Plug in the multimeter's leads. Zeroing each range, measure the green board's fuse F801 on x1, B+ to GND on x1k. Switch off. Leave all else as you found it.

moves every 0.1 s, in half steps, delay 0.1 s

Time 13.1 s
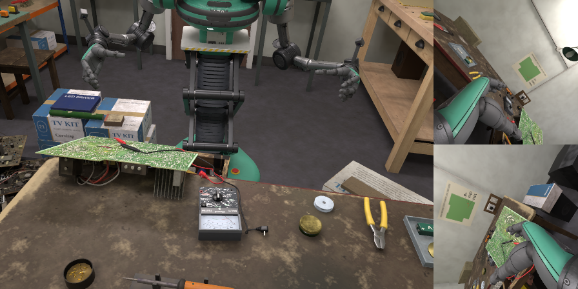C536 R423606488577498436441536428096t515488623i521606624m504606625r487607622l472604602e423625616 L593606491410493458458502591096t515512623i521394624m504394625r487393622l472396602e582632602

hold
Lm500502500
Li498500500m500519499r500511501l500502501
Li496500500m500544485r500542494l502524507
Li495500500m502554462r502563467l506554496
Lm502539457r503549448l507560467
Li498500500m502515471l504536455
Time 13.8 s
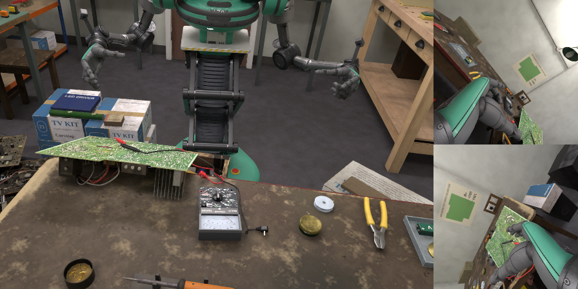C536 R423606488577498436441536428096t515488623i521606624m504606625r487607622l472604602e423625616 L593606491410493458457502590073t515512623i516396624m506453590r489458589l477453595e582632602

Lm501504488l501509467
Lm500501494l500499486
Lm500500496r500499495l501499494
Rm500498500
Ri498500500m500481499r500489501l500498501 Lr500500498
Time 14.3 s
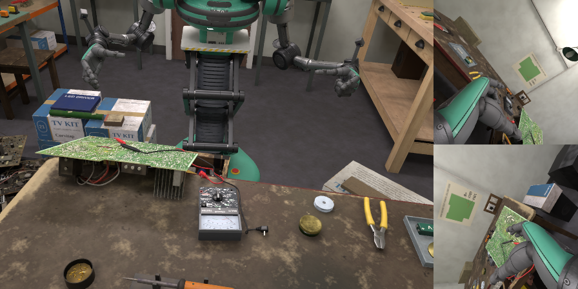C536 R423606488577498436441536428096t515488623i521606624m504606625r487607622l472604602e423625616 L593606491410493458457502590072t515512623i515394624m506457575r490460568l479461560e582632602

Ri496500500m500456485r500458494l502476507 Lr500500499
Ri495500500m502446462r502437467l506446496
Rm502461457r503452448l507440467
Ri498500500m502484471l504464455
Rl501491467
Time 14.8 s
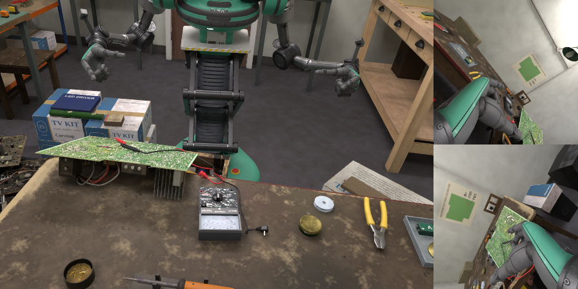C536 R423606488577498436441536428071t515488623i516604624m506544581r490540574l479537575e423625616 L593606491410493458457502590072t515512623i515394624m506456575r490460566l479461559e582632602

Rm500499494l500501486
Rm500500495r500500495l501500495
R502498499l501501497
R505490495498500493500
R515476489494498482500e496502491
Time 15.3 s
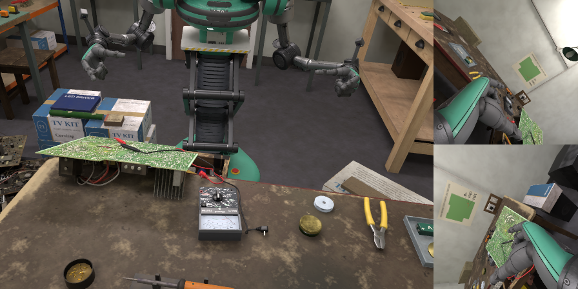C536 R423605488577496436442536428072t515488623i515606624m506543574r490540566l479539560e423626615 L593606491410493458457502590072t515512623i515394624m506456575r490460566l479461559e582632602

R525462481493496471500e492502484
R533448475489494462500e489504477
R540436473488492450500e489506470
R544424472488488437500e486508464
R546414472489484427500e484508457
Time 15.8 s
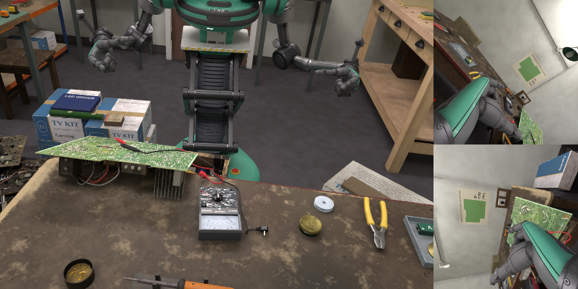C536 R433588482572459444465548420072t515488623i515606624m506543574r490540566l479539560e420627608 L593606491410493458457502590072t515512623i515394624m506456575r490460566l479461559e582632602

R548410473493480420500e481504452
R547410474497474411500e480502448
R545412476503468404500e481500444
R543422475510460400500e480498439
R543432474515454397500e478492437
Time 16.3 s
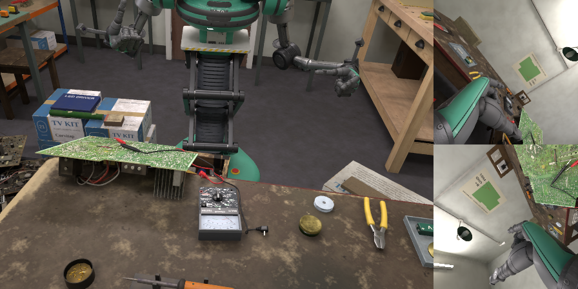C536 R444563475527414457533550420072t515488623i515606624m506543574r490540566l479539560e414627593 L593606491410493458457502590072t515512623i515394624m506456575r490460566l479461559e582632602

R542448471524450395500e476488437
R545460468533446391500
R544474463542442389500
R540490456547442390500e475472434
R537508451555446394500e474468436
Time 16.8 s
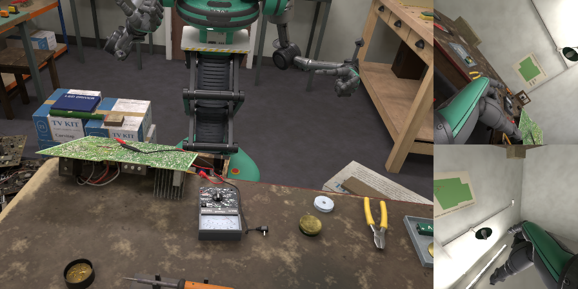C536 R452554466474430433591504459072t515488623i515606624m506543574r490540566l479539560e409623578 L593606491410493458457502590072t515512623i515394624m506456575r490460566l479461559e582632602

R542524453560450397500e476462439
R550542457567456403500e475458442
R552552465571462410500e476456447
R553562476574468417500e476456453
R550568488574478423500e477454459
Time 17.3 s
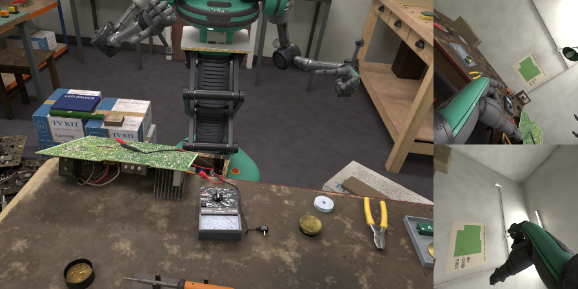C536 R467569453483518403571434475072t515488623i515606624m506543574r490540566l479539560e403612559 L593606491410493458457502590072t515512623i515394624m506456575r490460566l479461559e582632602

R546570499574486432500e480452464
R537570509572494439500e481454469
R529566517570500447500e482456473
R521562522567506454500e483458477
R514554526561510461500e486462482
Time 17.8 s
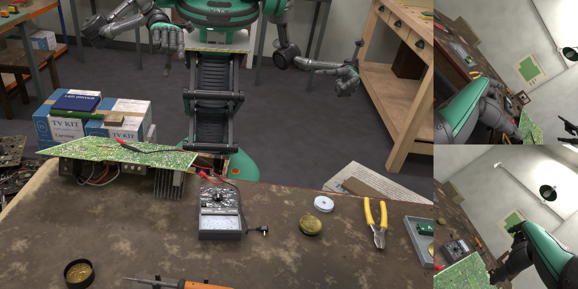C536 R477589456514575435534435432072t515488623i515606624m506543574r490540566l479539560e398600551 L593606491410493458457502590072t515512623i515394624m506456575r490460566l479461559e582632602

R508548527555512468500e489466485
R504540528549514475500e491470487
R498532524540514481500e492474490
R500520518530510487500e494482492
R501504506519506490500e499490494
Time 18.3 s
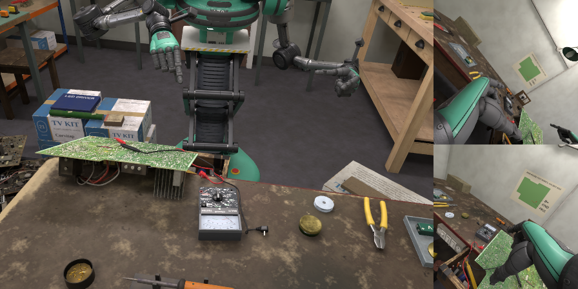C536 R479600463528591468512463408072t515488623i515606624m506543574r490540566l479539560e395593549 L593606491410493458457502590072t515512623i515394624m506456575r490460566l479461559e582632602

R500494498510502492500
hold
hold
hold
hold
Rt500503501i500498501 L469516474505508489500t500497501i500502501
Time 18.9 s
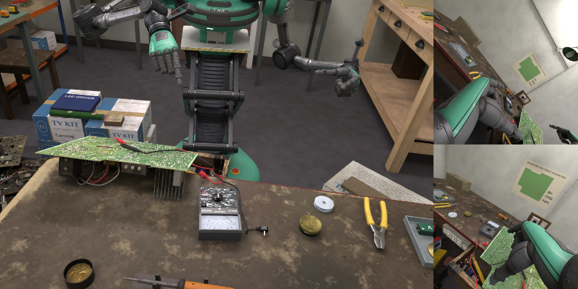C536 R479600463531591472510467406072t515488623i515606624m506543574r490540566l479539560e396592548 L593606491410493458457502590072t515512623i515394624m506456575r490460566l479461559e582632602

R500502502t500508502i500492502 L438532450508514477500t500492502i500508502
R500504500t500511501i500488501 L424528438509518473500t500489501i500512501
R500506500t500512500i500489500 L422520440510518469500t500488500i500511500
R500504500t500510500i500493499 L423512446510518467500t500490500i500507499
R500504500t500510500i500492500 L427510451510516467500t500490500i500508500
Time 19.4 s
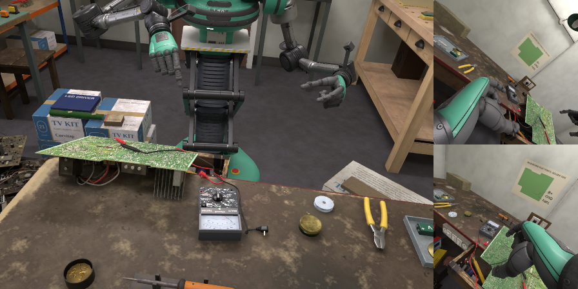C536 R479601463531591472510467406049t515503624i515590625m506543574r490540566l479539560e396593548 L574614477406519473473503596049t515497624i515410625m506456575r490460566l479461559e590630591

R500504500t500512500i500488500 L433508455508516467500t500488500i500512500
R500504500t500511500i500489500 L436506458506516466500t500489500i500511500
R500504500t500510500i500490500 L442506461505516464500t500490500i500510500
R500504502t500509500i500488500 L447508464505516464500t500491500i500511500
R500504502t500509500i500489500 L452508470504514466500t500491500i500506500
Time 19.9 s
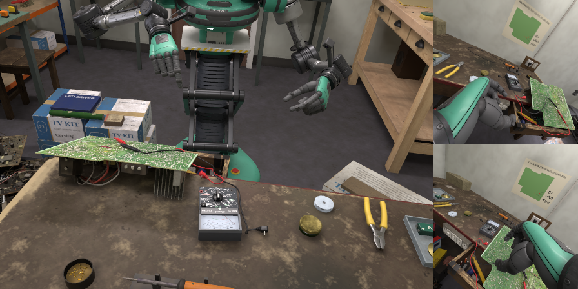C536 R479602463531591472510467406024t515519625i515573626m506543574r490540566l479539560e395593549 L558617466413549489489503599025t515481625i515427626m506456575r490460566l479461559e597624575

Rt500509500i500494500 L456506471502514466500t500497500i500505500
R500502500t500505499i500493499 L462506472503512464500t500497500
R500504500t502519494i503479493m500500498r500501498l500500498 L467506474503512464500t500494498i500509498m500500499
R500504500t500502499i500497499m500501500r500501500l499500500 L473506477500512465500t500498500i500501500
R500502500t499497501i498507501m500500501l500500501 L477506476498510465500
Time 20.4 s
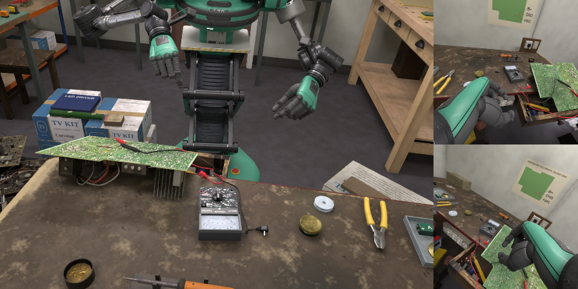C536 R479603463531591472510467406000t516535622i517554622m506543573r490540565l479539559e395593549 L549620459431572500501502600013t515473624i516435625m506456574r490460566l479461559e599619563

R500502500i498512503r500500501l500500501 L481506477499510463500
R500504500498500500500 L485506478501510463500i499499500m500500501
R500504500 L489506477499508463500
R500504502 L493508478496506464500
R500504502 L497506479496506464500
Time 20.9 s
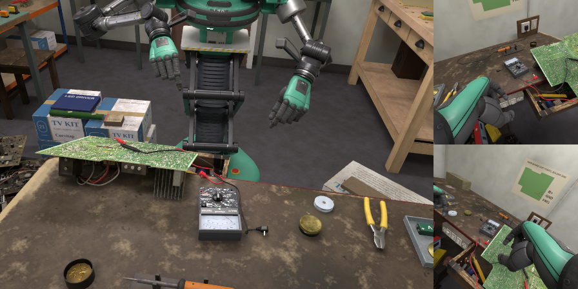C536 R479604463531591471510466406012t515528624i515566625m506543574r490541566l478539560e395594550 L546624453463593504511500599016t515475625i515432626m506456575r490460566l479461559e596611548

L501508478497506462500
R500502500 L504508476497506462500
R500504500 L506508477496504464500
R500504500 L510508478494504464500
R500504500 L514508477494504464500
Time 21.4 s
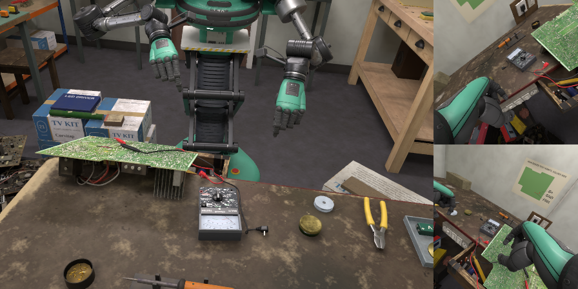C536 R479605463531591471510466406012t515528624i515566625m506543574r490541566l478539560e395594550 L549627446497600502515499599016t515475625i515432626m506456575r490460566l479461559e593605540

R500504502 L516508477494502464500
L516510477493500461500
R500502500 L518508478492500463500
R500504500 L520502478492500463500
R502504500 L522494479492500463500
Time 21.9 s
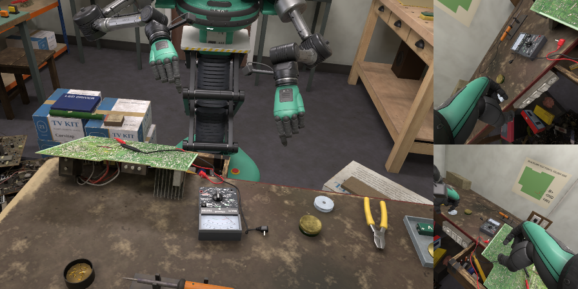C536 R479607463531591471510466406012t515528624i515566625m506543574r490541566l478539560e395594550 L555629439531595496516499599016t515475625i515432626m506456575r490460566l479461559e589601535

R502502500 L519490480492500465500
R500502500 L511490488495500478500
L503496497498500493500
hold
hold
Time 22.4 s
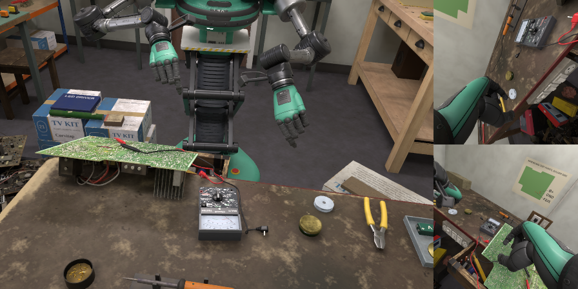C536 R479607463531591471510466406012t515528624i515566625m506543574r490541566l478539560e395595550 L558627437546588493515500599016t515475625i515432626m506456575r490460566l479461559e587599533

hold
B503500498
B509500495
L500500498 B516500492
B522501490
B527501487
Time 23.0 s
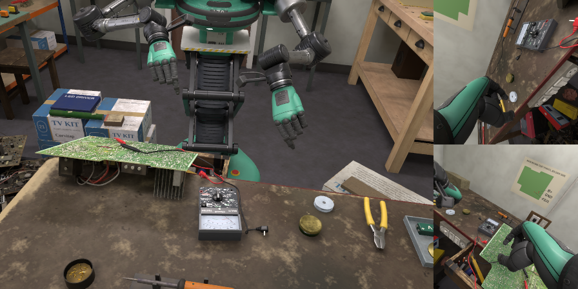C536 R477607459530590470508466406012t515528624i515566625m506543574r490541566l478539560e394595547 L555627431546588492517500599016t515475625i515432626m506456575r490460566l479461559e586599525

B531500485
B534500484
B536501483
R500500500 B536501482
B535500482
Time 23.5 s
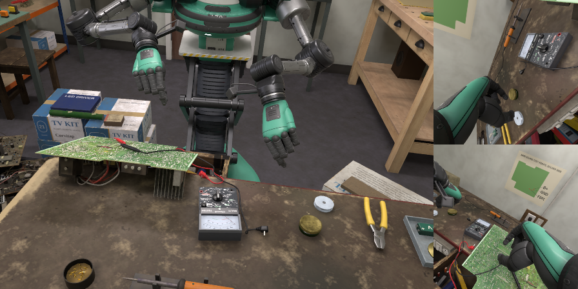C536 R469607443528591469503466406012t515528624i515566625m506543574r490541566l478539560e392595535 L545627410546588489523500597016t515475625i515432626m506456575r490460566l479461559e581599501

B533500484
B529500486
B525500488
B520500490
B514501493
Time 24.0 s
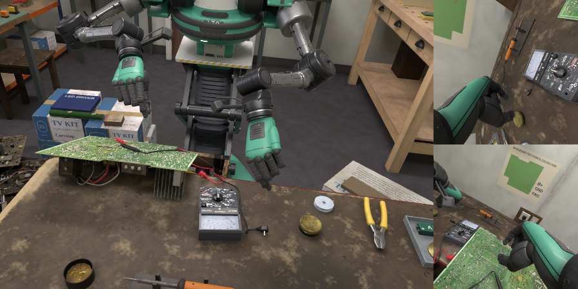C536 R460607429527591467498467406012t515528624i515566625m506543574r490541566l478539560e389595526 L535627392545588487528500596016t515475625i515432626m506456575r490460566l479461559e576599483

B507501496
hold
hold
hold
hold
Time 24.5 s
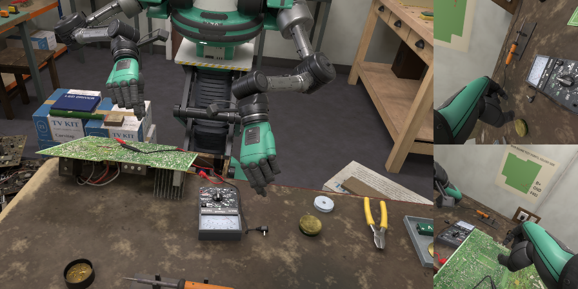C536 R459607427526591467497466406012t515528624i515566625m506543574r490541566l478539560e388595525 L533627389545588486529500596016t515475625i515432626m506456575r490460566l479461559e576599480

hold
hold
hold
hold
L499524494500494500500
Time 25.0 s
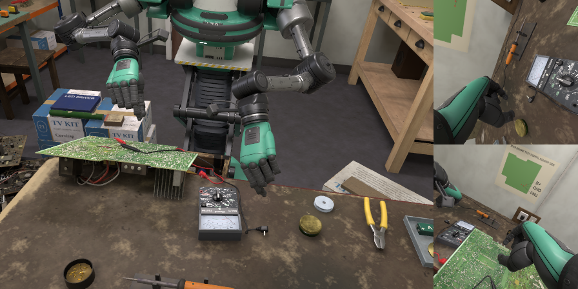C536 R459607427526591467497466406012t515528624i515566625m506543574r490541566l478539560e388595525 L533627389545588486529500596016t515475625i515432626m506456575r490460566l479461559e576599480

L499550485500488500500
L500560484500486500500
L500558484500486500500
L499558485500486500500
L499552485498486501500
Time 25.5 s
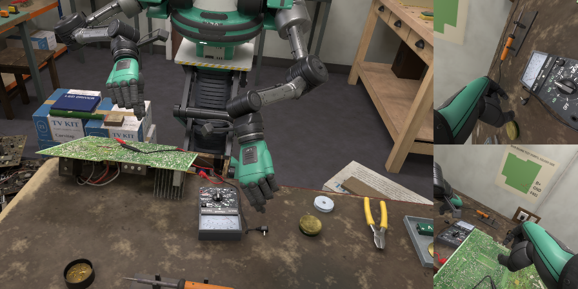C536 R459607427526591467497466406012t515528624i515566625m506543574r490541566l478539560e388595525 L534639386546588491520499598016t515475625i515432626m506456575r490460566l479461559e570601480

L500532492
L500510498500498500500
hold
hold
hold
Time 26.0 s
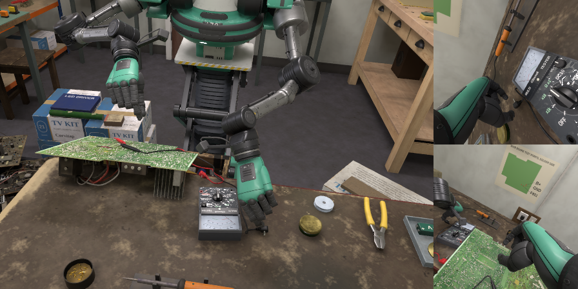C536 R459607427526591467497466406012t515528624i515566625m506543574r490541566l478539560e388595525 L533646384546589494513500599016t515475625i515432626m506456575r490460566l479461559e565602480

hold
L500518500500498500500
L498536500
L498540500500498500500
L500530500
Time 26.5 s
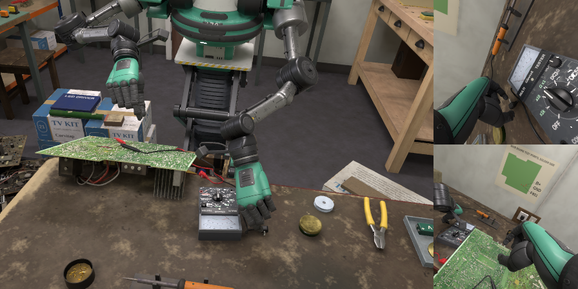C536 R459607427526591467497466406012t515528624i515566625m506543574r490541566l478539560e388595525 L533651384546589495512500599016t515475625i515432626m506456575r490460566l479461559e564602480

L500516500
L502506500
hold
hold
Lt500496500i500504500
Lt500494500i500506500
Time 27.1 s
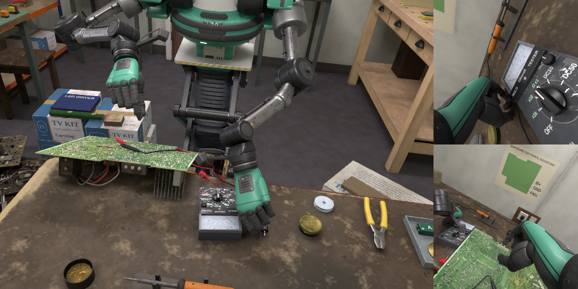C536 R459607427526591467497466406012t515528624i515566625m506543574r490541566l478539560e388595525 L533655384546589495512500599016t515475625i515432626m506456575r490460566l479461559e562603481

Lt500494500i501506500
Lt500494500i501506500
Lt500495500i501506500
Lt500495500i501506500
Lt500495498i500505498m500500499
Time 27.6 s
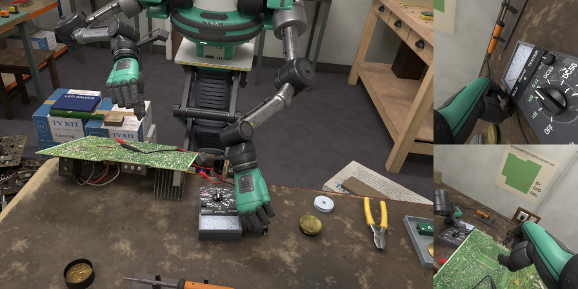C536 R459607427526591467497466406012t515528624i515566625m506543574r490541566l478539560e388595525 L533655384546589495512500599004t515467625i516440626m506456575r490460566l479461559e562603481

Lt501488495i502512495m500500497r500499498l500499498
Lt502481493i503519492r500500497l500500497
Lt502480493i503519492m500500497r500500497l501500497
Lt502483495i503516494m500500497r500500497l501500498
Lt501493498i501507498m500500497r500500497l501500498
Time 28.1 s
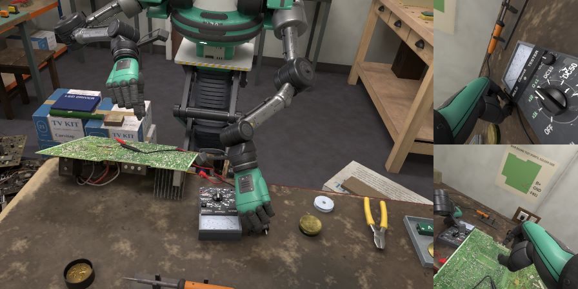C536 R459607427526591467497466406012t515528624i515566625m506543574r490541566l478539560e388595525 L533655384546589495512500599000t515462623i516445624m506456572r490460563l479461557e562603481

Lt500496499i501505499m500500497r500500497l500500498
Li501506498m500500497r500500497l500500498
Lt500494498i501507497m500500497r500500497l500500498
Lt500495498i500505498
Lt500498500i500502500m500500501r500500501l500500501
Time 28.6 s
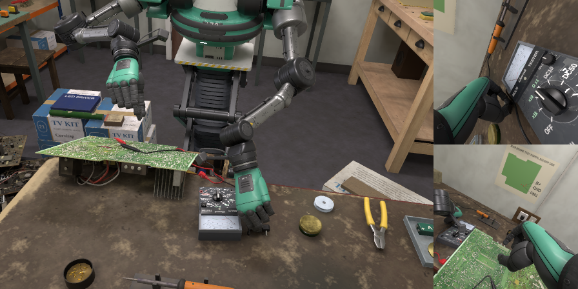C536 R459607427526591467497466406012t515528624i515566625m506543574r490541566l478539560e388595525 L533655384546589495512500599000t515462624i517445625m506456566r491460559l479461553e562603481

Lt500501500i500499500m500500502
Lt500501500i500498500
Lt500502500i500498500
Lt500502500i500497500
Lt500506500i499493500m500500501r500500501l500500501
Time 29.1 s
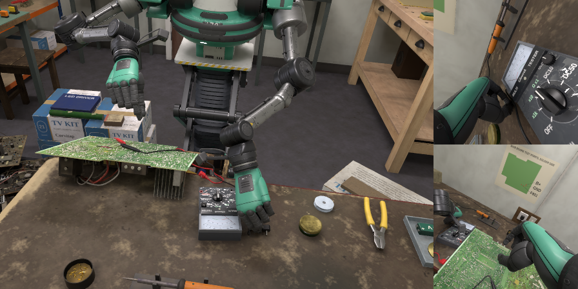C536 R459607427526591467497466406012t515528624i515566625m506543574r490541566l478539560e388595525 L533655384546589495512500599000t515464624i516443625m506456568r491460560l479461554e562603481

Lt500509500i499490500m500501503r500500502l500500502
Lm500501504
Li499495501r500500502l500500502
Lt500502501m500500502r500500502
Lm500500502l500500502
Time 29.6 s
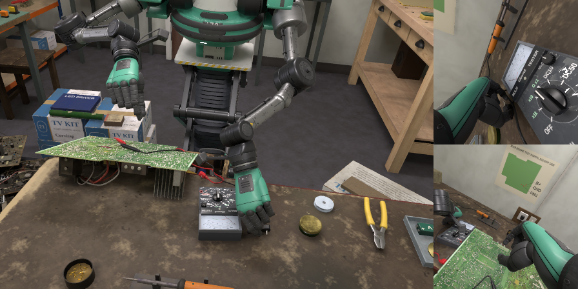C536 R459607427526591467497466406012t515528624i515566625m506543574r490541566l478539560e388595525 L533655384546589495512500599014t515474624i515432626m507457573r491460563l478461557e562603481

Lr499500502
Ll500500502
Lr500500502
Lr500499501
L504500501r500499501
L508504502500498500500l501500500
L508506502
L508504502500498500500
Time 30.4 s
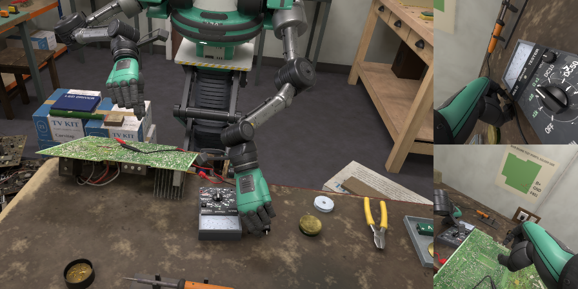C536 R459607427526591467497466406012t515528624i515566625m506543574r490541566l478539560e388595525 L534655384546589495511500599015t515474625i515432626m507457574r490460566l478461559e563603481

L508504502500498500500
hold
Lt500501499
Li500501499
Lt500497500i500504500
Li500505500
Lt500496500
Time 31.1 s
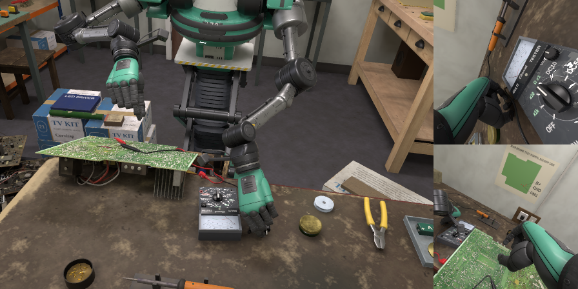C536 R459607427526591467497466406012t515528624i515566625m506543574r490541566l478539560e388595525 L535655384546589495510500599013t515473624i515433626m507457574r490460566l479461559e563604481

Lt500495500i501507500
Li501507500
Lt500496500i501508499
Lt500496500i501509499
Lt500496500i501509499
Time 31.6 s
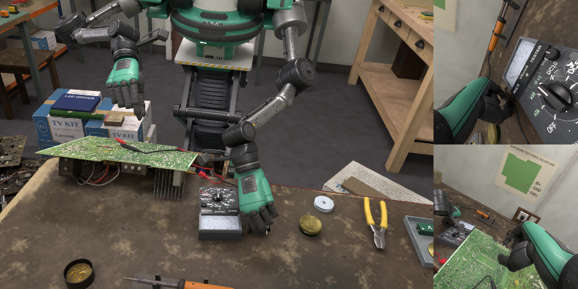C536 R459607427526591467497466406012t515528624i515566625m506543574r490541566l478539560e388595525 L535655384546589495510501599004t515467624i515439626m507457574r490460566l479461559e563604481

Lt500496499i501508498
Lt502489496i503514494m500500498r500500497l500500498
Lt502481493i504521491m500500497
Lt503480492m500500497r500500497l501500497
Lt502480493i503521492m500500497r500500497
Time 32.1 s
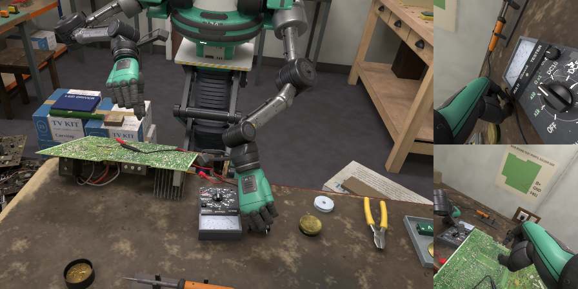C536 R459607427526591467497466406012t515528624i515566625m506543574r490541566l478539560e388595525 L535655384546589495510501599002t515466624i516441626m507457571r490460563l479461557e563604481

Lt502481493m500500497r500500497l501500498
L500504502m500500497r500500497l500500498
Li504521491m500500497r500500497l500500498
hold
R502500499 L500502502m500500497r500499498l500499498
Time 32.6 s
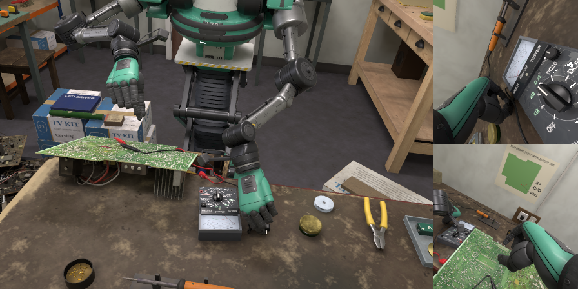C536 R459607427526591467497466406012t515528624i515566625m506543574r490541566l478539560e388595525 L535655384546589495510500599002t515465624i516441626m507457567r490460559l479460554e563604481

R513500497503498503500 L500482502
R524498495507496506500 L500460502
R530496495507496506500 L500452502501502496500t502487496i503515495m500499498r500499498l500499499
R530498495506496508500 L499460506500508492500t501492498i501510497
R530498495508494508500 L495474513500516484500i501510497r499499499l500499499e517494498
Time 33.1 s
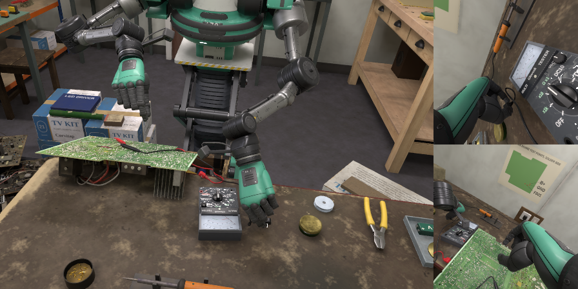C536 R463607426524592471500470405012t515528624i515566625m506543574r490541566l478539560e391596520 L535649384547588495511500599002t515466624i516441626m507456564r490459557l479459552e565602480

R530498495509494506500 L492486517502522476500m500499499r499499499
R531498493507496506500 L491490518502526474500t502490497r499498499
R531498493507496506500 L491492520502526474500
R530498495506496508500 L493494521502526474500r500499500
R530498495508496508500 L493494521503528472500
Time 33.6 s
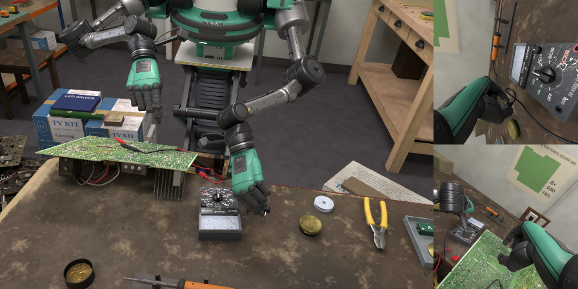C536 R472607425519596479506478403012t515528624i515566625m506543574r490541566l478539560e400596509 L534643389564575483532494594004t515466624i516441626m507455562r489457556l478458551e570602481

R530498495509496506500 L493494521501526471500
R530498495507496506500 L493494521500526473500
R530498495507494506500 L493494521502526474500
R530498495507494506500 L495494521502526474500
R531500493506496508500 L495494521502526474500
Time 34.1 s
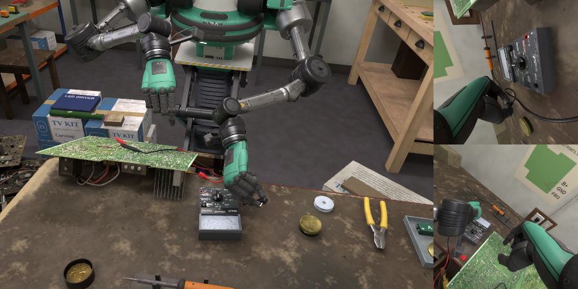C536 R479607423514598486511485402012t515528624i515566625m506543574r490541566l478539560e406594503 L532641393574559468550483585004t515466624i516441626m507455562r490457556l478458551e574602482

R531500493506496508500 L495496519502526474500
R530500495509496506500 L495494519502526474500
R530500497507496506500 L495494521501526471500
R528502496 L495494521500526473500e521488499
R528504494501498502500e520492484 L495494521502526474500
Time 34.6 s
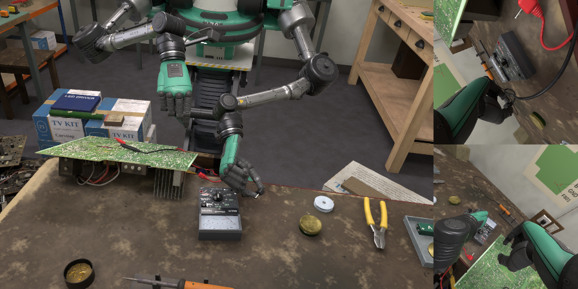C536 R488607422508600494516493402012t515528624i515566625m506543574r490541566l478539560e416592495 L531639399576538448564465568004t515466624i516441626m507455562r490457556l478458551e581601483

R530504497 L495492519502526474500
R530504497502500500500 L495494519502526474500
R530504497502500500500 L497494520502526474500
R528506496 L497494522501526471500
R527508498501498502500 L497492520501526471500
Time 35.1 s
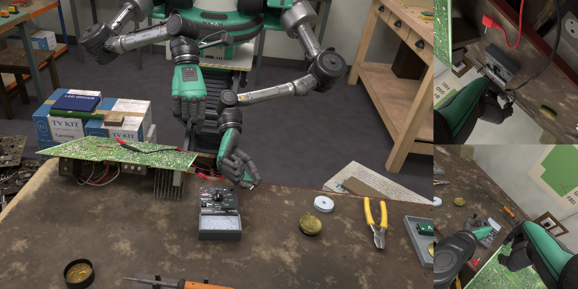C536 R495608421507600496517495402012t515528624i515566625m506543574r490541566l478539560e421591492 L529637403569523431569449552004t515466624i516441626m507455562r490457556l478458551e586598484

R527508498 L497492520502526474500
R528506496 L497494520502526474500
R530506497500500500500 L499494520502526474500
R530506497501500502500 L499492520500526473500
R528506496 L499492520500526473500
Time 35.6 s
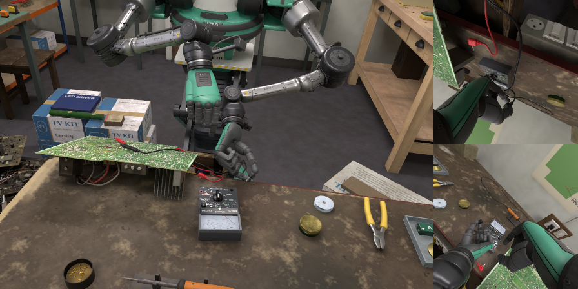C536 R504611420505600497518496402012t515528624i515566625m506543574r490541566l478539560e429591489 L528635409552507415563430533004t515466624i516441626m507455562r490457556l478458551e593594486

R530506497502498500500 L497494520502526474500
R530506497 L498492518503526472500
R528506496 L500492518503526472500
R528506496500500502500 L500492518502526474500
R527506498501500502500 L498492518500526473500
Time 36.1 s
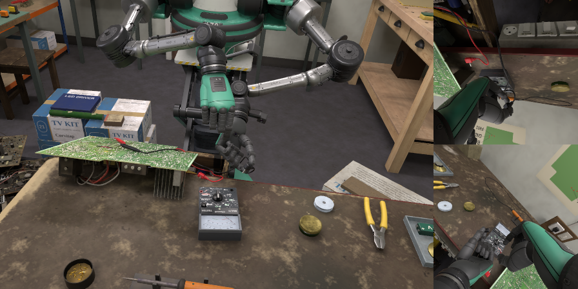C536 R511613419504600499518498402012t515528624i515566625m506543574r490541566l478539560e436590487 L526633414529498404549415517004t515466624i516441626m507455562r490457556l478458551e599589487

R529506499501498502500 L500492518500526473500e520474503
R530506497 L500492518502526474500
R528506496502500500500 L500490518502526474500
R528506496502500500500e524488495 L498490518500526473500
R527506498 L498492516500524475500t500491497i502512496
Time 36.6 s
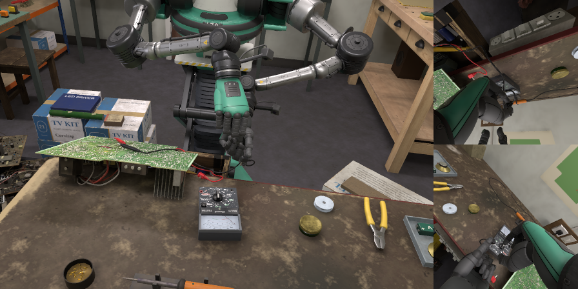C536 R519615418503600501519500402012t515528624i515566625m506543574r490541566l478539560e443589486 L525630419503494400529405506004t515466624i516441626m507455562r490457556l478458551e604583489

R517504498 L500494510502516484500
R506502499
hold
hold
hold
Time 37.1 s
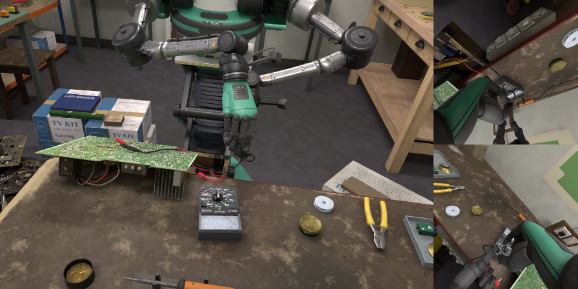C536 R522615418502600501519500402012t515528624i515566625m506543574r490541566l478539560e445588486 L524629420493495400520402503004t515467624i516442626m507455562r490457556l478458551e606581490

hold
R499514498500506500500
R498530493499510498500
R498534493499510498500
R497530495499508498500
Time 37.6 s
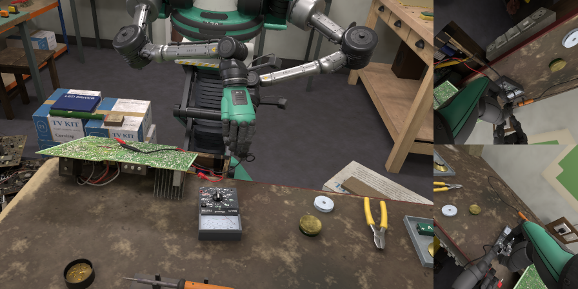C536 R522620417504600500514500401012t515528624i515566625m506543574r490541566l478539560e446590486 L525629420493495400520402503004t515467624i516442626m507455562r490457556l478458551e606581490

R500526498
R500522500
hold
R500504500
hold
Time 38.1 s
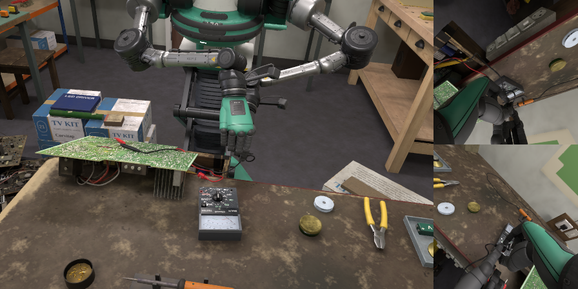C536 R522625416504600500512499401012t515528624i515566625m506543574r490541566l478539560e446592487 L525629420493495400520402503004t515467624i516442626m507455562r490457556l478458551e606581490

R500500502
Rt500502500i500498500
Rt500505500i500496500
hold
Rt500504500i500496500
Rt500503500i500496500
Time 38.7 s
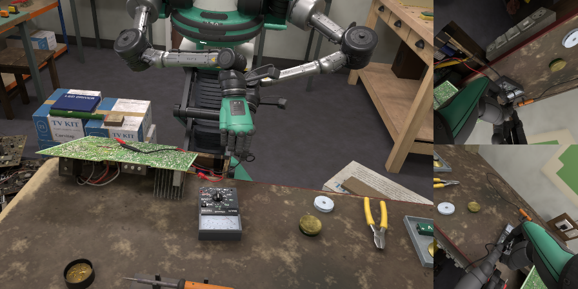C536 R522625416504600500512499401006t515532624i516562625m506543574r490541566l478539560e446593487 L524629420493495400520402503004t515467624i516442626m507455562r490457556l478458551e606581490

Rt500503500i500496500
Rt500503500i500499500
Rt500503499i500496499
Rt501512496i502487495m500500498r500500498l500500498
Rt502520492i504478491m500500497r500500497l501500497
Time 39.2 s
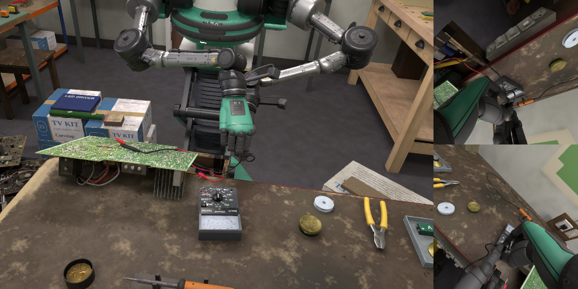C536 R522625416504600500512499401002t515535624i516560626m506543574r490540566l478539560e446593487 L525629420493495400520402503004t515467624i516442626m507455562r490457556l478458551e606581490

Rt503523490i505476489m500500497r500500497
Rm500500497r500500497l501501497
Rm500500497r500500497
Rm500500497r500500497l500500498
Rm500500497r500500497l500500498
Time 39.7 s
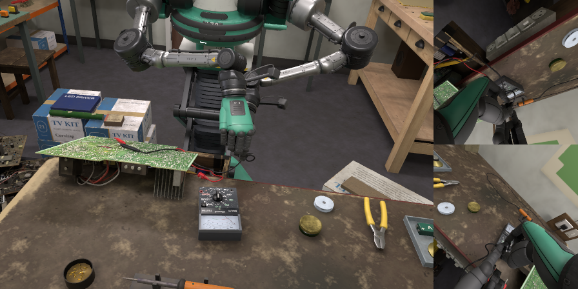C536 R522625416504600500512499401000t515537623i516558625m506544569r490540561l479540555e446593487 L525629420493495400521402503004t515467624i516442626m507455562r490457556l478458551e606581490

Lt501492498i501508498
Rm500500497r500501497l500501498 Lt500497499i500503499
Lt500501500i500499500
Rm500500497l500501498 Lt500501500i500499500
Rr499501499 Lt500502500i500498500
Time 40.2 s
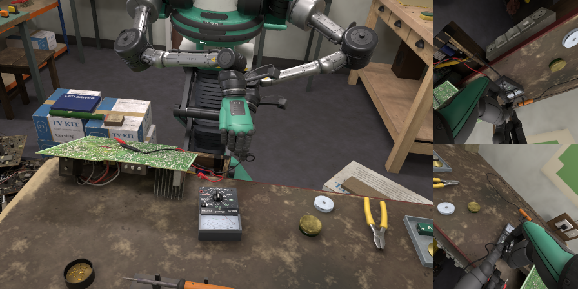C536 R522625416504600500512499401000t515537623i516558625m506544565r491541557l479541552e446593487 L525629420493495400520402503006t515469624i516441626m507455562r490457556l478458551e606581490

Lt500502500i500498500
Rm500501499r499501499 Lt500505500i499493500m500500502r500501501l500501501
Lr500500503l500500503
Lt500502500m500501507r500501504l500501504
Li500499499m500503506r500503505
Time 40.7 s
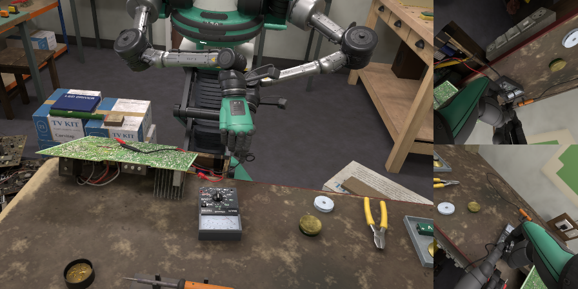C536 R522625416504600500512499401000t515537623i516558625m507545563r490542556l478541551e446593487 L525629420493495400520402503014t514474624i515434626m507455564r490457558l478459553e606581490

Lm499501506r500502505l501502504
Lm499500505r500501505
Ll501501503
Lr500500502
Lm500500501l500500501
hold
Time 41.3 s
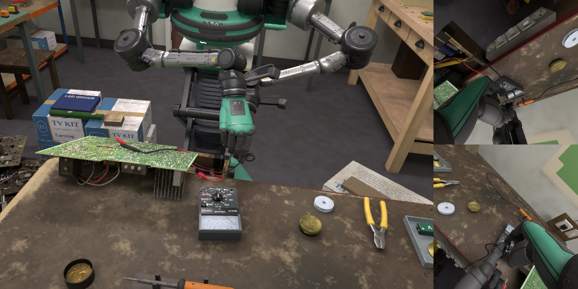C536 R522625416504600500512499401000t515537623i516558625m507545563r490542556l478541551e446593487 L524629420493495400520402503013t515473624i515433625m506457574r490460566l478461559e606581490

hold
L502500527
R499500498500502498500 L502502552
R492512482501508488500 L491502553498500500500
R484524463501516480500 L476500539
R479530460502518476500 L457500523496500501500
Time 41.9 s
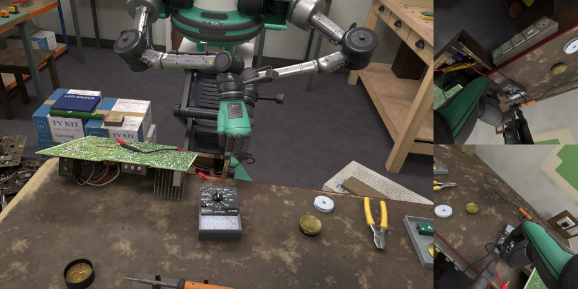C536 R520628412512599500506499400000t515537623i516558625m507545563r490542556l478541551e445594488 L522630430493494400520402504013t515473624i515433625m506457574r490460566l478461559e606583491

R481530467501516478500 L445500507494498501500
R489532479501508486500 L436500501494498501500
R497530489 L434500500494500501500
R500530498 L436498499494500501500e438518468
R502528500 L441496498494500501500
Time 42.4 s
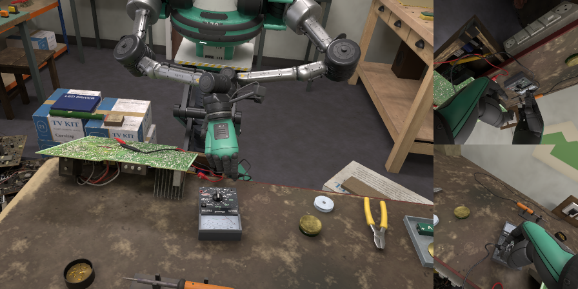C536 R518636407523597500499500400000t515537623i516558625m507545563r490542556l478541551e445598490 L506630431494489401521403510013t515473624i515433625m506457574r490460566l478461559e591590482

R500518500 L463498499
L487500501
hold
hold
hold
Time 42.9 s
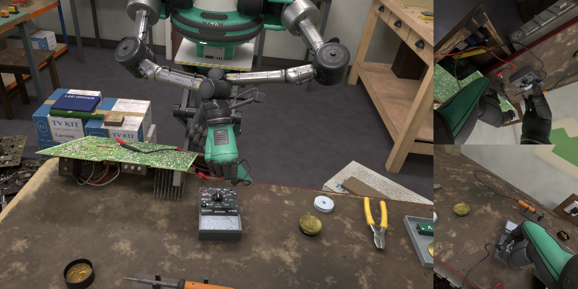C536 R518638407523597500499500400000t515537623i516558625m507545563r490542556l478541551e445599491 L501629431494487401521403511013t515473624i515433625m506457574r490460566l478461559e586591480

R496502501500502498500
R493506502499502496500
R493508502499500494500
R494508501499500494500
R492508500499500494500e487502503
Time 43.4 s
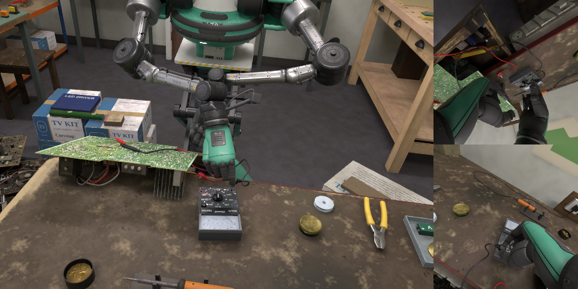C536 R517640407527596499499500400000t515537623i516558625m507545563r490542556l478541551e443601492 L501629431494487401521403511013t515473624i515433625m506457574r490460566l478461559e586591480

R493508502501500494500
R496504501501500496500
hold
hold
hold
R500504500
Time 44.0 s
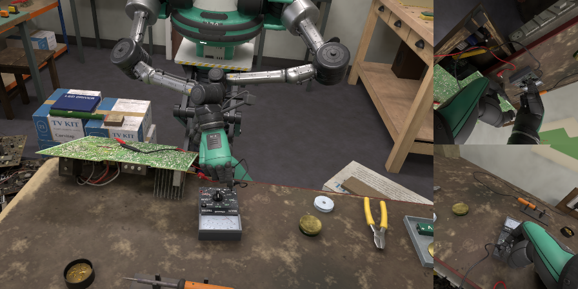C536 R516641407529596500499500400000t515537623i516558625m507545563r490542556l478541551e441602492 L501629431494487401521403511013t515473624i515433625m506457574r490460566l478461559e586591480

R500510500
R500512502
R500512502
R500512500
R500514500
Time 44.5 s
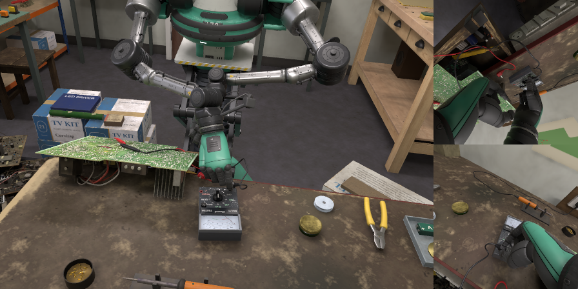C536 R516644407530596500499500400000t515537623i516558625m507545563r490542556l478541551e441602493 L501629431494487401521403511013t515473624i515433625m506457574r490460566l478461559e586591480

hold
hold
hold
hold
hold
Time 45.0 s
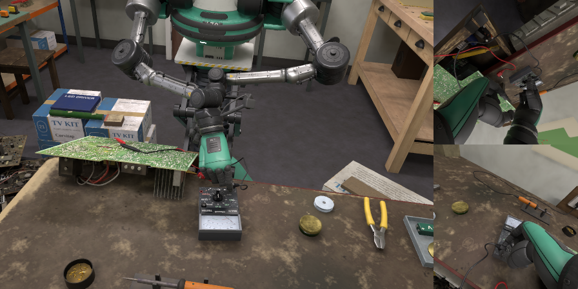C536 R516644407530595499499500400000t515537623i516558625m507545563r490542556l478541551e441602493 L501629431494487401521403511013t515473624i515433625m506457574r490460566l478461559e586591480

hold
R502516500t504529486i506470484r500501500
R506522501t504531485i507468483
R506526501i507468482
R506528501
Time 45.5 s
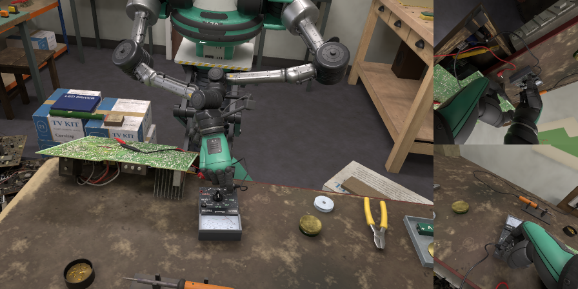C536 R517645407530595499499500400000t515537623i516558625m507545563r490543556l478541551e442603493 L501629431494487401521403511013t515473624i515433625m506457574r490460566l478461559e586591480

R506532501
R504534501t504532484 L501502496500500500500
R503534503
hold
hold
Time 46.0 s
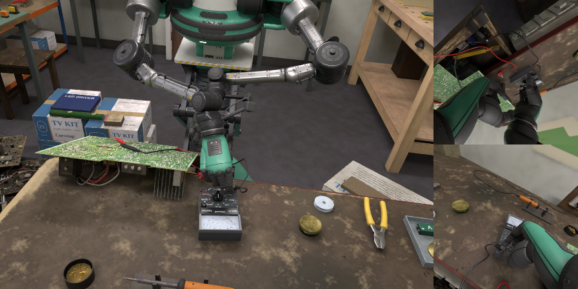C536 R517646407530595499499499400000t515536623i516557624m507545563r490543556l478541551e443603493 L501629431494487401521403512013t515473624i515433625m506457574r490460566l478461559e586591480

hold
R500512502
R498498501
R498496500
L500498500
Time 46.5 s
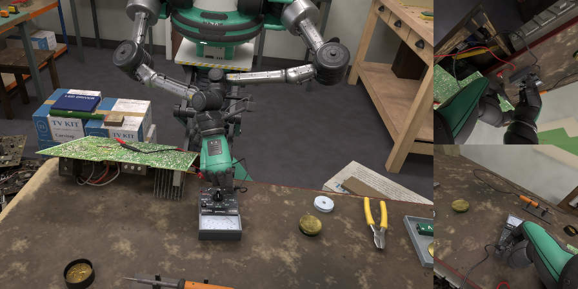C536 R517646407529596500499500400000t514536623i516557624m507545563r490543556l478541551e442603493 L502630431494487401521403511013t515473624i515433625m506457574r490460566l478461559e586591480

hold
hold
hold
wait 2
R500496500
hold
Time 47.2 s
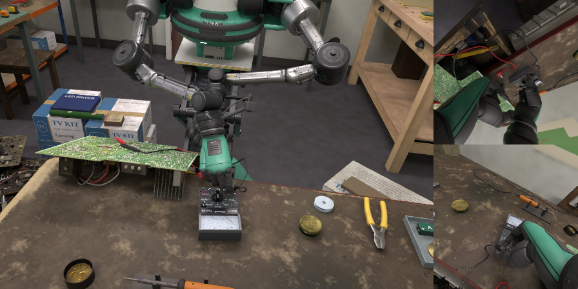C536 R516646407529596500499500400000t514536623i516557624m507545563r490543556l478541551e442603493 L501629431494487401521403511013t515473624i515433625m506457574r490460566l478461559e586591480

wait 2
Rt502517493i503483493
Rt500501500i500499500
Rt500499500i500501500
Rt500499500i500501500
Rt500499499i500501499
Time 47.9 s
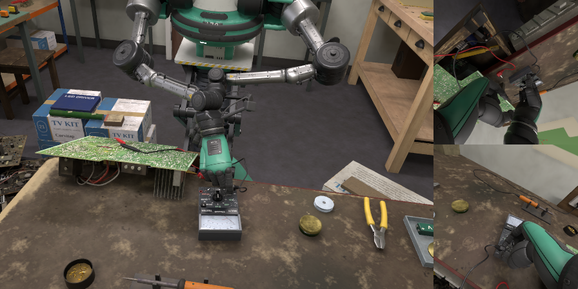C536 R516645407529596500499500400004t514534624i516559625m507545563r490543556l478541551e442603493 L501629431494487401521403511013t515473624i515433625m506457574r490460566l478461559e586591480

Rt501498500i500502500
Rt501494500i500506500m500498503r500499502l500500502
Ri499505501m500498505r500498506l500499503
Rt500497501m500499507r500499505l501498506
hold
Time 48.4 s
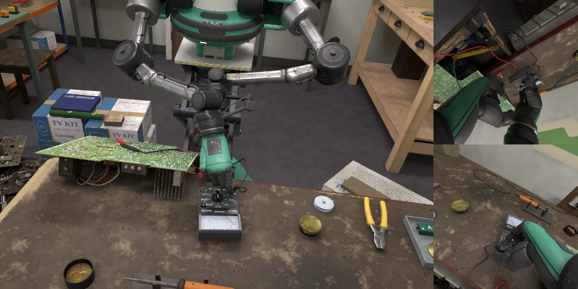C536 R516645407529596500499500400010t515529624i516565625m507543566r490542559l478541553e442603493 L501629431494487401521403511013t515473624i515433625m506457574r490460566l478461559e586591480

Rr500500502l500500503
Rm500500502r500500502l500500502
Rm500500502r500500502l500500502
Rm500500502r500500502
Rm500500502
R500488500r500499501
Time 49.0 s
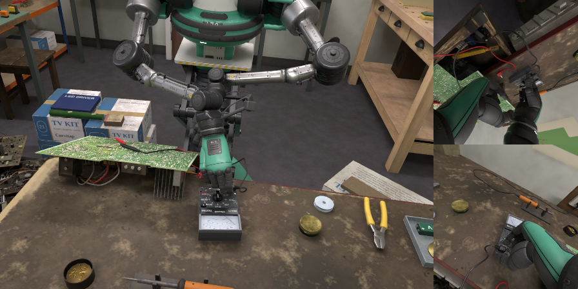C536 R516645407529596500499500400012t515528625i515566626m507543573r490541565l478539559e442603493 L501629431494487401521403511013t515473624i515433625m506457574r490460566l478461559e586591480

R500468500m499501502r500499501
R502462500
R506472501
R506486499
R504494499
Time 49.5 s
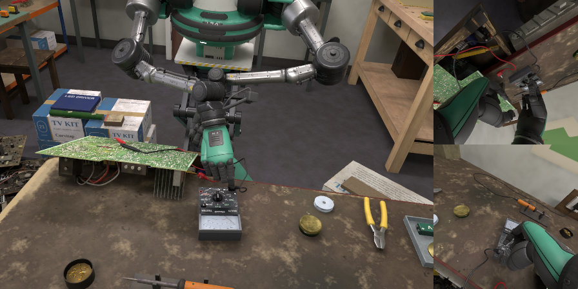C536 R517639407529596500499500400012t515528625i515566626m506543574r490540566l478539559e442601492 L501629431494487401521403511013t515473624i515433625m506457574r490460566l478461559e586591480

hold
hold
Rt500504500i500496500
Rt500506500i500494500
Ri501494500
Rt501505500i501494500
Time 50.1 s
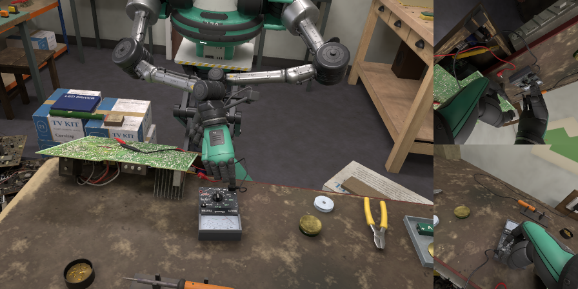C536 R517639407529596500499500400004t515533625i515561626m506544575r490540566l478539559e442601492 L501629431494487401521403511013t515473624i515433625m506457574r490460566l478461559e586591480

Rt501505500i501494500
Rt500505500i500494500
Rt500505500i501494500
Rt500505499i501495499
Rt500504499i501494499m500500499
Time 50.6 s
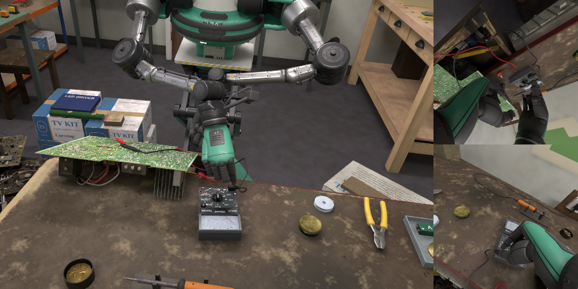C536 R517639407529596500499500400000t515540625i517552626m506544575r490540566l478539559e442601492 L501629431494487401521403511013t515473624i515433625m506457574r490460566l478461559e586591480

Rt500509497i501491497m501500497r500500498l501500498
Rt500506498i500495498r500500497
Rm500500497r500500497l500500497
Rm500500497r500501497
R500500500m500500497l500501498
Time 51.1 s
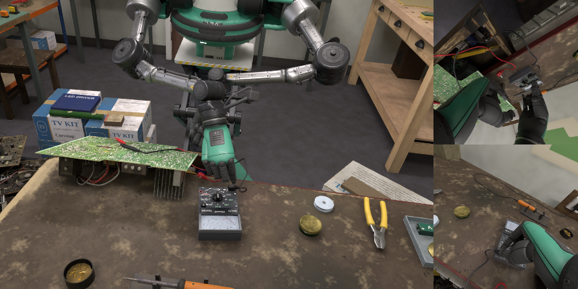C536 R517639407529596500499500400000t515541624i517551625m506544570r490540562l478540556e442601492 L501629431494487401521403511013t515473624i515433625m506457574r490460566l478461559e586591480

R500508502i501495499
R500518502
R500522500t500504499
R500522500e498502501
R500522502
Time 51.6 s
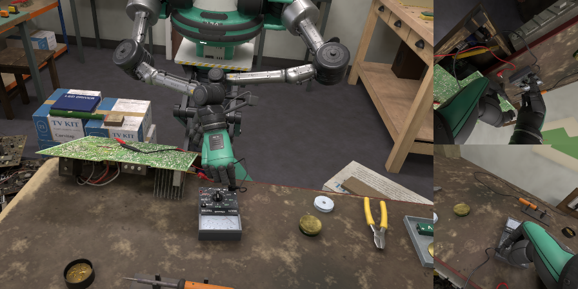C536 R518642407529596500499500400000t515540624i517552626m506544569r490541561l478540555e443602493 L501629431494487401521403511013t515473624i515433625m506457574r490460566l478461559e586591480

R498526501t501506498i501494498
R496534501t500509497i501491497m500500498r500501498l500500499
R496542501t500509497m500500497r500501497l500501498
R496542501m500500497
Rt500509497m500500497r500501497l500501498
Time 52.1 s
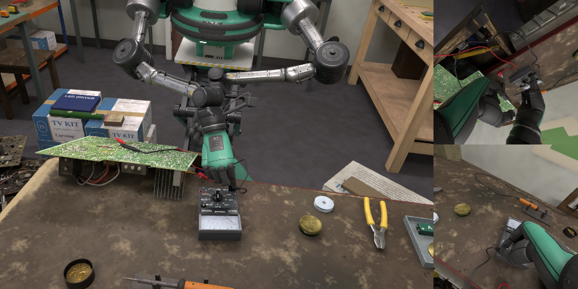C536 R518643407531595498499498400000t516541624i517551626m506544566r490542558l478541553e442602493 L501629432494487401521403512013t515473624i515433625m506457574r490460566l478461559e586591480

Ri502490497m500501498
R496542501m500501498l500500498
R496538501
R496524499
R498504500
R498482500
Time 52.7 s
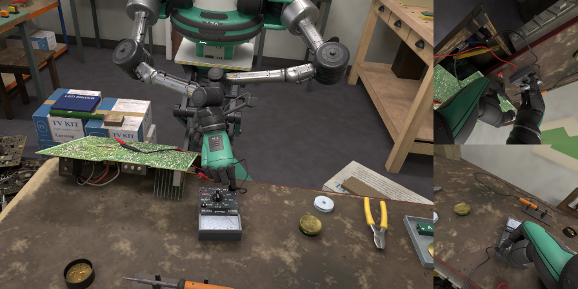C536 R518643407530595500499500400000t516541624i518551626m506545563r490543556l478542551e442602493 L501629431494487401521403511013t515473624i515433625m506457574r490460566l478461559e586591480

R500464498
R500466500
hold
hold
hold
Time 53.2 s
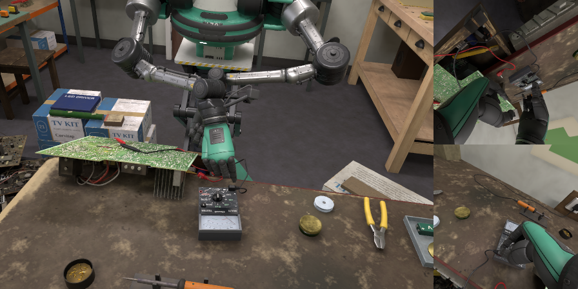C536 R517638407529596500499500400000t515541624i518551626m506545563r490543556l478542551e442601492 L501629431494487401521403511013t515473624i515433625m506457574r490460566l478461559e586591480

hold
hold
Rt501505499i500495498m500500501l501500501
R500502500t500504499m500500502r500499502l501499502
R500502500i500496499m500499503r500499503l501499503
Rm500499503
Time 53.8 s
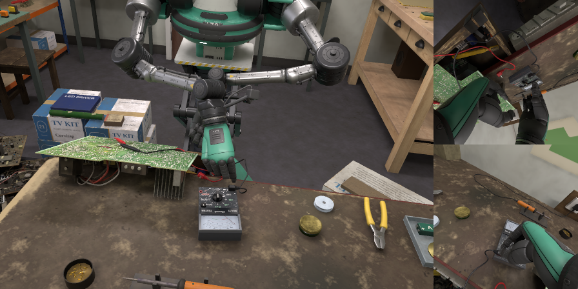C536 R517638407529596500499500400000t515540624i517551626m506545564r490542558l479541552e442601492 L501629431494487401521403511013t515473624i515433625m506457574r490460566l478461559e586591480

Rr500500502
Rm500500502l500500501
R500494500t501502499i501497499r500499501 L523496508
R500482500t501495499i500505500m500500504r500499503l501499502 L561488521
R500474502t500488500i499513501m500500506r500499505l501498503 L592484520
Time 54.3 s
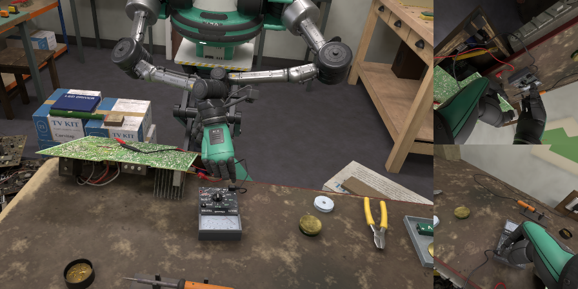C536 R517636407530596500499500400000t515539624i517552626m506544569r490541561l479540555e442600491 L507628433494487401521403511013t515473624i515433625m506457574r490460566l478461559e592590483

R499474504t500487500i498515500r500499505l500498503 L603486509
R495478505499500504500m500500503r500500502l500500502 L602490496
R492482508501502513500r500500501l500500502 L602492486
R488486514502506517500t500499500 L602494479
R487488518504506519500l500500501e502480490 L604494478
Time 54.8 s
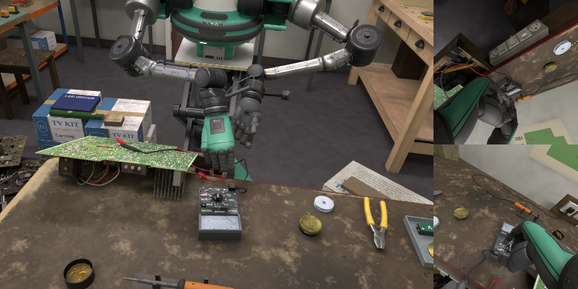C536 R515631409522597500497501400014t515527624i515567626m507544574r490540566l479539559e441598490 L535626431493487401521403511013t515473624i515433625m506457574r490460566l478461559e616580500

R486490517504506519500 L604492480
R486490517504506519500 L602492479
R487494518503504521500 L591492475500496502500
R487494518503504521500 L570488468500490508500
R486500515504506519500 L547484460501482515500
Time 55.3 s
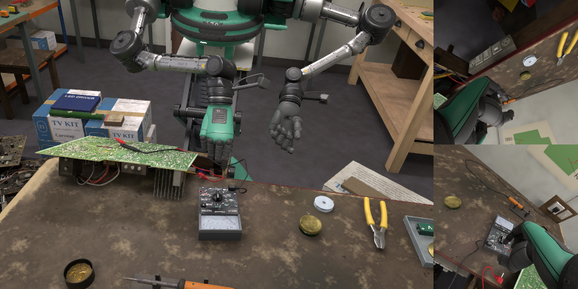C536 R511629414504600502491502400014t515527624i515567626m507544574r490540566l479539559e443594488 L560623425497487401523404512013t515473624i515433625m506457574r490460566l478461559e626571518

R486504515504506519500 L527480455501478521500
R488508516503506521500 L520476453502476525500
R488510514503506521500 L517478457502476525500
R490514514503506521500 L516480461502476525500
R490518514503504521500t500501500 L515480464500478525500
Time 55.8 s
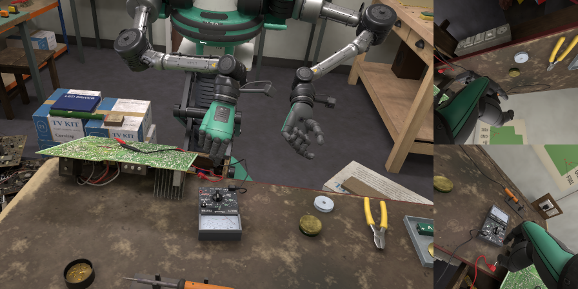C536 R507632418485599505485502401014t515527624i515567626m507544574r490540566l479539559e447592487 L567618413521490403541410518013t515473624i515433625m506457574r490460566l478461559e624571513

R491520512503504521500e518490494 L514480466500478525500e491494479
R491520512503506521500e518480492 L514480468502478525500
R489522512503506521500e518478492 L513482472502478527500
R490522514503506521500e522478493 L512484474502480527500
R490524514503506521500e526486496 L514484477504480528500
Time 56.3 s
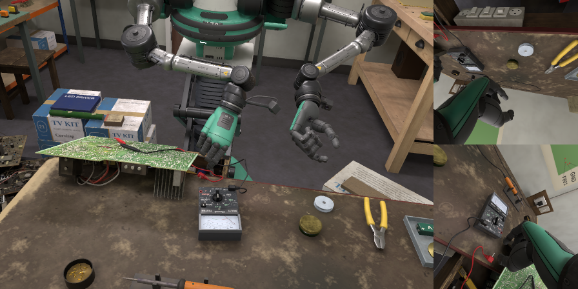C536 R504638422466594509479502402013t515527624i515567626m507544574r490540566l479539559e452588486 L572614405542500409557422527013t515473624i515433625m506457574r490460566l478461559e622570508

R491522512503506521500e529496501 L514484477504480528500
R489524512503506521500e530504503 L513488479504480526500
R491524512503506521500 L513488481502480525500
R493518511503504515500 L510490486501484521500
R497508505502502507500
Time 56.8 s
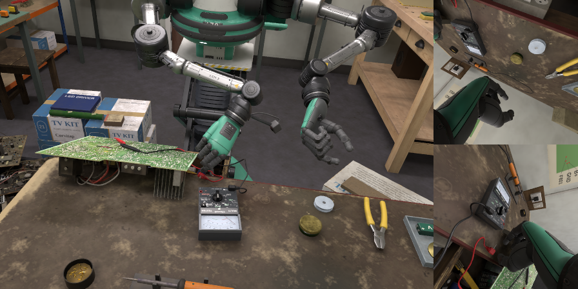C536 R501644425450586514474500404013t515528624i515567626m507544574r490540566l479539559e459589487 L576611400556514418568437536013t515473624i515433625m506457574r490460566l478461559e621569505

hold
L500500502500500500500
hold
R501506502497494503500
R501514504492486506500
R503522505487480509500
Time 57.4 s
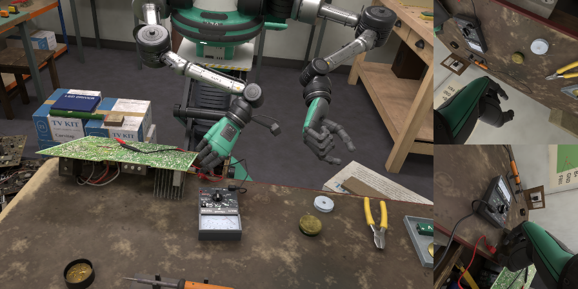C536 R501645425448584511476498403013t515528624i515567626m507544574r490540566l479539559e459589487 L576611400556515419569437537013t515473624i515433625m506457574r490460566l478461559e621569505

R503524505487476511500
R503524505489478510500e484522506
R501522504490482508500e485530511 L500498500
R501522504493486504500e491528512
R500520502e499522512
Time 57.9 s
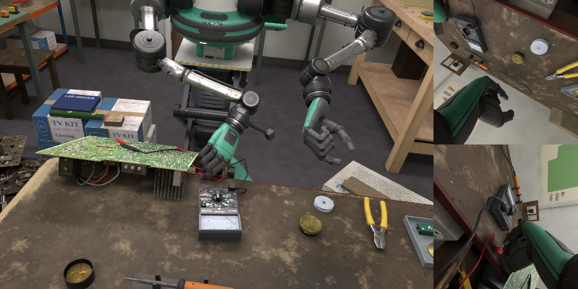C536 R501651425440580492496487401013t515528624i515567626m507544574r490540566l479539559e455595489 L576611400556514419569437536013t515473624i515433625m506457574r490460566l478461559e621569505

R500516500e504516509
hold
R500500500
hold
hold
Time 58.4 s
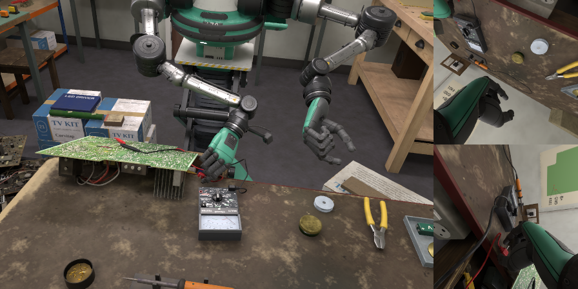C536 R501654425440579491497486401013t515528624i515567626m507544574r490540566l479539559e455597490 L576611400556514419569437536013t515473624i515433625m506457574r490460566l478461559e621569505

hold
Rt500502500i500497500
Rt500504500i500495500
Ri500495500
Rt500503500i501495500
Rt500503500i501495500
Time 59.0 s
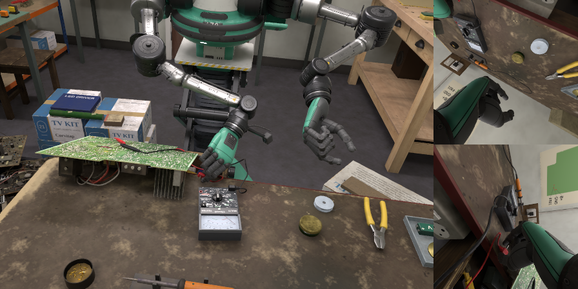C536 R501653425440580491497486401007t515531624i515562626m507544574r490540566l479539559e455597490 L576611400556514419569437536013t515473624i515433625m506457574r490460566l478461559e621569505

Rt500503500i501494500
Rt500502500i500496499
Rt501509497i501489496m500500498r500500498l500501499
Rt502517494i503483493m500500497r500500497l501500497
Rt502520493i503482492m500500497l501501497
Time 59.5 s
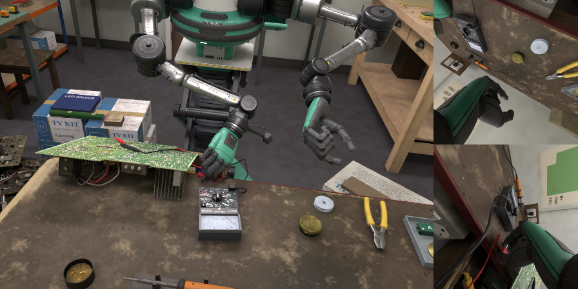C536 R501653425440580491497486401004t515532624i516558625m507544573r490540565l479539559e455597490 L576611400556514419569437536013t515473624i515433625m506457574r490460566l478461559e621569505

Rt502520493i503481492m500500497r500500497
Rm500500497r500500497l500500498
Rm500500497l500500498
Rm500500497r500500497l500500498
hold
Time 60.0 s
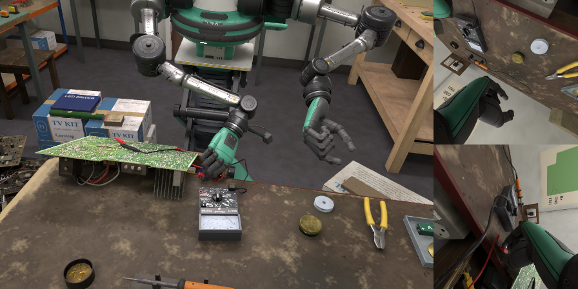C536 R501653425440580491497486401003t514533624i516557625m507544568r491540560l479540555e455597490 L576611400556514419569437536013t515473624i515433625m506457574r490460566l478461559e621569505

Rt503520493m500500497r499501497l500501498
R500496500 L498496500500500502500t501499500i500501500
R500478500m500500497l500501498 L494484492501492513500t501494499i501504499
R500458500500500502500 L489472485501482523500t500499500i500501500
R500454500501496504500m500501498r500501499l500501499 L485468484502480527500t500495499i500504499
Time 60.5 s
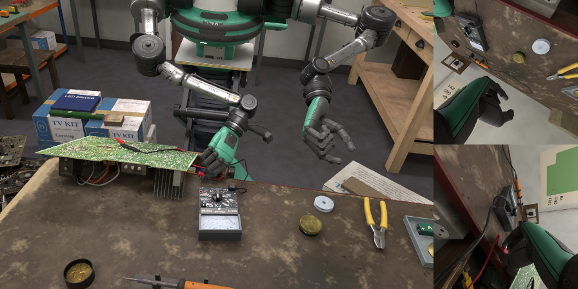C536 R501650425440579490497486401003t514533624i516557625m507544564r490541557l478541552e454596489 L575609399559518421571441539009t515470624i516435625m506457574r490460566l478461559e620569503

R502462500502492507500 L487472486502480527500t501489497i501510497m500500497r500500497l501499498
R504474499506486516500 L490474489502480527500t500502501i499499501m500500501r500500501l501500500
R506484499508480525500t504520493r500502499 L490478491503480530500t500506501i499495502r500500501
R508490500510476527500e510500500 L491482494505480530500
R506492499510476527500e508504502 L493484496506480528500l500500501
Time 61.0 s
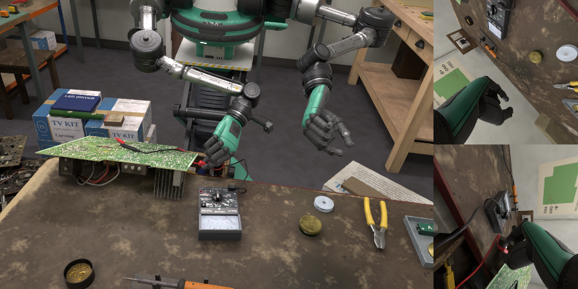C536 R502642425431571486511491401004t515533624i516557625m507545563r490543556l478542551e455593488 L572603396565537434575460552009t515470624i515435625m506457574r490460566l479461559e616568498

R504494499510476527500e505508505 L492486500506482528500
R506494499510476527500 L494488501507482529500
R508494502510476525500e502512507 L495490503509482529500
R506494501510476525500e501516506 L497492503509482529500
R504494501510476527500e498516508 L499494504510484527500
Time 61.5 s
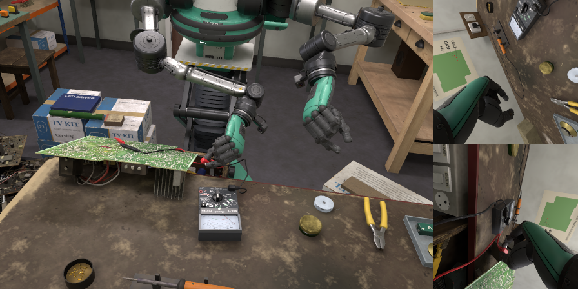C536 R503640425420555476531505405004t515533624i516557625m507545563r490543556l478542551e456594489 L571600396563557447574475562011t515472624i515434626m506457575r490460566l479461560e615568497

R504494499510476527500 L499496506510484527500
R506494501510476527500e496504501 L502498507509484529500
R506494501510474527500e493510504 L502500509511484530500
R506494501510474525500e492512506 L504500509512484528500
R504494501510476525500e492512506 L503500511512484528500
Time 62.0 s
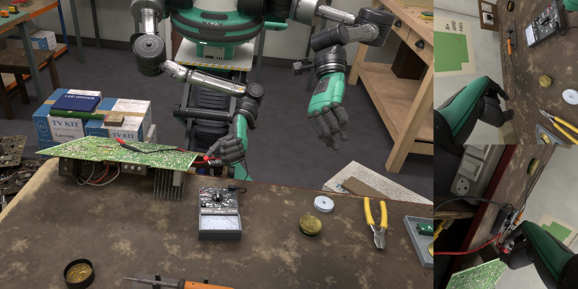C536 R505638424415534460550526417004t515533624i516557625m507545563r490543556l478542551e455598490 L570601399551579464568489572011t515472624i515434626m506457575r490460566l479461560e615567497

R504494501510476527500 L505504514514484528500
R504494501508476527500e489506502 L507506514514484528500
R504492501510476527500e488510505 L507504512514484528500
R502494500510476527500 L509506514514486528500
R502494500510476525500 L508506516514486528500
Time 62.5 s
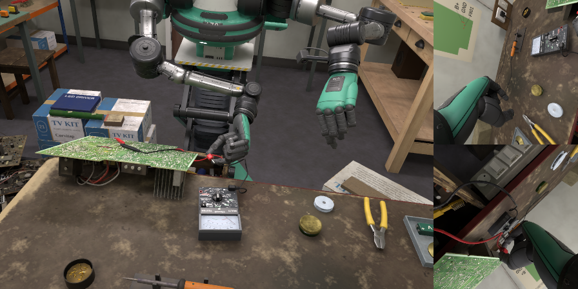C536 R506635424419517443557547433004t515533624i516557625m507545563r490543556l478542551e452599491 L571602403532593482559496581011t515472624i515434626m506457575r490460566l479461560e617567500

R501494502510476525500e485506503 L508508516514486526500
R502492500510476527500 L496510517515488524500
R502492500510476527500 L475510517511490521500
R502492500510476527500 L447512516507492514500
R500494500510476527500 L423512518504494507500e486502480
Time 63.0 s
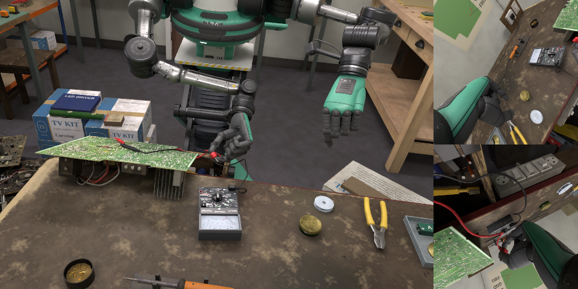C536 R507633423432504427556567451004t515533624i516557625m507545563r490543556l478542551e448598490 L568605408511599495550498587011t515472624i515434626m506457575r490460566l479461560e618568501

R500492500510476525500 L413512518503496505500e480500472
R500492500510476525500 L411510518501496506500
R500492500510476527500 L411512518501496506500
R500492500510476527500i503482493 L413514518502496507500
R500490500510476525500 L414512516502496507500
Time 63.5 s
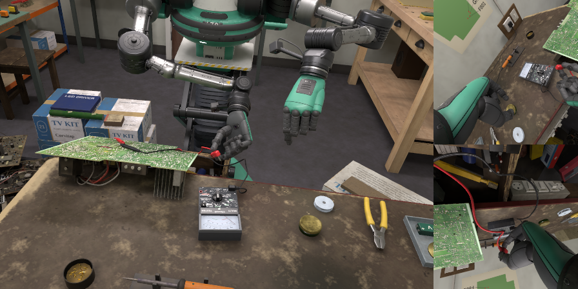C536 R508631423450496413545584470003t515533624i516558625m507545563r490543556l478542551e444593488 L544609413506600498546499589011t515472624i515434626m506457575r490460566l479461560e612570493

R500490500510476525500 L412512516503496505500
R500492498510476527500 L411512518503496505500e461506464
R500492498510476527500 L411512518501496506500e461504466
R500490500510478527500 L413510518501496506500
R500490500510478525500 L420510517501496506500
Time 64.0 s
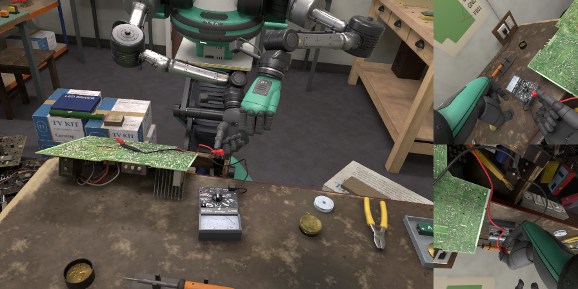C536 R509629422472494404527595487003t515534624i516558625m507545563r490543556l478542551e440588486 L520612417501600500543499590011t515472624i515434626m506457575r490460566l479461560e601573483

R500494500507486514500 L450506510
R500496500503496505500
hold
hold
R500500500 L500500500502500500500
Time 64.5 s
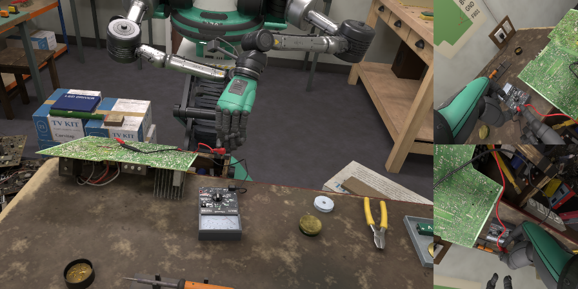C536 R510628422481496402519598492003t515534624i516558625m507545563r490543556l478542551e439586485 L511613419498600501541500591011t515472624i515434626m506457575r490460566l479461560e597574481

hold
L498508501
L497522505
L496532507500500498500
L497534505
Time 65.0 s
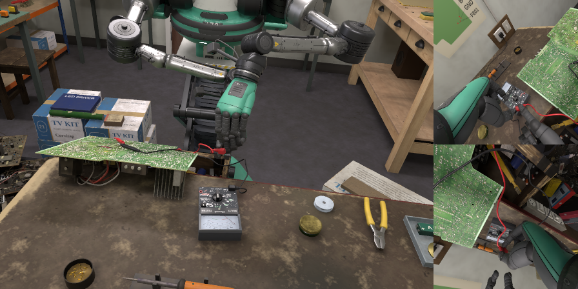C536 R509628422480496402519598492003t515534624i516558625m507545563r490543556l478542551e439586485 L511617420499600502541499591011t515472624i515434626m506457575r490460566l479461560e597576481

L497532503
L499530504
L499526504
L500524502
L500518500
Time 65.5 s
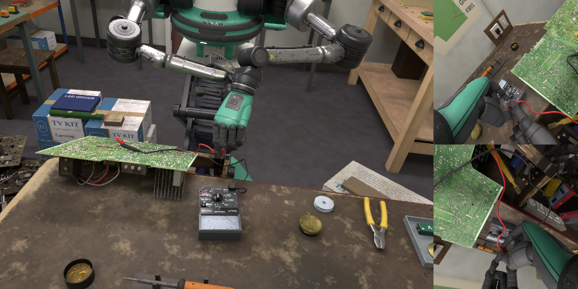C536 R509628422480496402519598492003t515534624i516558625m507545563r490543556l478542551e439586485 L510625420499600502541499591011t515472624i515434626m506457575r490460566l479461560e597579482

L500508500
hold
hold
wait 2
Lt500495500i501506500
hold
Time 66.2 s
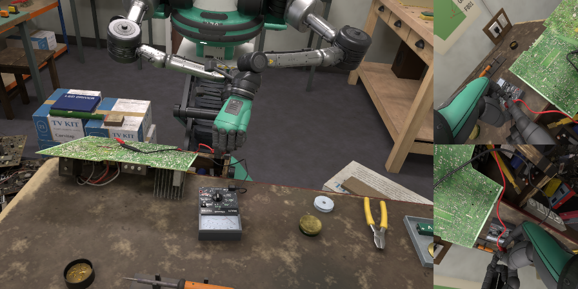C536 R509628422480496402519598492003t515534624i516558625m507545563r490543556l478542551e439586485 L510627420499600502541499591010t515471624i515436626m506457575r490460566l479461560e596579482

Li500506500
Lt500496500i500506500
Li500503499
Lt500496500i500500499
Lt500496499i501508498m500500499
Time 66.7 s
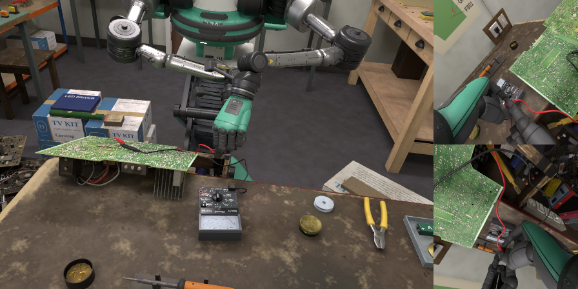C536 R509628422480496402519598492003t515534624i516558625m507545563r490543556l478542551e439586485 L510627420499600502541499591003t515466624i516441626m506457575r490460566l479461560e597579482

Lt501487495i503518494m500500497r500500498l500500498
Lt503479491i505526489r500500497l501500497
Lt503476490i505527488m500500497r500500497
Lt502480492i504523490m500500497r500500497l501499497
Lt502488496i503515494m500500497r500500497
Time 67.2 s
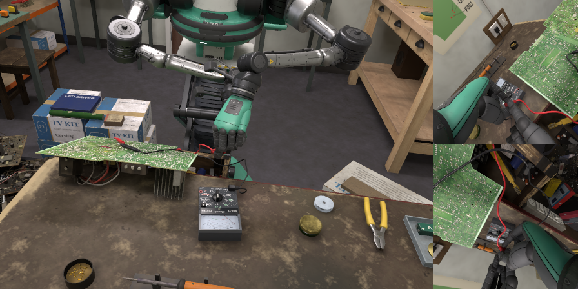C536 R510628422480496402519598492003t515534624i516558625m507545563r490543556l478542551e439586485 L510627420499600502541499591000t515465624i517443626m506457570r490460562l479460556e596579482

Lt501491497i501513495m500500497r500500497l500500498
Lt501488496i501515494m500500497r500500497l500500498
Lt501489497i501513496m500500497l500500498
Lt501490497i502512496m500500497r500499497l500499498
Rt501510497i501490497 Lm500500497l500499498
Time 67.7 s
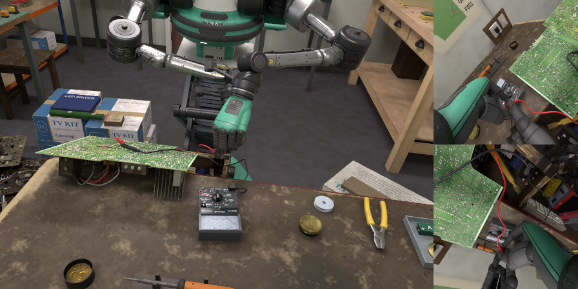C536 R509628422480496402519598492003t515534624i516558625m507545563r490543556l478542551e439586485 L510627420499600502541499591001t515466624i516443626m506456566r490460558l479460553e596579482

Rt500499500i500499500
Ri500501500 Lt502488496i503514495m500499498r500499499l500499499
Rt500499500i500501500 Lt502486495i503516493
Rt500498500i500502500 Lt502488496i502514494m500499499r499499499
Rt500497500i500502500 Lt501490497i501512496r499499499
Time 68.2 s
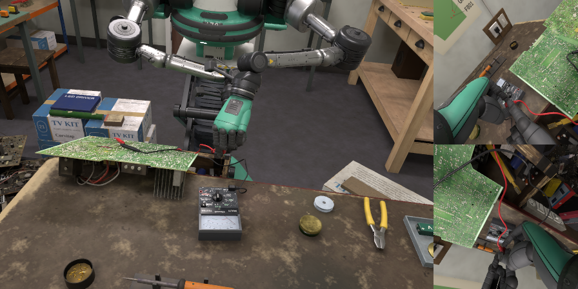C536 R509628422480496402519598492007t515531624i516561626m507545563r490543556l478542551e439586485 L510627420499600502541499591002t515466624i516443625m506455563r490458556l478458551e596579482

Rt500494500i499507499m500498503r500498504l501498502 Lr500498499
Ri499506499m500499504r500499503l501498503 Lt502489497
Rm500499507r500498507l500498506
Ri500501500m499500505r500499504
Rr500500504
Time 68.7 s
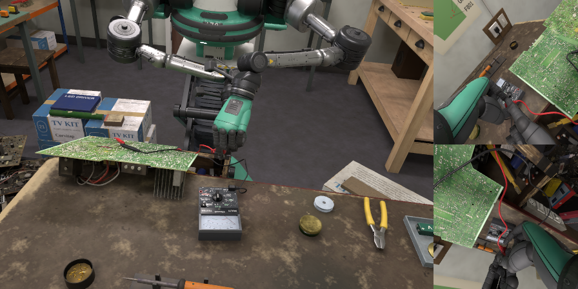C536 R509628422480496402519598492015t515526624i515567625m507543569r490541562l478539557e439586485 L510627420499600502541499591002t515466624i516443626m506455563r490457556l478458551e596579482

Rm500500502r500500502l501500502
Rm500500502r500500502
Rm500500502l501500502
Rm500500502r500499501
R504500515m500500502r500499501
R510502544m500500502
R519506550498498501500t500501500r500500501 L495510488503500505500
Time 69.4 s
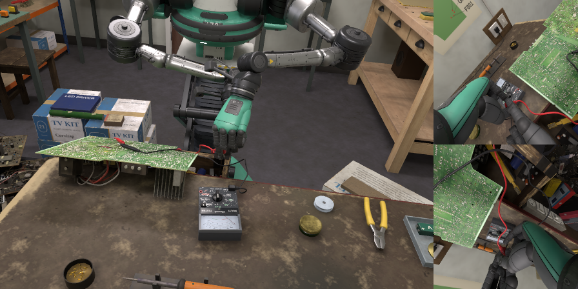C536 R510628424480496402519598492015t515525624i515567625m506543573r490540565l479539560e439586485 L510627420499600502541499591002t515466624i516444626m506455563r490456556l478458551e597579482

R527510531494498501500 L483528467506502516500
R538518505491498502500 L474544453509504523500e477520492
R548524479487496503500 L473548450510506525500t502487496i502513495
R541520475489496502500e544520507 L474540457507504520500t502484495i503515494
R519510488 L475532469503502511500t502482494i503518493
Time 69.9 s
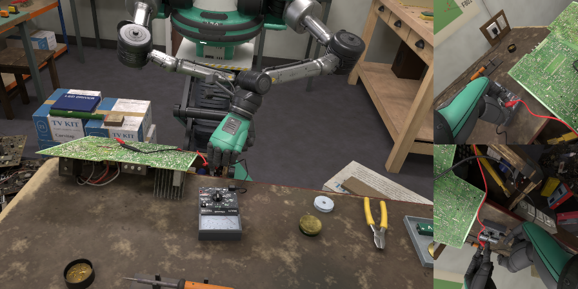C536 R520632427483488402517597485014t515526624i515567625m506543574r490540566l479539560e449591486 L504636411483598510544499590002t515466624i516444626m506455563r490456556l478458551e590585480

L474526481499500504500t503479492i504520491
L472524487t503477491i504522490
L479518493t503479492i504520491
R500500498 Lt502487496i502512496
L500500498t502489496i502511496
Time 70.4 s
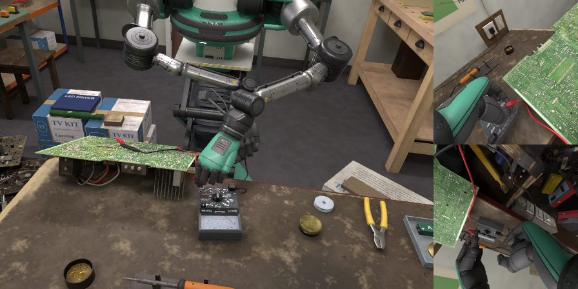C536 R521633426483488402518597485014t515526624i515567625m506543574r490540566l479539560e449591487 L498642406480597510545500590001t515466624i516444626m506455563r490456556l478458551e583587478

hold
hold
hold
L502504499504500509500
L505508497508500516500
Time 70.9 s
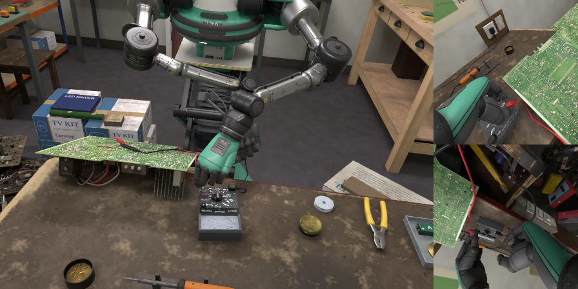C536 R521633426483488402518597485014t515526624i515567625m506543574r490540566l479539560e449591487 L498642406480598510544500590002t515466624i516444626m506455563r490456556l478458551e584587478

L504506499507500512500
hold
hold
hold
L500500500
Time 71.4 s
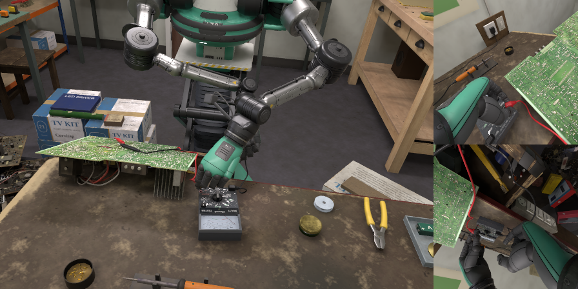C536 R521633426483488402518597485014t515526624i515567625m506543574r490540566l479539560e449591487 L498643406473595514544500590002t515466624i516444626m506455563r490456556l478458551e584589479

L500502500
L500506500
L500510500
L500512500
L500510500
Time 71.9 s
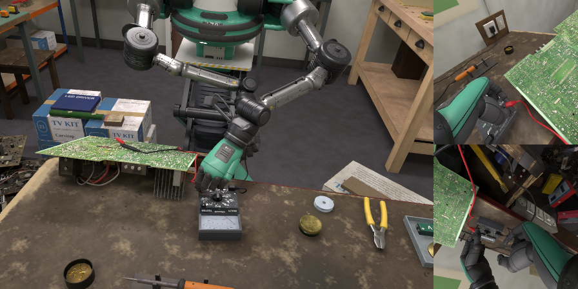C536 R521633426483488402518597485014t515526624i515567625m506543574r490540566l479539560e449591487 L498645406472595514544500590002t515466624i516444626m506455563r490456556l478458551e584590479

L500512502t502487496
L500512502t502485495i502515494
Lt503482494i503517493
Lt503480493i504520492
Lt503477491i504522490
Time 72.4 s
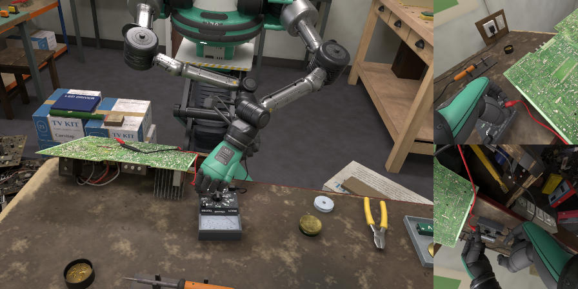C536 R521633426483488402518597485014t515526624i515567625m506543574r490540566l479539560e449591487 L498646405472595514544500590001t516466624i516444626m506455563r490456556l478458551e584590479

Lt503475490i504524489
Li505524489
L500510502t504469485i505532483
L501518502t505467484i506533481
L503524503
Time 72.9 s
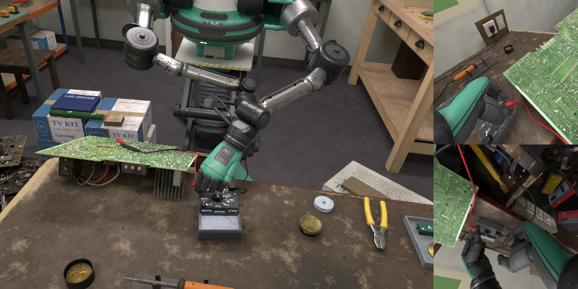C536 R521633426483487402518597484014t515526624i515567625m506543574r490540566l479539560e449591487 L498646405472595514544500590000t516465623i516444626m506455563r490456556l478458551e583591479

R500500500 L504528501i507534481
L503534503
L503538503
L503540503
R499502496500500500500
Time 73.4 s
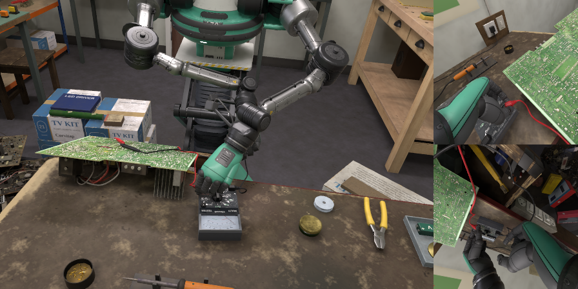C536 R521632427483487402518597484014t515526624i515567625m506543574r490540566l479539560e449591487 L498647405471595512544502590000t516465624i516444625m506455563r490456556l478458551e583591479

hold
hold
L503532503
L501522502
L500512502e500494498
L500504502
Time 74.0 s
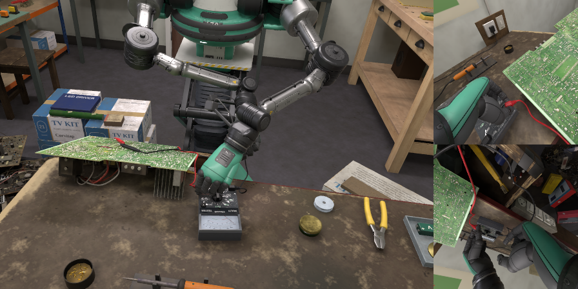C536 R521633427483487402518597484014t515526624i515567625m506543574r490540566l479539560e449591487 L498647405472595513545501590000t516465624i516444625m506455563r490456556l478458551e583591479

L500502502
hold
hold
Lt501482494i503519492
Lt500501500i500501500
Li500499500
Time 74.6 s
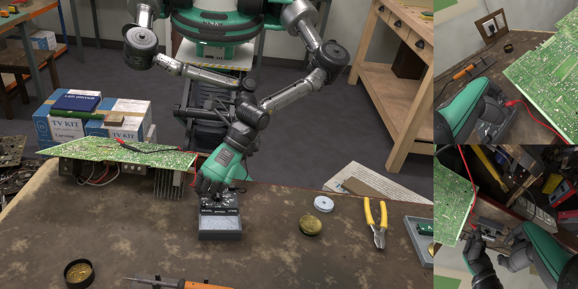C536 R521632426483487402518597484014t515526624i515567625m506543574r490540566l479539560e449591487 L498647405472595514544500590001t516465624i516444626m506455563r490456556l478458551e583590479

Lt501501500i500499500
Lt501501500i500498500
Lt500502500i499497500
Lt500506500i499491500m500501504r500502504l501502502
Lt499507500i499489499l501503503
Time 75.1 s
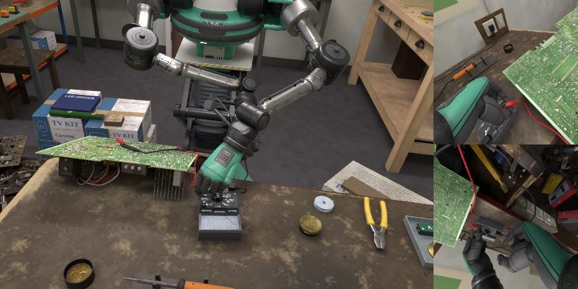C536 R521633426483487402518597484014t515526624i515567625m506543574r490540566l479539560e449591487 L498647405472595514544500590006t516469624i516442625m506455563r490457556l478458551e583590479

Lt499507500i499490499m500501507r500502507l500502505
Li499495500m500500505r500500504l500501504
Lt499504501i500501501m500499504r500500504
Li500503501m500500502l501500502
Lm500500502r500500502
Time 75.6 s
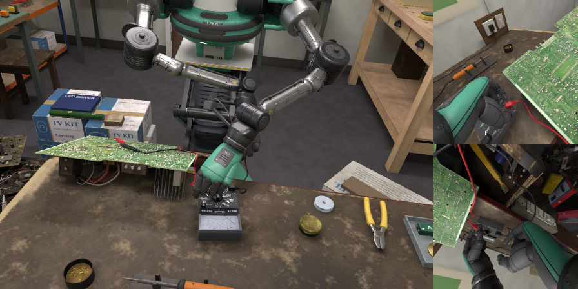C536 R521633426483487402518597484014t515526624i515567625m506543574r490540566l479539560e449591487 L498647405473595514544500590016t516474624i515431625m507456571r490459563l478461557e583590479

Lt498503501m500500502l500500502
Lm500500502r500501501
L500492500
L500472500r500501501
L498462500t500499500
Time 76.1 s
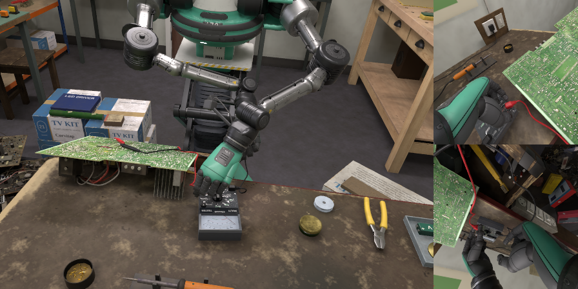C536 R521633426483487402518597484014t515526624i515567625m506543574r490540566l479539560e449591487 L498645405473595514544499590017t514476625i515434626m507456574r490460566l478461559e584589479

L498470501t501496500
L500484502
R500500500
hold
L500500500
hold
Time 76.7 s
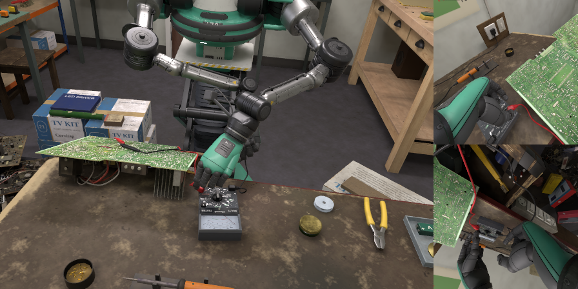C536 R521633426483487402518597484014t515526624i515567625m506543574r490540566l479539560e449591487 L498641406473595514544500590013t515472625i515434626m507456574r490460566l478461559e584588478

Lt500494500i500506500
hold
Lt500494500i501507500
Lt500494500i501507500
Lt500494500i501506500
Lt500494499i501507499
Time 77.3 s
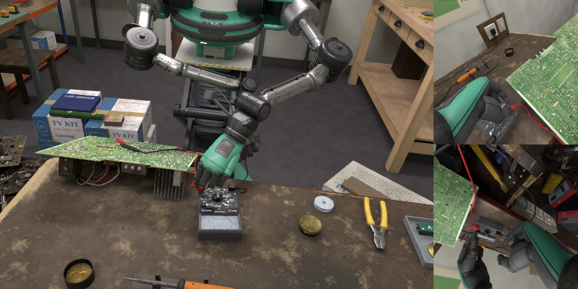C536 R521633426483487402518597484014t515526624i515567625m506543574r490540566l479539560e449591487 L498641406473595514544500590001t515465625i516442626m507456574r490460566l478461559e584588478

Lt500494499i501506499
Lt500495499i500505499
Lt501492497i501508497m500500497r500500497l501499498
Lt501495498i501505498
Lm500500497r500500497l501500497
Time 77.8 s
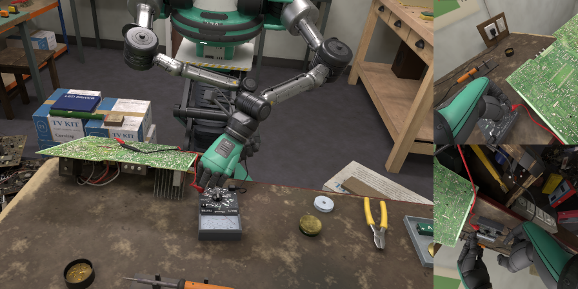C536 R521633426483487402518597484014t515526624i515567625m506543574r490540566l479539560e449591487 L498641406473595514544500590000t515459624i517448625m507456572r491460564l479461558e584588478

Lm500500497r500499498l500500498
Lt500495499r499499498
L500504502t500496499i501504499l500499499
L500514502
L500520500
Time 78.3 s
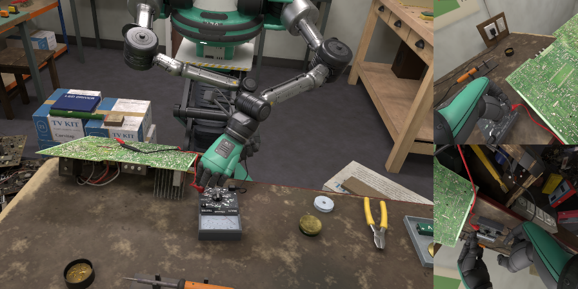C536 R521633426483487402518597484014t515526624i515567625m506543574r490540566l479539560e449591487 L498642406473595514544500590000t515459624i517448626m507456568r490459561l479460555e584589478

L500520500
L500520500
L501530502t500492497i501508497m500500499r500499499l500500499
L502536500i501509497m500500497r500499497l500499498
L502544500t500491497
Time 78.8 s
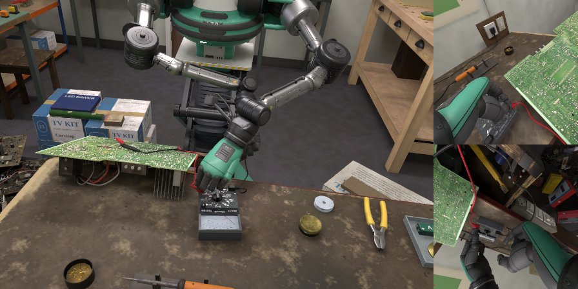C536 R521632427483487402518597484014t515526624i515567625m506543574r490540566l479539560e450591487 L498644406471595513544501590000t516459624i517448625m507456567r490458560l478459554e584590479

L501548502m500500497r500499497l500499498
L501548502m500499498l500499498
Lm500499498r500499498
L498506493502500500500
hold
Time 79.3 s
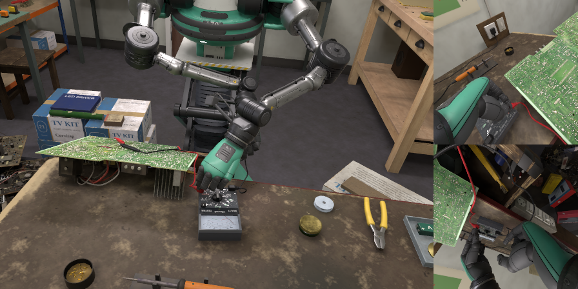C536 R521633427483487402518597484014t515526624i515567625m506543574r490540566l479539560e450591487 L498644406471595514544501590000t516459624i517449626m507455563r490457557l478458551e584590479

hold
hold
R500500502
L500506500
L500504500
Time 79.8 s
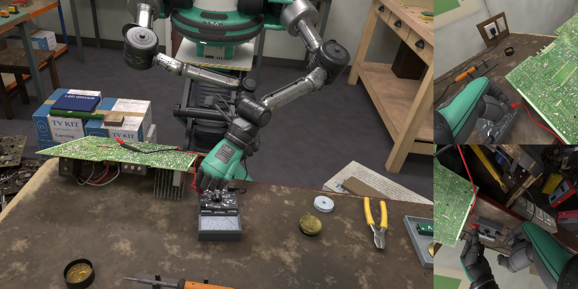C536 R521633427483487402518597484014t515526624i515567625m506543574r490540566l479539560e449591487 L498644405471595513544501590000t516459624i517449625m507455563r490457556l478458551e584590479

L502502500t500491497
L501500502t500493497i501506497m500499499r500499499l500500499
L501496502499500496500t499497499i500502499m500500501r500500501l501501500
L500488502m500501503r500501502l501501502
L499480504500500498500t500497499m500501504r500501503l501501503
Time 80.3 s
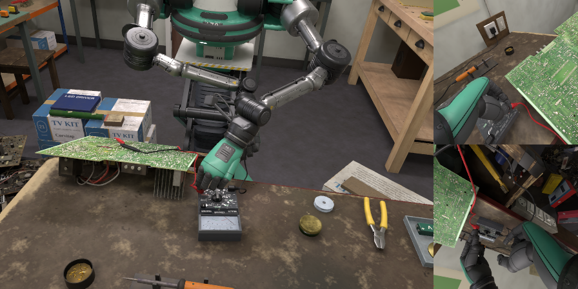C536 R521633426483487402518597484014t515526624i515567625m506543574r490540566l479539560e449591487 L498643405473595513544500590000t515459624i517448625m507455564r490457557l478459552e584589479

L501480504
L501488502m500500502r500501502
Ll500501501
hold
hold
R494484532 L502484500t500498499i501503499
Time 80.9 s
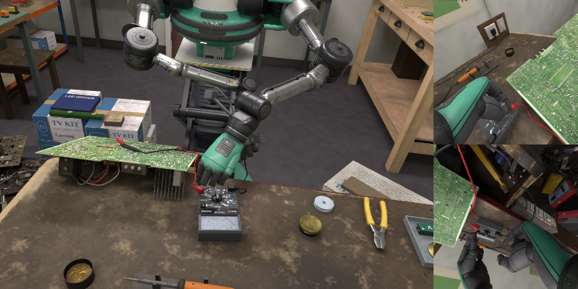C536 R521633426483487402518597484014t515526624i515567625m506543574r490540566l479539560e449591487 L499640406473595514544500590000t515459624i516448626m507456568r490459560l478460554e585589479

R486468558 L506468499t500503499i500498500m500500502r500500502l501500502
R467466558 L519456498t500509500i499490500m500501505l501501504
R448470543 L529450499t500512500i498487500m499500506r500500502
R431474531 L536446496t500510501r500500502
R423476522 L538446495m500500502r500500502l500500502e526472504
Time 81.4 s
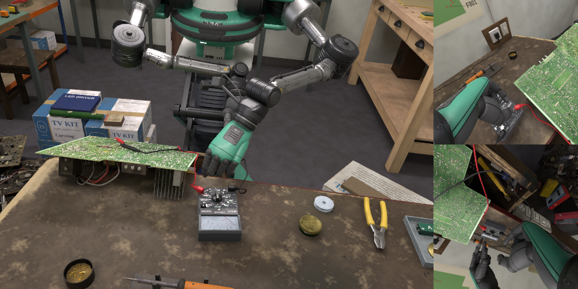C536 R513626438484487402518597485014t515526624i515567625m506543574r490540566l479539560e441590486 L503630405473595513544500590007t515469624i516437625m506456573r490459563l479461558e588585479

R419476521 L538446495t500501500r500500502e526470504
R419476519 L538442495r500500502
R419476519 L540446497
R425476519 L536448496r500501501
R454486511 L523468497
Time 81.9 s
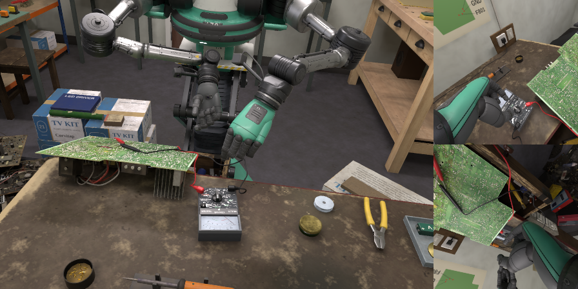C536 R489619444484487402518597484014t515526624i515567625m506543574r490540566l479539560e415583492 L515614404473595513544500590011t515471624i515435625m506456575r490459566l479461560e596578481

R485496504
R498500500
hold
L500500500
hold
R500506500e500512502 L498506500e494520499
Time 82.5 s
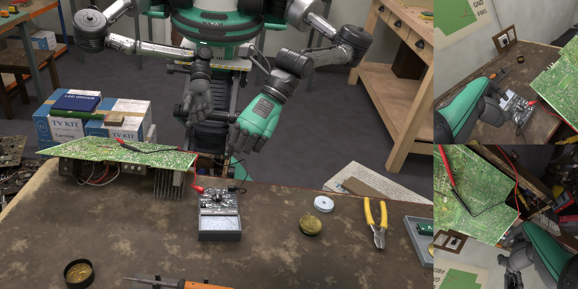C536 R487618445483487402518597484014t515526624i515567625m506543574r490540566l479539560e414583492 L516613404473595514544500590011t515471624i515435625m506456575r490460566l479461560e597577481

R502522500502500500500e494554509 L498524500502500500500e486564499
R502538500e490594516 L500542500e482598498
R500542498e492606517 L500546500e482606498
R499530498e494594517 L498530500e480592497
R500512502498500500500e497572520 L500508502e478566499
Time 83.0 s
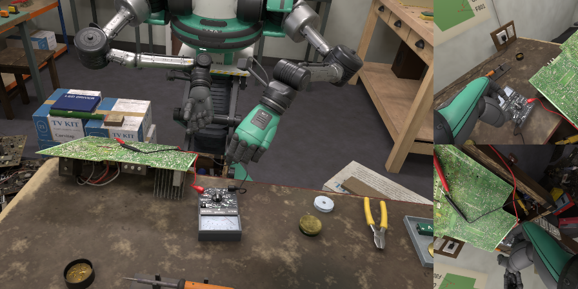C536 R487627444483488402517597485014t515526624i515567625m506543574r490540566l479539560e412604496 L516622404473595515544499590011t515471624i515435625m506456575r490460566l479461560e592600481

R501498504e500538516 Le484534500
Re500510508
hold
L500502500
hold
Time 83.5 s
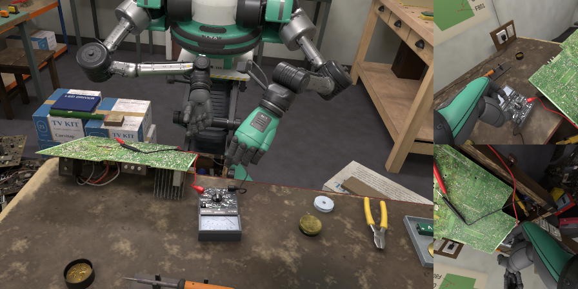C536 R487627445483487402518597484014t515526624i515567625m506543574r490540566l479539560e412609498 L516621404473595514544500590011t515471624i515435625m506456575r490460566l479461560e590604481

Lt500501501i500497501
Lt500511502i499486502
Lt500525502i499472501
Lt500534499i500466497
Lt500529497i501475496
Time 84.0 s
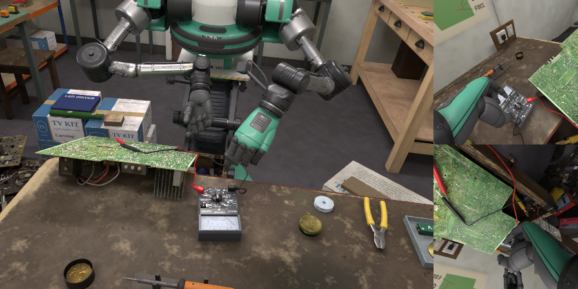C536 R487627445483487402518597485014t515526624i515567625m506543574r490540566l479539560e412609498 L516621404473595514545499590040t515489626i514412628m506456575r490460566l479461560e590604481

hold
hold
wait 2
Rt500499501i500502501
Rt499490502i499512502
Rt499476502i499526501
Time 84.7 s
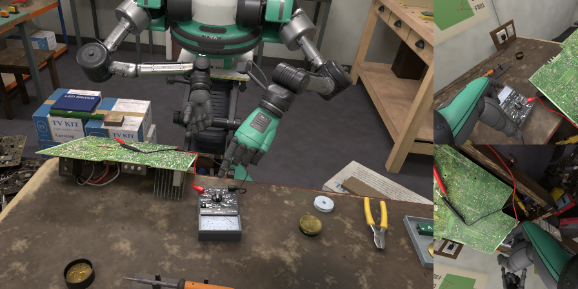C536 R487627445483488402518597485016t515525625i515569626m506543574r490540566l479539560e412609498 L516621404473595514544499590072t515512623i515394624m506456575r490460566l479461560e590604481

Rt500468499i500532498
Rt501473496i501524496
Rt501485497
Rt500493498
hold
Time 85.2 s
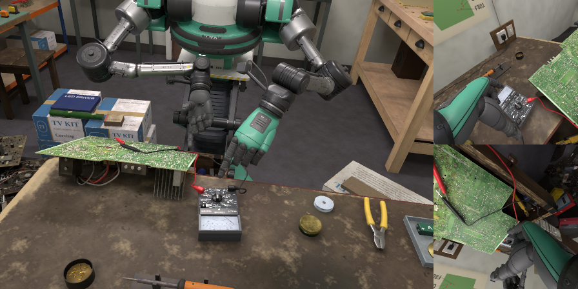C536 R487627445483488402518597485069t515489623i515602625m506543574r490540566l479539560e412609498 L516621404473595514544499590072t515512623i515394624m506456575r490460566l479461560e590604481

hold
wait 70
R500500502499510479500t500510501i500496500 L494498507496502499500t500496501i500505501
R499502504498520456500t500516501i500490500 L488498514494504501500t500490501i500510502
R498502508500524449500t500515499i500491500 L488498516494504501500t500487501i500513501
R498502508500526449500t500512493i500494497 L488498516496504501500t500489499i500514495
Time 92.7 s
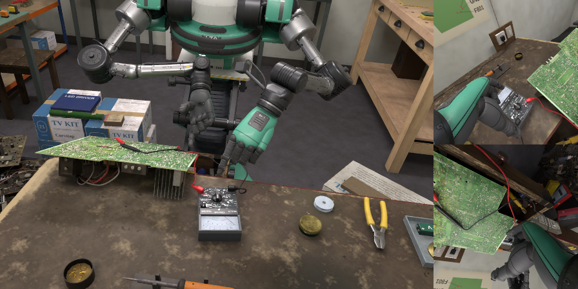C536 R486627445474490404532593482057t515497624i515595627m506543574r490540566l479539560e412611500 L515621405473596512546502589064t515507624i515400625m506456575r490460566l479461560e590604482

R497502505500526449500t501512485i500493489 L486496515496504501500t500490494i500512490
R497502505500526449500t501510485i501489482 L486498515494502501500t500488486i501512483
R495502505500528449500t501509490i501490485 L486498515494504501500t501489485i501510488
R495502505500528451500t501511496i501490493 L488498516496504501500t501491489i501510494
R493500502498528450500t500507499i501490499 L488496516496504501500t501489495i501509499
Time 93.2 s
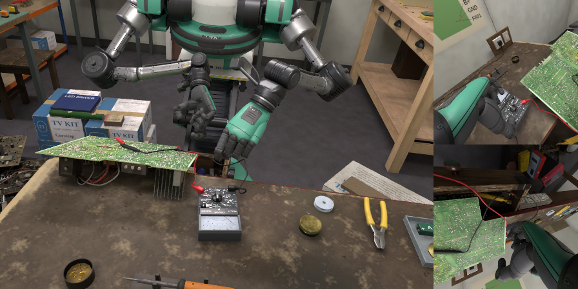C536 R484629447450512414569565469027t517518607i516577608m506543574r490540566l479539560e413620508 L511621409473596508549507587030t516485610i516424608m506456575r490460566l479461560e592606483

R491500502500528451500i500495500 L486498515494504501500t501492498i501506500
R491500504500530451500t500500499i500496500 L486498515494504501500t500496499i500503500
R491500504500530451500 L486498515496504501500
R491500502499530452500t500501500e501516523 L486498515496504501500
R488500499499532452500t500501500i500498499 L486498515494504501500t500499500
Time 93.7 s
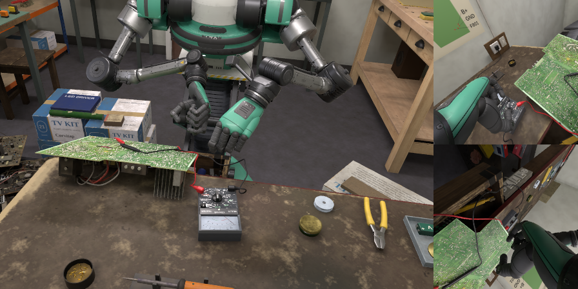C536 R482630448441537428581532450017t517523606i517568608m506543574r490540566l479539560e413626514 L507620413473596504552511585018t517476607i517432608m506457575r490460566l479461560e592607484

R485500501497532452500t500506499i501494498m500500498r500500498l500500498 L488498516494502501500t501498499i501505498m500500499r500500499l500500499
R487502501497532452500t500501500i500499500m500501500r499500500l500500499 L488496516496502501500t501500500i500501500m499500500r499500500l501500500
R485502501497532454500i500502501r500500501l500500501 L488496516496504501500t500498499i500502499l501500500
R484502498497532454500t500499501r500500501l500500501 L486498515494504501500t500499500i500498500r500500501
R482502498497534454500m500500501 L486498513494504501500i500498500
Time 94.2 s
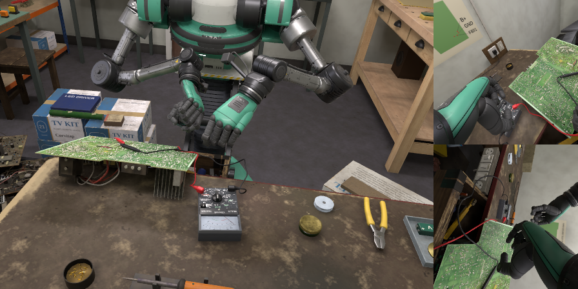C536 R478632449446565446566493426015t517526606i517567608m506544574r490540566l479539560e414632523 L503620417472596500555516582014t517474606i517434607m506457574r490460566l479461560e593609486

R480502499497534454500 L486498515496504501500m501500500
R478502499495534453500 L488498516496504501500
R476502498494534455500e502514533 L488498516494504501500
R476502498494536455500e502512533 L488498516494504501500
R472504497494536455500e506514536 L486498515496504501500
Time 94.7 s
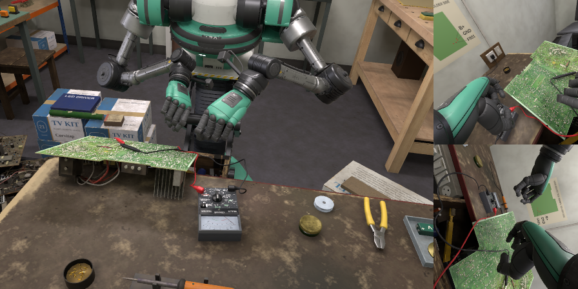C536 R472634449464583457531467411015t517526607i518567608m506544574r490540566l479539560e415636533 L500620421471596496557521579015t517474606i517432607m507457574r490460566l479461560e593610487

R469504499492536457500e509514541 L486498513494504501500
R467506500492536457500e508514543 L486498515494504501500
R463504499490538456500e510510544 L488496516494504501500
R461506499490538458500 L488498516496502501500
R459506500489538460500 L486498515496502501500
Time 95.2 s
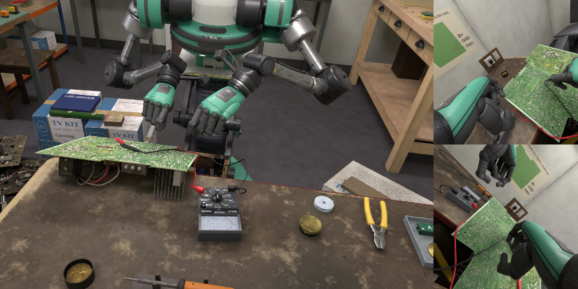C536 R464635448488590459483457411015t517526607i518567608m506544574r490540566l479539560e417639545 L496619425471595491560525576015t517474606i517432607m507457574r490460566l479461560e593611488

R456506502487538460500 L486498515496504501500
R452508503485540459500 L486498515494504501500
R450508504485540461500 L486498515494504501500
R447508506483540461500 L488498516494504501500
R445508507482540463500e519500550 L488498516496504501500
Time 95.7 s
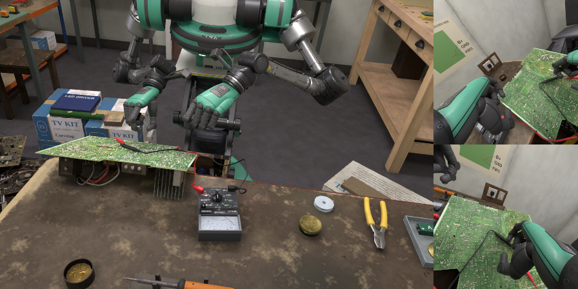C536 R452637449506585448438462431015t517526607i518567608m506544574r490540566l479539560e422641559 L493619429470594487562530573015t517474606i517432607m507457574r490460566l479461560e593612488

R442508511480540464500e521498550 L488498516496504501500
R443512513479538466500e525498551 L486498515494504501500
R458522519485528476500e521496548 L486498515494504501500
R474532521491518486500e512492544 L486496515494504501500
R490540522 L486498515496504501500
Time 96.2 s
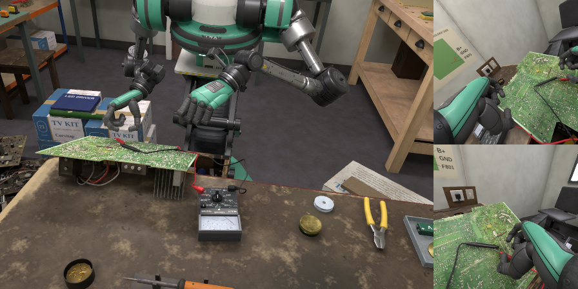C536 R438641452511573433412476459015t517526607i518567608m506544574r490540566l479539560e427640573 L489618432469594483564534569015t517474606i517432607m507457574r490460566l479461560e592614489

R499542522 L488498514496502501500
R503526515500502500500 L494498509
R501508504
R500500500500500500500
R500500500
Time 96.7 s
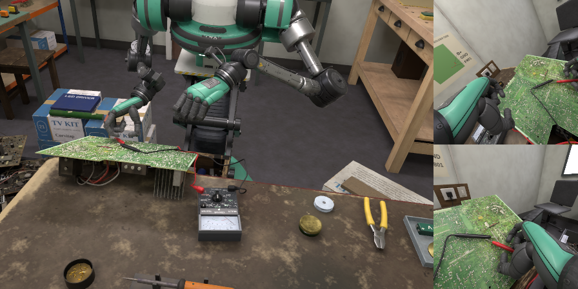C536 R438648455511572431410477462015t517526607i518567608m506544574r490540566l479539560e428638578 L487618435468593482565536567015t517474606i517432607m507457574r490460566l479461560e591614489

R500502500t501503500i500497500
R493510494498500501500t501505500i500495500 L500500500
R486518488497500503500i500495500
R488518489i501495500
R496512493t500502500i501495500
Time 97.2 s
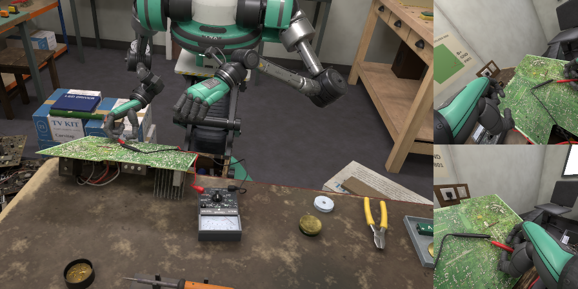C536 R436650454510571431411475462008t518530607i518563608m506544574r490540566l479539560e427638577 L487618435468593482565536567015t517474606i517432607m507457574r490460566l479461560e591614489

R499506498i501495500
R500502500t500503500i501495500
Rt499503500i500495500
Rt500503500i500499500
Rt500500499i500498499
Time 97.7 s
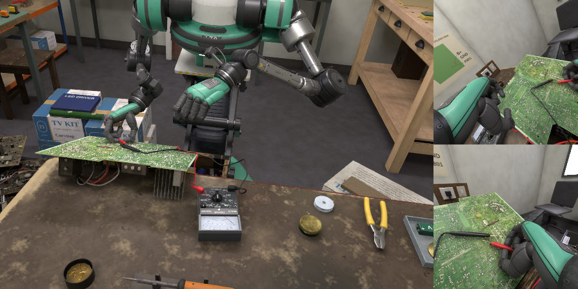C536 R436652453510571430411475462001t518534607i519556608m506544574r490540566l479539560e427638577 L487618435468593482565536567015t517474606i517432607m507457574r490460566l479461560e591614489

Rt500504497i501494496m500500498r500500498l500500498
Rt501507496i502491495m500500497r500500497l501500497
R500498500m500500497r500500497 L494502501
R495488505t500503498i500496498m500500497r500500497l501501497 L463512508
R486476507t500502499i499497499m500500497r500500497 L432524516498502500500
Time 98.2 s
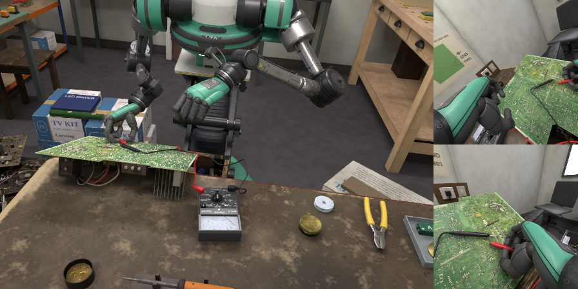C536 R436652453510571431411475462000t518535606i520554607m506544571r490540563l479539557e427638577 L486619435468593482565536567015t517474606i517432607m507457574r490460566l479461560e589616488

R471476509500498502500m500500497r500500497l500500498e469484511 L415528520
R456482510499494504500m500500497r500500497l500500498 L412530522
R442490511501490504500m500500497l500500498 L412530522498500501500
R434496511501488506500i501496497m500500497r500501497l500501498 L415530520
R436498509501486506500 L419530519
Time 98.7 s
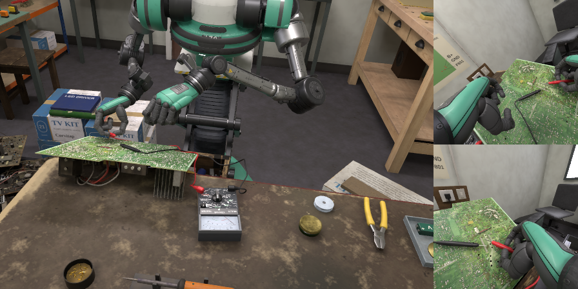C536 R425647456511572431414473457000t518535606i519555608m507544566r490540559l479540553e416631582 L463627440468593481566537566015t517474606i517432607m507457574r490460566l479461560e569622486

R447500508501488506500m500501497l500501499e448458520 L426532517500500502500
R466498504r500501499l500501499 L445534505
R483498502 L466538494e477506503
L483542486e491502504
R500498502r499501499 L494542482
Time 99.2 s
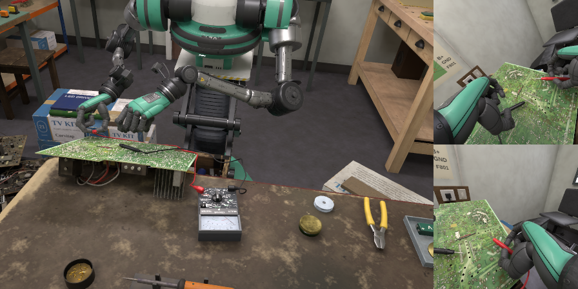C536 R415647457514572432418470451001t519534606i519555607m507545563r490542557l478542551e408624585 L448636441467592481565537566015t517474606i517432607m507457574r490460566l479461560e559625487

L499524487
L501508496
hold
hold
hold
hold
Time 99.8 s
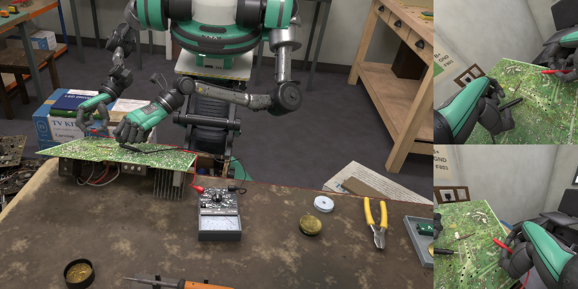C536 R415647457513572432418470452001t519534606i519555607m507545563r490542556l478542551e408624585 L447641439467592481565537566015t517474606i517432607m507457574r490460566l479461560e559625488

L494512501500494500500t500495500i500505500
L487524501502490500500
R500500500 L490524500502492500500i500505500
L497516495i500505500
Lt500499500i500505500
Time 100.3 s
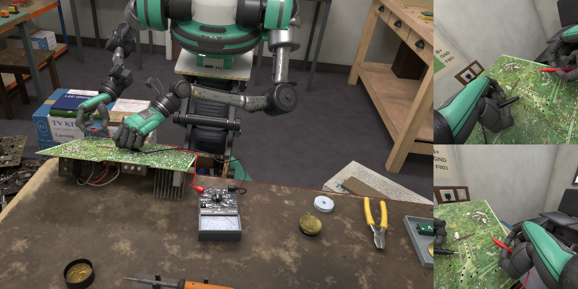C536 R415647457513572432418470452001t519534606i519555607m507545563r490542556l478542551e408624585 L445646439468593480562537570007t517469606i518438608m507457574r490460566l479461560e556627490

Lt500498500i500505500
Rt498503498r500501500 L500500500t500497500i500505500
Lt500496500i500505500
Lt500496500i500505500
Lt500501500i500501500
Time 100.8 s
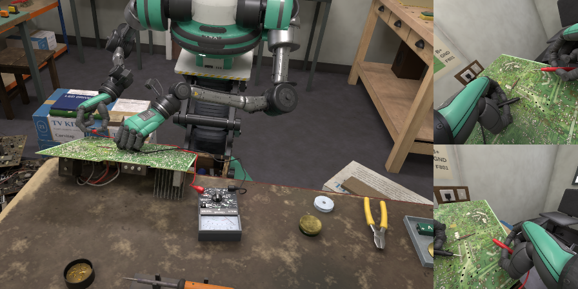C536 R415647457513572432418470452000t518534606i519555607m507545563r490543556l478542551e408624585 L445646438468592480562537570000t517466607i518444609m507457574r490460566l479461560e556627490

R500498500 L501498502t501497498i501504497m500500499r500500498l500500499
R499492496 L503480511t501493496i501507495m500500497r500500497l500500497
R500482490 L508460518t501490495i502509494r500500497
R503476486500498500500 L522452512502504499500t501492496m500500497r500500497l501500497
R509474482502496500500 L539456501505506497500t501491496i502510495m500500497r500500497
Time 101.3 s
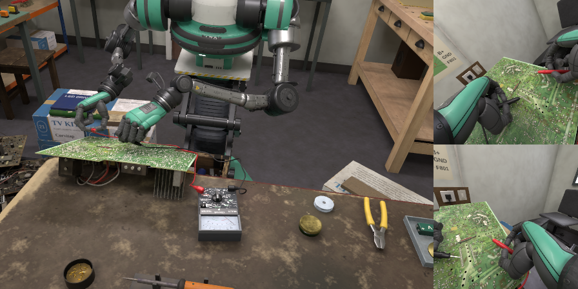C536 R415644456513572432418470452000t518534606i519555607m507545563r490543556l478542551e408625584 L447640441468593480562537569000t518465606i519445607m507457571r490460563l479461557e557627490

R519470474504488509500 L561462488507510496500m500500497r500500497l501499498
R533464467508480518500 L573466479509512496500m500500497r500500497l500500498
R542456461511474521500t499504497i501495497e443482429 L578468474511514497500t501490495m500500497l500500498e569464480
R549454458511470521500t499505497i501494497e444478416 L580468474511514497500m500500497r500499497l500500498e568460482
R550454457511470523500t499506497i501493497e455480413 L580466474511514497500
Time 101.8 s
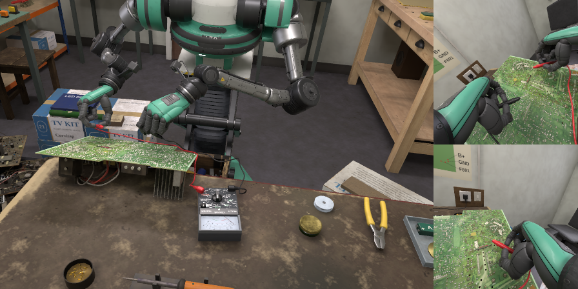C536 R424634446514579440434463435000t518535606i519555607m507545563r490543556l478542551e396622567 L467630437470595491571529564000t518465606i519446608m507456566r490460559l479461553e574618484

R550454457513470524500t499507497i501492496 L580466474511514497500m500499497l500499499
R552452457513470524500t500508496i502491495 L580466474511514497500
R556456458511470521500 L580470474512514495500r499499499l500499499
R571468464510472519500t500510495i502490494 L578470474511512497500
R585482471508474518500i501490495 L578474476511512497500
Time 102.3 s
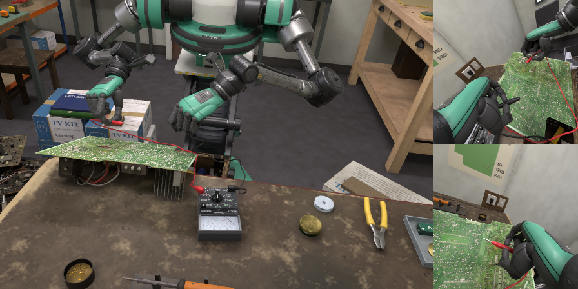C536 R440623436510588453462460417000t517535606i520554608m507545563r490543556l478542551e393621542 L489621430473596504580520557000t518465606i519446608m507455563r490459557l478459552e588610484

R598494477508476518500 L578486474511514497500r500498499l500499499
R606500480508478516500e553520416 L579500472512516495500
R610502481507480514500t501507497i499494497r500500499l500500499e559516420 L577516469512516495500
R610504481507480514500t502508496i499493496e566512425 L575526469512514495500
R610506481506480516500t503507497e569506428 L576530467511514497500
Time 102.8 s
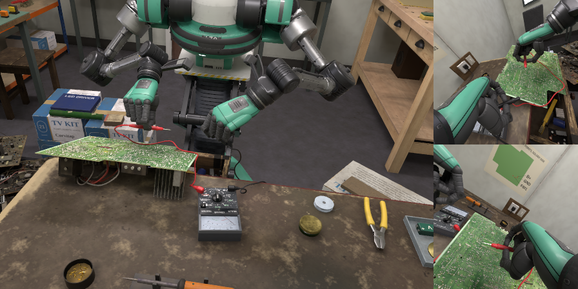C536 R468624430504592462486462408000t516535606i519554608m507545563r490543556l478542551e408626519 L510623423478596518587511547000t518465606i519446608m507455563r490457556l478458551e594605485

R609506483506478516500t502505498i501495497e570500431 L575532469511516497500
R609508483509478514500e573494436 L575532469512516495500
R608512481509480514500t501507497i501494497e576490442 L576530467512514495500
R602524479505484512500t501508496i501493496e572492456 L574530468510514494500
R596540478504488509500t502509495i502492495e569496469 L571532470510514494500
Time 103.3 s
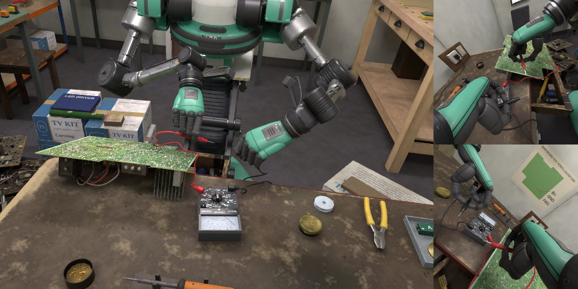C536 R494626425497595468507468405000t517535607i519554608m507545563r490543555l478542550e424625505 L529630415484594529593505537000t518465606i519446608m507455563r490457556l478458551e593603483

R592550477502490507500t502510495i502491495e567498477 L562534474510512494500
R590554477503492505500t502511495i502490494e568496482 L546538478507510496500
R586556478501492504500e565496485 L529542484
R577554480501492502500 L515542487500502498500
R560550484e547492491 L509546490
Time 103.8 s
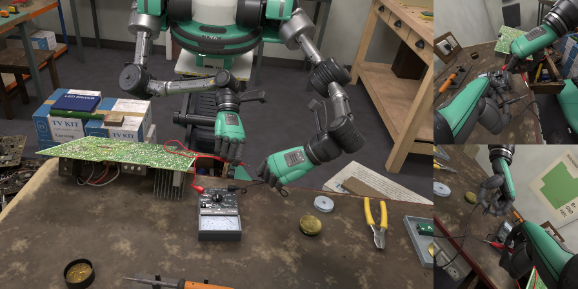C536 R519640419493595471517472405000t517535606i519554608m507545563r490543555l478542550e444623498 L542641409489593536596500529000t518465606i519446608m507455563r490457556l478458551e587600477

R544546488e528482486 L505546489
R533546490e518478484 L504546491
R529540491498500500500e518482486 L504542491
R515526496e511490490 L503526495
R506508499t502509495i502492495
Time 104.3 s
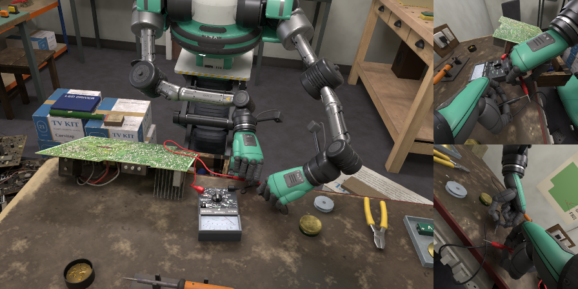C536 R530652416492595471519472406000t517535606i519554608m507545563r490543555l478542550e453618495 L543653407489593536596500529000t518465606i519446608m507455563r490457556l478458551e580600475

Rt501506497i501495497
Rt501505498i500496498
hold
R498500500i500495497
hold
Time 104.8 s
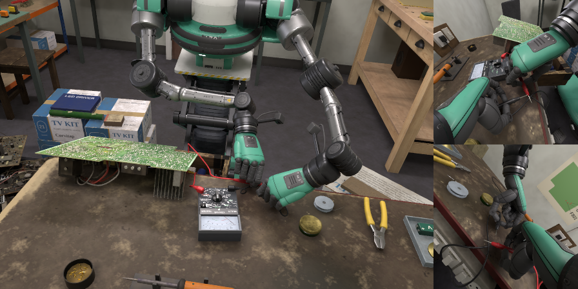C536 R530653416493595471518472406000t517535607i519554608m507545563r490543555l478542550e453618494 L544653407490593536596500529000t518465606i519446608m507455563r490457556l478458551e580601475

R499498494 L500500500
R503496480e504478484 L500504500
R502496476e503470478 L500508500
R500496482t501506497e502476484 L500514500
Rt501505497e498484489 L500516502
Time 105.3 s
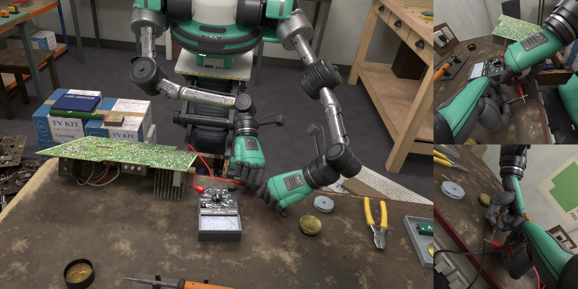C536 R530652412493595471518472406000t517535607i519554608m507545563r490543555l478542550e454614492 L544654406490593536596500529000t518465606i519446608m507455563r490457556l478458551e579601475

R500496498 L500516502
Re496488491 L500514500
L498510500
Re496490493 L498506500
L500502500
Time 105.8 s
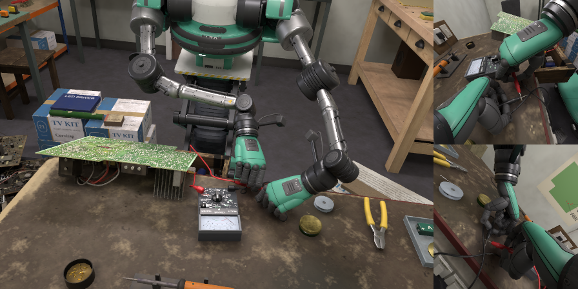C536 R531652411493595471518472406000t518534606i519554608m507545563r490543555l478542550e453610489 L543659406490593536596500529000t518465606i519446608m507455563r490457556l478458551e577601474

hold
hold
hold
hold
R500498508
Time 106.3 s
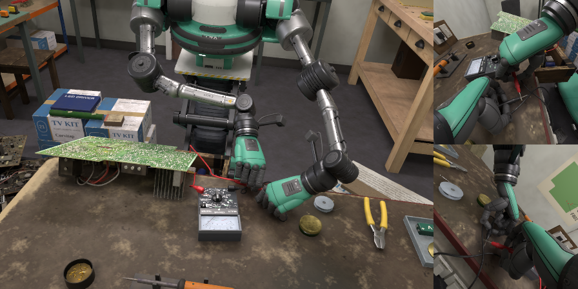C536 R531652412493595471518472406000t518534606i519554608m507545563r490543555l478542550e453610489 L543659406490593536596500529000t518465606i519446608m507455563r490457556l478458551e577601474

R503498513e495494497
R502496511e496486491
R501492504e496484491
hold
hold
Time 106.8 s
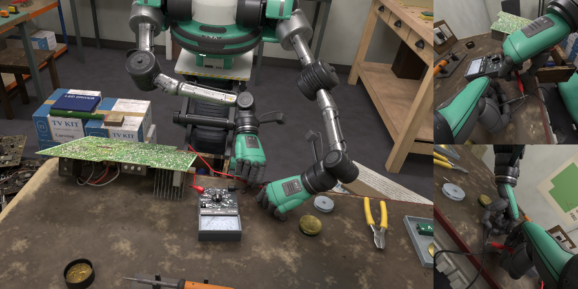C536 R531651413493595471519472406000t518534606i519554608m507545563r490543555l478542550e452608487 L544659406490593536596500529000t518465606i519446608m507455563r490457556l478458551e577601474

R500498500
hold
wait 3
Lt501492496i501507496
Lt500497499i500502499
Lt500501500i500499500
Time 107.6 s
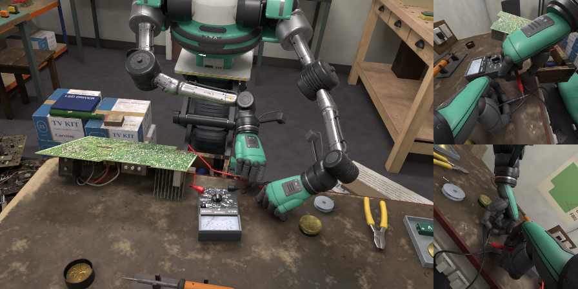C536 R531651413493595471519472406000t518534606i519554608m507545563r490543555l478542550e452608487 L544659406490593536596500529000t518465606i519446608m507455563r490457556l478458551e577601474

Lt500502500i500499500
Lt500502500i500499500
Lt500503500i500498500
Lt500506501i499493499m500500502r500501501l500501501
Lt500507501i499491499m500501506r500501502
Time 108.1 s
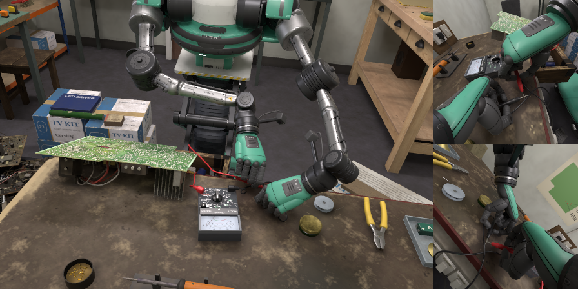C536 R531651413493595471519472406000t518534606i519554608m507545563r490543555l478542550e452608487 L544659406490593536596500529007t518470606i519441608m507456564r490457556l478459551e577601474

Lt500504500m500502507r500502506l501502505
Lt500499499m499501507r500501504l501501504
Lm499500505
Lr500502503l501501503
Lm500499502r500502503
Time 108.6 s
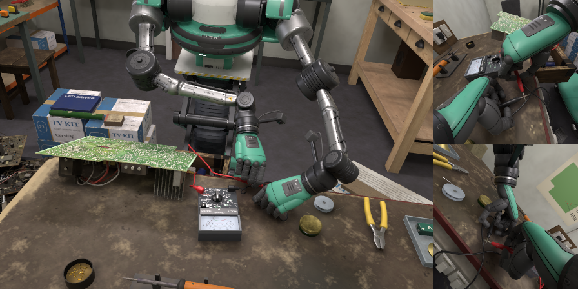C536 R531651413493595471519472406000t518534606i519554608m507545563r490543555l478542550e452608487 L544659406490593536596500529011t518472606i518434607m506457573r490459561l478460555e577601474

Lr500501503
Ll500500502
L500496500r500499502
L500482500
R500498500e499488494 L500468500
Re498482489 L500458500
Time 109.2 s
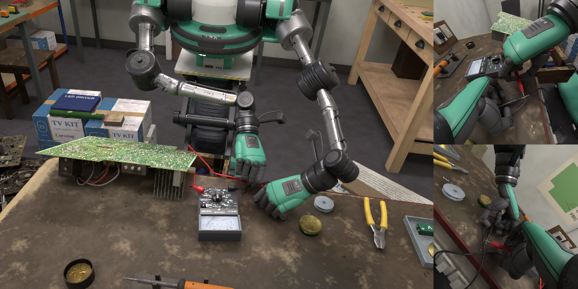C536 R531651413493595471519472406000t518534606i519554608m507545563r490543555l478542550e451607487 L544656406490593536596500529011t518471606i518434607m506456574r490460566l479461559e579601475

L499452496
L498442489498502501500
L492432484494504501500
L474434481485508501500
R500496502 L454444478479512501500
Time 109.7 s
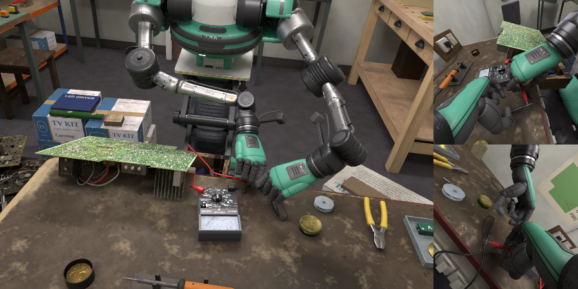C536 R531651413493595471519472406000t518534606i519554608m507545563r490543555l478542550e451606486 L542641403490594533596501527011t518471606i518434607m506456574r490460566l479461559e580596473

L442450478475514500500
L441454480477512501500
L462472487485508501500
L487490495
hold
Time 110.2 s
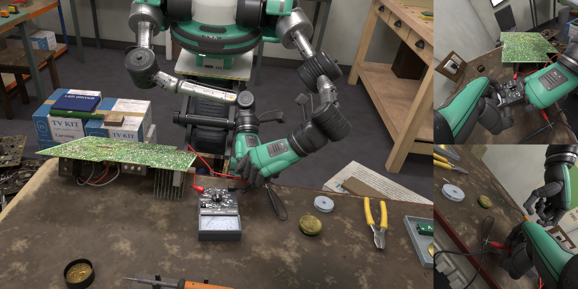C536 R531650414493595471519472406000t518534606i519554608m507545563r490543555l478542550e451605486 L530631398492598517599505516011t518471606i518434607m506456574r490460566l479461559e576593471

hold
hold
hold
Lt500501502i499499503
Lt501507509i498491511
Lt501521517i497477517
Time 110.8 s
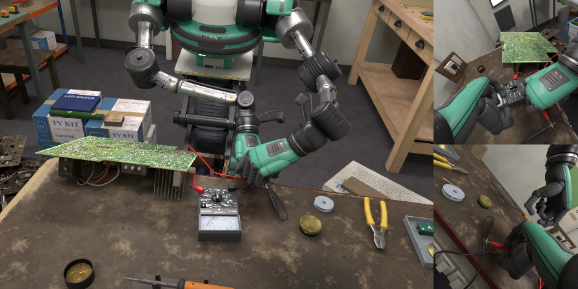C536 R531650414493595471519472406000t518534606i519554608m507545563r490543555l478542550e451606486 L530631398492598517599505516013t518472607i517433610m506456574r490460566l479461559e576593471

Lt500532515i499469512
Lt498531507i500476504
Lt497518500i500485499
Lt497508498
hold
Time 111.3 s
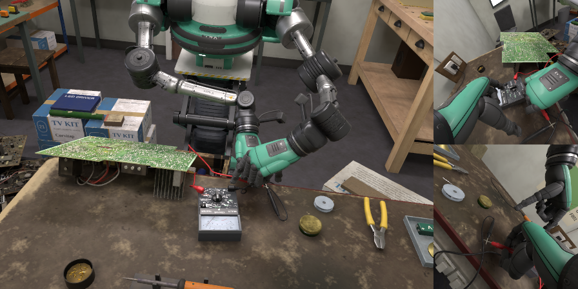C536 R531650414493595471519472406000t518534606i519554608m507545563r490543555l478542550e451606486 L530631398492598517598505517069t516510624i515395624m506456574r490460566l479461559e576593471

hold
Lt500501500
hold
hold
hold
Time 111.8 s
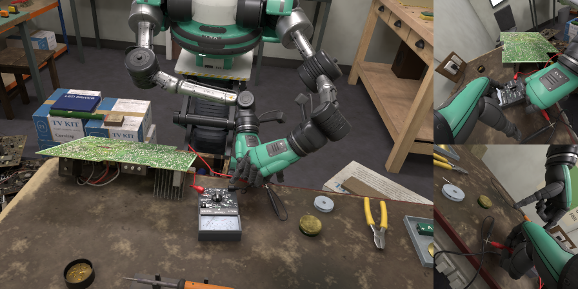C536 R531650414493595471519472406000t518534606i519554608m507545563r490543555l478542550e451606486 L530631398492598517598505517072t515513623i515396624m506456574r490460566l479461559e576593471

L492502500496500501500t500494502i500505501
L484504498494502501500t500489501i500511501
L480504497494504501500t500487501i500511500
L478502497494504501500t500489500i500507499
L480504497492504500500i500508499
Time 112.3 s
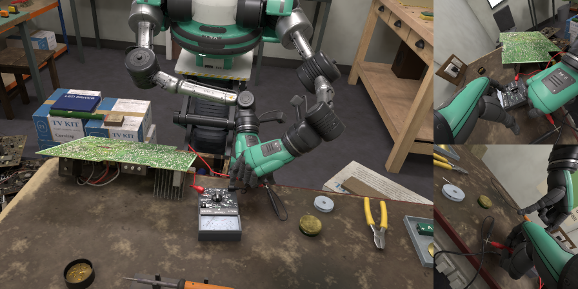C536 R531650414493595471519472406000t518534606i519554608m507545563r490543555l478542550e451606486 L526632397492599512599506514051t515499626i515410625m506456574r490460566l479461559e575594471

L482504498492504500500i500512500
L482504498494504501500t500498498i500512500
L480504497494504501500t500492499i500512500
L480504497492504500500t500488500i500512500
L480504497492504500500t500488500i500512500
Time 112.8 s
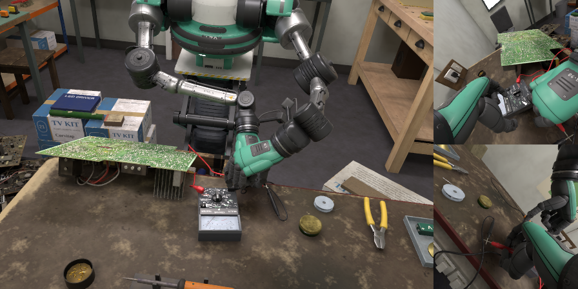C536 R531650413493595471519472406000t518534606i519554608m507545563r490543555l478542550e451606486 L521633396492600506599507510032t515489624i515428625m506456574r490460566l479461559e573596471

L480502497492504500500t500489500i501512500
L480502497494504501500t500490500i501512500
L482504498494502501500t500490500i500506500
L482504498492502500500t500490500i500504500
L480504499492504500500t500489500
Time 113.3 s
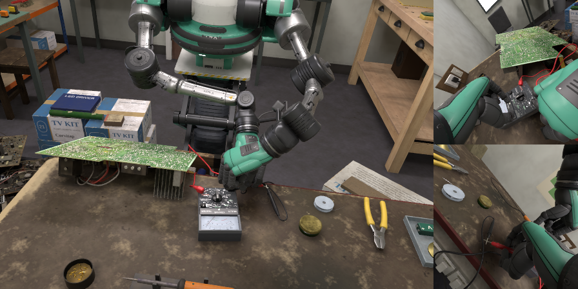C536 R531650413493595471519472406000t518534606i519554608m507545563r490543555l478542550e451606486 L516634395492600499600508506008t515472624i516442626m506456574r490460566l479461559e572597471

L480504499494504501500t500499500i500503499
L480504497494504501500t500496499i501507498m500500499r500500499l500499499
L483504496494504501500t500496500i500501500m500501500r500500501l500499500
L482504498492504500500t500496500i500498501m500500501r500500501l500500501e498498500
L482506498492504500500m500500501e498500500
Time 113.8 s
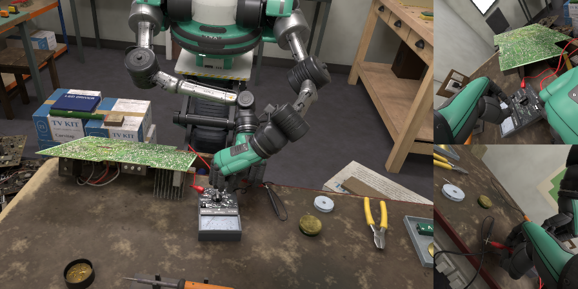C536 R531650413493595471519472406000t518534606i519554608m507545563r490543555l478542550e451606486 L511635394492599494600508502000t515465624i516446625m506457574r490460566l478461559e570598471

L483506496494502501500t501496499i501504499m500500499r500500499l501500500
L481508495496502501500t500498500i500499500m500500499r500500499
L481508495
L483508496498502500500m500500501
L484508496496502499500
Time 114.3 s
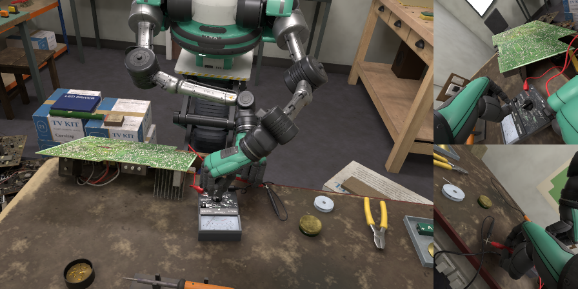C536 R531650414493595471519472406000t518534606i519554608m507545563r490543555l478542550e451606486 L506638392492599489600508500000t515462624i516444626m506457574r490460566l479461559e566597470

L483508494
L483508494498502501500
L483508496496502501500
L486510497
L488514497
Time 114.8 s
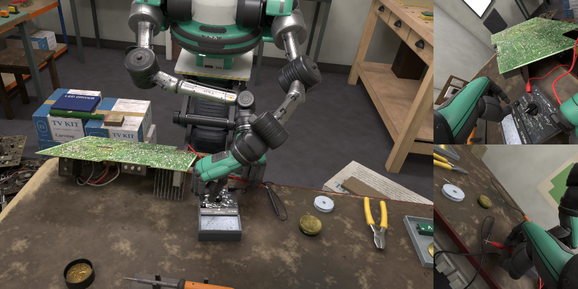C536 R531650413493595471519472406000t518534606i519554608m507545563r490543555l478542550e451606486 L501641391491599487600508498000t515463624i516443626m506457575r490460566l479461559e562597470

L495516497498500500500
L498516500
L500510500
hold
hold
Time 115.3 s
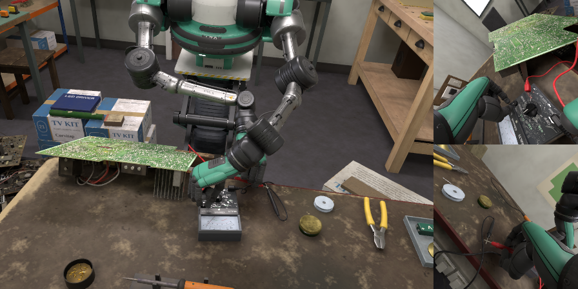C536 R531650414493595471519472406000t518534606i519554608m507545563r490543555l478542550e451606486 L500644390492599486600508498000t515463624i516443626m506457575r490460566l479461559e560598470

hold
L500500502
hold
Le505492497
L500498500e510484494
Le512480495
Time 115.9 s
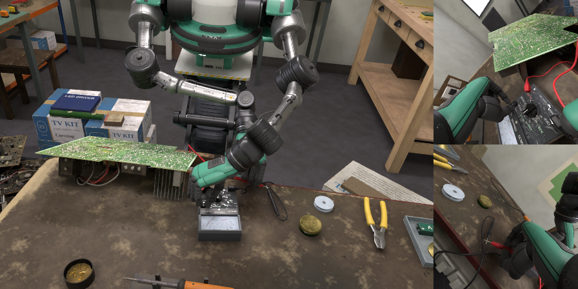C536 R531650413493595471519472406000t518534606i519554608m507545563r490543555l478542550e451605486 L500644390492599486600508498000t515463624i516443626m506457575r490460566l479461559e561597470

Le512482495
R500498500 L499498504t500496500i500505500
L499500514504500501500
L496502517t500496500i501505499
L498504510t500497499i501505498m500500499
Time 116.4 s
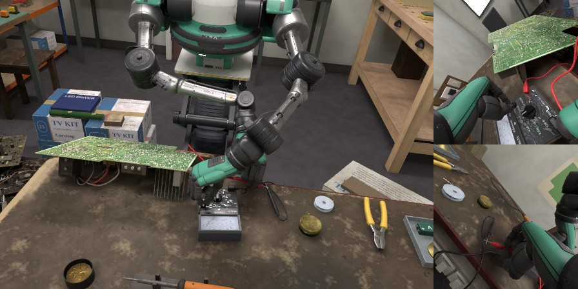C536 R531650413493595471519472406000t518534606i519554608m507545563r490543555l478542550e451605486 L500644392491599487600509498000t515460624i516447626m506457575r490460566l479461559e564595469

L501508502t500493497i501509497m500500497r500500498l500500498
L500514500t500496498i500506498r500500497
L500516502i501505499m500500497r500500497l500500497
L500518502t501494499i501506498m500500497r500499498
L500522500500492498500t501493498i501508497m500500497r500500497l500500498
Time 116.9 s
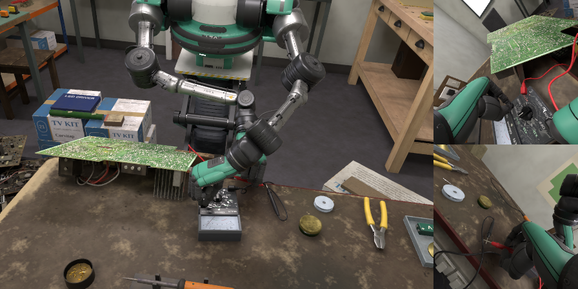C536 R531650414493595470519472406000t518534606i519554608m507545563r490543555l478542550e451605486 L500645393491599487600509498000t514459624i517449626m506456570r490460562l479461556e564596470

L500522500500476498500m500500497r500500497l500500498
L500522500502466500500m500500497l500499498
L500522500502464500500m500500497r500499498l500499498
L500520500502462499500
L500520500500462498500m500499498r499499498l500499499
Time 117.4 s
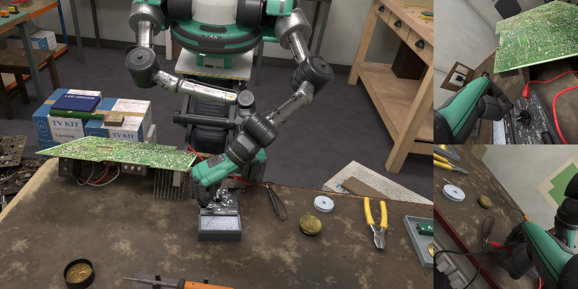C536 R531650414493595470519472406000t518534606i519554608m507545563r490543555l478542550e451605486 L500646393495599485596509526000t513459623i517449625m506456566r490459559l478460553e573599472

L500520500500462500500r499499499l500499499
L500520500502462500500
L500520500502464500500r500499499e514498503
L498520500500464498500
L498520500500462498500
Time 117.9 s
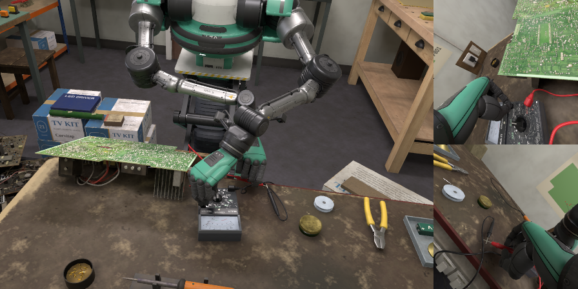C536 R531650414493595470519472406000t518534606i519554608m507545563r490543555l478542550e451605486 L500646393500599484582509557000t513459623i517449625m506455565r490458557l478459552e578598473

L500520500502462500500
L500520500502462500500
L500520500502462499500
L500520500502462499500
L500518500500462500500
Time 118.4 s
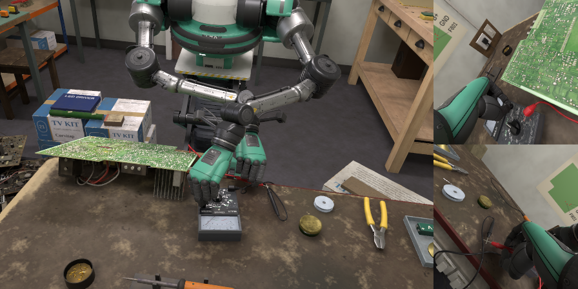C536 R531650414493595470519472406000t518534606i519554608m507545563r490543555l478542550e451605486 L500646393505599486557509582000t512458623i517449625m506455565r490458557l478459552e577599473

L498518500500462500500
L498518500500462500500
L500518500500470498500
L500518500502484499500
hold
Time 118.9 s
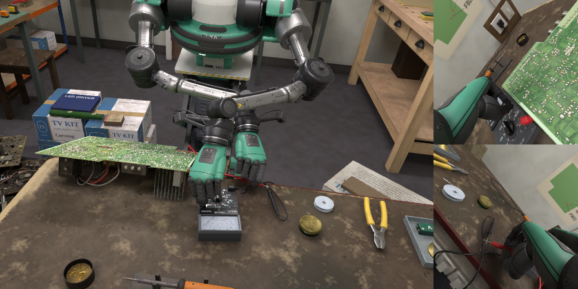C536 R531650414493595470519472406000t518534606i519554608m507545563r490543555l478542550e451605486 L500646393509599487533509594000t512458623i517449625m506455565r490458557l478459552e572601473

hold
L500508500e503496497
L500500500e505492497
L500492500
L500486502500502500500
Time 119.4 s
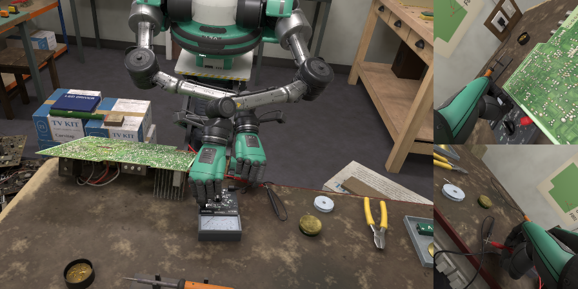C536 R531650413493595471519472406000t518534606i519554608m507545563r490543555l478542550e451606486 L500645393509599488533508594000t513459624i517449625m506455565r490458557l478459552e573600472

L500486502500516500500
L500492500500530500500
L502498499500536500500
L502500500500536500500
L502500500500536500500
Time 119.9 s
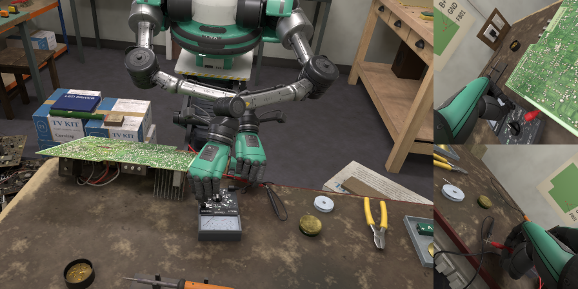C536 R531650413493595471519472406000t518534606i519554608m507545563r490543555l478542550e451605486 L500644393506599486555508583000t514459624i517449625m506455565r490458557l478459552e577598473

L500500500502538500500
R500500500 L502500500502538500500t502496500i501504499m500500501r500500501
L502500500500536502500m500501502r500500502l501501501
L502500500500536502500t502497499m500501502r500501502l501501502
L502500500500538500500t501496498i501505498m500500502r500501502
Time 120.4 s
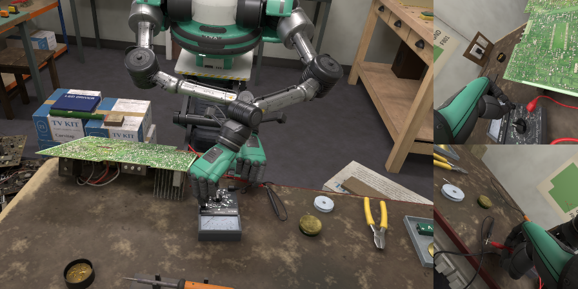C536 R531650413493595471519472406000t518534606i519554608m507545563r490543555l478542550e451605486 L500644393501599485580509559000t514459625i517448626m506456566r490458559l479459553e579598473

L500500500500538500500
L500500500500536500500m500500501l500500501
L502500500500536500500
L501500502500538498500
L500500500500538500500
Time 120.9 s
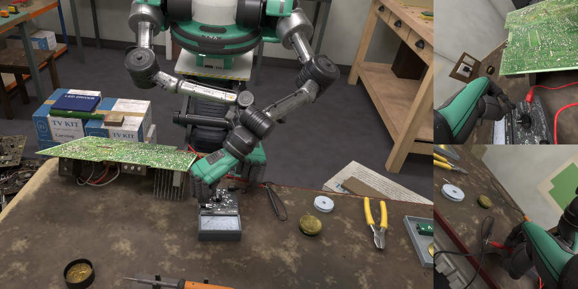C536 R531650413493595471519472406000t518534606i519554608m507545563r490543555l478542550e451605486 L500644393496599485596508528000t514459624i517449625m506456568r490459560l478460555e574598472

L500500498500538500500
L506500493498536500500t501497499i500504499
L507500487496534499500
L506500491498522500500i501504499
hold
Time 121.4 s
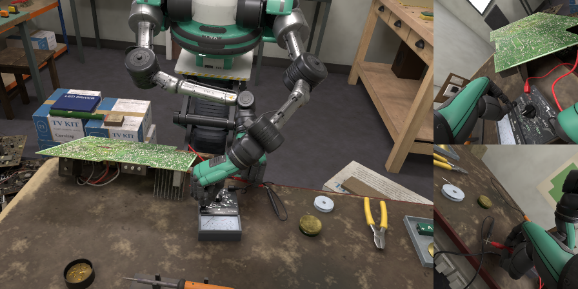C536 R531650413493595471519472406000t518534606i519554608m507545563r490543555l478542550e451605486 L501644391491599486600509498000t514460624i517449626m506456568r490459560l478460555e564595469

hold
hold
hold
hold
L513474505502500499500
L533450510506498499500e539480499
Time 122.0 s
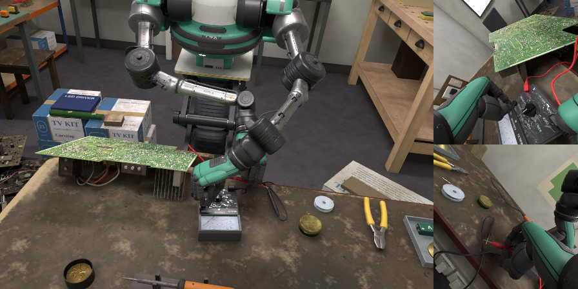C536 R531650413493595471519472406000t518534606i519554608m507545563r490543555l478542550e451606486 L501643391491599486600509498000t514460624i518449626m506456568r490459560l478460555e565594469

L556452514515494499500
L571472513521492499500
L577482513523492497500
L580482511525490498500
L580480511525490498500i500503499
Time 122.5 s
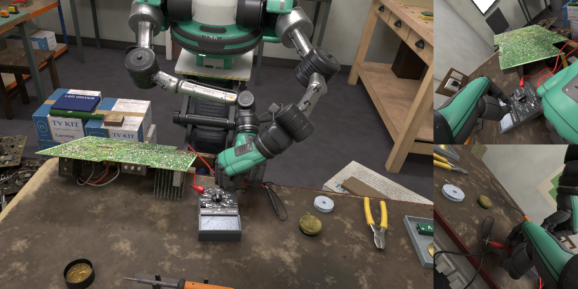C536 R531650413493595471519472406000t518534606i519554608m507545563r490543555l478542550e451606486 L518634395493600501600507505000t514460624i518449626m506456568r490459560l478460555e576590470

L573482512523492497500
L545490509515496499500
L516496504
L502500500500500498500
hold
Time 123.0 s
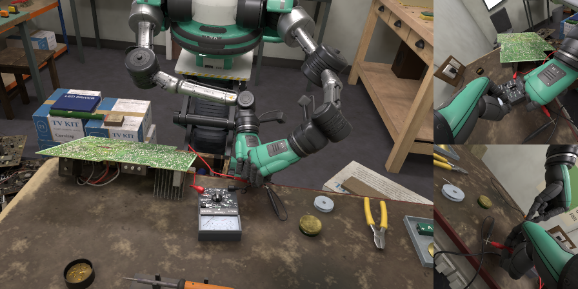C536 R531650413493595471519472406000t518534606i519554608m507545563r490543555l478542550e451606486 L531631397493599514599505511000t514460624i517449626m506456568r490459560l478460555e578588470

hold
Li501502499
Lt500503500i499494501m500500501
Lt500518502i498480503m500500502r500500501
Lt499537503i498461502m500500504r500500502l500500501
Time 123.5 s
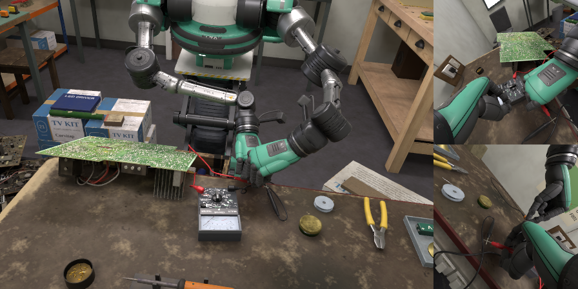C536 R531650413493595471519472406000t518534606i519554608m507545563r490543555l478542550e451606486 L531631397494599514599505511000t514461624i517445626m506456568r490459560l478460555e578588470

Lt501543500i499453496m500500505l501501503
Lt502532497m500500502r500500502l501501504
Lt501520496m500500502r500500502l501501503
Lt500509497r500500502l500500502
Lt500504499r500500502l500500501
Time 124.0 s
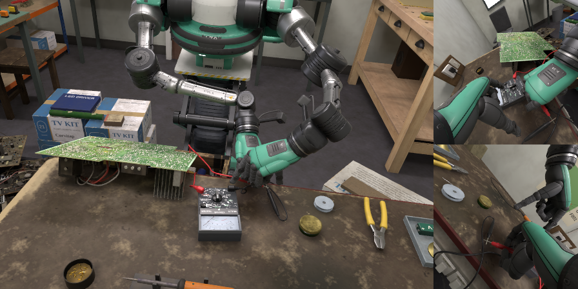C536 R531650413493595471519472406000t518534606i519554608m507545563r490543555l478542550e451606486 L531631397494599514599505511071t515511623i516394623m506456573r490459564l479461559e578588470

Lm500500501
Lr500501501
Lr500501501
Lt500499500i500501500
Lt500497501i500503501
L503502503502498500500t500492502i500512502
L511506505504498499500t500487502i500517499
L517508506506498499500t500488500i500515495
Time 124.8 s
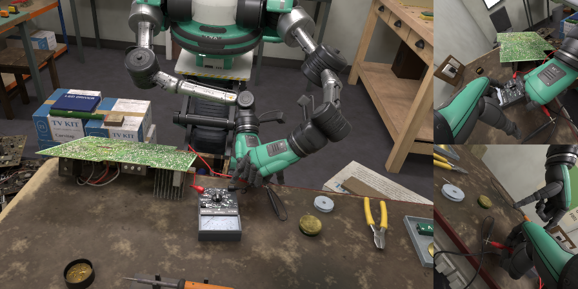C536 R531650413493595471519472406000t518534606i519554608m507545563r490543555l478542550e451606486 L531631398494599515599505512062t515507625i516403625m506456574r490460566l479461559e578589470

L519510505506498499500t500491497i500512487
L519510505506498499500t500492492i501511485
L519510507506498499500t500489484i501510489
L519510507506498499500t500490485i501510495
L519510507506498499500t500489490i500506499
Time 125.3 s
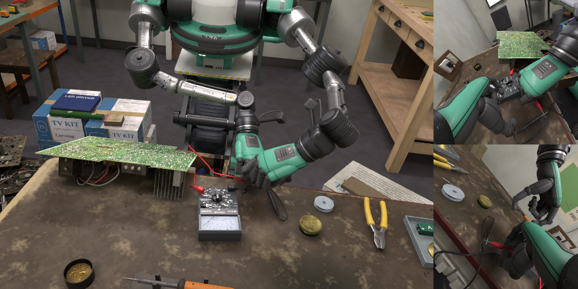C536 R531650413493595471519472406000t518534606i519554608m507545563r490543555l478542550e451606486 L537634399494598521599503514032t516487613i517425608m506456574r490460566l479461559e579589470

L517510506506498499500t501489496i500505500
L517510506506498499500t501490499i500504500
L517512506506498499500t500500499i500502499m500500499
L517512506506496499500t500497499i501506498m500500497r500500498l500500498
L515512506506496499500t500501500i500501500m500500501r500500501l501500500
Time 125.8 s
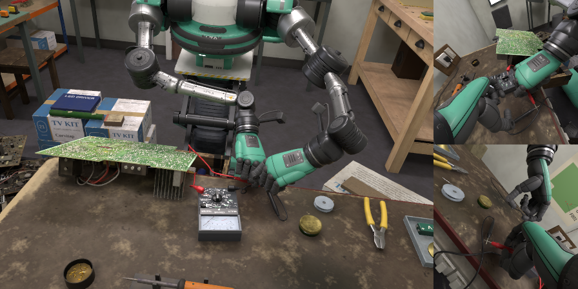C536 R531650413493595471519472406000t518534606i519554608m507545563r490543555l478542550e451606486 L541637401493596526599502516017t516476606i517432607m506456574r490460566l479461559e579590471

L513512507504498499500t501498500i500500501m500500501r500500501l500500501
L508514508504500499500t500498500i500502500r500500501l500500501
L506516508504500499500t501492498i502509497m500500497r500500497l500500498
L502518507t500499500i500501500m500500501r500500499l501500500
L502518507502498499500i499496502m500500501r500500501l500500501
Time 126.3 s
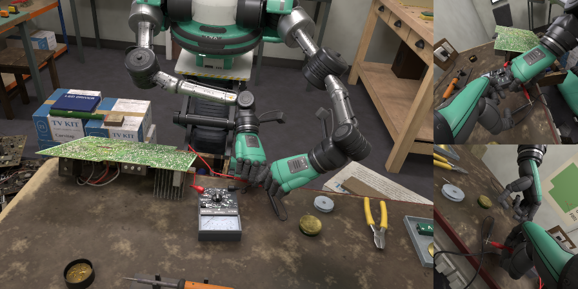C536 R531650413493595471519472406000t518534606i519554608m507545563r490543555l478542550e451606486 L544641403494595531598501518008t517470605i519439606m506457572r490460565l479461558e579592471

L500518508l500500501
L500520508502498500500
L501520506502500500500
L501520506502500500500
L499520506e500502500
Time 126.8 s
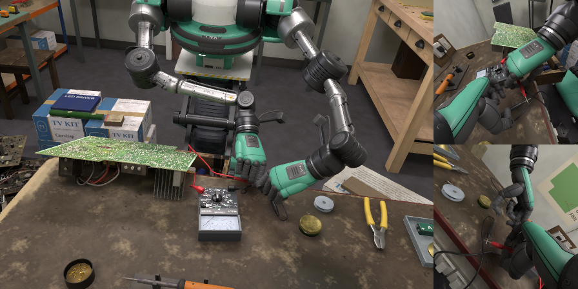C536 R531650413493595471519472406000t518534606i519554608m507545563r490543555l478542550e451606486 L544646405493594532598500519013t517473606i517433608m506457574r490460566l479461560e580594472

L499522504e498500500
L501520502e496504499
L500522502
L500516502
hold
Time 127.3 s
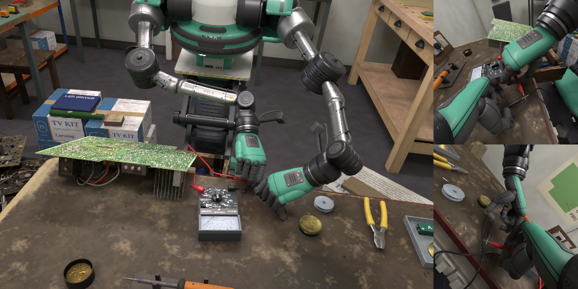C536 R531650413493595471519472406000t518534606i519554608m507545563r490543555l478542550e451606486 L544653406493594533598501519013t517473606i517433608m506457574r490460566l479461560e579595472

hold
hold
hold
hold
L500514502502494499500t501497501i501504500
L501526504500490498500t501496501i501505500
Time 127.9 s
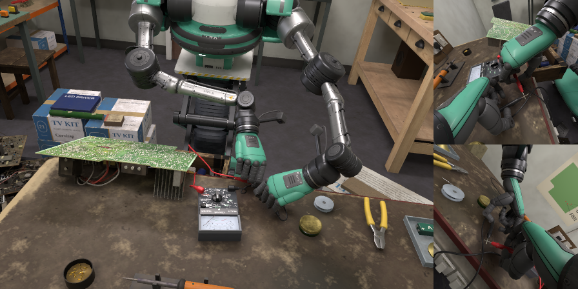C536 R531650413493595471519472406000t518534606i519554608m507545563r490543555l478542550e451605486 L544654406493594533598500519013t517473606i517434608m506457574r490460566l479461560e579595472

L501524504500494500500t500496500i500505500
L502514500t500497500i500505500
L500508500i501505500
Lt500498500i501506500
Lt500497500i501506500
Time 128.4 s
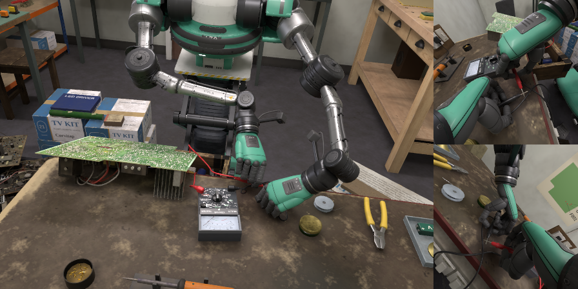C536 R531650413493595471519472406000t518534606i519554608m507545563r490543555l478542550e451605486 L544658406492594533597500523003t518467607i519443608m506457574r490460566l479461560e579598473

Lt500497499i500506499
Lt500498499i500503498
Lt501493496i501507495m500500498r500500498l500500498
R498498501 L500496500t501489494i502510493m500500497r500500497l501500497
R491498502 L500476500i502511494m500500497r500500497
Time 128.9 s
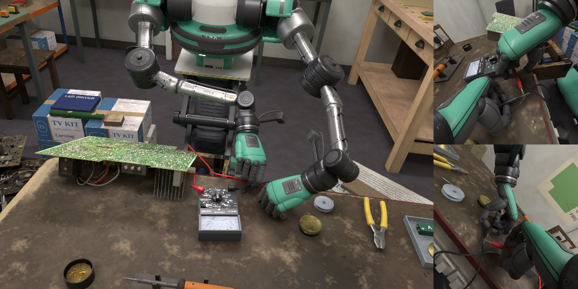C536 R531650413493595471519472406000t518534606i519554608m507545563r490543555l478542550e451605486 L544658406492594533597500523000t517466606i519446608m506457573r490460565l478461558e579598473

R483496502 L500456500m500500497r500500497l501499497
R474488506500502500500e472494495 L499448504m500500497r500500497
R464480512e462492497 L496448507m500500497r500500497l500500498
R448466518500504500500e443492498 L496448509m500500497r500500497l500500498
R434450527500506498500e430490501 L495448513
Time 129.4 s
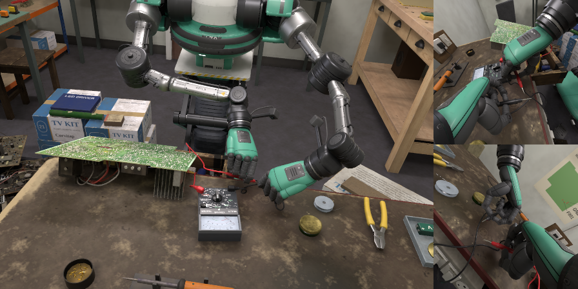C536 R522646416493595470517472406000t518534606i519554608m507545563r490543555l478542550e441604485 L544645407492594533597500523000t516465606i522446608m506457567r490460560l479460554e586595475

R425444531500508498500t501505498e424488506 L494450517t503490495m500500497r500499497l500499498
R423440531498508500500t501506497i501494496e425484511 L489448518
R423444531500508500500t502508497i502493496e426484515 L476454521493498502500
R419450530500508500500t502509496i502492495e427484519 L461460524487496503500m500499498r499499499l500499499
R411460526500508500500i502491495e425486527 L440466527479492503500
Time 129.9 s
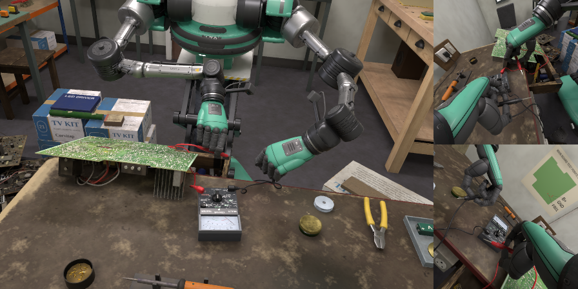C536 R504632423493595470510471405000t518535606i520554608m507545563r490543555l478542550e425601488 L540634412492595529597501524000t517465606i522446608m506456564r490459557l479459552e593593478

R406474522500510500500t501510495i501490494e424488535 L421470530470490505500
R401484519499510498500i499490493e422490543 L414470533466490506500r500498499
R399488517499510498500e422488549 L411470534466490506500e526500521
R400490515498510500500i502490494e427486554 L411472534468490507500e516498512
R400488515498512500500e432482560 L412472532468490507500e505500505
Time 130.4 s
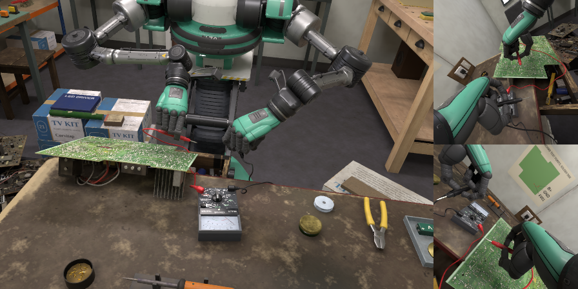C536 R475626429491594468501468405000t518535606i519554608m507545563r490543555l478542550e400597501 L516625420486599497594514531000t517465606i522446608m506455563r490457556l478458551e603594485

R399490517500512498500t501507497i501493496e433478564 L412476532466490506500e496504499
R399490517500510498500t501504498i501496497e438474569 L409478534466492506500
R399490517499510498500e443472573 L411488536472494506500
R401490517498510500500e449468574 L411500536476494505500
R404498522498510500500 L413512536481494504500
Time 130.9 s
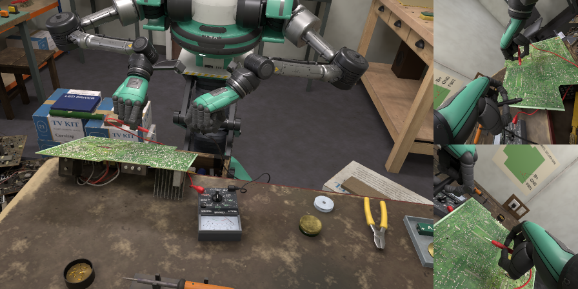C536 R447624434490594468491467406000t519534607i519554608m507545563r490543555l478542550e383590521 L491622428483594469591527533000t517465606i522446608m506455563r490457556l478458551e598597483

R409506529499510498500 L413518536483494504500
R417522544499510498500 L413520536483494502500
R423532553498510500500 L411520536481494502500
R427538556498510500500 L413520536481494504500
R426540558499510498500 L413520536481494504500
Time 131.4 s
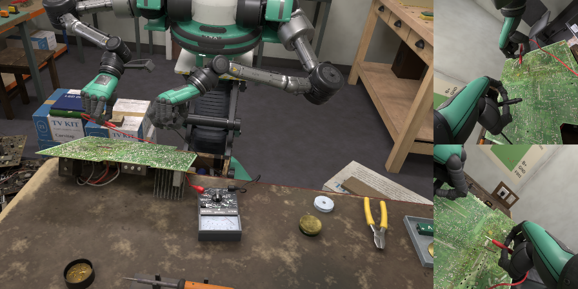C536 R425630445488594467482465408000t519534607i519554608m507545563r490543555l478542550e375581544 L467627437483587454588535533000t517465606i522446608m506455563r490457556l478458551e579609479

R428542559499510498500 L413520536483496502500
R433540554499510498500 L413520536483496502500e417532504
R451534542500508498500 L413520536481494504500e417528511
R470530530500504500500 L418520533481494504500
R486526517 L435524523485498503500
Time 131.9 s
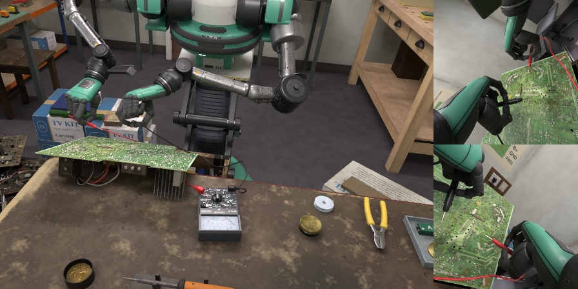C536 R410640458488594467475465410000t519534607i519554608m507545563r490543555l478542550e374570559 L444632446484578440585542531000t517465606i522446608m506455563r490457556l478458551e557618482

R496524509 L454530510492498500500t504490495m500499500
R501522504 L476534496
R503520505 L491534487498500501500
R501512504 L498522489
L500508498
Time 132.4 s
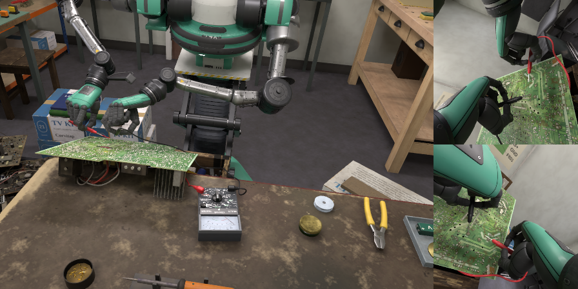C536 R409646459488594467475465410000t519534607i519554608m507545563r490543555l478542550e374571558 L437640445484575436585544530000t519465606i522446608m506455563r490457556l478458551e551622485

hold
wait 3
R502498499
hold
hold
hold
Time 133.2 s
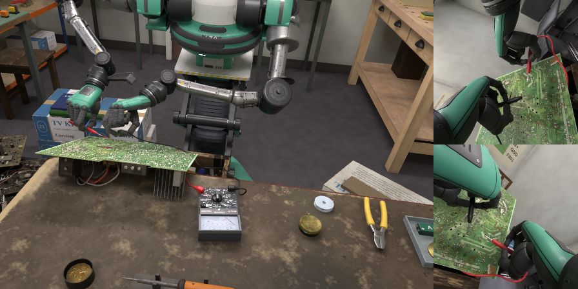C536 R409646459488594467475465410000t519534607i519554608m507545563r490543555l478542550e374572558 L437640445484575436585544530000t519465606i522446608m506455563r490457556l478458551e551622485

R505510503 L499508494
R509522504 L500514490
R504520501 L498512489
R499512496 L497508489
R499506496 L496504493
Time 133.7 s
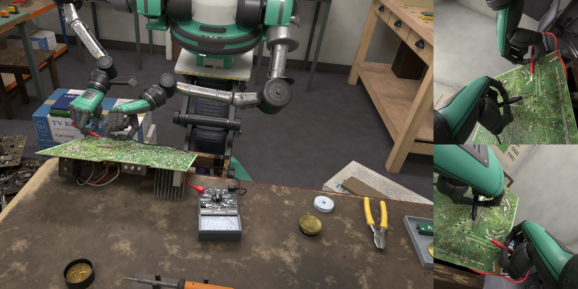C536 R410649459488594467475465410000t519534607i519554608m507545563r490543555l478542550e374574556 L437643443484575436585544530000t519465606i522446608m506455563r490457556l478458551e550622485

R499506496 L497504495
R499506496 L499506496
R499504498 L499506496
hold
R500500500
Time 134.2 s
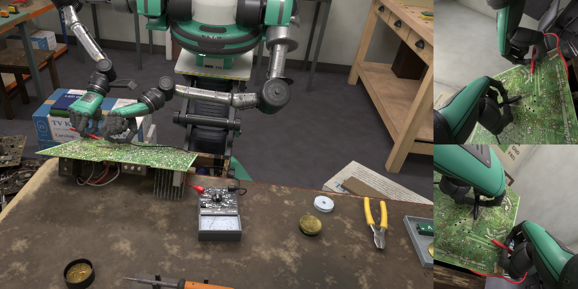C536 R410651458488594467475465410000t519534607i519554608m507545563r490543555l478542550e374575556 L436644442484575436585544530000t519465606i522446608m506455563r490457556l478458551e550622485

Rt499505498
hold
hold
hold
hold
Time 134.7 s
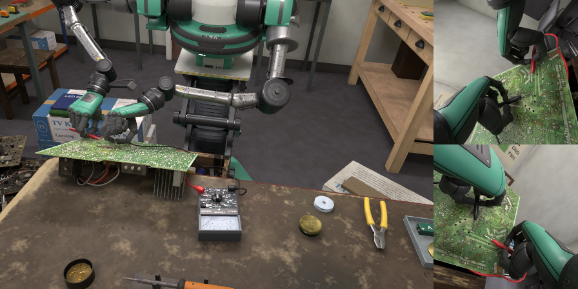C536 R410651458488594467475465410000t518534606i519554608m507545563r490543555l478542550e374575555 L436644442484575436585544530000t519465606i522446608m506455563r490457556l478458551e550622485

hold
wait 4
R500500500
hold
hold
hold
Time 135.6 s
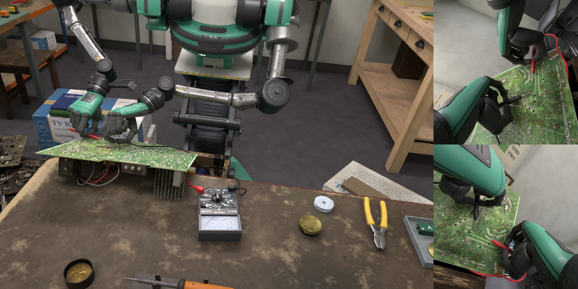C536 R410651458488594467475465410000t518534606i519554608m507545563r490543555l478542550e374575555 L436644442484575436585544530000t519465606i522446608m506455563r490457556l478458551e550622485

Lt501490496i499511493
hold
hold
hold
R499492496 L503478511
R500482490 L510456519e508488485
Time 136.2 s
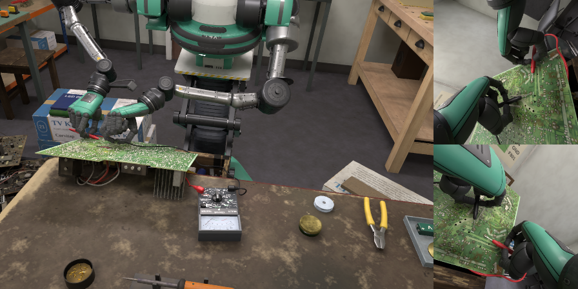C536 R410651458488594467475465410000t518534606i519554608m507545563r490543555l478542550e374575555 L436644442484575436585544530000t518465606i522446608m506455563r490457556l478458551e550622485

R503478486 L528452511504500499500
R508476485 L548460499511502497500
R525466475500498502500 L568466484513502497500
R544454463501494504500 L582470475515502496500
R559446453503490505500 L588472470517502496500
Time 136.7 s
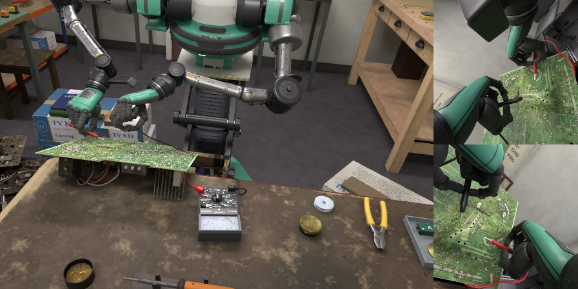C536 R414643453487593467476465410000t518534606i519554608m507545563r490543555l478542550e374577552 L448633443484580442586540532000t518465606i522446608m506455563r490457556l478458551e563617480

R568442449503490505500 L587474472517502496500e579462488
R570442449502490507500e511532429 L587474472517502496500e580456493
R570442449501488506500e515526421 L588472470517502496500e577456498
R574446450501488504500 L588472470515502496500e573458503
R579456455501490504500 L587474472515502496500e570458507
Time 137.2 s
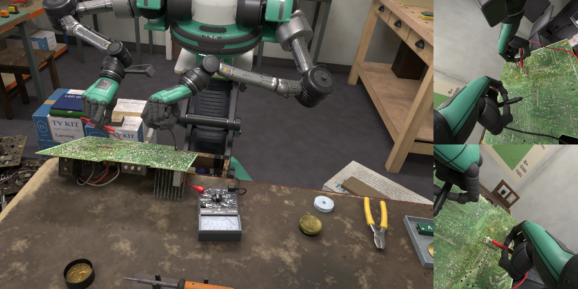C536 R432628439486593467487466407000t518534606i519554608m507545563r490543555l478542550e378586532 L472626435486589456588532535000t518465606i522446608m506455563r490457556l478458551e584606479

R587472466501492504500 L587472472517502496500
R596490476501494504500 L587474472517502496500
R603500482501494504500 L588482470517502496500
R603506484499494504500e565526417 L586492469519502496500
R603506484500494502500 L582508467520502495500
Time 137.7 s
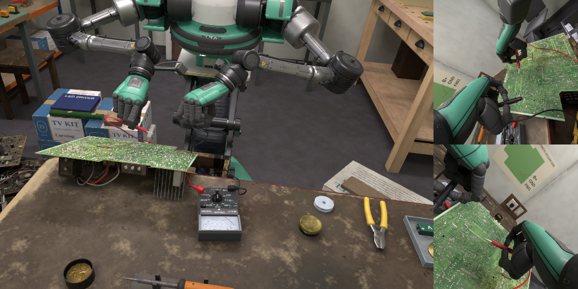C536 R457624432484593468495467406000t518534606i519554608m507545563r490543555l478542550e392595508 L496621428488595470590523538000t518465606i522446608m506455563r490457556l478458551e600596484

R605506484501494502500 L581522464520502495500
R605508484501494504500 L581530462522502495500
R603506484499494504500e583510440 L582530460522502495500
R603510484500492502500e583504448 L581532462522502495500
R599516481501494502500e587508457 L579532464520502495500t503490495i499511493
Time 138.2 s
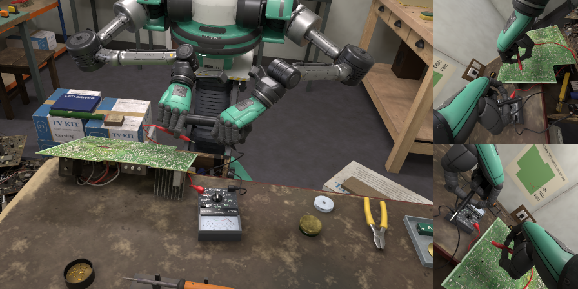C536 R486626427483593468501467406000t518535606i519554608m507545563r490543555l478542550e414599491 L518627419492599489591511539000t518465606i522446608m506455563r490457556l478458551e606594488

R595528480501496502500t501506497i500495498e586512467 L579532462520504495500
R592542479500496500500t501507496i500494497e584514477 L577532463520504495500
R588550478498496500500t501508496i501493497 L570534466517502496500
R584552477t501509496i501492496 L559536471515502496500
R579552478500498500500t502510495i502491495 L538542478
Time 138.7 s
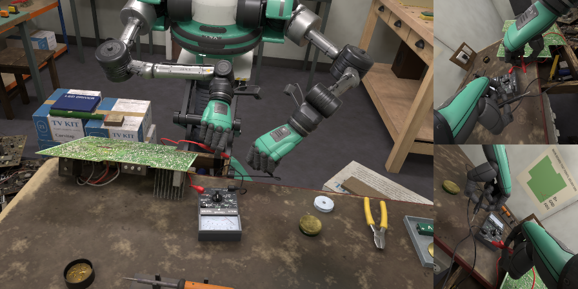C536 R511636421482593468505468405000t518535606i519554608m507545563r490543555l478542550e438603485 L539636409496600507593501538000t519466606i520446608m506455563r490457556l478458551e602594485

R571550480500496500500i502490494 L520546484502500499500
R555548487e559508502 L509550488
R540544489e546506505 L507548489
R531542489e541510508 L504548491500500498500
R529540493e537510509 L504544491
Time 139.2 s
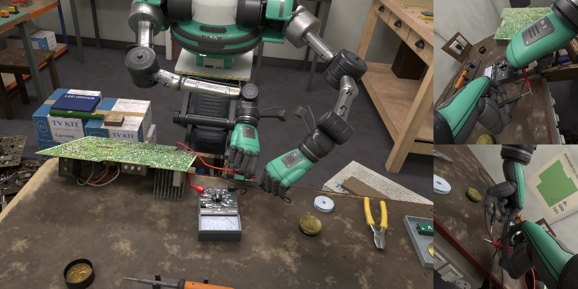C536 R527649417482593468507469405000t519535606i521554608m507545563r490543555l478542550e454605486 L544649405497599510593499537000t519466606i520446608m506455563r490457556l478458551e598598484

R517524496 L503528495
R504506499498500500500t500510495
Rt500506497i499494496 L500500500
Rt500505498i499495497
hold
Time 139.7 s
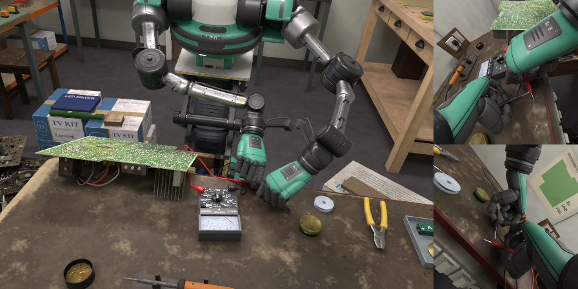C536 R530653416483593467507468405000t518535606i521554608m507545563r490543555l478542550e457606487 L544654404497599510593499537000t519466606i520446608m506455563r490457556l478458551e597600483

R500500500
Ri500494497
R500500502
hold
R500500500
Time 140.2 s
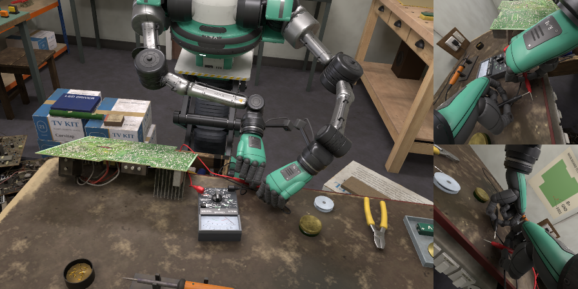C536 R530653416483593467506468405000t518535607i520554609m507545563r490543555l478542550e457606487 L544654404497599510593499537000t519466606i520446608m506455563r490457556l478458551e597600483

hold
hold
R499496494 L500500500502500500500
R499492487 L500504500503500503500t500490495i500510493
R501490488 L498510500507500504500
R500490492 L500514500512500503500
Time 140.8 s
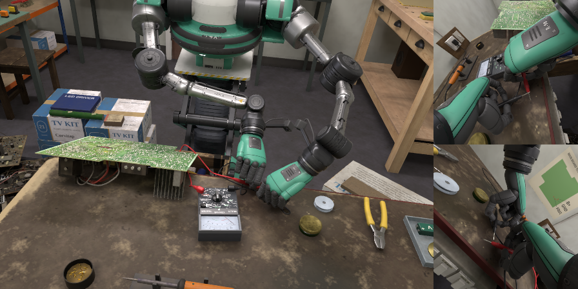C536 R530652414483593468506468405000t518535607i520554609m507545563r490543555l478542550e458605487 L544655404496599512593499537000t518465606i522447608m506455563r490457556l478458551e595600483

L500514500512500503500
R500496500 L500514502511500505500
L500510502509500504500
R500496500 L500506500506500501500
L500502500
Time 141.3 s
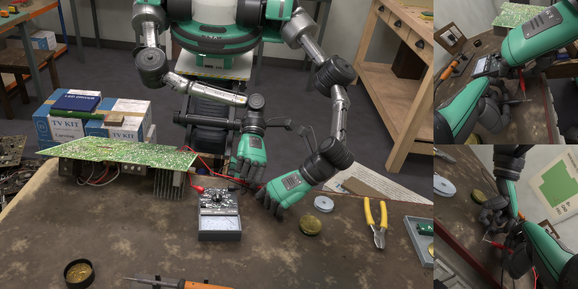C536 R530651414483593468506468405000t518535607i520554609m507545563r490543555l478542550e458605487 L544659405492597522593499537000t517465606i524447608m506455563r490457556l478458551e590601480

Lt504490495i498510493
Lt502489495i497509495
hold
hold
Li501511494
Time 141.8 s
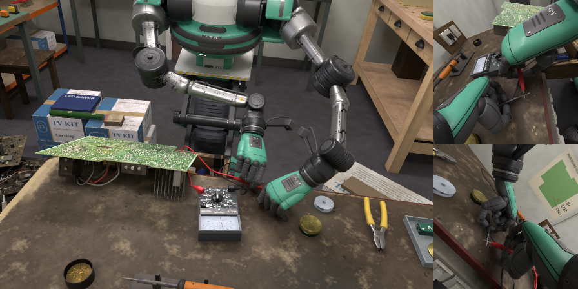C536 R530651413483593467506468405000t518535607i520554609m507545563r490543555l478542550e458605487 L544659405492597522593499537000t517465606i520446608m506455563r490457556l478458551e590601480

hold
hold
hold
hold
hold
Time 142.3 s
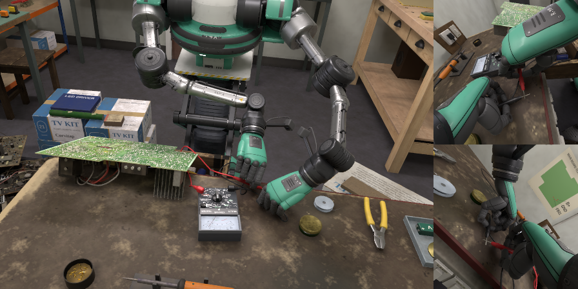C536 R530651413483593467506468405000t518535607i520554609m507545563r490543555l478542550e458605487 L544659405492597522593499537000t517465606i519446609m506455563r490457556l478458551e590601480

hold
hold
hold
hold
L500500500502500500500t501492496i501508495
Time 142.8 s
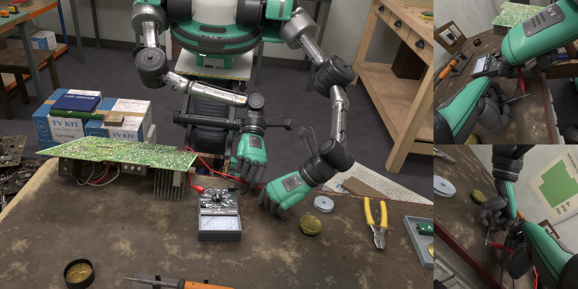C536 R530651413483593467506468405000t518535607i520554609m507545563r490543555l478542550e458605487 L544659405492597522593499537000t517465606i519446609m506455563r490457556l478458551e590601480

Lt500498499i500503499
Lt500501500i500499500
Lt500501500i500499500
Lt500502499i500499499
Lt500503500i500498499
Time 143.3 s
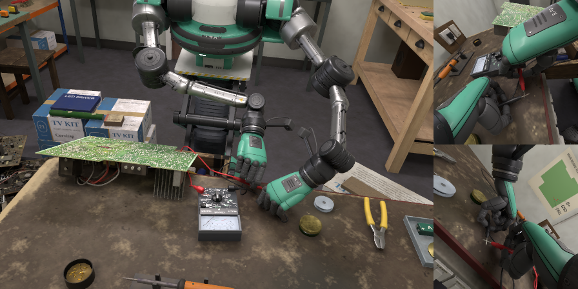C536 R530651413483593467506468405000t518535607i520554609m507545563r490543555l478542550e458605487 L544659405492597523593499537003t517467607i518444609m506455563r490457556l478458551e590601479

Lt500506500i499492499m500501502r500501502l500501501
Lt500507500i499490499m500502506r500502504
Lt500503500i499493500m500502507r500501503l501502505
Lt501499500m500501507r500501506l501501504
Lm500500505
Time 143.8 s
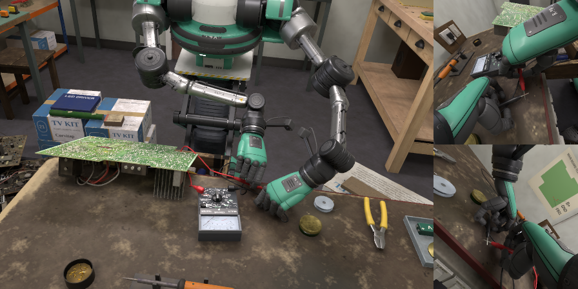C536 R530651413483593467506468405000t518535607i520554609m507545563r490543555l478542550e458605487 L544659405492597523593499537013t517474606i517434608m506457569r490459560l479460555e590601479

Lr500500503l500500502
Li500501500m500499502r500500502
Lr500500502l500500502
Lm500500501
L500494500l500500502
L500482500
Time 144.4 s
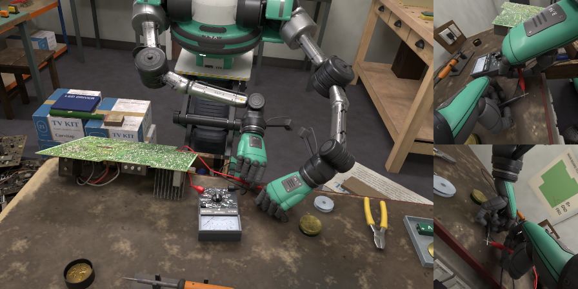C536 R530651413483593467506468405000t518535607i520554609m507545563r490543555l478542550e458605487 L544659405492597523593498537011t518472606i517435608m506457574r490459565l478460559e590601479

L500468500r500501501
R500496502 L500458500
L499452496
R500496500 L498442489498502500500
L494434484496504499500e499468485
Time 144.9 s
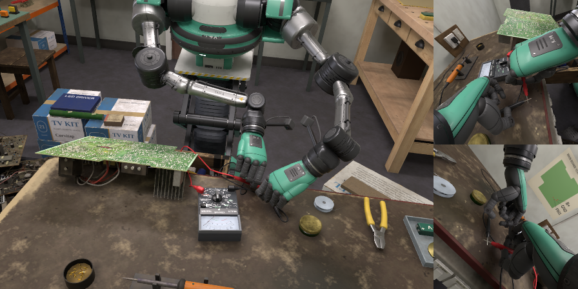C536 R530651414483593467507468405000t518535607i520554609m507545563r490543555l478542550e458605486 L544647403493597522593499537011t518472606i517435608m506457574r490460566l478461560e592597479

L476434480492508498500
R500498500 L459440476488512499500
R500496500 L445446472484516498500
L446454477486514497500
L466472486492508498500
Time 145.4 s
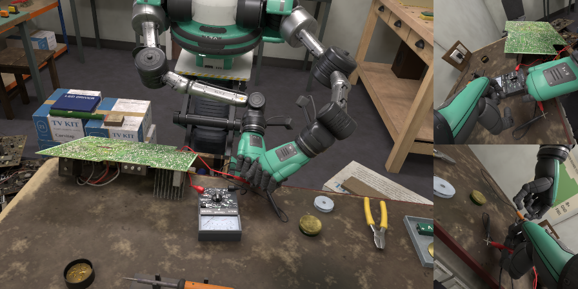C536 R530650413483593467506468405000t518535607i520554609m507545563r490543555l478542550e458605486 L533632397496599513597500526011t518472606i517435608m506457574r490460566l478461560e584590473

hold
hold
hold
L500500502
hold
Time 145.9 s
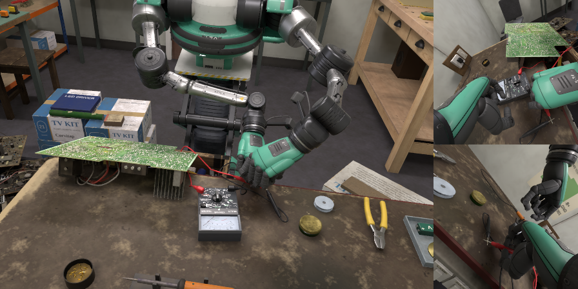C536 R530650413483593467506468405000t518535607i520554609m507545563r490543555l478542550e458605486 L532631396496599512597500525011t518472606i517435608m506457574r490460566l478461560e583589472

R498498501
hold
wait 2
Lt500501502i500498502
Lt500508510i498490511
Lt500522517i497475516
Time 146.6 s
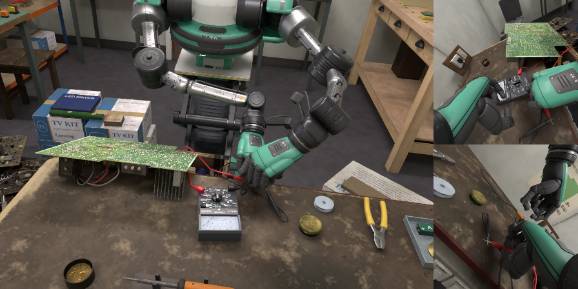C536 R530650414483593467506468405000t518535607i520554609m507545563r490543555l478542550e458605486 L532631396496599512597501525016t518474610i517431613m506457574r490460566l478461560e583589472

Lt498533514i498467511
Lt500531505i500474503
Lt498518499i501487499
Li501496499
hold
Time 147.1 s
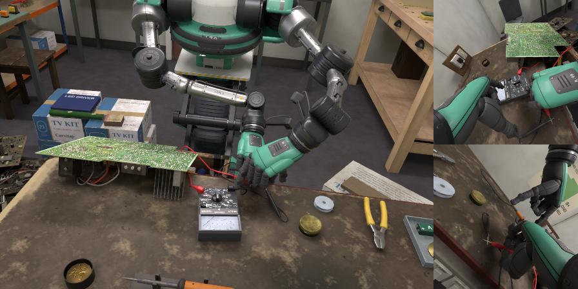C536 R530650414483593467506468405000t518535607i520554609m507545563r490543555l478542550e458605486 L532631396496599512597501525071t515512623i515395624m506457574r490460566l478461560e583589472

hold
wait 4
L491502502496504499500t500491502i500510502
L482504506494506499500t500485502i500515502
L480504507494506499500t500484501i500516501
L482504508496504499500t500488500i500513500
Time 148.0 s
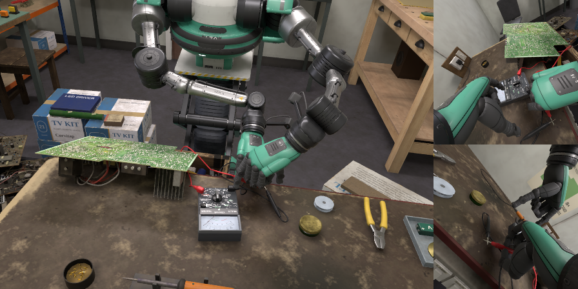C536 R530650414483593467506468405000t518535607i520554609m507545563r490543555l478542550e458605486 L530632397497600509597500523054t515501625i515407625m506457574r490460566l478461560e583590472

L480504507496504499500t500490500i500512500
L480506507494506499500t500487500i500512500
L480506507494506499500t500488500i500512500
L480506507496504501500t500490500i500512500
L480504505496504501500t500491500i500510500
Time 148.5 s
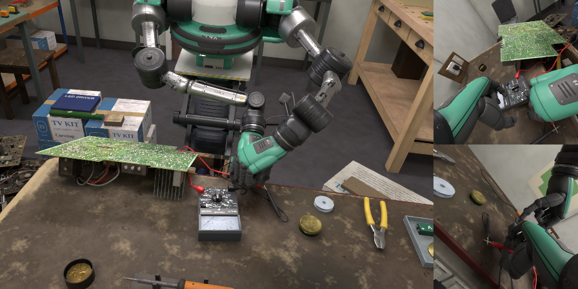C536 R530650414483593467506468405000t518535607i520554609m507545563r490543555l478542550e458605486 L524633398499600504598500518025t515482625i515427625m506457574r490460566l478461560e583592473

L480504505494506499500t500491500i500505500
L480504507494506499500t500499499i500503499
L482504508494504499500t500495498i500508498m500500499r500499498l501500499
L482504508494504499500t500497500i500501500m499500500r500499500l501500500
L482506506496506499500t500496500i500502500m500500499r500500499
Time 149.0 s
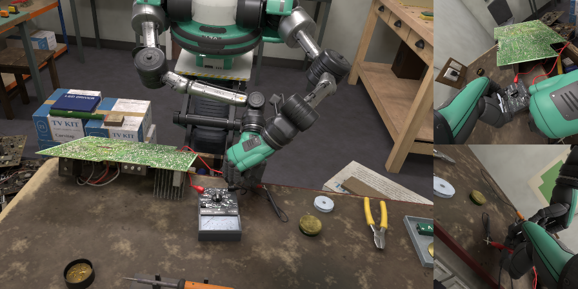C536 R530650414483593467506468405000t518535607i520554609m507545563r490543555l478542550e458605486 L519635400500600499599500513010t515473623i516438624m506457574r490460565l479460559e583593473

L480506505496506501500t501492498i501506498m500500497r500500498l500500498
R500498500 L481506504496504501500t500501500i500498500m500500501r500500501l500501500
L481506504496504499500t500498500i500501500m500500501r500500501
L481506504496504499500t499503502i499495502m500500502e493496496
L479506501t500498500i500501500
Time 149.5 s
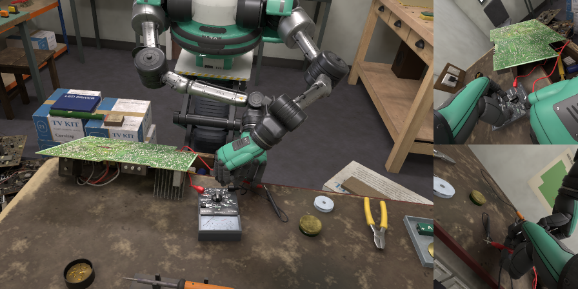C536 R530650414483593467506468405000t518535607i520554609m507545563r490543555l478542550e458605486 L514637401500600496600500509006t516469624i516439624m506457574r490460566l479461559e581594473

L482508500498502500500t499502501i499497501
L482510500496502499500t500501500
L482510498496502499500
L484510500498502500500
L488512499
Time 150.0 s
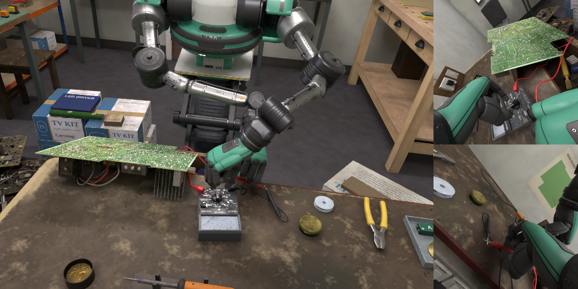C536 R530650414483593467506468405000t518535607i520554609m507545563r490543555l478542550e458605486 L509639400501600493600500507009t515470624i515436626m506457574r490460566l479461559e578595472

L492516500
L496518501
L500510500
hold
hold
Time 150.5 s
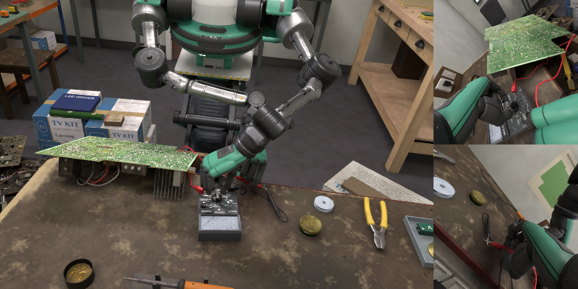C536 R530650414483593467506468405000t518535607i520554609m507545563r490543555l478542550e458605486 L508643400501600493600500507009t515470624i515436626m506457574r490460566l479461559e576596472

hold
hold
L503510503500504500500
L505518505500506500500
L503518505
L501512502
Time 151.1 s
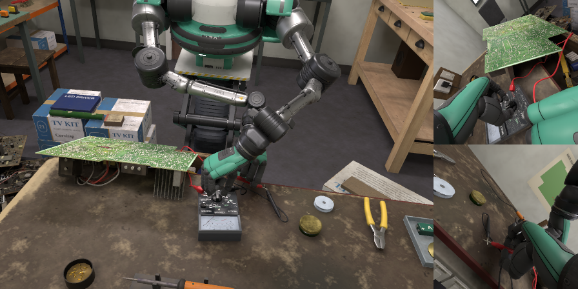C536 R530650414483593467506468405000t518535607i520554609m507545563r490543555l478542550e458605486 L508645401500600493600500504009t515470624i515436626m506457574r490460566l479461559e576597472

L500506500
hold
hold
hold
hold
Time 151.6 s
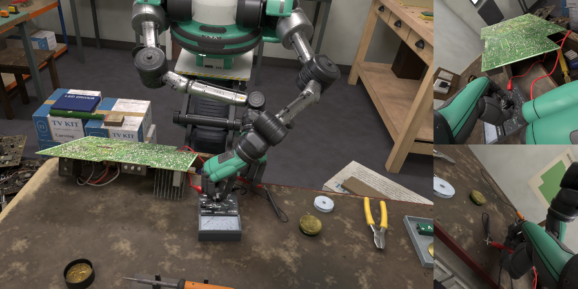C536 R530650414483593467506468405000t518535607i520554609m507545563r490543555l478542550e458605486 L508646401500600493600500504009t515470624i515436626m506457574r490460566l479461559e576597472

hold
L501498502
hold
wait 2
Lt500495500i501506500
hold
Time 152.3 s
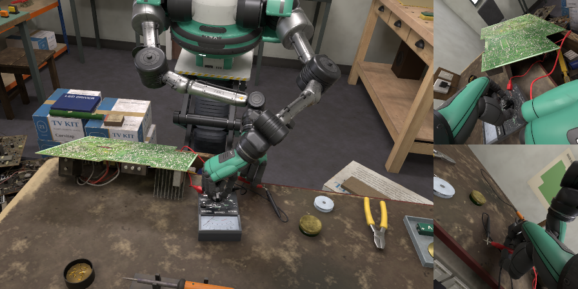C536 R530650414483593467506468405000t518535607i520554609m507545563r490543555l478542550e458605486 L508646401500600493600500504009t515470624i515436626m506457574r490460566l479461559e576597472

L500498500i501507500
Lt500496500i500501499
Lt500496500
Lt500498500
Lt501487495i502517495m500500499r500500499l500499499
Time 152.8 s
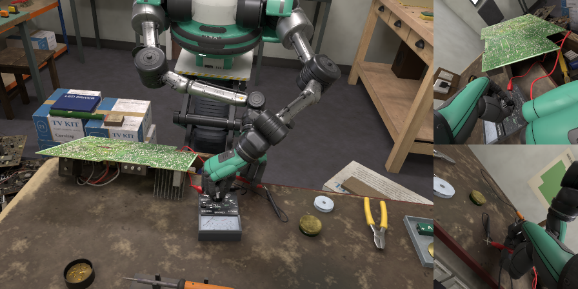C536 R530650414483593467506468405000t518535607i520554609m507545563r490543555l478542550e458605486 L508646401500600493600500504001t515464625i516440625m506457574r490460566l479461559e576597472

Lt503473487i506531486m500500497r500500497l500499498
Lt505465480i508538478l501500497
Lt504469484i506530483m500500497r500500497l501499497
Lt504467483i506530483m500500497r500500497
Lt504466482i506531482m500500497r500500497l500500498
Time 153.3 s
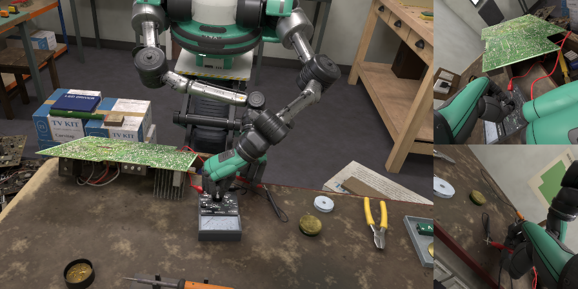C536 R530650414483593467506468405000t518535607i520554609m507545563r490543555l478542550e458605486 L508646401500600493600500504000t516462624i517446624m506456571r490460562l479460556e576597472

Li507532481m500500497r500500497l500500498
Lt505465480i507533480m500500497l500500498
Lt505464479m500500497r500499498l500499498
L500502500498492500500t505463479i507534479m500500497r500499498l500499498
L500502500498478500500
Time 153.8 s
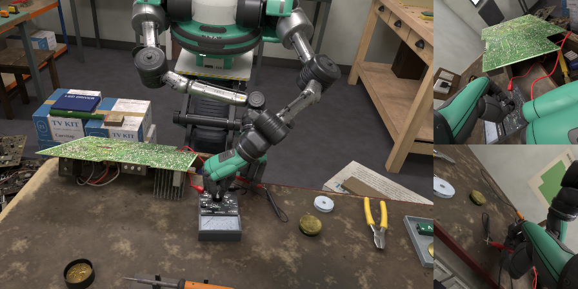C536 R530650414483593467506468405000t518535607i520554609m507545563r490543555l478542550e458605486 L508646401500600493600501505000t516462624i516446624m506456566r490459558l479459553e577598473

L500502500500466498500i507534478m500499498r499499498l500499499
L500502500500462498500
L500502500500464500500
L500502498500464500500t508462479i507533479m500500499r500498499e523494506
L500502498498462500500
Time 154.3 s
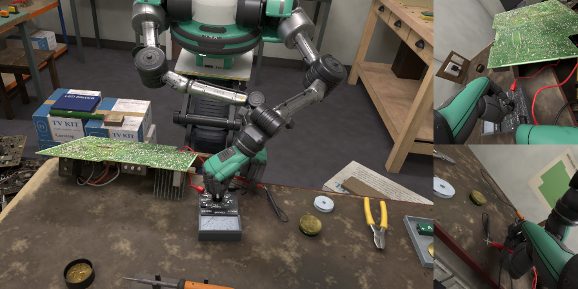C536 R530650414483593467506468405000t518535607i520554609m507545563r490543555l478542550e458605486 L508646401502600493594501535000t512462623i517447624m506455564r490458556l478458551e584598475

L500502498498462500500
L500500498500462500500t511462478
L500500500500464498500
L500500500499464498500
L500500500498464500500t515462478i507531481
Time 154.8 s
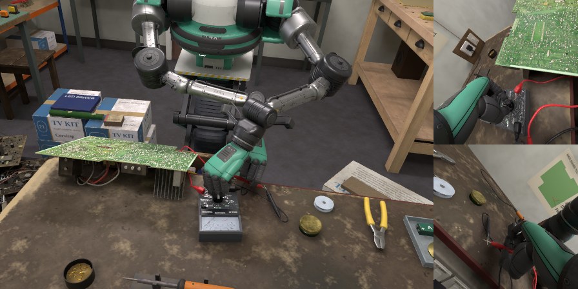C536 R530650414483593467506468405000t518535607i520554609m507545563r490543555l478542550e458605486 L508646401504600494576500565000t509462623i517449624m507455563r490457556l478458551e586598476

L500500500500462500500
L500500500500462498500
L500500500500464498500
L500500500500464500500t518462478i507529481
L500500502500462500500e485498494
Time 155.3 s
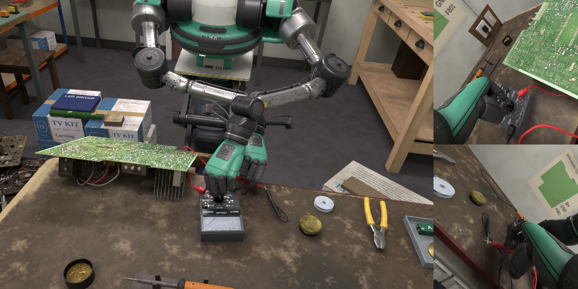C536 R530650414483593467506468405000t518535607i520554609m507545563r490543555l478542550e458605486 L508646401506600496550500587000t508462623i517449624m507455563r490457556l478458551e585599476

L500500502500464498500
L498500501500464498500
L498500501500464498500
L498500500500464500500t516461477i507530482
L498500500500464500500
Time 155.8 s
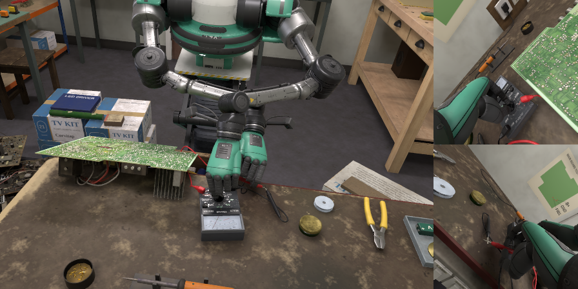C536 R530650414483593467506468405000t518535607i520554609m507545563r490543555l478542550e458605486 L508646401507600498518500598000t511463624i517448624m507455563r490457556l478458551e579600474

L500500500500462498500
L500500502500462498500t515460476
L498500501500464500500
L498500500500464500500t510462477i508532480
L498500501500472500500t504463478
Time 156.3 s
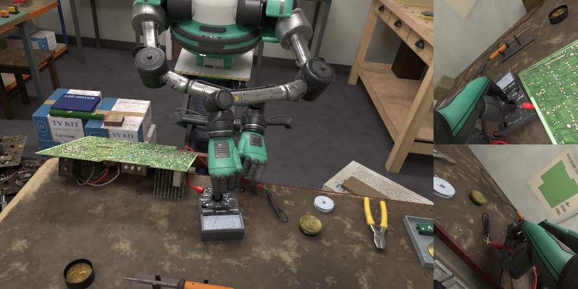C536 R530650414483593467506468405000t518535607i520554609m507545563r490543555l478542550e458605486 L509646401507600501486500599000t522461623i516446625m507455563r490457556l478458551e573601473

Lt500466480i508533479
hold
Lt499466480
hold
Lt498466480
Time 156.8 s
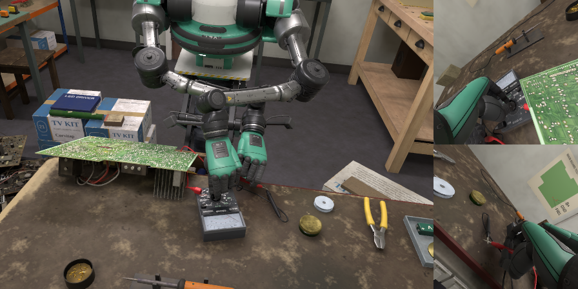C536 R530650414483593467506468405000t518535607i520554609m507545563r490543555l478542550e458605486 L508646401507600501474501597000t525460623i516447625m507455563r490457556l478458551e570601472

hold
Lt497473487i505526486
L500500500502510500500t499490496i502510496e511492498
L500500500502522500500t500501500i500499500
L502498500500530500500i500499500
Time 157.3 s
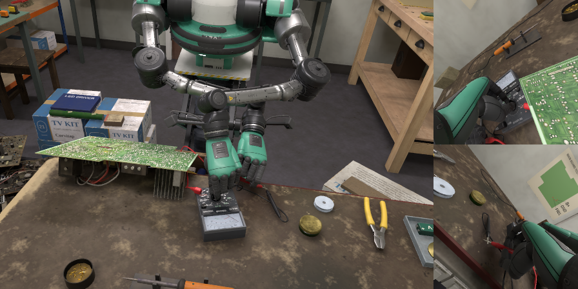C536 R530650414483593467506468405000t518535607i520554609m507545563r490543555l478542550e458605486 L508646401507600502479500598000t525461623i516446625m507455563r490457556l478458551e570601472

L502494500500536500500t500501500i500499500
L500484500500538500500t500502500i500499500
L500474500500534500500t497506500i499495499m500500502r500501501l500501501
L500478502500520500500t494507501i499493500r500501502l500500503
Lt492505501i499494500m500501507r500502506l501502505
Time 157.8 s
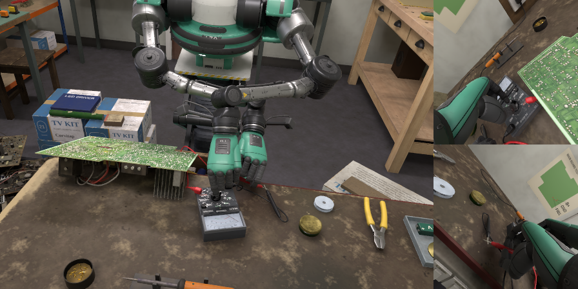C536 R530650414483593467506468405000t518535607i520554609m507545563r490543555l478542550e458605486 L508642401508600499511500599005t523467623i516440625m507455564r490458557l478459552e579599473

Lt493503501m500501504r500501504l500501503
Li500499500m500502505r500503504l501502503
L500500500m500501504r500502504l501501503
Lt499500500l501501503
L498500501500492500500m500500502
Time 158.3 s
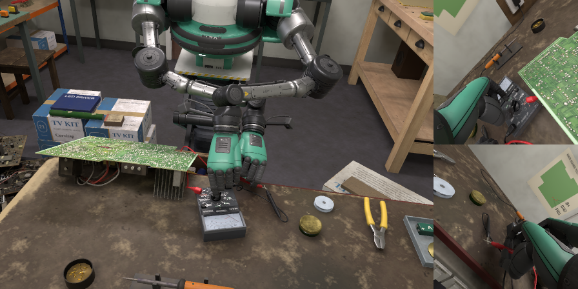C536 R530650414483593467506468405000t518535607i520554609m507545563r490543555l478542550e458605486 L508642401508600499511500599009t516470624i516436625m507458572r490461564l479461558e579599473

L493502504500478500500t499500500m500499502r500499501l500500501
L493504504500468500500r500499501
L495502503500464500500r500499501
L498500500500462500500e469496490
L500498500500462500500
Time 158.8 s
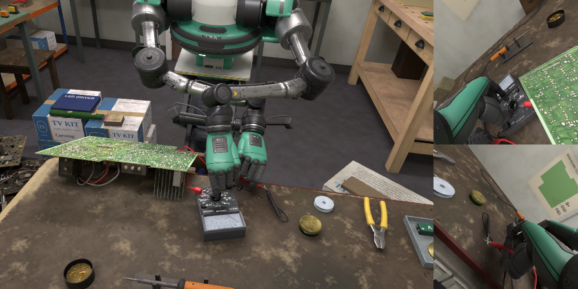C536 R530650414483593467506468405000t518535607i520554609m507545563r490543555l478542550e458605486 L507643401507600502483500599009t515470624i516436625m507457574r490460566l479461559e572599472

L500498500498462500500
L500500500498462500500
L500506502500462500500e462496495
L500512500500462500500e463488493
L500514500500472498500e473486493
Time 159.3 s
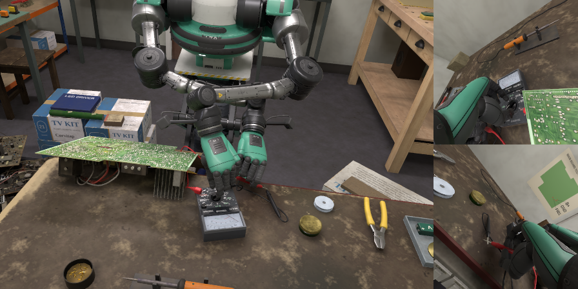C536 R530650413483593467506468405000t518535607i520554609m507545563r490543555l478542550e458605486 L507644401506600503452500588009t515470624i516436625m507457574r490460566l479461559e564599471

L500516500500488498500e487490495
L500510500e499494498
hold
hold
hold
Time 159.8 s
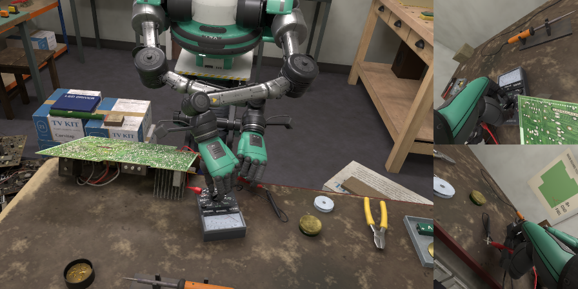C536 R530650414483593467506468405000t518535607i520554609m507545563r490543555l478542550e458605486 L507647401507600504444500583009t515470624i516436625m507457574r490460566l479461559e561597469

Lt500495500i500503500
L500500500
Lt500495500i500504500
Lt500496500i500504500
Lt500496500i501504500
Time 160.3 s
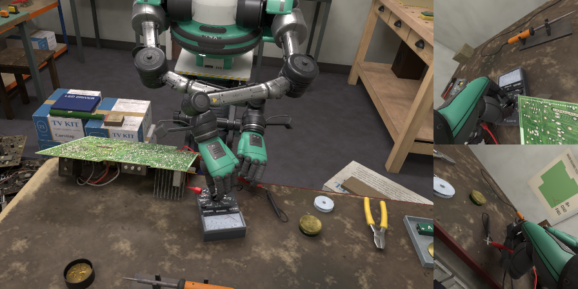C536 R530650414483593467506468405000t518535607i520554609m507545563r490543555l478542550e458605486 L507647401507600504445500583002t515465624i515439626m507457574r490460566l479461559e561597469

Lt500495500i501505500
Lt500495500i501506500
Lt500499499i500502499
Lt501485494i502517493m500500499r500500499l500500499
Lt504470485i506530484m500500497r500500497l501500498
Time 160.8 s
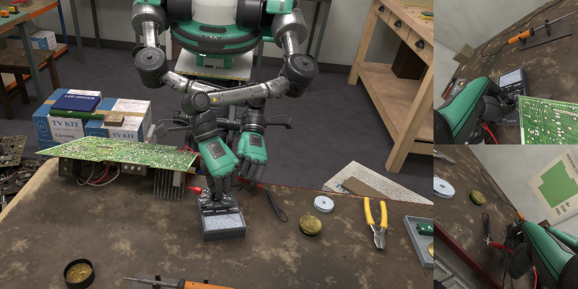C536 R530650414483593467506468405000t518535607i520554609m507545563r490543555l478542550e458605486 L507646401507600504445500583000t515462624i516441626m507457574r490460566l479461559e561597469

Lt505462478i508538477l501500497
Lt504467483i507533482m500500497r500500497
Lm500500497r500500497l501500497
Lt504467482m500500497r500500497
Lt505465481i507532482m500500497r500500497l500500498
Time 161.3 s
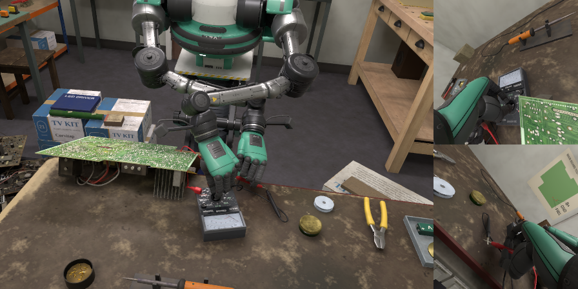C536 R530650414483593467506468405000t518535607i520554609m507545563r490543555l478542550e458605486 L507646401507600504445501583000t515461624i516444625m507456569r490460561l480461555e561597469

hold
Lt505464479i507534480m500500497r500499498l500499498
L500504502502508500500
L500504502502520500500t505462478i508535479m500500497r499499498
L500504502502530500500
L500504502502534500500i508536478m500499498r499499499l500499499
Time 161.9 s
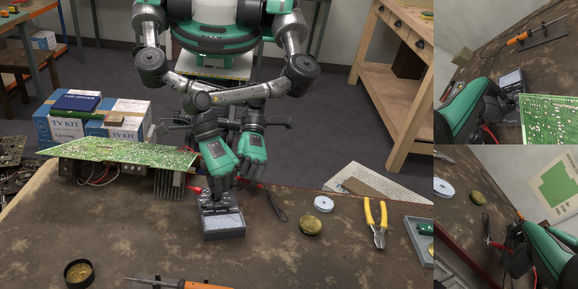C536 R530650414483593467507468405000t518535607i520554609m507545563r490543555l478542550e458605486 L507646401507600503453501588000t516460624i516444625m507456564r490459557l479460552e564597470

L500504500502536500500
L500504500502536500500
L500504502502536500500t505462477r500499499l500499499
L500504500502534500500
L500504500502534500500e530494505
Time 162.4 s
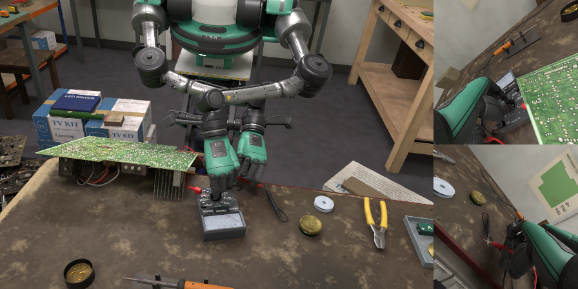C536 R530650414483593467506468405000t518535607i520554609m507545563r490543555l478542550e458605486 L507646401508600500483501599000t515461624i516444625m507455563r490458556l478459551e573597471

L500504500502534500500
L502504500502534499500
L502504500502536499500
L500504500502528500500
hold
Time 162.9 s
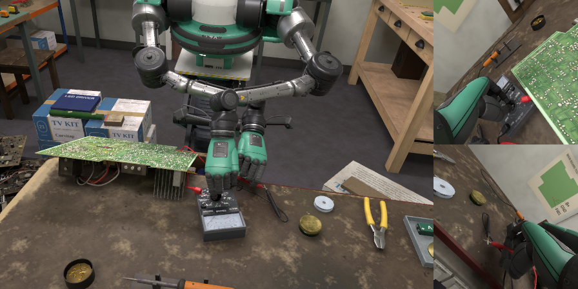C536 R530650414483593467506468405000t518535607i520554609m507545563r490543555l478542550e458605486 L507646401507600498514501599000t515461624i516445625m507455563r490458556l478458551e580596473

Lt506461477i507534479r500499500
hold
hold
hold
hold
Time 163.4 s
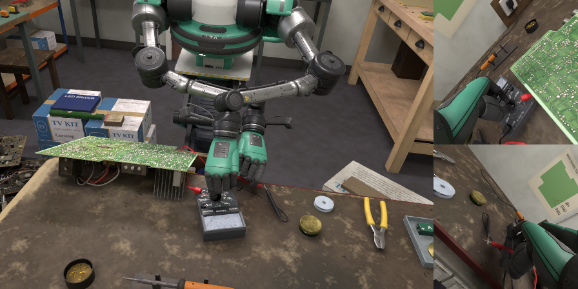C536 R530650414483593467506468405000t518535607i520554609m507545563r490543555l478542550e458605486 L507646401507600498517501599000t515461624i517445625m507455563r490457556l478458551e580596473

L500504500500498498500t503478491i503519492
L500504500500494498500t501500500i500501500
L498502500502498500500t500501500i499499500
L500500500502504500500t501501500i498498500
L502488500500516498500t501501500i499498500
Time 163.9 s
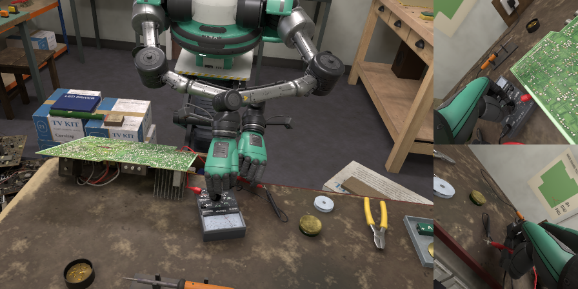C536 R530650414483593467506468405000t518535607i520554609m507545563r490543555l478542550e458605486 L507646401507600499516500599000t514464624i517443625m507455563r490457556l478458551e580596473

L500476502500524500500t501502499i499498499
L500478500500518500500t500507500i498493500m500501504r500502503l500501503
Lt500506500i499494500r500503504
Lm500502505r500502507l501502506
L500500500t500501500m499500506l500500503
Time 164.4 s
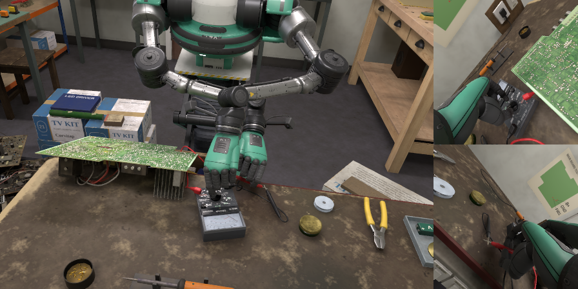C536 R530650414483593467506468405000t518535607i520554609m507545563r490543555l478542550e458605486 L507643401508600498528500596009t515470624i516437625m507457567r490460561l478460555e582594473

Lr500500504l500500503
L500508502500496500500m500499504l500500502
L500518502500494500500m500500502r500500502
L500520500500494500500m500500502
L500514500500494500500l501500501
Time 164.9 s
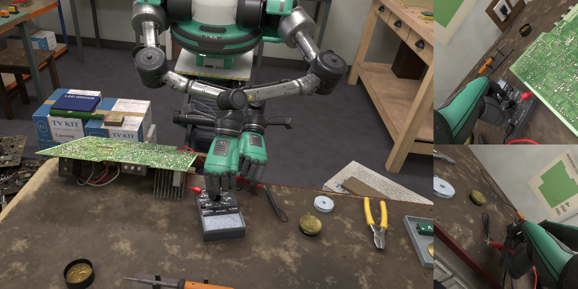C536 R530650414483593467506468405000t518535607i520554609m507545563r490543555l478542550e458605486 L507645402508600498525500597009t515470624i516436625m506457573r490460565l478460558e581595473

Lm500500501
hold
Ll500501501
hold
L500500500t500498500
Lt500495500i500503501
hold
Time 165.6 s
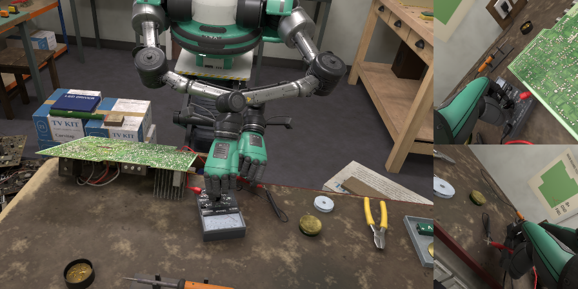C536 R530650414483593467506468405000t518535607i520554609m507545563r490543555l478542550e458605486 L507647401508600498523500597008t515469624i516436625m506457574r490460566l479461560e581596473

Lt500496500i500504500
Lt500496500i500501500
Lt500496500
Lt500495500
Lt500495500
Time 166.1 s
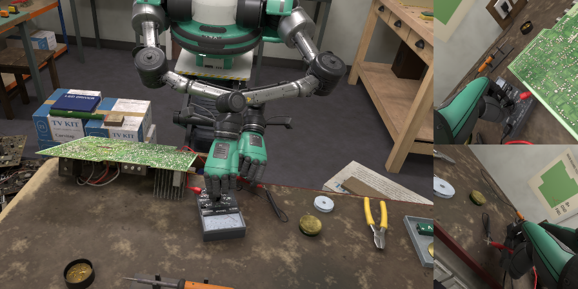C536 R530650414483593467506468405000t518535607i520554609m507545563r490543555l478542550e458605486 L507646401508600498523500597002t515464625i516438626m506457574r490460566l479461560e581596473

Lt500494499
Lt501492497i501510497l500500499
Lt501492497m500500498r500500498l500499498
Lt501490497i501511497m500500497r500500497l501500497
Lt501489497i502511497m500500497r500500497l501500497
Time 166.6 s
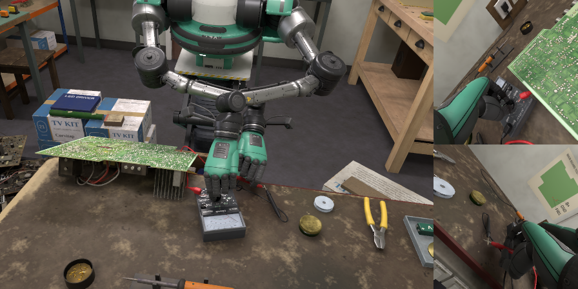C536 R530650414483593467506468405000t518535607i520554609m507545563r490543555l478542550e458605486 L507646401507600498523500597000t515462625i516440625m506457573r490460565l478461558e581596473

Lt501488496i502512496m500500497r500500497l500500498
Lt501486495i502513495m500500497l500499498
L500502500500498500500
L500500500500486500500t502484494i503515495m500500497r500499498l500499498e491496494
L500500500500470500500t502483493i503516494
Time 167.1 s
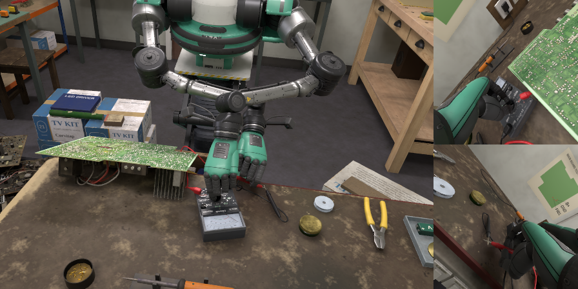C536 R530650414483593467506468405000t518535607i520554609m507545563r490543555l478542550e458605486 L507646401507600498521500598000t515462625i516441625m507456568r490460561l479460555e581596473

L498500500500464500500t502482493i503518493m500499498r500499498
L498500500500466500500
L500500500500478500500t501480492i503520492m500499498r500499498l500499499
Lt502479492i504521492l500499498
Lt503478491i504522491m500500498r500499498
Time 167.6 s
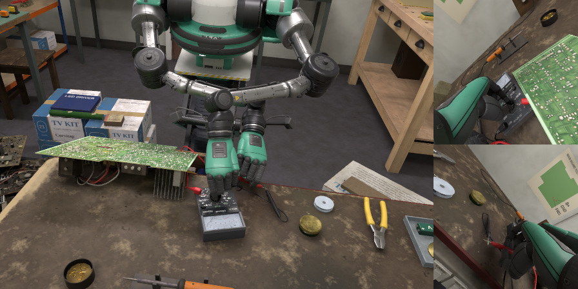C536 R530650414483593467506468405000t518535607i520554609m507545563r490543555l478542550e458605486 L507646401508600500495500600000t515462625i516441626m507455565r490458558l478458552e575597472

hold
L498502501
hold
Lm500500499
Lt501484494i501516494m500500502r500500501l501501501
Lt499497498i499505498m500500506r500503503l501502505
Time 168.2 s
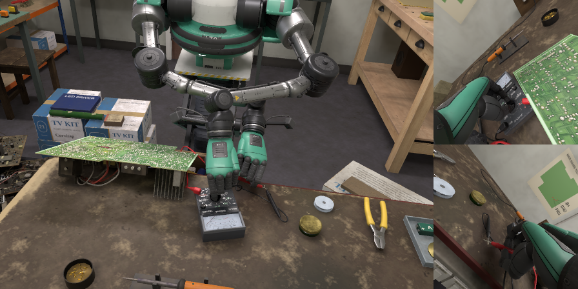C536 R530650414483593467506468405000t518535607i520554609m507545563r490543555l478542550e458605486 L507646401508600500495501600000t516462625i517441626m507455563r490458557l478458552e575597472

Lt499506500i498497500m500501509r500501505l501502507
Lt500508500i499496500m500501504r500501504
Lt500508500i499496500m499500502r500500503l500500504
Lt500503500i499496500m499500502r500500502l500500502
Li499496500r500500502
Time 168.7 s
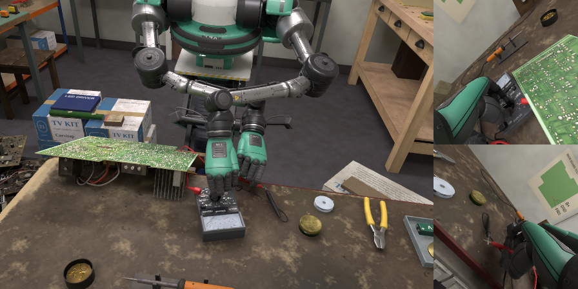C536 R530650414483593467506468405000t518535607i520554609m507545563r490543555l478542550e458605486 L507647402508600500496500600007t515470624i515439625m506456571r490460563l479461559e575597472

Lm500500502r500500502
Lr500500502
L500498500i500500501m500500501
Li500501500
hold
L500496500t500497500i500504500
L498482500t500495500i500505500
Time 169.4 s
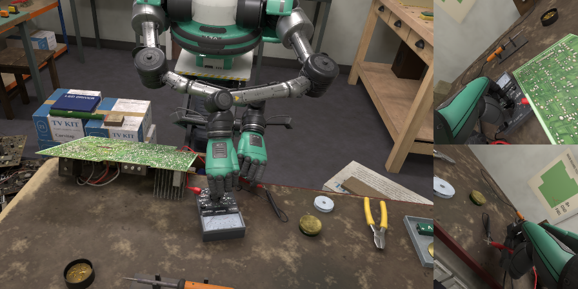C536 R530650414483593467506468405000t518535607i520554609m507545563r490543555l478542550e458605486 L507647401508600500496500600008t515469624i515437625m506456574r490460566l479461560e575597472

L497470497500504500500t500495500i501506500
L488476489496510499500t500499500i500502500
L480490479493516496500t500495498i501506498m500500499r500500499l500500499
L476500473491522496500t500498500i500501500m500501500r500500501l500501500
L474504473491522496500t500497499i500504499r499500500l500500499
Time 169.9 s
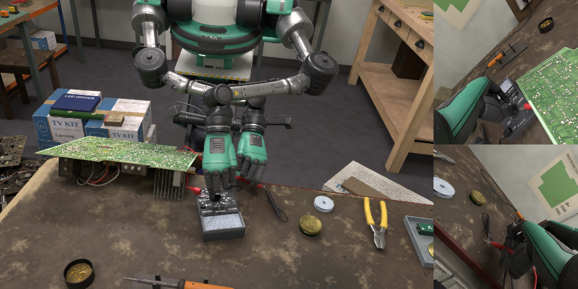C536 R530650414483593467506468405000t518535607i520554609m507545563r490543555l478542550e458605486 L504642398509599496505504600000t515463624i516445625m506456574r490460565l479461559e573595470

L477508476493520496500t501493498i501508498m500500497r500500498l500500498e483494496
L482506481493516496500t500501501i500499501m500499500r500500501l501500500e486494497
L490502489t500499500i500501500r500500501e494498499
Lt500502501i500496501m500500502l500500501
L500500500
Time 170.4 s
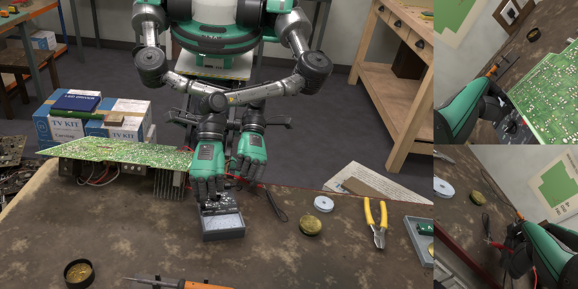C536 R530650414483593467506468405000t518535607i520554609m507545563r490543555l478542550e458605486 L500644393511599489518508598000t515461624i516446625m506456573r490460566l479461559e570594470

hold
Lt500498500i500503500
L500500500t500495500i500505500
L500502500i500505499
L500506500500502500500t500498499i501504498
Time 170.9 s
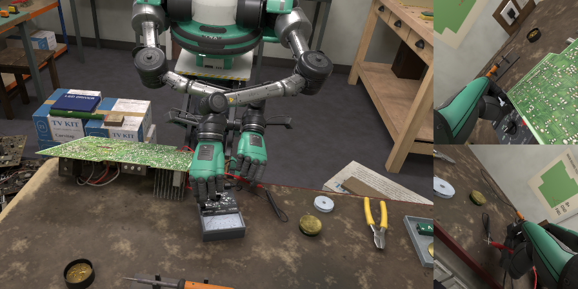C536 R530650414483593467506468405000t518535607i520554609m507545563r490543555l478542550e458605486 L500644393511599489518509598000t515459624i516446626m506456574r490460566l478461559e570594470

L500508500t500493497i501509497m500500497r500500498l501500498
L500510500t500495498i501506498r500500497l501500497
L500514502m500500497r500500497
L500516502m500500497r500500497l500499498
L502520500502502500500t501494498i501507498r500499498
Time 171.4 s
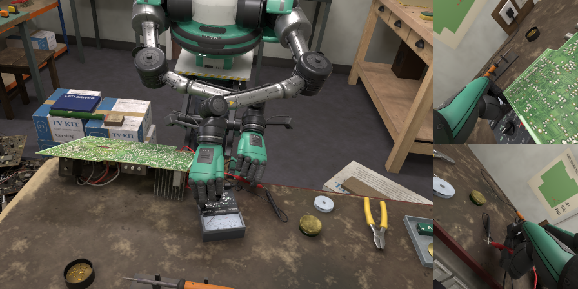C536 R530650414483593467506468405000t518535607i520554609m507545563r490543555l478542550e458605486 L499646393511599489519509598000t514459624i517448625m506456571r490460563l479461557e570595470

L502520500502514500500t502493498i502509497m500500497r500499498l500499498
L502520499500528498500m500500497r500499497l500499498
L502520499500534498500i501509497m500500497l500499498
L504520499502534500500r500499498l500499498
L504520499502534500500m500499498r500499498
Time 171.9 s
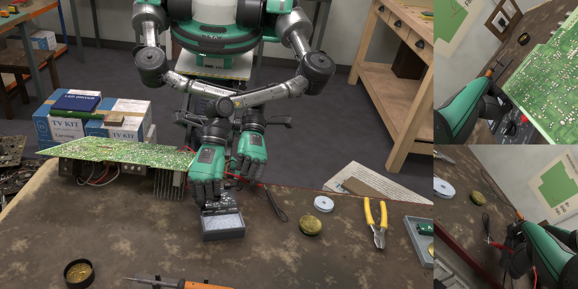C536 R530650414483593467507468406000t518535607i520554609m507545563r490543555l478542550e458605486 L499646393509599486535510593000t513458624i517448626m506456566r490459559l478459554e573595471

L504520499502536499500
L505522497502536499500e516494502
L503522497502536500500
L505522497502536500500
L505522497502536499500
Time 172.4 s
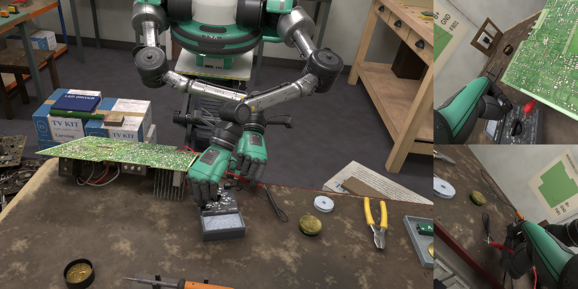C536 R530650414483593467507468406000t518535607i520554609m507545563r490543555l478542550e458605486 L499646393504599485566509575000t513459624i517449626m506455565r490458557l478459552e579593471

L503522497502534499500
L503522497502534500500
L503522497502536500500
L503522497500536498500
L503522497500536498500
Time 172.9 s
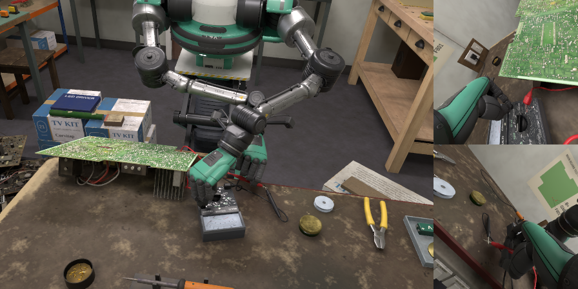C536 R530650414483593467507468406000t518535607i520554609m507545563r490543555l478542550e458605486 L499646393499599484586509550000t514459624i517449625m506455565r490458557l478459552e578594471

L503524497502536500500
L503524497502536500500
L500524498502534500500
L500524498502522500500
hold
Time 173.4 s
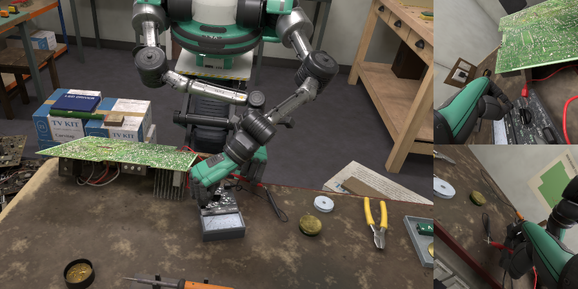C536 R530650414483593467507468406000t518535607i520554609m507545563r490543555l478542550e458605486 L500645393494599485597509521000t515459624i517449626m506455565r490458557l478459552e573595470

hold
hold
L499514498
L499504498
L499496498
L501490496500502500500
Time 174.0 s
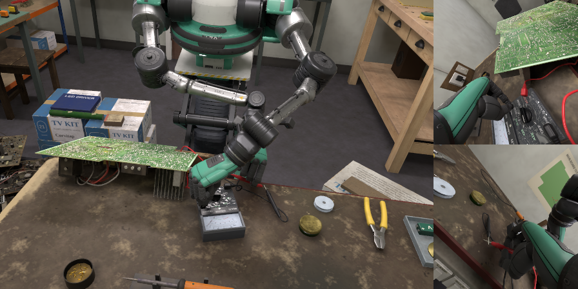C536 R530650414483593467506468405000t518535607i520554609m507545563r490543555l478542550e457605486 L499645393494599486598509519000t515459624i517449625m506455565r490458557l478459552e573595470

L506490493498508500500
L509494490496514499500
L506498493
hold
hold
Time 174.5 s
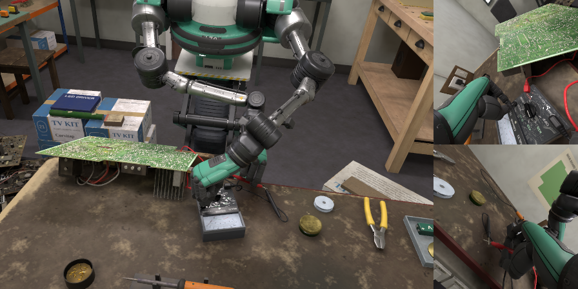C536 R530650413483593467506468405000t518535607i520554609m507545563r490543555l478542550e458605486 L501644391493599484599509513000t514459624i517449625m506455565r490458557l478459552e571594470

L500500500
hold
L502496500t501496499i501504499m500500501r500500501
L515474506502500500500m500501502r500500502l501501501e518484500
L533452510506500499500m500501502r500501502l501501502e533474502
L554454513515498499500m500500502
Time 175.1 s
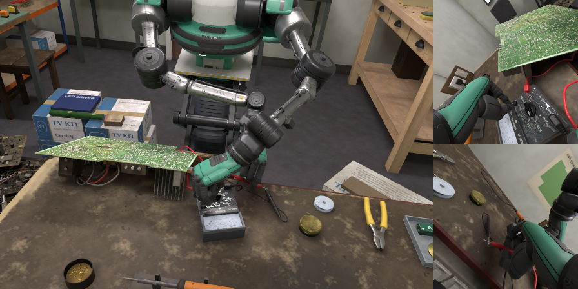C536 R530650413483593467506468405000t518535607i520554609m507545563r490543555l478542550e458605486 L503640391493599486599508513000t514459624i517448626m506456566r490458559l479459553e574591470

L570474515522494501500i501504499
L578480511524494502500m500500501
L580482511525494500500t501496498r499500501
L580480511525494500500
L573482512523496499500i500503499
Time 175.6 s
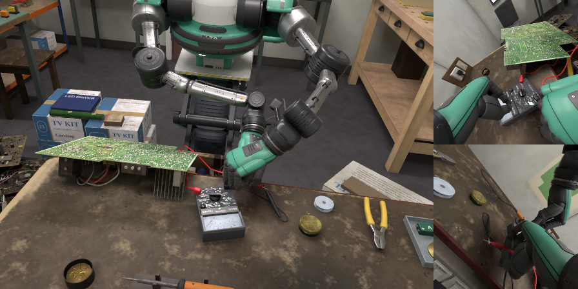C536 R530650413483593467506468405000t518535607i520554609m507545563r490543555l478542550e458605486 L523633396493600505598506519000t515460624i518449626m506456568r490459560l479460554e582588471

L545490509515498499500
hold
L500500500502500500500t500496499
hold
hold
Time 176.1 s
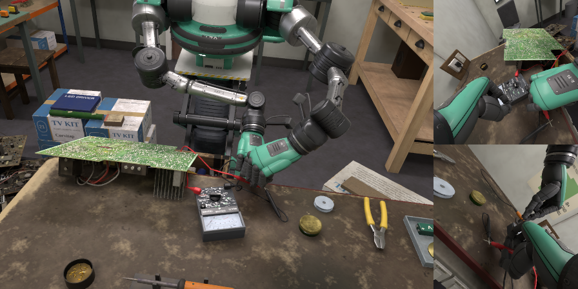C536 R530650413483593467506468405000t518535607i520554609m507545563r490543555l478542550e458605486 L531631397492599514598505521000t514461624i517450625m506456568r490459561l479460554e583587471

L500500502i500501499
Lt500502500i499493502m500500501
Lt500516503i498479504m500500502r500500501l500500501
Lt499533503i498458502m500500504r500500502l500500502
Lt501543499i499452496m500500505r500500503l501501503
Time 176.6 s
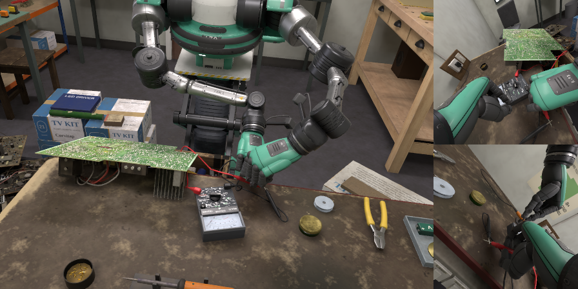C536 R530650414483593467506468405000t518535607i520554609m507545563r490543555l478542550e458605486 L531631397493599514598504521010t514470626i516435628m506456569r490459561l478460555e583587472

Lt502533496m500500502r500500503l501502503
Lt501521495m500500502l500501503
Lr500500502l500500502
Lt500504499
Lr500501501
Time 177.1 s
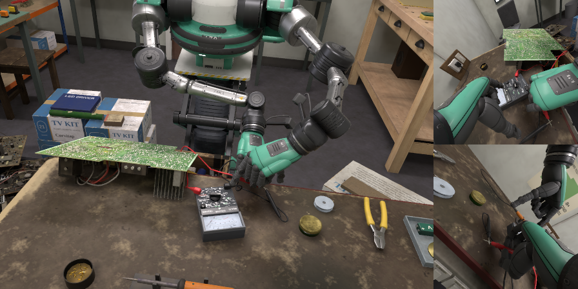C536 R530650414483593467506468405000t518535607i520554609m507545563r490543555l478542550e458605486 L531631397493599514598504521072t515512623i515394624m506456574r490459565l478461559e583587472

hold
L502500500t500491502i500503501
L508504502502500500500t500486502i500509502
L515508506506498499500t500485500i500511502
L519510507506498499500t500489495i500512500
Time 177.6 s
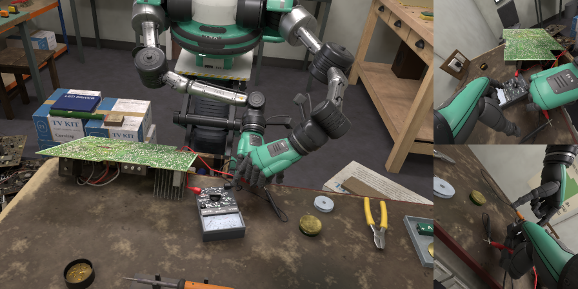C536 R530650414483593467506468405000t518535607i520554609m507545563r490543555l478542550e458605486 L531631397492599514598504521062t515505625i515398625m506456574r490460566l479461560e583587472

L519510507506498499500t500490489i500512493
L519510507506498499500t501489484i500511488
L519510505506498499500t501490487i501511484
L519510505506500501500t501489492i501510489
L517510506506500501500t501490498i501510495
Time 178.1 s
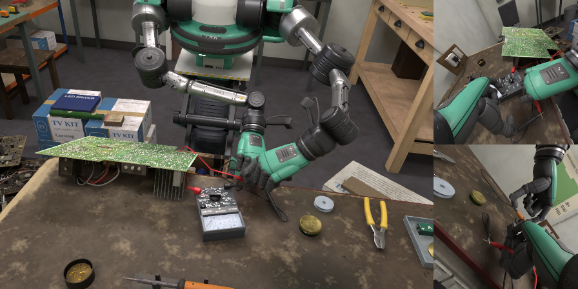C536 R530650414483593467506468405000t518535607i520554609m507545563r490543555l478542550e458605486 L536634399492598520597503523032t516485609i516420613m506456574r490460566l479461560e584588472

L517510506506498499500t500496500i501509499e504496501
L519508507506498499500t500499500i501505500
L519508507506498499500i501504500
L515512506506498499500i500502500
L513514505506500499500t500497500
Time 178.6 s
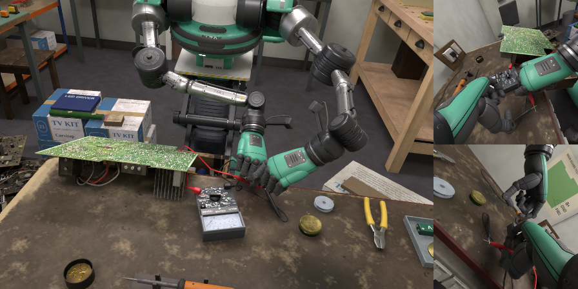C536 R530650414483593467506468405000t518535607i520554609m507545563r490543555l478542550e458605486 L542638401492596526597502525018t517477607i518433608m506456574r490460566l479461560e585589472

L511514507504500499500t500499500i500501500
L506516508504498501500t500496499i500505498m500500499r500500499l500500499
L506516508t500498500i500501500m500500501r500500501l501500500
L504518507502500499500t500497499i500502499m500500501r501500500
L500520508502500499500t501499500i500498500r500500501
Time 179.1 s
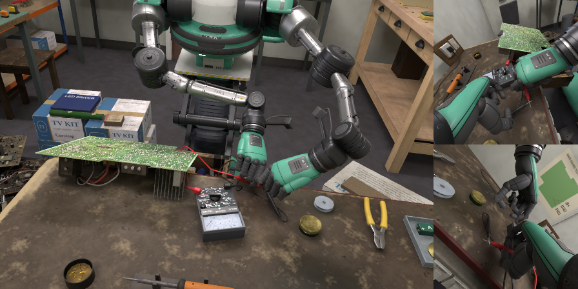C536 R530650414483593467506468405000t518535607i520554609m507545563r490543555l478542550e458605486 L544642403491595530597501525013t517473606i518435607m506456574r490460566l479461559e585590473

L498520508504500501500i500498500
L500520508
L498520508502500500500
L501520506
L499520504
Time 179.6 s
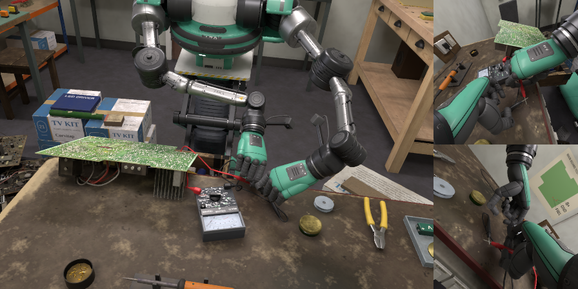C536 R530650414483593467506468405000t518535607i520554609m507545563r490543555l478542550e458605486 L544648405491594532597500525013t518472606i518433607m506456574r490460566l479461560e584593474

L501522504
L500522502
L500520502
hold
L500502500
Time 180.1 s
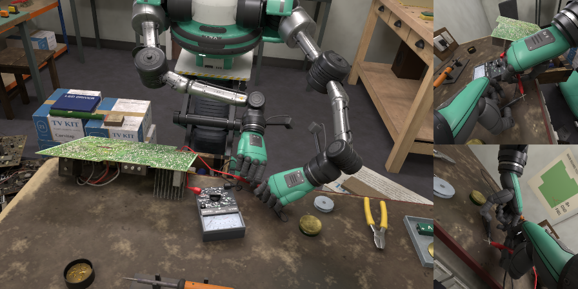C536 R530650414483593467506468405000t518535607i520554609m507545563r490543555l478542550e458605486 L544653406491594532597500525013t518472606i518433607m506456574r490460566l479461560e583595474

hold
hold
L500512500500490500500t500497500i500502500
L500522500500482500500t500495500i500504500
L500522500500488500500i500504500
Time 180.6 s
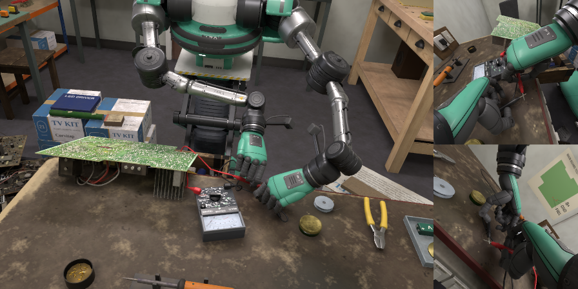C536 R530650414483593467506468405000t518535607i520554609m507545563r490543555l478542550e458605486 L544655405490594532595500530011t518471606i518434607m506456574r490460566l479461560e585597475

L500514500500496500500i501504500
Li501505500
L500502500t500499500
Lt500498500i500505500
Lt500497500i500504500
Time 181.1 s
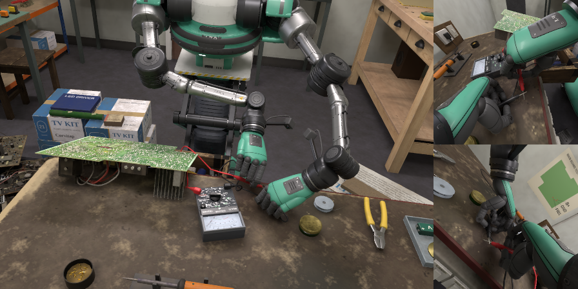C536 R530650414483593467506468405000t518535607i520554609m507545563r490543555l478542550e458605486 L544658405488594532594500534003t518467606i519441608m506456574r490460566l479461560e585598475

Lt499497500i500505500
Lt500500499i500501499r500500499
R498498501 L500496500t501496497i501505497m500500497r500500497l500500498
R491498502 L500476500t501492495i502508495l500500497
R485496503 L500456502t501491495i502508495m500500497r500500497e522480503
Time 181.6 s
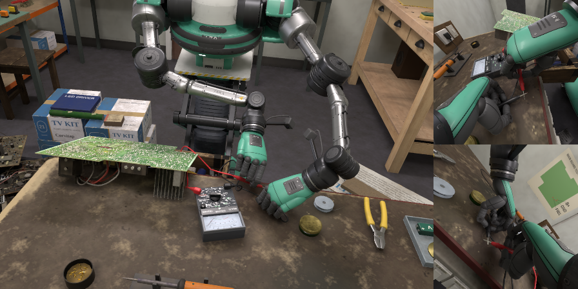C536 R530650414483593467506468405000t518535607i520554609m507545563r490543555l478542550e457605486 L544657405489594532594500533000t518465606i519444607m506456573r490460565l479461558e586597476

R478490507 L499446504t501490496i502509495m500500497r500500497l501500497
R471482509 L499446506m500500497r500500497
R455470516500502500500 L495448511m500500497r500500497l501499498
R440456525500504500500e434490494 L494450515m500500497r500500497l500500498
R431448529500504500500t500507497e425486496 L492448517
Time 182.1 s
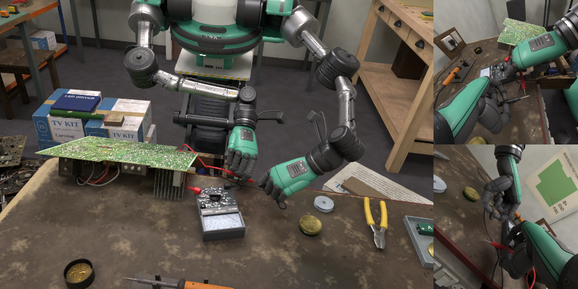C536 R521645416483593467506468406000t518535607i520554609m507545563r490543555l478542550e445604485 L543644407489594532594500533000t517464605i521445607m506456568r490460560l479460554e593592478

R429444530500504500500t501508496i501493496e423484502 L487448518m500500497r500499498l500500498
R429444530500504498500t501509496i501492495e426484507 L474454521493500502500
R427446530500504500500t501510495i501491494 L457460525485500504500i499509495m500500497r500499498l500499499
R420456526498504500500i501490494 L437466530474500504500
R414470522498504500500t501511494i501489493 L422470534468500507500
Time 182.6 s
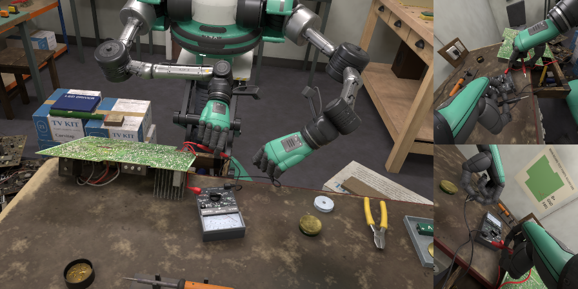C536 R501630424483593466502466406000t518535607i520554609m507545563r490543555l478542550e424601488 L536631412487596524594504533000t517464606i520444607m506456564r490459557l479460552e601590482

R409480519500504500500e420488532 L413470536465500508500t502491496m500499499r499499499l500499499e526496521
R406486516500506500500e419486538 L411472536465500508500e518494513
R406488516498506500500e419486544 L409470535465502508500e509496506
R406492516499504498500e422486551 L411474536465502508500r500498499l500499500
R406490514499504498500t501508496i500492495e426482558 L411474534466500506500
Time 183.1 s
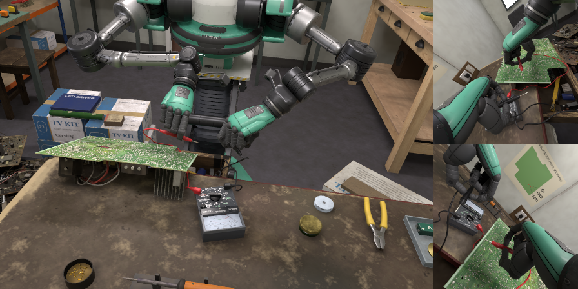C536 R476626429483592465498464407000t518535607i521554609m507545563r490543555l478542550e402598499 L512624421482598492594520529000t518464606i519444607m506455562r490458556l478459551e605589486

R406490514498506500500t500505498i499495497e431480563 L411480534468500507500
R406490516498506500500e434476566 L409488535471502507500
R406492516499506498500t501506497e437474571 L409502534480502505500
R406492514e444470577 L408512531485500503500
R407494517498504500500e452466581 L409512529485500503500
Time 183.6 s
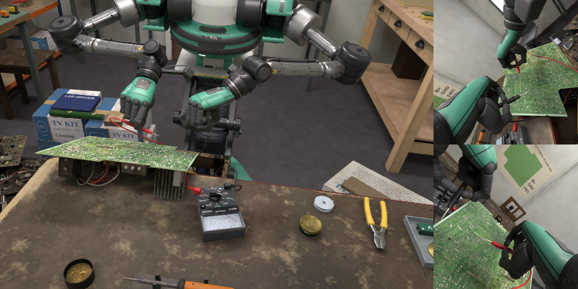C536 R450623433483592464493463408000t517535607i519554609m507545563r490543555l478542550e384591518 L487621429477592468593531522000t518464606i519444607m506455562r490457556l478458551e596593480

R410502523498506500500e457466582 L408516531485500504500
R412512530499506498500 L410516532483500504500
R415522535499504498500 L410516532483500502500
R417528537498504500500 L408516531485500503500
R418530540498506500500 L408516531485500503500
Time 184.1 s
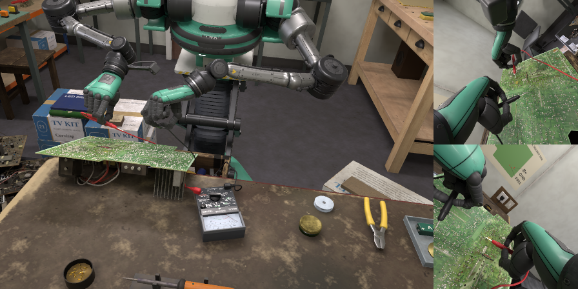C536 R428626439482591463489461408000t518535607i519554609m507545563r490543555l478542550e376583537 L465625436475587457592536518000t518464606i519444607m506455562r490457556l478458551e581601476

R418530540498506500500 L410516532485500503500
R423530539499504498500 L410516532483500504500
R432528535499504498500 L410516532483500504500
R450526527 L410518532485500503500
R471524518 L413518528485500503500
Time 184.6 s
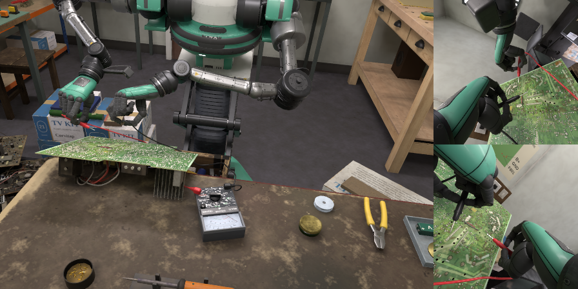C536 R406635450482591463484460410000t519535607i519554609m507545563r490543555l478542550e374571558 L437630445472578444591541512000t518464606i519444607m506455562r490457556l478458551e554613478

R489522510t498506497i501493496 L430522518487502503500e436514517
R498520508t498508496i502492495 L453528507491502502500e457508514
R501520506i502491495 L475534494496500501500
R501518504t499510495i502490494 L491536487
R501512504t499511494 L500524490
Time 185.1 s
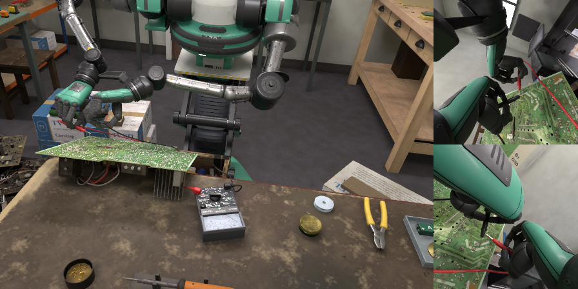C536 R404641453482591463484460410000t518535607i520554609m507545563r490543555l478542550e374571559 L422637447471573438590542508000t518464606i519444607m506455562r490457556l478458551e543617482

Rt500512494i502489493
Rt500509496i502492495
Rt499506497i501494496
R500500500498500500500
hold
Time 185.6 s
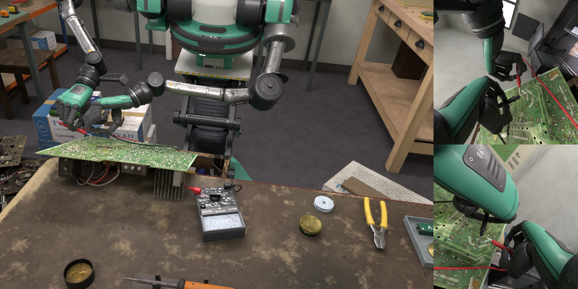C536 R404642453482591463484460410000t517535607i519554609m507545563r490543555l478542550e374571559 L423639446471573438590543508000t518464606i519444607m506455562r490457556l478458551e543617482

hold
hold
R501512502 L502512492
R501524502 L501522486
R500520500 L499520485
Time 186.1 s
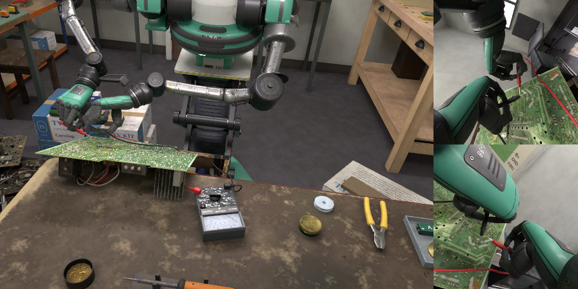C536 R404644453482591462484459410000t517535607i519554609m507545563r490543555l478542550e374573558 L423641445471573438590543508000t518464606i519444607m506455562r490457556l478458551e543618483

R499510496 L494510490
R497506495 L494504492
R497506495 L498504493
R499506496 L499504494
R500506498 L499504498
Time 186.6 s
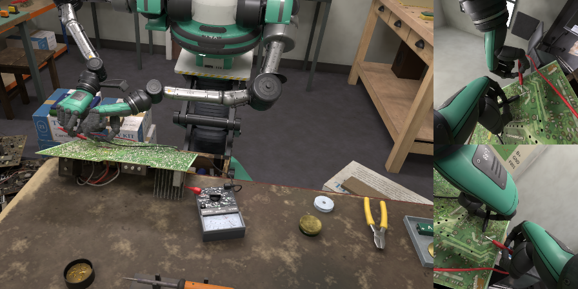C536 R403647452482591462484459410000t517535607i519554609m507545563r490543555l478542550e374574556 L422643442471573438590543508000t518464606i519444607m506455562r490457556l478458551e542618483

hold
R500500500 L500502500
hold
hold
hold
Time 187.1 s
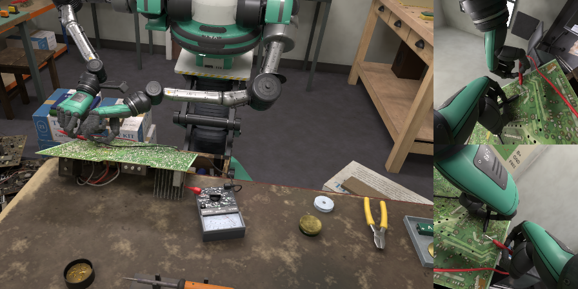C536 R404647452482591462484459410000t517535607i519554609m507545563r490543555l478542550e374574556 L422644442471573438590543508000t518464606i519444607m506455562r490457556l478458551e542618483

hold
hold
hold
hold
hold
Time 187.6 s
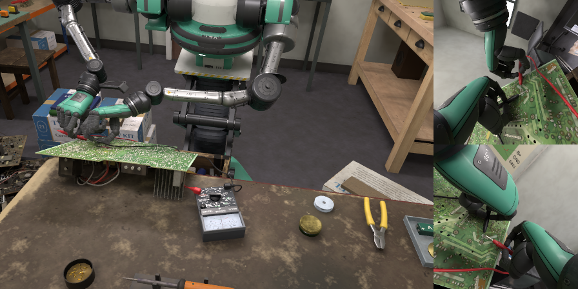C536 R404647452482591462484459410000t517535607i519554609m507545563r490543555l478542550e374574556 L422644442471573438590543508000t518464606i519444607m506455562r490457556l478458551e542618483

hold
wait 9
R499492496 L503476511
R500484490 L512452517
R503478486 L535450510504500499500
R510476486 L558460498509500496500e555474470
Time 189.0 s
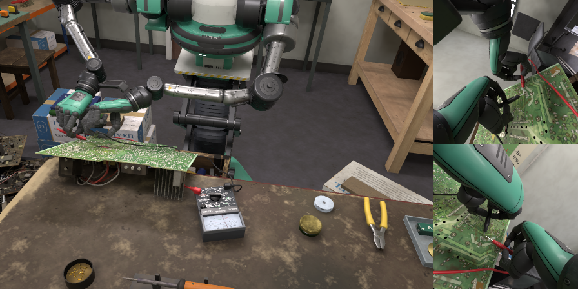C536 R403646451482591462484459410000t517535607i519554609m507545563r490543555l478542550e374574556 L423639444471573438590543508000t518464606i519444607m506455562r490457556l478458551e543617482

R530468478502500499500 L580470484512502495500e574468468
R554460472505502497500 L592474477514502495500e585466473
R574452467505502495500 L597476474514502495500e589462481
R583448465506502493500 L597476474514500493500
R587446464506502493500 L597474474516500494500
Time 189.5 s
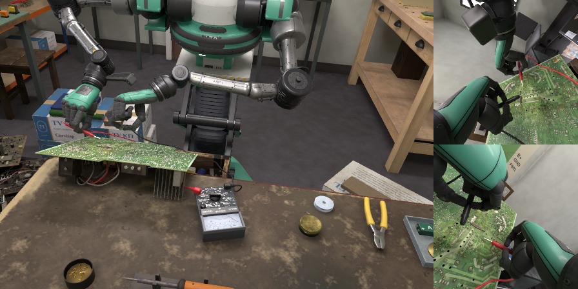C536 R414637445484592465482462409000t517535607i519554609m507545563r490543555l478542550e374578549 L444631440473580446592538511000t518464606i519444607m506455562r490457556l478458551e563609475

R587448464506502493500e517530414 L596476476516502494500
R589452464504502493500e527526406 L597476474514502493500
R592460467503502495500e536528404 L599476475514500495500
R597478474503502495500e546532404 L599474475515500496500
R602494479503502497500e556532405 L596474476516502494500
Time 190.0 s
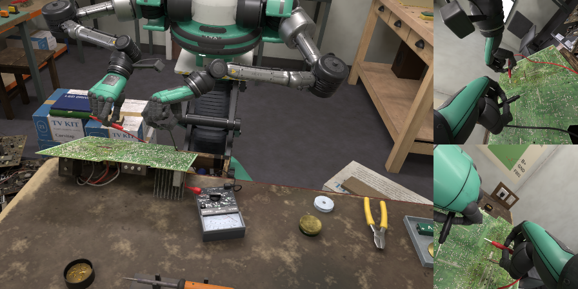C536 R441623435490595470477468408000t516535607i519554609m507545563r490543555l478542550e383589520 L473624434477588458594531515000t518464606i519444607m506455562r490457556l478458551e590595477

R605504482503502497500e565532409 L597476474516502494500
R605506482503502497500e572528415 L595478472515502496500
R605506482503500497500e577524422 L592492467516500494500
R607504483503500497500e583520430 L588508462516500492500
R607506483503502495500e587518437 L585524455518502492500
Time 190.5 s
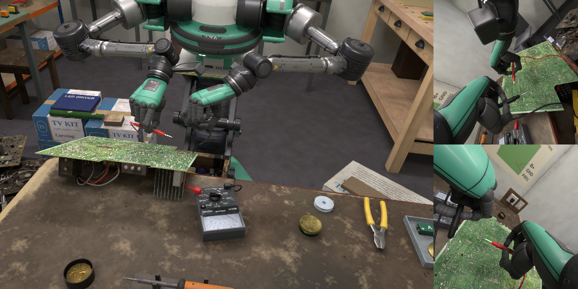C536 R467624430493596473475472407000t516535607i519554609m507545563r490543555l478542550e398595501 L496620428481594470595525518000t518464606i519444607m506455562r490457556l478458551e603587483

R605508482e589514446 L582536452518502492500
R603514482501500496500e591512454 L578542451518502492500
R601518481501500496500e591510463 L576538449518502492500
R597530480501500496500i502493496e590514470 L576540449520500493500
R593540480t501507497i502492495e589516481 L578542451518500492500
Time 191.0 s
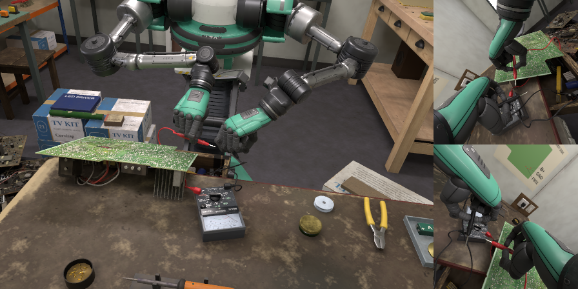C536 R498628425496597476473476407000t516535607i519554609m507545563r490543555l478542550e428599486 L520630414488599489597514519000t518464606i519444607m506455562r490457556l478458551e604588484

R592548479500500498500t501508496i502491494e590514487 L578542451518502492500
R592550479t501509496i501490494e592510494 L576540451518502492500
R589552481500500498500t501510494i501490493e592500496 L567544454514500493500
R585550480t501512494i500489493e589490497 L553546461512500495500
R572548483499500498500e579494505 L534554471507500496500
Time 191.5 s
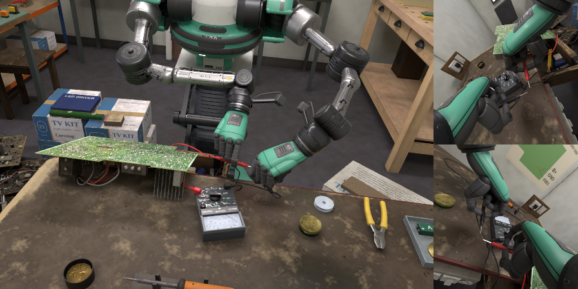C536 R523641419497597477472477407000t517535607i519554609m507545563r490543555l478542550e454600484 L540642402493600505598506520000t518464606i519444607m506455562r490457556l478458551e594590478

R557546485t501511494 L519556480
R542542488499500498500 L512554486499500498500
R529540493 L507550489
R516534494 L502540492
R507526498t501509495i501490493 L501528496
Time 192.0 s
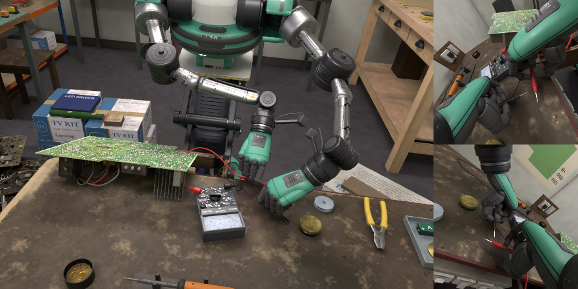C536 R536652416497597477472477407000t516535606i520554609m507545563r490543555l478542550e466601487 L544656397495600507598504519000t518464606i519444607m506455562r490457556l478458551e587594475

R500514500t501506497i501492495 L500514500
Rt501505498i499494496
hold
hold
hold
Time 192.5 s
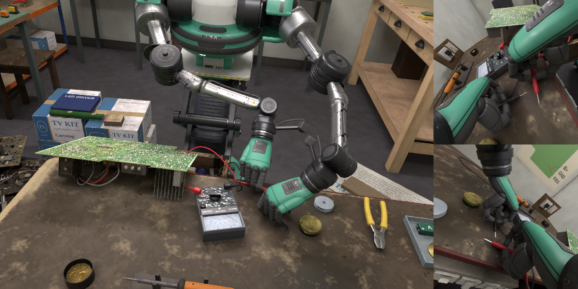C536 R537656416498597477472477407000t516535607i520554609m507545563r490543555l478542550e468603488 L544659397495600507598504520000t518464606i519445607m506455562r490457556l478458551e584596475

hold
hold
hold
Rt501504498i501495497 Lt501491495
Rt500501499i500498499 Lt500494497i501505497m500500503r500501502l501501501
Rt500499500i500501500 Lt500502499i500497499m500501506r500502506l501502505
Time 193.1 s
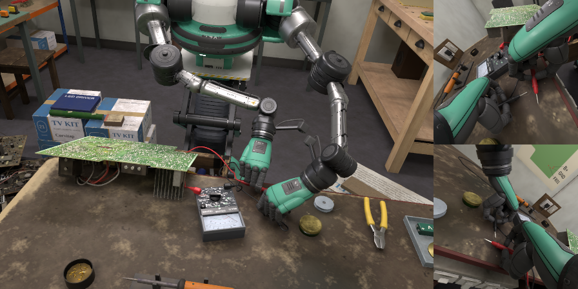C536 R537656416498597477472477407000t517534607i519554609m507545563r490543555l478542550e468603488 L544659397495600507598504520000t518464606i519445607m506455562r490457556l478458551e585596475

Rt500499500i500502500 L500500500t500507502i499491500m500502508r500501506
Rt500498500i500502500 Lt500508501i499490501m500501508r500502507
Rt500497500i499503500m500500501r500500501 Li499493501r500501505l500500502
Rt500493500i498510499m500499505r500499502l500499501 Lm500499503r500501503
Rt501494501m500498507r500498506l501498505 Li499500500r500500502l500500502
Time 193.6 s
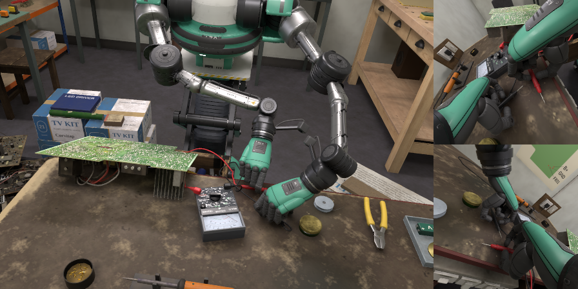C536 R537656416498597477472477407005t516531607i519558609m507545564r490543556l478542550e468603488 L544659397495600507598504520012t518472606i518434608m506457573r490460565l478460557e584596475

Rt501498500m500499507r500499504l501499504 Lt500499500i500501500r500500501
Rm500500506r500499506l501499506
Rr500499505 Ll501500501
R502496500r500499504l500499504
R502490500t500501500m500500501r500500502l500500502 L500498500l500501501
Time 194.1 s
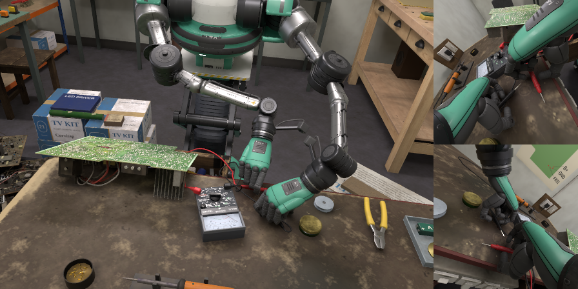C536 R537656416498597477472477407012t517528607i517566608m507543573r490540564l479539558e468603488 L544659397495600507598504520011t518472606i518434608m506456574r490460566l478460558e584596475

R500480500 L500492500l500501501
R498470500 L500486500
R498458501 L500478500
R493450504e481480485 L500470500
R478440515500498500500e458480479 L498464500
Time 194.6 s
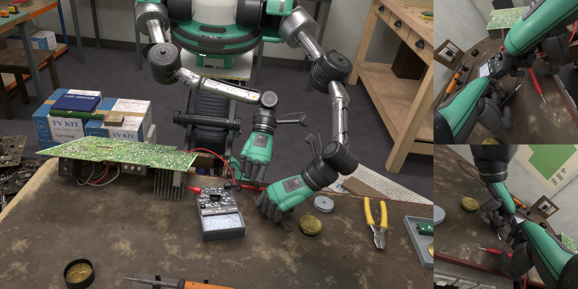C536 R536648416498597477472477407011t517528607i517566608m507543574r490540566l478539560e465599486 L544656397495600507598504520011t518471606i518435608m506456574r490460566l479461560e586594475

R458432527500496500500e433480478 L498464501
R442428535502496500500e415466477 L493464502500496500500
R428432540502494500500e408464482 L491466502500492500500
R416450539502494500500e399478494 L489470502500488498500
R405468535502494500500e394490505 L485472503499484498500
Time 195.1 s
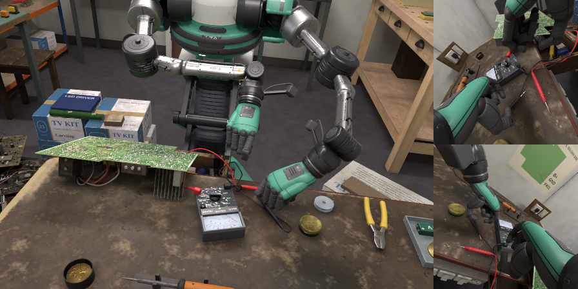C536 R525632423499597476475477406011t517529607i517566608m507543574r490540566l478539560e448593481 L543647397495600507597503522011t518471606i518435608m506456574r490460566l479461560e590592476

R396482530502494500500e389496516 L483474502498482500500
R392488529502494500500e388498528 L481476502498482500500
R392490529502494500500e390494539 L481474502499484498500
R392490531502494500500e391496550 L483474504499484498500
R392492531502494500500e394502563 L483474504499484498500
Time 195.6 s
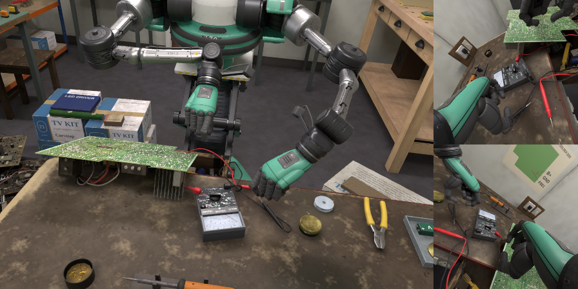C536 R494626432501597476481477404011t517529607i517566608m507543574r490540566l478539560e412591489 L538640397496600505592502539011t518471606i518435608m506456574r490460566l479461560e596588478

R392492529502496500500e400496572 L483476502500482500500
R392490527500496500500e404484582 L483474502500482500500
R392492529500494500500e408476591 L483474502499484498500
R392490529500494500500e416472601 L483474502499484498500
R401490527502494500500e430468602 L485478503498484500500
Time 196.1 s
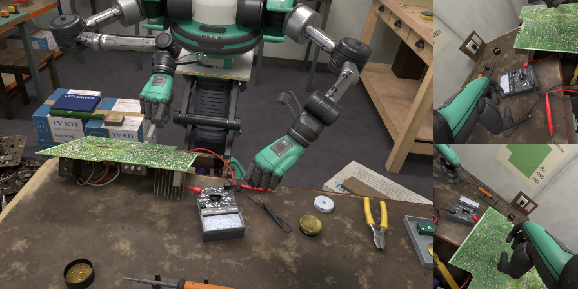C536 R465624440502597476487477404011t517529607i517566608m507543574r490540566l478539560e386587513 L533633398497600504585500553011t518471606i518435608m506456574r490460566l479461560e598585479

R438492518 L489484502498490500500
hold
hold
hold
hold
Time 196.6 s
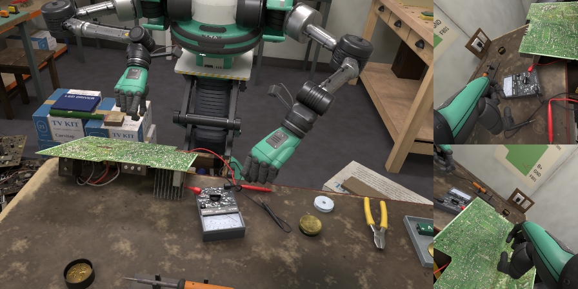C536 R454622443502597477489477403011t517529607i517566608m507543574r490540566l478539560e381584521 L532631398497600503581500558011t518471606i518435608m506456574r490460566l479461560e599584479

hold
L500498502
R500500500 L500498502
hold
hold
hold
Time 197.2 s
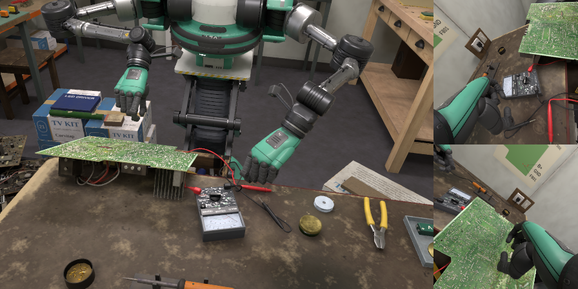C536 R454622443502597477489477403011t517529607i517566608m507543574r490540566l478539560e381584521 L532631398497600503581500558011t518471606i518434608m506456574r490460566l479461560e599584479

Lt500501501i500499502
Lt500507509i498491511
Lt501521517i497476517
Lt500531515i498468512
Lt498531507i500476504
Li501485498
Lt498509498
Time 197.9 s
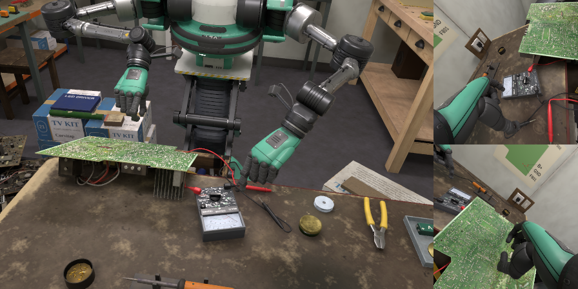C536 R454622443502597477489477403011t517529607i517566608m507543574r490540566l478539560e381584521 L532631398497600503581500558065t517507624i515398625m506456574r490460566l479461560e599584479

Li500497499
hold
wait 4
Lt500498501i500503501
L493498502500492500500t500489502i500512502
L485496503500482498500t500483501i500517501
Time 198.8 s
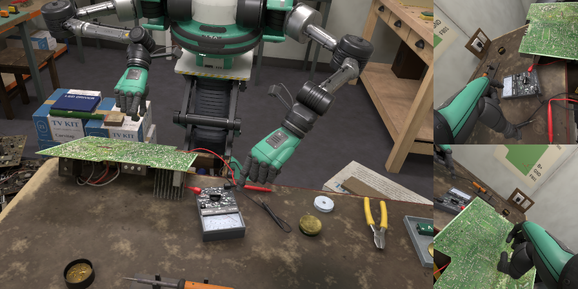C536 R454622443502597477489477403011t517529607i517566608m507543574r490540566l478539560e381584521 L532631398497600503582500558072t515512623i515395624m506456574r490460566l479461560e599584479

L481494504499480498500i500514500
L479492503499480498500t500490500i500511500
L481494504499478498500t500490500i500512500
L481496504499478498500t500486500i500513500
L481494504499480498500t500489500i500512500e495488495
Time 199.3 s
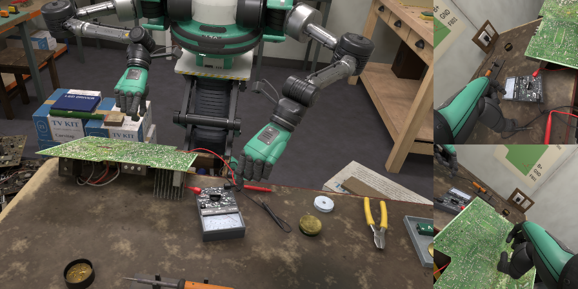C536 R454622443502597477489477403011t517529607i517566608m507543574r490540566l478539560e381584521 L526630399499600502568499573036t515489625i515421625m506456574r490460566l479461560e598582479

L481494504499480498500t500491500i500512500e494486492
L481496502499480498500t500491500i500507500
L481498502499480498500t500491500i500505500
L481500504499480498500t500499499i500503499
L480502505499480498500t500495498i501510498m500500498r500500498l500500498
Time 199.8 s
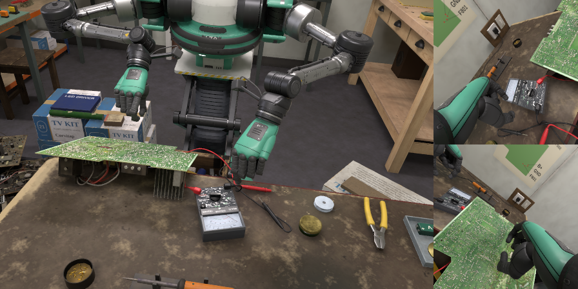C536 R454622443502597477489477403011t517529607i517566608m507543574r490540566l478539560e381584521 L521629399501600501553499585014t515474625i515434625m506456574r490460566l479461560e596580477

L481504504499480498500t500499500i500499500m500500501r500500499l501500500
L481506502499478498500t500495500i500502500m500501500
L481508504499478498500t501491498i501506498m500500497r500499498l500499498
L481510504499480498500t499500501i499499501m500500501r500500501l500500501
L481512504499480498500t499500500i500499500m500500501r500500501l500500501
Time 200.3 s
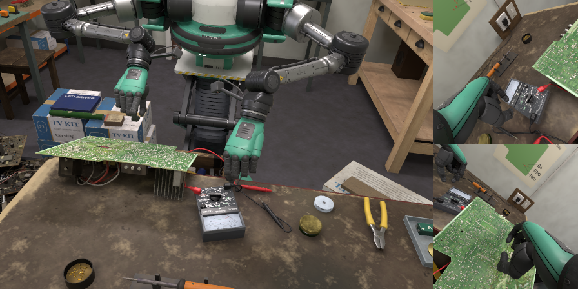C536 R454622443502597477489477403011t517529607i517566608m507543574r490540566l478539560e381584521 L517630400503600500536499593005t516468623i516440624m506457573r490460565l479461559e592580475

L481514504499480498500t499503501i499495501m500500502
L481516504499480498500
L481518504499480498500
L481518504499480498500
L481518504499480498500t500501500
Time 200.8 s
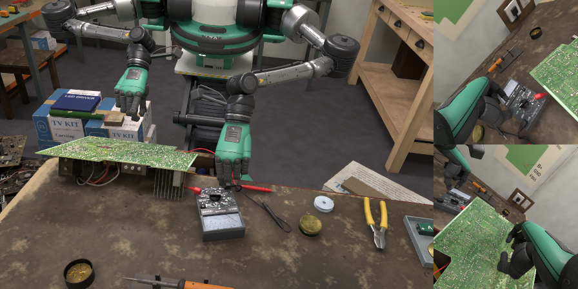C536 R454622443502597477489477403011t517529607i517566608m507543574r490540566l478539560e381584521 L511635401505600500516499599009t515470624i515437625m507456574r490460566l479461559e584583471

L481516502499478498500e468500488
L481518502499480498500
L485524503499484498500
L489530503500488498500
L493518502
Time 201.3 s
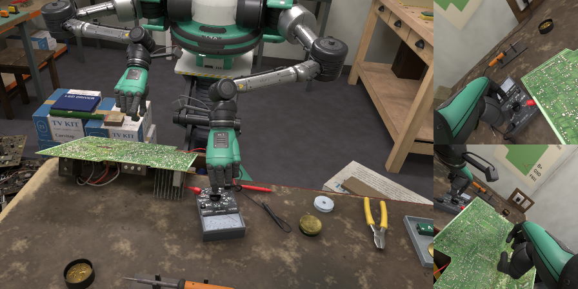C536 R454622443502597477489477403011t517529607i517566608m507543574r490540566l478539560e381585521 L506641402507600500499500600009t515471624i515436625m507456574r490460566l479461559e576585469

L500506500
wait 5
L500500500
hold
hold
hold
L502508499
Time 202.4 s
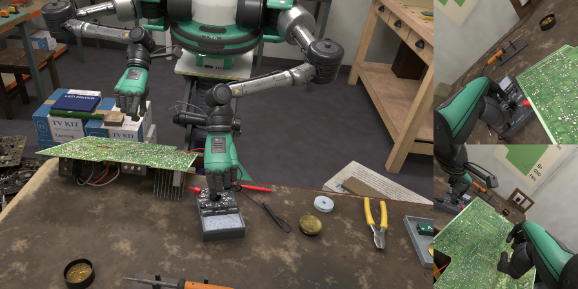C536 R454622443502597477489477403011t517529607i517566608m507543574r490540566l478539560e381585521 L506643402507600501497500600009t515471624i515436625m507456574r490460566l479461559e576585469

L504518499498498500500
L502518500
L500512500
hold
hold
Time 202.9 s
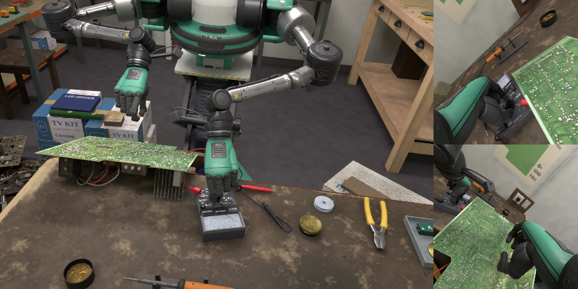C536 R454622443502597477489477403011t517529607i517566608m507543574r490540566l478539560e381585521 L506647401508600500496500600009t515471624i515436625m507456574r490460566l479461559e576587469

hold
Lt500496500i500503500
hold
Lt500496500i500503500
Lt500496500i500503500
Li500503500
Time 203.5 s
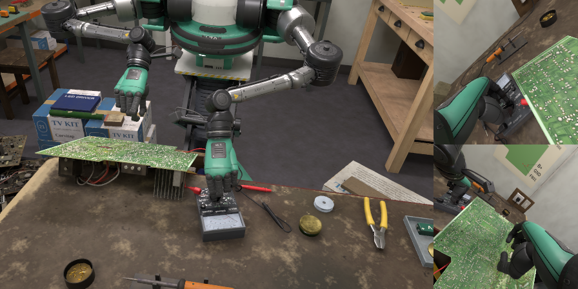C536 R454622443502597477489477403011t517529607i517566608m507543574r490540566l478539560e381585521 L506647401508600500496500600003t515466624i516440625m507457574r490460566l479461559e576587469

Lt500496500i500504500
Lt500496500i500504500
Lt500498500i500504500
Lt501495498i501505498
Lt502486494i503514494m500500497r500500498l500500498
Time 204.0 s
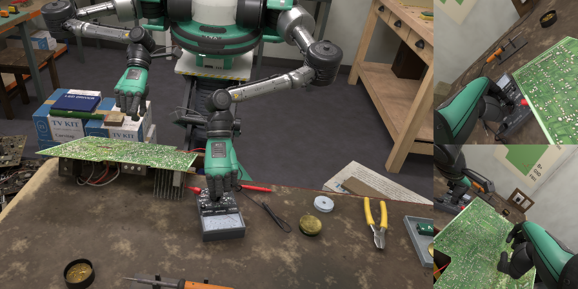C536 R454622443502597477489477403011t517529607i517566608m507543574r490540566l478539560e381585521 L506646401508600500496501600000t515464625i516442626m507457574r490460566l479461559e576587469

Lt501489496i502511496r500500497
Lt501494498i501506498m500500497r500500497l500500497
Lm500500498
hold
L500502500502500500500
hold
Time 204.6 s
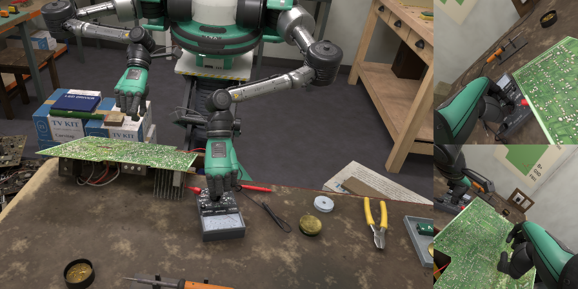C536 R454622443502597477489477403011t517529607i517566608m507543574r490540566l478539560e381585521 L507646401507600500496501600000t515463624i516443625m507456570r490460562l478461556e576587469

hold
L500502502500484500500
L500502502500468500500
L500502500502462500500
L500502500502462500500e463498493
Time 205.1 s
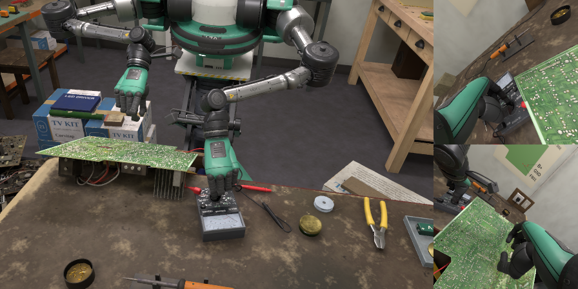C536 R454622443502597477489477403011t517529607i517566608m507543574r490540566l478539560e381585521 L506646401507600501478500598000t514463624i517443625m507456570r490460562l478461556e571588468

L501502502500460500500
L501502502500460498500
L501502502502462499500
L502502500502462500500t503491498i501507498m500500499r500499499
L502502500500460500500
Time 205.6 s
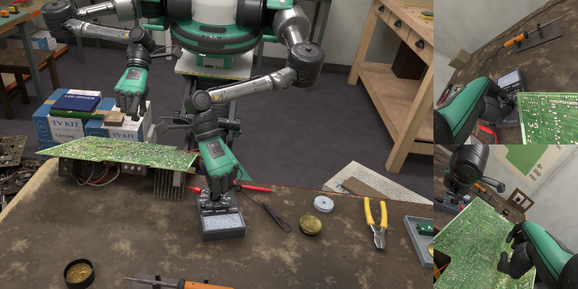C536 R454623443502597477489477403011t517529607i517566608m507543574r490540566l478539560e381584521 L506646401506600504446500584000t513464624i517445625m507456570r490459562l478461556e561588467

L501502502500462500500t504488496i501508497m500500499r500499498l501499499
L500504502500476500500
Lt506486495i501510496m500500498l500499499
hold
Lt507484494i501512495r500500499l500500499
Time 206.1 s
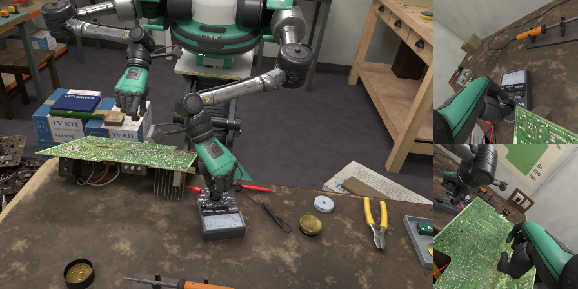C536 R454622443502597477489477403011t517529607i517566608m507543574r490540566l478539560e381584521 L506646401505600504432501573000t511463624i517445625m507456568r490458560l479459555e556589467

Lt507483494i501513495
L501502502502498500500t508482493i502514494
L501502502502496500500t509481493
L502502500502492500500t509480492i503516493
L500502500502488500500t509479492
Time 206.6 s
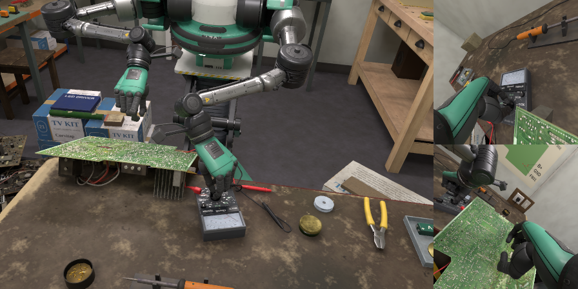C536 R454622443502597477489477403011t517529607i517566608m507543574r490540566l478539560e381584521 L507646401505600505430500571000t511463624i518446624m507456567r490459560l479460554e555589467

L500502500500486500500t509478491i501517492
L500502500500486500500t509477490i501518491
Lt510476490i501519491
L500502502502496500500t510475489
Lt507475489i504521490
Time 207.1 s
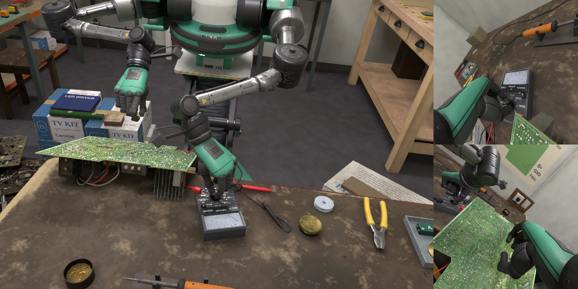C536 R454622443502597477489477403011t517529607i517566608m507543574r490540566l478539560e381584521 L507646401505600506423500564000t516462624i518445625m507456567r490459560l479460554e552589467

Lt504474488i503523488m500500499r500500499
L498502500500498500500i504525488l500500499
L500502500501490502500t504473487i504525487
L500502500501480504500t505472486i505526486m500499499r499499499
L502502500501476506500t506470485
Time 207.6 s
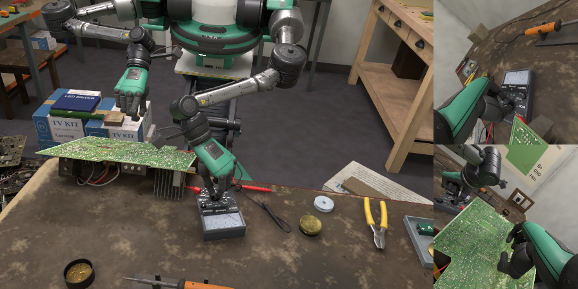C536 R454622443502597477489477403011t517529607i517566608m507543574r490540566l478539560e381584521 L507646401503600506419499558000t515462623i517445624m507456566r490458559l478460553e550589467

L502502500502474507500i505528485l500499499
L502502500503474505500t507469484i506528484
L501502502503478505500t507467483i505529484m500500499r500500499
L501502502501486504500t508466482i506529483
L500502502t509465481i506530483
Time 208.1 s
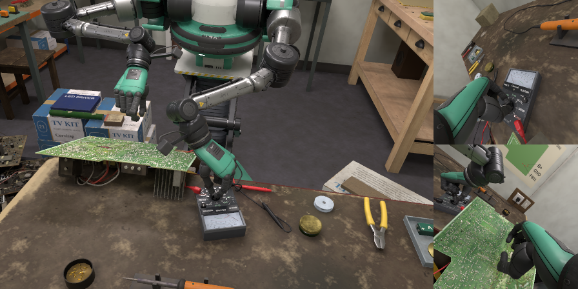C536 R454622443502597477489477403011t517529607i517566608m507543574r490540566l478539560e381584521 L507646401497600507409495542000t513462624i517446624m507455565r490458558l478459552e546589468

Lt509464480i506530482
Lt510463479i507531481m500500499
L500502502502502500500t508471486i505525487
L500502502502512500500t502490497i501509497e515496496
L500502500500522500500t500501500i500499500m500500501
L500502500498530500500t500501500i500499500
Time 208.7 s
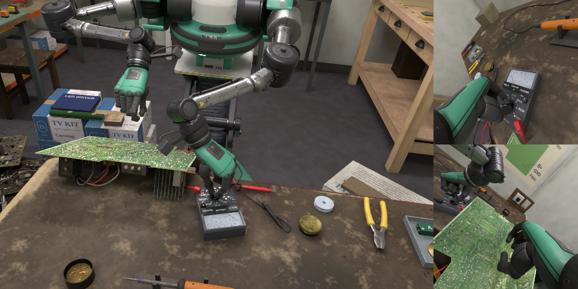C536 R454622443502597477489477403011t517529607i517566608m507543574r490540566l478539560e381584521 L507646401497600507410494544000t512462624i516446624m507455564r490458557l478459552e547589468

L500500500498536501500t500501500i500498500
L500490502500536502500t500501500i500498500
L502474500500534500500t501506499i500494500m500500501r500500501l500501501
L510448502498534500500t501512500i499486500m500499503r500500503l501501504
L520430509500534502500t502510501i499489501m500501506r500501504l500500503e566466498
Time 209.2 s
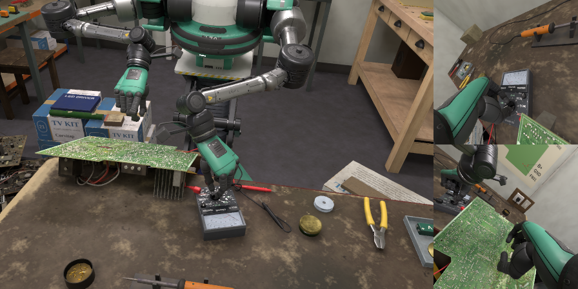C536 R454622443502597477489477403011t517529607i517566608m507543574r490540566l478539560e381585521 L507643401500600506430495571006t513468624i516440624m507455566r490458558l478459553e560587467

L532432520501534502500r500500504l500500503
L539446526500536500500m499501505r500500503
L542456529500538500500r500500502l500500502
L544460531502538500500r500500502
L545462534502536500500m500500501
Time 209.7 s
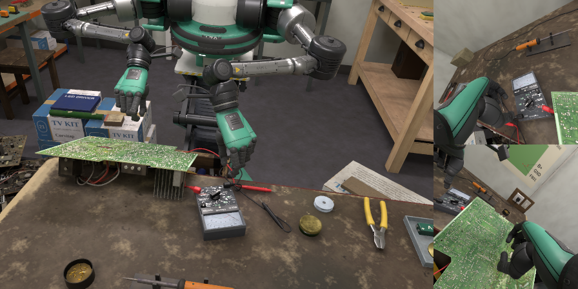C536 R454622443502597477489477403011t517529607i517566608m507543574r490540566l478539560e381584521 L515628407501600505455496589018t514476625i515430625m506456573r490458563l478460557e578582469

L545462534500536500500m500500501l501500501
L545462534502538500500r500501501
L542464529502536499500l501501501e567480539
L526478519500522498500r500501501
hold
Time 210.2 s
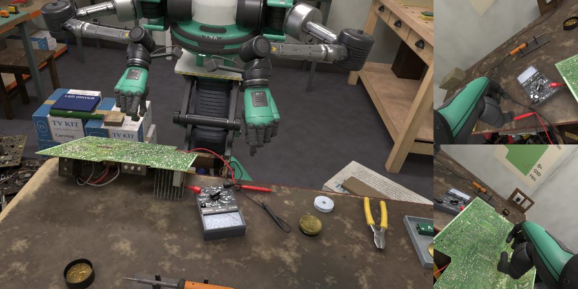C536 R454622443502597477489477403011t517529607i517566608m507543574r490540566l478539560e381584521 L528617416504600505490496599018t514476625i516430625m506457574r490459565l479460559e600577479

L500500500502500500500l500501501
hold
L500500500
hold
hold
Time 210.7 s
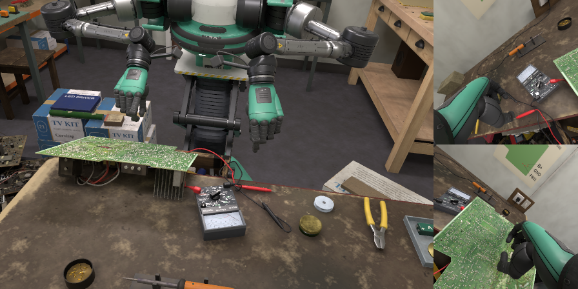C536 R454622443502597477489477403011t517529607i517566608m507543574r490540566l478539560e381584521 L529617416503600505491495600018t514476625i516430625m506457574r490460566l478461560e600577479

hold
hold
hold
hold
hold
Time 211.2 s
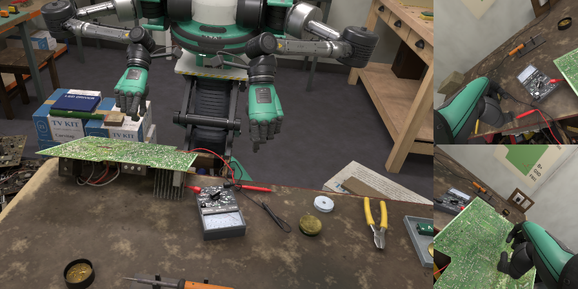C536 R454622443502597477489477403011t517529607i517566608m507543574r490540566l478539560e381584521 L529617416504600505491495600018t514476625i516430625m506457574r490460566l478461560e600577479

hold
hold
hold
hold
hold
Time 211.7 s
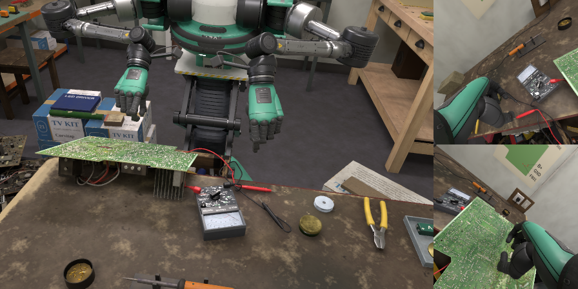C536 R454622443502597477489477403011t517529607i517566608m507543574r490540566l478539560e381584521 L529617416503600505491495600018t514476625i516430625m506457574r490460566l478461560e600577479

done
